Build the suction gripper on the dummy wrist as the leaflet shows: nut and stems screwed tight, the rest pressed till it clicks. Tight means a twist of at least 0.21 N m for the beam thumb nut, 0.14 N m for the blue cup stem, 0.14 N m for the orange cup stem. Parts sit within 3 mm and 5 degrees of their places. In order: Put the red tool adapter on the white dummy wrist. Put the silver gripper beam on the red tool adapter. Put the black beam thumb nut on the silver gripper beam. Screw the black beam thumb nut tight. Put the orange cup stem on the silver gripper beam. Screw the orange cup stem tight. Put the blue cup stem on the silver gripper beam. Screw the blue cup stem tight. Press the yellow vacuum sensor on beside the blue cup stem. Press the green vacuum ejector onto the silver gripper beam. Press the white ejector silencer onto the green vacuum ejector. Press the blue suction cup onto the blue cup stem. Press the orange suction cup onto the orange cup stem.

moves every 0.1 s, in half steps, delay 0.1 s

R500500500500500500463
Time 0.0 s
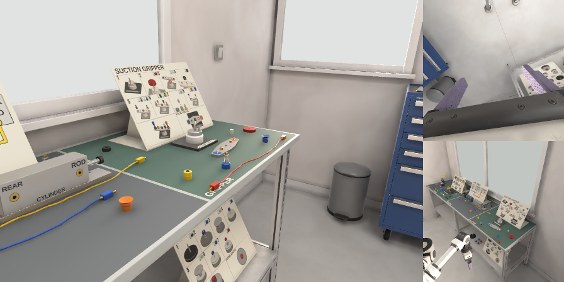C518 R679531500499600500430500429110e761493468

R499506512500504500500
R495514532500512500500
R490522551500522500500
R488528567500528500500
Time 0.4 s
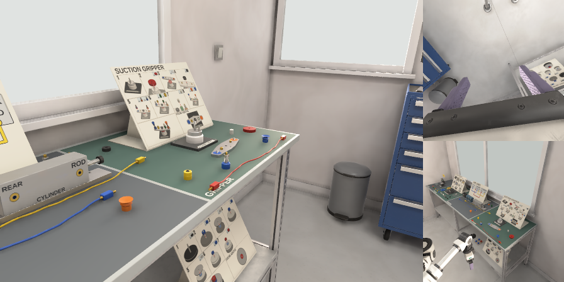C518 R678534506500600500424500436084e759493471

R487534577500530500500
R486536583500532500500
R486536583502534501500e470496535
R486536583502534501500
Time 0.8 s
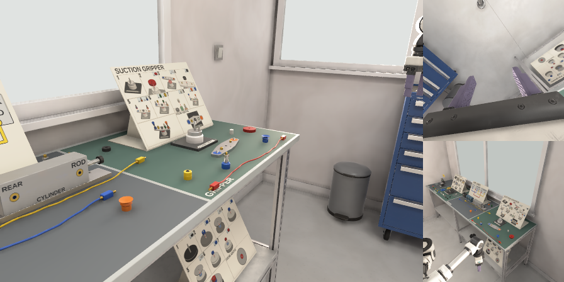C518 R675541523500600499411500455073e753493479

R486534581502534501500
R486534581502532501500
R489532572500528500500
R490526559500524500500
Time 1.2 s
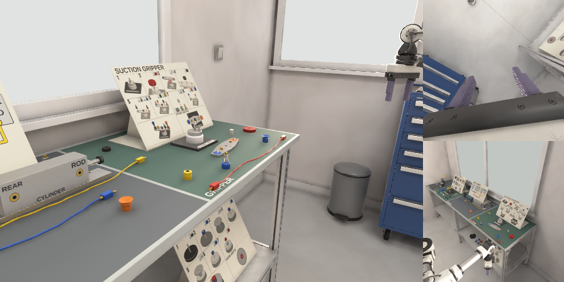C518 R672549540500600499403500477073e746495487

R493516540502516501500
hold
hold
R500500500
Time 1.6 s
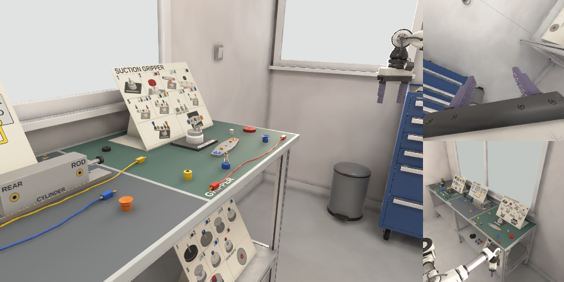C518 R671551545500600500401500484073e743496490

hold
hold
B501502500
B503505499
B505509499
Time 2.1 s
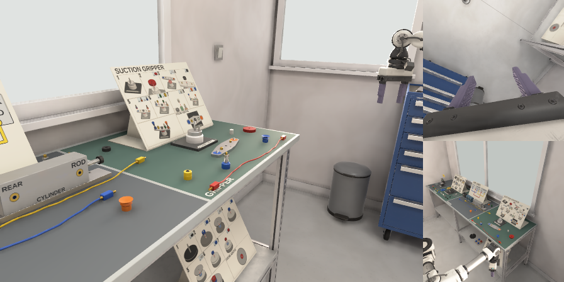C518 R671551545500600500401500484073e742496489

R498500499 B507512499
B508515498
B510518498
B512522498
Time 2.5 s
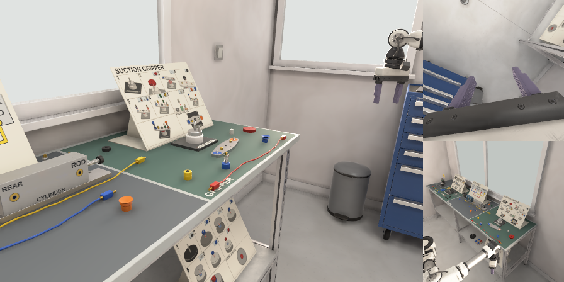C518 R666551543500600500401500484073e736496487

B514525497
B515527496
B516529496
B518532497
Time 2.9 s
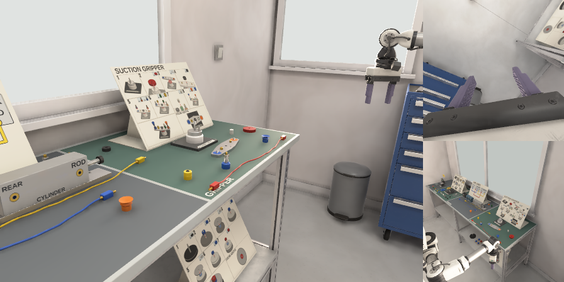C518 R655551541500600500401500485073e725496484

B519535497
B521537496
B522539495
B523541495
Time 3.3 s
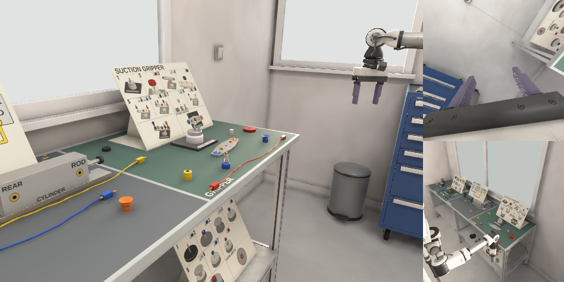C518 R640551537500600500401500486073e709496479

B523542495
B524543495
B524544495
B525545495
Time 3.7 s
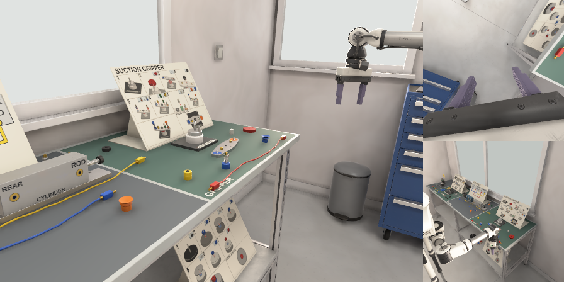C518 R623551532500600500401500488073e690496474

B525545495
B526546495
B526546495
B525546494
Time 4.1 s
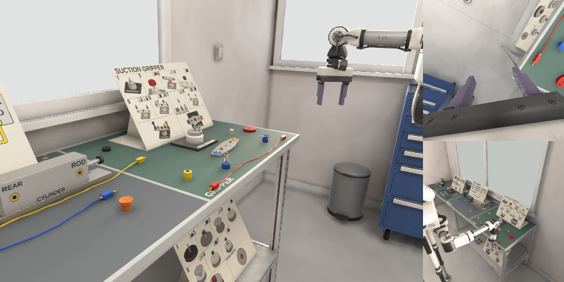C518 R603551528500600500401500489073e669496468

B525545494
B524544495
B524543496
B523542495
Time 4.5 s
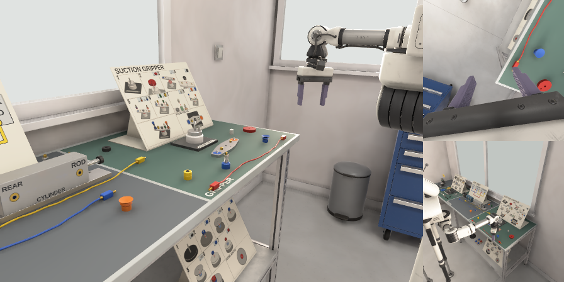C518 R585551524500600500400500491073e650496463

B523540495
B522538495
B520537496
B519535496
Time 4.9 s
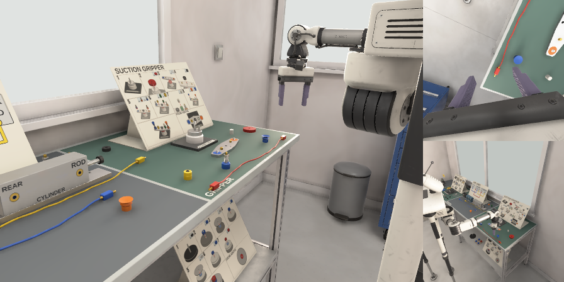C518 R568551521500600500400500492073e633496459

B518532497
B517529497
B515527497
B513525497
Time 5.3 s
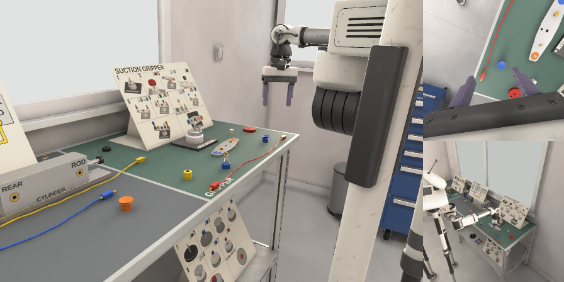C518 R554551518500600500400500493073e619496456

B511522497
B510518498
B509514498
B507511499
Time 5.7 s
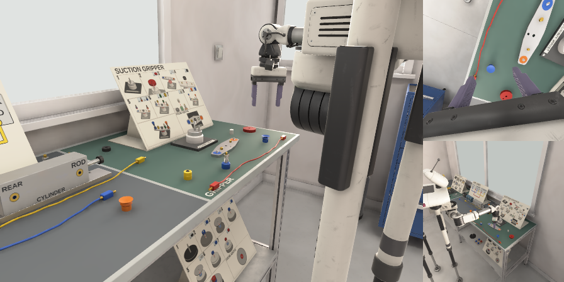C518 R546551516500600500400500494073e611496454

B504508499
B502505500
hold
hold
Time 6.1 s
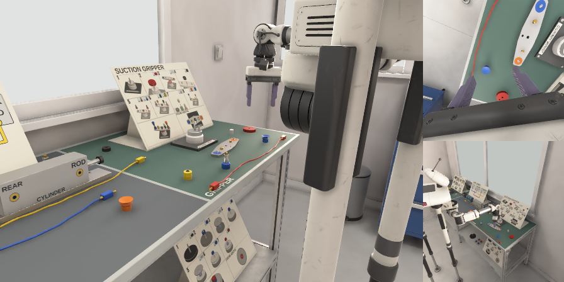C518 R543551516500600500400500494073e608496453

hold
hold
hold
R497506526500510500500
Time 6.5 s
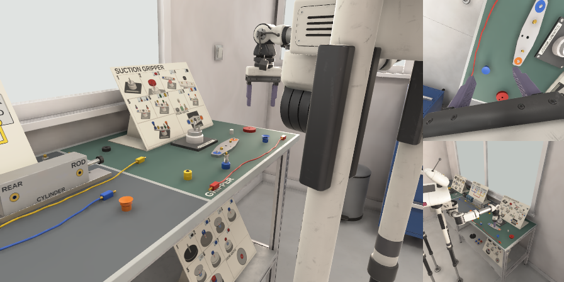C518 R543551516500600500400500494073e608496453

R493514554500520500500
R490520576500528500500
R489522586500534500500
R487522592500536500500
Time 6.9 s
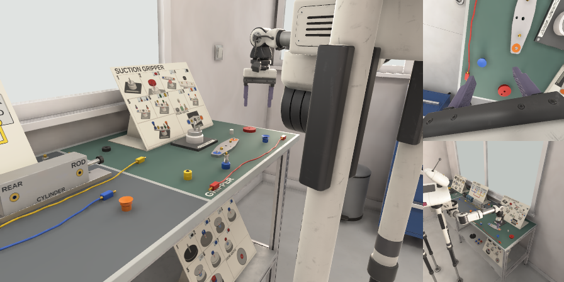C518 R541555530500600499401500513073e600499462

R487524594502536501500
R489526594502536501500
R490528591502536501500
R490530582502532501500
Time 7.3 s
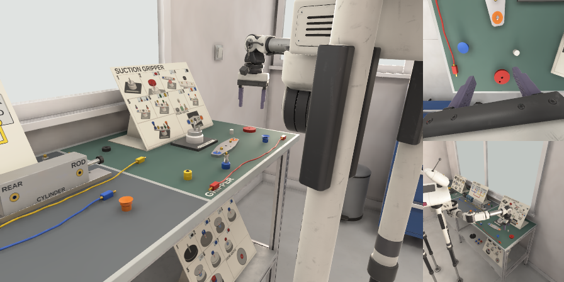C518 R538560550499600499408500539073e586504473

R491532570502528499500
R496536546502520499500
R498536522502512501500
R500522508
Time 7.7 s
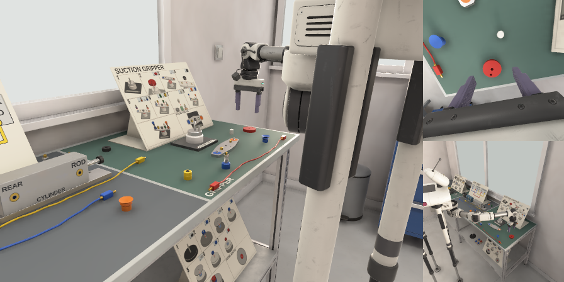C518 R537568560500600500415500553073e576510478

hold
hold
hold
R508526502
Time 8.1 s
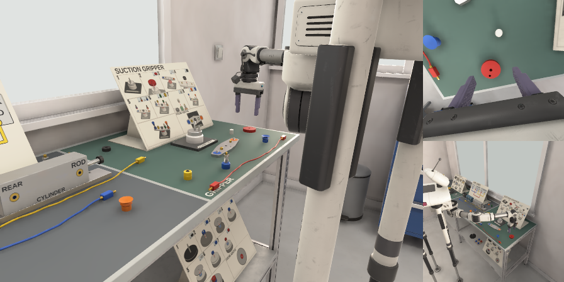C518 R537568560500600500415500553073e576510478

R515554506501500498500
R518570509
R514568508
R511556505
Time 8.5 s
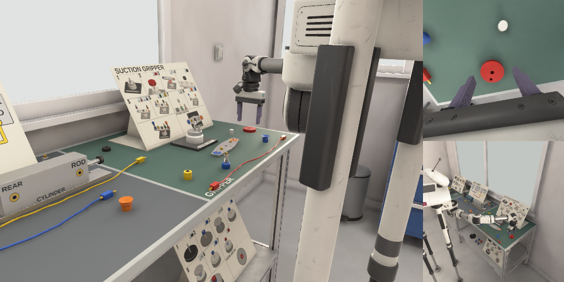C518 R540581562500600500415500553073e576517479

R506540502
R502520501
hold
hold
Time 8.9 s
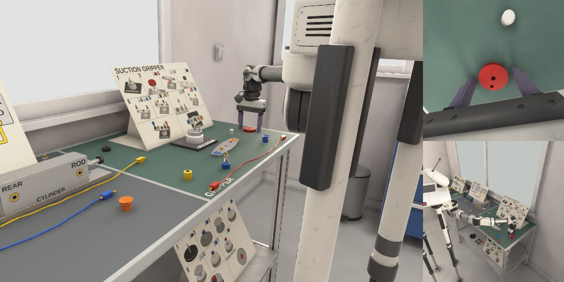C518 R541587562501600500415500553073e577519479

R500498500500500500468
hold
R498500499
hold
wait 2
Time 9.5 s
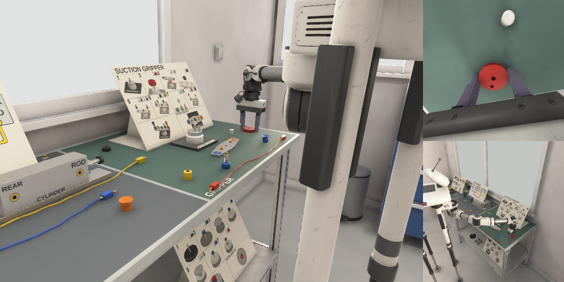C518 R541587562501600500415500553053e577519479

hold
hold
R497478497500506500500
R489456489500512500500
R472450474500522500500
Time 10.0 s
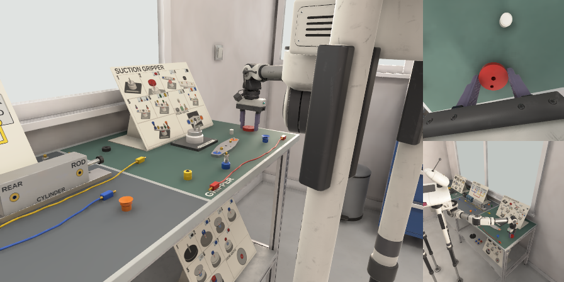C518 R540582561501600500417500556053e577517478

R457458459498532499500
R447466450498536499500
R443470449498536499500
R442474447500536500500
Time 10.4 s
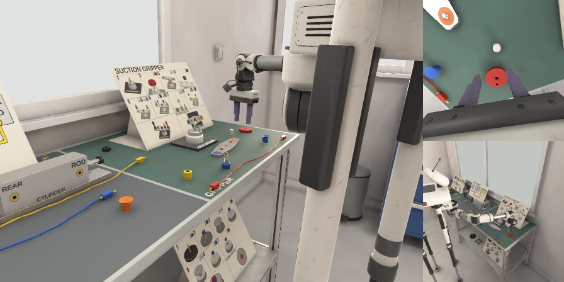C518 R529574551501600500434500575041e580510476

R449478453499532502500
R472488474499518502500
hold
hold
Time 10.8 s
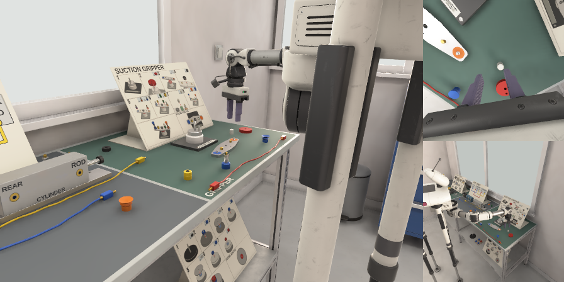C518 R523571545500600501446500584041e581507475

R515498514500510500532
R529494529500520500500
R541496540500526500500
R544498545500530500500
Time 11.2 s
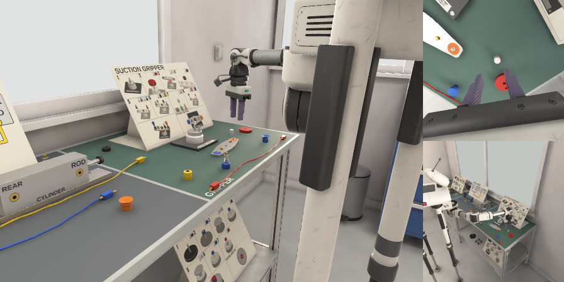C518 R528571550500600501456500590046e580507476

R545502548500532500500
R542510543500530500500
R528520528500520500500
R513526514501512498500
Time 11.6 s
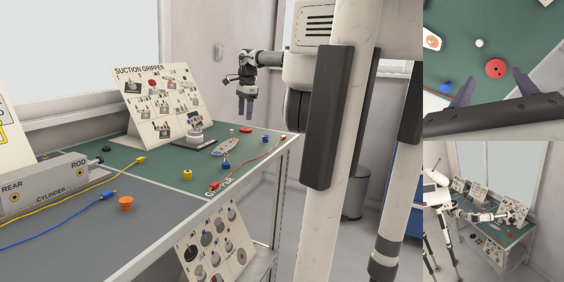C518 R536573559500600500476500597073e577510478

R503520505
hold
hold
hold
R500518500
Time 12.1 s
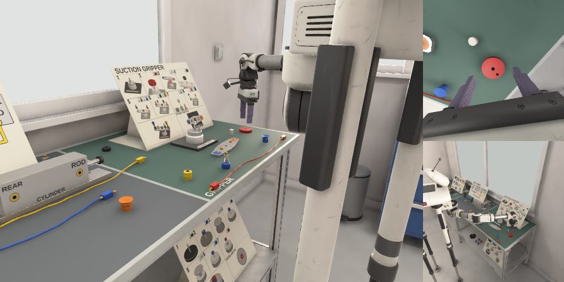C518 R536575559501600500478500597073e576512478

R500536500
R502544499
R502540501
R500532500
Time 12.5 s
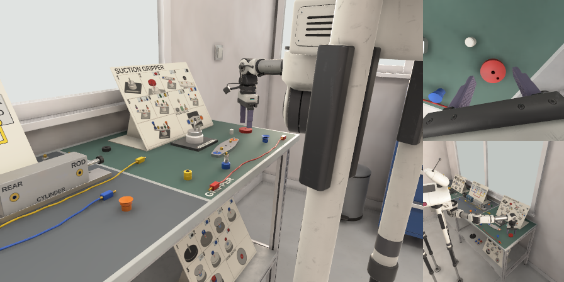C518 R537582559501600500478500597073e577516478

R500524500
R500514500
hold
hold
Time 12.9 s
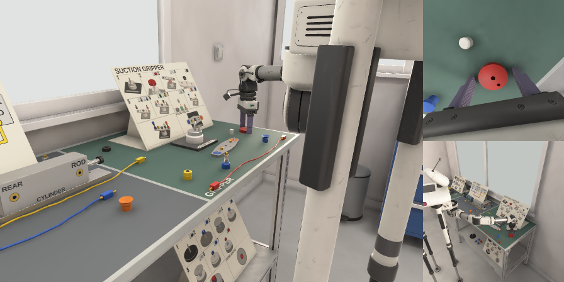C518 R537587559501600500478500597073e577517479

R500500500500500500468
hold
hold
hold
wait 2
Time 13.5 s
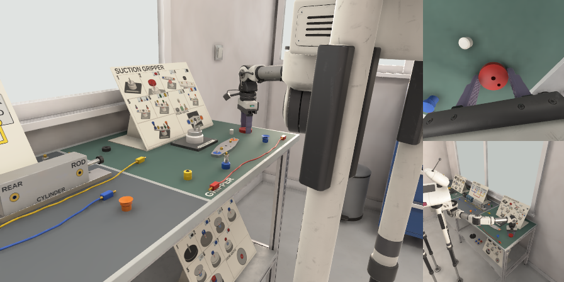C518 R537587559501600500478500597053e577517479

hold
hold
R495478495500506500500
R489456489500512500500
R473450476500522500500
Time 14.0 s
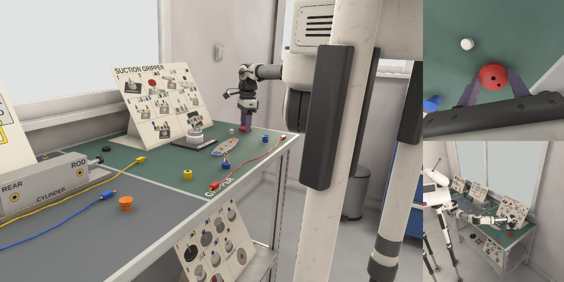C518 R536582558501600500482500598053e577515478

R456458463500530500500
R448466455500536500500
R445470452499536502500
R445474452498536501500
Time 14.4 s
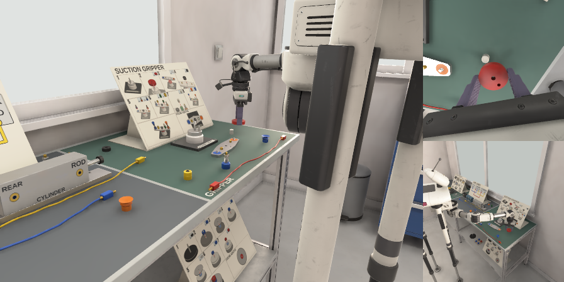C518 R525575549501600501506499600053e579508476

R444474454498536499500
R443474451500536500500
R443474451500536500500
R445474452499538502500
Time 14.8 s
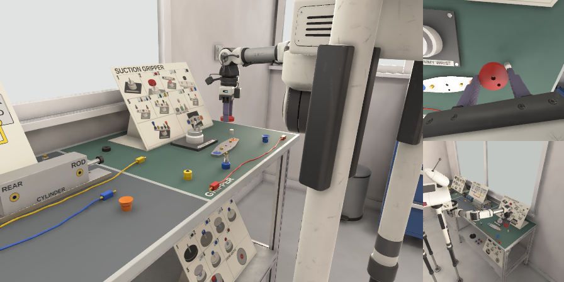C518 R513569539501600501533499594053e577502475

R442476453498538501500
R444474454498536499500
R445474452498536499500
R445476452500536500500e483490502
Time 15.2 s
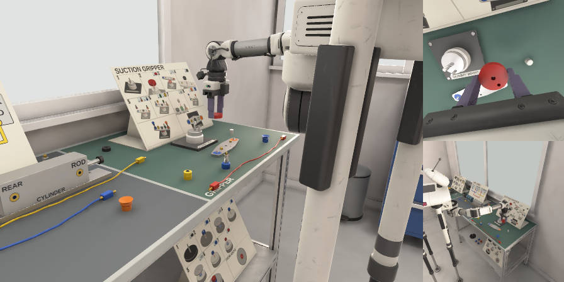C518 R501564529500600500557500582053e573496475

R445478452500536500500e482498505
R445480452500536500500e479500507
R448484455500534500500e481510509
R461500467500526500500e485514508
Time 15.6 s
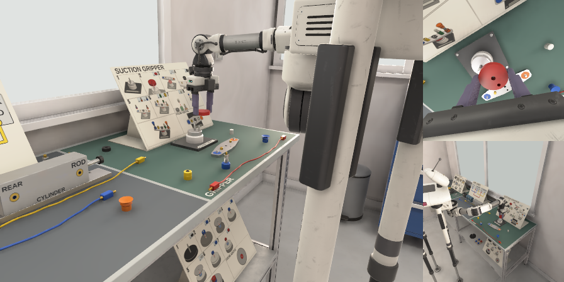C518 R489559519500600501577499564053e570496476

R476514481498516499500
R490514491498508499500
R497506497
R500500500
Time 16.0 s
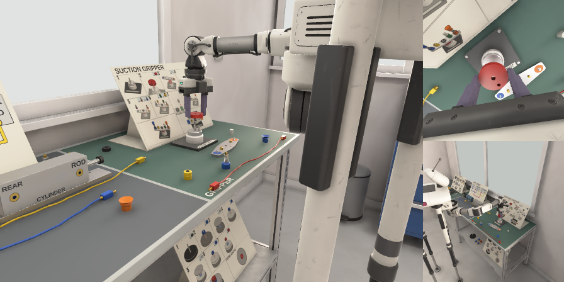C518 R486562516500600500582500558053e568498477

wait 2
R499504502502500501500
R498508501
R498510501
R498512501
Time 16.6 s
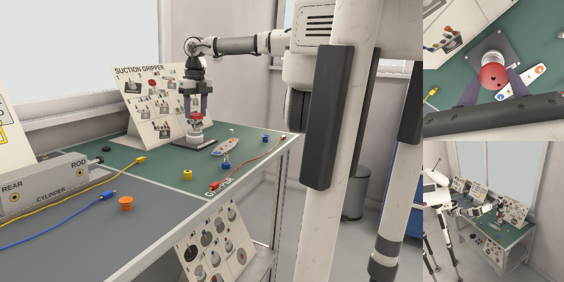C518 R486563516500600501582499558053e568498477

R498512501502500499500
R499510502
R500510500
R500512500
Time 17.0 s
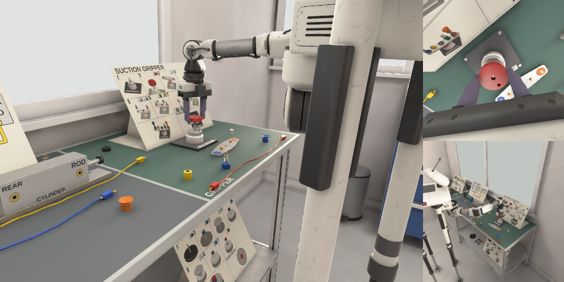C518 R486565517501600502581498558053e567499478

R500512500
R500512500
R500510500
R500510500
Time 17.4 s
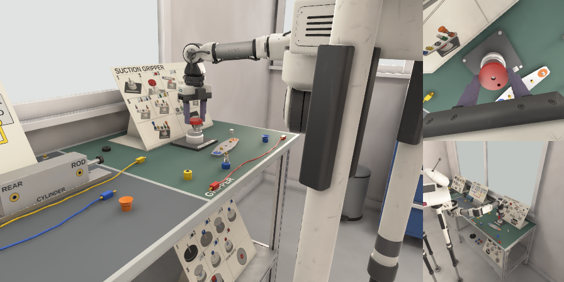C518 R486568516501600502582498558053e567500478

R500510500
R500512500
R500512500
R500512500
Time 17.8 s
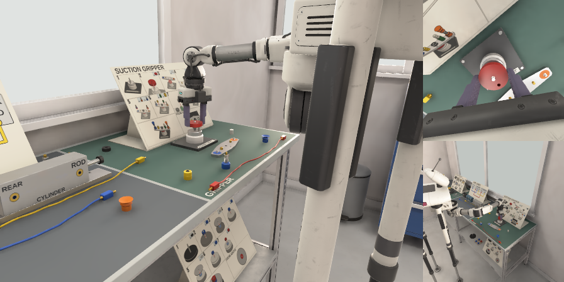C518 R486570516501600502582498558053e567501478

R500512500
R499512502
R499510502
R499510502
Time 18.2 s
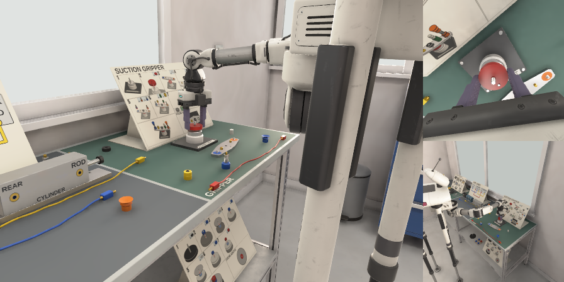C518 R486573516501600501581498558053e567503479

R501512502
R499510502
hold
R499506502500500500500
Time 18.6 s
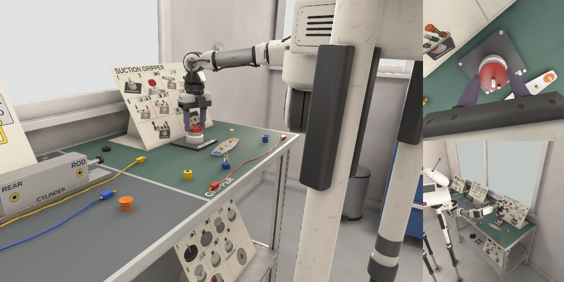C518 R486574516501600501581499558053e567503479

hold
hold
R500500500500500500500
hold
hold
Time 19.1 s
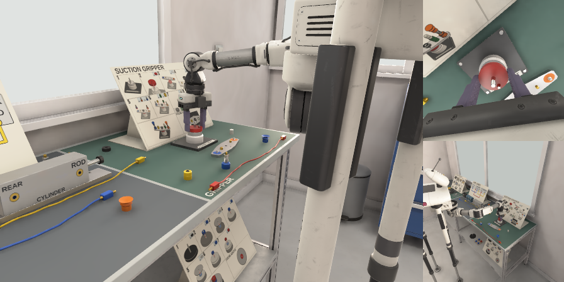C518 R486574516500600501581499558053e567503479

hold
R499502502500500500511
hold
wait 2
R501494498
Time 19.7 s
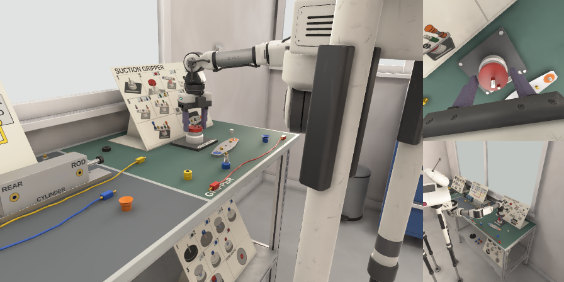C518 R486574517500600501581499558064e567504479

R501476498
R504458499501504498510
R519450493501524498500
R538454483500544500500
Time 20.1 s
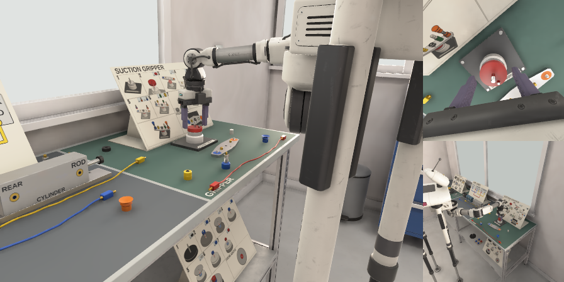C518 R486568516501600501583499555074e569499477

R559476475499560502500e561476473
R572504470500570500500e575504475
R575520469500572500500e576510473
R573526468500572500500e569500467
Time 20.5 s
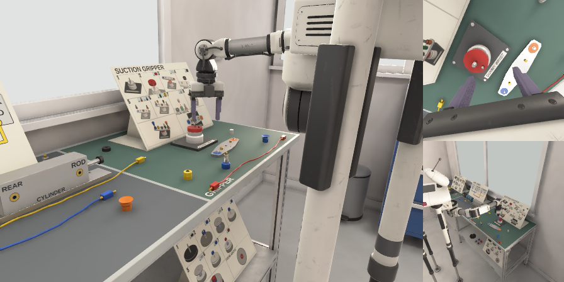C518 R499565511500600501599499513074e583497472

R568530471500568500500
R559534475500562500500
R538536483498544499500
R517534492498524499500
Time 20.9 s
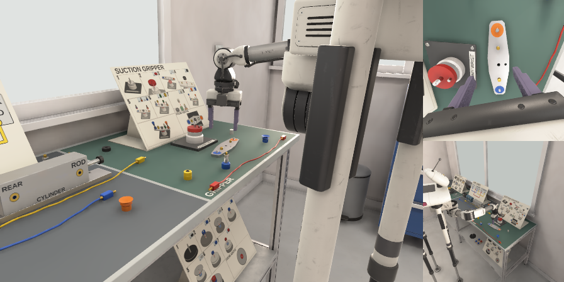C518 R513572505500600502594500466074e593496466

R504522499
R500508500500502500500
hold
hold
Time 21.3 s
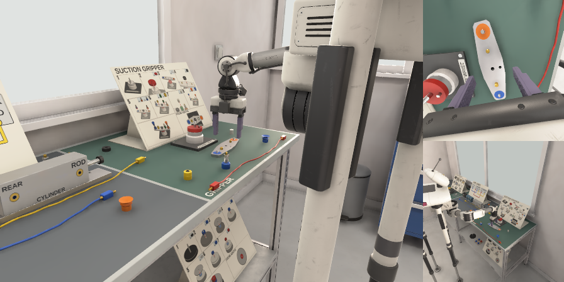C518 R514575505500600501591500459074e594497466

R498516501
R497534503
R498542501
R499540502
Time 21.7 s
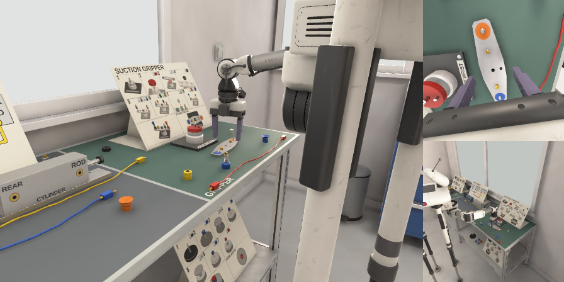C518 R513580505501600501591500460074e593500467

R500532500
R500522500
R500512500
hold
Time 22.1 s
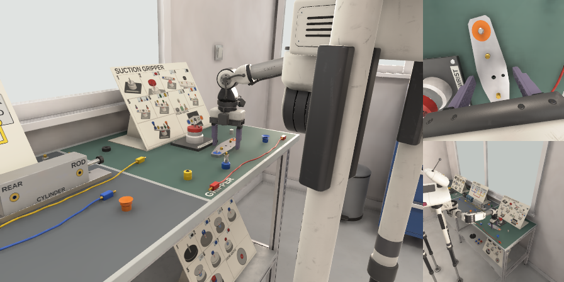C518 R513586505501600501591500460074e593503468

hold
R500500500500500500468
hold
hold
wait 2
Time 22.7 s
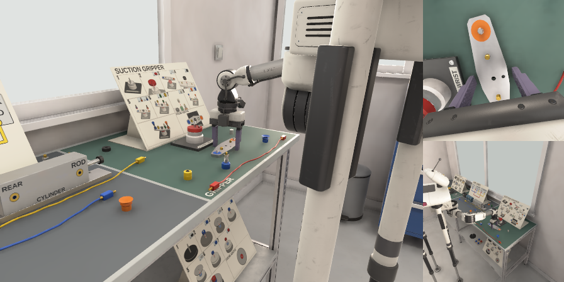C518 R513586505501600501591500460057e593503468

hold
hold
hold
R498476499500502500500
R496450501
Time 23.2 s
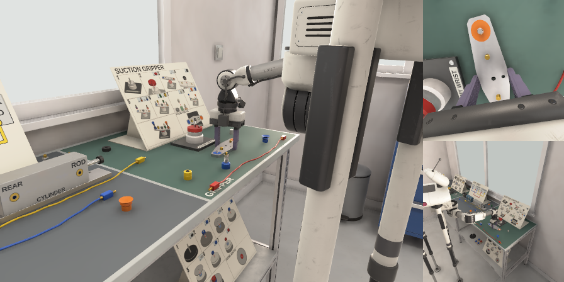C518 R513585505501600501591500459054e593502468

R488424505500504500500
R479410509500508500500e486466496
R465406515500508500500e478492511
R451414520500508500500e464496519
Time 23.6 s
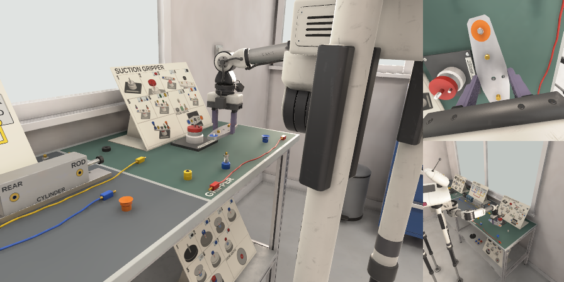C518 R509567507500600501589500455053e590496468

R432438529500510500500e438492529
R416462535500510500500
R416486535500508500500
R429502530502506501500
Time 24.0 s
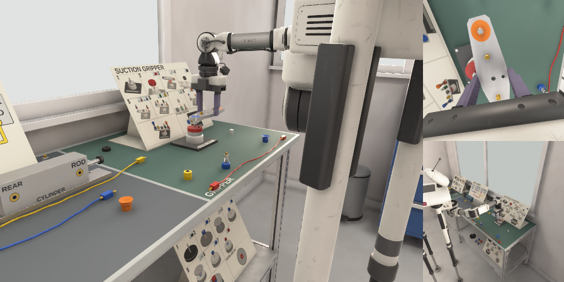C518 R492558514501600500586499449054e574496475

R453518520502504501500
R474526512
R488518505501502502500
hold
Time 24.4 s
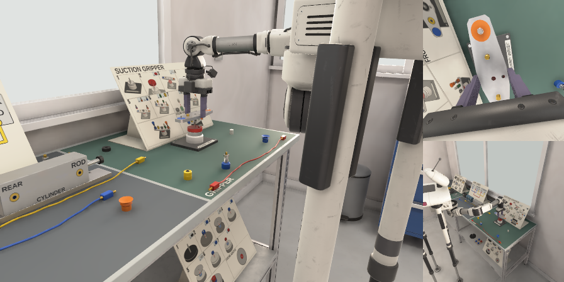C518 R485562517500600501585500447053e567498477

R500498500500500500500
hold
hold
hold
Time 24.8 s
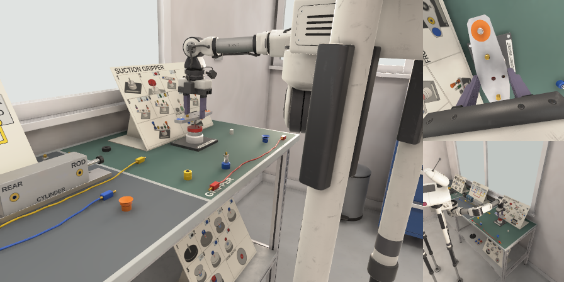C518 R485562517500600501585500447053e567498477

R502502501
R502508501
R502510501
R502510501
R502510501
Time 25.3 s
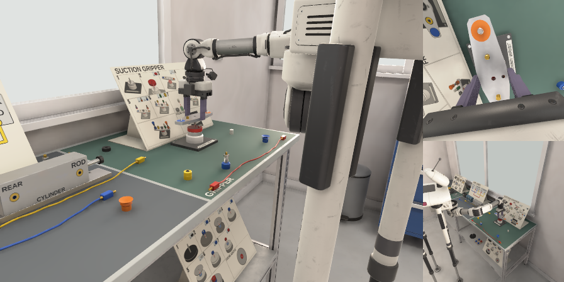C518 R486564517500600501585500447053e567499478

R500510500
R500510500
R500510500
R500510500
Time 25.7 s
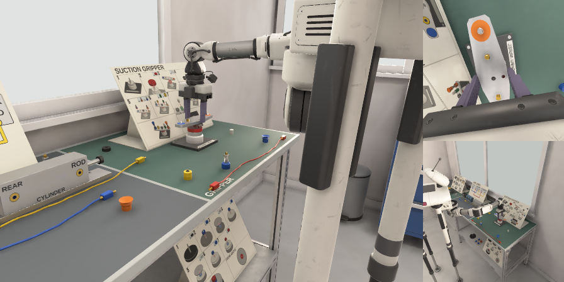C518 R486567517500600501585500447053e568500478

R500510500
R500510500
R500510500
R500510500
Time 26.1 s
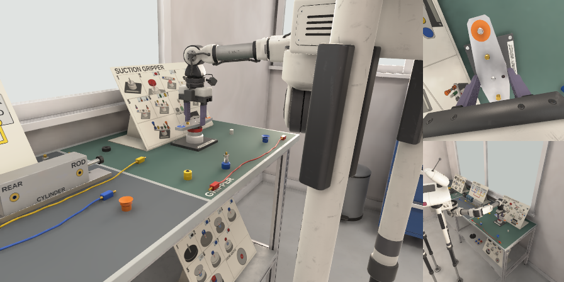C518 R486569517500600501585500447053e567501478

R500510500
R502510501
R502508501
hold
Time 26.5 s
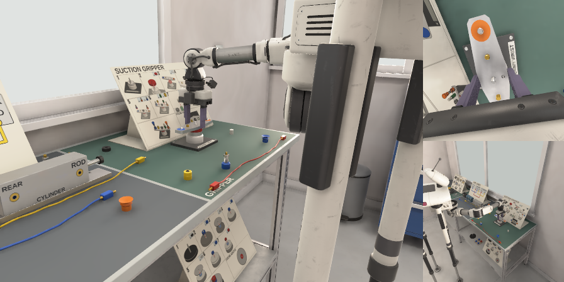C518 R486571517500600501585500447053e567502479

hold
R500500500
hold
hold
hold
R500498500
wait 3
R500500500500500500511
hold
hold
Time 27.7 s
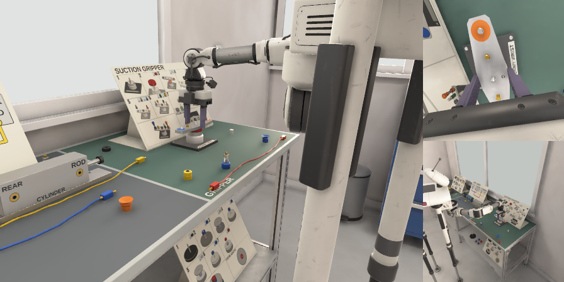C518 R486571517501600501585500447053e567502479

hold
hold
hold
R500498500500500500479
R500480500500498500500
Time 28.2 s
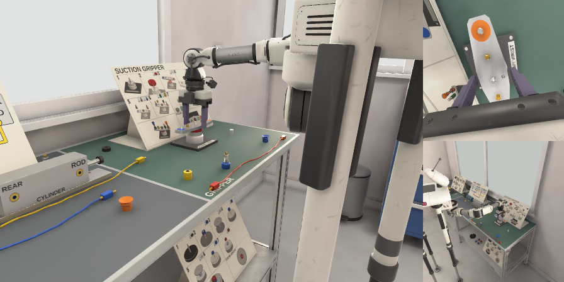C518 R486571517501600501585500447064e567502479

R502456501500492500500
R502434501500466500500
R500424500500438500500
R500420500500424500500
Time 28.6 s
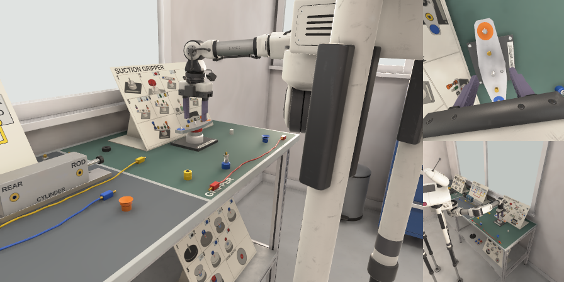C518 R486560517500600501593500463046e568497477

R501420498501422498500
R500418500501422498500
R496418499500420500500
R491422495498420499500
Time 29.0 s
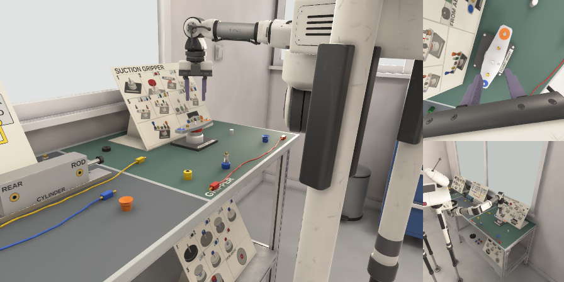C518 R486543517500600502598499519043e566493476

R481424493499420498500
R466434489501422498500
R449446482500422500500
R436464476500420500500
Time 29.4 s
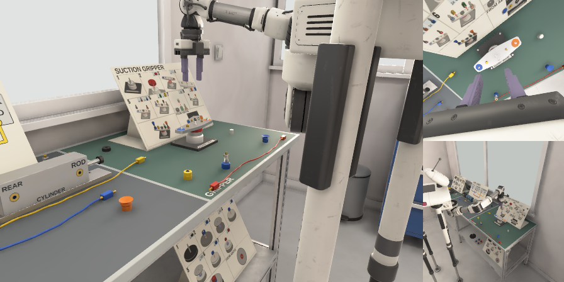C518 R480528515501600501571499570043e558490476

R428480474500420500500
R424492473500422500500
R424498473501422498500
R424500473501422498500
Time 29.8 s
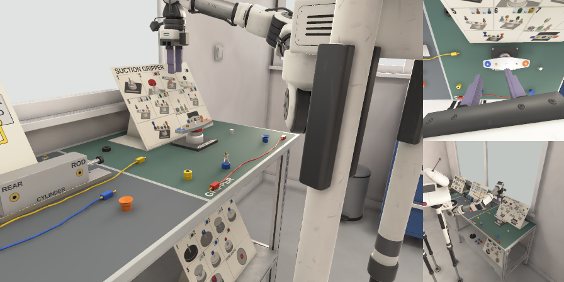C518 R465524509500600501520499598043e544491477

R425500471500422500500
R424500473500422500500
R422500473500420500500
R422500473500420500500
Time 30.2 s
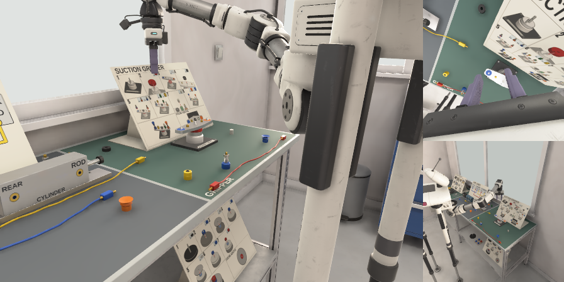C518 R449524503501600501463499593043e528493475

R422500473500422500500
R421502470500432500500
R415502469499446502500
R406510466499468502500
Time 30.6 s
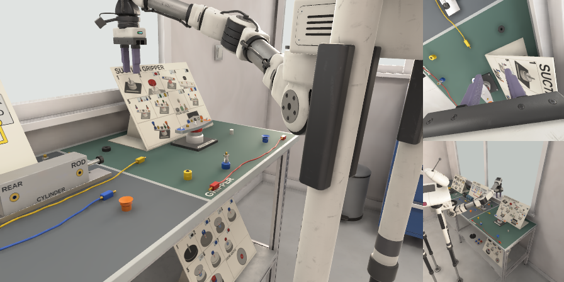C518 R432524497501600501421500561043e511494470

R404524465
R422556473
R450584484
R478604496
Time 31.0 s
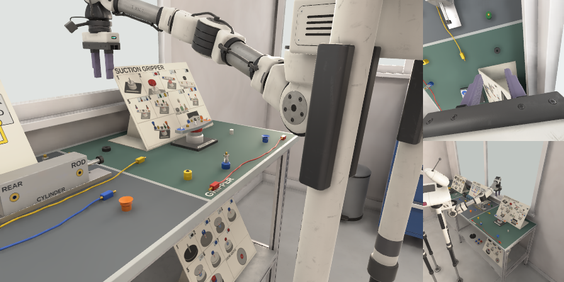C518 R414532490501600501415500553043e496499463

R495610505
R504612509
R507608512
R507600512
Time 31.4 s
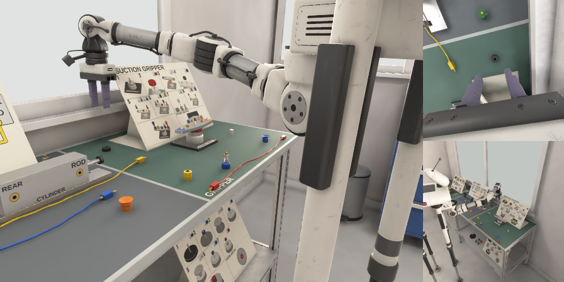C518 R413556491501600501415500553043e500511469

R506586510
R505568505
R503550505
R499528502
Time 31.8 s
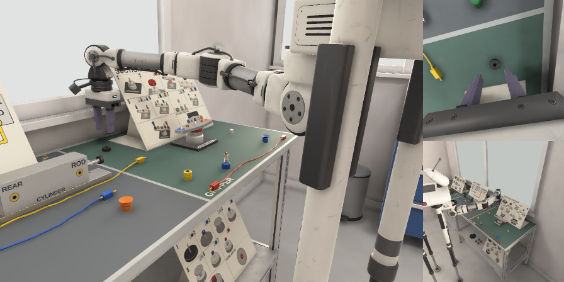C518 R414573493501600501415500553043e502518471

hold
hold
hold
R498516501
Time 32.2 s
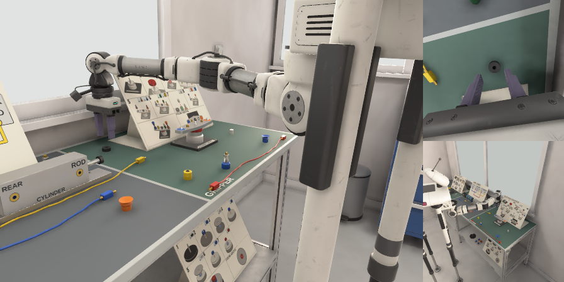C518 R414575493500600501415500553043e502519471

R496534501
R496544501
R498542501
R499534502
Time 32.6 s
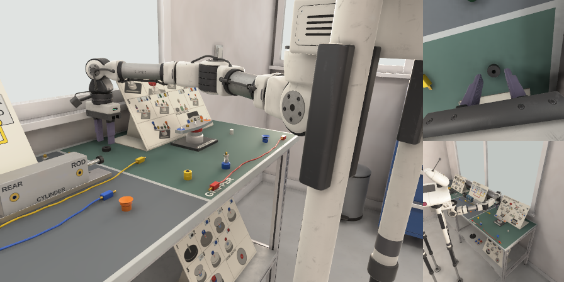C518 R413582493500600501415500553043e501523471

R502526501
R500514500
R500504500
hold
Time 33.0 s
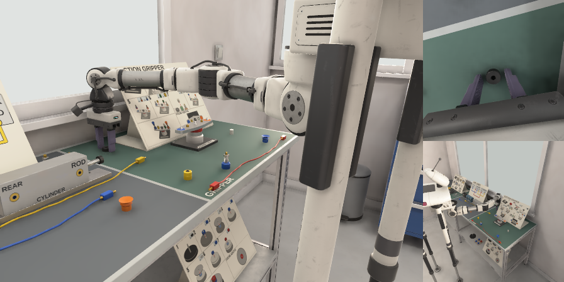C518 R413587493500600501415500553043e501525471

R500500500500500500472
hold
R500500500
hold
hold
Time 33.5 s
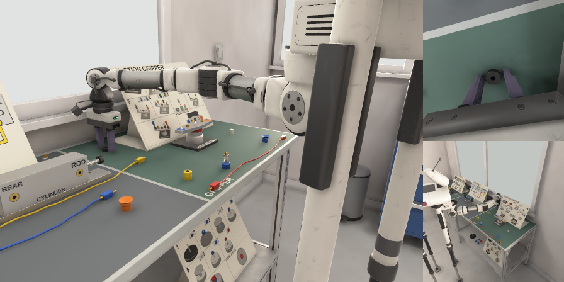C518 R413587493500600501415500553027e501525471

hold
hold
hold
R500474500
R499444498500496500500
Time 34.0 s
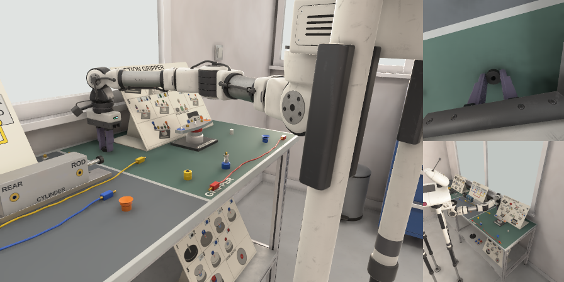C518 R413585493500600501415500553026e501524471

R496416493500490500500
R495402488500486500500
R493394488500484500500
R493390488500482500500
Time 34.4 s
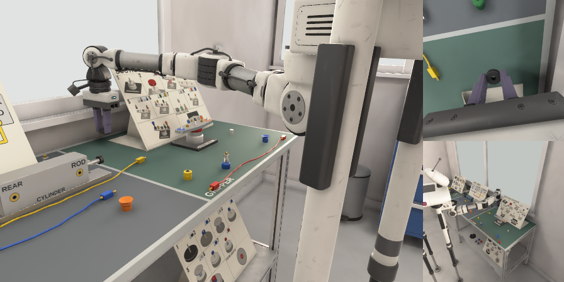C518 R412565491500600501411499545026e500514469

R494390490501482498500
R499392496501482498500
R518398503500482500500
R542410514500482500500
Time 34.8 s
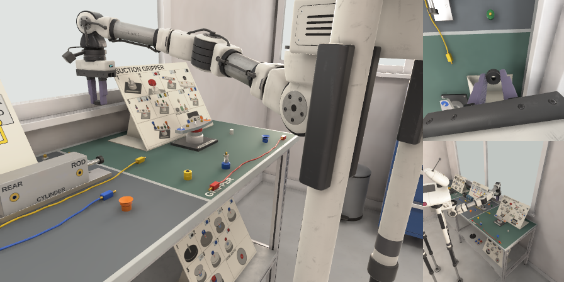C518 R413542490500600501405500532026e498503465

R572436526500484500500
R592466534500484500500
R604488537498484499500
R606496537499482498500
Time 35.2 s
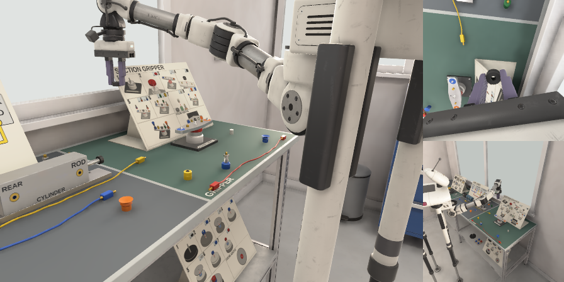C518 R431533497500600501402499521026e515498473

R606500537499482498500
R606502537500484500500
R606502537500484500500
R604502537499482498500e595492507
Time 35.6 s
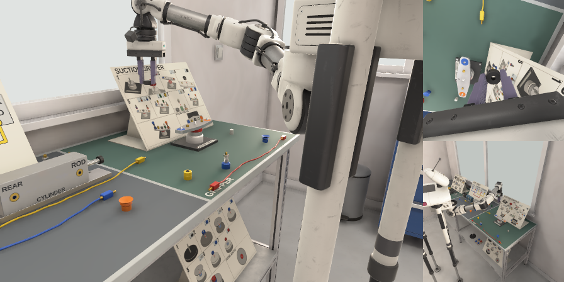C518 R453532505500600502400500508026e537498479

R604502537499482498500e591488500
R604506537500484500500
R598520535500484500500
R589540533499482498500
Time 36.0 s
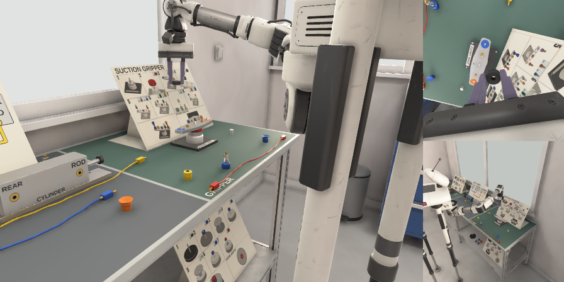C518 R475534513500600502400500495026e557499479

R566570524499482498500
R543590516500484500500
R521592508500486500500
R506584502500488500500
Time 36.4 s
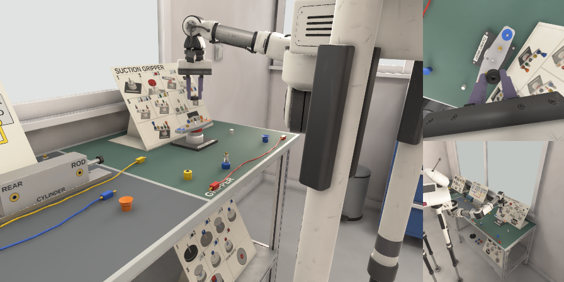C518 R486551517500600501402501483026e567508480

R500566500500492500500
R500548500500494500500
R500524500
hold
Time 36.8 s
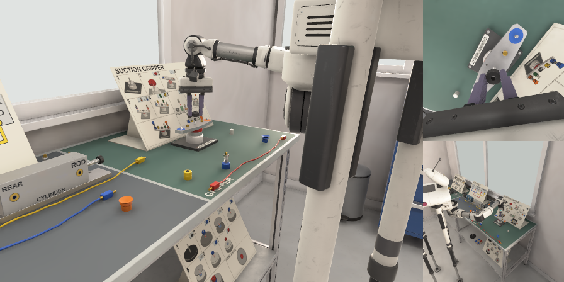C518 R486562517501600501402501478026e568513481

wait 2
R500502500
R498506499
R498510499
R498512499
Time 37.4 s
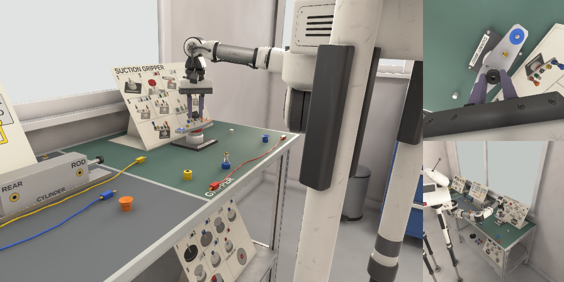C518 R486563516500600501402501478026e568514481

R498512501
R499512502
R500512500
R500512500
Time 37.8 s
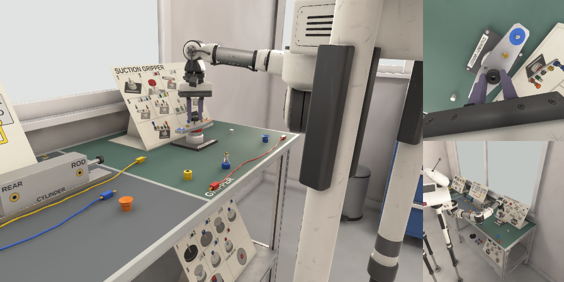C518 R485566517500600501402501478026e568515481

R500512500
R500512500
hold
hold
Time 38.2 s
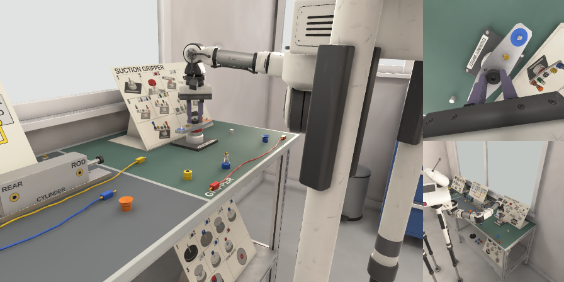C518 R485567516500600501402501478026e568516481

R499504502500544500500
R500502500500588500500
R500502500500608500500
R500502500500610500500
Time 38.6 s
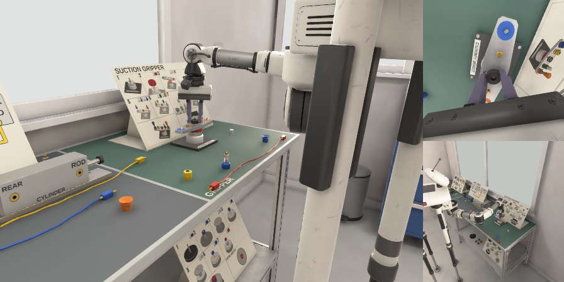C518 R485567516501600501404500528026e568515481

R499502502500608500500
R499502502500608500500
R499502502500608500500
R499502502500608500500e502496499
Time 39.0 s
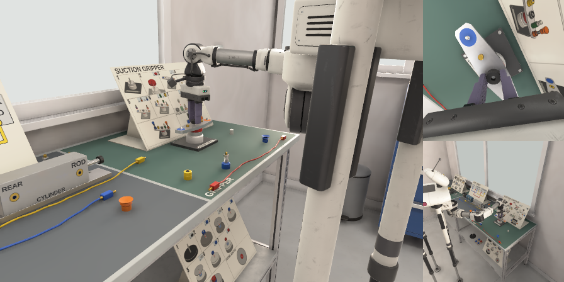C518 R485567516501600500453500589026e568513480

R499502502500608500500
R499502502500608500500
R499502502500608500500
R499502502500608500500
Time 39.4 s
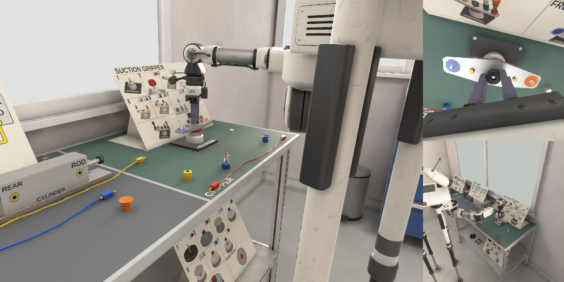C518 R485567516501600500531500595026e568511480

R499502502500608500500
R499502502500608500500e501492498
R499502502500608500500
R500502500500608500500
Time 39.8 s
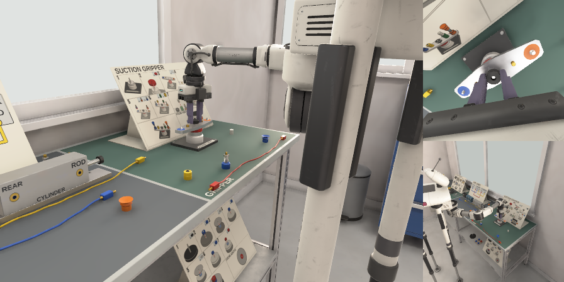C518 R485567516500600500590500545026e568508480

R500502500500608500500
R500502500500608500500
R500502500500608500500e498492499
R500502500500608500500
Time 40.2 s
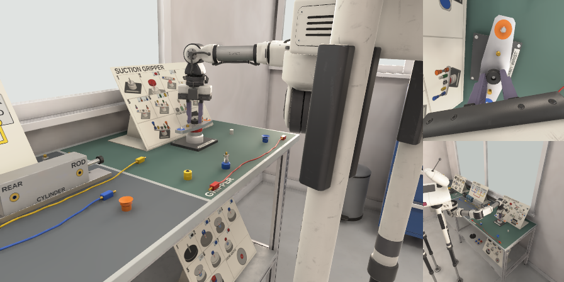C518 R485567516500600500594500467026e568505479

R500502500500608500500
R500502500500608500500
R500502500500608500500
R500502500500600500500
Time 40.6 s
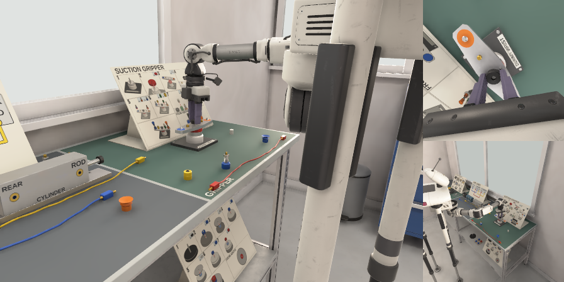C518 R485567516500600501542501409026e568502478

R500502500500564500500
hold
R500502500500504500500
hold
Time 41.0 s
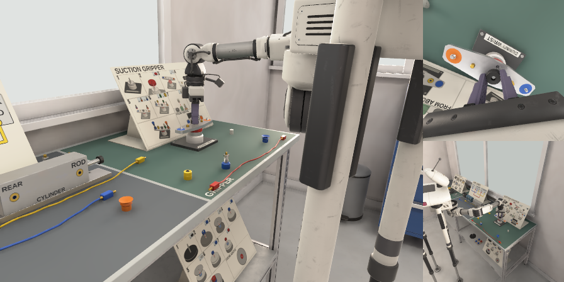C518 R485567517500600501515501401026e567500478

hold
R500502500500498500510
hold
hold
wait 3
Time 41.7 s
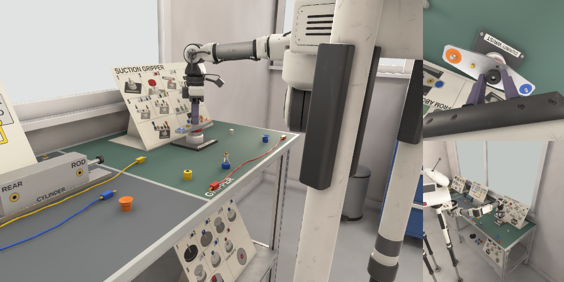C518 R485568516500600501515501401036e567500478

R500498500500492500500
R500498500500454500500
R499500502500412500500
R499502502500392500500
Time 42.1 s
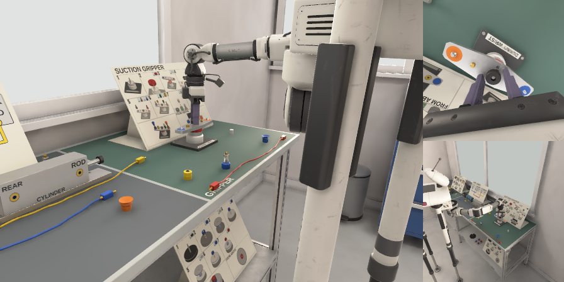C518 R485567517500600501537501407036e568502478

R500500500500388500500
R500498500500388500500
R500500500500388500500
R500500500502386501500
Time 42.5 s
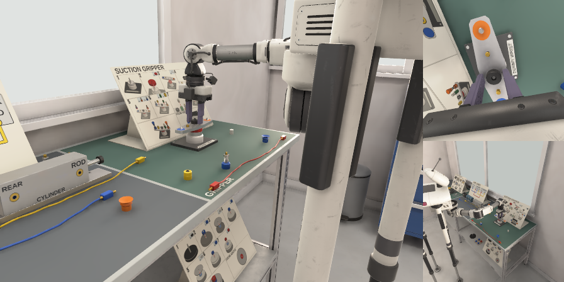C518 R485568517500600500593500464036e568506479

R500500500502386501500
R500502500500388500500
R500500500500388500500
R500500500500388500500
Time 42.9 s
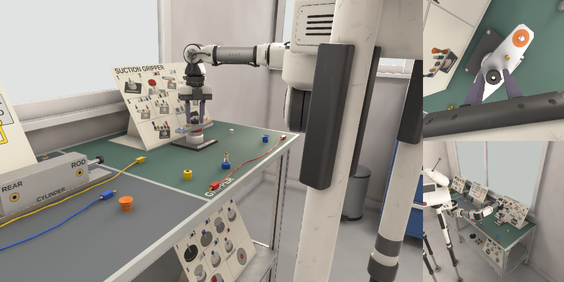C518 R485568517500600500589500545036e568509480

R500500500500388500500
R500500500500388500500
R500500500500388500500
R500500500500388500500
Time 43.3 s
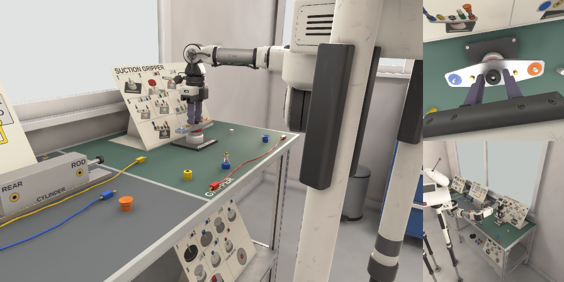C518 R485568517500600500527500596036e568511480

R500500500500386500500
R500500500500386500500
R500500500500388500500
R500500500500388500500
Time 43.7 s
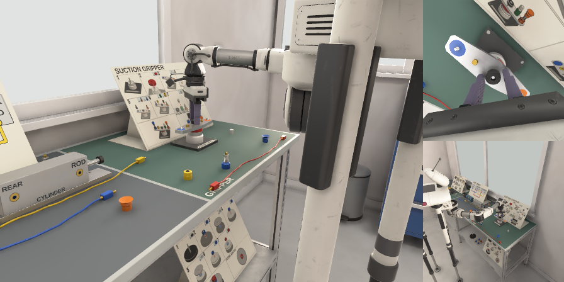C518 R485568517501600500447500585036e568513481

R500500500500388500500
R500500500500388500500
R500500500500388500500
R500500500500388500500
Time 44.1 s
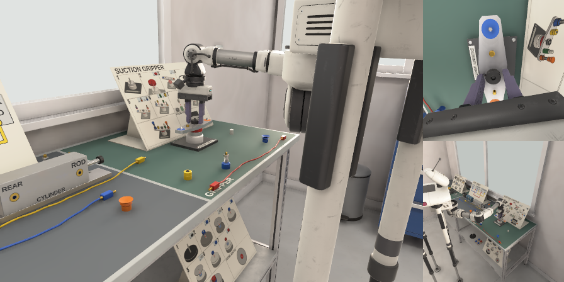C518 R485568517500600501402500518036e568515481

R500500500500386500500
R500500500500386500500
R500500500500396500480
R500502500500434500500
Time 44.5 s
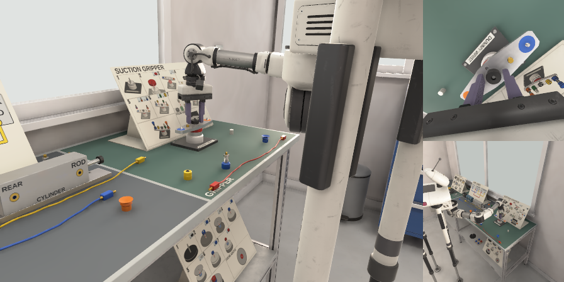C518 R485568517500600501421500439036e569516481

hold
R500500500500496500500
hold
hold
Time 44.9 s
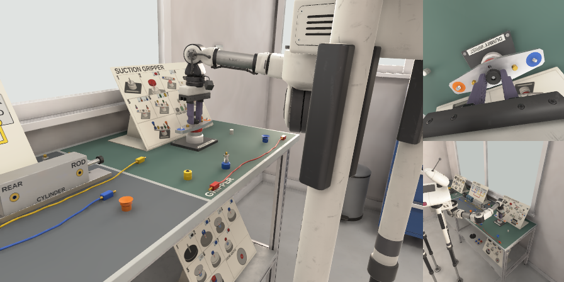C518 R485568516500600500434500425027e568517481

R502498501500508500500
R502498501500546500500
R502498501500588500500
R500500500500610500500e500500500
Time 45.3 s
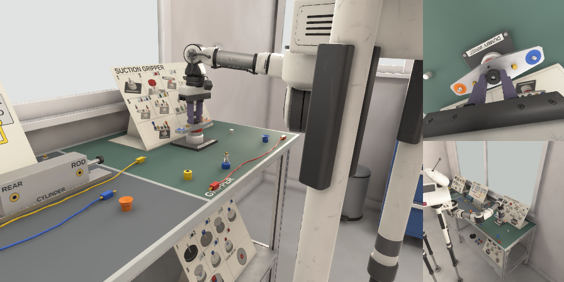C518 R485568516500600500419500442027e569516481

R500500500500614500500
R500500500500614500500
R500500500500614500500
R500500500500614500500
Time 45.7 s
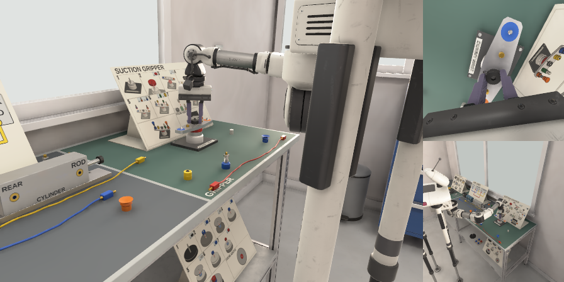C518 R485568516500600501402500521027e569515481

R500500500500614500500
R500500500500614500500
R500500500500612500500
R500500500500612500500
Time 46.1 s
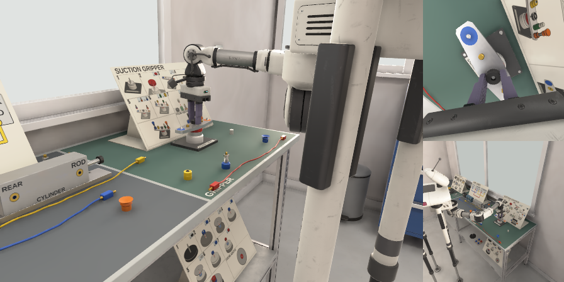C518 R486568516501600501450500587027e569513480

R499500502500614500500e498494499
R499500502500614500500
R499500502500614500500
R499500502500614500500
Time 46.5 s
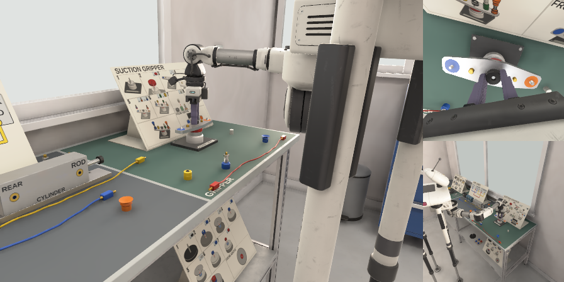C518 R486568516501600501531499595027e568511480

R499500502500614500500
R499500502500612500500
R499500502500612500500e501492498
R499500502500614500500
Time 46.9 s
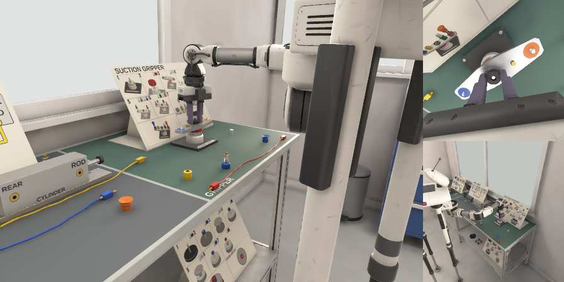C518 R485568516501600500591499541027e568508480

R499500502500614500500
R499500502502614501500
R499500502502614501500
R499500502500614500500e499488498
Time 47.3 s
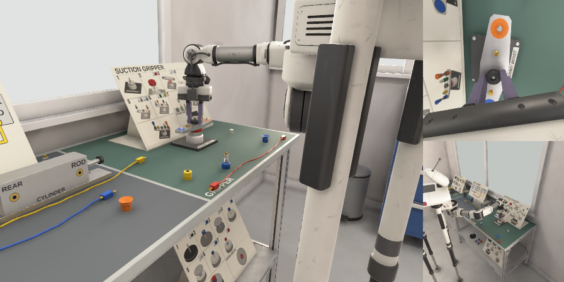C518 R485568516500600500591500459027e568505479

R499500502500614500500
R499500502500614500500
R499500502500606500500
R500500500500566500500
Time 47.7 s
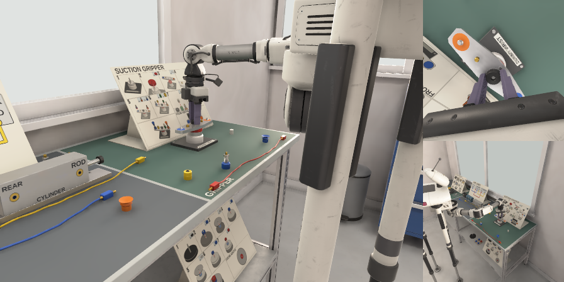C518 R485568516500600500531500405027e567501478

R500500500500524500500
hold
hold
R500500500500500500510
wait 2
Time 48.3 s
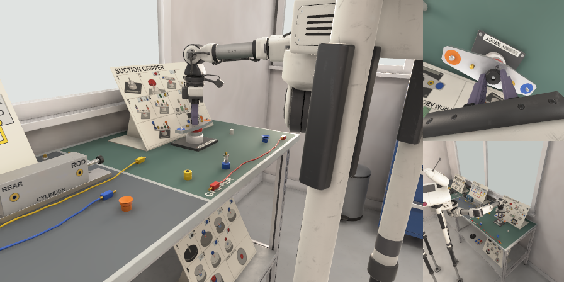C518 R485568516500600500512500401027e567501478

hold
hold
hold
R500500500500492500500
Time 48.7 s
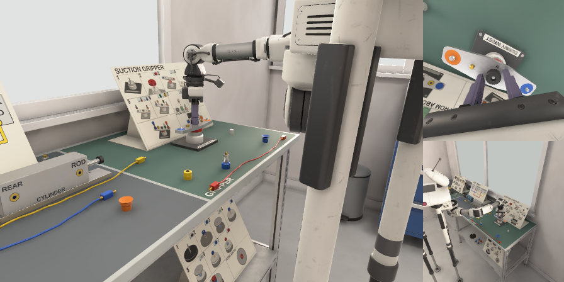C518 R485568516500600500512500401037e567501478

R500500500500454500500
R500500500500412500500
R502500501500392500500
R501500502500386500500
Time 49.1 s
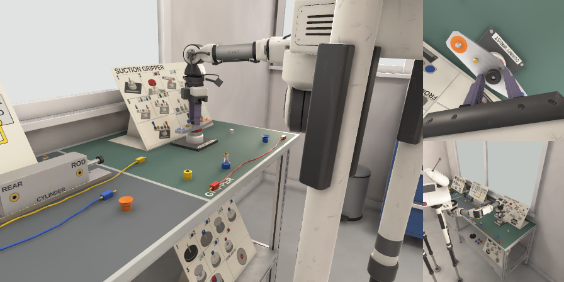C518 R485568516500600500561500421037e568503479

R500500500500386500500
R500500500500386500500
R500500500502388501500
R500500500500388500500
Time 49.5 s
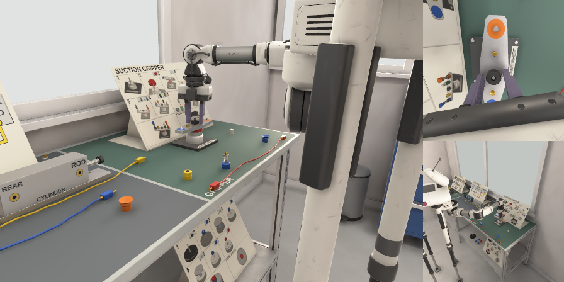C518 R485568517500600501600500492037e568507479

R500500500500386500500
R499500502500386500500
R500500500500388500500
R500500500500388500500
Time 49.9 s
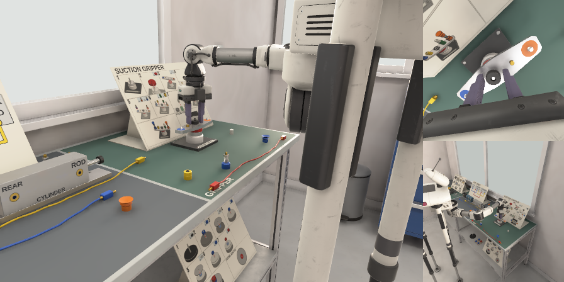C518 R485568517501600500573499569037e568510480

R500500500500386500500
R500500500500386500500
R500500500500386500500
R500500500500388500500
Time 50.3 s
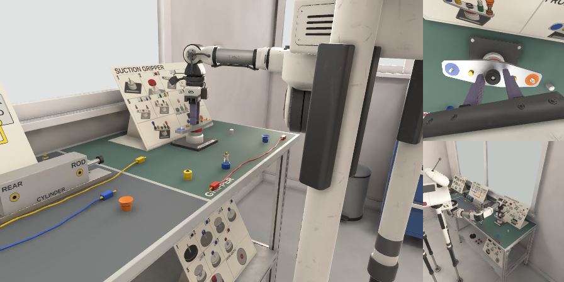C518 R485568517501600501497499600037e568512480

R500500500500388500500
R500500500500386500500
R500500500500386500500
R500500500500388500500
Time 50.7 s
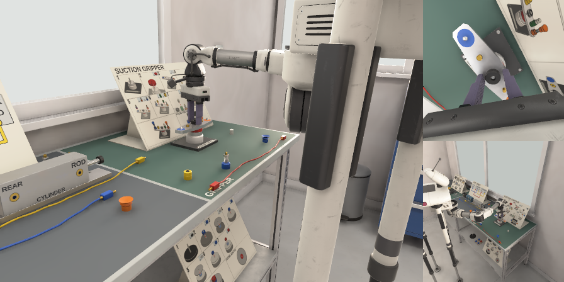C518 R485568517500600501424500565037e568514481

R500500500500388500500
R500500500500386500500
R500500500500386500500
R500500500500388500500
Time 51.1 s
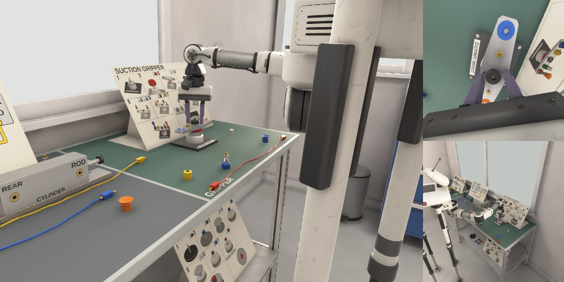C518 R485568517500600501401500487037e569516481

R500500500500388500500
R500500500500394500479
R500500500501432498500
hold
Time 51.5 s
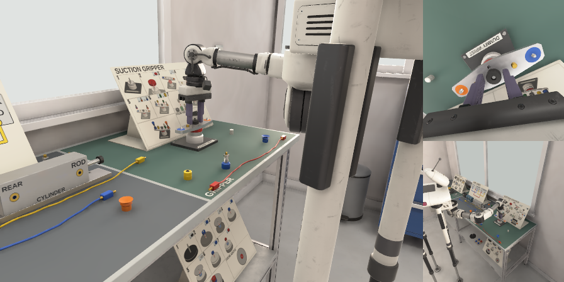C518 R485568517500600501432500426037e568517481

R500500500500496500500
hold
hold
R502500501500508500500
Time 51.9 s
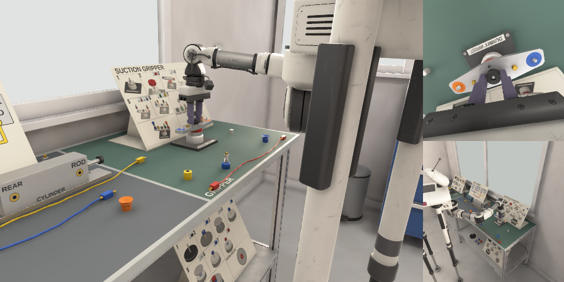C518 R485568516500600501434501425026e568517481

R502500501500548500500
R502500501500590500500e500500500
R500500500500610500500
R500502500500614500500
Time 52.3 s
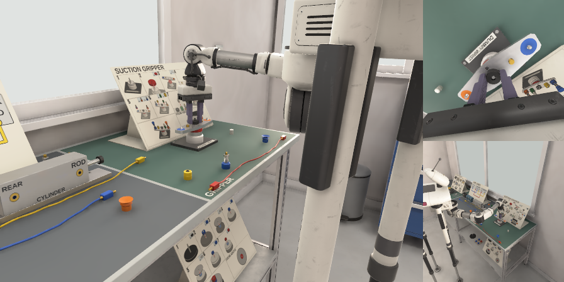C518 R485568517500600501405501470026e568516481

R500500500500614500500
R500500500500612500500
R500500500500612500500
R500500500500614500500
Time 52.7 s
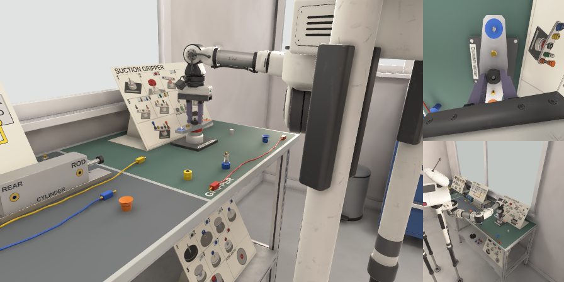C518 R485568517501600501414500550026e568514481

R500502500500614500500e500498500
R500502500500614500500
R500502500500614500500
R499502502500614500500
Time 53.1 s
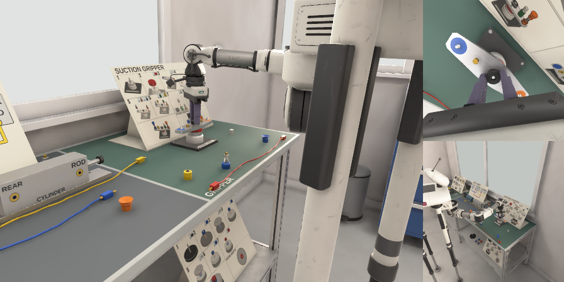C518 R486568516501600500480500598026e568513481

R498502501500612500500
R498502501500612500500
R499502502500614500500e502496499
R499502502500614500500
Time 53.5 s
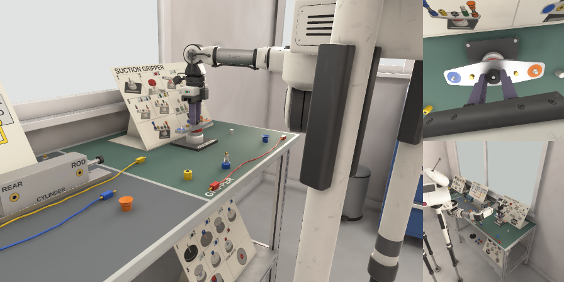C518 R486568516501600500559500581026e568511480

R499502502500614500500
R499502502500614500500
R499502502500614500500
R499502502500614500500
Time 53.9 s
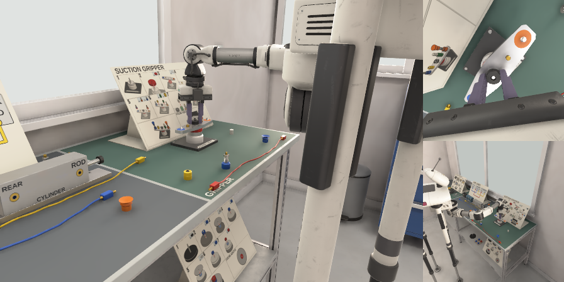C518 R485568516500600500600500510026e568508480

R499502502500612500500
R499502502500612500500
R499502502500614500500e499490498
R499502502500614500500
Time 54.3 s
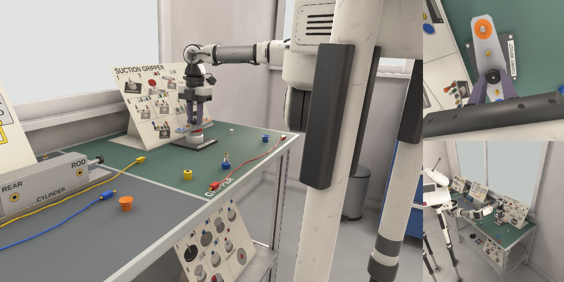C518 R485568516500600500574500433026e568505479

R499502502500614500500
R501502502500606500500
R501502502500566500500
R502502501500524500500
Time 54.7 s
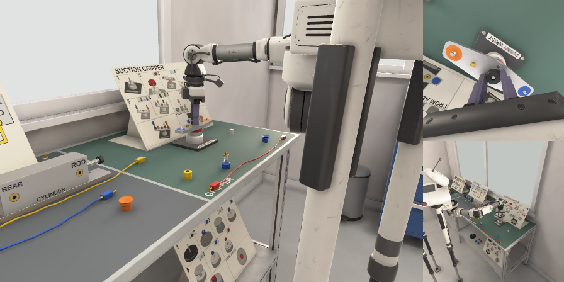C518 R485568516500600501514501401026e567502478

hold
hold
R500502500500500500510
hold
hold
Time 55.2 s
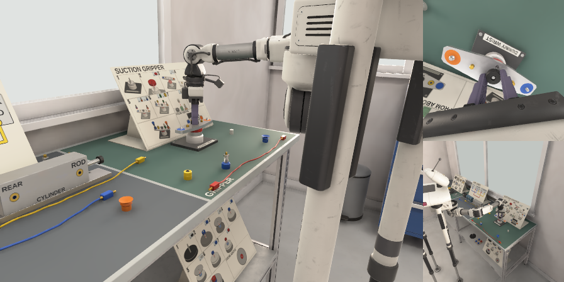C518 R485568516500600501511501401027e567501478

hold
R500500500500492500500
R500500500500454500500
R500500500500412500500
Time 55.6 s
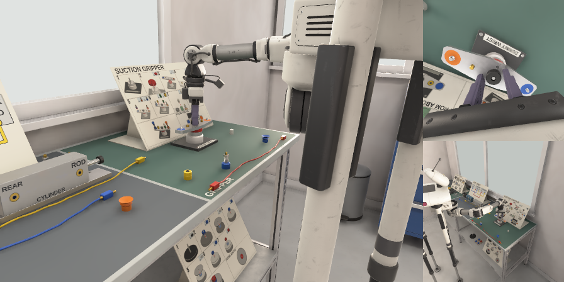C518 R485568517500600501517501402036e568502478

R500500500500390500500
R499498502500386500500
R500500500500388500500
R500500500502388501500
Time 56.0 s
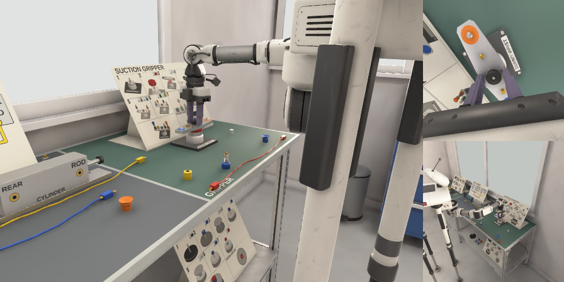C518 R485568517500600500582500443036e568506479

R500500500502386501500
R500500500500386500500
R500500500500386500500
R500500500500388500500
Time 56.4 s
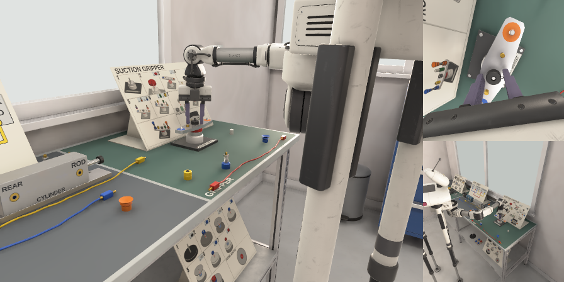C518 R485568517500600500597500523036e568509480

R500500500500388500500
R500500500500386500500
R500500500502386501500
R500500500500386500500
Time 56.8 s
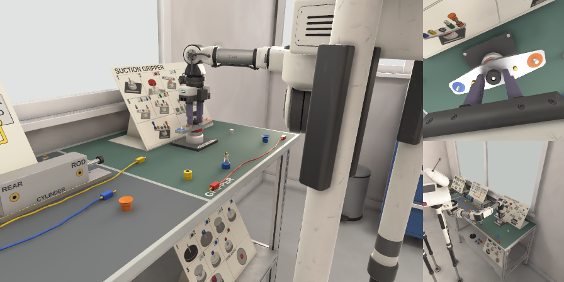C518 R485568517500600500548500588036e568511480

R500500500500388500500
R500500500500388500500
R502500501500386500500
R500500500500386500500
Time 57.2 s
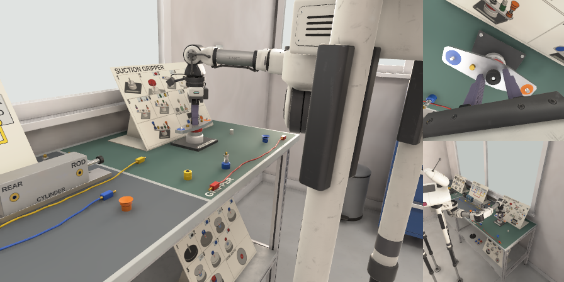C518 R485568516500600500467500594036e569514481

R500500500500388500500
R500500500500388500500
R500500500500386500500
R500500500500386500500
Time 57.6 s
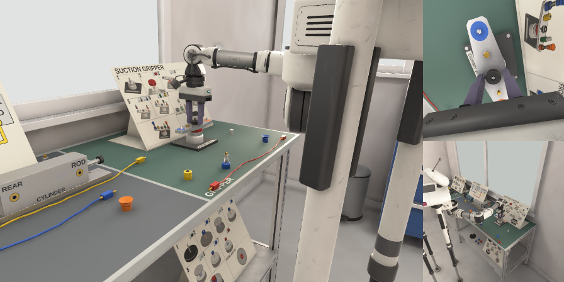C518 R485568516500600500408500539036e569515481

R500500500500386500500
R500500500500388500500
R500500500500388500500
R500500500500394500479
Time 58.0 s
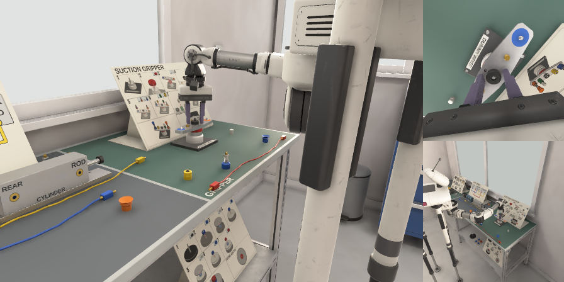C518 R485568516500600500409500458036e569517481

R500500500500432500500
hold
hold
hold
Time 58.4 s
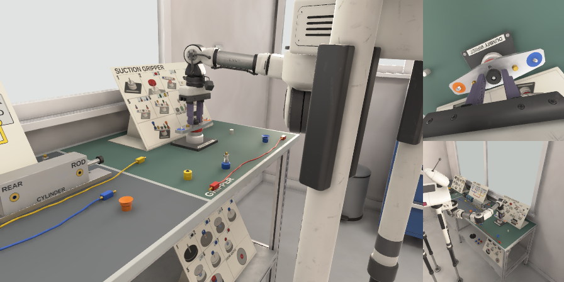C518 R485568516500600500434500425027e568517481

R499500502500500500500
R499500502500508500500
R499500502500546500500
R499500502500588500500
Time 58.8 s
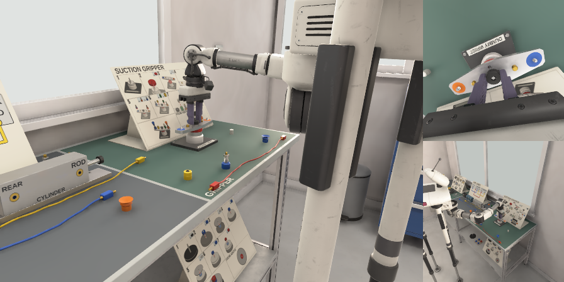C518 R485568516500600500429500429026e568517481

R499500502500610500500
R499500502500614500500e500500500
R499500502500616500500
R499500502500616500500
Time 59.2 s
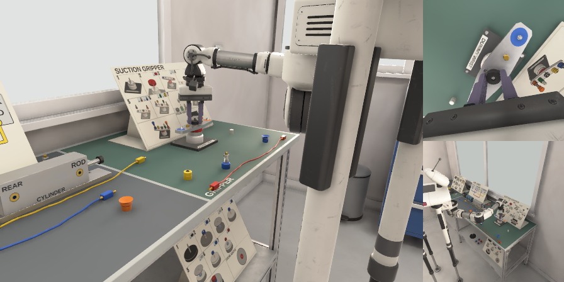C518 R485568516500600500400500500026e568516481

R499500502500614500500
R499500502500614500500
R499500502500616500500
R499500502500616500500
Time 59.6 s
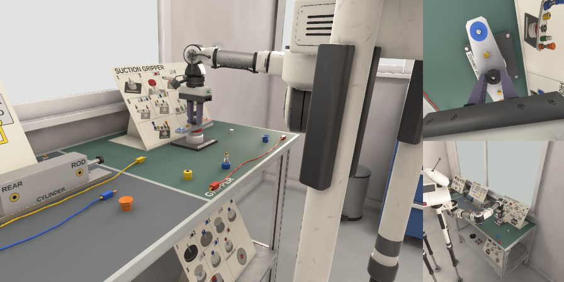C518 R485568516500600500433500574026e569514481

R499500502500616500500e502496499
R499500502500614500500
R499500502500614500500
R499502502500616500500
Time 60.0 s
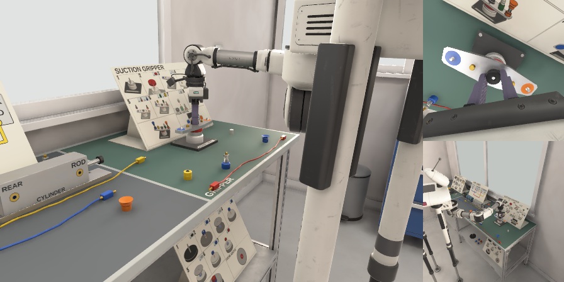C518 R485568516500600501510499600026e569513480

R499502502500616500500
R499502502500616500500
R499502502500614500500
R499502502500614500500
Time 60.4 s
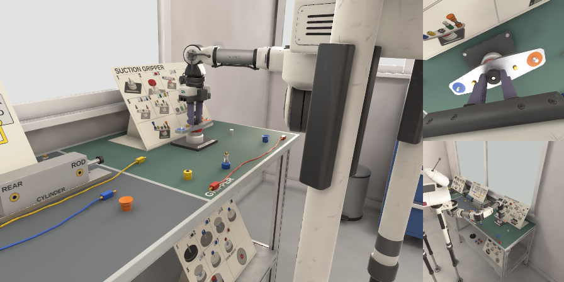C518 R485568516500600501581499559026e568510480

R499502502500616500500e501494498
R499502502500616500500
R499502502500616500500
R499502502500614500500
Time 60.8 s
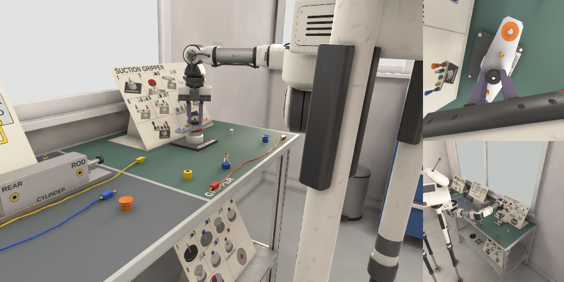C518 R485568516501600501598499479026e568507480

R499502502500614500500
R499502502500616500500
R499502502500616500500
R499502502500608500500e499488498
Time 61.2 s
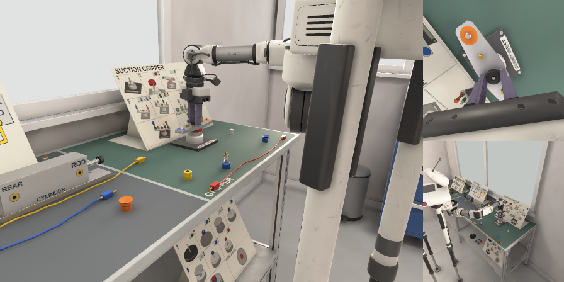C518 R485568516501600500550500413026e567503479

R500502500500568500500
R500502500500526500500
hold
hold
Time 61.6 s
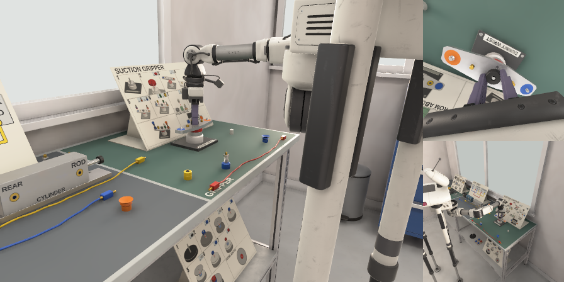C518 R485568516500600500512500401026e567502479

R499502502500500500510
hold
hold
hold
R500500500
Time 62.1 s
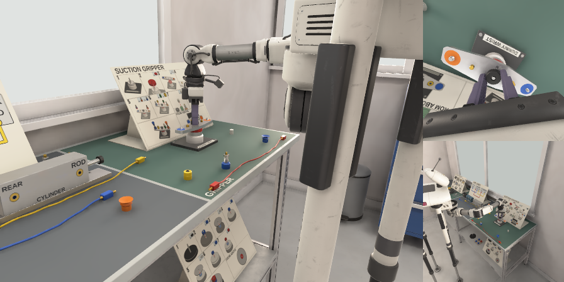C518 R485569517500600500512500401036e567503479

hold
R500500500502494501500
R500500500500458500500
R500500500500418500500
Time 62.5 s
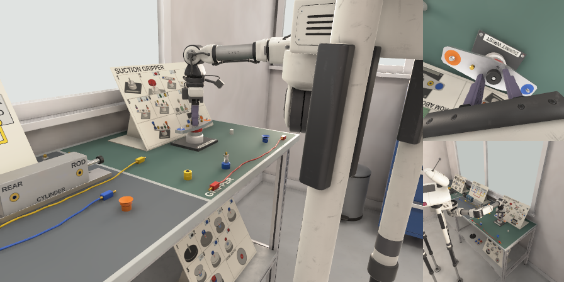C518 R485569517500600501517501401036e568503479

R500500500500398500500
R500500500500394500500
R500500500500394500500
R500500500500394500500
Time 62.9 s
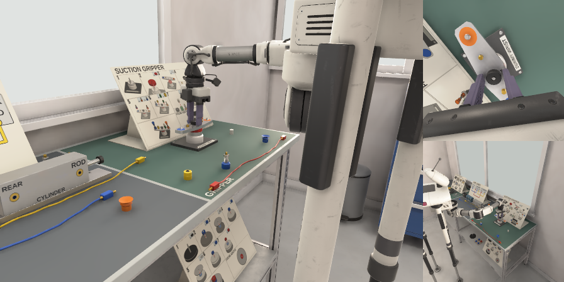C518 R485568517501600500579500439036e568506479

R500500500500394500500
R500500500500394500500
R500500500500396500500
R500500500500396500500
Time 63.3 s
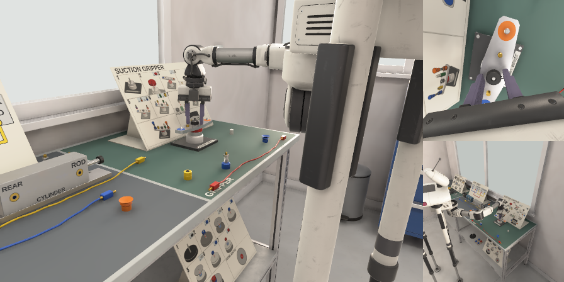C518 R485568517501600500599499512036e568509480

R500500500500394500500
R500500500500394500500
R500500500500394500500
R500500500500394500500
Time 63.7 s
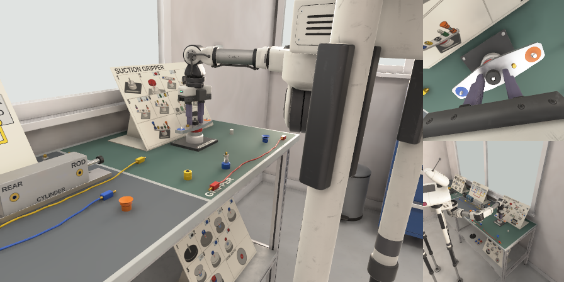C518 R485568517501600501562499578036e568511480

R500500500500396500500
R500500500500396500500
R500500500500394500500
R500500500500394500500
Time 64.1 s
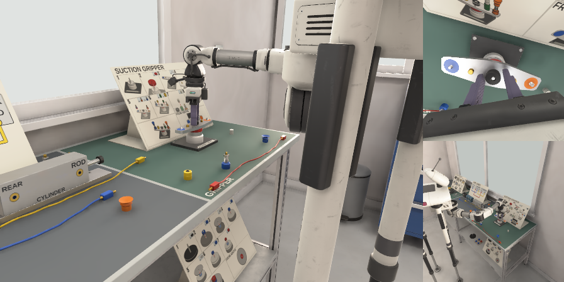C518 R485568517501600501489499599036e568513481

R500500500500394500500
R500500500500394500500
R500500500500396500500
R500500500500396500500
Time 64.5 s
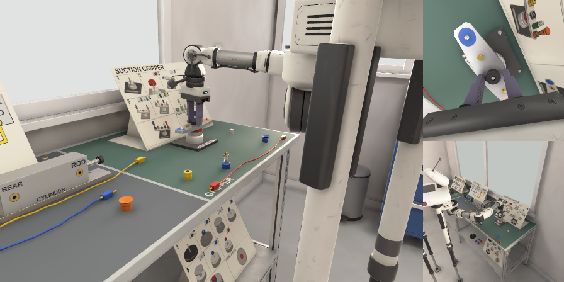C518 R485568517500600501422500563036e569515481

R500500500500394500500
R500500500500394500500
R500500500500394500500
R500500500500402500479
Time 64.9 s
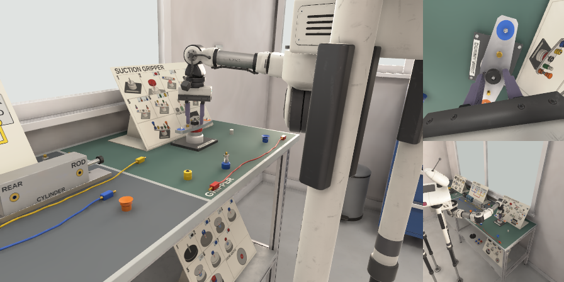C518 R485568517500600501400500490036e569516481

R500500500500438500500
hold
hold
R500502500501500498500
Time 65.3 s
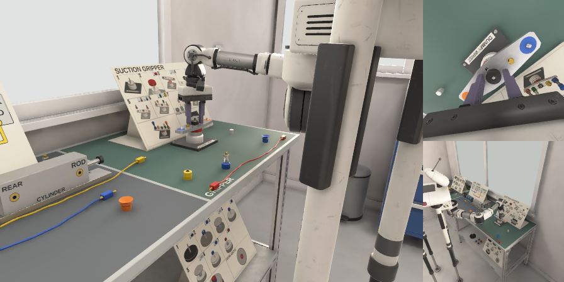C518 R485568517500600500411500454034e569517481

hold
R500500500500506500500
R500500500500544500500
R500502500500584500500
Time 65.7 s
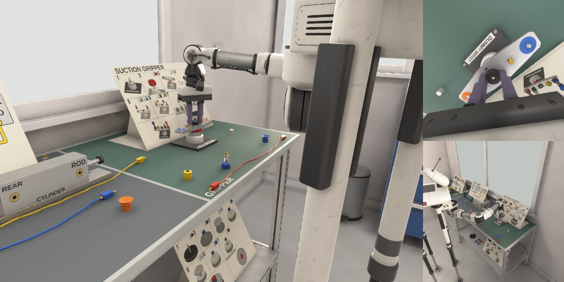C518 R485568516500600501409500459026e568516481

R500502500500602500500e500502500
R500500500500604500500
R500500500500604500500
R500502500500606500500
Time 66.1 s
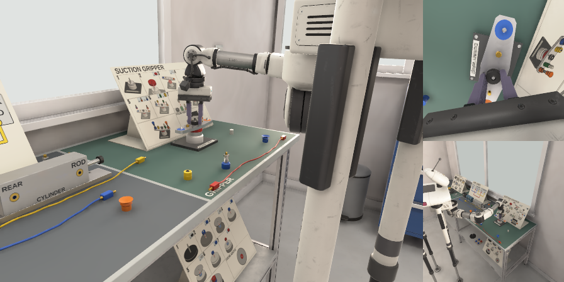C518 R485568517500600501405500531026e568516481

R500500500500606500500
R500500500500606500500
R500500500500606500500
R500502500500606500500
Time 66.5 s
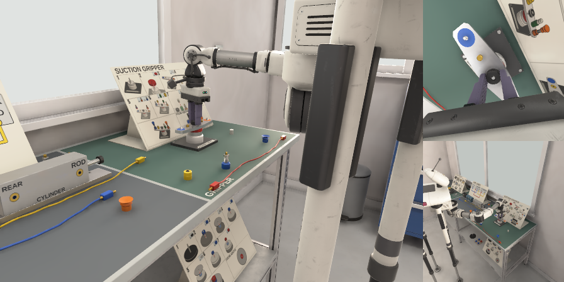C518 R486568516501600501455500589026e569514481

R499502502500604500500e500500500
R499502502500604500500
R498502501500606500500
R498502501500606500500
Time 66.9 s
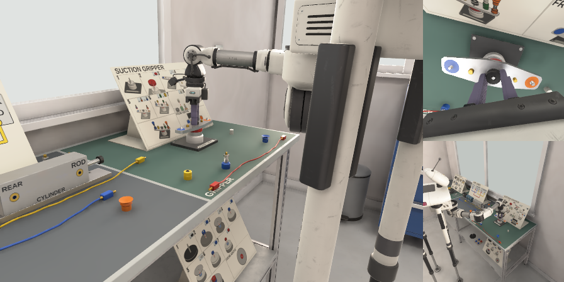C518 R486568516501600500530499595026e568512480

R499502502500606500500
R499502502500606500500
R499502502500606500500
R499502502500606500500
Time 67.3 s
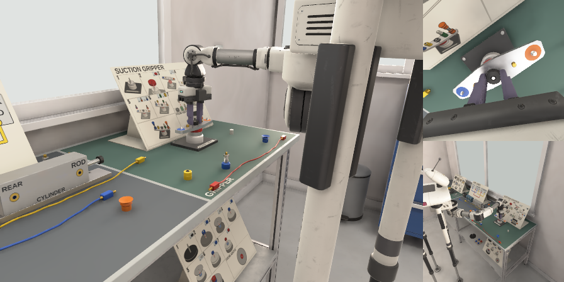C518 R485568516501600500589499546026e568510480

R499502502500606500500
R499502502500606500500e501492498
R499502502500606500500
R499502502500606500500
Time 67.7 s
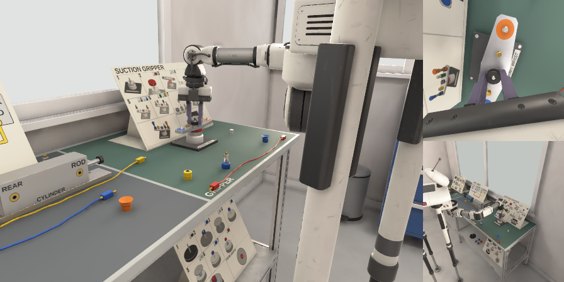C518 R485568516500600500596500471026e568507480

R499502502500606500500
R500502500500606500500
R500502500500608500500e499488498
R499500502501602498500
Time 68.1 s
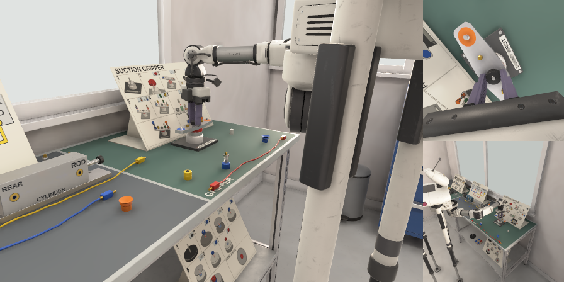C518 R485569516500600500548500412027e568504479

R500500500500564500500
R499500502500526500500
hold
R500500500500502500500
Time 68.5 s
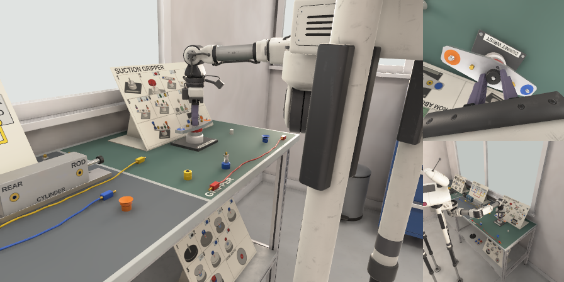C518 R485569516500600500512500401026e567503479

hold
R500500500500502500510
hold
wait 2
R500500500500500500500
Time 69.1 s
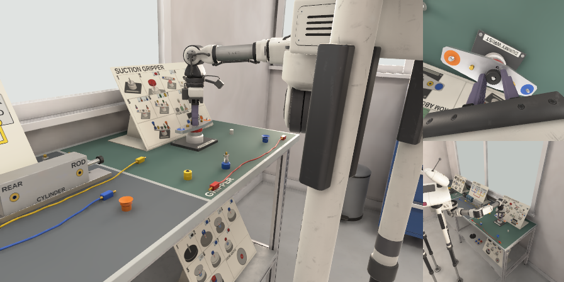C518 R485569516500600500512500401036e568503479

hold
R500500500500494500500
R500500500500458500500
R500500500500418500500
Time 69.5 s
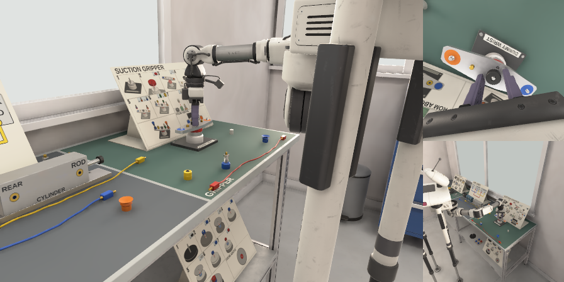C518 R485569516500600500524500403036e568503479

R500500500500398500500
R500500500500396500500
R499500502500396500500
R499500502500396500500
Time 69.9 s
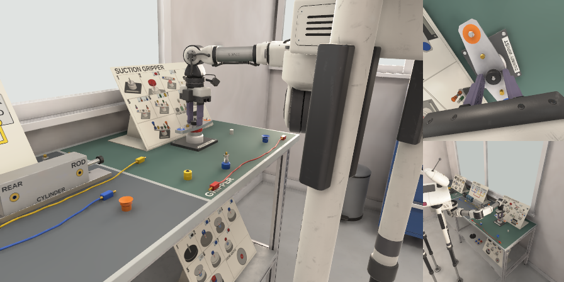C518 R485569517501600500584500446036e568506479

R500500500500394500500
R501500498500394500500
R500500500500396500500
R500500500500404500500
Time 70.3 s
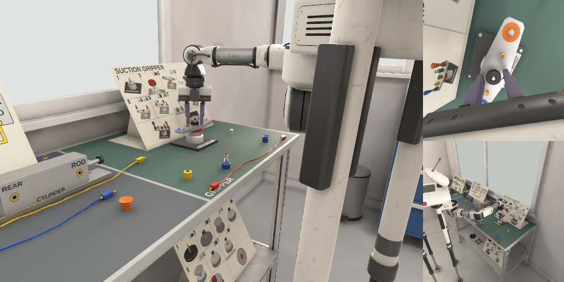C518 R485569517501600500598499521036e568509480

R500500500500438500500
hold
hold
R500500500500500500479
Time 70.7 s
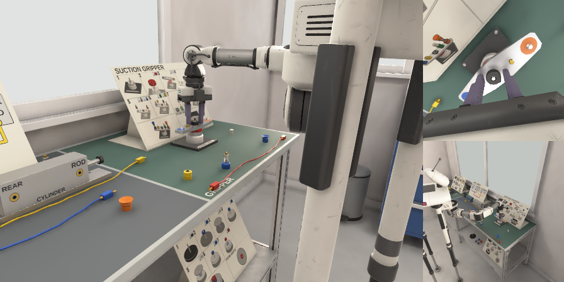C518 R485569517501600500588499547036e568510480

hold
hold
hold
hold
hold
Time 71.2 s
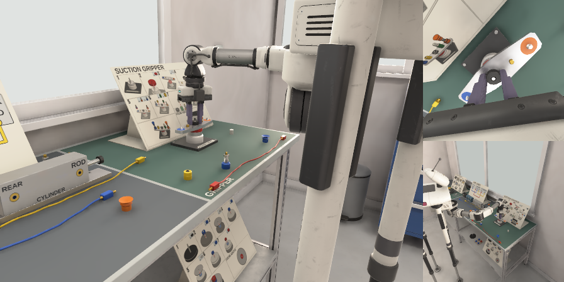C518 R485569517501600500588499547026e568510480

R500500500500506500500
R500500500500536500500
R500500500500568500500e500500500
R500500500500584500500
R500502500500588500500
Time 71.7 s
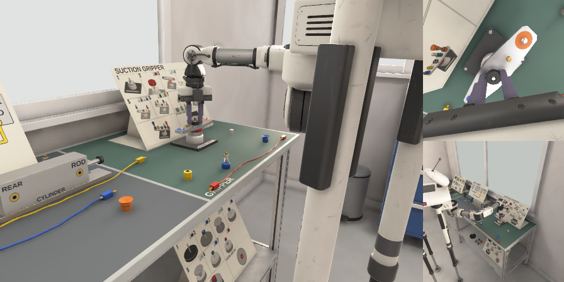C518 R485569516501600500599499517027e568510480

R500500500500586500500
R500500500500586500500
R500500500500588500500
R500500500500582500500
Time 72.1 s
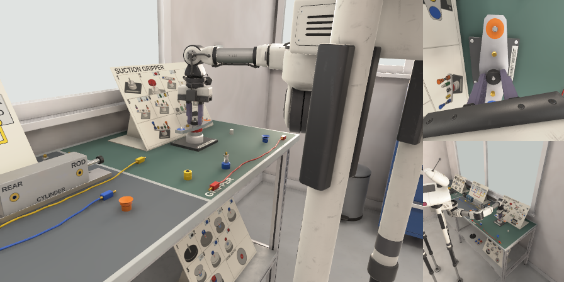C518 R485569517500600500590500456027e568507479

R500500500500552500500
hold
hold
R500500500500502500500
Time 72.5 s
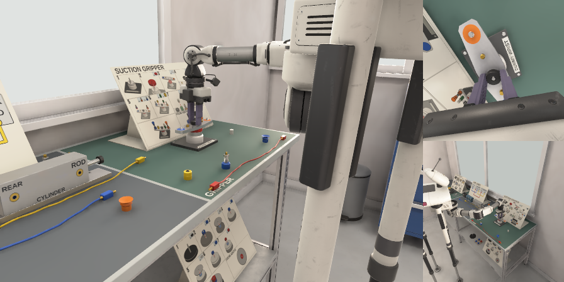C518 R486569517500600500572500431026e568506479

hold
R500500500500502500513
hold
hold
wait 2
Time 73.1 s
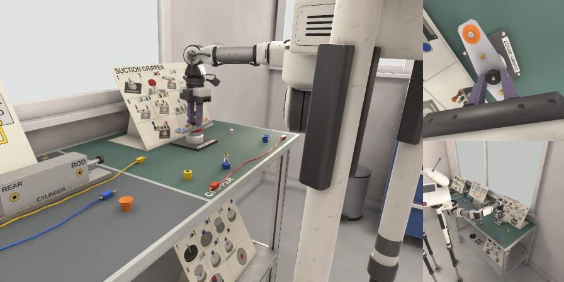C518 R486569517500600500572500430039e568506479

hold
R498496499
R493478496
R482460489498498501500
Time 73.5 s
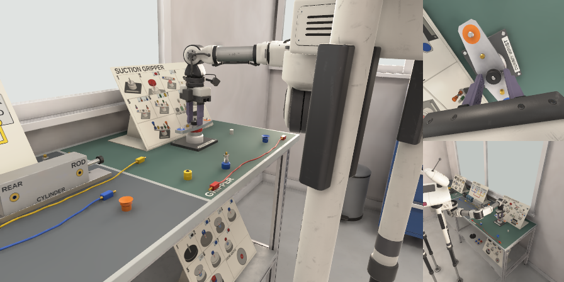C518 R485567516500600500571500430039e568505479

R455462469498496501500
R427478449495494503500
R411492438495494503500
R409498438495496505500e439510510
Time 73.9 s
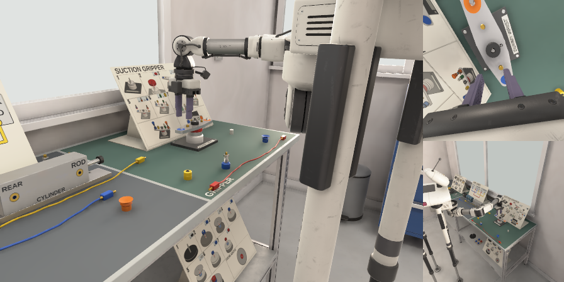C518 R471561507498600497574499433039e559502480

R407500437495494505500
R407502437493494504500
R408502435493494504500
R408502435495494505500
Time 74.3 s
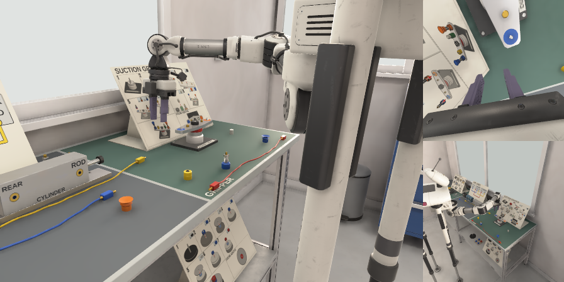C518 R451561493496600493577499436039e543505481

R407504437495494505500
R407504437495496505500
R407506437495496505500
R407504437495494505500
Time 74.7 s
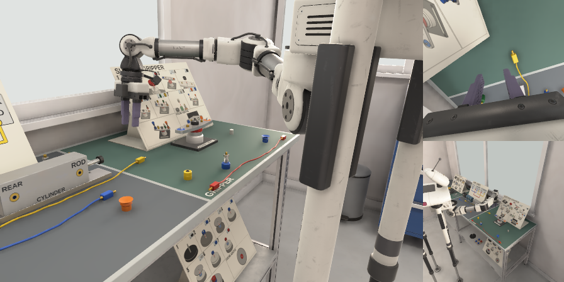C518 R432562479493599488579498439039e526506479

R409504438495494505500
R408504435494494507500
R408504435494494507500
R407504437495494505500
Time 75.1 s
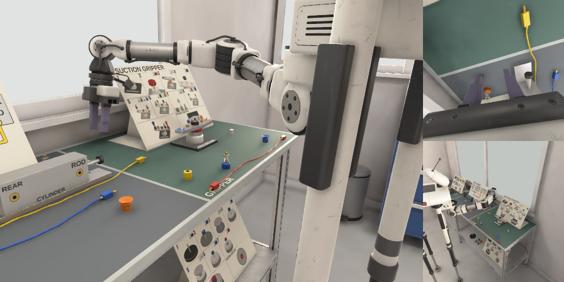C518 R412563466490598484582498443039e508509473

R407504437496496505500
R409506438496496507500
R418510444496496507500
R432518454496496505500
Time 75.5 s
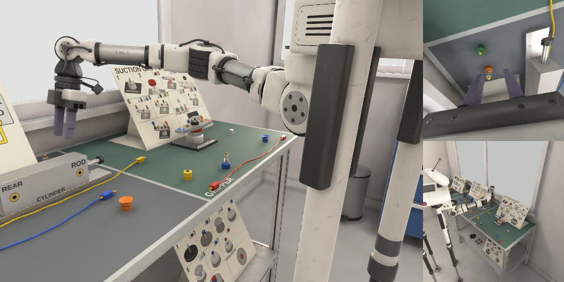C518 R393565453488597480584499445039e491512462

R456528471
R478532488499498502500
R493520496
R498508499
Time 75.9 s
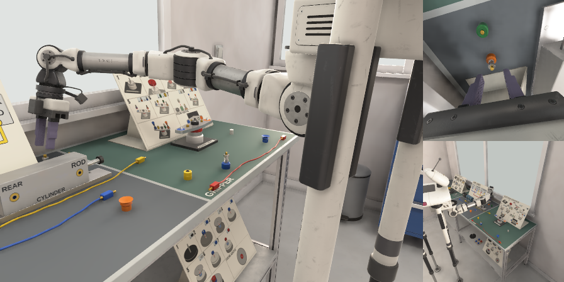C518 R387571448487597479585500447039e485516458

hold
hold
R499522502
R499544504
R499558504
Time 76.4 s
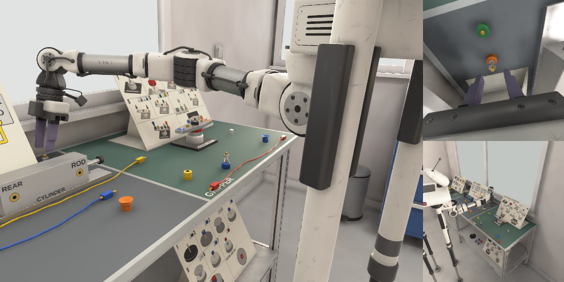C518 R387574449487597479585500447039e485518458

R499558502
R500548500
R500534500
R500516500
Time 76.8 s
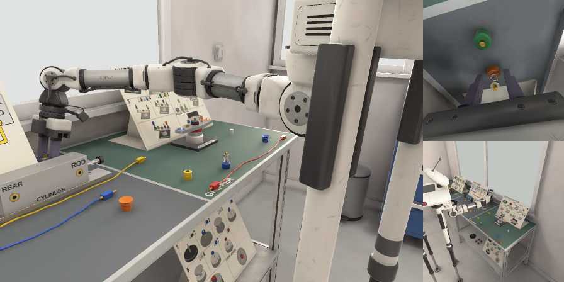C518 R387585449487597479585500447039e485523458

hold
hold
R499500502500500500473
hold
R500500500
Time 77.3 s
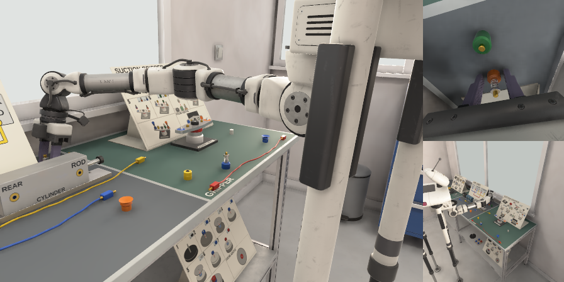C518 R387586449487597479585500447039e485523458

hold
hold
hold
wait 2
R505476504501492502500
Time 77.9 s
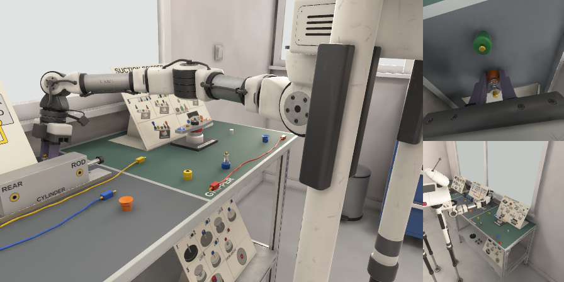C518 R387586449487597479585500447024e485523459

R514452510505478505500
R533440524511458507500
R548442536516440511500e544474535
R560446545518432511500
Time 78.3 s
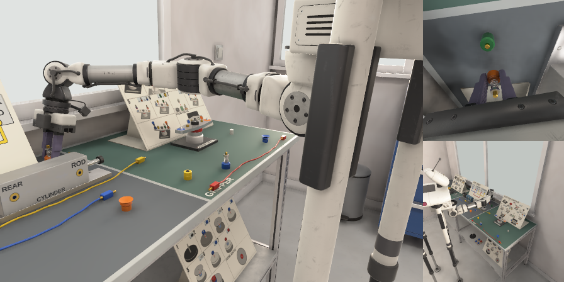C518 R391576453487597481594506467024e491518464

R563448548518430509500
R565452549518428509500
R565456549519428507500
R569464552517428505500
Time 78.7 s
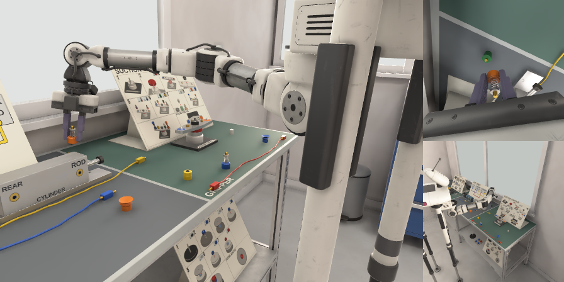C518 R405566463488599488597515521024e504512472

R570468554517428505500
R572476555515428504500
R572482555516428502500
R574490556516428500500
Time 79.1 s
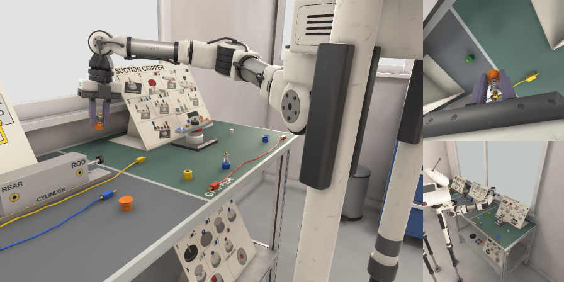C518 R420559475489599494572512568024e518509477

R575496558516428500500
R575498558516428500500
R573500557515428498500
R573500557516428496500
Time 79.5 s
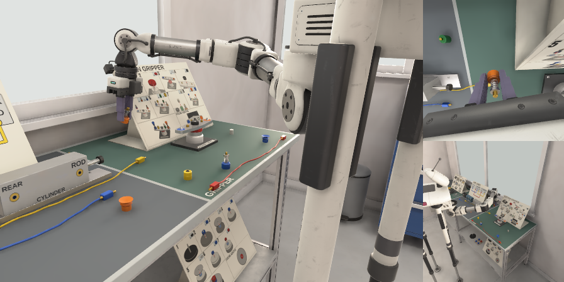C518 R436558487490599501527502596024e533509481

R576500556516428496500
R576500556516428496500
R573500557514428494500
R573500557515428492500
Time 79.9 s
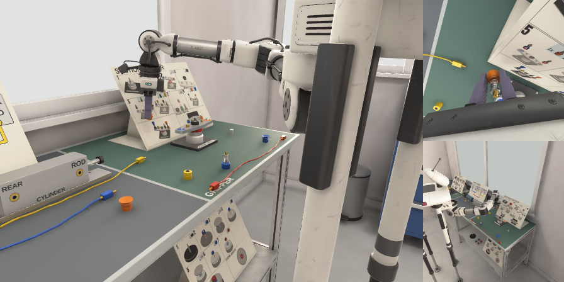C518 R452558499491599507474490596024e548509482

R573500557515428490500
R575500558515428490500
R575500558515428490500
R574500556514428487500
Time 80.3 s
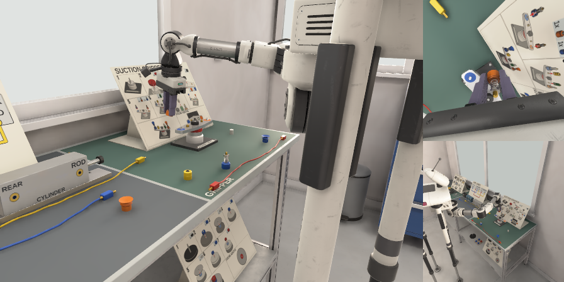C518 R468558512492599514428485568024e562510481

R573500557514428485500
R575500558515428483500
R575502558513430483500
R571504553512434485500
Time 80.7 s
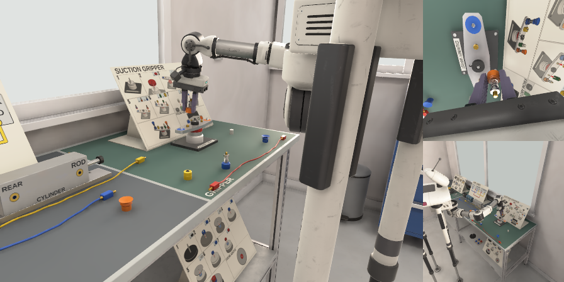C518 R484558524494598521403490520024e573510479

R562508548512440485500
R542518534509456488500
R524524519505472491500
R511518507
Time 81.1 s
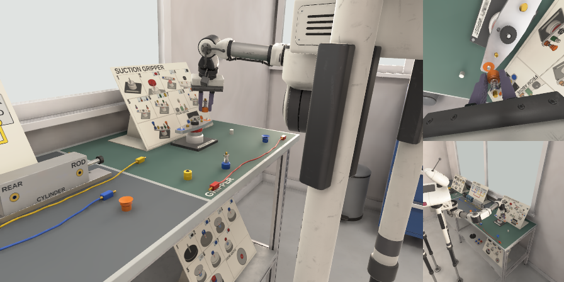C518 R495561533494597525402499482024e579511477

hold
hold
hold
R500502500500498500500
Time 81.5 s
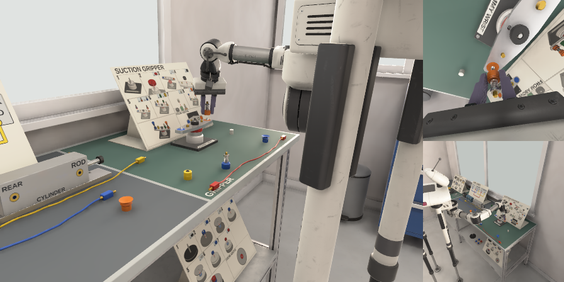C518 R496562533495597526402501479024e579512477

R501506498
R501510496499500502500
R501512498
R502512501
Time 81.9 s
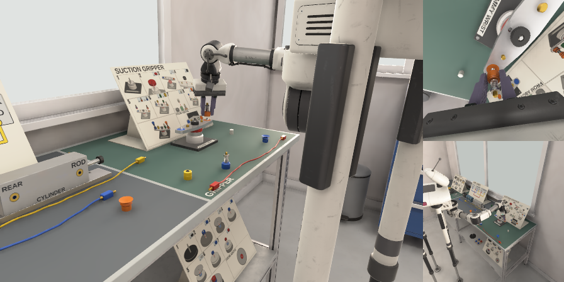C518 R496564533494597525402500478024e580513477

R500512500
R500512500
R500512500
hold
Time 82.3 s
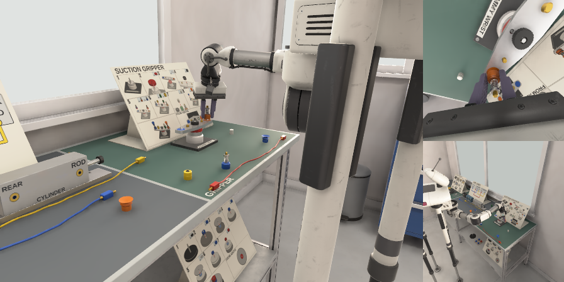C518 R496566533494596526402500478024e580514477

hold
R500500500
hold
hold
hold
R500502500500500500510
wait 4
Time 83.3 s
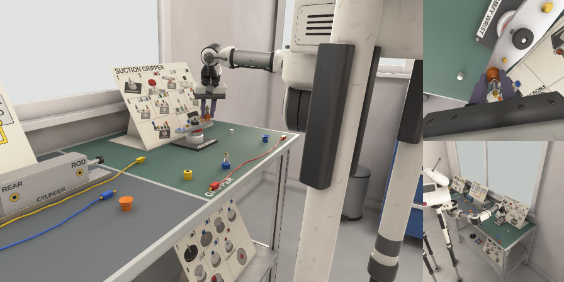C518 R496566533494597525402500478034e580514477

hold
R499500502496500499500
R499502502483500495500
R499504502471500492500
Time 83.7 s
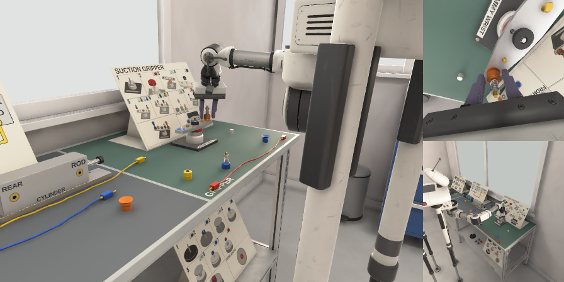C518 R496567533496598520402500478034e578514478

R499504502467500493500
R499502502471500494500
R499498502483500495500
hold
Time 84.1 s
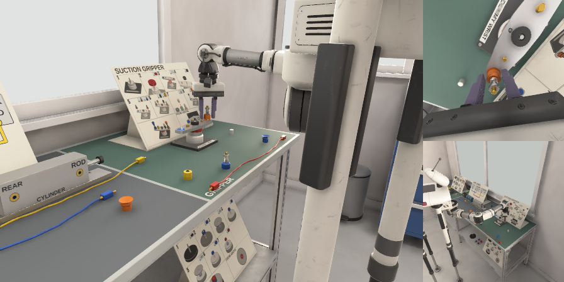C518 R496567534500600500402500478034e569514481

R500500500500500500500
R500500500
R500500500500492500500
R500500500500470500500
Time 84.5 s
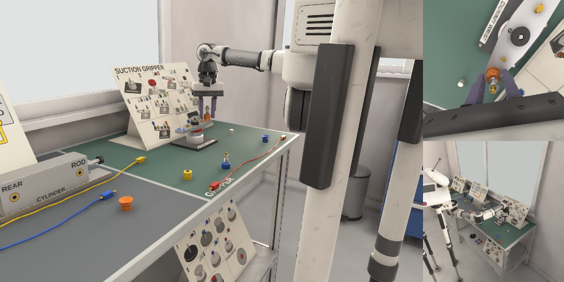C518 R496567534501600500403501476034e569514481

R500500500500452500500
R500500500502444501500
R500500500502448501479
R500500500500470500500
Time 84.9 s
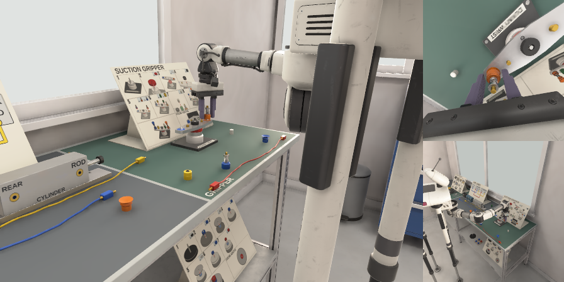C518 R496567534500600501418501442034e570515481

hold
hold
hold
hold
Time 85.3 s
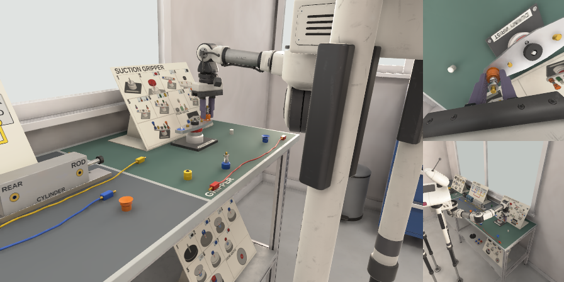C518 R496567534500600501421501439023e569515481

R500500500500514500500
R500500500500556500500
R500500500500594500500
R500500500500610500500
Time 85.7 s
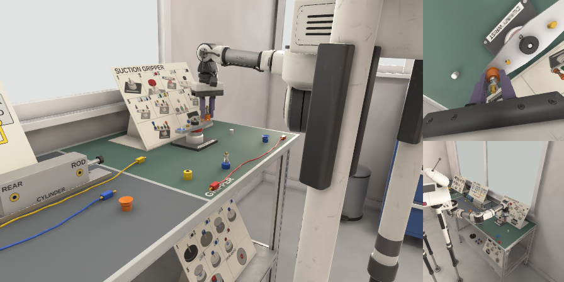C518 R496567534500600501404501472023e569514480

R500500500500612500500
R500500500500614500500
R500500500500614500500
R500500500500614500500
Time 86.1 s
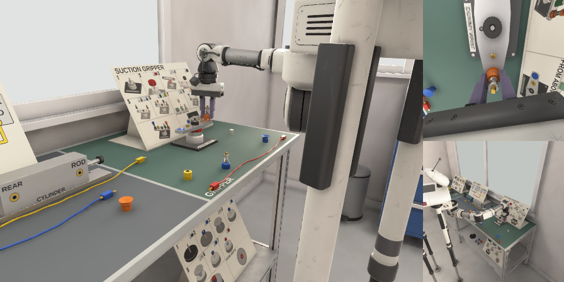C518 R496567534501600501415500553023e569513480

R498500499500612500500
R498500499500612500500e500502500
R498500499499614502500
R498500499499614502500
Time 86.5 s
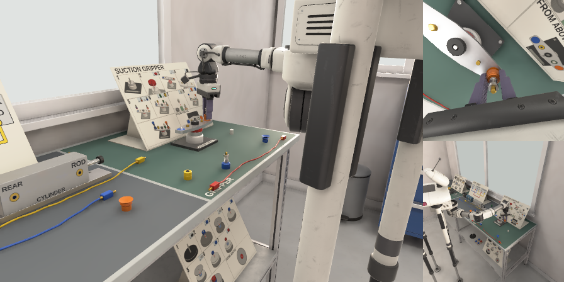C518 R496567533501600500482500598023e570512480

R498500501500614500500
R498500501500614500500
R498500501500612500500
R498500501500612500500
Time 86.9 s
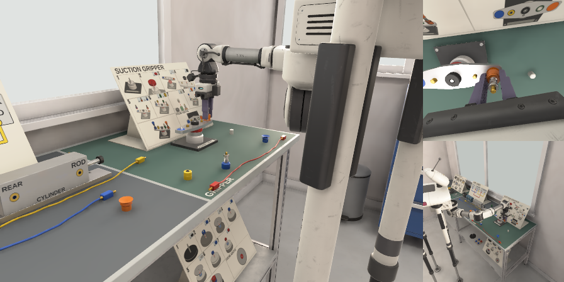C518 R496567533501600500561499579023e569510480

R498500501500614500500
R498500501500614500500
R498500501500614500500
R499500502500614500500
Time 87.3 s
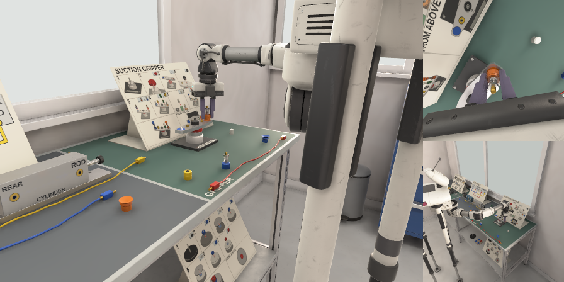C518 R496567533501600500600499508023e569507479

R499500502500612500500
R499500502500612500500
R499500502500614500500
R499500502500614500500
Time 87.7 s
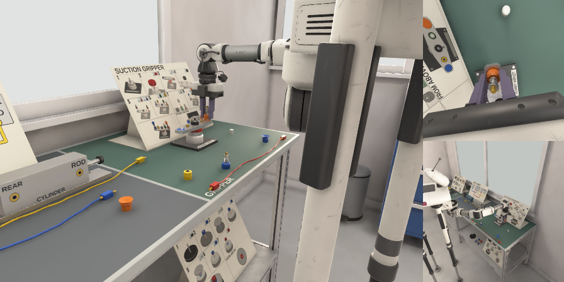C518 R496567533500600500573500431023e568504479

R499500502500614500500
R499502502500614500500e499492498
R499502502500600500500
R500502500500558500500
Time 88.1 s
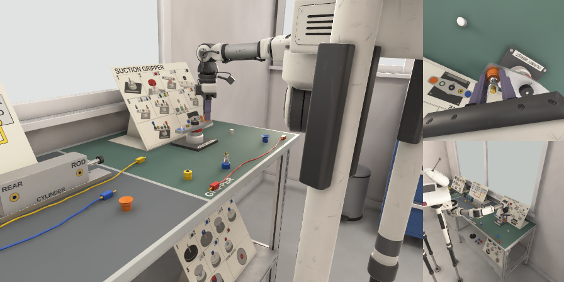C518 R496567533500600500501500400023e568501478

hold
hold
R500500500500500500510
hold
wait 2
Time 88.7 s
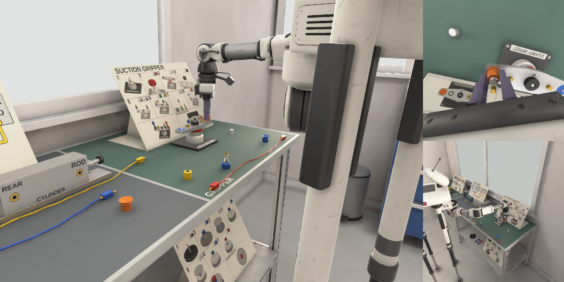C518 R496567533500600501493501400023e568501478

hold
hold
R500500500500498500500
R500500500500466500500
R500500500500422500500
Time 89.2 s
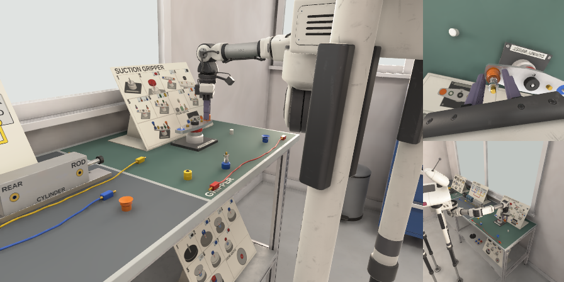C518 R496567533500600501496501400033e568501478

R502502501500396500500
R502500501500390500500
R500500500500388500500
R500500500500386500500
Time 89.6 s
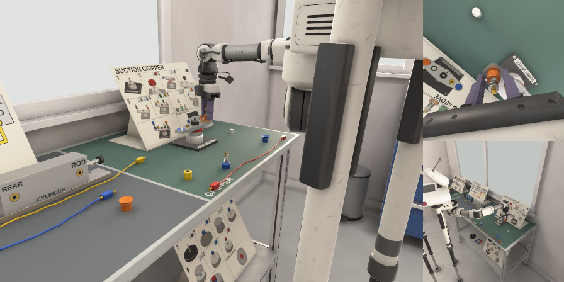C518 R496567533500600500565500424033e568505479

R499500502500386500500
R500500500500388500500
R500500500502388501500
R500500500502388501500
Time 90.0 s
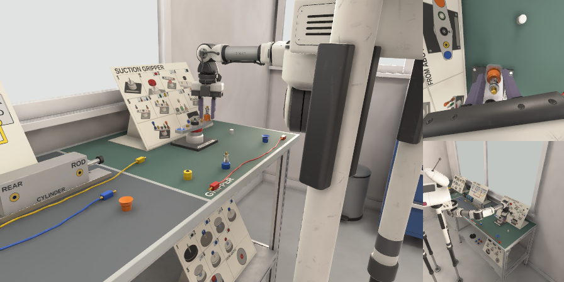C518 R496567533501600500600499497033e569507479

R500500500500388500500
R500500500500388500500
R500500500500388500500
R500500500500388500500
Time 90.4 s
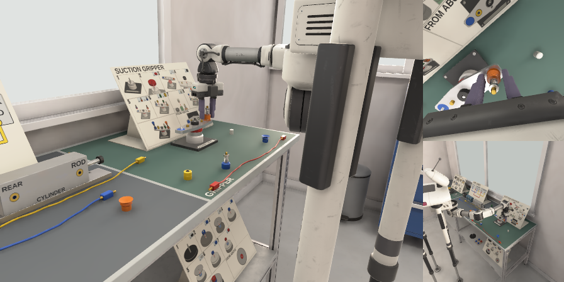C518 R496567534500600501569499572033e569510480

R500500500500386500500
R500500500500386500500
R500500500500388500500
R500500500500388500500
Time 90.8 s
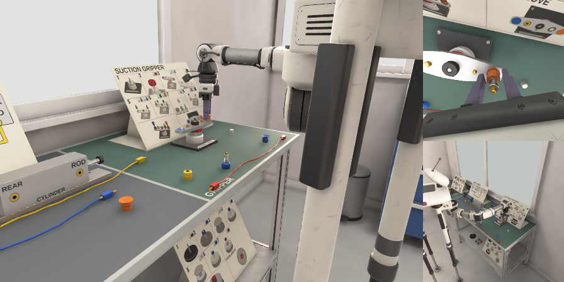C518 R496567533500600501493500600033e569512480

R500500500500388500500
R500500500500388500500
R500500500500388500500
R500500500500388500500
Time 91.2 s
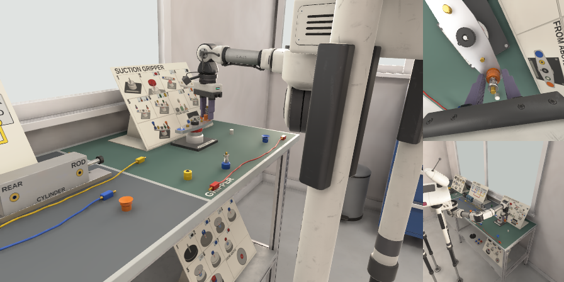C518 R496567533500600500422500562033e569513480

R500500500500386500500
R500500500500386500500
R500500500500388500500
R500500500500390500480
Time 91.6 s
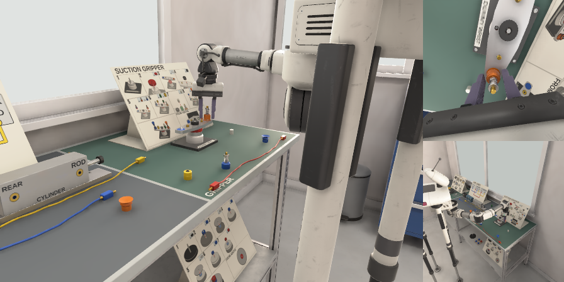C518 R496567533500600500401500484033e569515481

R500500500500420500500
R500500500500464500500
hold
R500500500500502500500
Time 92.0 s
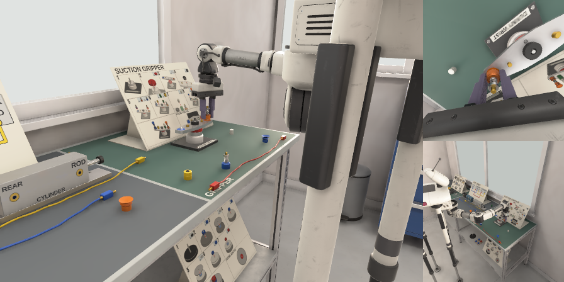C518 R496567533500600500419500441024e569515481

R500500500500534500500
R500500500500578500500
R500500500500606500500
R500500500500614500500
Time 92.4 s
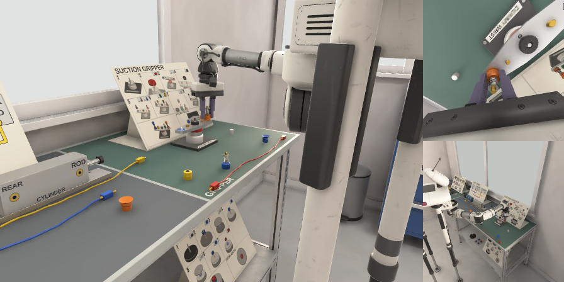C518 R496567533500600500403500475024e570514480

R500500500500614500500
R500500500500612500500
R500500500500612500500
R500500500500614500500
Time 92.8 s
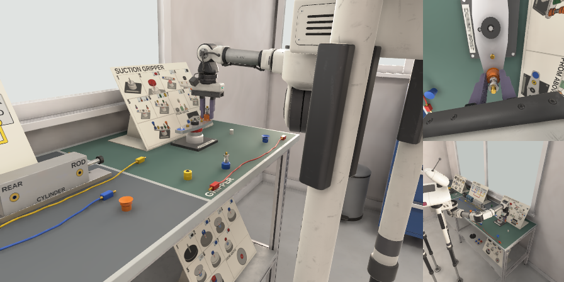C518 R496567533500600501416500555024e570512480

R500500500500614500500e498500501
R500500500498614499500
R498500499500614500500
R498500501500614500500
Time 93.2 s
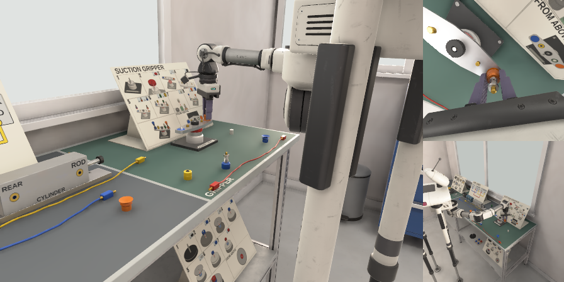C518 R496567533501600500485500599024e570512480

R498500501500612500500
R499500502500612500500
R499500502500614500500
R499500502500614500500
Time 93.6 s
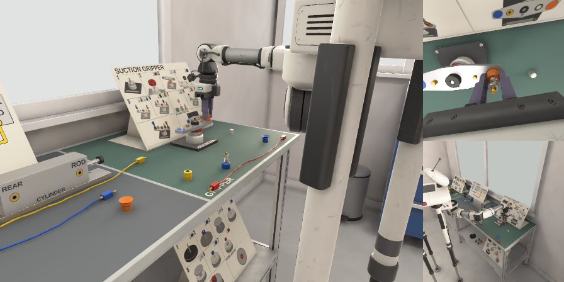C518 R496567533501600500563499577024e569509480

R498502501500614500500
R499500502500614500500
R499500502500612500500
R499502502500612500500
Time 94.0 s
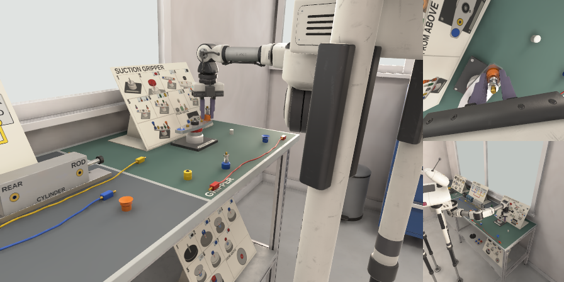C518 R496567533501600500600499505024e569507479

R499502502500614500500
R499502502500614500500e498494499
R499502502500614500500
R499502502500614500500
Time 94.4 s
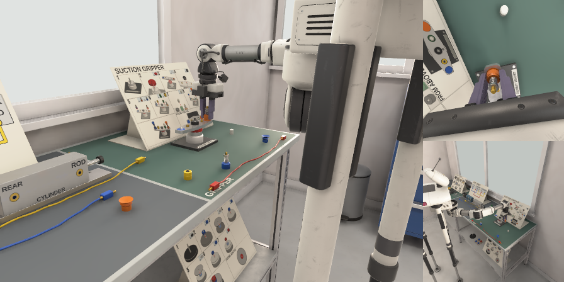C518 R496568533500600500570500429024e569504479

R499502502500614500500
R500502500500612500500
R500502500500580500500
R500502500500534500500
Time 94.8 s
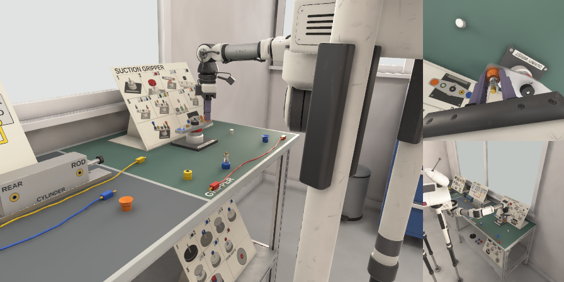C518 R496568533500600501497501400024e568501478

R500502500500508500500
hold
R500502500500500500510
hold
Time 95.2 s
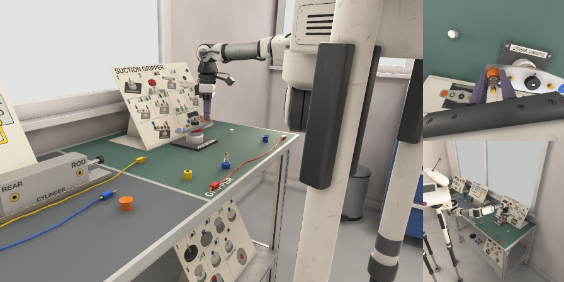C518 R496568533500600501489501401024e568501478

hold
hold
R500500500500498500500
R500498500500466500500
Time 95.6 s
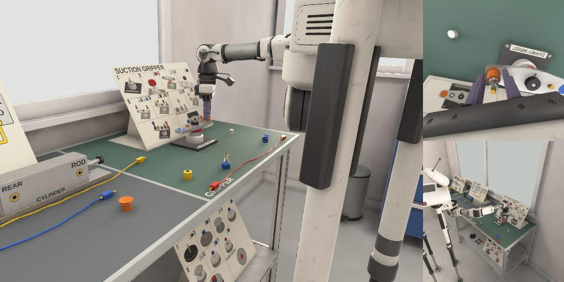C518 R496568533501600501490501401034e568501478

R500498500500422500500
R500500500500396500500
R499500502500388500500
R499500502500386500500
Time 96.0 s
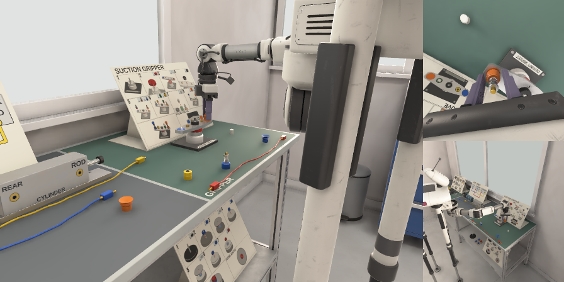C518 R496568533500600500546500411034e568504479

R500500500500386500500
R500500500500386500500
R500500500500388500500
R500500500500388500500
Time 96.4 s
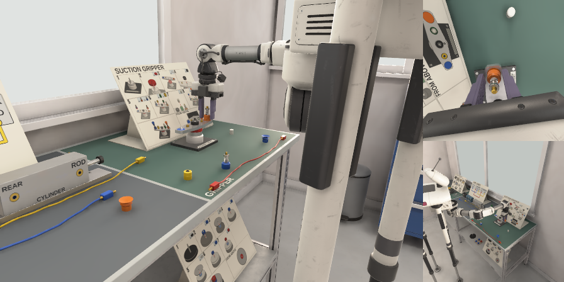C518 R496568534501600500597499475034e569507479

R500500500500386500500
R502500501499386502500
R502500501501386502500
R500500500502388501500
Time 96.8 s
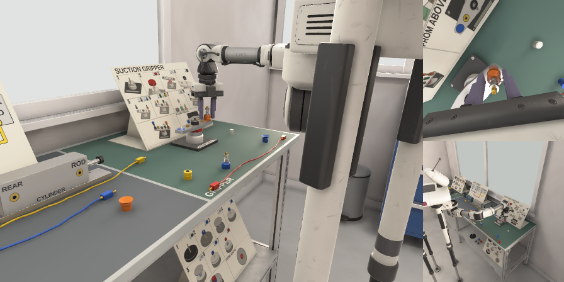C518 R496568534500600500584500555034e569509480

R500500500500388500500
R500500500500386500500
R500500500500386500500
R500500500500386500500
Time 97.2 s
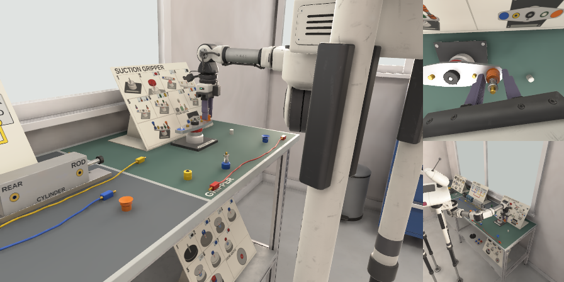C518 R496568534500600500515500599034e569511480

R500500500500388500500
R500500500500388500500
R500500500500386500500
R500500500500386500500
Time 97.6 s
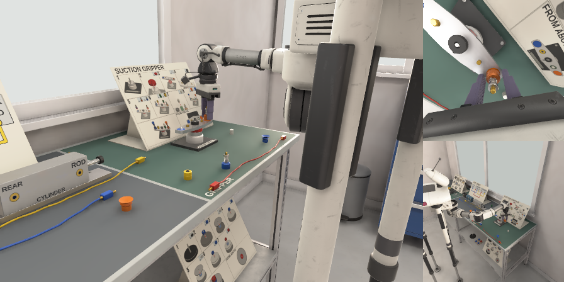C518 R496568534500600500437500578034e569513480

R500500500500388500500
R500500500500388500500
R500502500500386500500
R500500500500386500500
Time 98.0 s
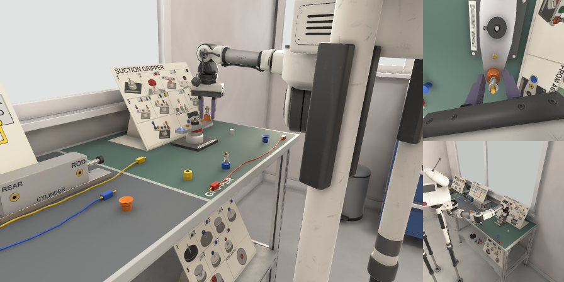C518 R496568534501600500400501505034e569514481

R500500500500388500479
R500500500500420500500
R500500500500464500500
hold
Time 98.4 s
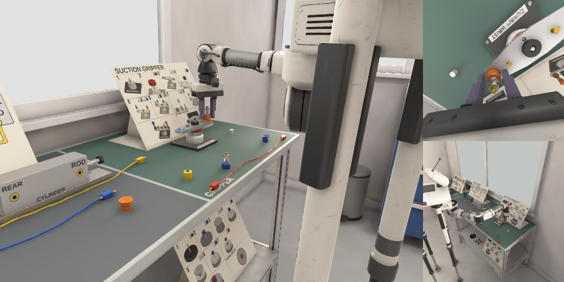C518 R496568534501600500419501442033e569515481

hold
hold
R500500500500502500500
R500500500500534500500
R500500500500578500500
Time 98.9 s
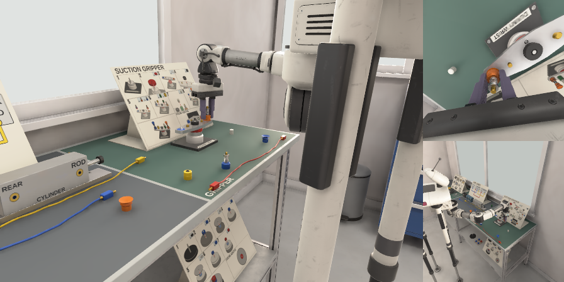C518 R496568533501600500417501444024e569515481

R500500500500606500500
R500500500500612500500
R500500500500614500500
R500500500500614500500
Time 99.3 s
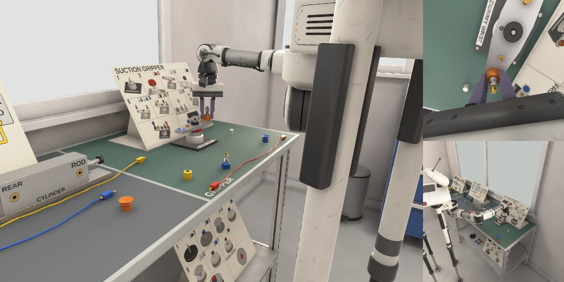C518 R496568533500600500401500516024e569514480

R500500500500614500500
R500500500500612500500e500500500
R500500500500612500500
R500500500500614500500
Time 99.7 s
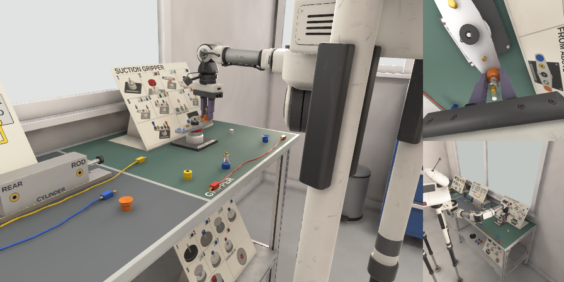C518 R496568533500600500446500584024e570513480

R498500501500614500500
R498500501500614500500
R498500501500614500500
R499500502500614500500
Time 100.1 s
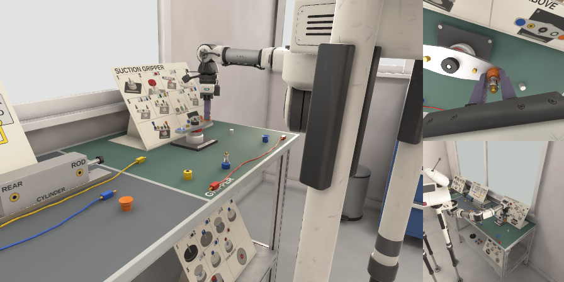C518 R496568533501600500527499596024e569511480

R499500502500612500500
R499500502500612500500
R498500501500614500500
R498500501500614500500
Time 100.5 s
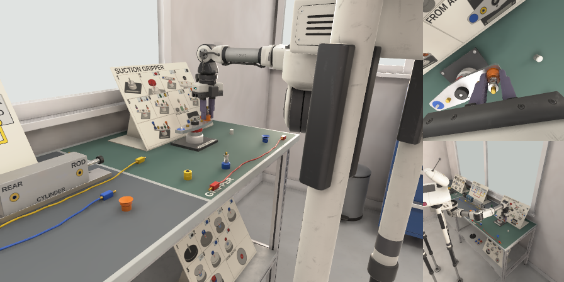C518 R496568533501600500589499545024e569508480

R499500502500614500500e498494499
R499500502500614500500
R499500502500614500500
R499500502500612500500
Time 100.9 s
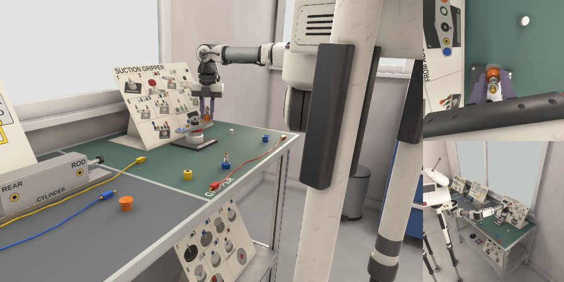C518 R496568533501600500593499463024e569506479

R499500502500612500500
R499502502500614500500
R499502502500614500500
R499502502500612500500
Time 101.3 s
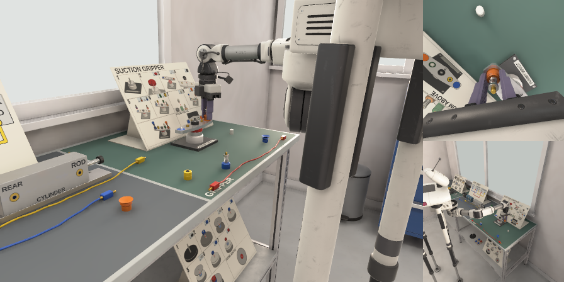C518 R496568533501600500535500406024e568503479

R500502500500580500500
R500502500500536500500e502504501
hold
hold
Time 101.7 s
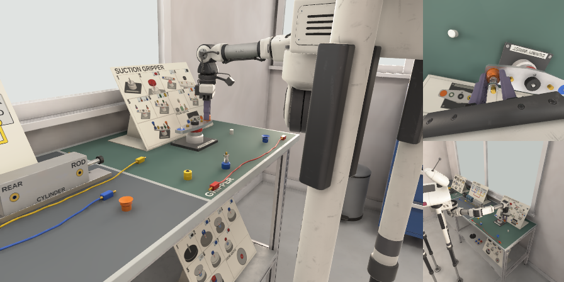C518 R496568533501600500489500401024e568502478

R500502500500500500510
hold
hold
hold
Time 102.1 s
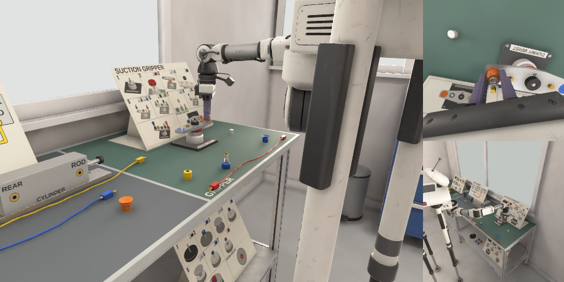C518 R496568533501600500489500401034e568502478

R500500500500498500500
R500498500500466500500
R500498500500422500500
R499500502500394500500
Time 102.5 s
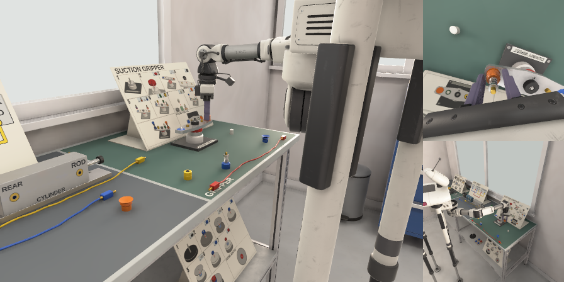C518 R496568533501600500516500401034e568503479

R500500500500388500500
R500500500500386500500
R500500500499386502500
R500500500499386502500
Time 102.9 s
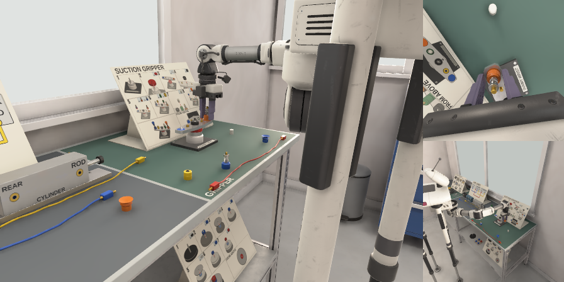C518 R496568533500600500584500446034e569506479

R502500501502388501500
R500500500502388501500
R500500500500386500500
R500500500500386500500
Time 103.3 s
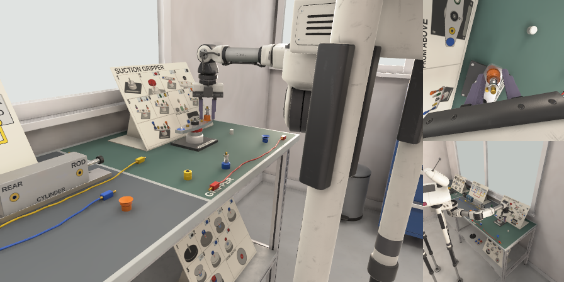C518 R496568533500600500596500526034e569509480

R500500500500388500500
R500500500500388500500
R500500500502386501500
R500500500502386501500
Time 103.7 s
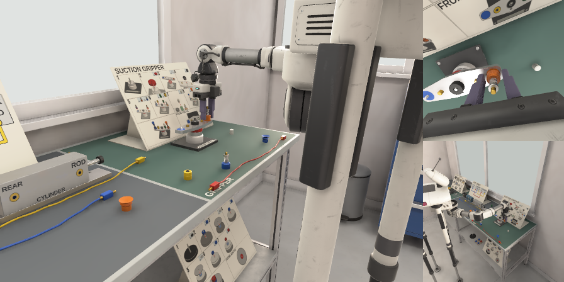C518 R496568533500600500545499589034e569511480

R500500500500386500500
R500500500500386500500
R500500500500388500500
R500500500500388500500
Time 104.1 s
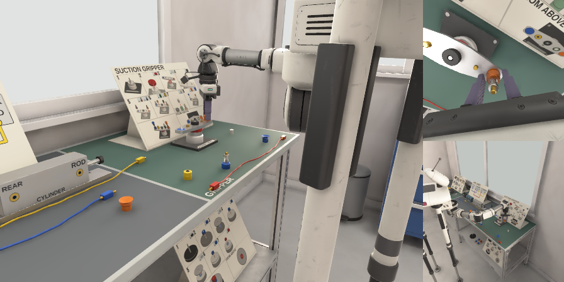C518 R496568533500600501464500593034e570513480

R500500500500386500500
R500500500500386500500
R500500500500388500500
R500500500500388500500
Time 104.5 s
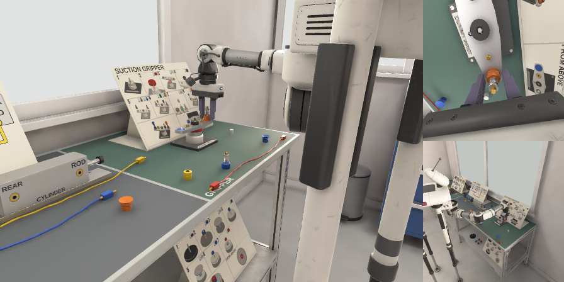C518 R496568533500600500407500536034e570514480

R500500500500386500500
R500500500500386500500
R500500500500388500479
R500500500500420500500
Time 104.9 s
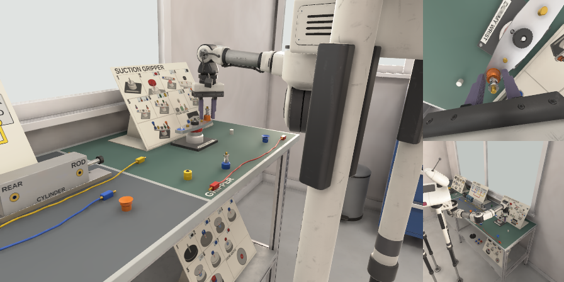C518 R496568533500600500411500455034e570515481

R500500500500466500500
hold
hold
R500500500500532500500
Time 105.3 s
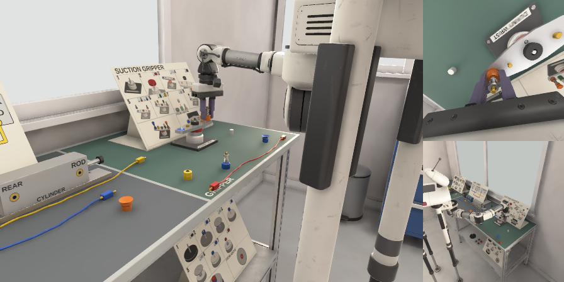C518 R496568533500600500419500442023e569516481

R500500500500578500500
R500502500500606500500
R500502500500612500500
R500502500500614500500
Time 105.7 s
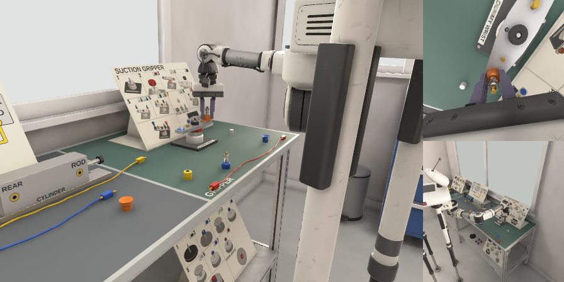C518 R496568533500600500400500506023e570514480

R500500500500614500500
R500500500500614500500
R500502500500614500500
R500502500500612500500e498500501
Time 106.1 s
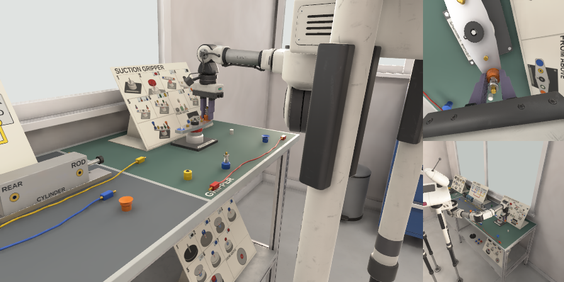C518 R496568533500600501438500578023e570513480

R499502502498612499500
R499502502498614499500
R499502502500614500500
R499502502500614500500
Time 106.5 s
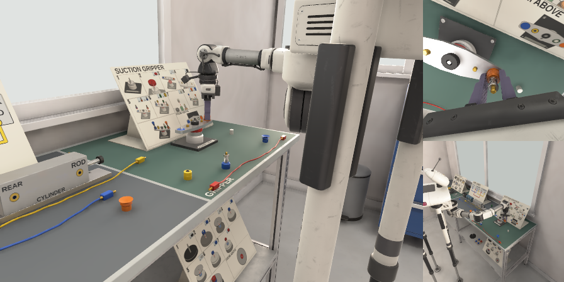C518 R496568533500600500516500599023e569512480

R499502502500614500500
R499502502500614500500
R499502502500612500500
R499502502500612500500
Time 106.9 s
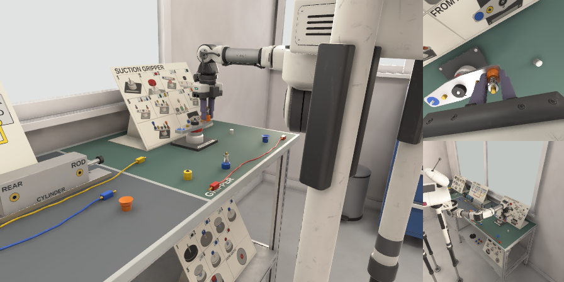C518 R496568533500600500584499554023e569509480

R499502502500614500500
R499502502500614500500e498494499
R499502502500614500500
R499502502500614500500
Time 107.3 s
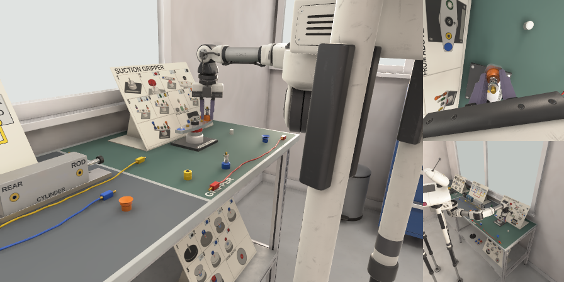C518 R496568533500600501596500474023e569507479

R499502502500614500500
R499502502500614500500
R499502502500612500500
R499502502500612500500
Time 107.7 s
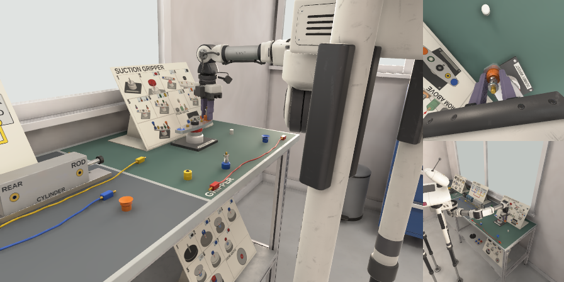C518 R496568533501600501545500411023e568504479

R500502500500612500500
R500502500500580500500e498494499
R500502500500536500500
hold
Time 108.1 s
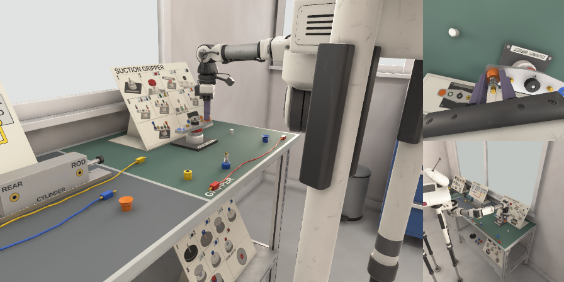C518 R496568533501600501490501401023e568502478

hold
R500502500499500502510
hold
hold
hold
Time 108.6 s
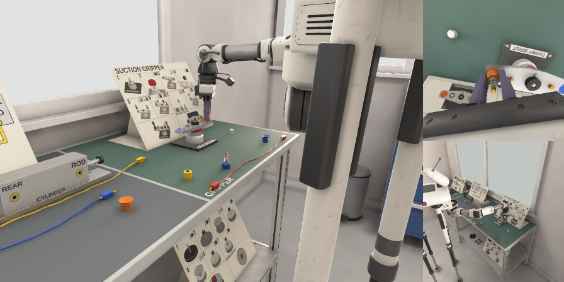C518 R496568533500600501489501401023e568502478

hold
hold
R500498500500498500500
R500498500500468500500
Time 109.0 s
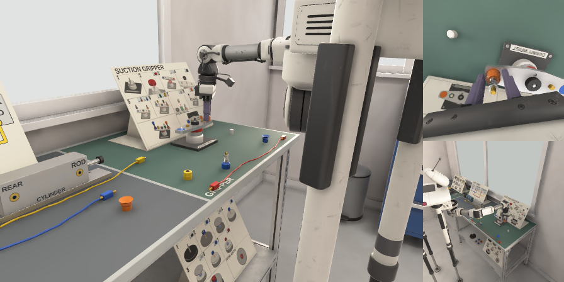C518 R496568533500600500490500401033e568502478

R499500502500426500500
R499500502500402500500
R500500500500394500500
R500500500500394500500
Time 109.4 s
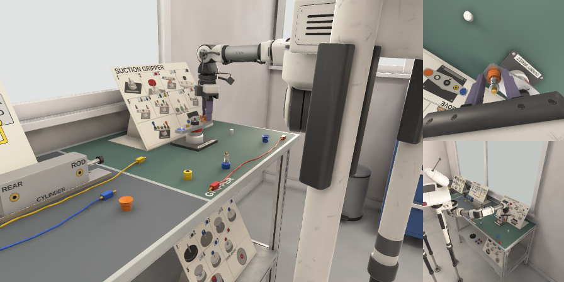C518 R496568534500600500551500414033e568505479

R500500500502394501500
R500500500502394501500
R500500500500394500500
R500500500500394500500
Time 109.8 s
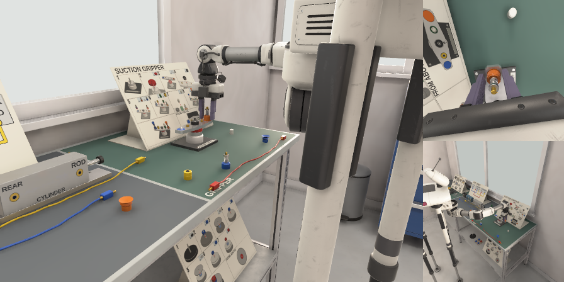C518 R496568534500600500597500475033e569507479

R500502500500394500500
R500500500500394500500
R500500500500394500500
R500500500502394501500
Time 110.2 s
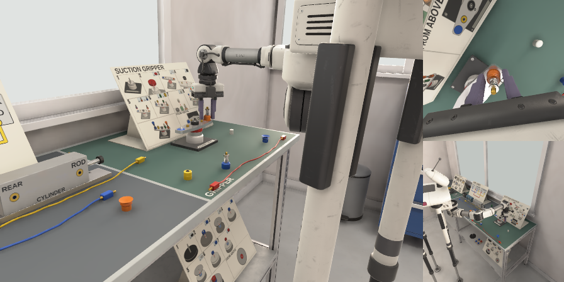C518 R496568534501600500586500551033e569510480

R500500500502394501500
R500500500500394500500
R500500500500394500500
R500500500500394500500
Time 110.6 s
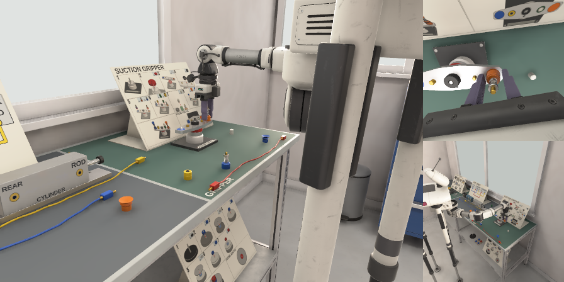C518 R496568534500600501525499597033e569512480

R500500500500394500500
R500500500500394500500
R500500500500394500500
R500500500500394500500
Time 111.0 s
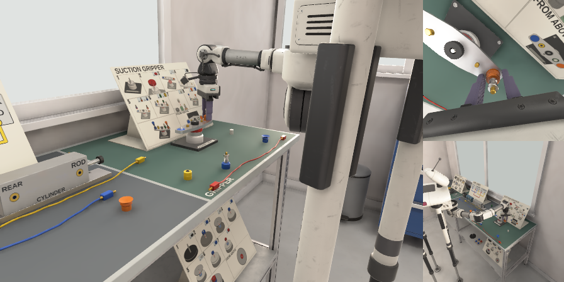C518 R496568534500600500449500586033e569513480

R500500500500394500500
R500500500500394500500
R500500500500394500500
R500500500500394500500
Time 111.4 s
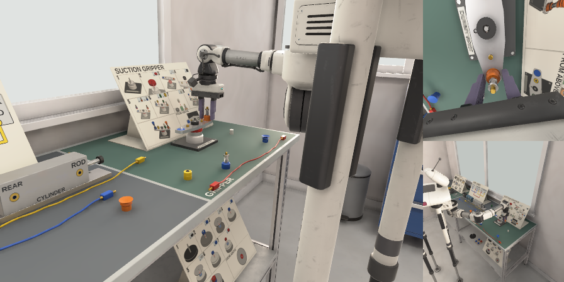C518 R496568534500600500403500525033e570514480

R500500500500396500480
R500500500500426500500
R500500500500466500500
hold
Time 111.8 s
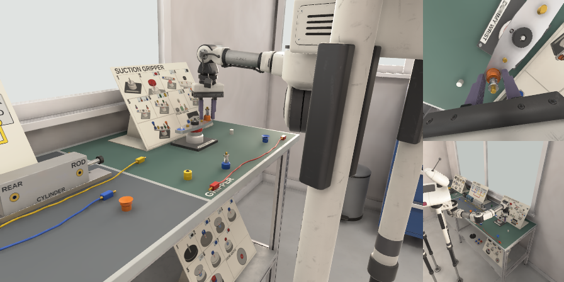C518 R496568534500600500404500472031e569515481

hold
hold
R500500500500502500500
R500500500500532500500
R500500500500576500500
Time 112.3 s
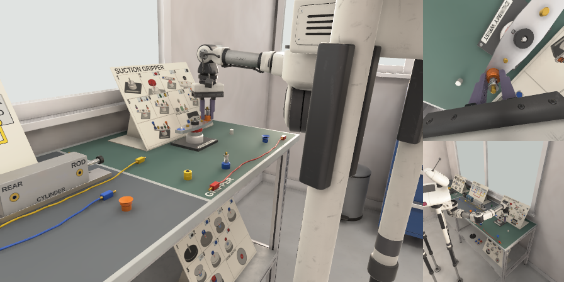C518 R496568534500600500403500474023e569515481

R500500500500602500500
R500500500500608500500
R500500500500608500500
R500500500500608500500
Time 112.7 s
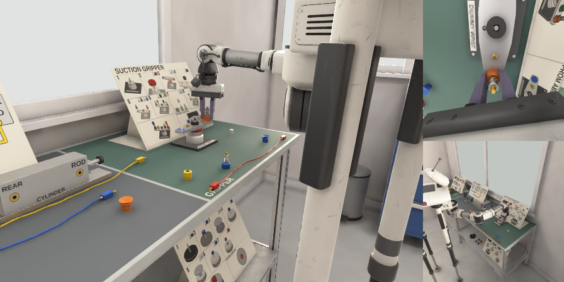C518 R496568534500600500411500546023e570514480

R500500500500608500500e500500500
R498500499500608500500
R498500499500608500500
R498500501500608500500
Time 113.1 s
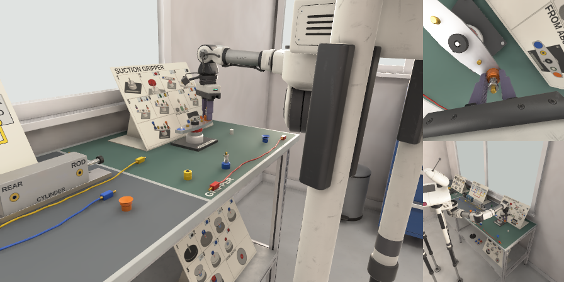C518 R496568533500600501471499596023e570513480

R498500501500608500500
R498500501500608500500
R498500501500610500500
R498500501499610502500
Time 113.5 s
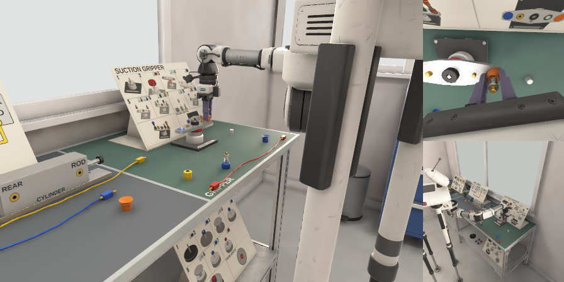C518 R496568533501600501548499588023e569511480

R498500501499608502500
R499500502500608500500
R499500502500608500500
R499500502500610500500e498494499
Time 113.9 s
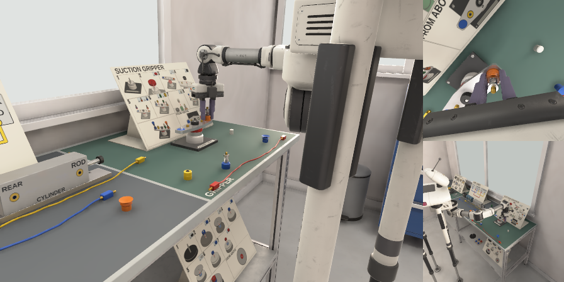C518 R496568533501600501596499526023e569508480

R499500502500610500500
R499500502500610500500
R500500500500610500500
R498500499500610500500
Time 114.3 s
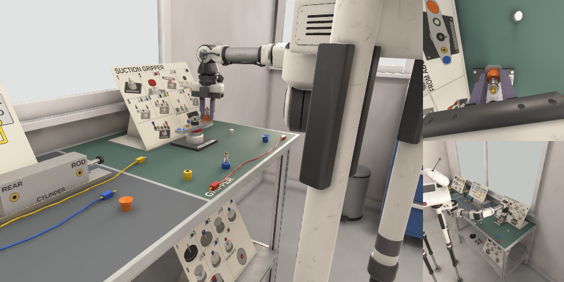C518 R496568534501600501586500449024e569506479

R498502499500580500500
R500500500500536500500
hold
R499500502
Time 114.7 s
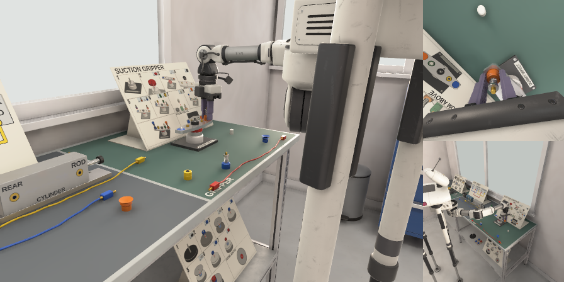C518 R496568533501600501556500417024e569505479

hold
R499500502500502500512
hold
hold
hold
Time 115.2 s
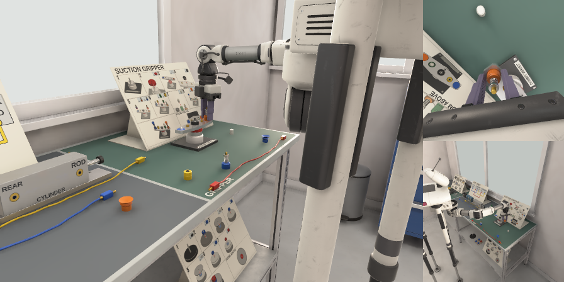C518 R496568534501600501555500417036e568505479

hold
R501482498
R501458498500498500505
R501440498500486500500
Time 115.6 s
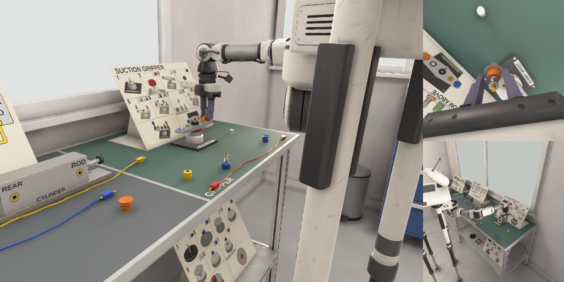C518 R496564533501600501555500417041e568503479

R502436494500470500500
R502448486500450500500
R507468475500434500500
R507484467500426500500
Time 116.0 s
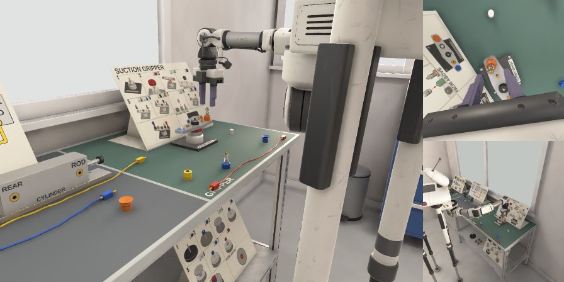C518 R497553530500600501580500440041e570499477

R509494461500424500500
R509500459500424500500
R509502459498422499500
R509504461498422499500
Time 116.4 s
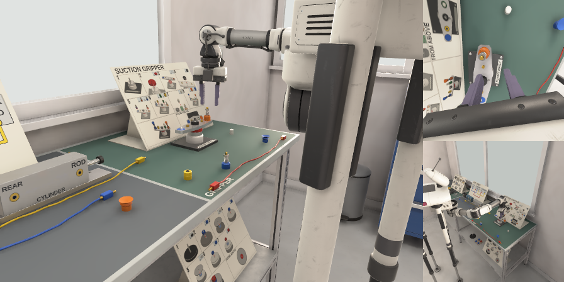C518 R499553522500600501600500493041e576499475

R507508460500424500500
R507510460500424500500e526518495
R509508461500424500500e524522496
R509508461498424499500
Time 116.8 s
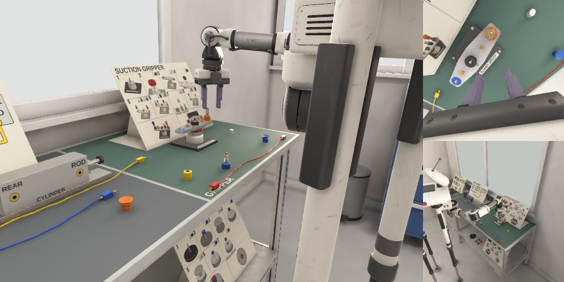C518 R500554514500600501588499548041e582503474

R509508461498422499500
R509508461500422500500
R509510461500424500500
R509508461498424499500
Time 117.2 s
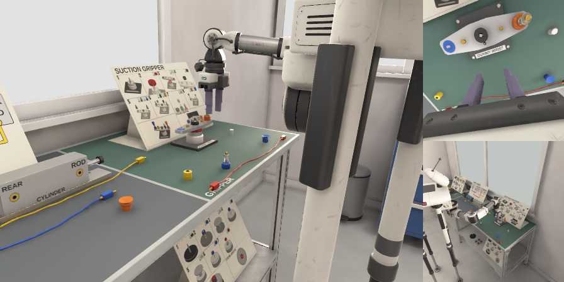C518 R502556505500600501548499588041e586507473

R507508460498424499500
R509510461500424500500
R509508461500422500500
R509508461498422499500
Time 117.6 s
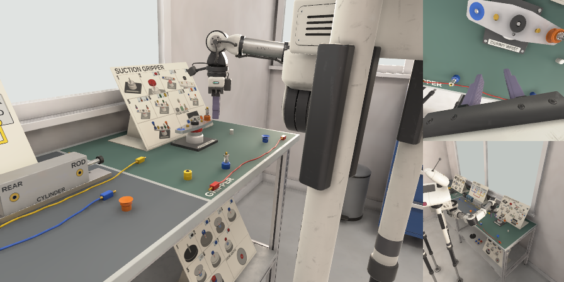C518 R504558497500600501492499600041e590510472

R509510461498424499500
R509510461500424500500
R507508460500424500500
R507508460498424499500
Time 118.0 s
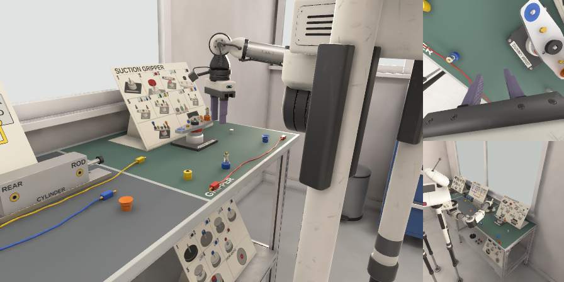C518 R505560488500600501440499580041e593514471

R509508461498424499500e513486489
R509508461500422500500e516484488
R509508459500422500500e510502492
R507510460498424499500e509516496
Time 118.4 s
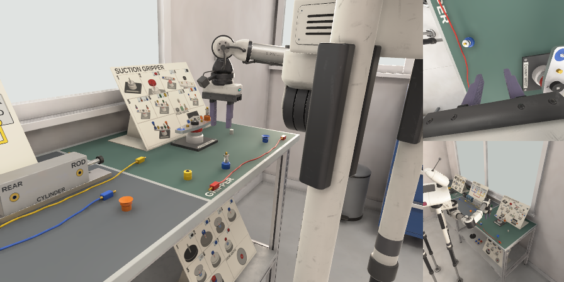C518 R507561480500600501406500534041e596514469

R508510463498424499500e509518496
R509510461500424500500e509522496
R509510461500424500500e510512494
R509510461500424500500e509488490
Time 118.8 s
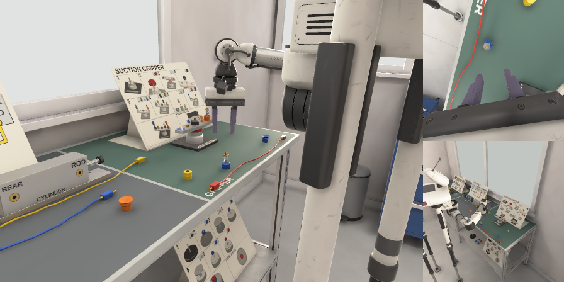C518 R509563471500600501402500478041e599517468

R508512463499422498500e510486492
R508514463499422498500
R508520465498424499500
R505526474500438500500
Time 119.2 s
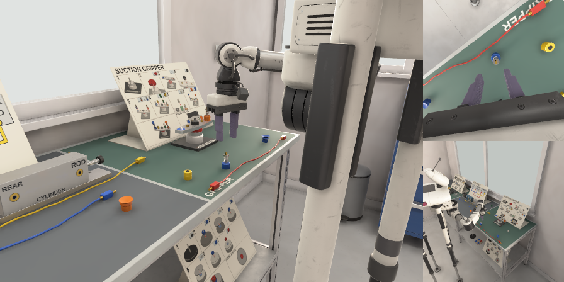C518 R511567463501600500430501429041e600518467

R502530484500456500500
R500524492498476499500
hold
hold
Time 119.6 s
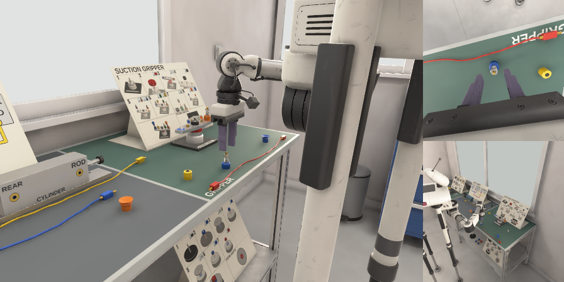C518 R511571461501600500447500415041e600522467

hold
R499522502
R497546503
R498556501
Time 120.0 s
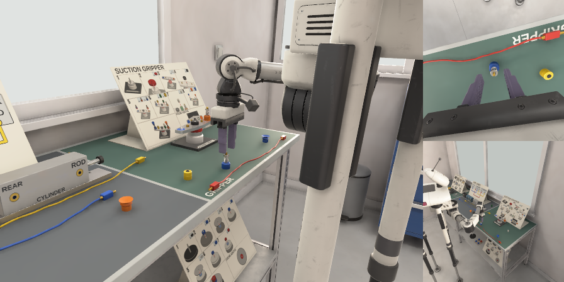C518 R511576461501600500447500416041e600524467

R498554499
R500544500
R500532500
R500518500
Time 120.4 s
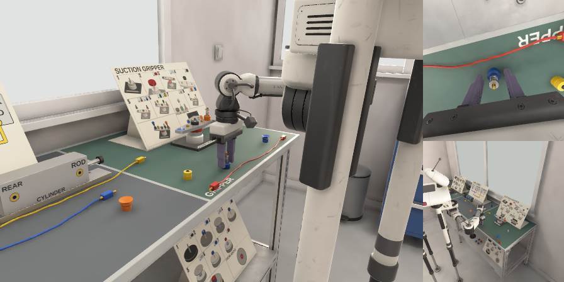C518 R510586461501600500447500415041e600529467

hold
hold
R500498500500500500472
hold
R500500500
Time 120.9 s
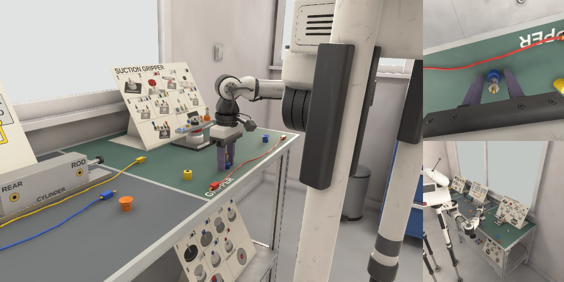C518 R510586461501600500447500415041e600529467

hold
hold
hold
hold
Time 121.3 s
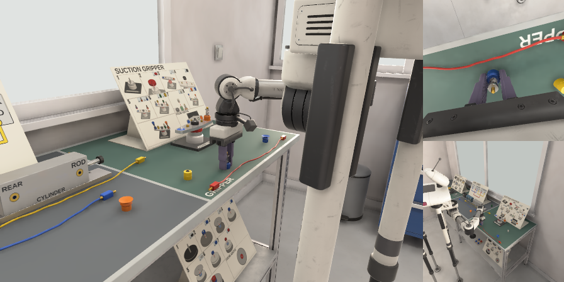C518 R510586461501600500447501415024e600529467

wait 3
R497478503
R491454510500502500500
R473440530502508501500
R453440551500512500500
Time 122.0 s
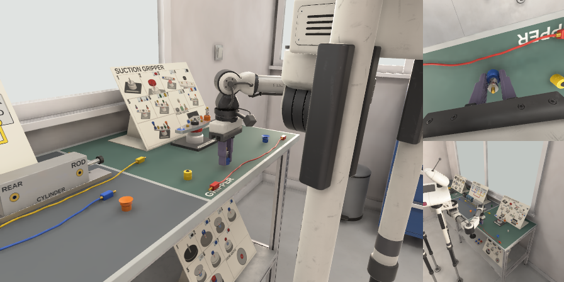C518 R509580463501600500445501416024e598524469

R441442563500512500500
R436444567500512500500
R435448569501514502500
R433452571501514502500
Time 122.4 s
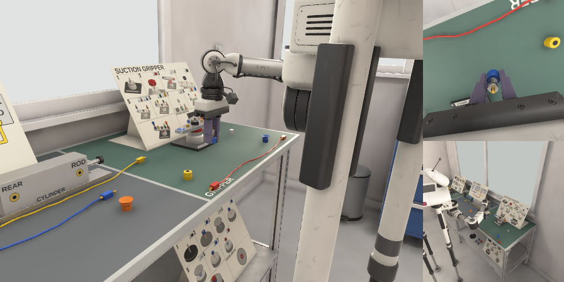C518 R496568477501600500438500422024e584517476

R432458573502512501500
R432466575502512501500
R437482570502512501500
R446498562502510501500
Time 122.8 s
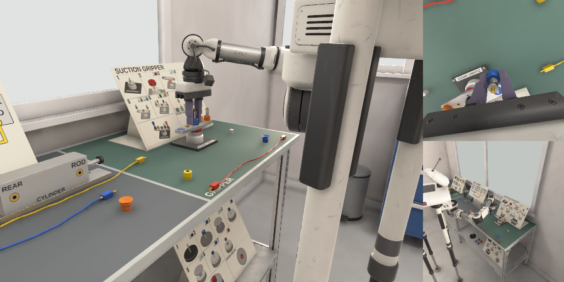C518 R482559492501600500430500428024e569513480

R462518541502508501500
R479528523
R494522509
R499508502499502502500
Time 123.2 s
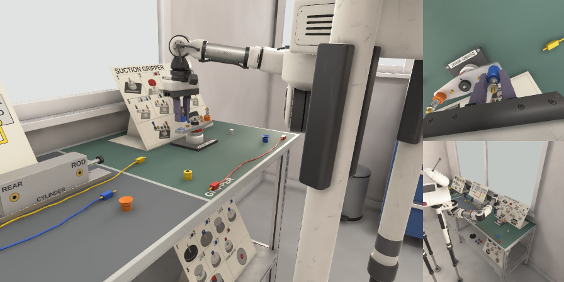C518 R475563500501600500427501431024e563514482

hold
R500500500500500500500
hold
R500504500
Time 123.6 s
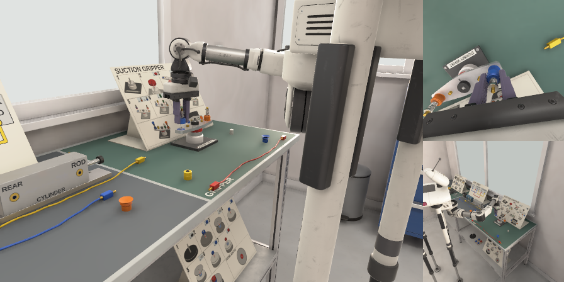C518 R475563500500600500427500432024e563515482

R498510499
R496512501499500498500
R498512501
R500512500
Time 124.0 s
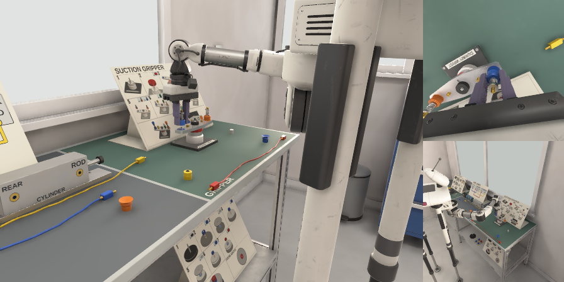C518 R474565500501600500427501432024e562515482

R500510500
R500510500
R500512500
R500510500
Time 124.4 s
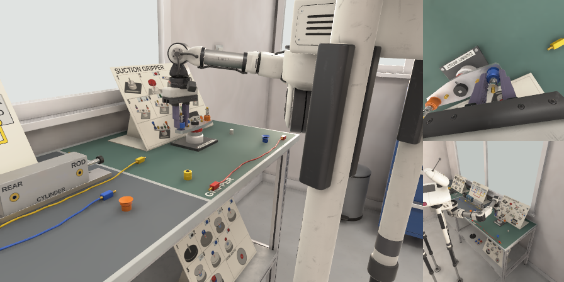C518 R474568500501600500427501432024e562516482

hold
hold
R500504500500544500500e502508501
R499502502500588500500
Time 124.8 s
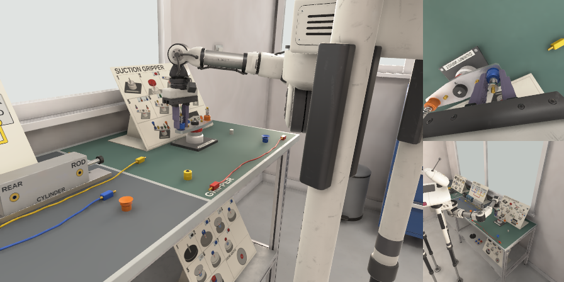C518 R474568500501600500419501441024e562517482

R499502502500606500500
R499502502500606500500
R502502501500606500500
R502502501500608500500
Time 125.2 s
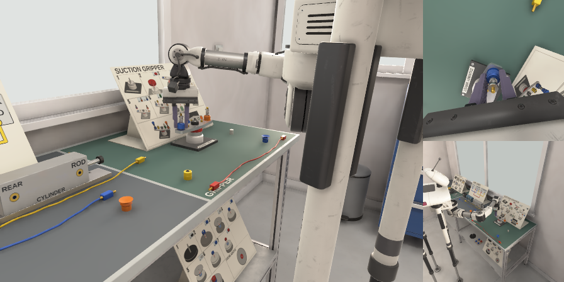C518 R475568500500600499401501514024e563515482

R500502500500608500500
R500502500501606498500
R500502500500606500500
R500502500500606500500e502496499
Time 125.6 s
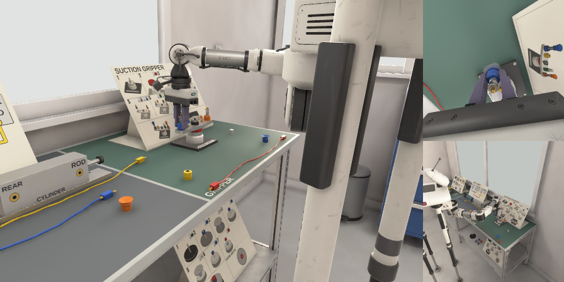C518 R475568500500600499440500580024e564513482

R500502500498606499500
R500502500498606499500
R500502500499606498500
R500502500499608498500
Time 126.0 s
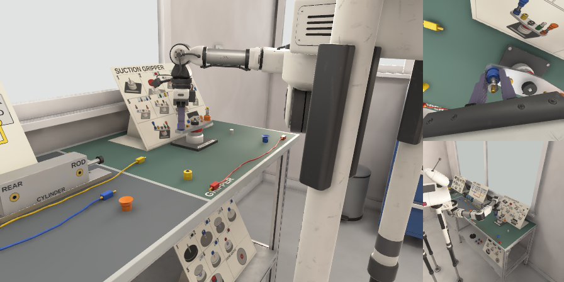C518 R475568500499600500514500599024e564511481

R500502500500608500500
R500502500500606500500
R498502499498606499500e496490499
R498502499498606499500
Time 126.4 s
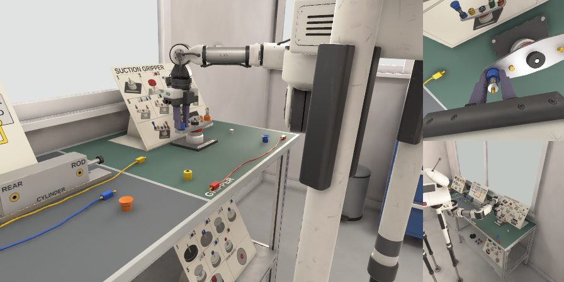C518 R475568499499600500580500559024e564507480

R498502499500606500500
R498502499500606500500
R498502499498606499500
R498502499500606500500e492486498
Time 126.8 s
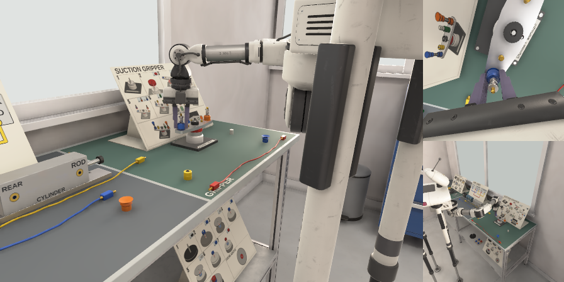C518 R475568499499600501599501485024e563503480

R500502500501606498500
R500502500498606499500
R498502499498606499500
R498502499501600498500
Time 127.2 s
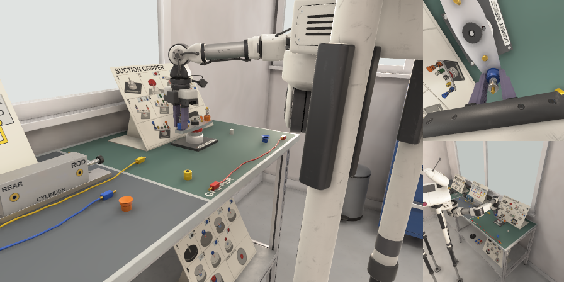C518 R474568500500600501560501420024e562499479

R498502499501564498500
hold
hold
hold
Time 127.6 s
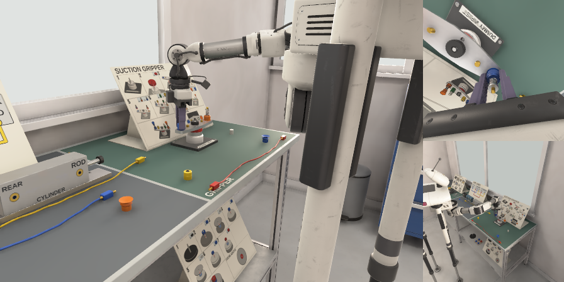C518 R474568500501600501534501406024e561497478

R500500500500500500500
hold
hold
hold
R500500500500500500510
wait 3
R500500500500482500500
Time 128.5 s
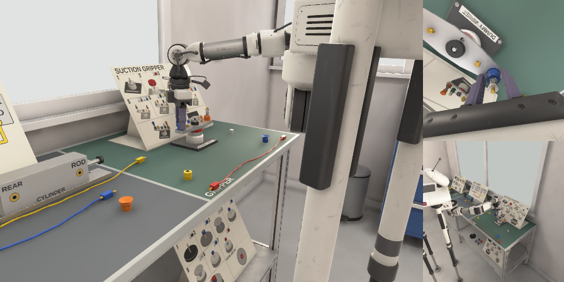C518 R474568500501600501534501406034e562497478

R500500500498438501500
R502500501498404501500
R502502501498390499500
R500500500500388500500
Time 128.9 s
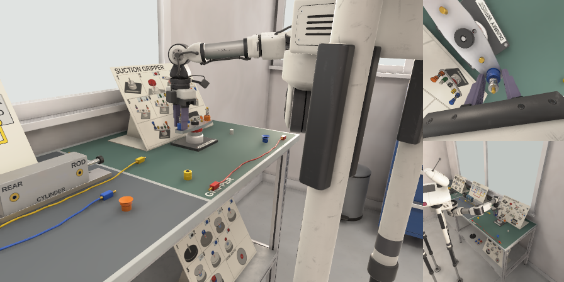C518 R475568500500600500575500434034e562501479

R500500500499388502500
R500500500499388502500
R500500500500386500500
R500500500502386501500
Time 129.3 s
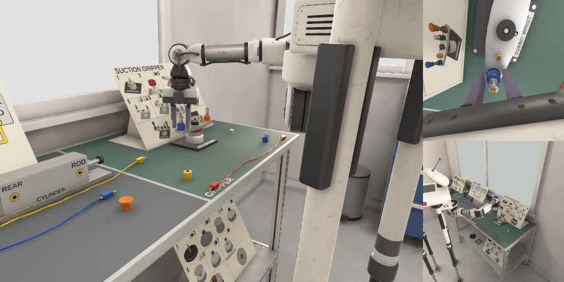C518 R475568500500600499599500511034e563505480

R500500500501388502500
R500500500500388500500
R499500502500388500500
R500500500500388500500
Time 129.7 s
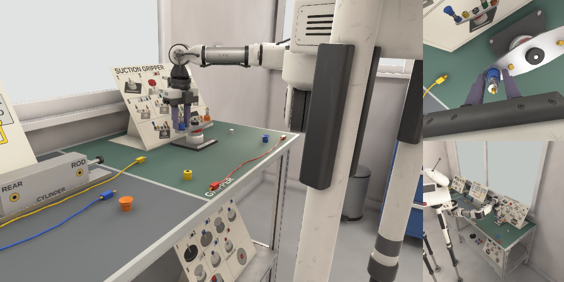C518 R475568500500600500559500581034e563509481

R502500501500388500500
R500500500500388500500
R500500500499388502500
R500500500499386502500
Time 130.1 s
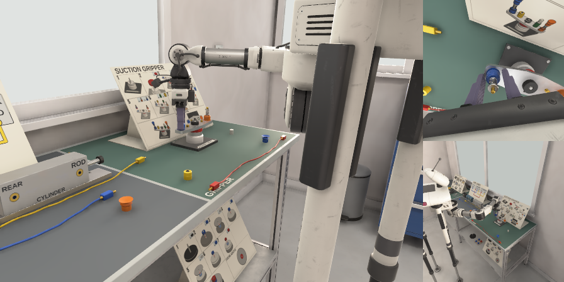C518 R475568500500600500480500598034e563512481

R500500500500386500500
R500500500500388500500
R500502500500388500500
R500500500500388500500
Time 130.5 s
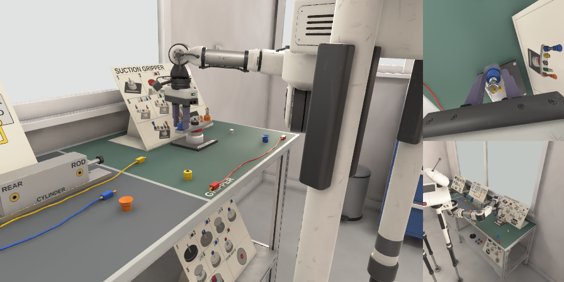C518 R475568500500600500414500551034e563514482

R500500500500388500500
R500500500500388500500
R500500500500388500500
R500500500499388502500
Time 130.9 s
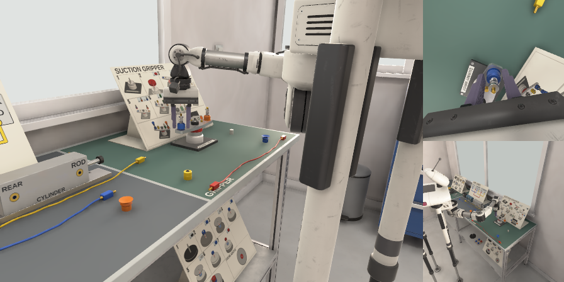C518 R475568500500600500404500471034e563516482

R500500500499386502500
R500500500500404500479
R500500500501448498500
R500500500500484500500
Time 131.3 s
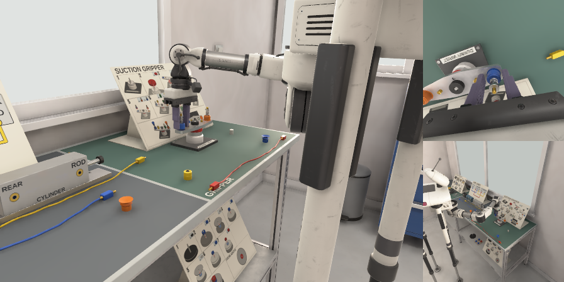C518 R475568500500600500448500414034e563518482

hold
hold
hold
R500500500500518500500
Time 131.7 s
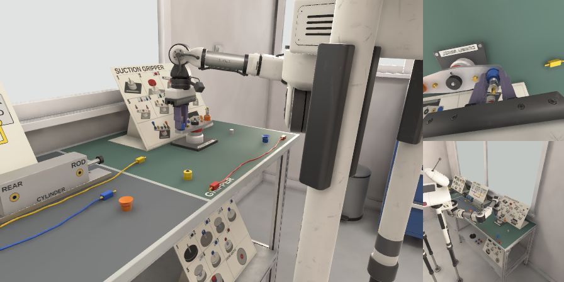C518 R475568499500600500450500413023e563518482

R500500500500560500500
R500500500500596500500
R500500500501612498500e500498500
R500500500501614498500
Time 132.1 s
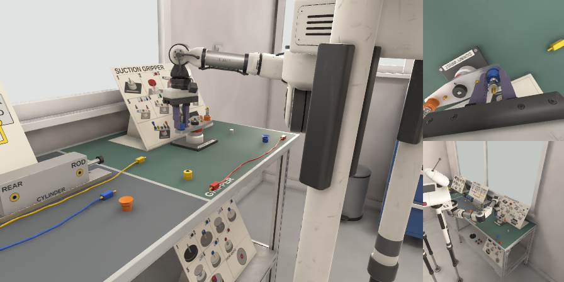C518 R475568500500600500415500447023e563517482

R500500500500612500500
R500500500500612500500
R500500500501614498500
R500500500501614498500
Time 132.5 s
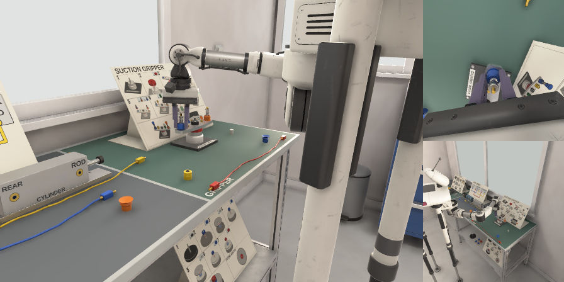C518 R475568500500600500404500528023e563515482

R500500500498614499500
R500500500498614499500
R500500500501614498500
R500500500501612498500e496490499
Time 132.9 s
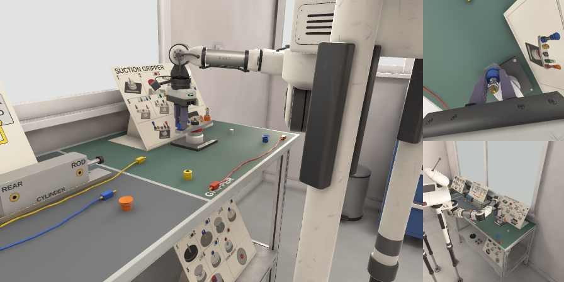C518 R475568500500600500457500590023e563512481

R500500500498612499500
R500500500500614500500
R500500500501614498500
R500502500498614499500
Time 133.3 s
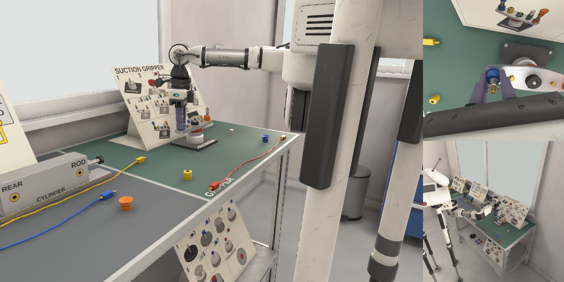C518 R475568500500600500538500593023e563509481

R500502500498614499500
R500502500501614498500e499488498
R500502500501612498500
R500502500498612499500
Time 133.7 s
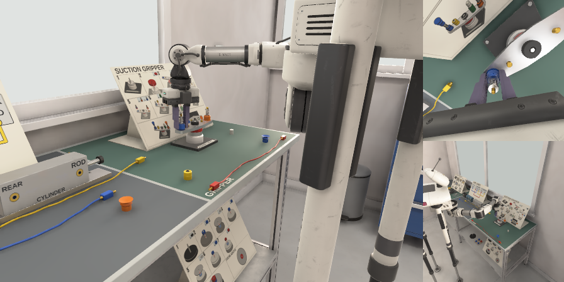C518 R475568500500600500594500534023e563506480

R500502500498614499500
R500502500499614498500
R500502500501614498500
R500502500501614498500
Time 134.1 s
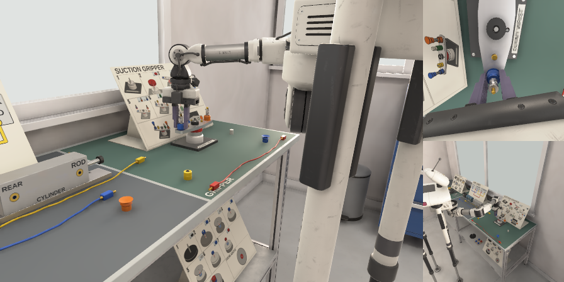C518 R475568500500600500588500453023e563501479

R500502500499612498500e495484496
R500502500499596498500
R500502500500554500500
hold
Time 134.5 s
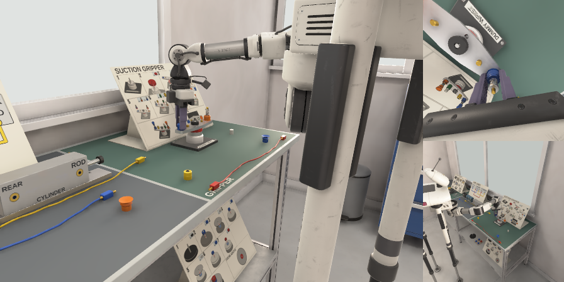C518 R475568500500600500534500406023e562498478

hold
R500502500500500500510
hold
hold
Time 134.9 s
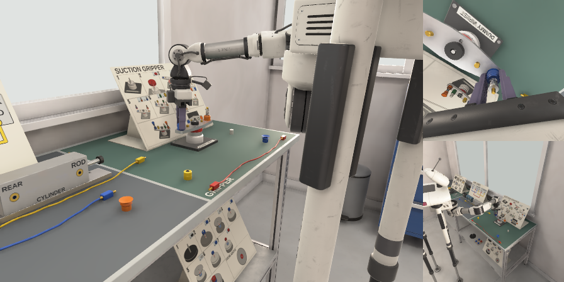C518 R475568500500600500531500405023e562498478

hold
R500500500500496500500
R500498500500462500500
R500498500500418500500
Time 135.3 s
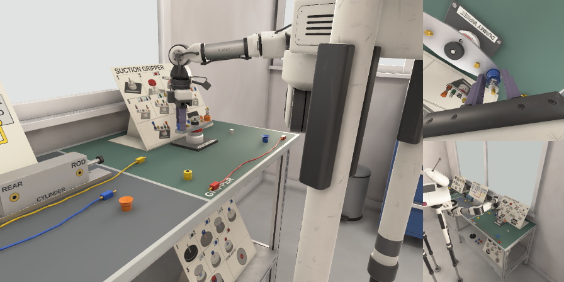C518 R475568500500600500541500409033e562498478

R500500500500392500500
R500500500500386500500
R500500500500388500500
R500500500500388500500
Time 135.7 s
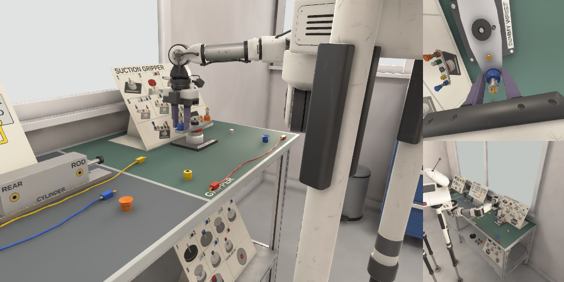C518 R475568500500600500594500467033e563503480

R500500500499386502500
R500500500499386502500
R499500502500388500500
R500500500500388500500
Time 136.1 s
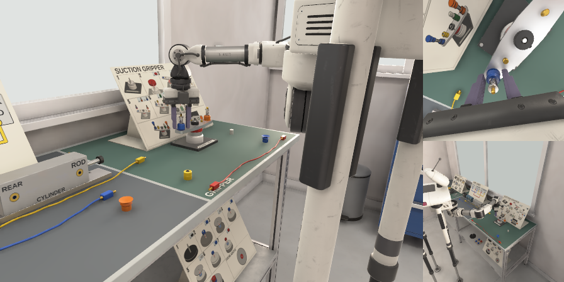C518 R475568500500600500588500548033e563507481

R500500500500386500500
R500500500499386502500
R500500500499388502500
R500500500500388500500
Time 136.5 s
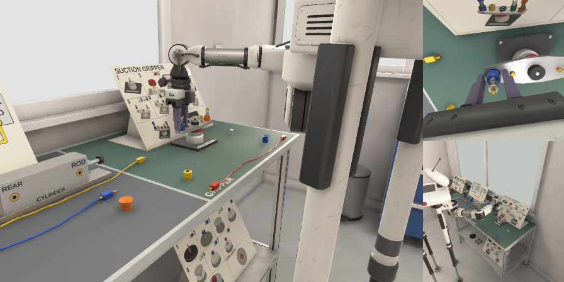C518 R475568500500600500523500597033e563510481

R500500500502386501500
R500500500499386502500
R500500500499388502500
R500500500500388500500
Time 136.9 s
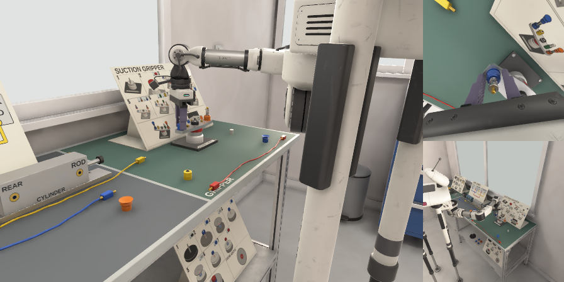C518 R475568500500600500443500583033e563513482

R500500500500386500500
R500500500500386500500
R500500500500388500500
R500500500500388500500
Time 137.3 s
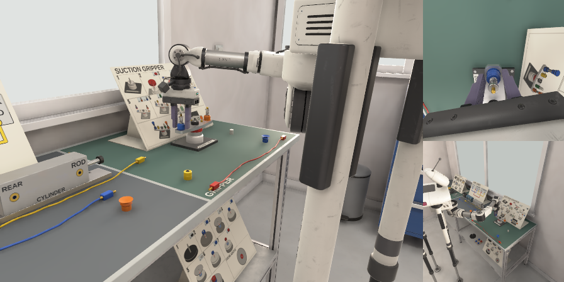C518 R475568500500600500401500513033e563515482

R500500500500386500500
R500502500499386502500
R500500500499388502500
R500500500500390500479
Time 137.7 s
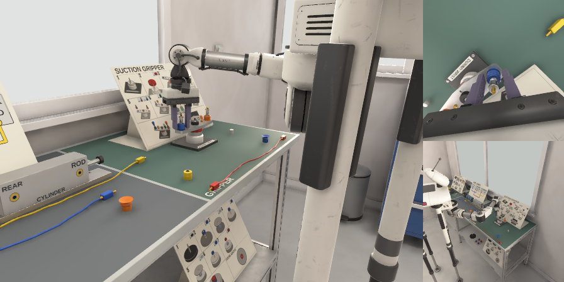C518 R475568500500600500424500435033e563517482

R500500500500424500500
R500500500500468500500
hold
R500500500500504500500
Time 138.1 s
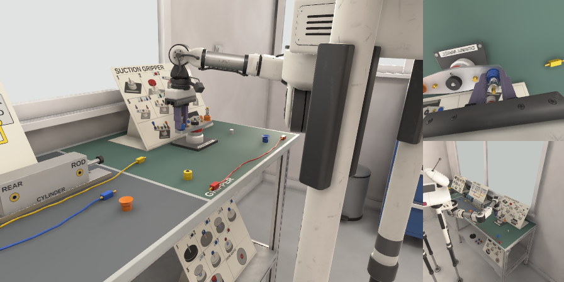C518 R475568499500600500450500413024e563518482

R500500500500538500500
R500500500500582500500
R500500500501608498500e500498500
R500500500501612498500
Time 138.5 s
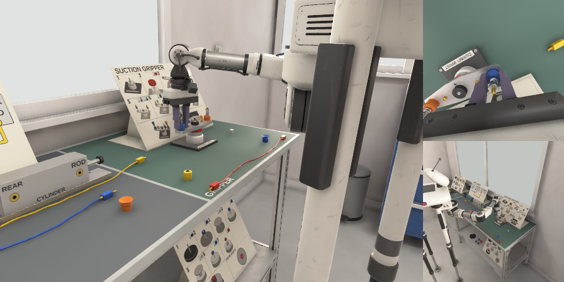C518 R475568500500600500414500448023e563517482

R500500500500612500500
R500500500500614500500
R500500500501614498500
R500500500501614498500
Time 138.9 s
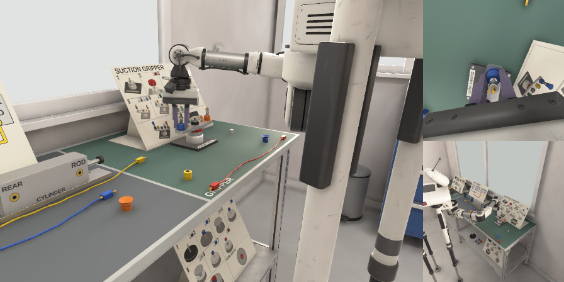C518 R475568500500600500404500529023e563515482

R500500500500614500500
R500500500500614500500
R500500500498612499500
R500500500498612499500e498496499
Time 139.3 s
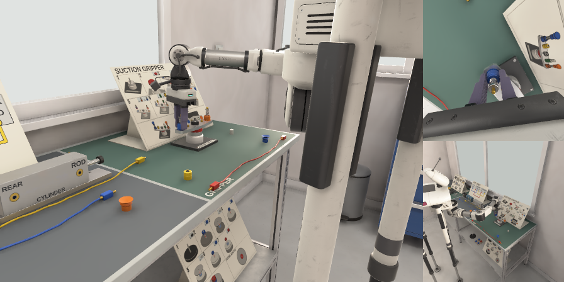C518 R475568500500600500457500590023e564512482

R500500500499614498500
R500500500499614498500
R500500500500614500500
R500500500500614500500
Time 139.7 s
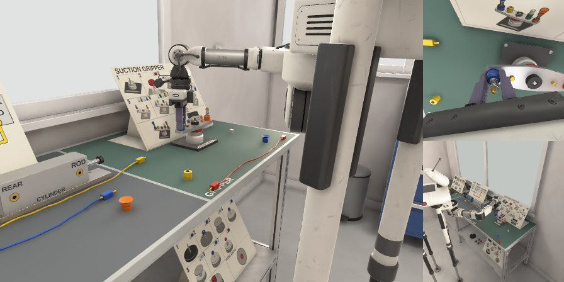C518 R475568500500600500539500592023e563510481

R500500500500612500500
R500500500500612500500
R500500500498614499500e499488498
R500500500499614498500
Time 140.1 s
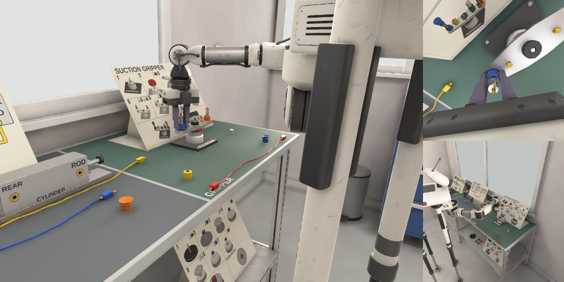C518 R475568500500600500594500533023e563507480

R500500500501614498500
R500500500500614500500
R500500500501612498500
R500500500501612498500e497484497
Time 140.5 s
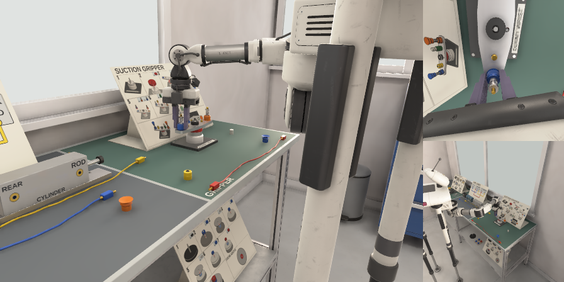C518 R475568500500600500588500452023e563502479

R500502500500614500500
R500502500498612499500
R500502500498576499500
R500502500500530500500
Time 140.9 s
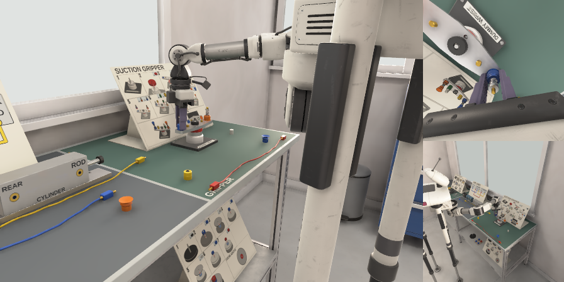C518 R475568500500600500533500406023e562499479

R500502500500506500500
hold
R500500500498500499510
hold
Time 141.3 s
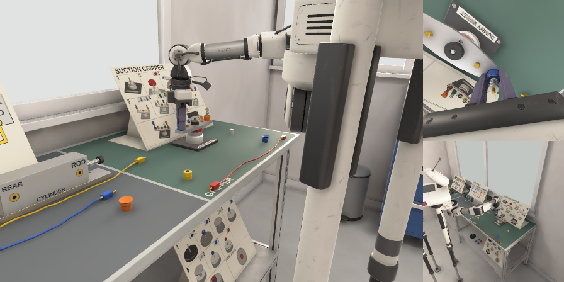C518 R475568500500600500531500405023e562498479

hold
hold
hold
hold
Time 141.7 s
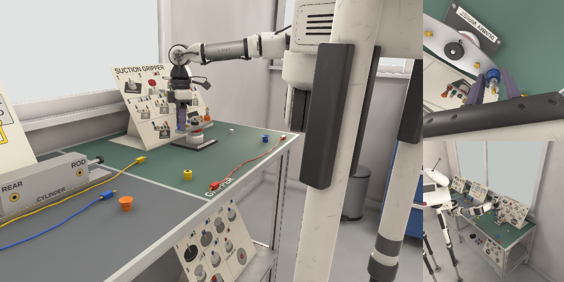C518 R475568500500600500531500405033e562498479

R500500500500498500500
R500500500500462500500
R500500500502418501500
R500500500502394501500
R500500500500388500500
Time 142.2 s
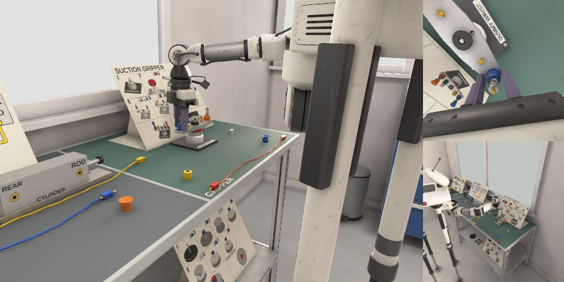C518 R475568500500600500572500431033e563501479

R500500500500386500500
R500500500500386500500
R500500500500386500500
R500500500500386500500
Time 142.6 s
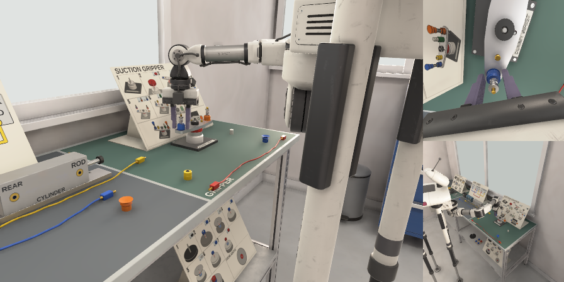C518 R475568500501600500600499508033e563505480

R500500500499388502500
R500502500499388502500
R500500500500386500500
R500500500500386500500
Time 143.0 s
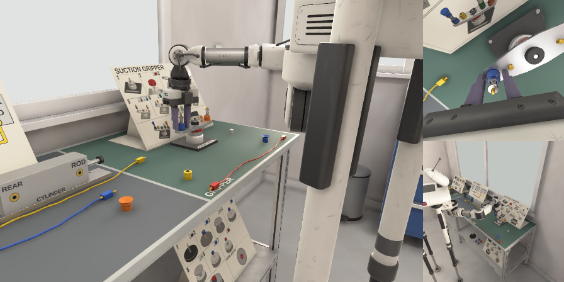C518 R475568500500600500561500579033e563509481

R500500500500388500500
R500500500499388502500
R500500500499386502500
R500500500500386500500
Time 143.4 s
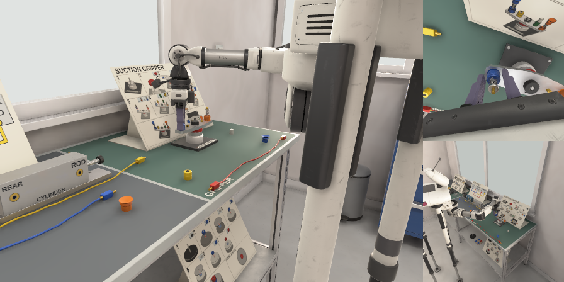C518 R475568500500600500482500598033e563512481

R500500500500386500500
R500500500500388500500
R500500500499388502500
R500500500499386502500
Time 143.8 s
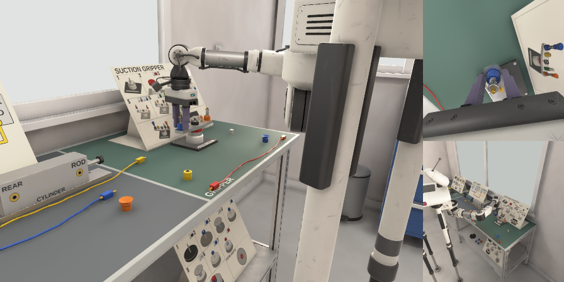C518 R475568500500600500415500553033e563514482

R500500500500386500500
R500500500500386500500
R500500500500388500500
R500500500500388500500
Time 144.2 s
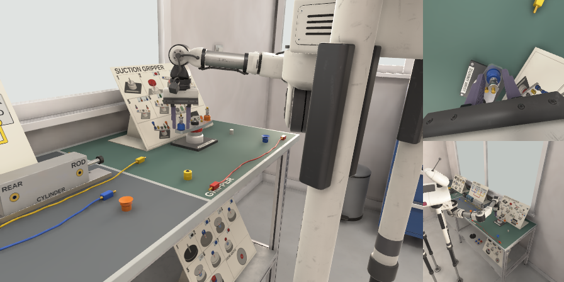C518 R475568500500600500404500472033e563516482

R500500500500386500500
R500500500500390500479
R500500500500424500500
R500500500500468500500
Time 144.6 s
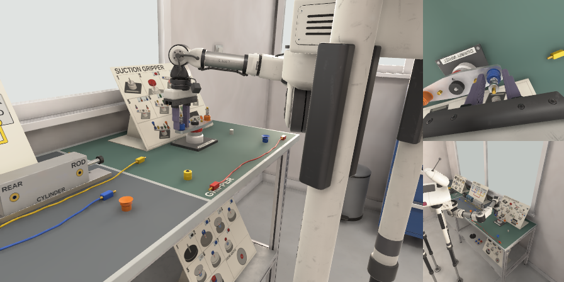C518 R475568500501600500447500415033e563518482

hold
hold
hold
R500500500500504500500
R500500500500538500500
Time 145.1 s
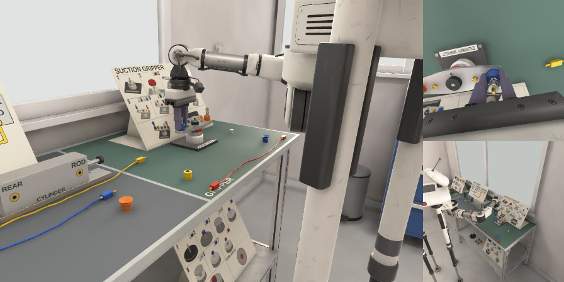C518 R475568499501600500450500414024e563518482

R500500500500582500500e500502500
R500500500500606500500
R499500502500612500500
R500500500500614500500
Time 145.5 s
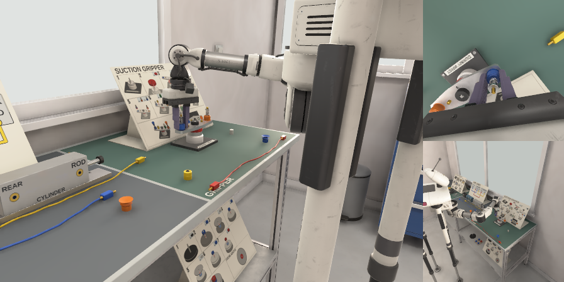C518 R475568499500600500410500457024e563517482

R499500502500614500500
R500500500501612498500
R500500500501614498500
R500500500500614500500e498492499
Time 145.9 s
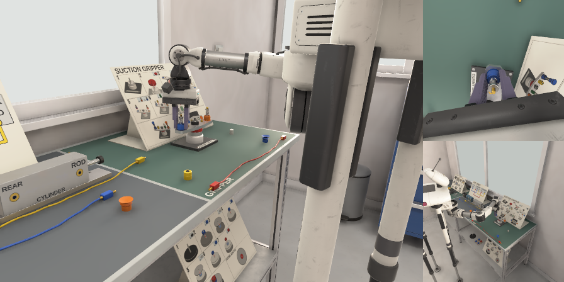C518 R475568499500600500408500538024e563515482

R500500500500614500500
R500500500501612498500
R500500500501612498500
R500500500498614499500e498492499
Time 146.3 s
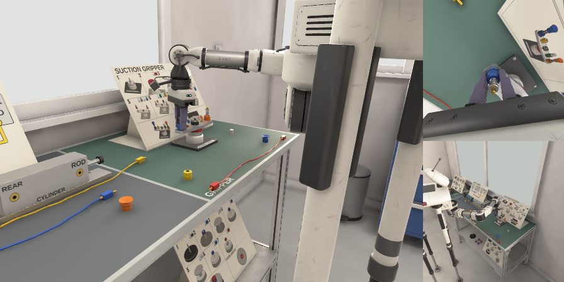C518 R475568500500600500466500594024e563512481

R500500500498614499500
R500500500500614500500
R500500500500614500500
R500500500499614498500
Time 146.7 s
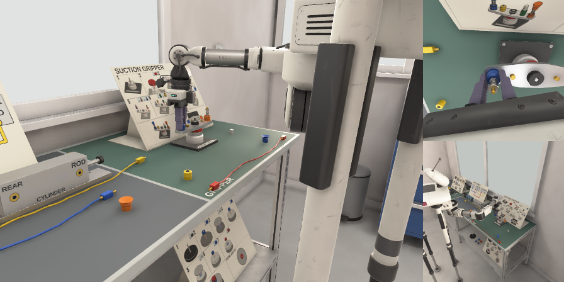C518 R475568500500600500548500588024e564509481

R500500500499612498500e496492499
R500500500500612500500
R500502500500614500500
R500502500500614500500
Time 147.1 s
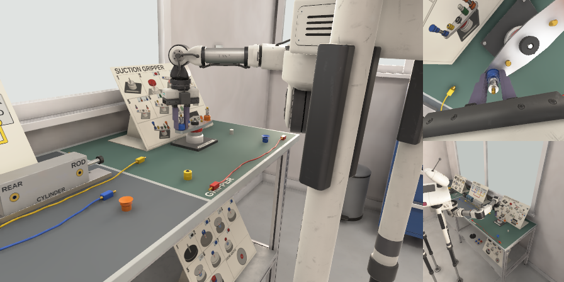C518 R475568500500600500597500523024e563507481

R500502500501614498500
R500502500499614498500
R500502500500612500500
R500502500500612500500
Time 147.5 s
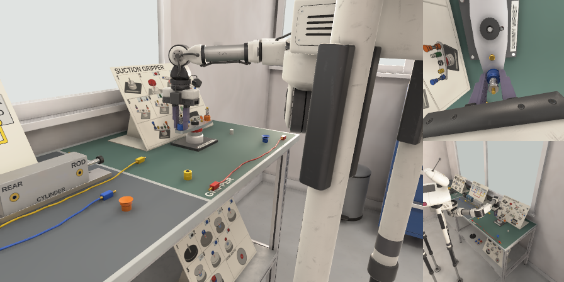C518 R475568500500600500582500443024e563502479

R500502500499610498500e495484496
R500502500499576498500
R500502500500532500500
hold
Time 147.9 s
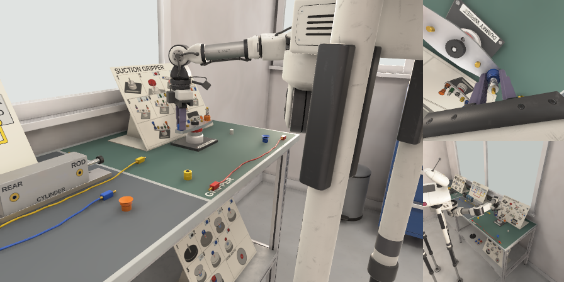C518 R475568500500600500532500405024e562499479

hold
R498502499500500500510
hold
hold
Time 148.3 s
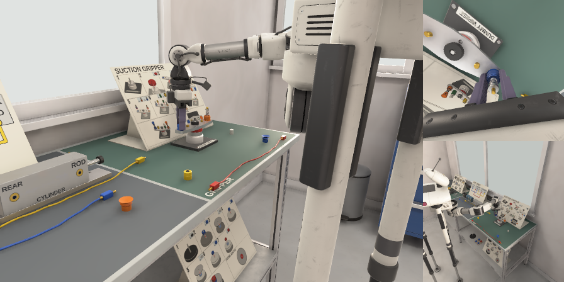C518 R475568500500600500530500405024e562499479

hold
R500500500500496500500
R502498501500464500500
R500498500500422500500
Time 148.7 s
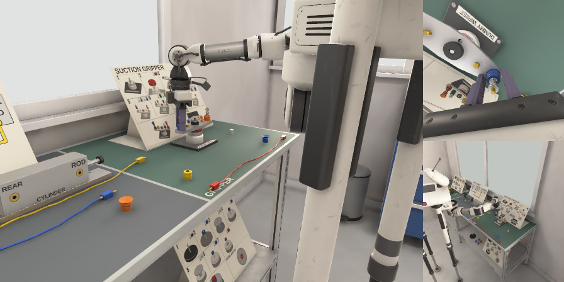C518 R475568500500600500540500408034e562500479

R500500500500398500500
R500500500500394500500
R500500500500394500500
R500500500500392500500
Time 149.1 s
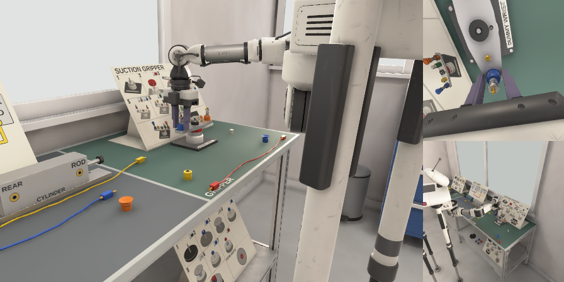C518 R475568500500600500592500462034e563504480

R500502500500392500500
R500500500499392502500
R500500500499394502500
R502500501500394500500
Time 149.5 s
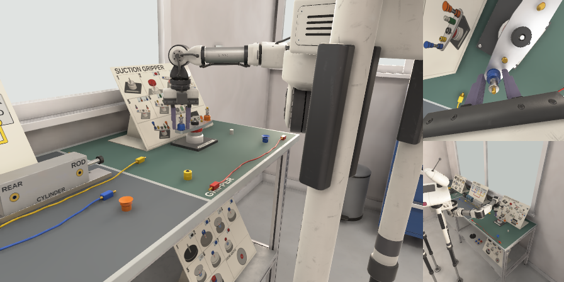C518 R475568499500600500592500539034e563508481

R500500500500392500500
R498500499499392502500
R500500500499394502500
R502500501500394500500
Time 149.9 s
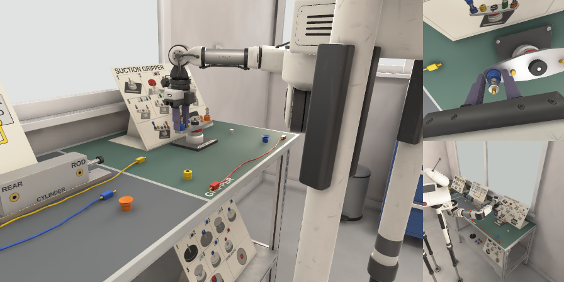C518 R475568499500600500537500593034e563511481

R499500502502392501500
R500500500499392502500
R500500500500394500500
R500500500500394500500
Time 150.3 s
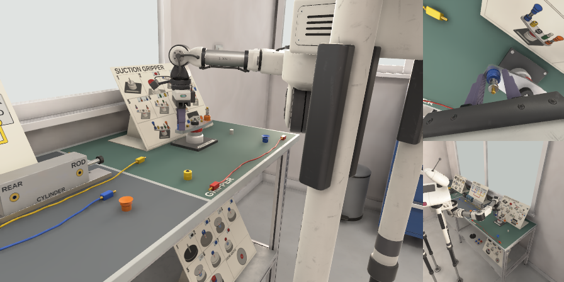C518 R475568500500600500460500592034e563513482

R500500500500392500500
R500500500500392500500
R500500500499394502500
R500500500499394502500
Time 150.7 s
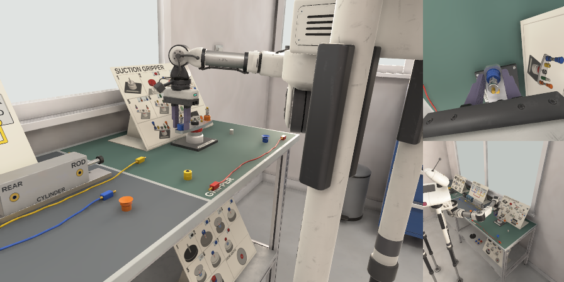C518 R475568500500600500407500536034e563515482

R500500500500394500500
R500500500500396500479
R500500500500428500500
R500500500500470500500
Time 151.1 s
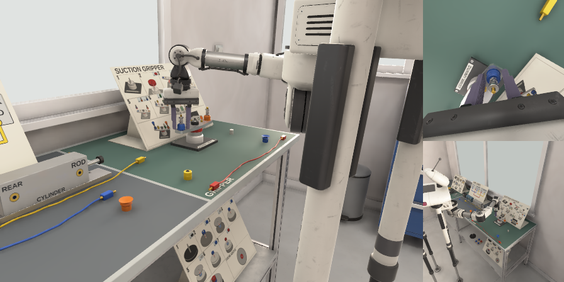C518 R475568500500600500405500468034e563517482

R500500500
hold
hold
hold
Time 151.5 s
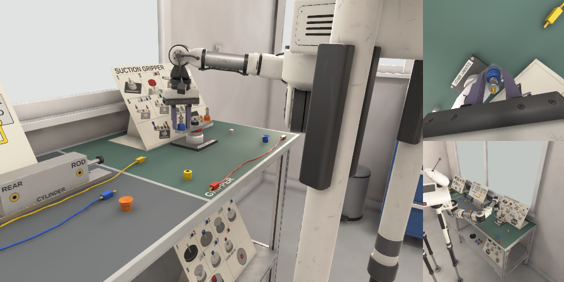C518 R475568500500600500406500465025e563517482

hold
R500500500500502500500
R500500500500536500500
R500500500500578500500
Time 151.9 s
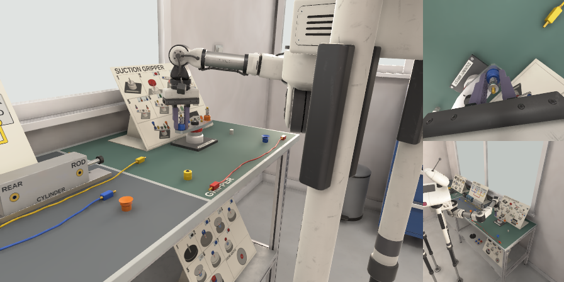C518 R475568500500600500403500475023e563517482

R500500500501600498500e500498500
R500500500501606498500
R500500500500608500500
R500500500500608500500
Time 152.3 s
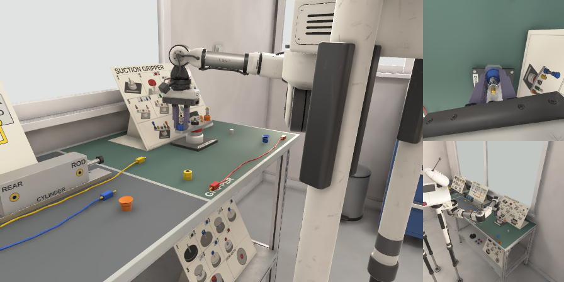C518 R475568500500600500413500549023e563516482

R500500500501606498500
R500500500501606498500
R500500500501608498500
R500500500498608499500
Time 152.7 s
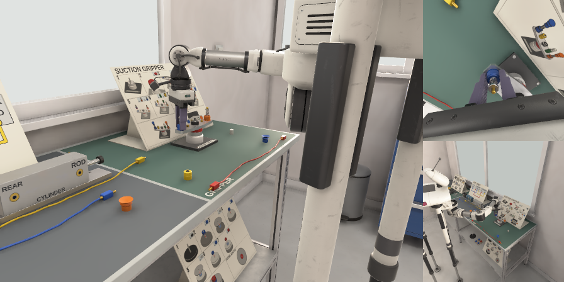C518 R475568500500600500474500597023e564513482

R500500500498606499500
R500500500499606498500e498496499
R500500500498608499500
R500500500500608500500
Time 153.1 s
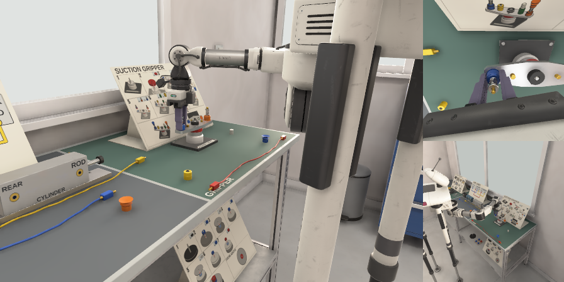C518 R475568500500600500550500587023e563511481

R500500500500606500500
R500500500500606500500
R500500500498608499500
R500500500498608499500
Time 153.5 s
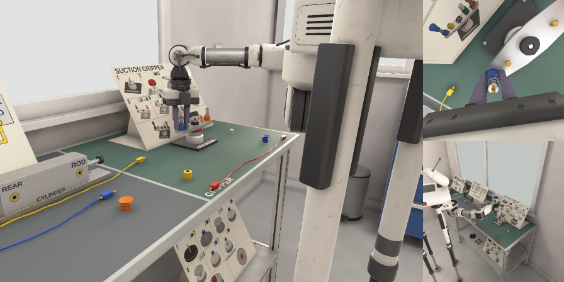C518 R475568500500600500597500525023e563507481

R500500500501608498500
R500500500501608498500
R500500500501608498500e497486497
R500500500500608500500
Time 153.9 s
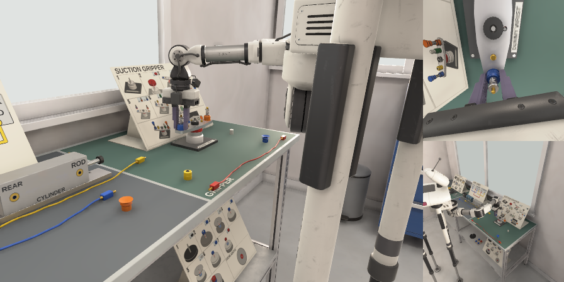C518 R475568500500600500586500450024e563503480

R500500500500610500500
R500500500498606499500
R500500500498574499500
R500500500500532500500
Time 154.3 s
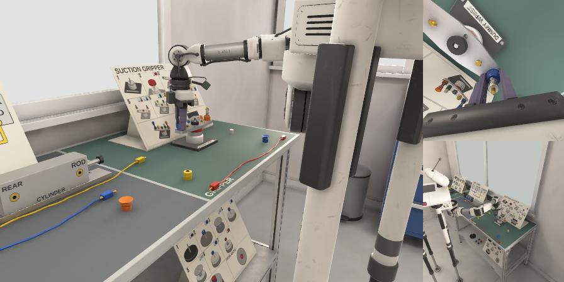C518 R475568500500600500534500406024e562500479

hold
hold
R500500500500500500510
hold
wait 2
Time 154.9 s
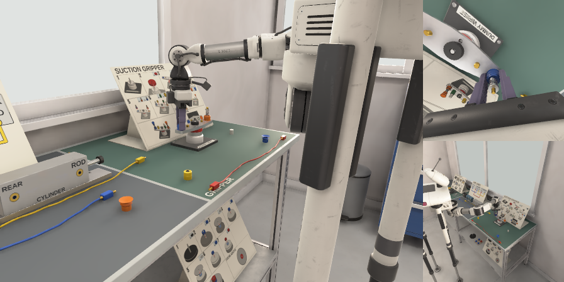C518 R475568500500600500532500405034e562499479

R500500500500484500500
R500500500500446500500
R500500500500412500500
R500500500500398500500
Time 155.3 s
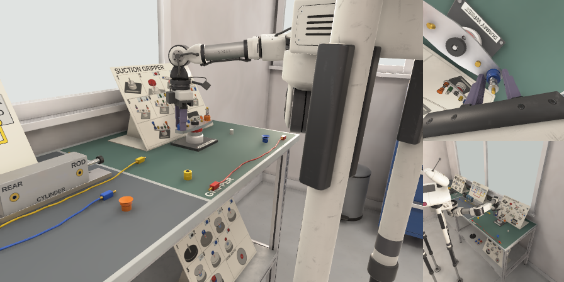C518 R475568500500600500555500417034e563501479

R500502500500396500500
R500500500500394500500
R500500500499394502500
R502500501500396500500
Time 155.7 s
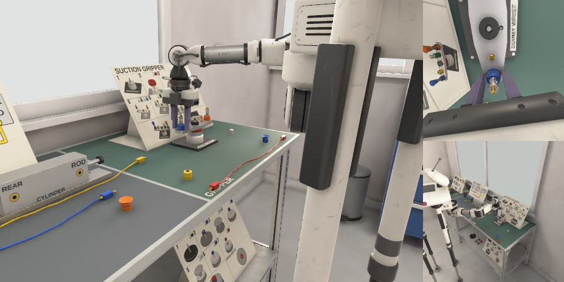C518 R474568500500600500598500479034e563505480

R500500500500396500500
R498500499499396502500
R500500500499412502500
R502500501500450500500
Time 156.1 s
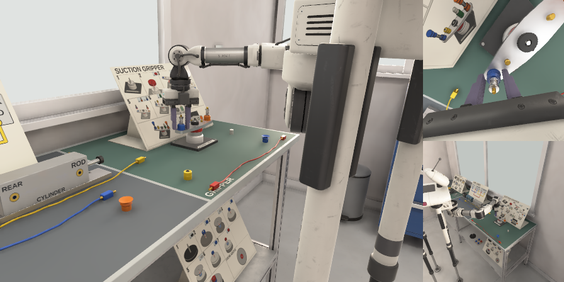C518 R475569500500600500585500552034e563509481

hold
hold
R500500500500502500479
hold
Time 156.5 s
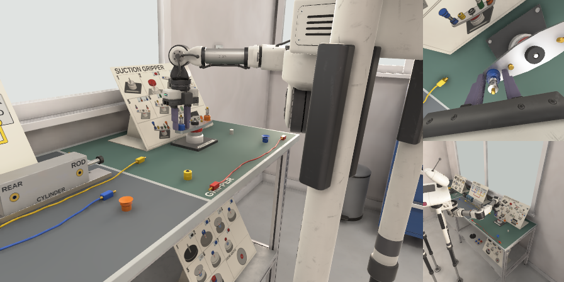C518 R475569500500600500578500563034e563509481

hold
hold
hold
hold
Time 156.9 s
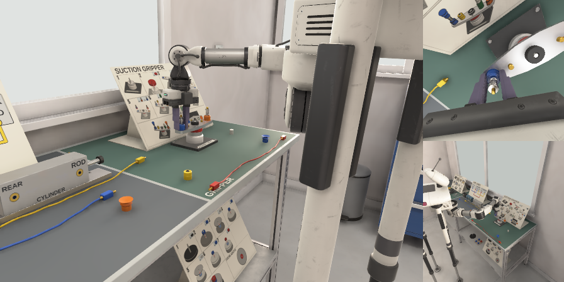C518 R475569500500600500578500563024e563509481

R500500500500512500500
R500500500500544500500e500500500
R500500500500574500500
R500500500500586500500
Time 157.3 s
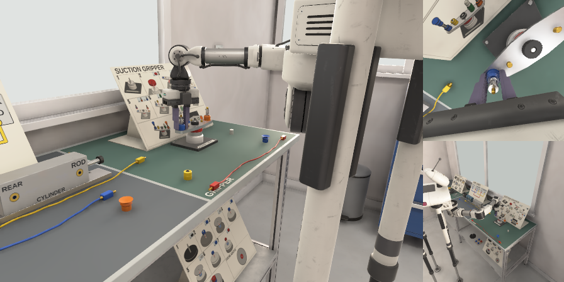C518 R475569500500600500592500538024e563508481

R500500500500586500500
R500500500501586498500
R500500500501588498500
R500500500500588500500e499490498
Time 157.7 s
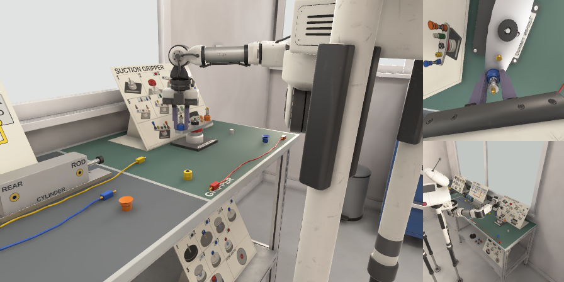C518 R475569500500600500597500477024e563505480

R500500500500574500500
R499500502500542500500
hold
R500500500
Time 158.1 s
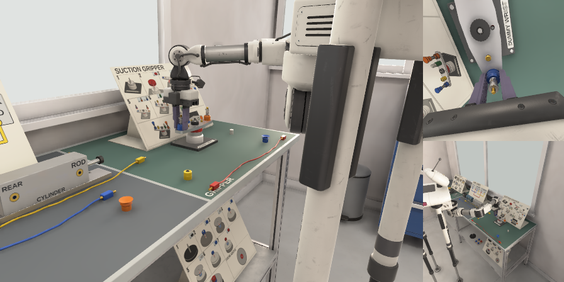C518 R475569500500600500584500446024e563504480

hold
R500500500500510500500
R500500500500532500500
R500500500500544500500
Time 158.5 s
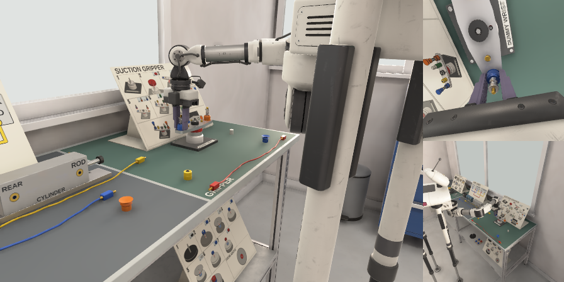C518 R475569500500600500578500438024e563503480

R500500500500530500500
hold
hold
R500500500500502500513
hold
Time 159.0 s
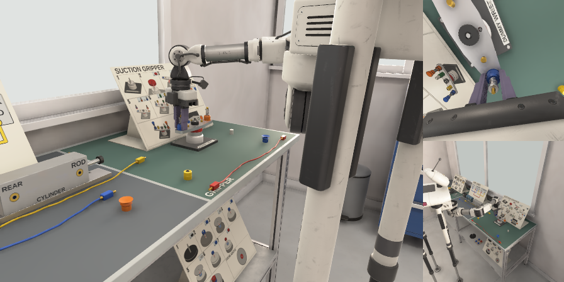C518 R475569500500600500570500428023e563502479

hold
hold
R500498500
R500480500
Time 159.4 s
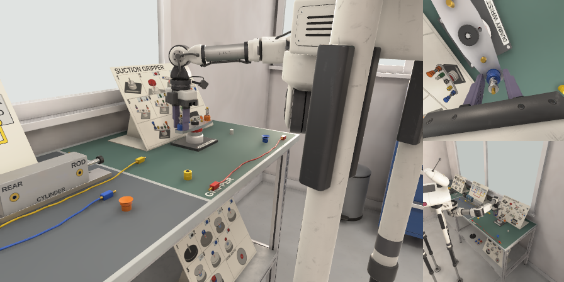C518 R475569500500600500569500428036e563502479

R500458500500498500500
R501440496500494500500
R503434490500488500500
R504448476501478498500
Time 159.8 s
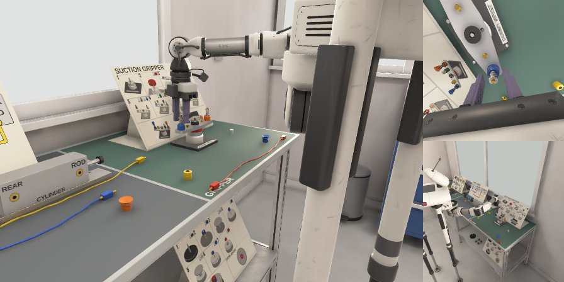C518 R475559499500600500571500430036e563497478

R506472456499468498500
R508494446498464499500
R510506442500464500500
R510514442500464500500
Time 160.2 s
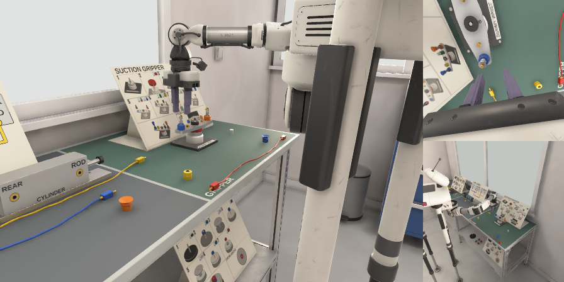C518 R476554490500600500585500448036e566495477

R509516444500464500500e512516503
R509518444498464499500
R509520444498464499500
R509518444500466500500
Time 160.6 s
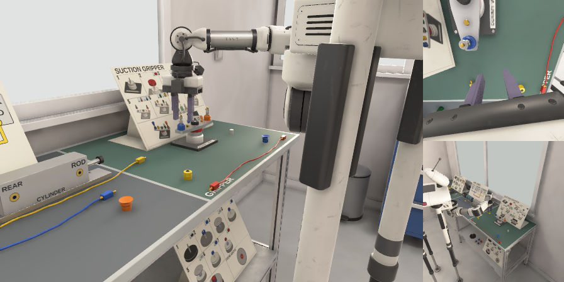C518 R478557478500600500596500473036e569498477

R509518444500466500500
R512522435498474499500
R513526423498484499500
R514530412500492500500
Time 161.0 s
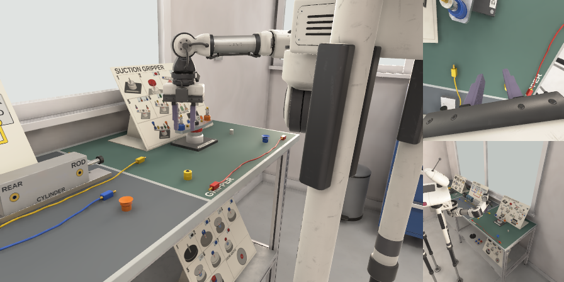C518 R480562464500600500600500494036e570500477

R515534407
R515536415
R513536431e481512507
R506536454
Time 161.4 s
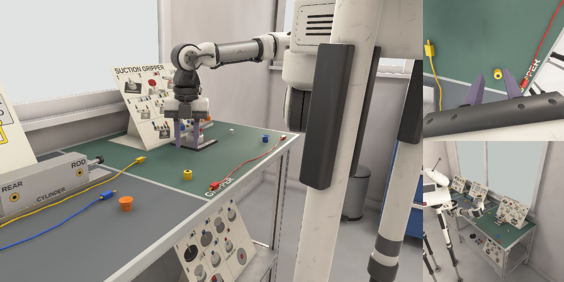C518 R483569446500600501600500496036e567500478

R502536476
R500526494
hold
hold
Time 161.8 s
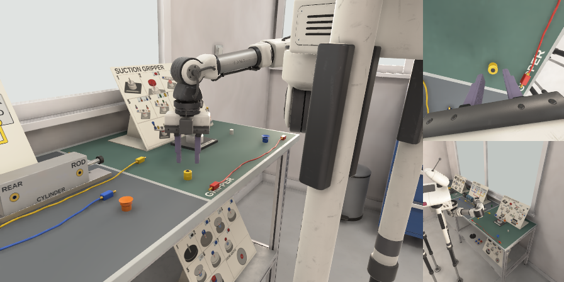C518 R484575441500600500600500496036e565502479

hold
R500524500
R500548500
R498552499
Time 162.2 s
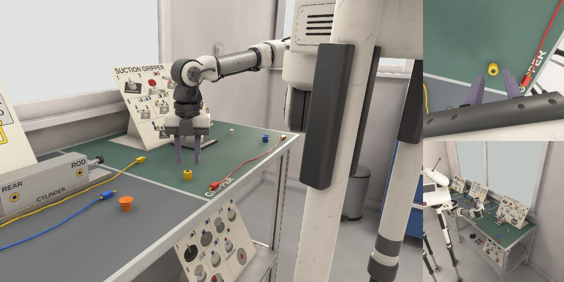C518 R484578441500600500600500496036e564505480

R498538499
R500520500
hold
hold
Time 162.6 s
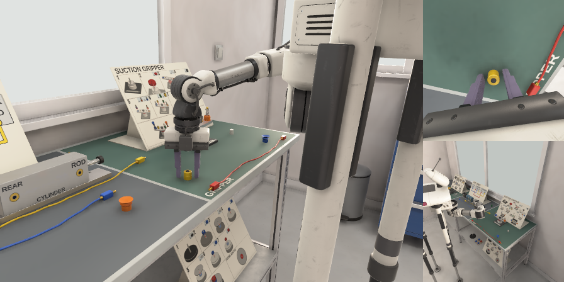C518 R484585441500600500600500496036e563507481

R500500500500500500474
hold
hold
hold
hold
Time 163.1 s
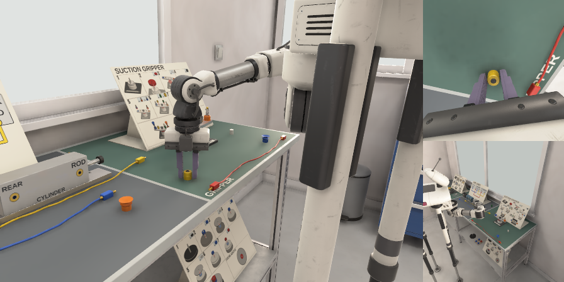C518 R484585441500600500600500496021e563507481

hold
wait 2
R501478504500502500500
R499452512500504500500
R497436532500508500500
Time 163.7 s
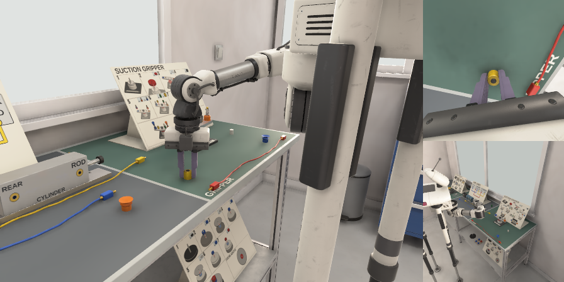C518 R484582442500600500600500495021e564505480

R498430553500512500500
R496428567500514500500
R494430573500516500500e524480488
R495430578500516500500e518482488
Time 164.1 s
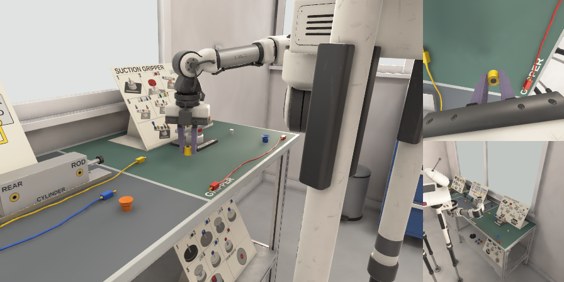C518 R483567454500600500599500487021e571499477

R495432578500516500500e513480489
R495432578500516500500e505480491
R493430577500516500500
R495432579500514500500
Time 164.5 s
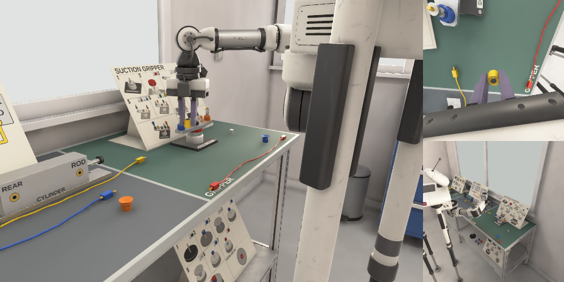C518 R482552470500600499597500475021e572495475

R494438581501514498500
R495446588502516501500
R493458593502516501500
R494484596502516501500
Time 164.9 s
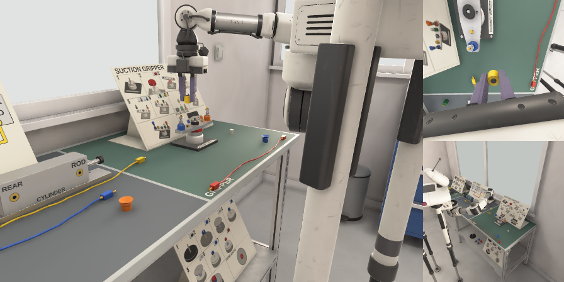C518 R481540489500600499593500464021e569491474

R494516592500516500500
R495554571500516500500
R496582545502514501500
R499588520502514501500
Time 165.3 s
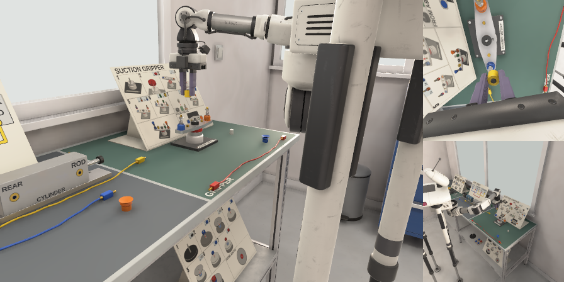C518 R480545506500600499588499453021e565496477

R500580506502512501500
R499564502502508501500
R500546500500504500500
R500524500
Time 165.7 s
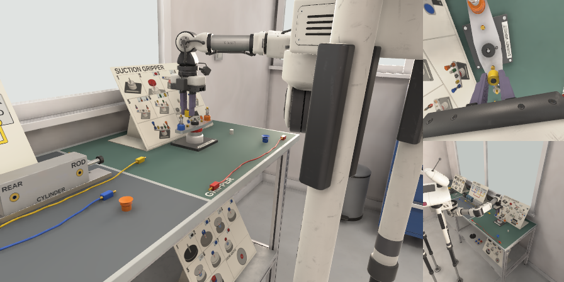C518 R480561507500600500585500447021e566502479

R500508500500502500500
hold
hold
hold
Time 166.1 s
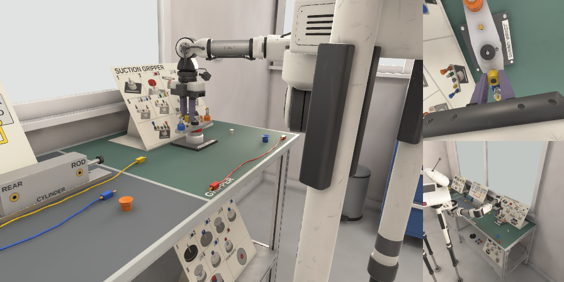C518 R480563507500600500584500446021e566502479

R500504500
R500510500
R500512500
R500512500
R500512500
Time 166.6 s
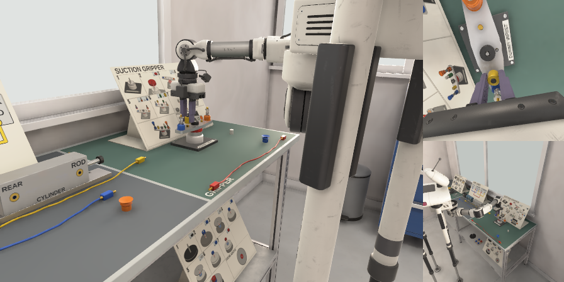C518 R480565507500600500584500446021e566503479

R500512500
R500510500e501512502
R500512500
R500512500
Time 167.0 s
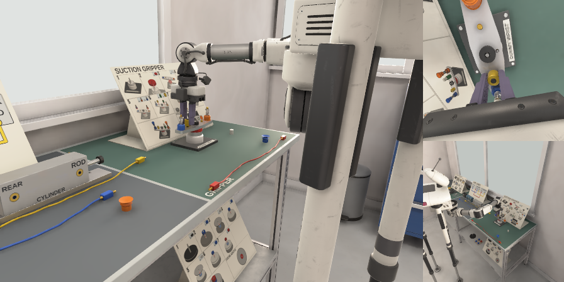C518 R480567507500600500584500446021e566505480

R500514500
R500518500
R500522500
R500526500
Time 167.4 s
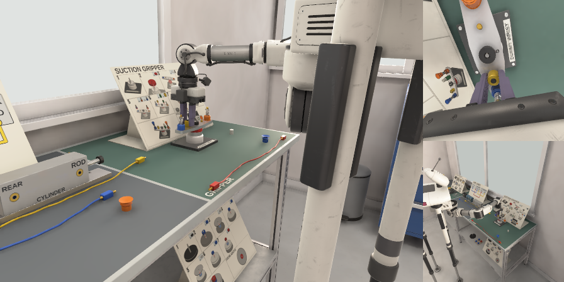C518 R480568507500600500584500446021e566505480

hold
hold
R500518500
R500514500
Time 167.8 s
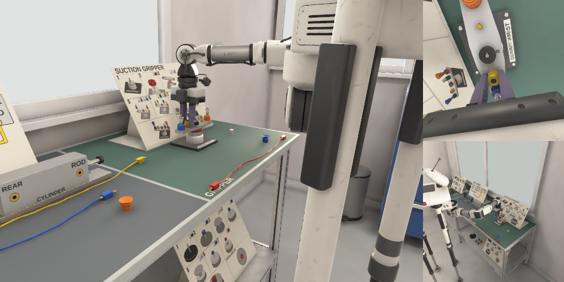C518 R480568507500600500584500446021e566505480

R500508500
R500504500500500500500
R500498500
R500496500
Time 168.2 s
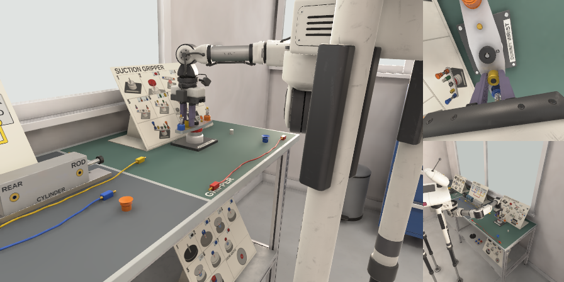C518 R480568507500600500584500446021e566505480

R500494500
hold
hold
R500500500
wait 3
R500500500500500500512
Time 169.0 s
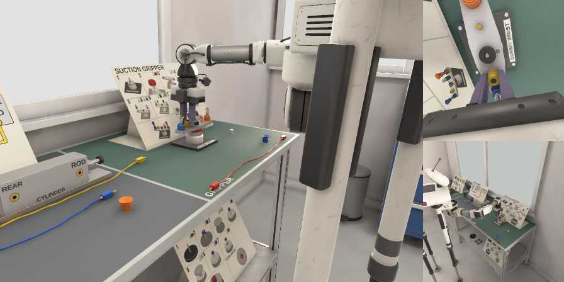C518 R480568507500600500584500446021e566505480

hold
hold
hold
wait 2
R500494500500500500505
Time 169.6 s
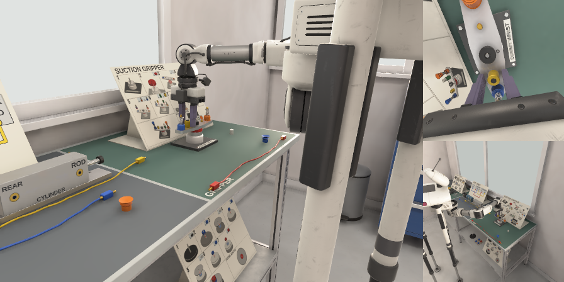C518 R480568508500600500584500446033e566505480

R501470498
R499444498500498500500
R488420492500496500500
R471416484501494498500
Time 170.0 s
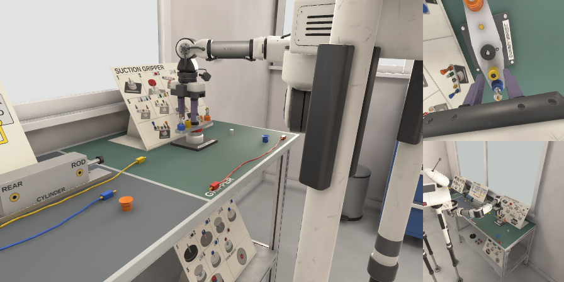C518 R479559507500600500585500447038e565500478

R444438470501492498500
R418470457500492500500
R405500453500492500500
R404518451500492500500
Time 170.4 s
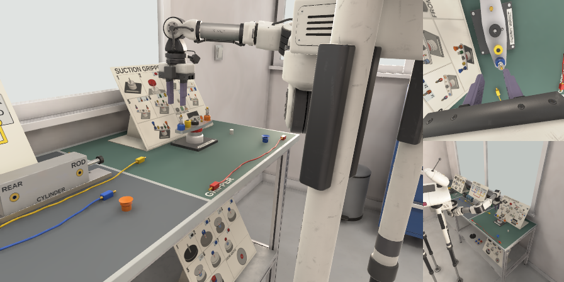C518 R466548500500600501587500451038e551495479

R404528451500492500500
R406528451500492500500
R406528451499492502500
R406528451499492502500
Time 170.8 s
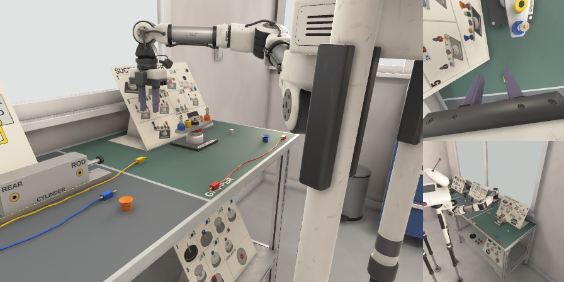C518 R445554490501600500590499457038e533498478

R404528451500492500500e409526485
R404528451500492500500
R404530451499492502500
R404528451499492502500
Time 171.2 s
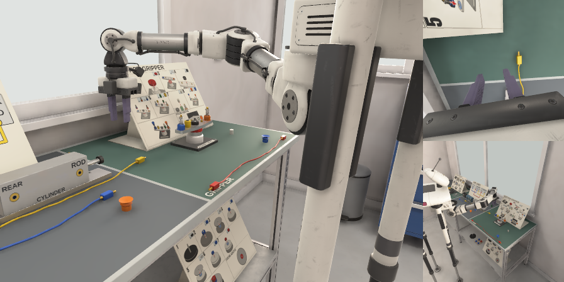C518 R425560479501600500593499462038e512504474

R404528451499492502500
R407530452502492501500
R417532456502492501500
R431534464499494502500
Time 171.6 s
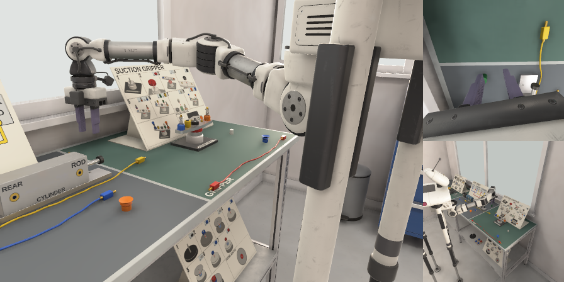C518 R405567468501600500595499468038e493509463

R456536480499496502500
R480536490
R494522498
R498508499
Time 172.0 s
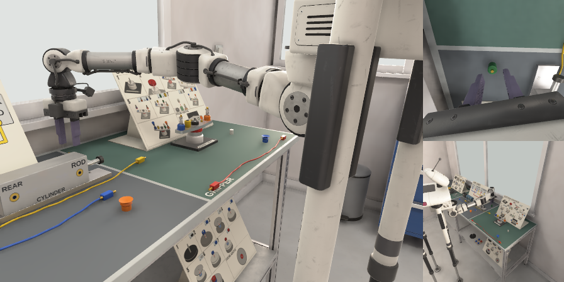C518 R397574464501600500595499470038e487513459

hold
hold
R498518499
R498536499
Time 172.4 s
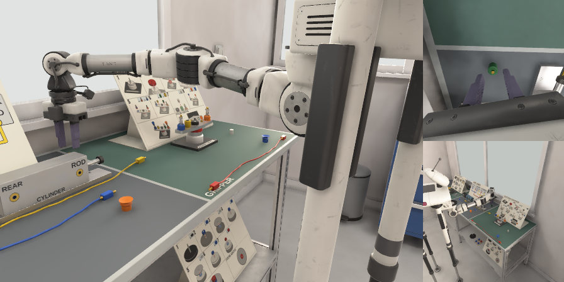C518 R397575464500600500595500470038e487514459

R498546499
R498544499
R500536500
R500526500
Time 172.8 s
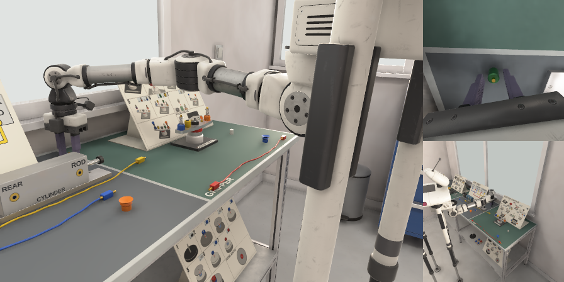C518 R396585464501600500596500470038e486518460

R500514500
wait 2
R500498500500500500472
hold
R500500500
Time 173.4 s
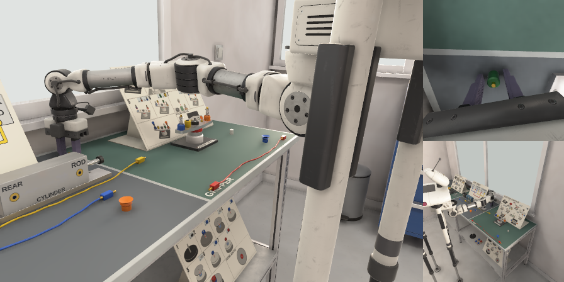C518 R396586464500600500596500470038e486519460

hold
hold
hold
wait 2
R503476503
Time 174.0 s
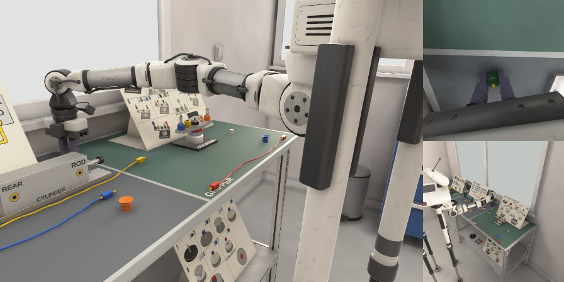C518 R396586464500600500596500470021e486519460

R511450507500502500500
R528432518500504500500
R546426529500504500500
R558424537500506500500
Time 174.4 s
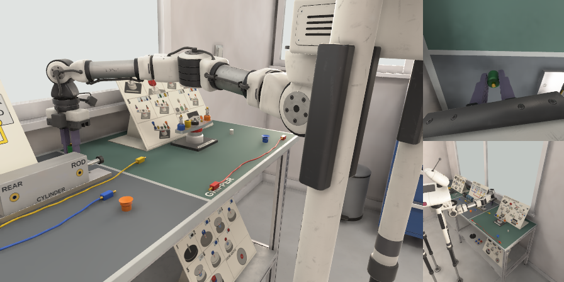C518 R400576466500600500595500469021e492512464

R564426540500506500500
R567432543501506498500
R570438546499506498500
R578448548498506499500
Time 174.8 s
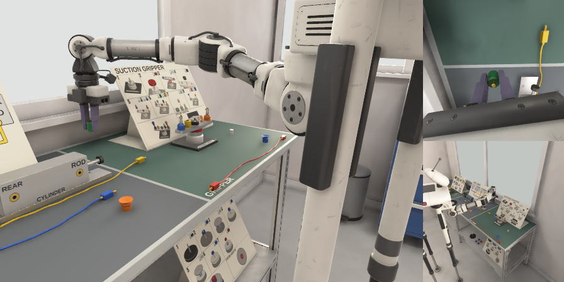C518 R414560475500600501593500464021e506503471

R583460552500506500500
R587474555501508498500
R586486557501508498500
R588494557500506500500
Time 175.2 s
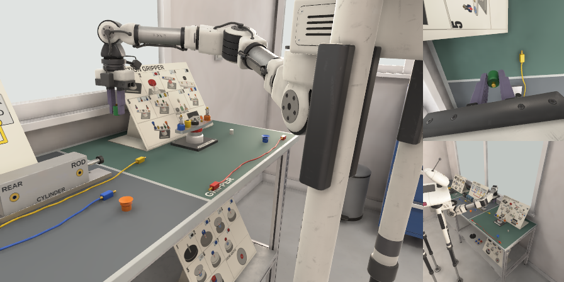C518 R432552487500600501591500460021e524498476

R590498558498506499500e582504518
R590500558498506499500
R588502557501506498500
R588502557501506498500
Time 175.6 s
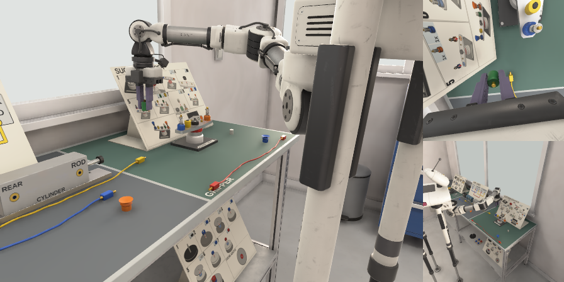C518 R451552499500600500590500455021e541499480

R588504557500506500500
R588508557500506500500
R588512557500506500500
R588516557500506500500
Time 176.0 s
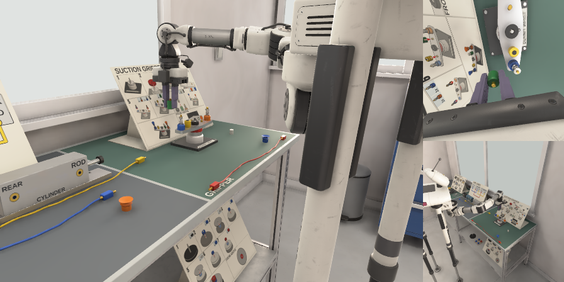C518 R470553512500600500587500452021e556499480

R585520554500506500500
R574524547501506498500
R562528540501506498500
R540530528
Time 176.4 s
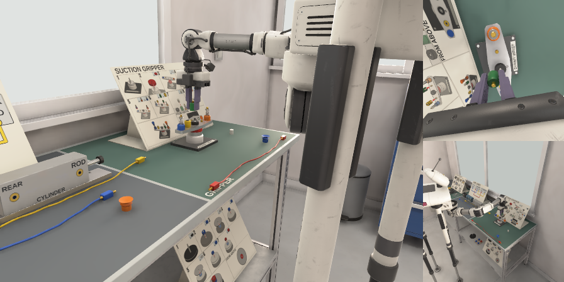C518 R487558523500600500585500448021e567502479

R522530517500502500500
R509518506
hold
R500500500
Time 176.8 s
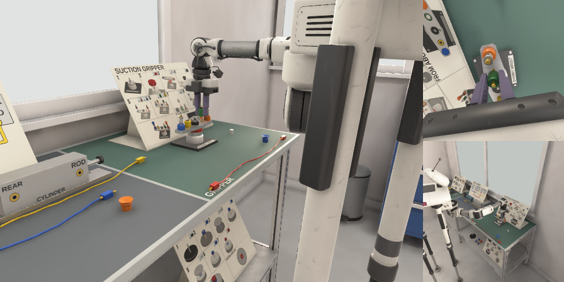C518 R491563526501600500585500447021e569504479

hold
R500502500
R501506498
R501508498
R500510500
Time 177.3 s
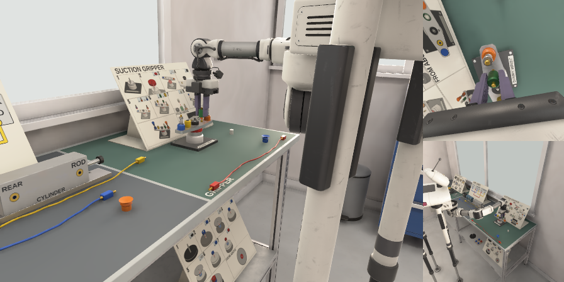C518 R491564526501600500585499447021e569505479

R500512500
R500512500
R502512501
R500510500
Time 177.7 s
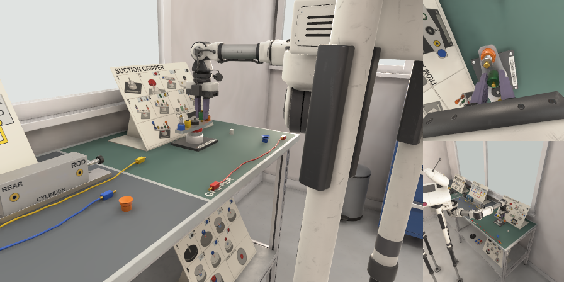C518 R492566526501600500585499447021e569506479

R500510500
R500514500
R502518501
R500514500
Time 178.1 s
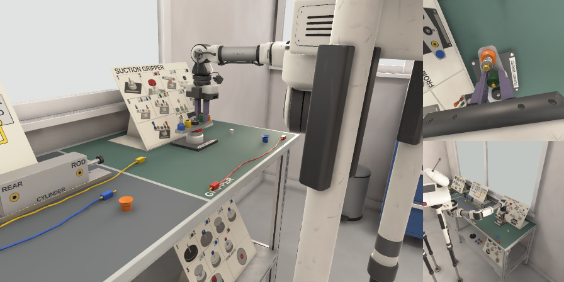C518 R491568526500600500585500447021e569507479

R500518500
R500524500
R502526501
hold
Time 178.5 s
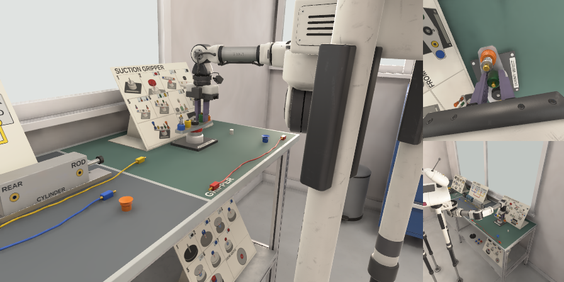C518 R491568526500600500585500447021e569507479

R502522501
R502518501
R502512501
R502508501
R502502501
R500498500
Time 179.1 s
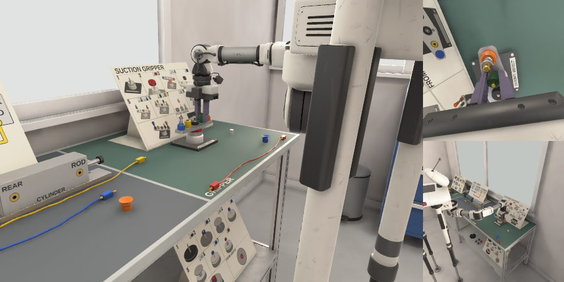C518 R491568526500600500585500447021e569507479

R500494500
hold
hold
R500500500500500500500
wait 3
R500500500500500500512
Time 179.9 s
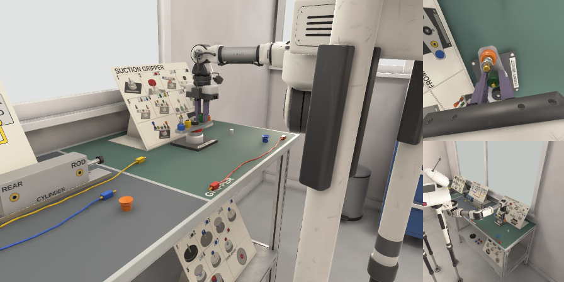C518 R491568526500600500585500447021e569507479

hold
hold
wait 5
R500492500
R501466498
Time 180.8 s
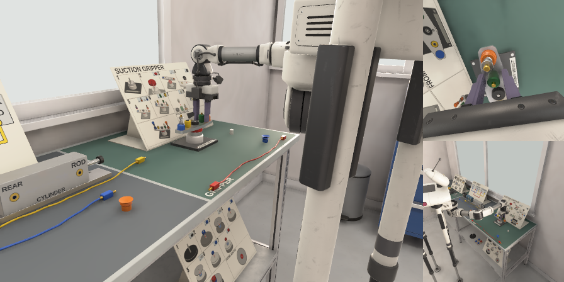C518 R491568526500600500585500447033e569506479

R502440499500504500500
R504426501500516500500
R511426507500528500500
R525438521501534498500
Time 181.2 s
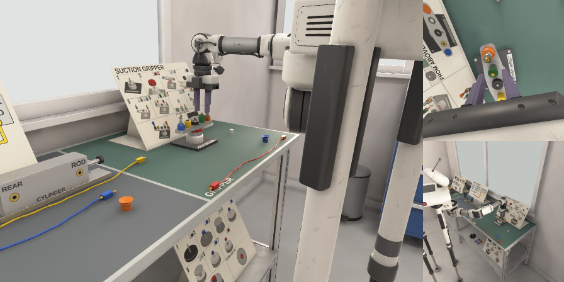C518 R492555526500600500580500440033e569499477

R541462532501536498500
R551496541500538500500
R556522544500538500500
R556540544500534500500
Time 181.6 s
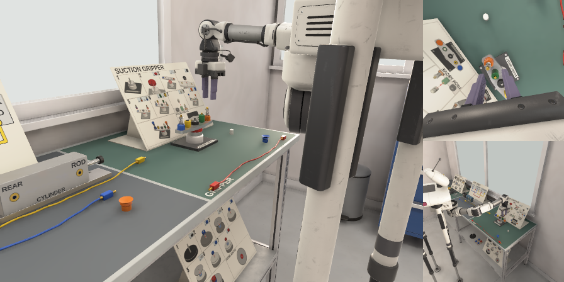C518 R501550533501600500561500421033e572497476

R556548544502528501500
R560560547500516500500
R561564550500506500500
R554566544
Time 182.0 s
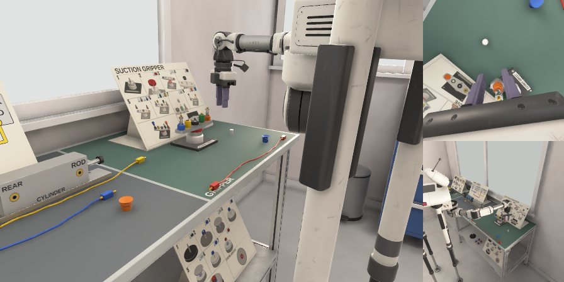C518 R514561543501600500547500412033e575504477

R543560532
R526552519
R512540509
R503520503
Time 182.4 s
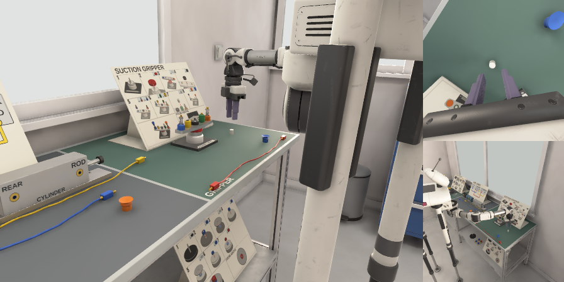C518 R521573549501600500547500412033e577510478

hold
R500500500
hold
R500506500
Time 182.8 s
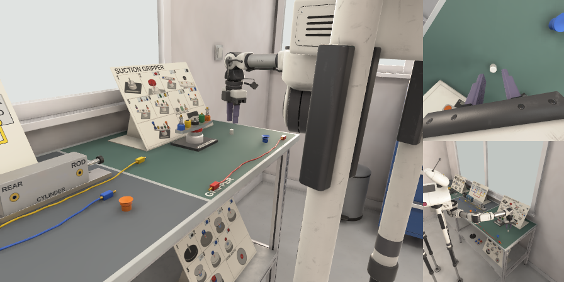C518 R522575549501600500547500412033e577510478

R498520499
R499536502
R499542502502500501500
R499540502
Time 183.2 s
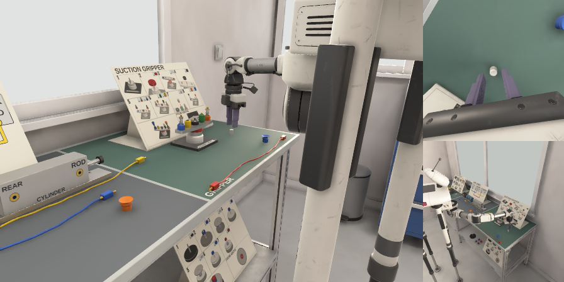C518 R522581549501600501547500412033e577513478

R500532500
R500522500
R500512500
hold
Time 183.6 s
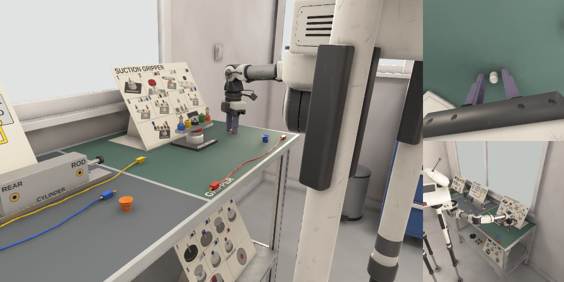C518 R522586549501600501547501412033e577516478

hold
R500500500500500500474
hold
hold
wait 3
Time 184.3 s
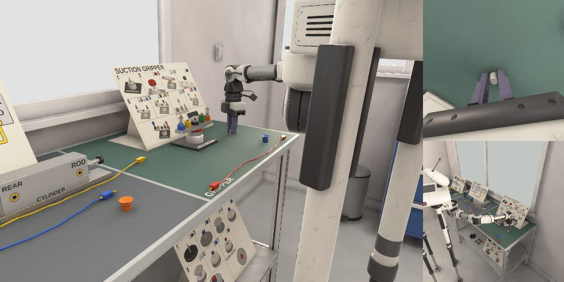C518 R522586549501600501547501412015e577516478

hold
hold
R499478498
R493454494
R481434485
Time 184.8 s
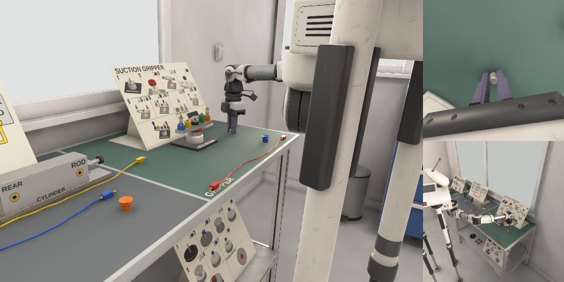C518 R521583549501600501547501412015e577514478

R468426475
R460422466
R452420462498498499500
R452424462498486499500
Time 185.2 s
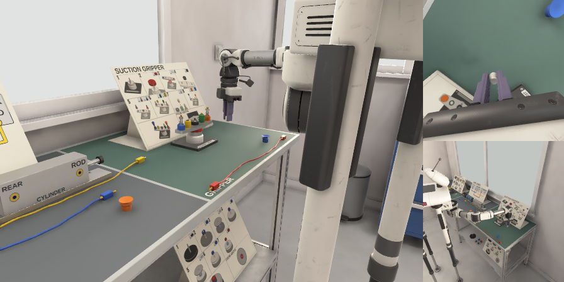C518 R514567544501600502547501412015e576504477

R452428464500474500500
R452432462500466500500e482472497
R451436460498464499500e477478500
R444450456498466499500
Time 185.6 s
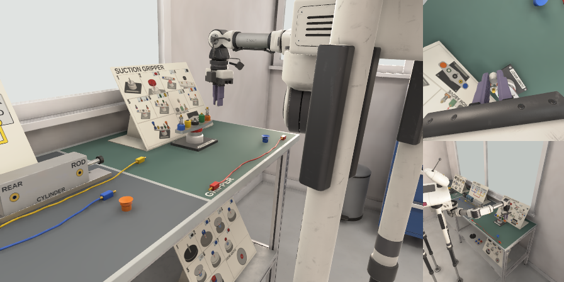C518 R504552535500600501563501422015e572498476

R440472453500466500500
R450508462500468500500
R466538474500472500500
R483550487498480499500
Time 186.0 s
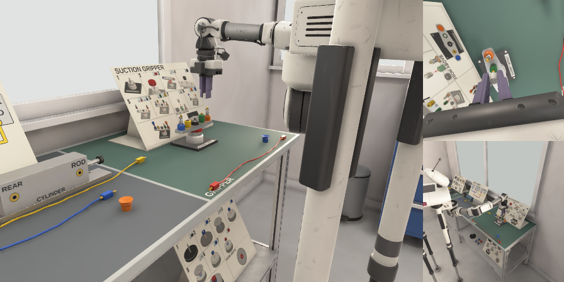C518 R493549527501600501580500440015e568498477

R495542496500488500500
R500524500
R500508500500498500500
hold
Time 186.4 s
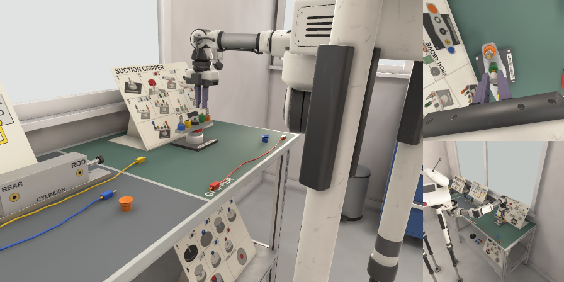C518 R491556526501600501584500447015e568500478

hold
hold
R501504502
R503508503
R503512503
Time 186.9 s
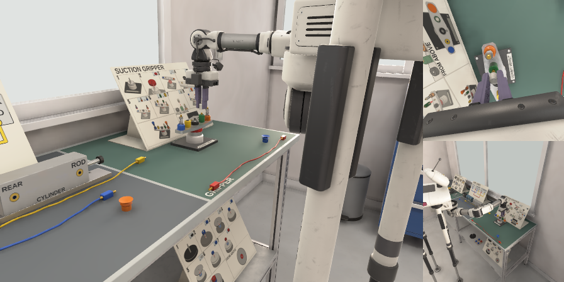C518 R491557526501600501585500447015e568501478

R501512502
R499512502
R500510500
R500510500
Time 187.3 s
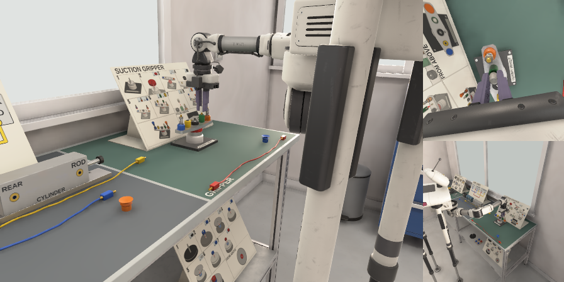C518 R492559526501600501585500447015e568502478

R500512500
R500514500
R499516502
R499516502
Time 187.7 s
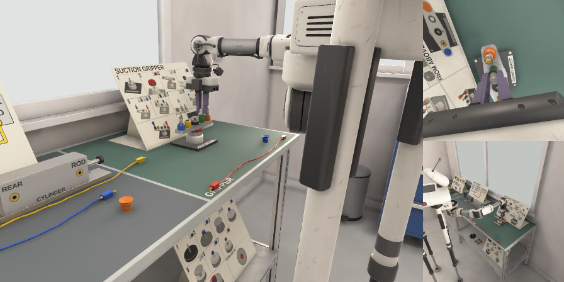C518 R492561526501600501585500447015e568503478

R501522502
R501524502
hold
hold
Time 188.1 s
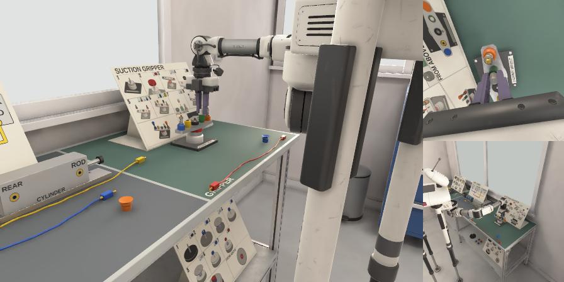C518 R492561526500600501585500447015e568503478

R499518502
R499512502
R501508502
R501502502
R501498502
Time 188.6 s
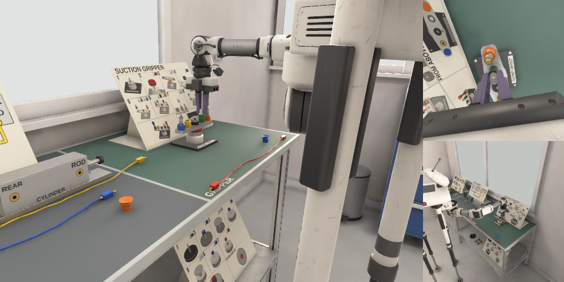C518 R492561526501600501585500447015e568503478

R499494502
hold
hold
R500500500500500500500
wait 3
R500500500500500500512
hold
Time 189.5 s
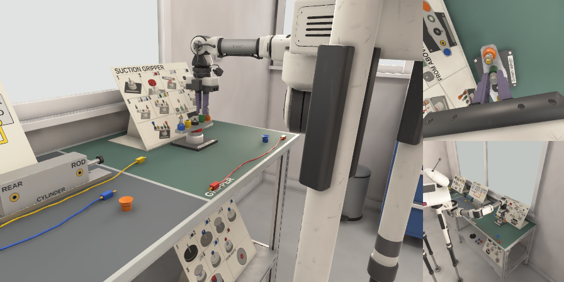C518 R491561526501600500585499447015e568503478

hold
hold
R500496500500500500519
R502476501500502500500
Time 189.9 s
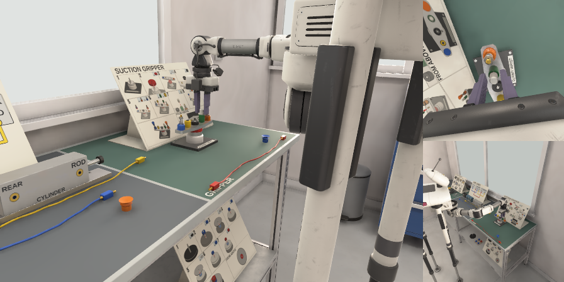C518 R491561526501600500585499447041e568503478

R506452502500504500500
R533448501500514500500
R567464498500526500500
R592488498500534500500
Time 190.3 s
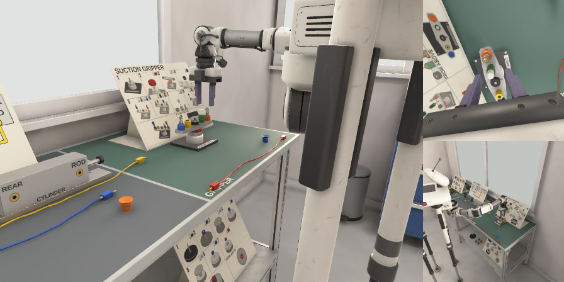C518 R499552526501600501579500438046e573497475

R600508498500536500500
R600522498500536500500
R600530498500534500500
R598536498500534500500
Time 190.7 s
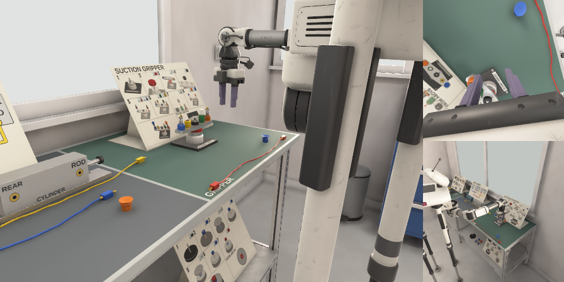C518 R520555526501600501560500420046e590497468

R598540498500536500500
R596542499500536500500
R593542501500534500500
R583542500500532500500
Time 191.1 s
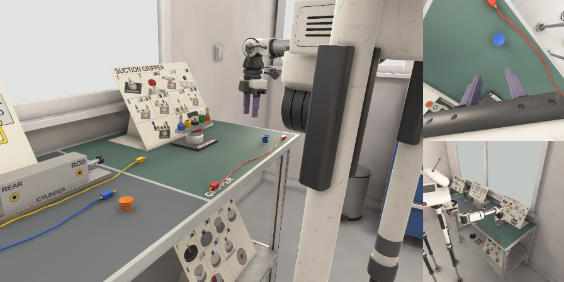C518 R541564526501600501537501407046e603500460

R569542498500528500500
R544540500500518500500e525524486
R521538499500510500500
R504524499
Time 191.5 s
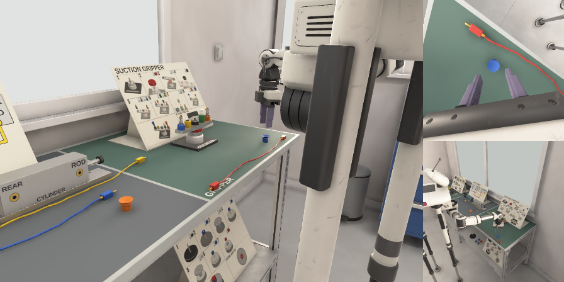C518 R551573526500600501523501403046e609504456

hold
R500500500
hold
R500502500
R501516502
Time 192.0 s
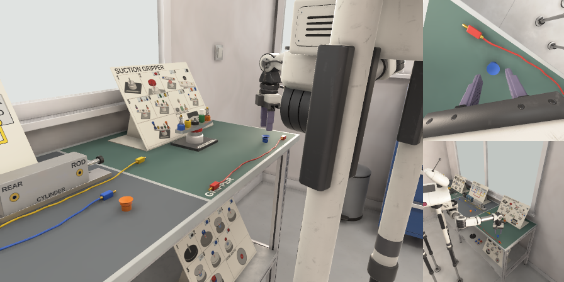C518 R551574525501600501522501403046e609504456

R501534502
R501542502
R500540500
R500534500
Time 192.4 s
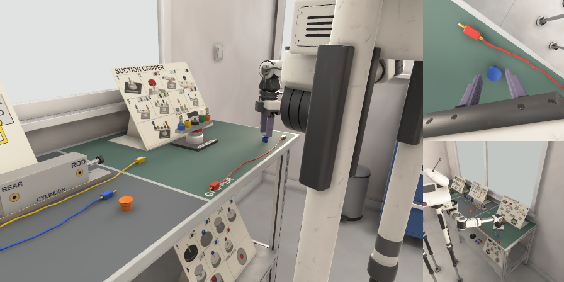C518 R551582526501600501522501403046e609508457

R500526500
R502514501
hold
R500500500
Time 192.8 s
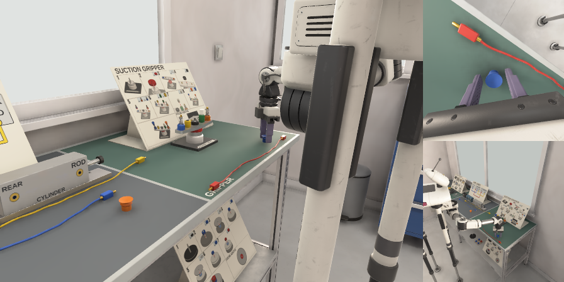C518 R552585526501600501522501403046e609510458

R500500500500500500472
hold
hold
hold
hold
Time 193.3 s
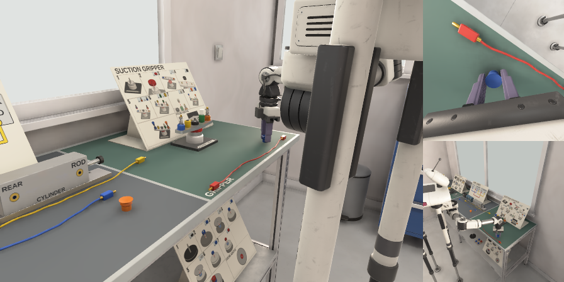C518 R552585526501600501522501403028e609510458

hold
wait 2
R492476498500498500500
R481452495500492500500
R453444483500484500500
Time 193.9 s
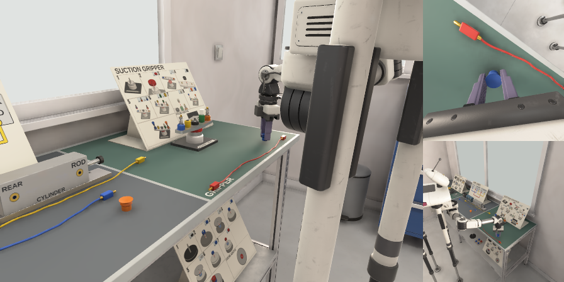C518 R550580525501600501525501403027e609507457

R424448473498476499500
R407454468499472498500
R401458469500472500500
R399460466500472500500
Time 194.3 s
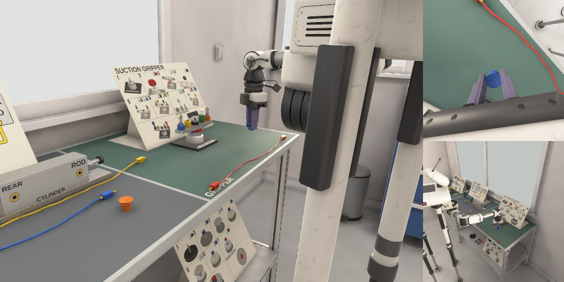C518 R531570519501600501543501410027e601501462

R399460466500470500500
R399460466500470500500
R401460467498470499500e442490532
R399460466498472499500
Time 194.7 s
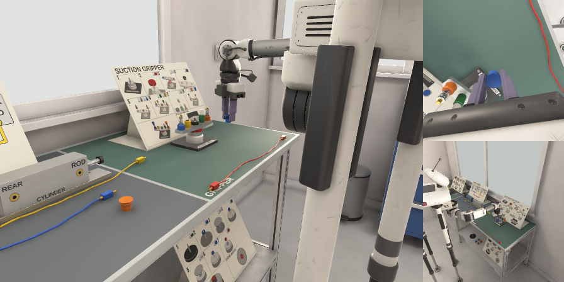C518 R510561512501600501562500421027e589498469

R399460466500472500500
R399460466499470502500
R403462467499472502500
R409468469500474500500
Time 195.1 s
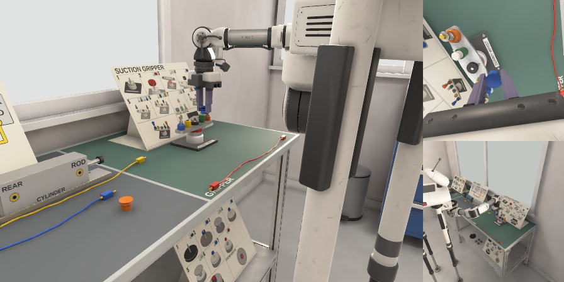C518 R488553505501600501577500436027e574494474

R421476472500478500500
R443494480500484500500
R465510490499490502500
R485514496499494502500
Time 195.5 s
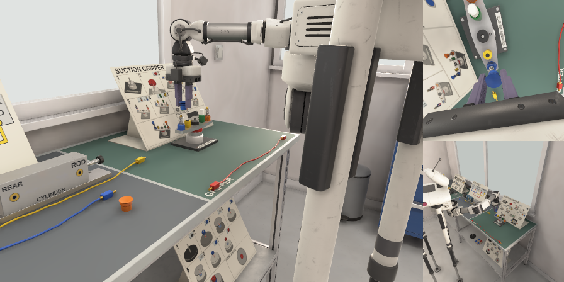C518 R475551500501600501584500446027e563494477

R496506499
hold
hold
R500502500
R499508502
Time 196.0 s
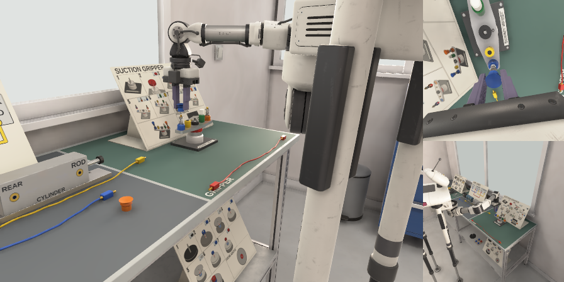C518 R475552500500600501585500447027e562494477

R499512502
R499512502
R500512500
R500512500
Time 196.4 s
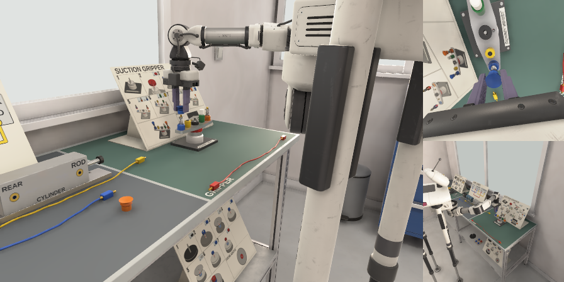C518 R475554500501600500585500447027e562496477

R500512500
R500512500
R500512500
R500510500
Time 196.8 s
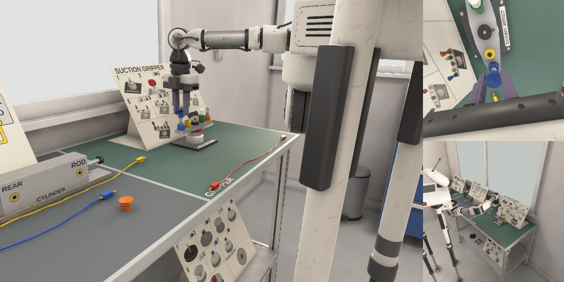C518 R475556500500600501585500447027e562496478

R500516500
R500520500
R500524500
R499524502
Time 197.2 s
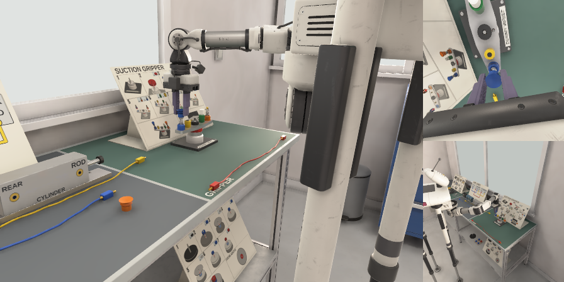C518 R475557500500600501585500447027e562497478

hold
R499520502
R499516502
R499510502
R499506502
R499500502
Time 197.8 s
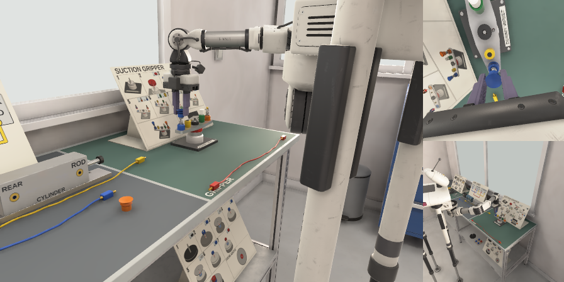C518 R475557500500600501585500447027e562497478

R500496500
R500494500
hold
hold
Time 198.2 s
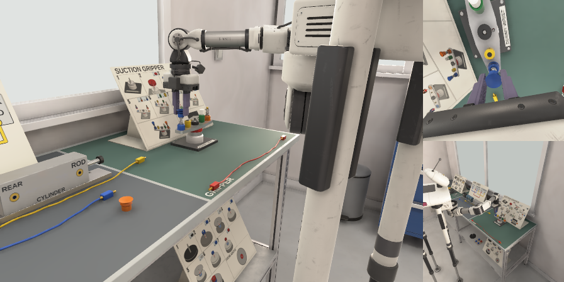C518 R475557500500600501585500447027e563496478

R500500500500500500500
hold
hold
hold
R500500500500500500513
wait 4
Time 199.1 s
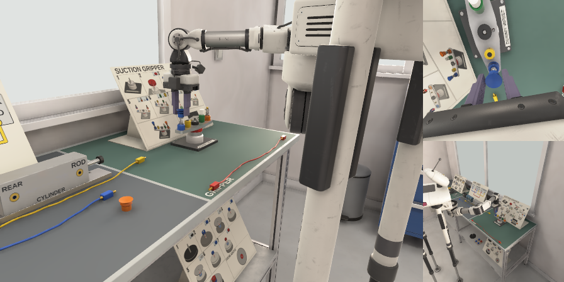C518 R475556500500600501585500447040e563496478

hold
R500494500500498500505
R501470498500494500500
R500452494500484500500
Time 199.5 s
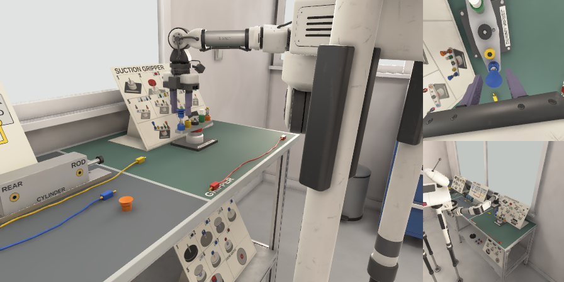C518 R475554500500600501586500449045e563495477

R495462474500458500500
R490482454500436500500
R487498442500426500500
R487506441500424500500
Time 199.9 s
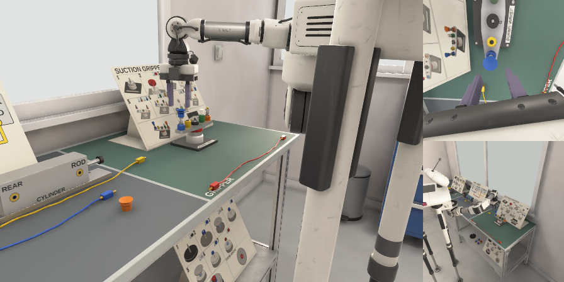C518 R473549492500600501599500487045e563494477

R487510442499422498500
R487512442499422498500
R487512442500424500500
R487512442500424500500
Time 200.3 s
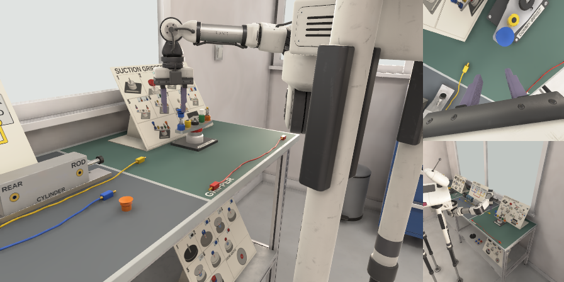C518 R470551479500600501590499543045e560498479

R489512443498424499500
R487514442498424499500
R487514442500424500500
R487512442500424500500
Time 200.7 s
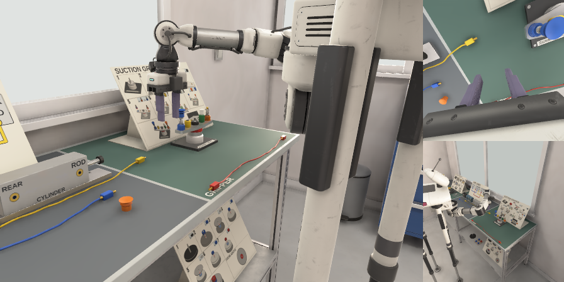C518 R467554467500600501553499585045e556502480

R487512442498424499500
R489514443498424499500e471528509
R487514442500424500500
R486512444500424500500
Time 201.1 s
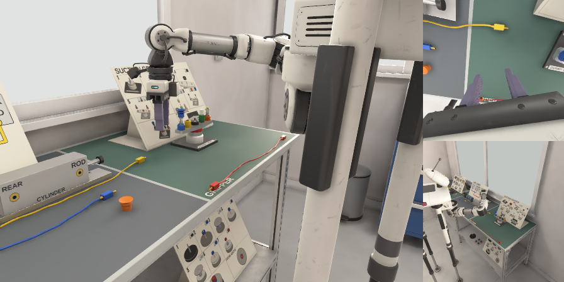C518 R465556454500600501499499600045e550507482

R486512444498424499500
R489514443498424499500
R489514443500424500500
R487512442500424500500
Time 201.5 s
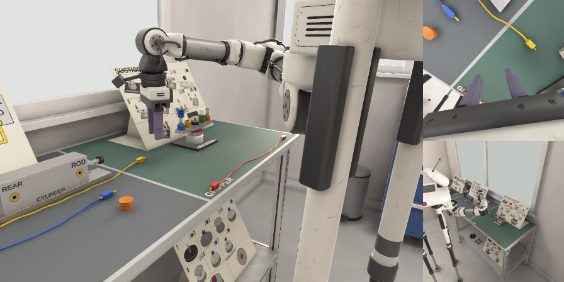C518 R462559442500600501445499583045e542511482

R487512442501424498500
R486512444499424498500
R487514442498424499500
R487514442498424499500
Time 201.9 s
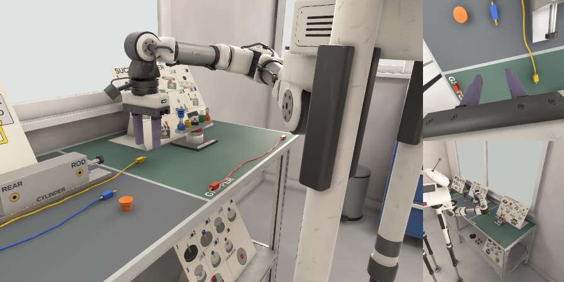C518 R459562429501600501409500540045e532514482

R487512442500424500500
R486512444500424500500
R488512445498424499500
R489514443498424499500
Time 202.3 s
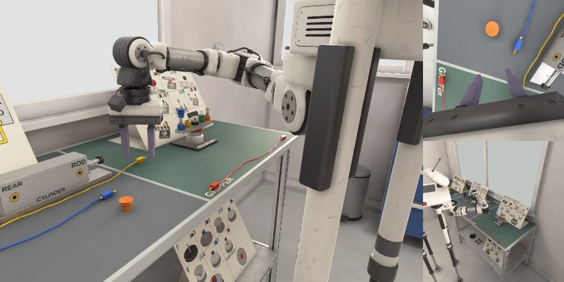C518 R456564417500600501401501485045e521517479

R487514442500424500500e445522483
R486516444500424500500
R486520446498424499500
R488526451498428499500
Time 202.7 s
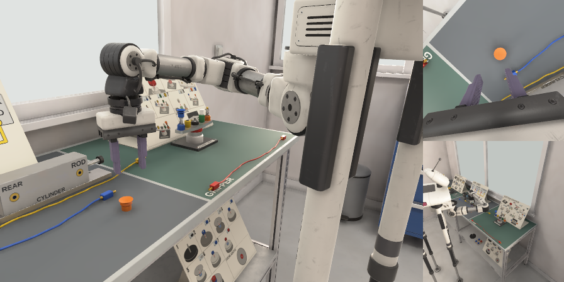C518 R453568405500600501425501434045e509521475

R492532467500446500500
R497532482500468500500
R500520494500486500500
hold
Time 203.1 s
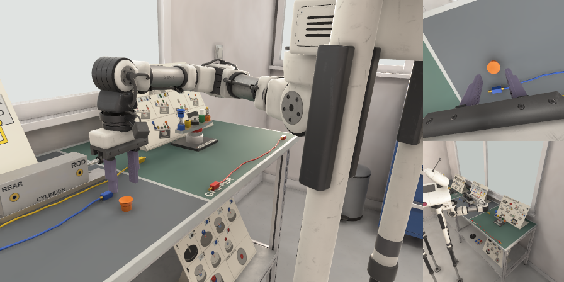C518 R453574400500600501446501416045e505524473

R500500500
R499500502500500500500
hold
R500500500
R501504498
R501518498
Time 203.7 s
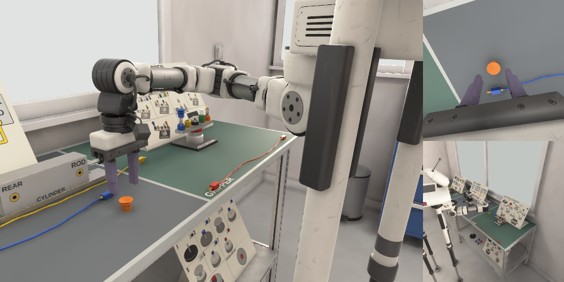C518 R453574400500600501447501415045e505524473

R502534499
R502540499498500499500
R502538499
R501530498
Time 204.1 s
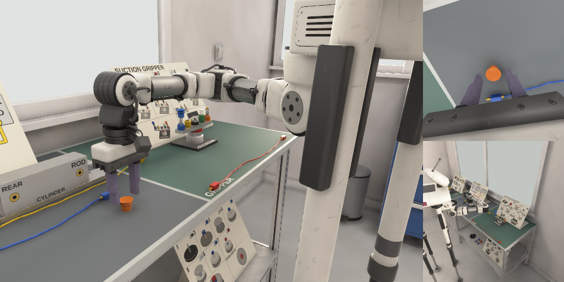C518 R453582400501600500447501415045e505528473

R500522500
R500512500
hold
hold
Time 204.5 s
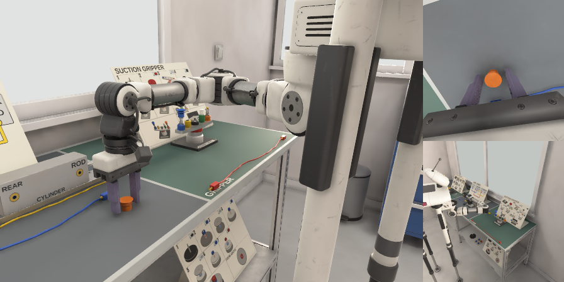C518 R453585400501600500447501415045e505530473

R500498500500500500472
hold
R499500502
hold
hold
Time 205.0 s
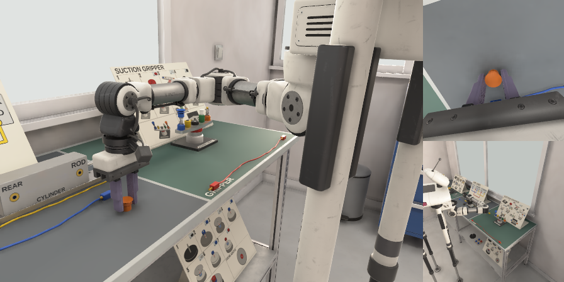C518 R453585400501600500447501415027e506530473

R500502500
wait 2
R502478507500504500500
R507454521500510500500
R518446548500520500500
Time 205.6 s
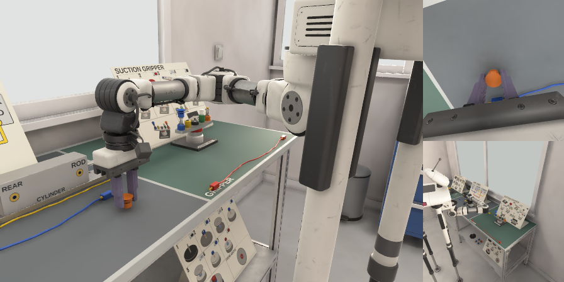C518 R454580402500600500444501417027e507527474

R527452576500528500500e572486532
R530460595501532498500
R533464600501534498500
R535466601502534501500e606452523
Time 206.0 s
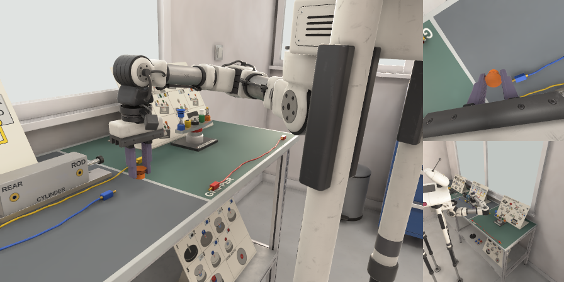C518 R460571421501600500427501432027e525524481

R533466600502534501500e603446516
R533466600500534500500
R533466600500534500500
R532468602501534498500
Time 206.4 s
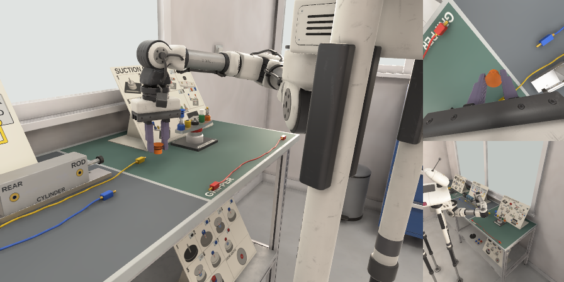C518 R467564442500600500412500453027e547517483

R533466600501534498500e575462491
R533466600502534501500e573446485
R533464600502534501500
R532464602500536500500
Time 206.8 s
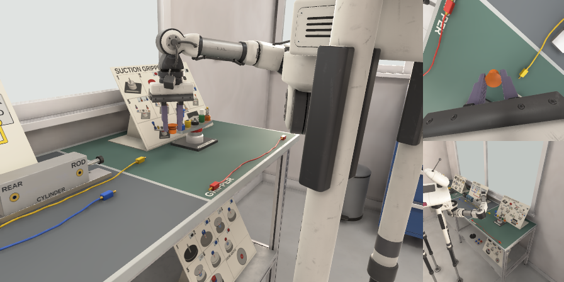C518 R474556464501600500403501476027e562509481

R532466602500536500500
R532468602502534501500
R532472602502534501500
R532478604502534499500
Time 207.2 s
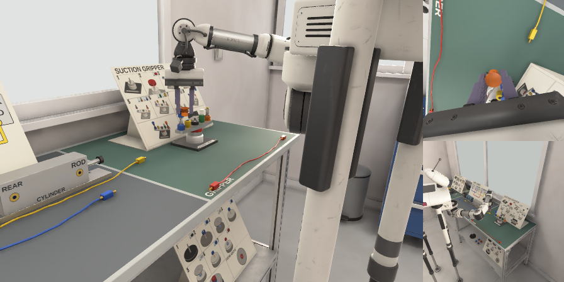C518 R481549486500600500400500503027e569506479

R534482605502534499500
R534486605502534501500
R533492607502534501500
R533498607500534500500
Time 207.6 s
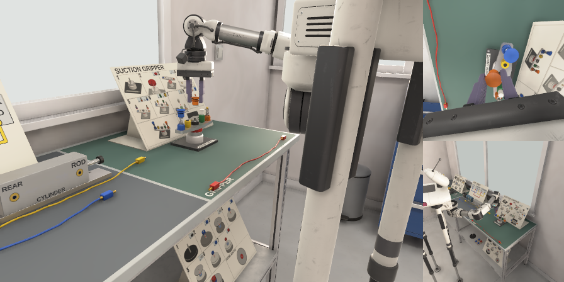C518 R488546509501600500404501528027e571505478

R534502605502532501500
R530506595502530501500
R523510581502526501500
R514518556502518501500
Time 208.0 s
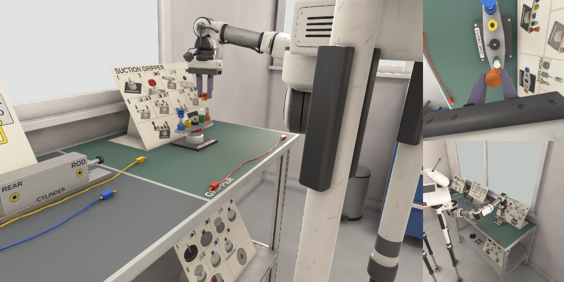C518 R495547529501600500413501549027e568506479

R508526531502512501500
R503518513
hold
hold
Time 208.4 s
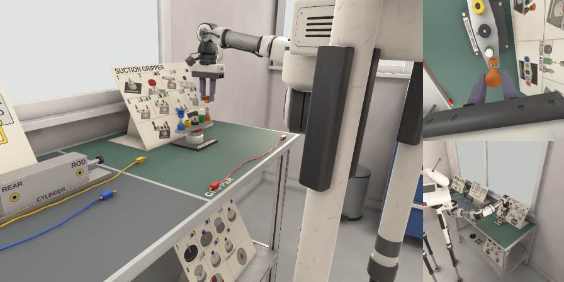C518 R496551534500600501415500553027e567507480

hold
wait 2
R500504500
R500508500498500499500
R502512499
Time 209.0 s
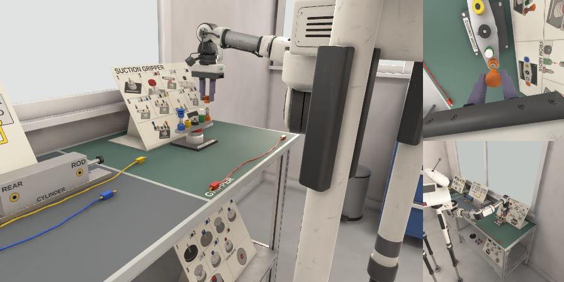C518 R496551534500600501415500553027e567508480

R502512499498500499500
R502512499
R500510500
R500512500
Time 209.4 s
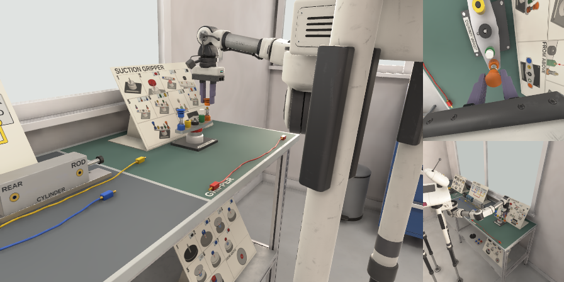C518 R496554533501600499415501553027e568509480

R500512500
R500512500
R500514500
R500516500
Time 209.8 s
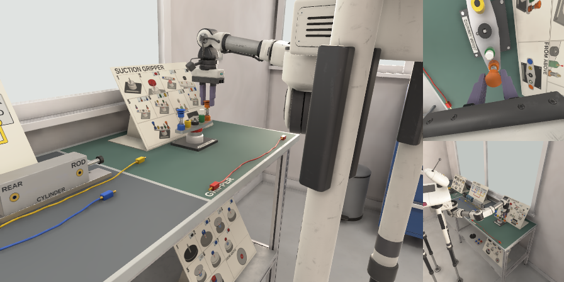C518 R496556533501600500415501553027e568510480

R500512500
R500518500
R500522500
R500526500
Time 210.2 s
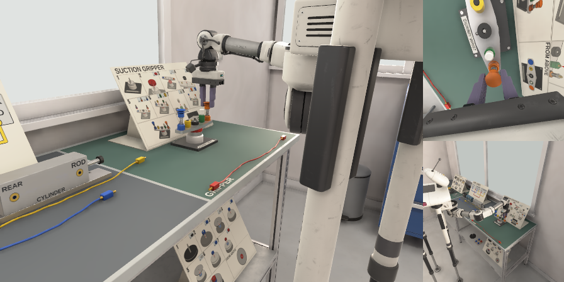C518 R496557533501600500415500553027e568510480

hold
R500522500
R500518500
R500514500
R500508500
R500504500
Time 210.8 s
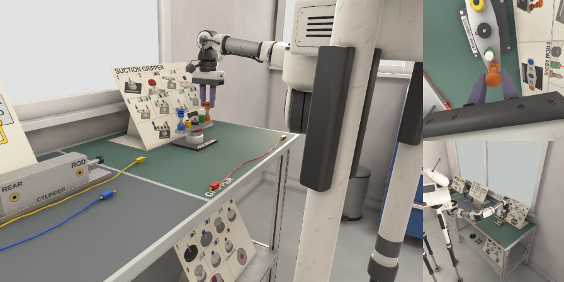C518 R496557533501600500415501553027e568510480

R500498500
R500494500
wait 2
R500498500500500500500
hold
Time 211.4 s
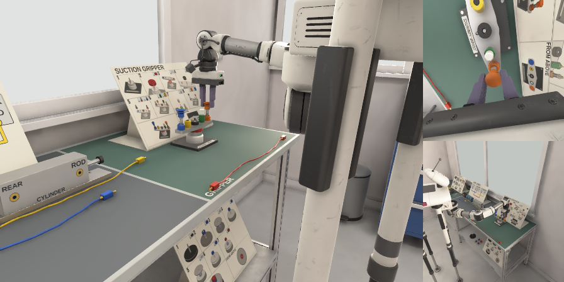C518 R496557533501600499415502553027e567510480

hold
hold
R500500500
hold
hold
hold
R500500500500500500513
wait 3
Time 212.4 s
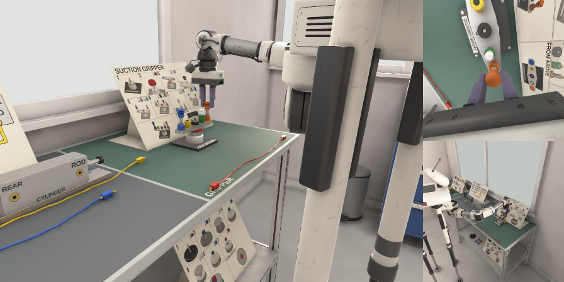C518 R496557533502600499415502553040e567510480

R500498500
R500482500499500502500
R501460498501500502520
R512444487
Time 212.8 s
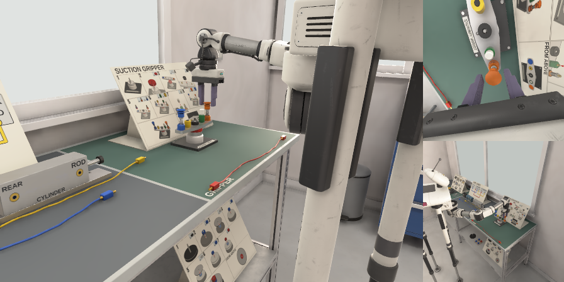C518 R496553533501600499415501553054e567508480

R524438471
R536438458
R543444450
R542452451
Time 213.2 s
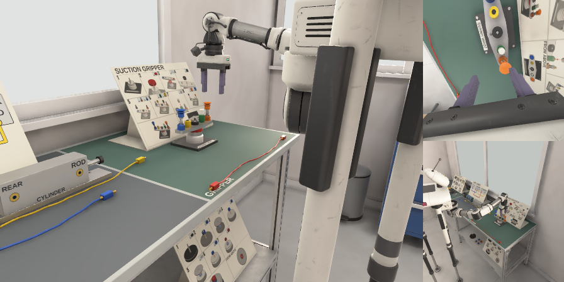C518 R503540525500600500415500553060e576502476

R539460455
R531470463
R524478473
R514488485
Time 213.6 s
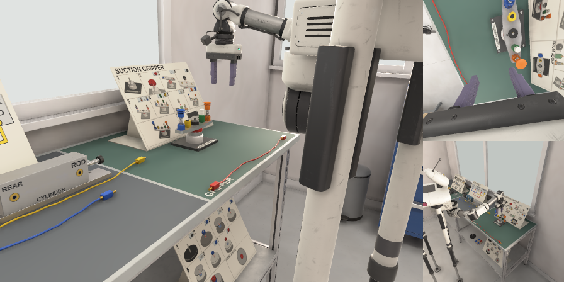C518 R510532518500600500415500553060e584498472

R505496495
hold
hold
hold
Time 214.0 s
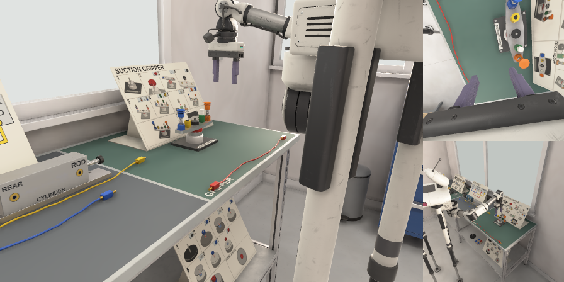C518 R511532517500600500415500553060e585498471

hold
hold
hold
hold
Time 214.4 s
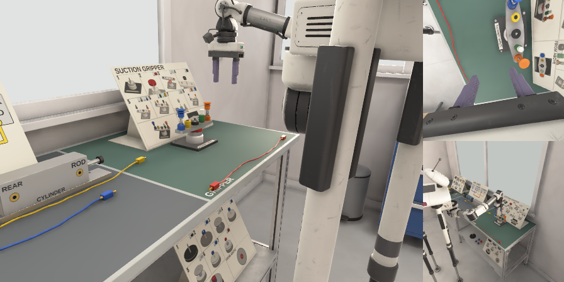C518 R511532517500600500415500553060e585498471

hold
hold
hold
hold
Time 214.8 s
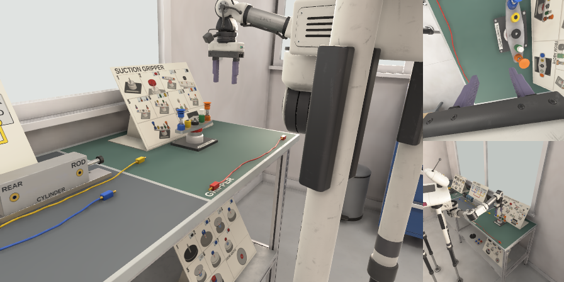C518 R511532517500600500415500553060e585498471

done
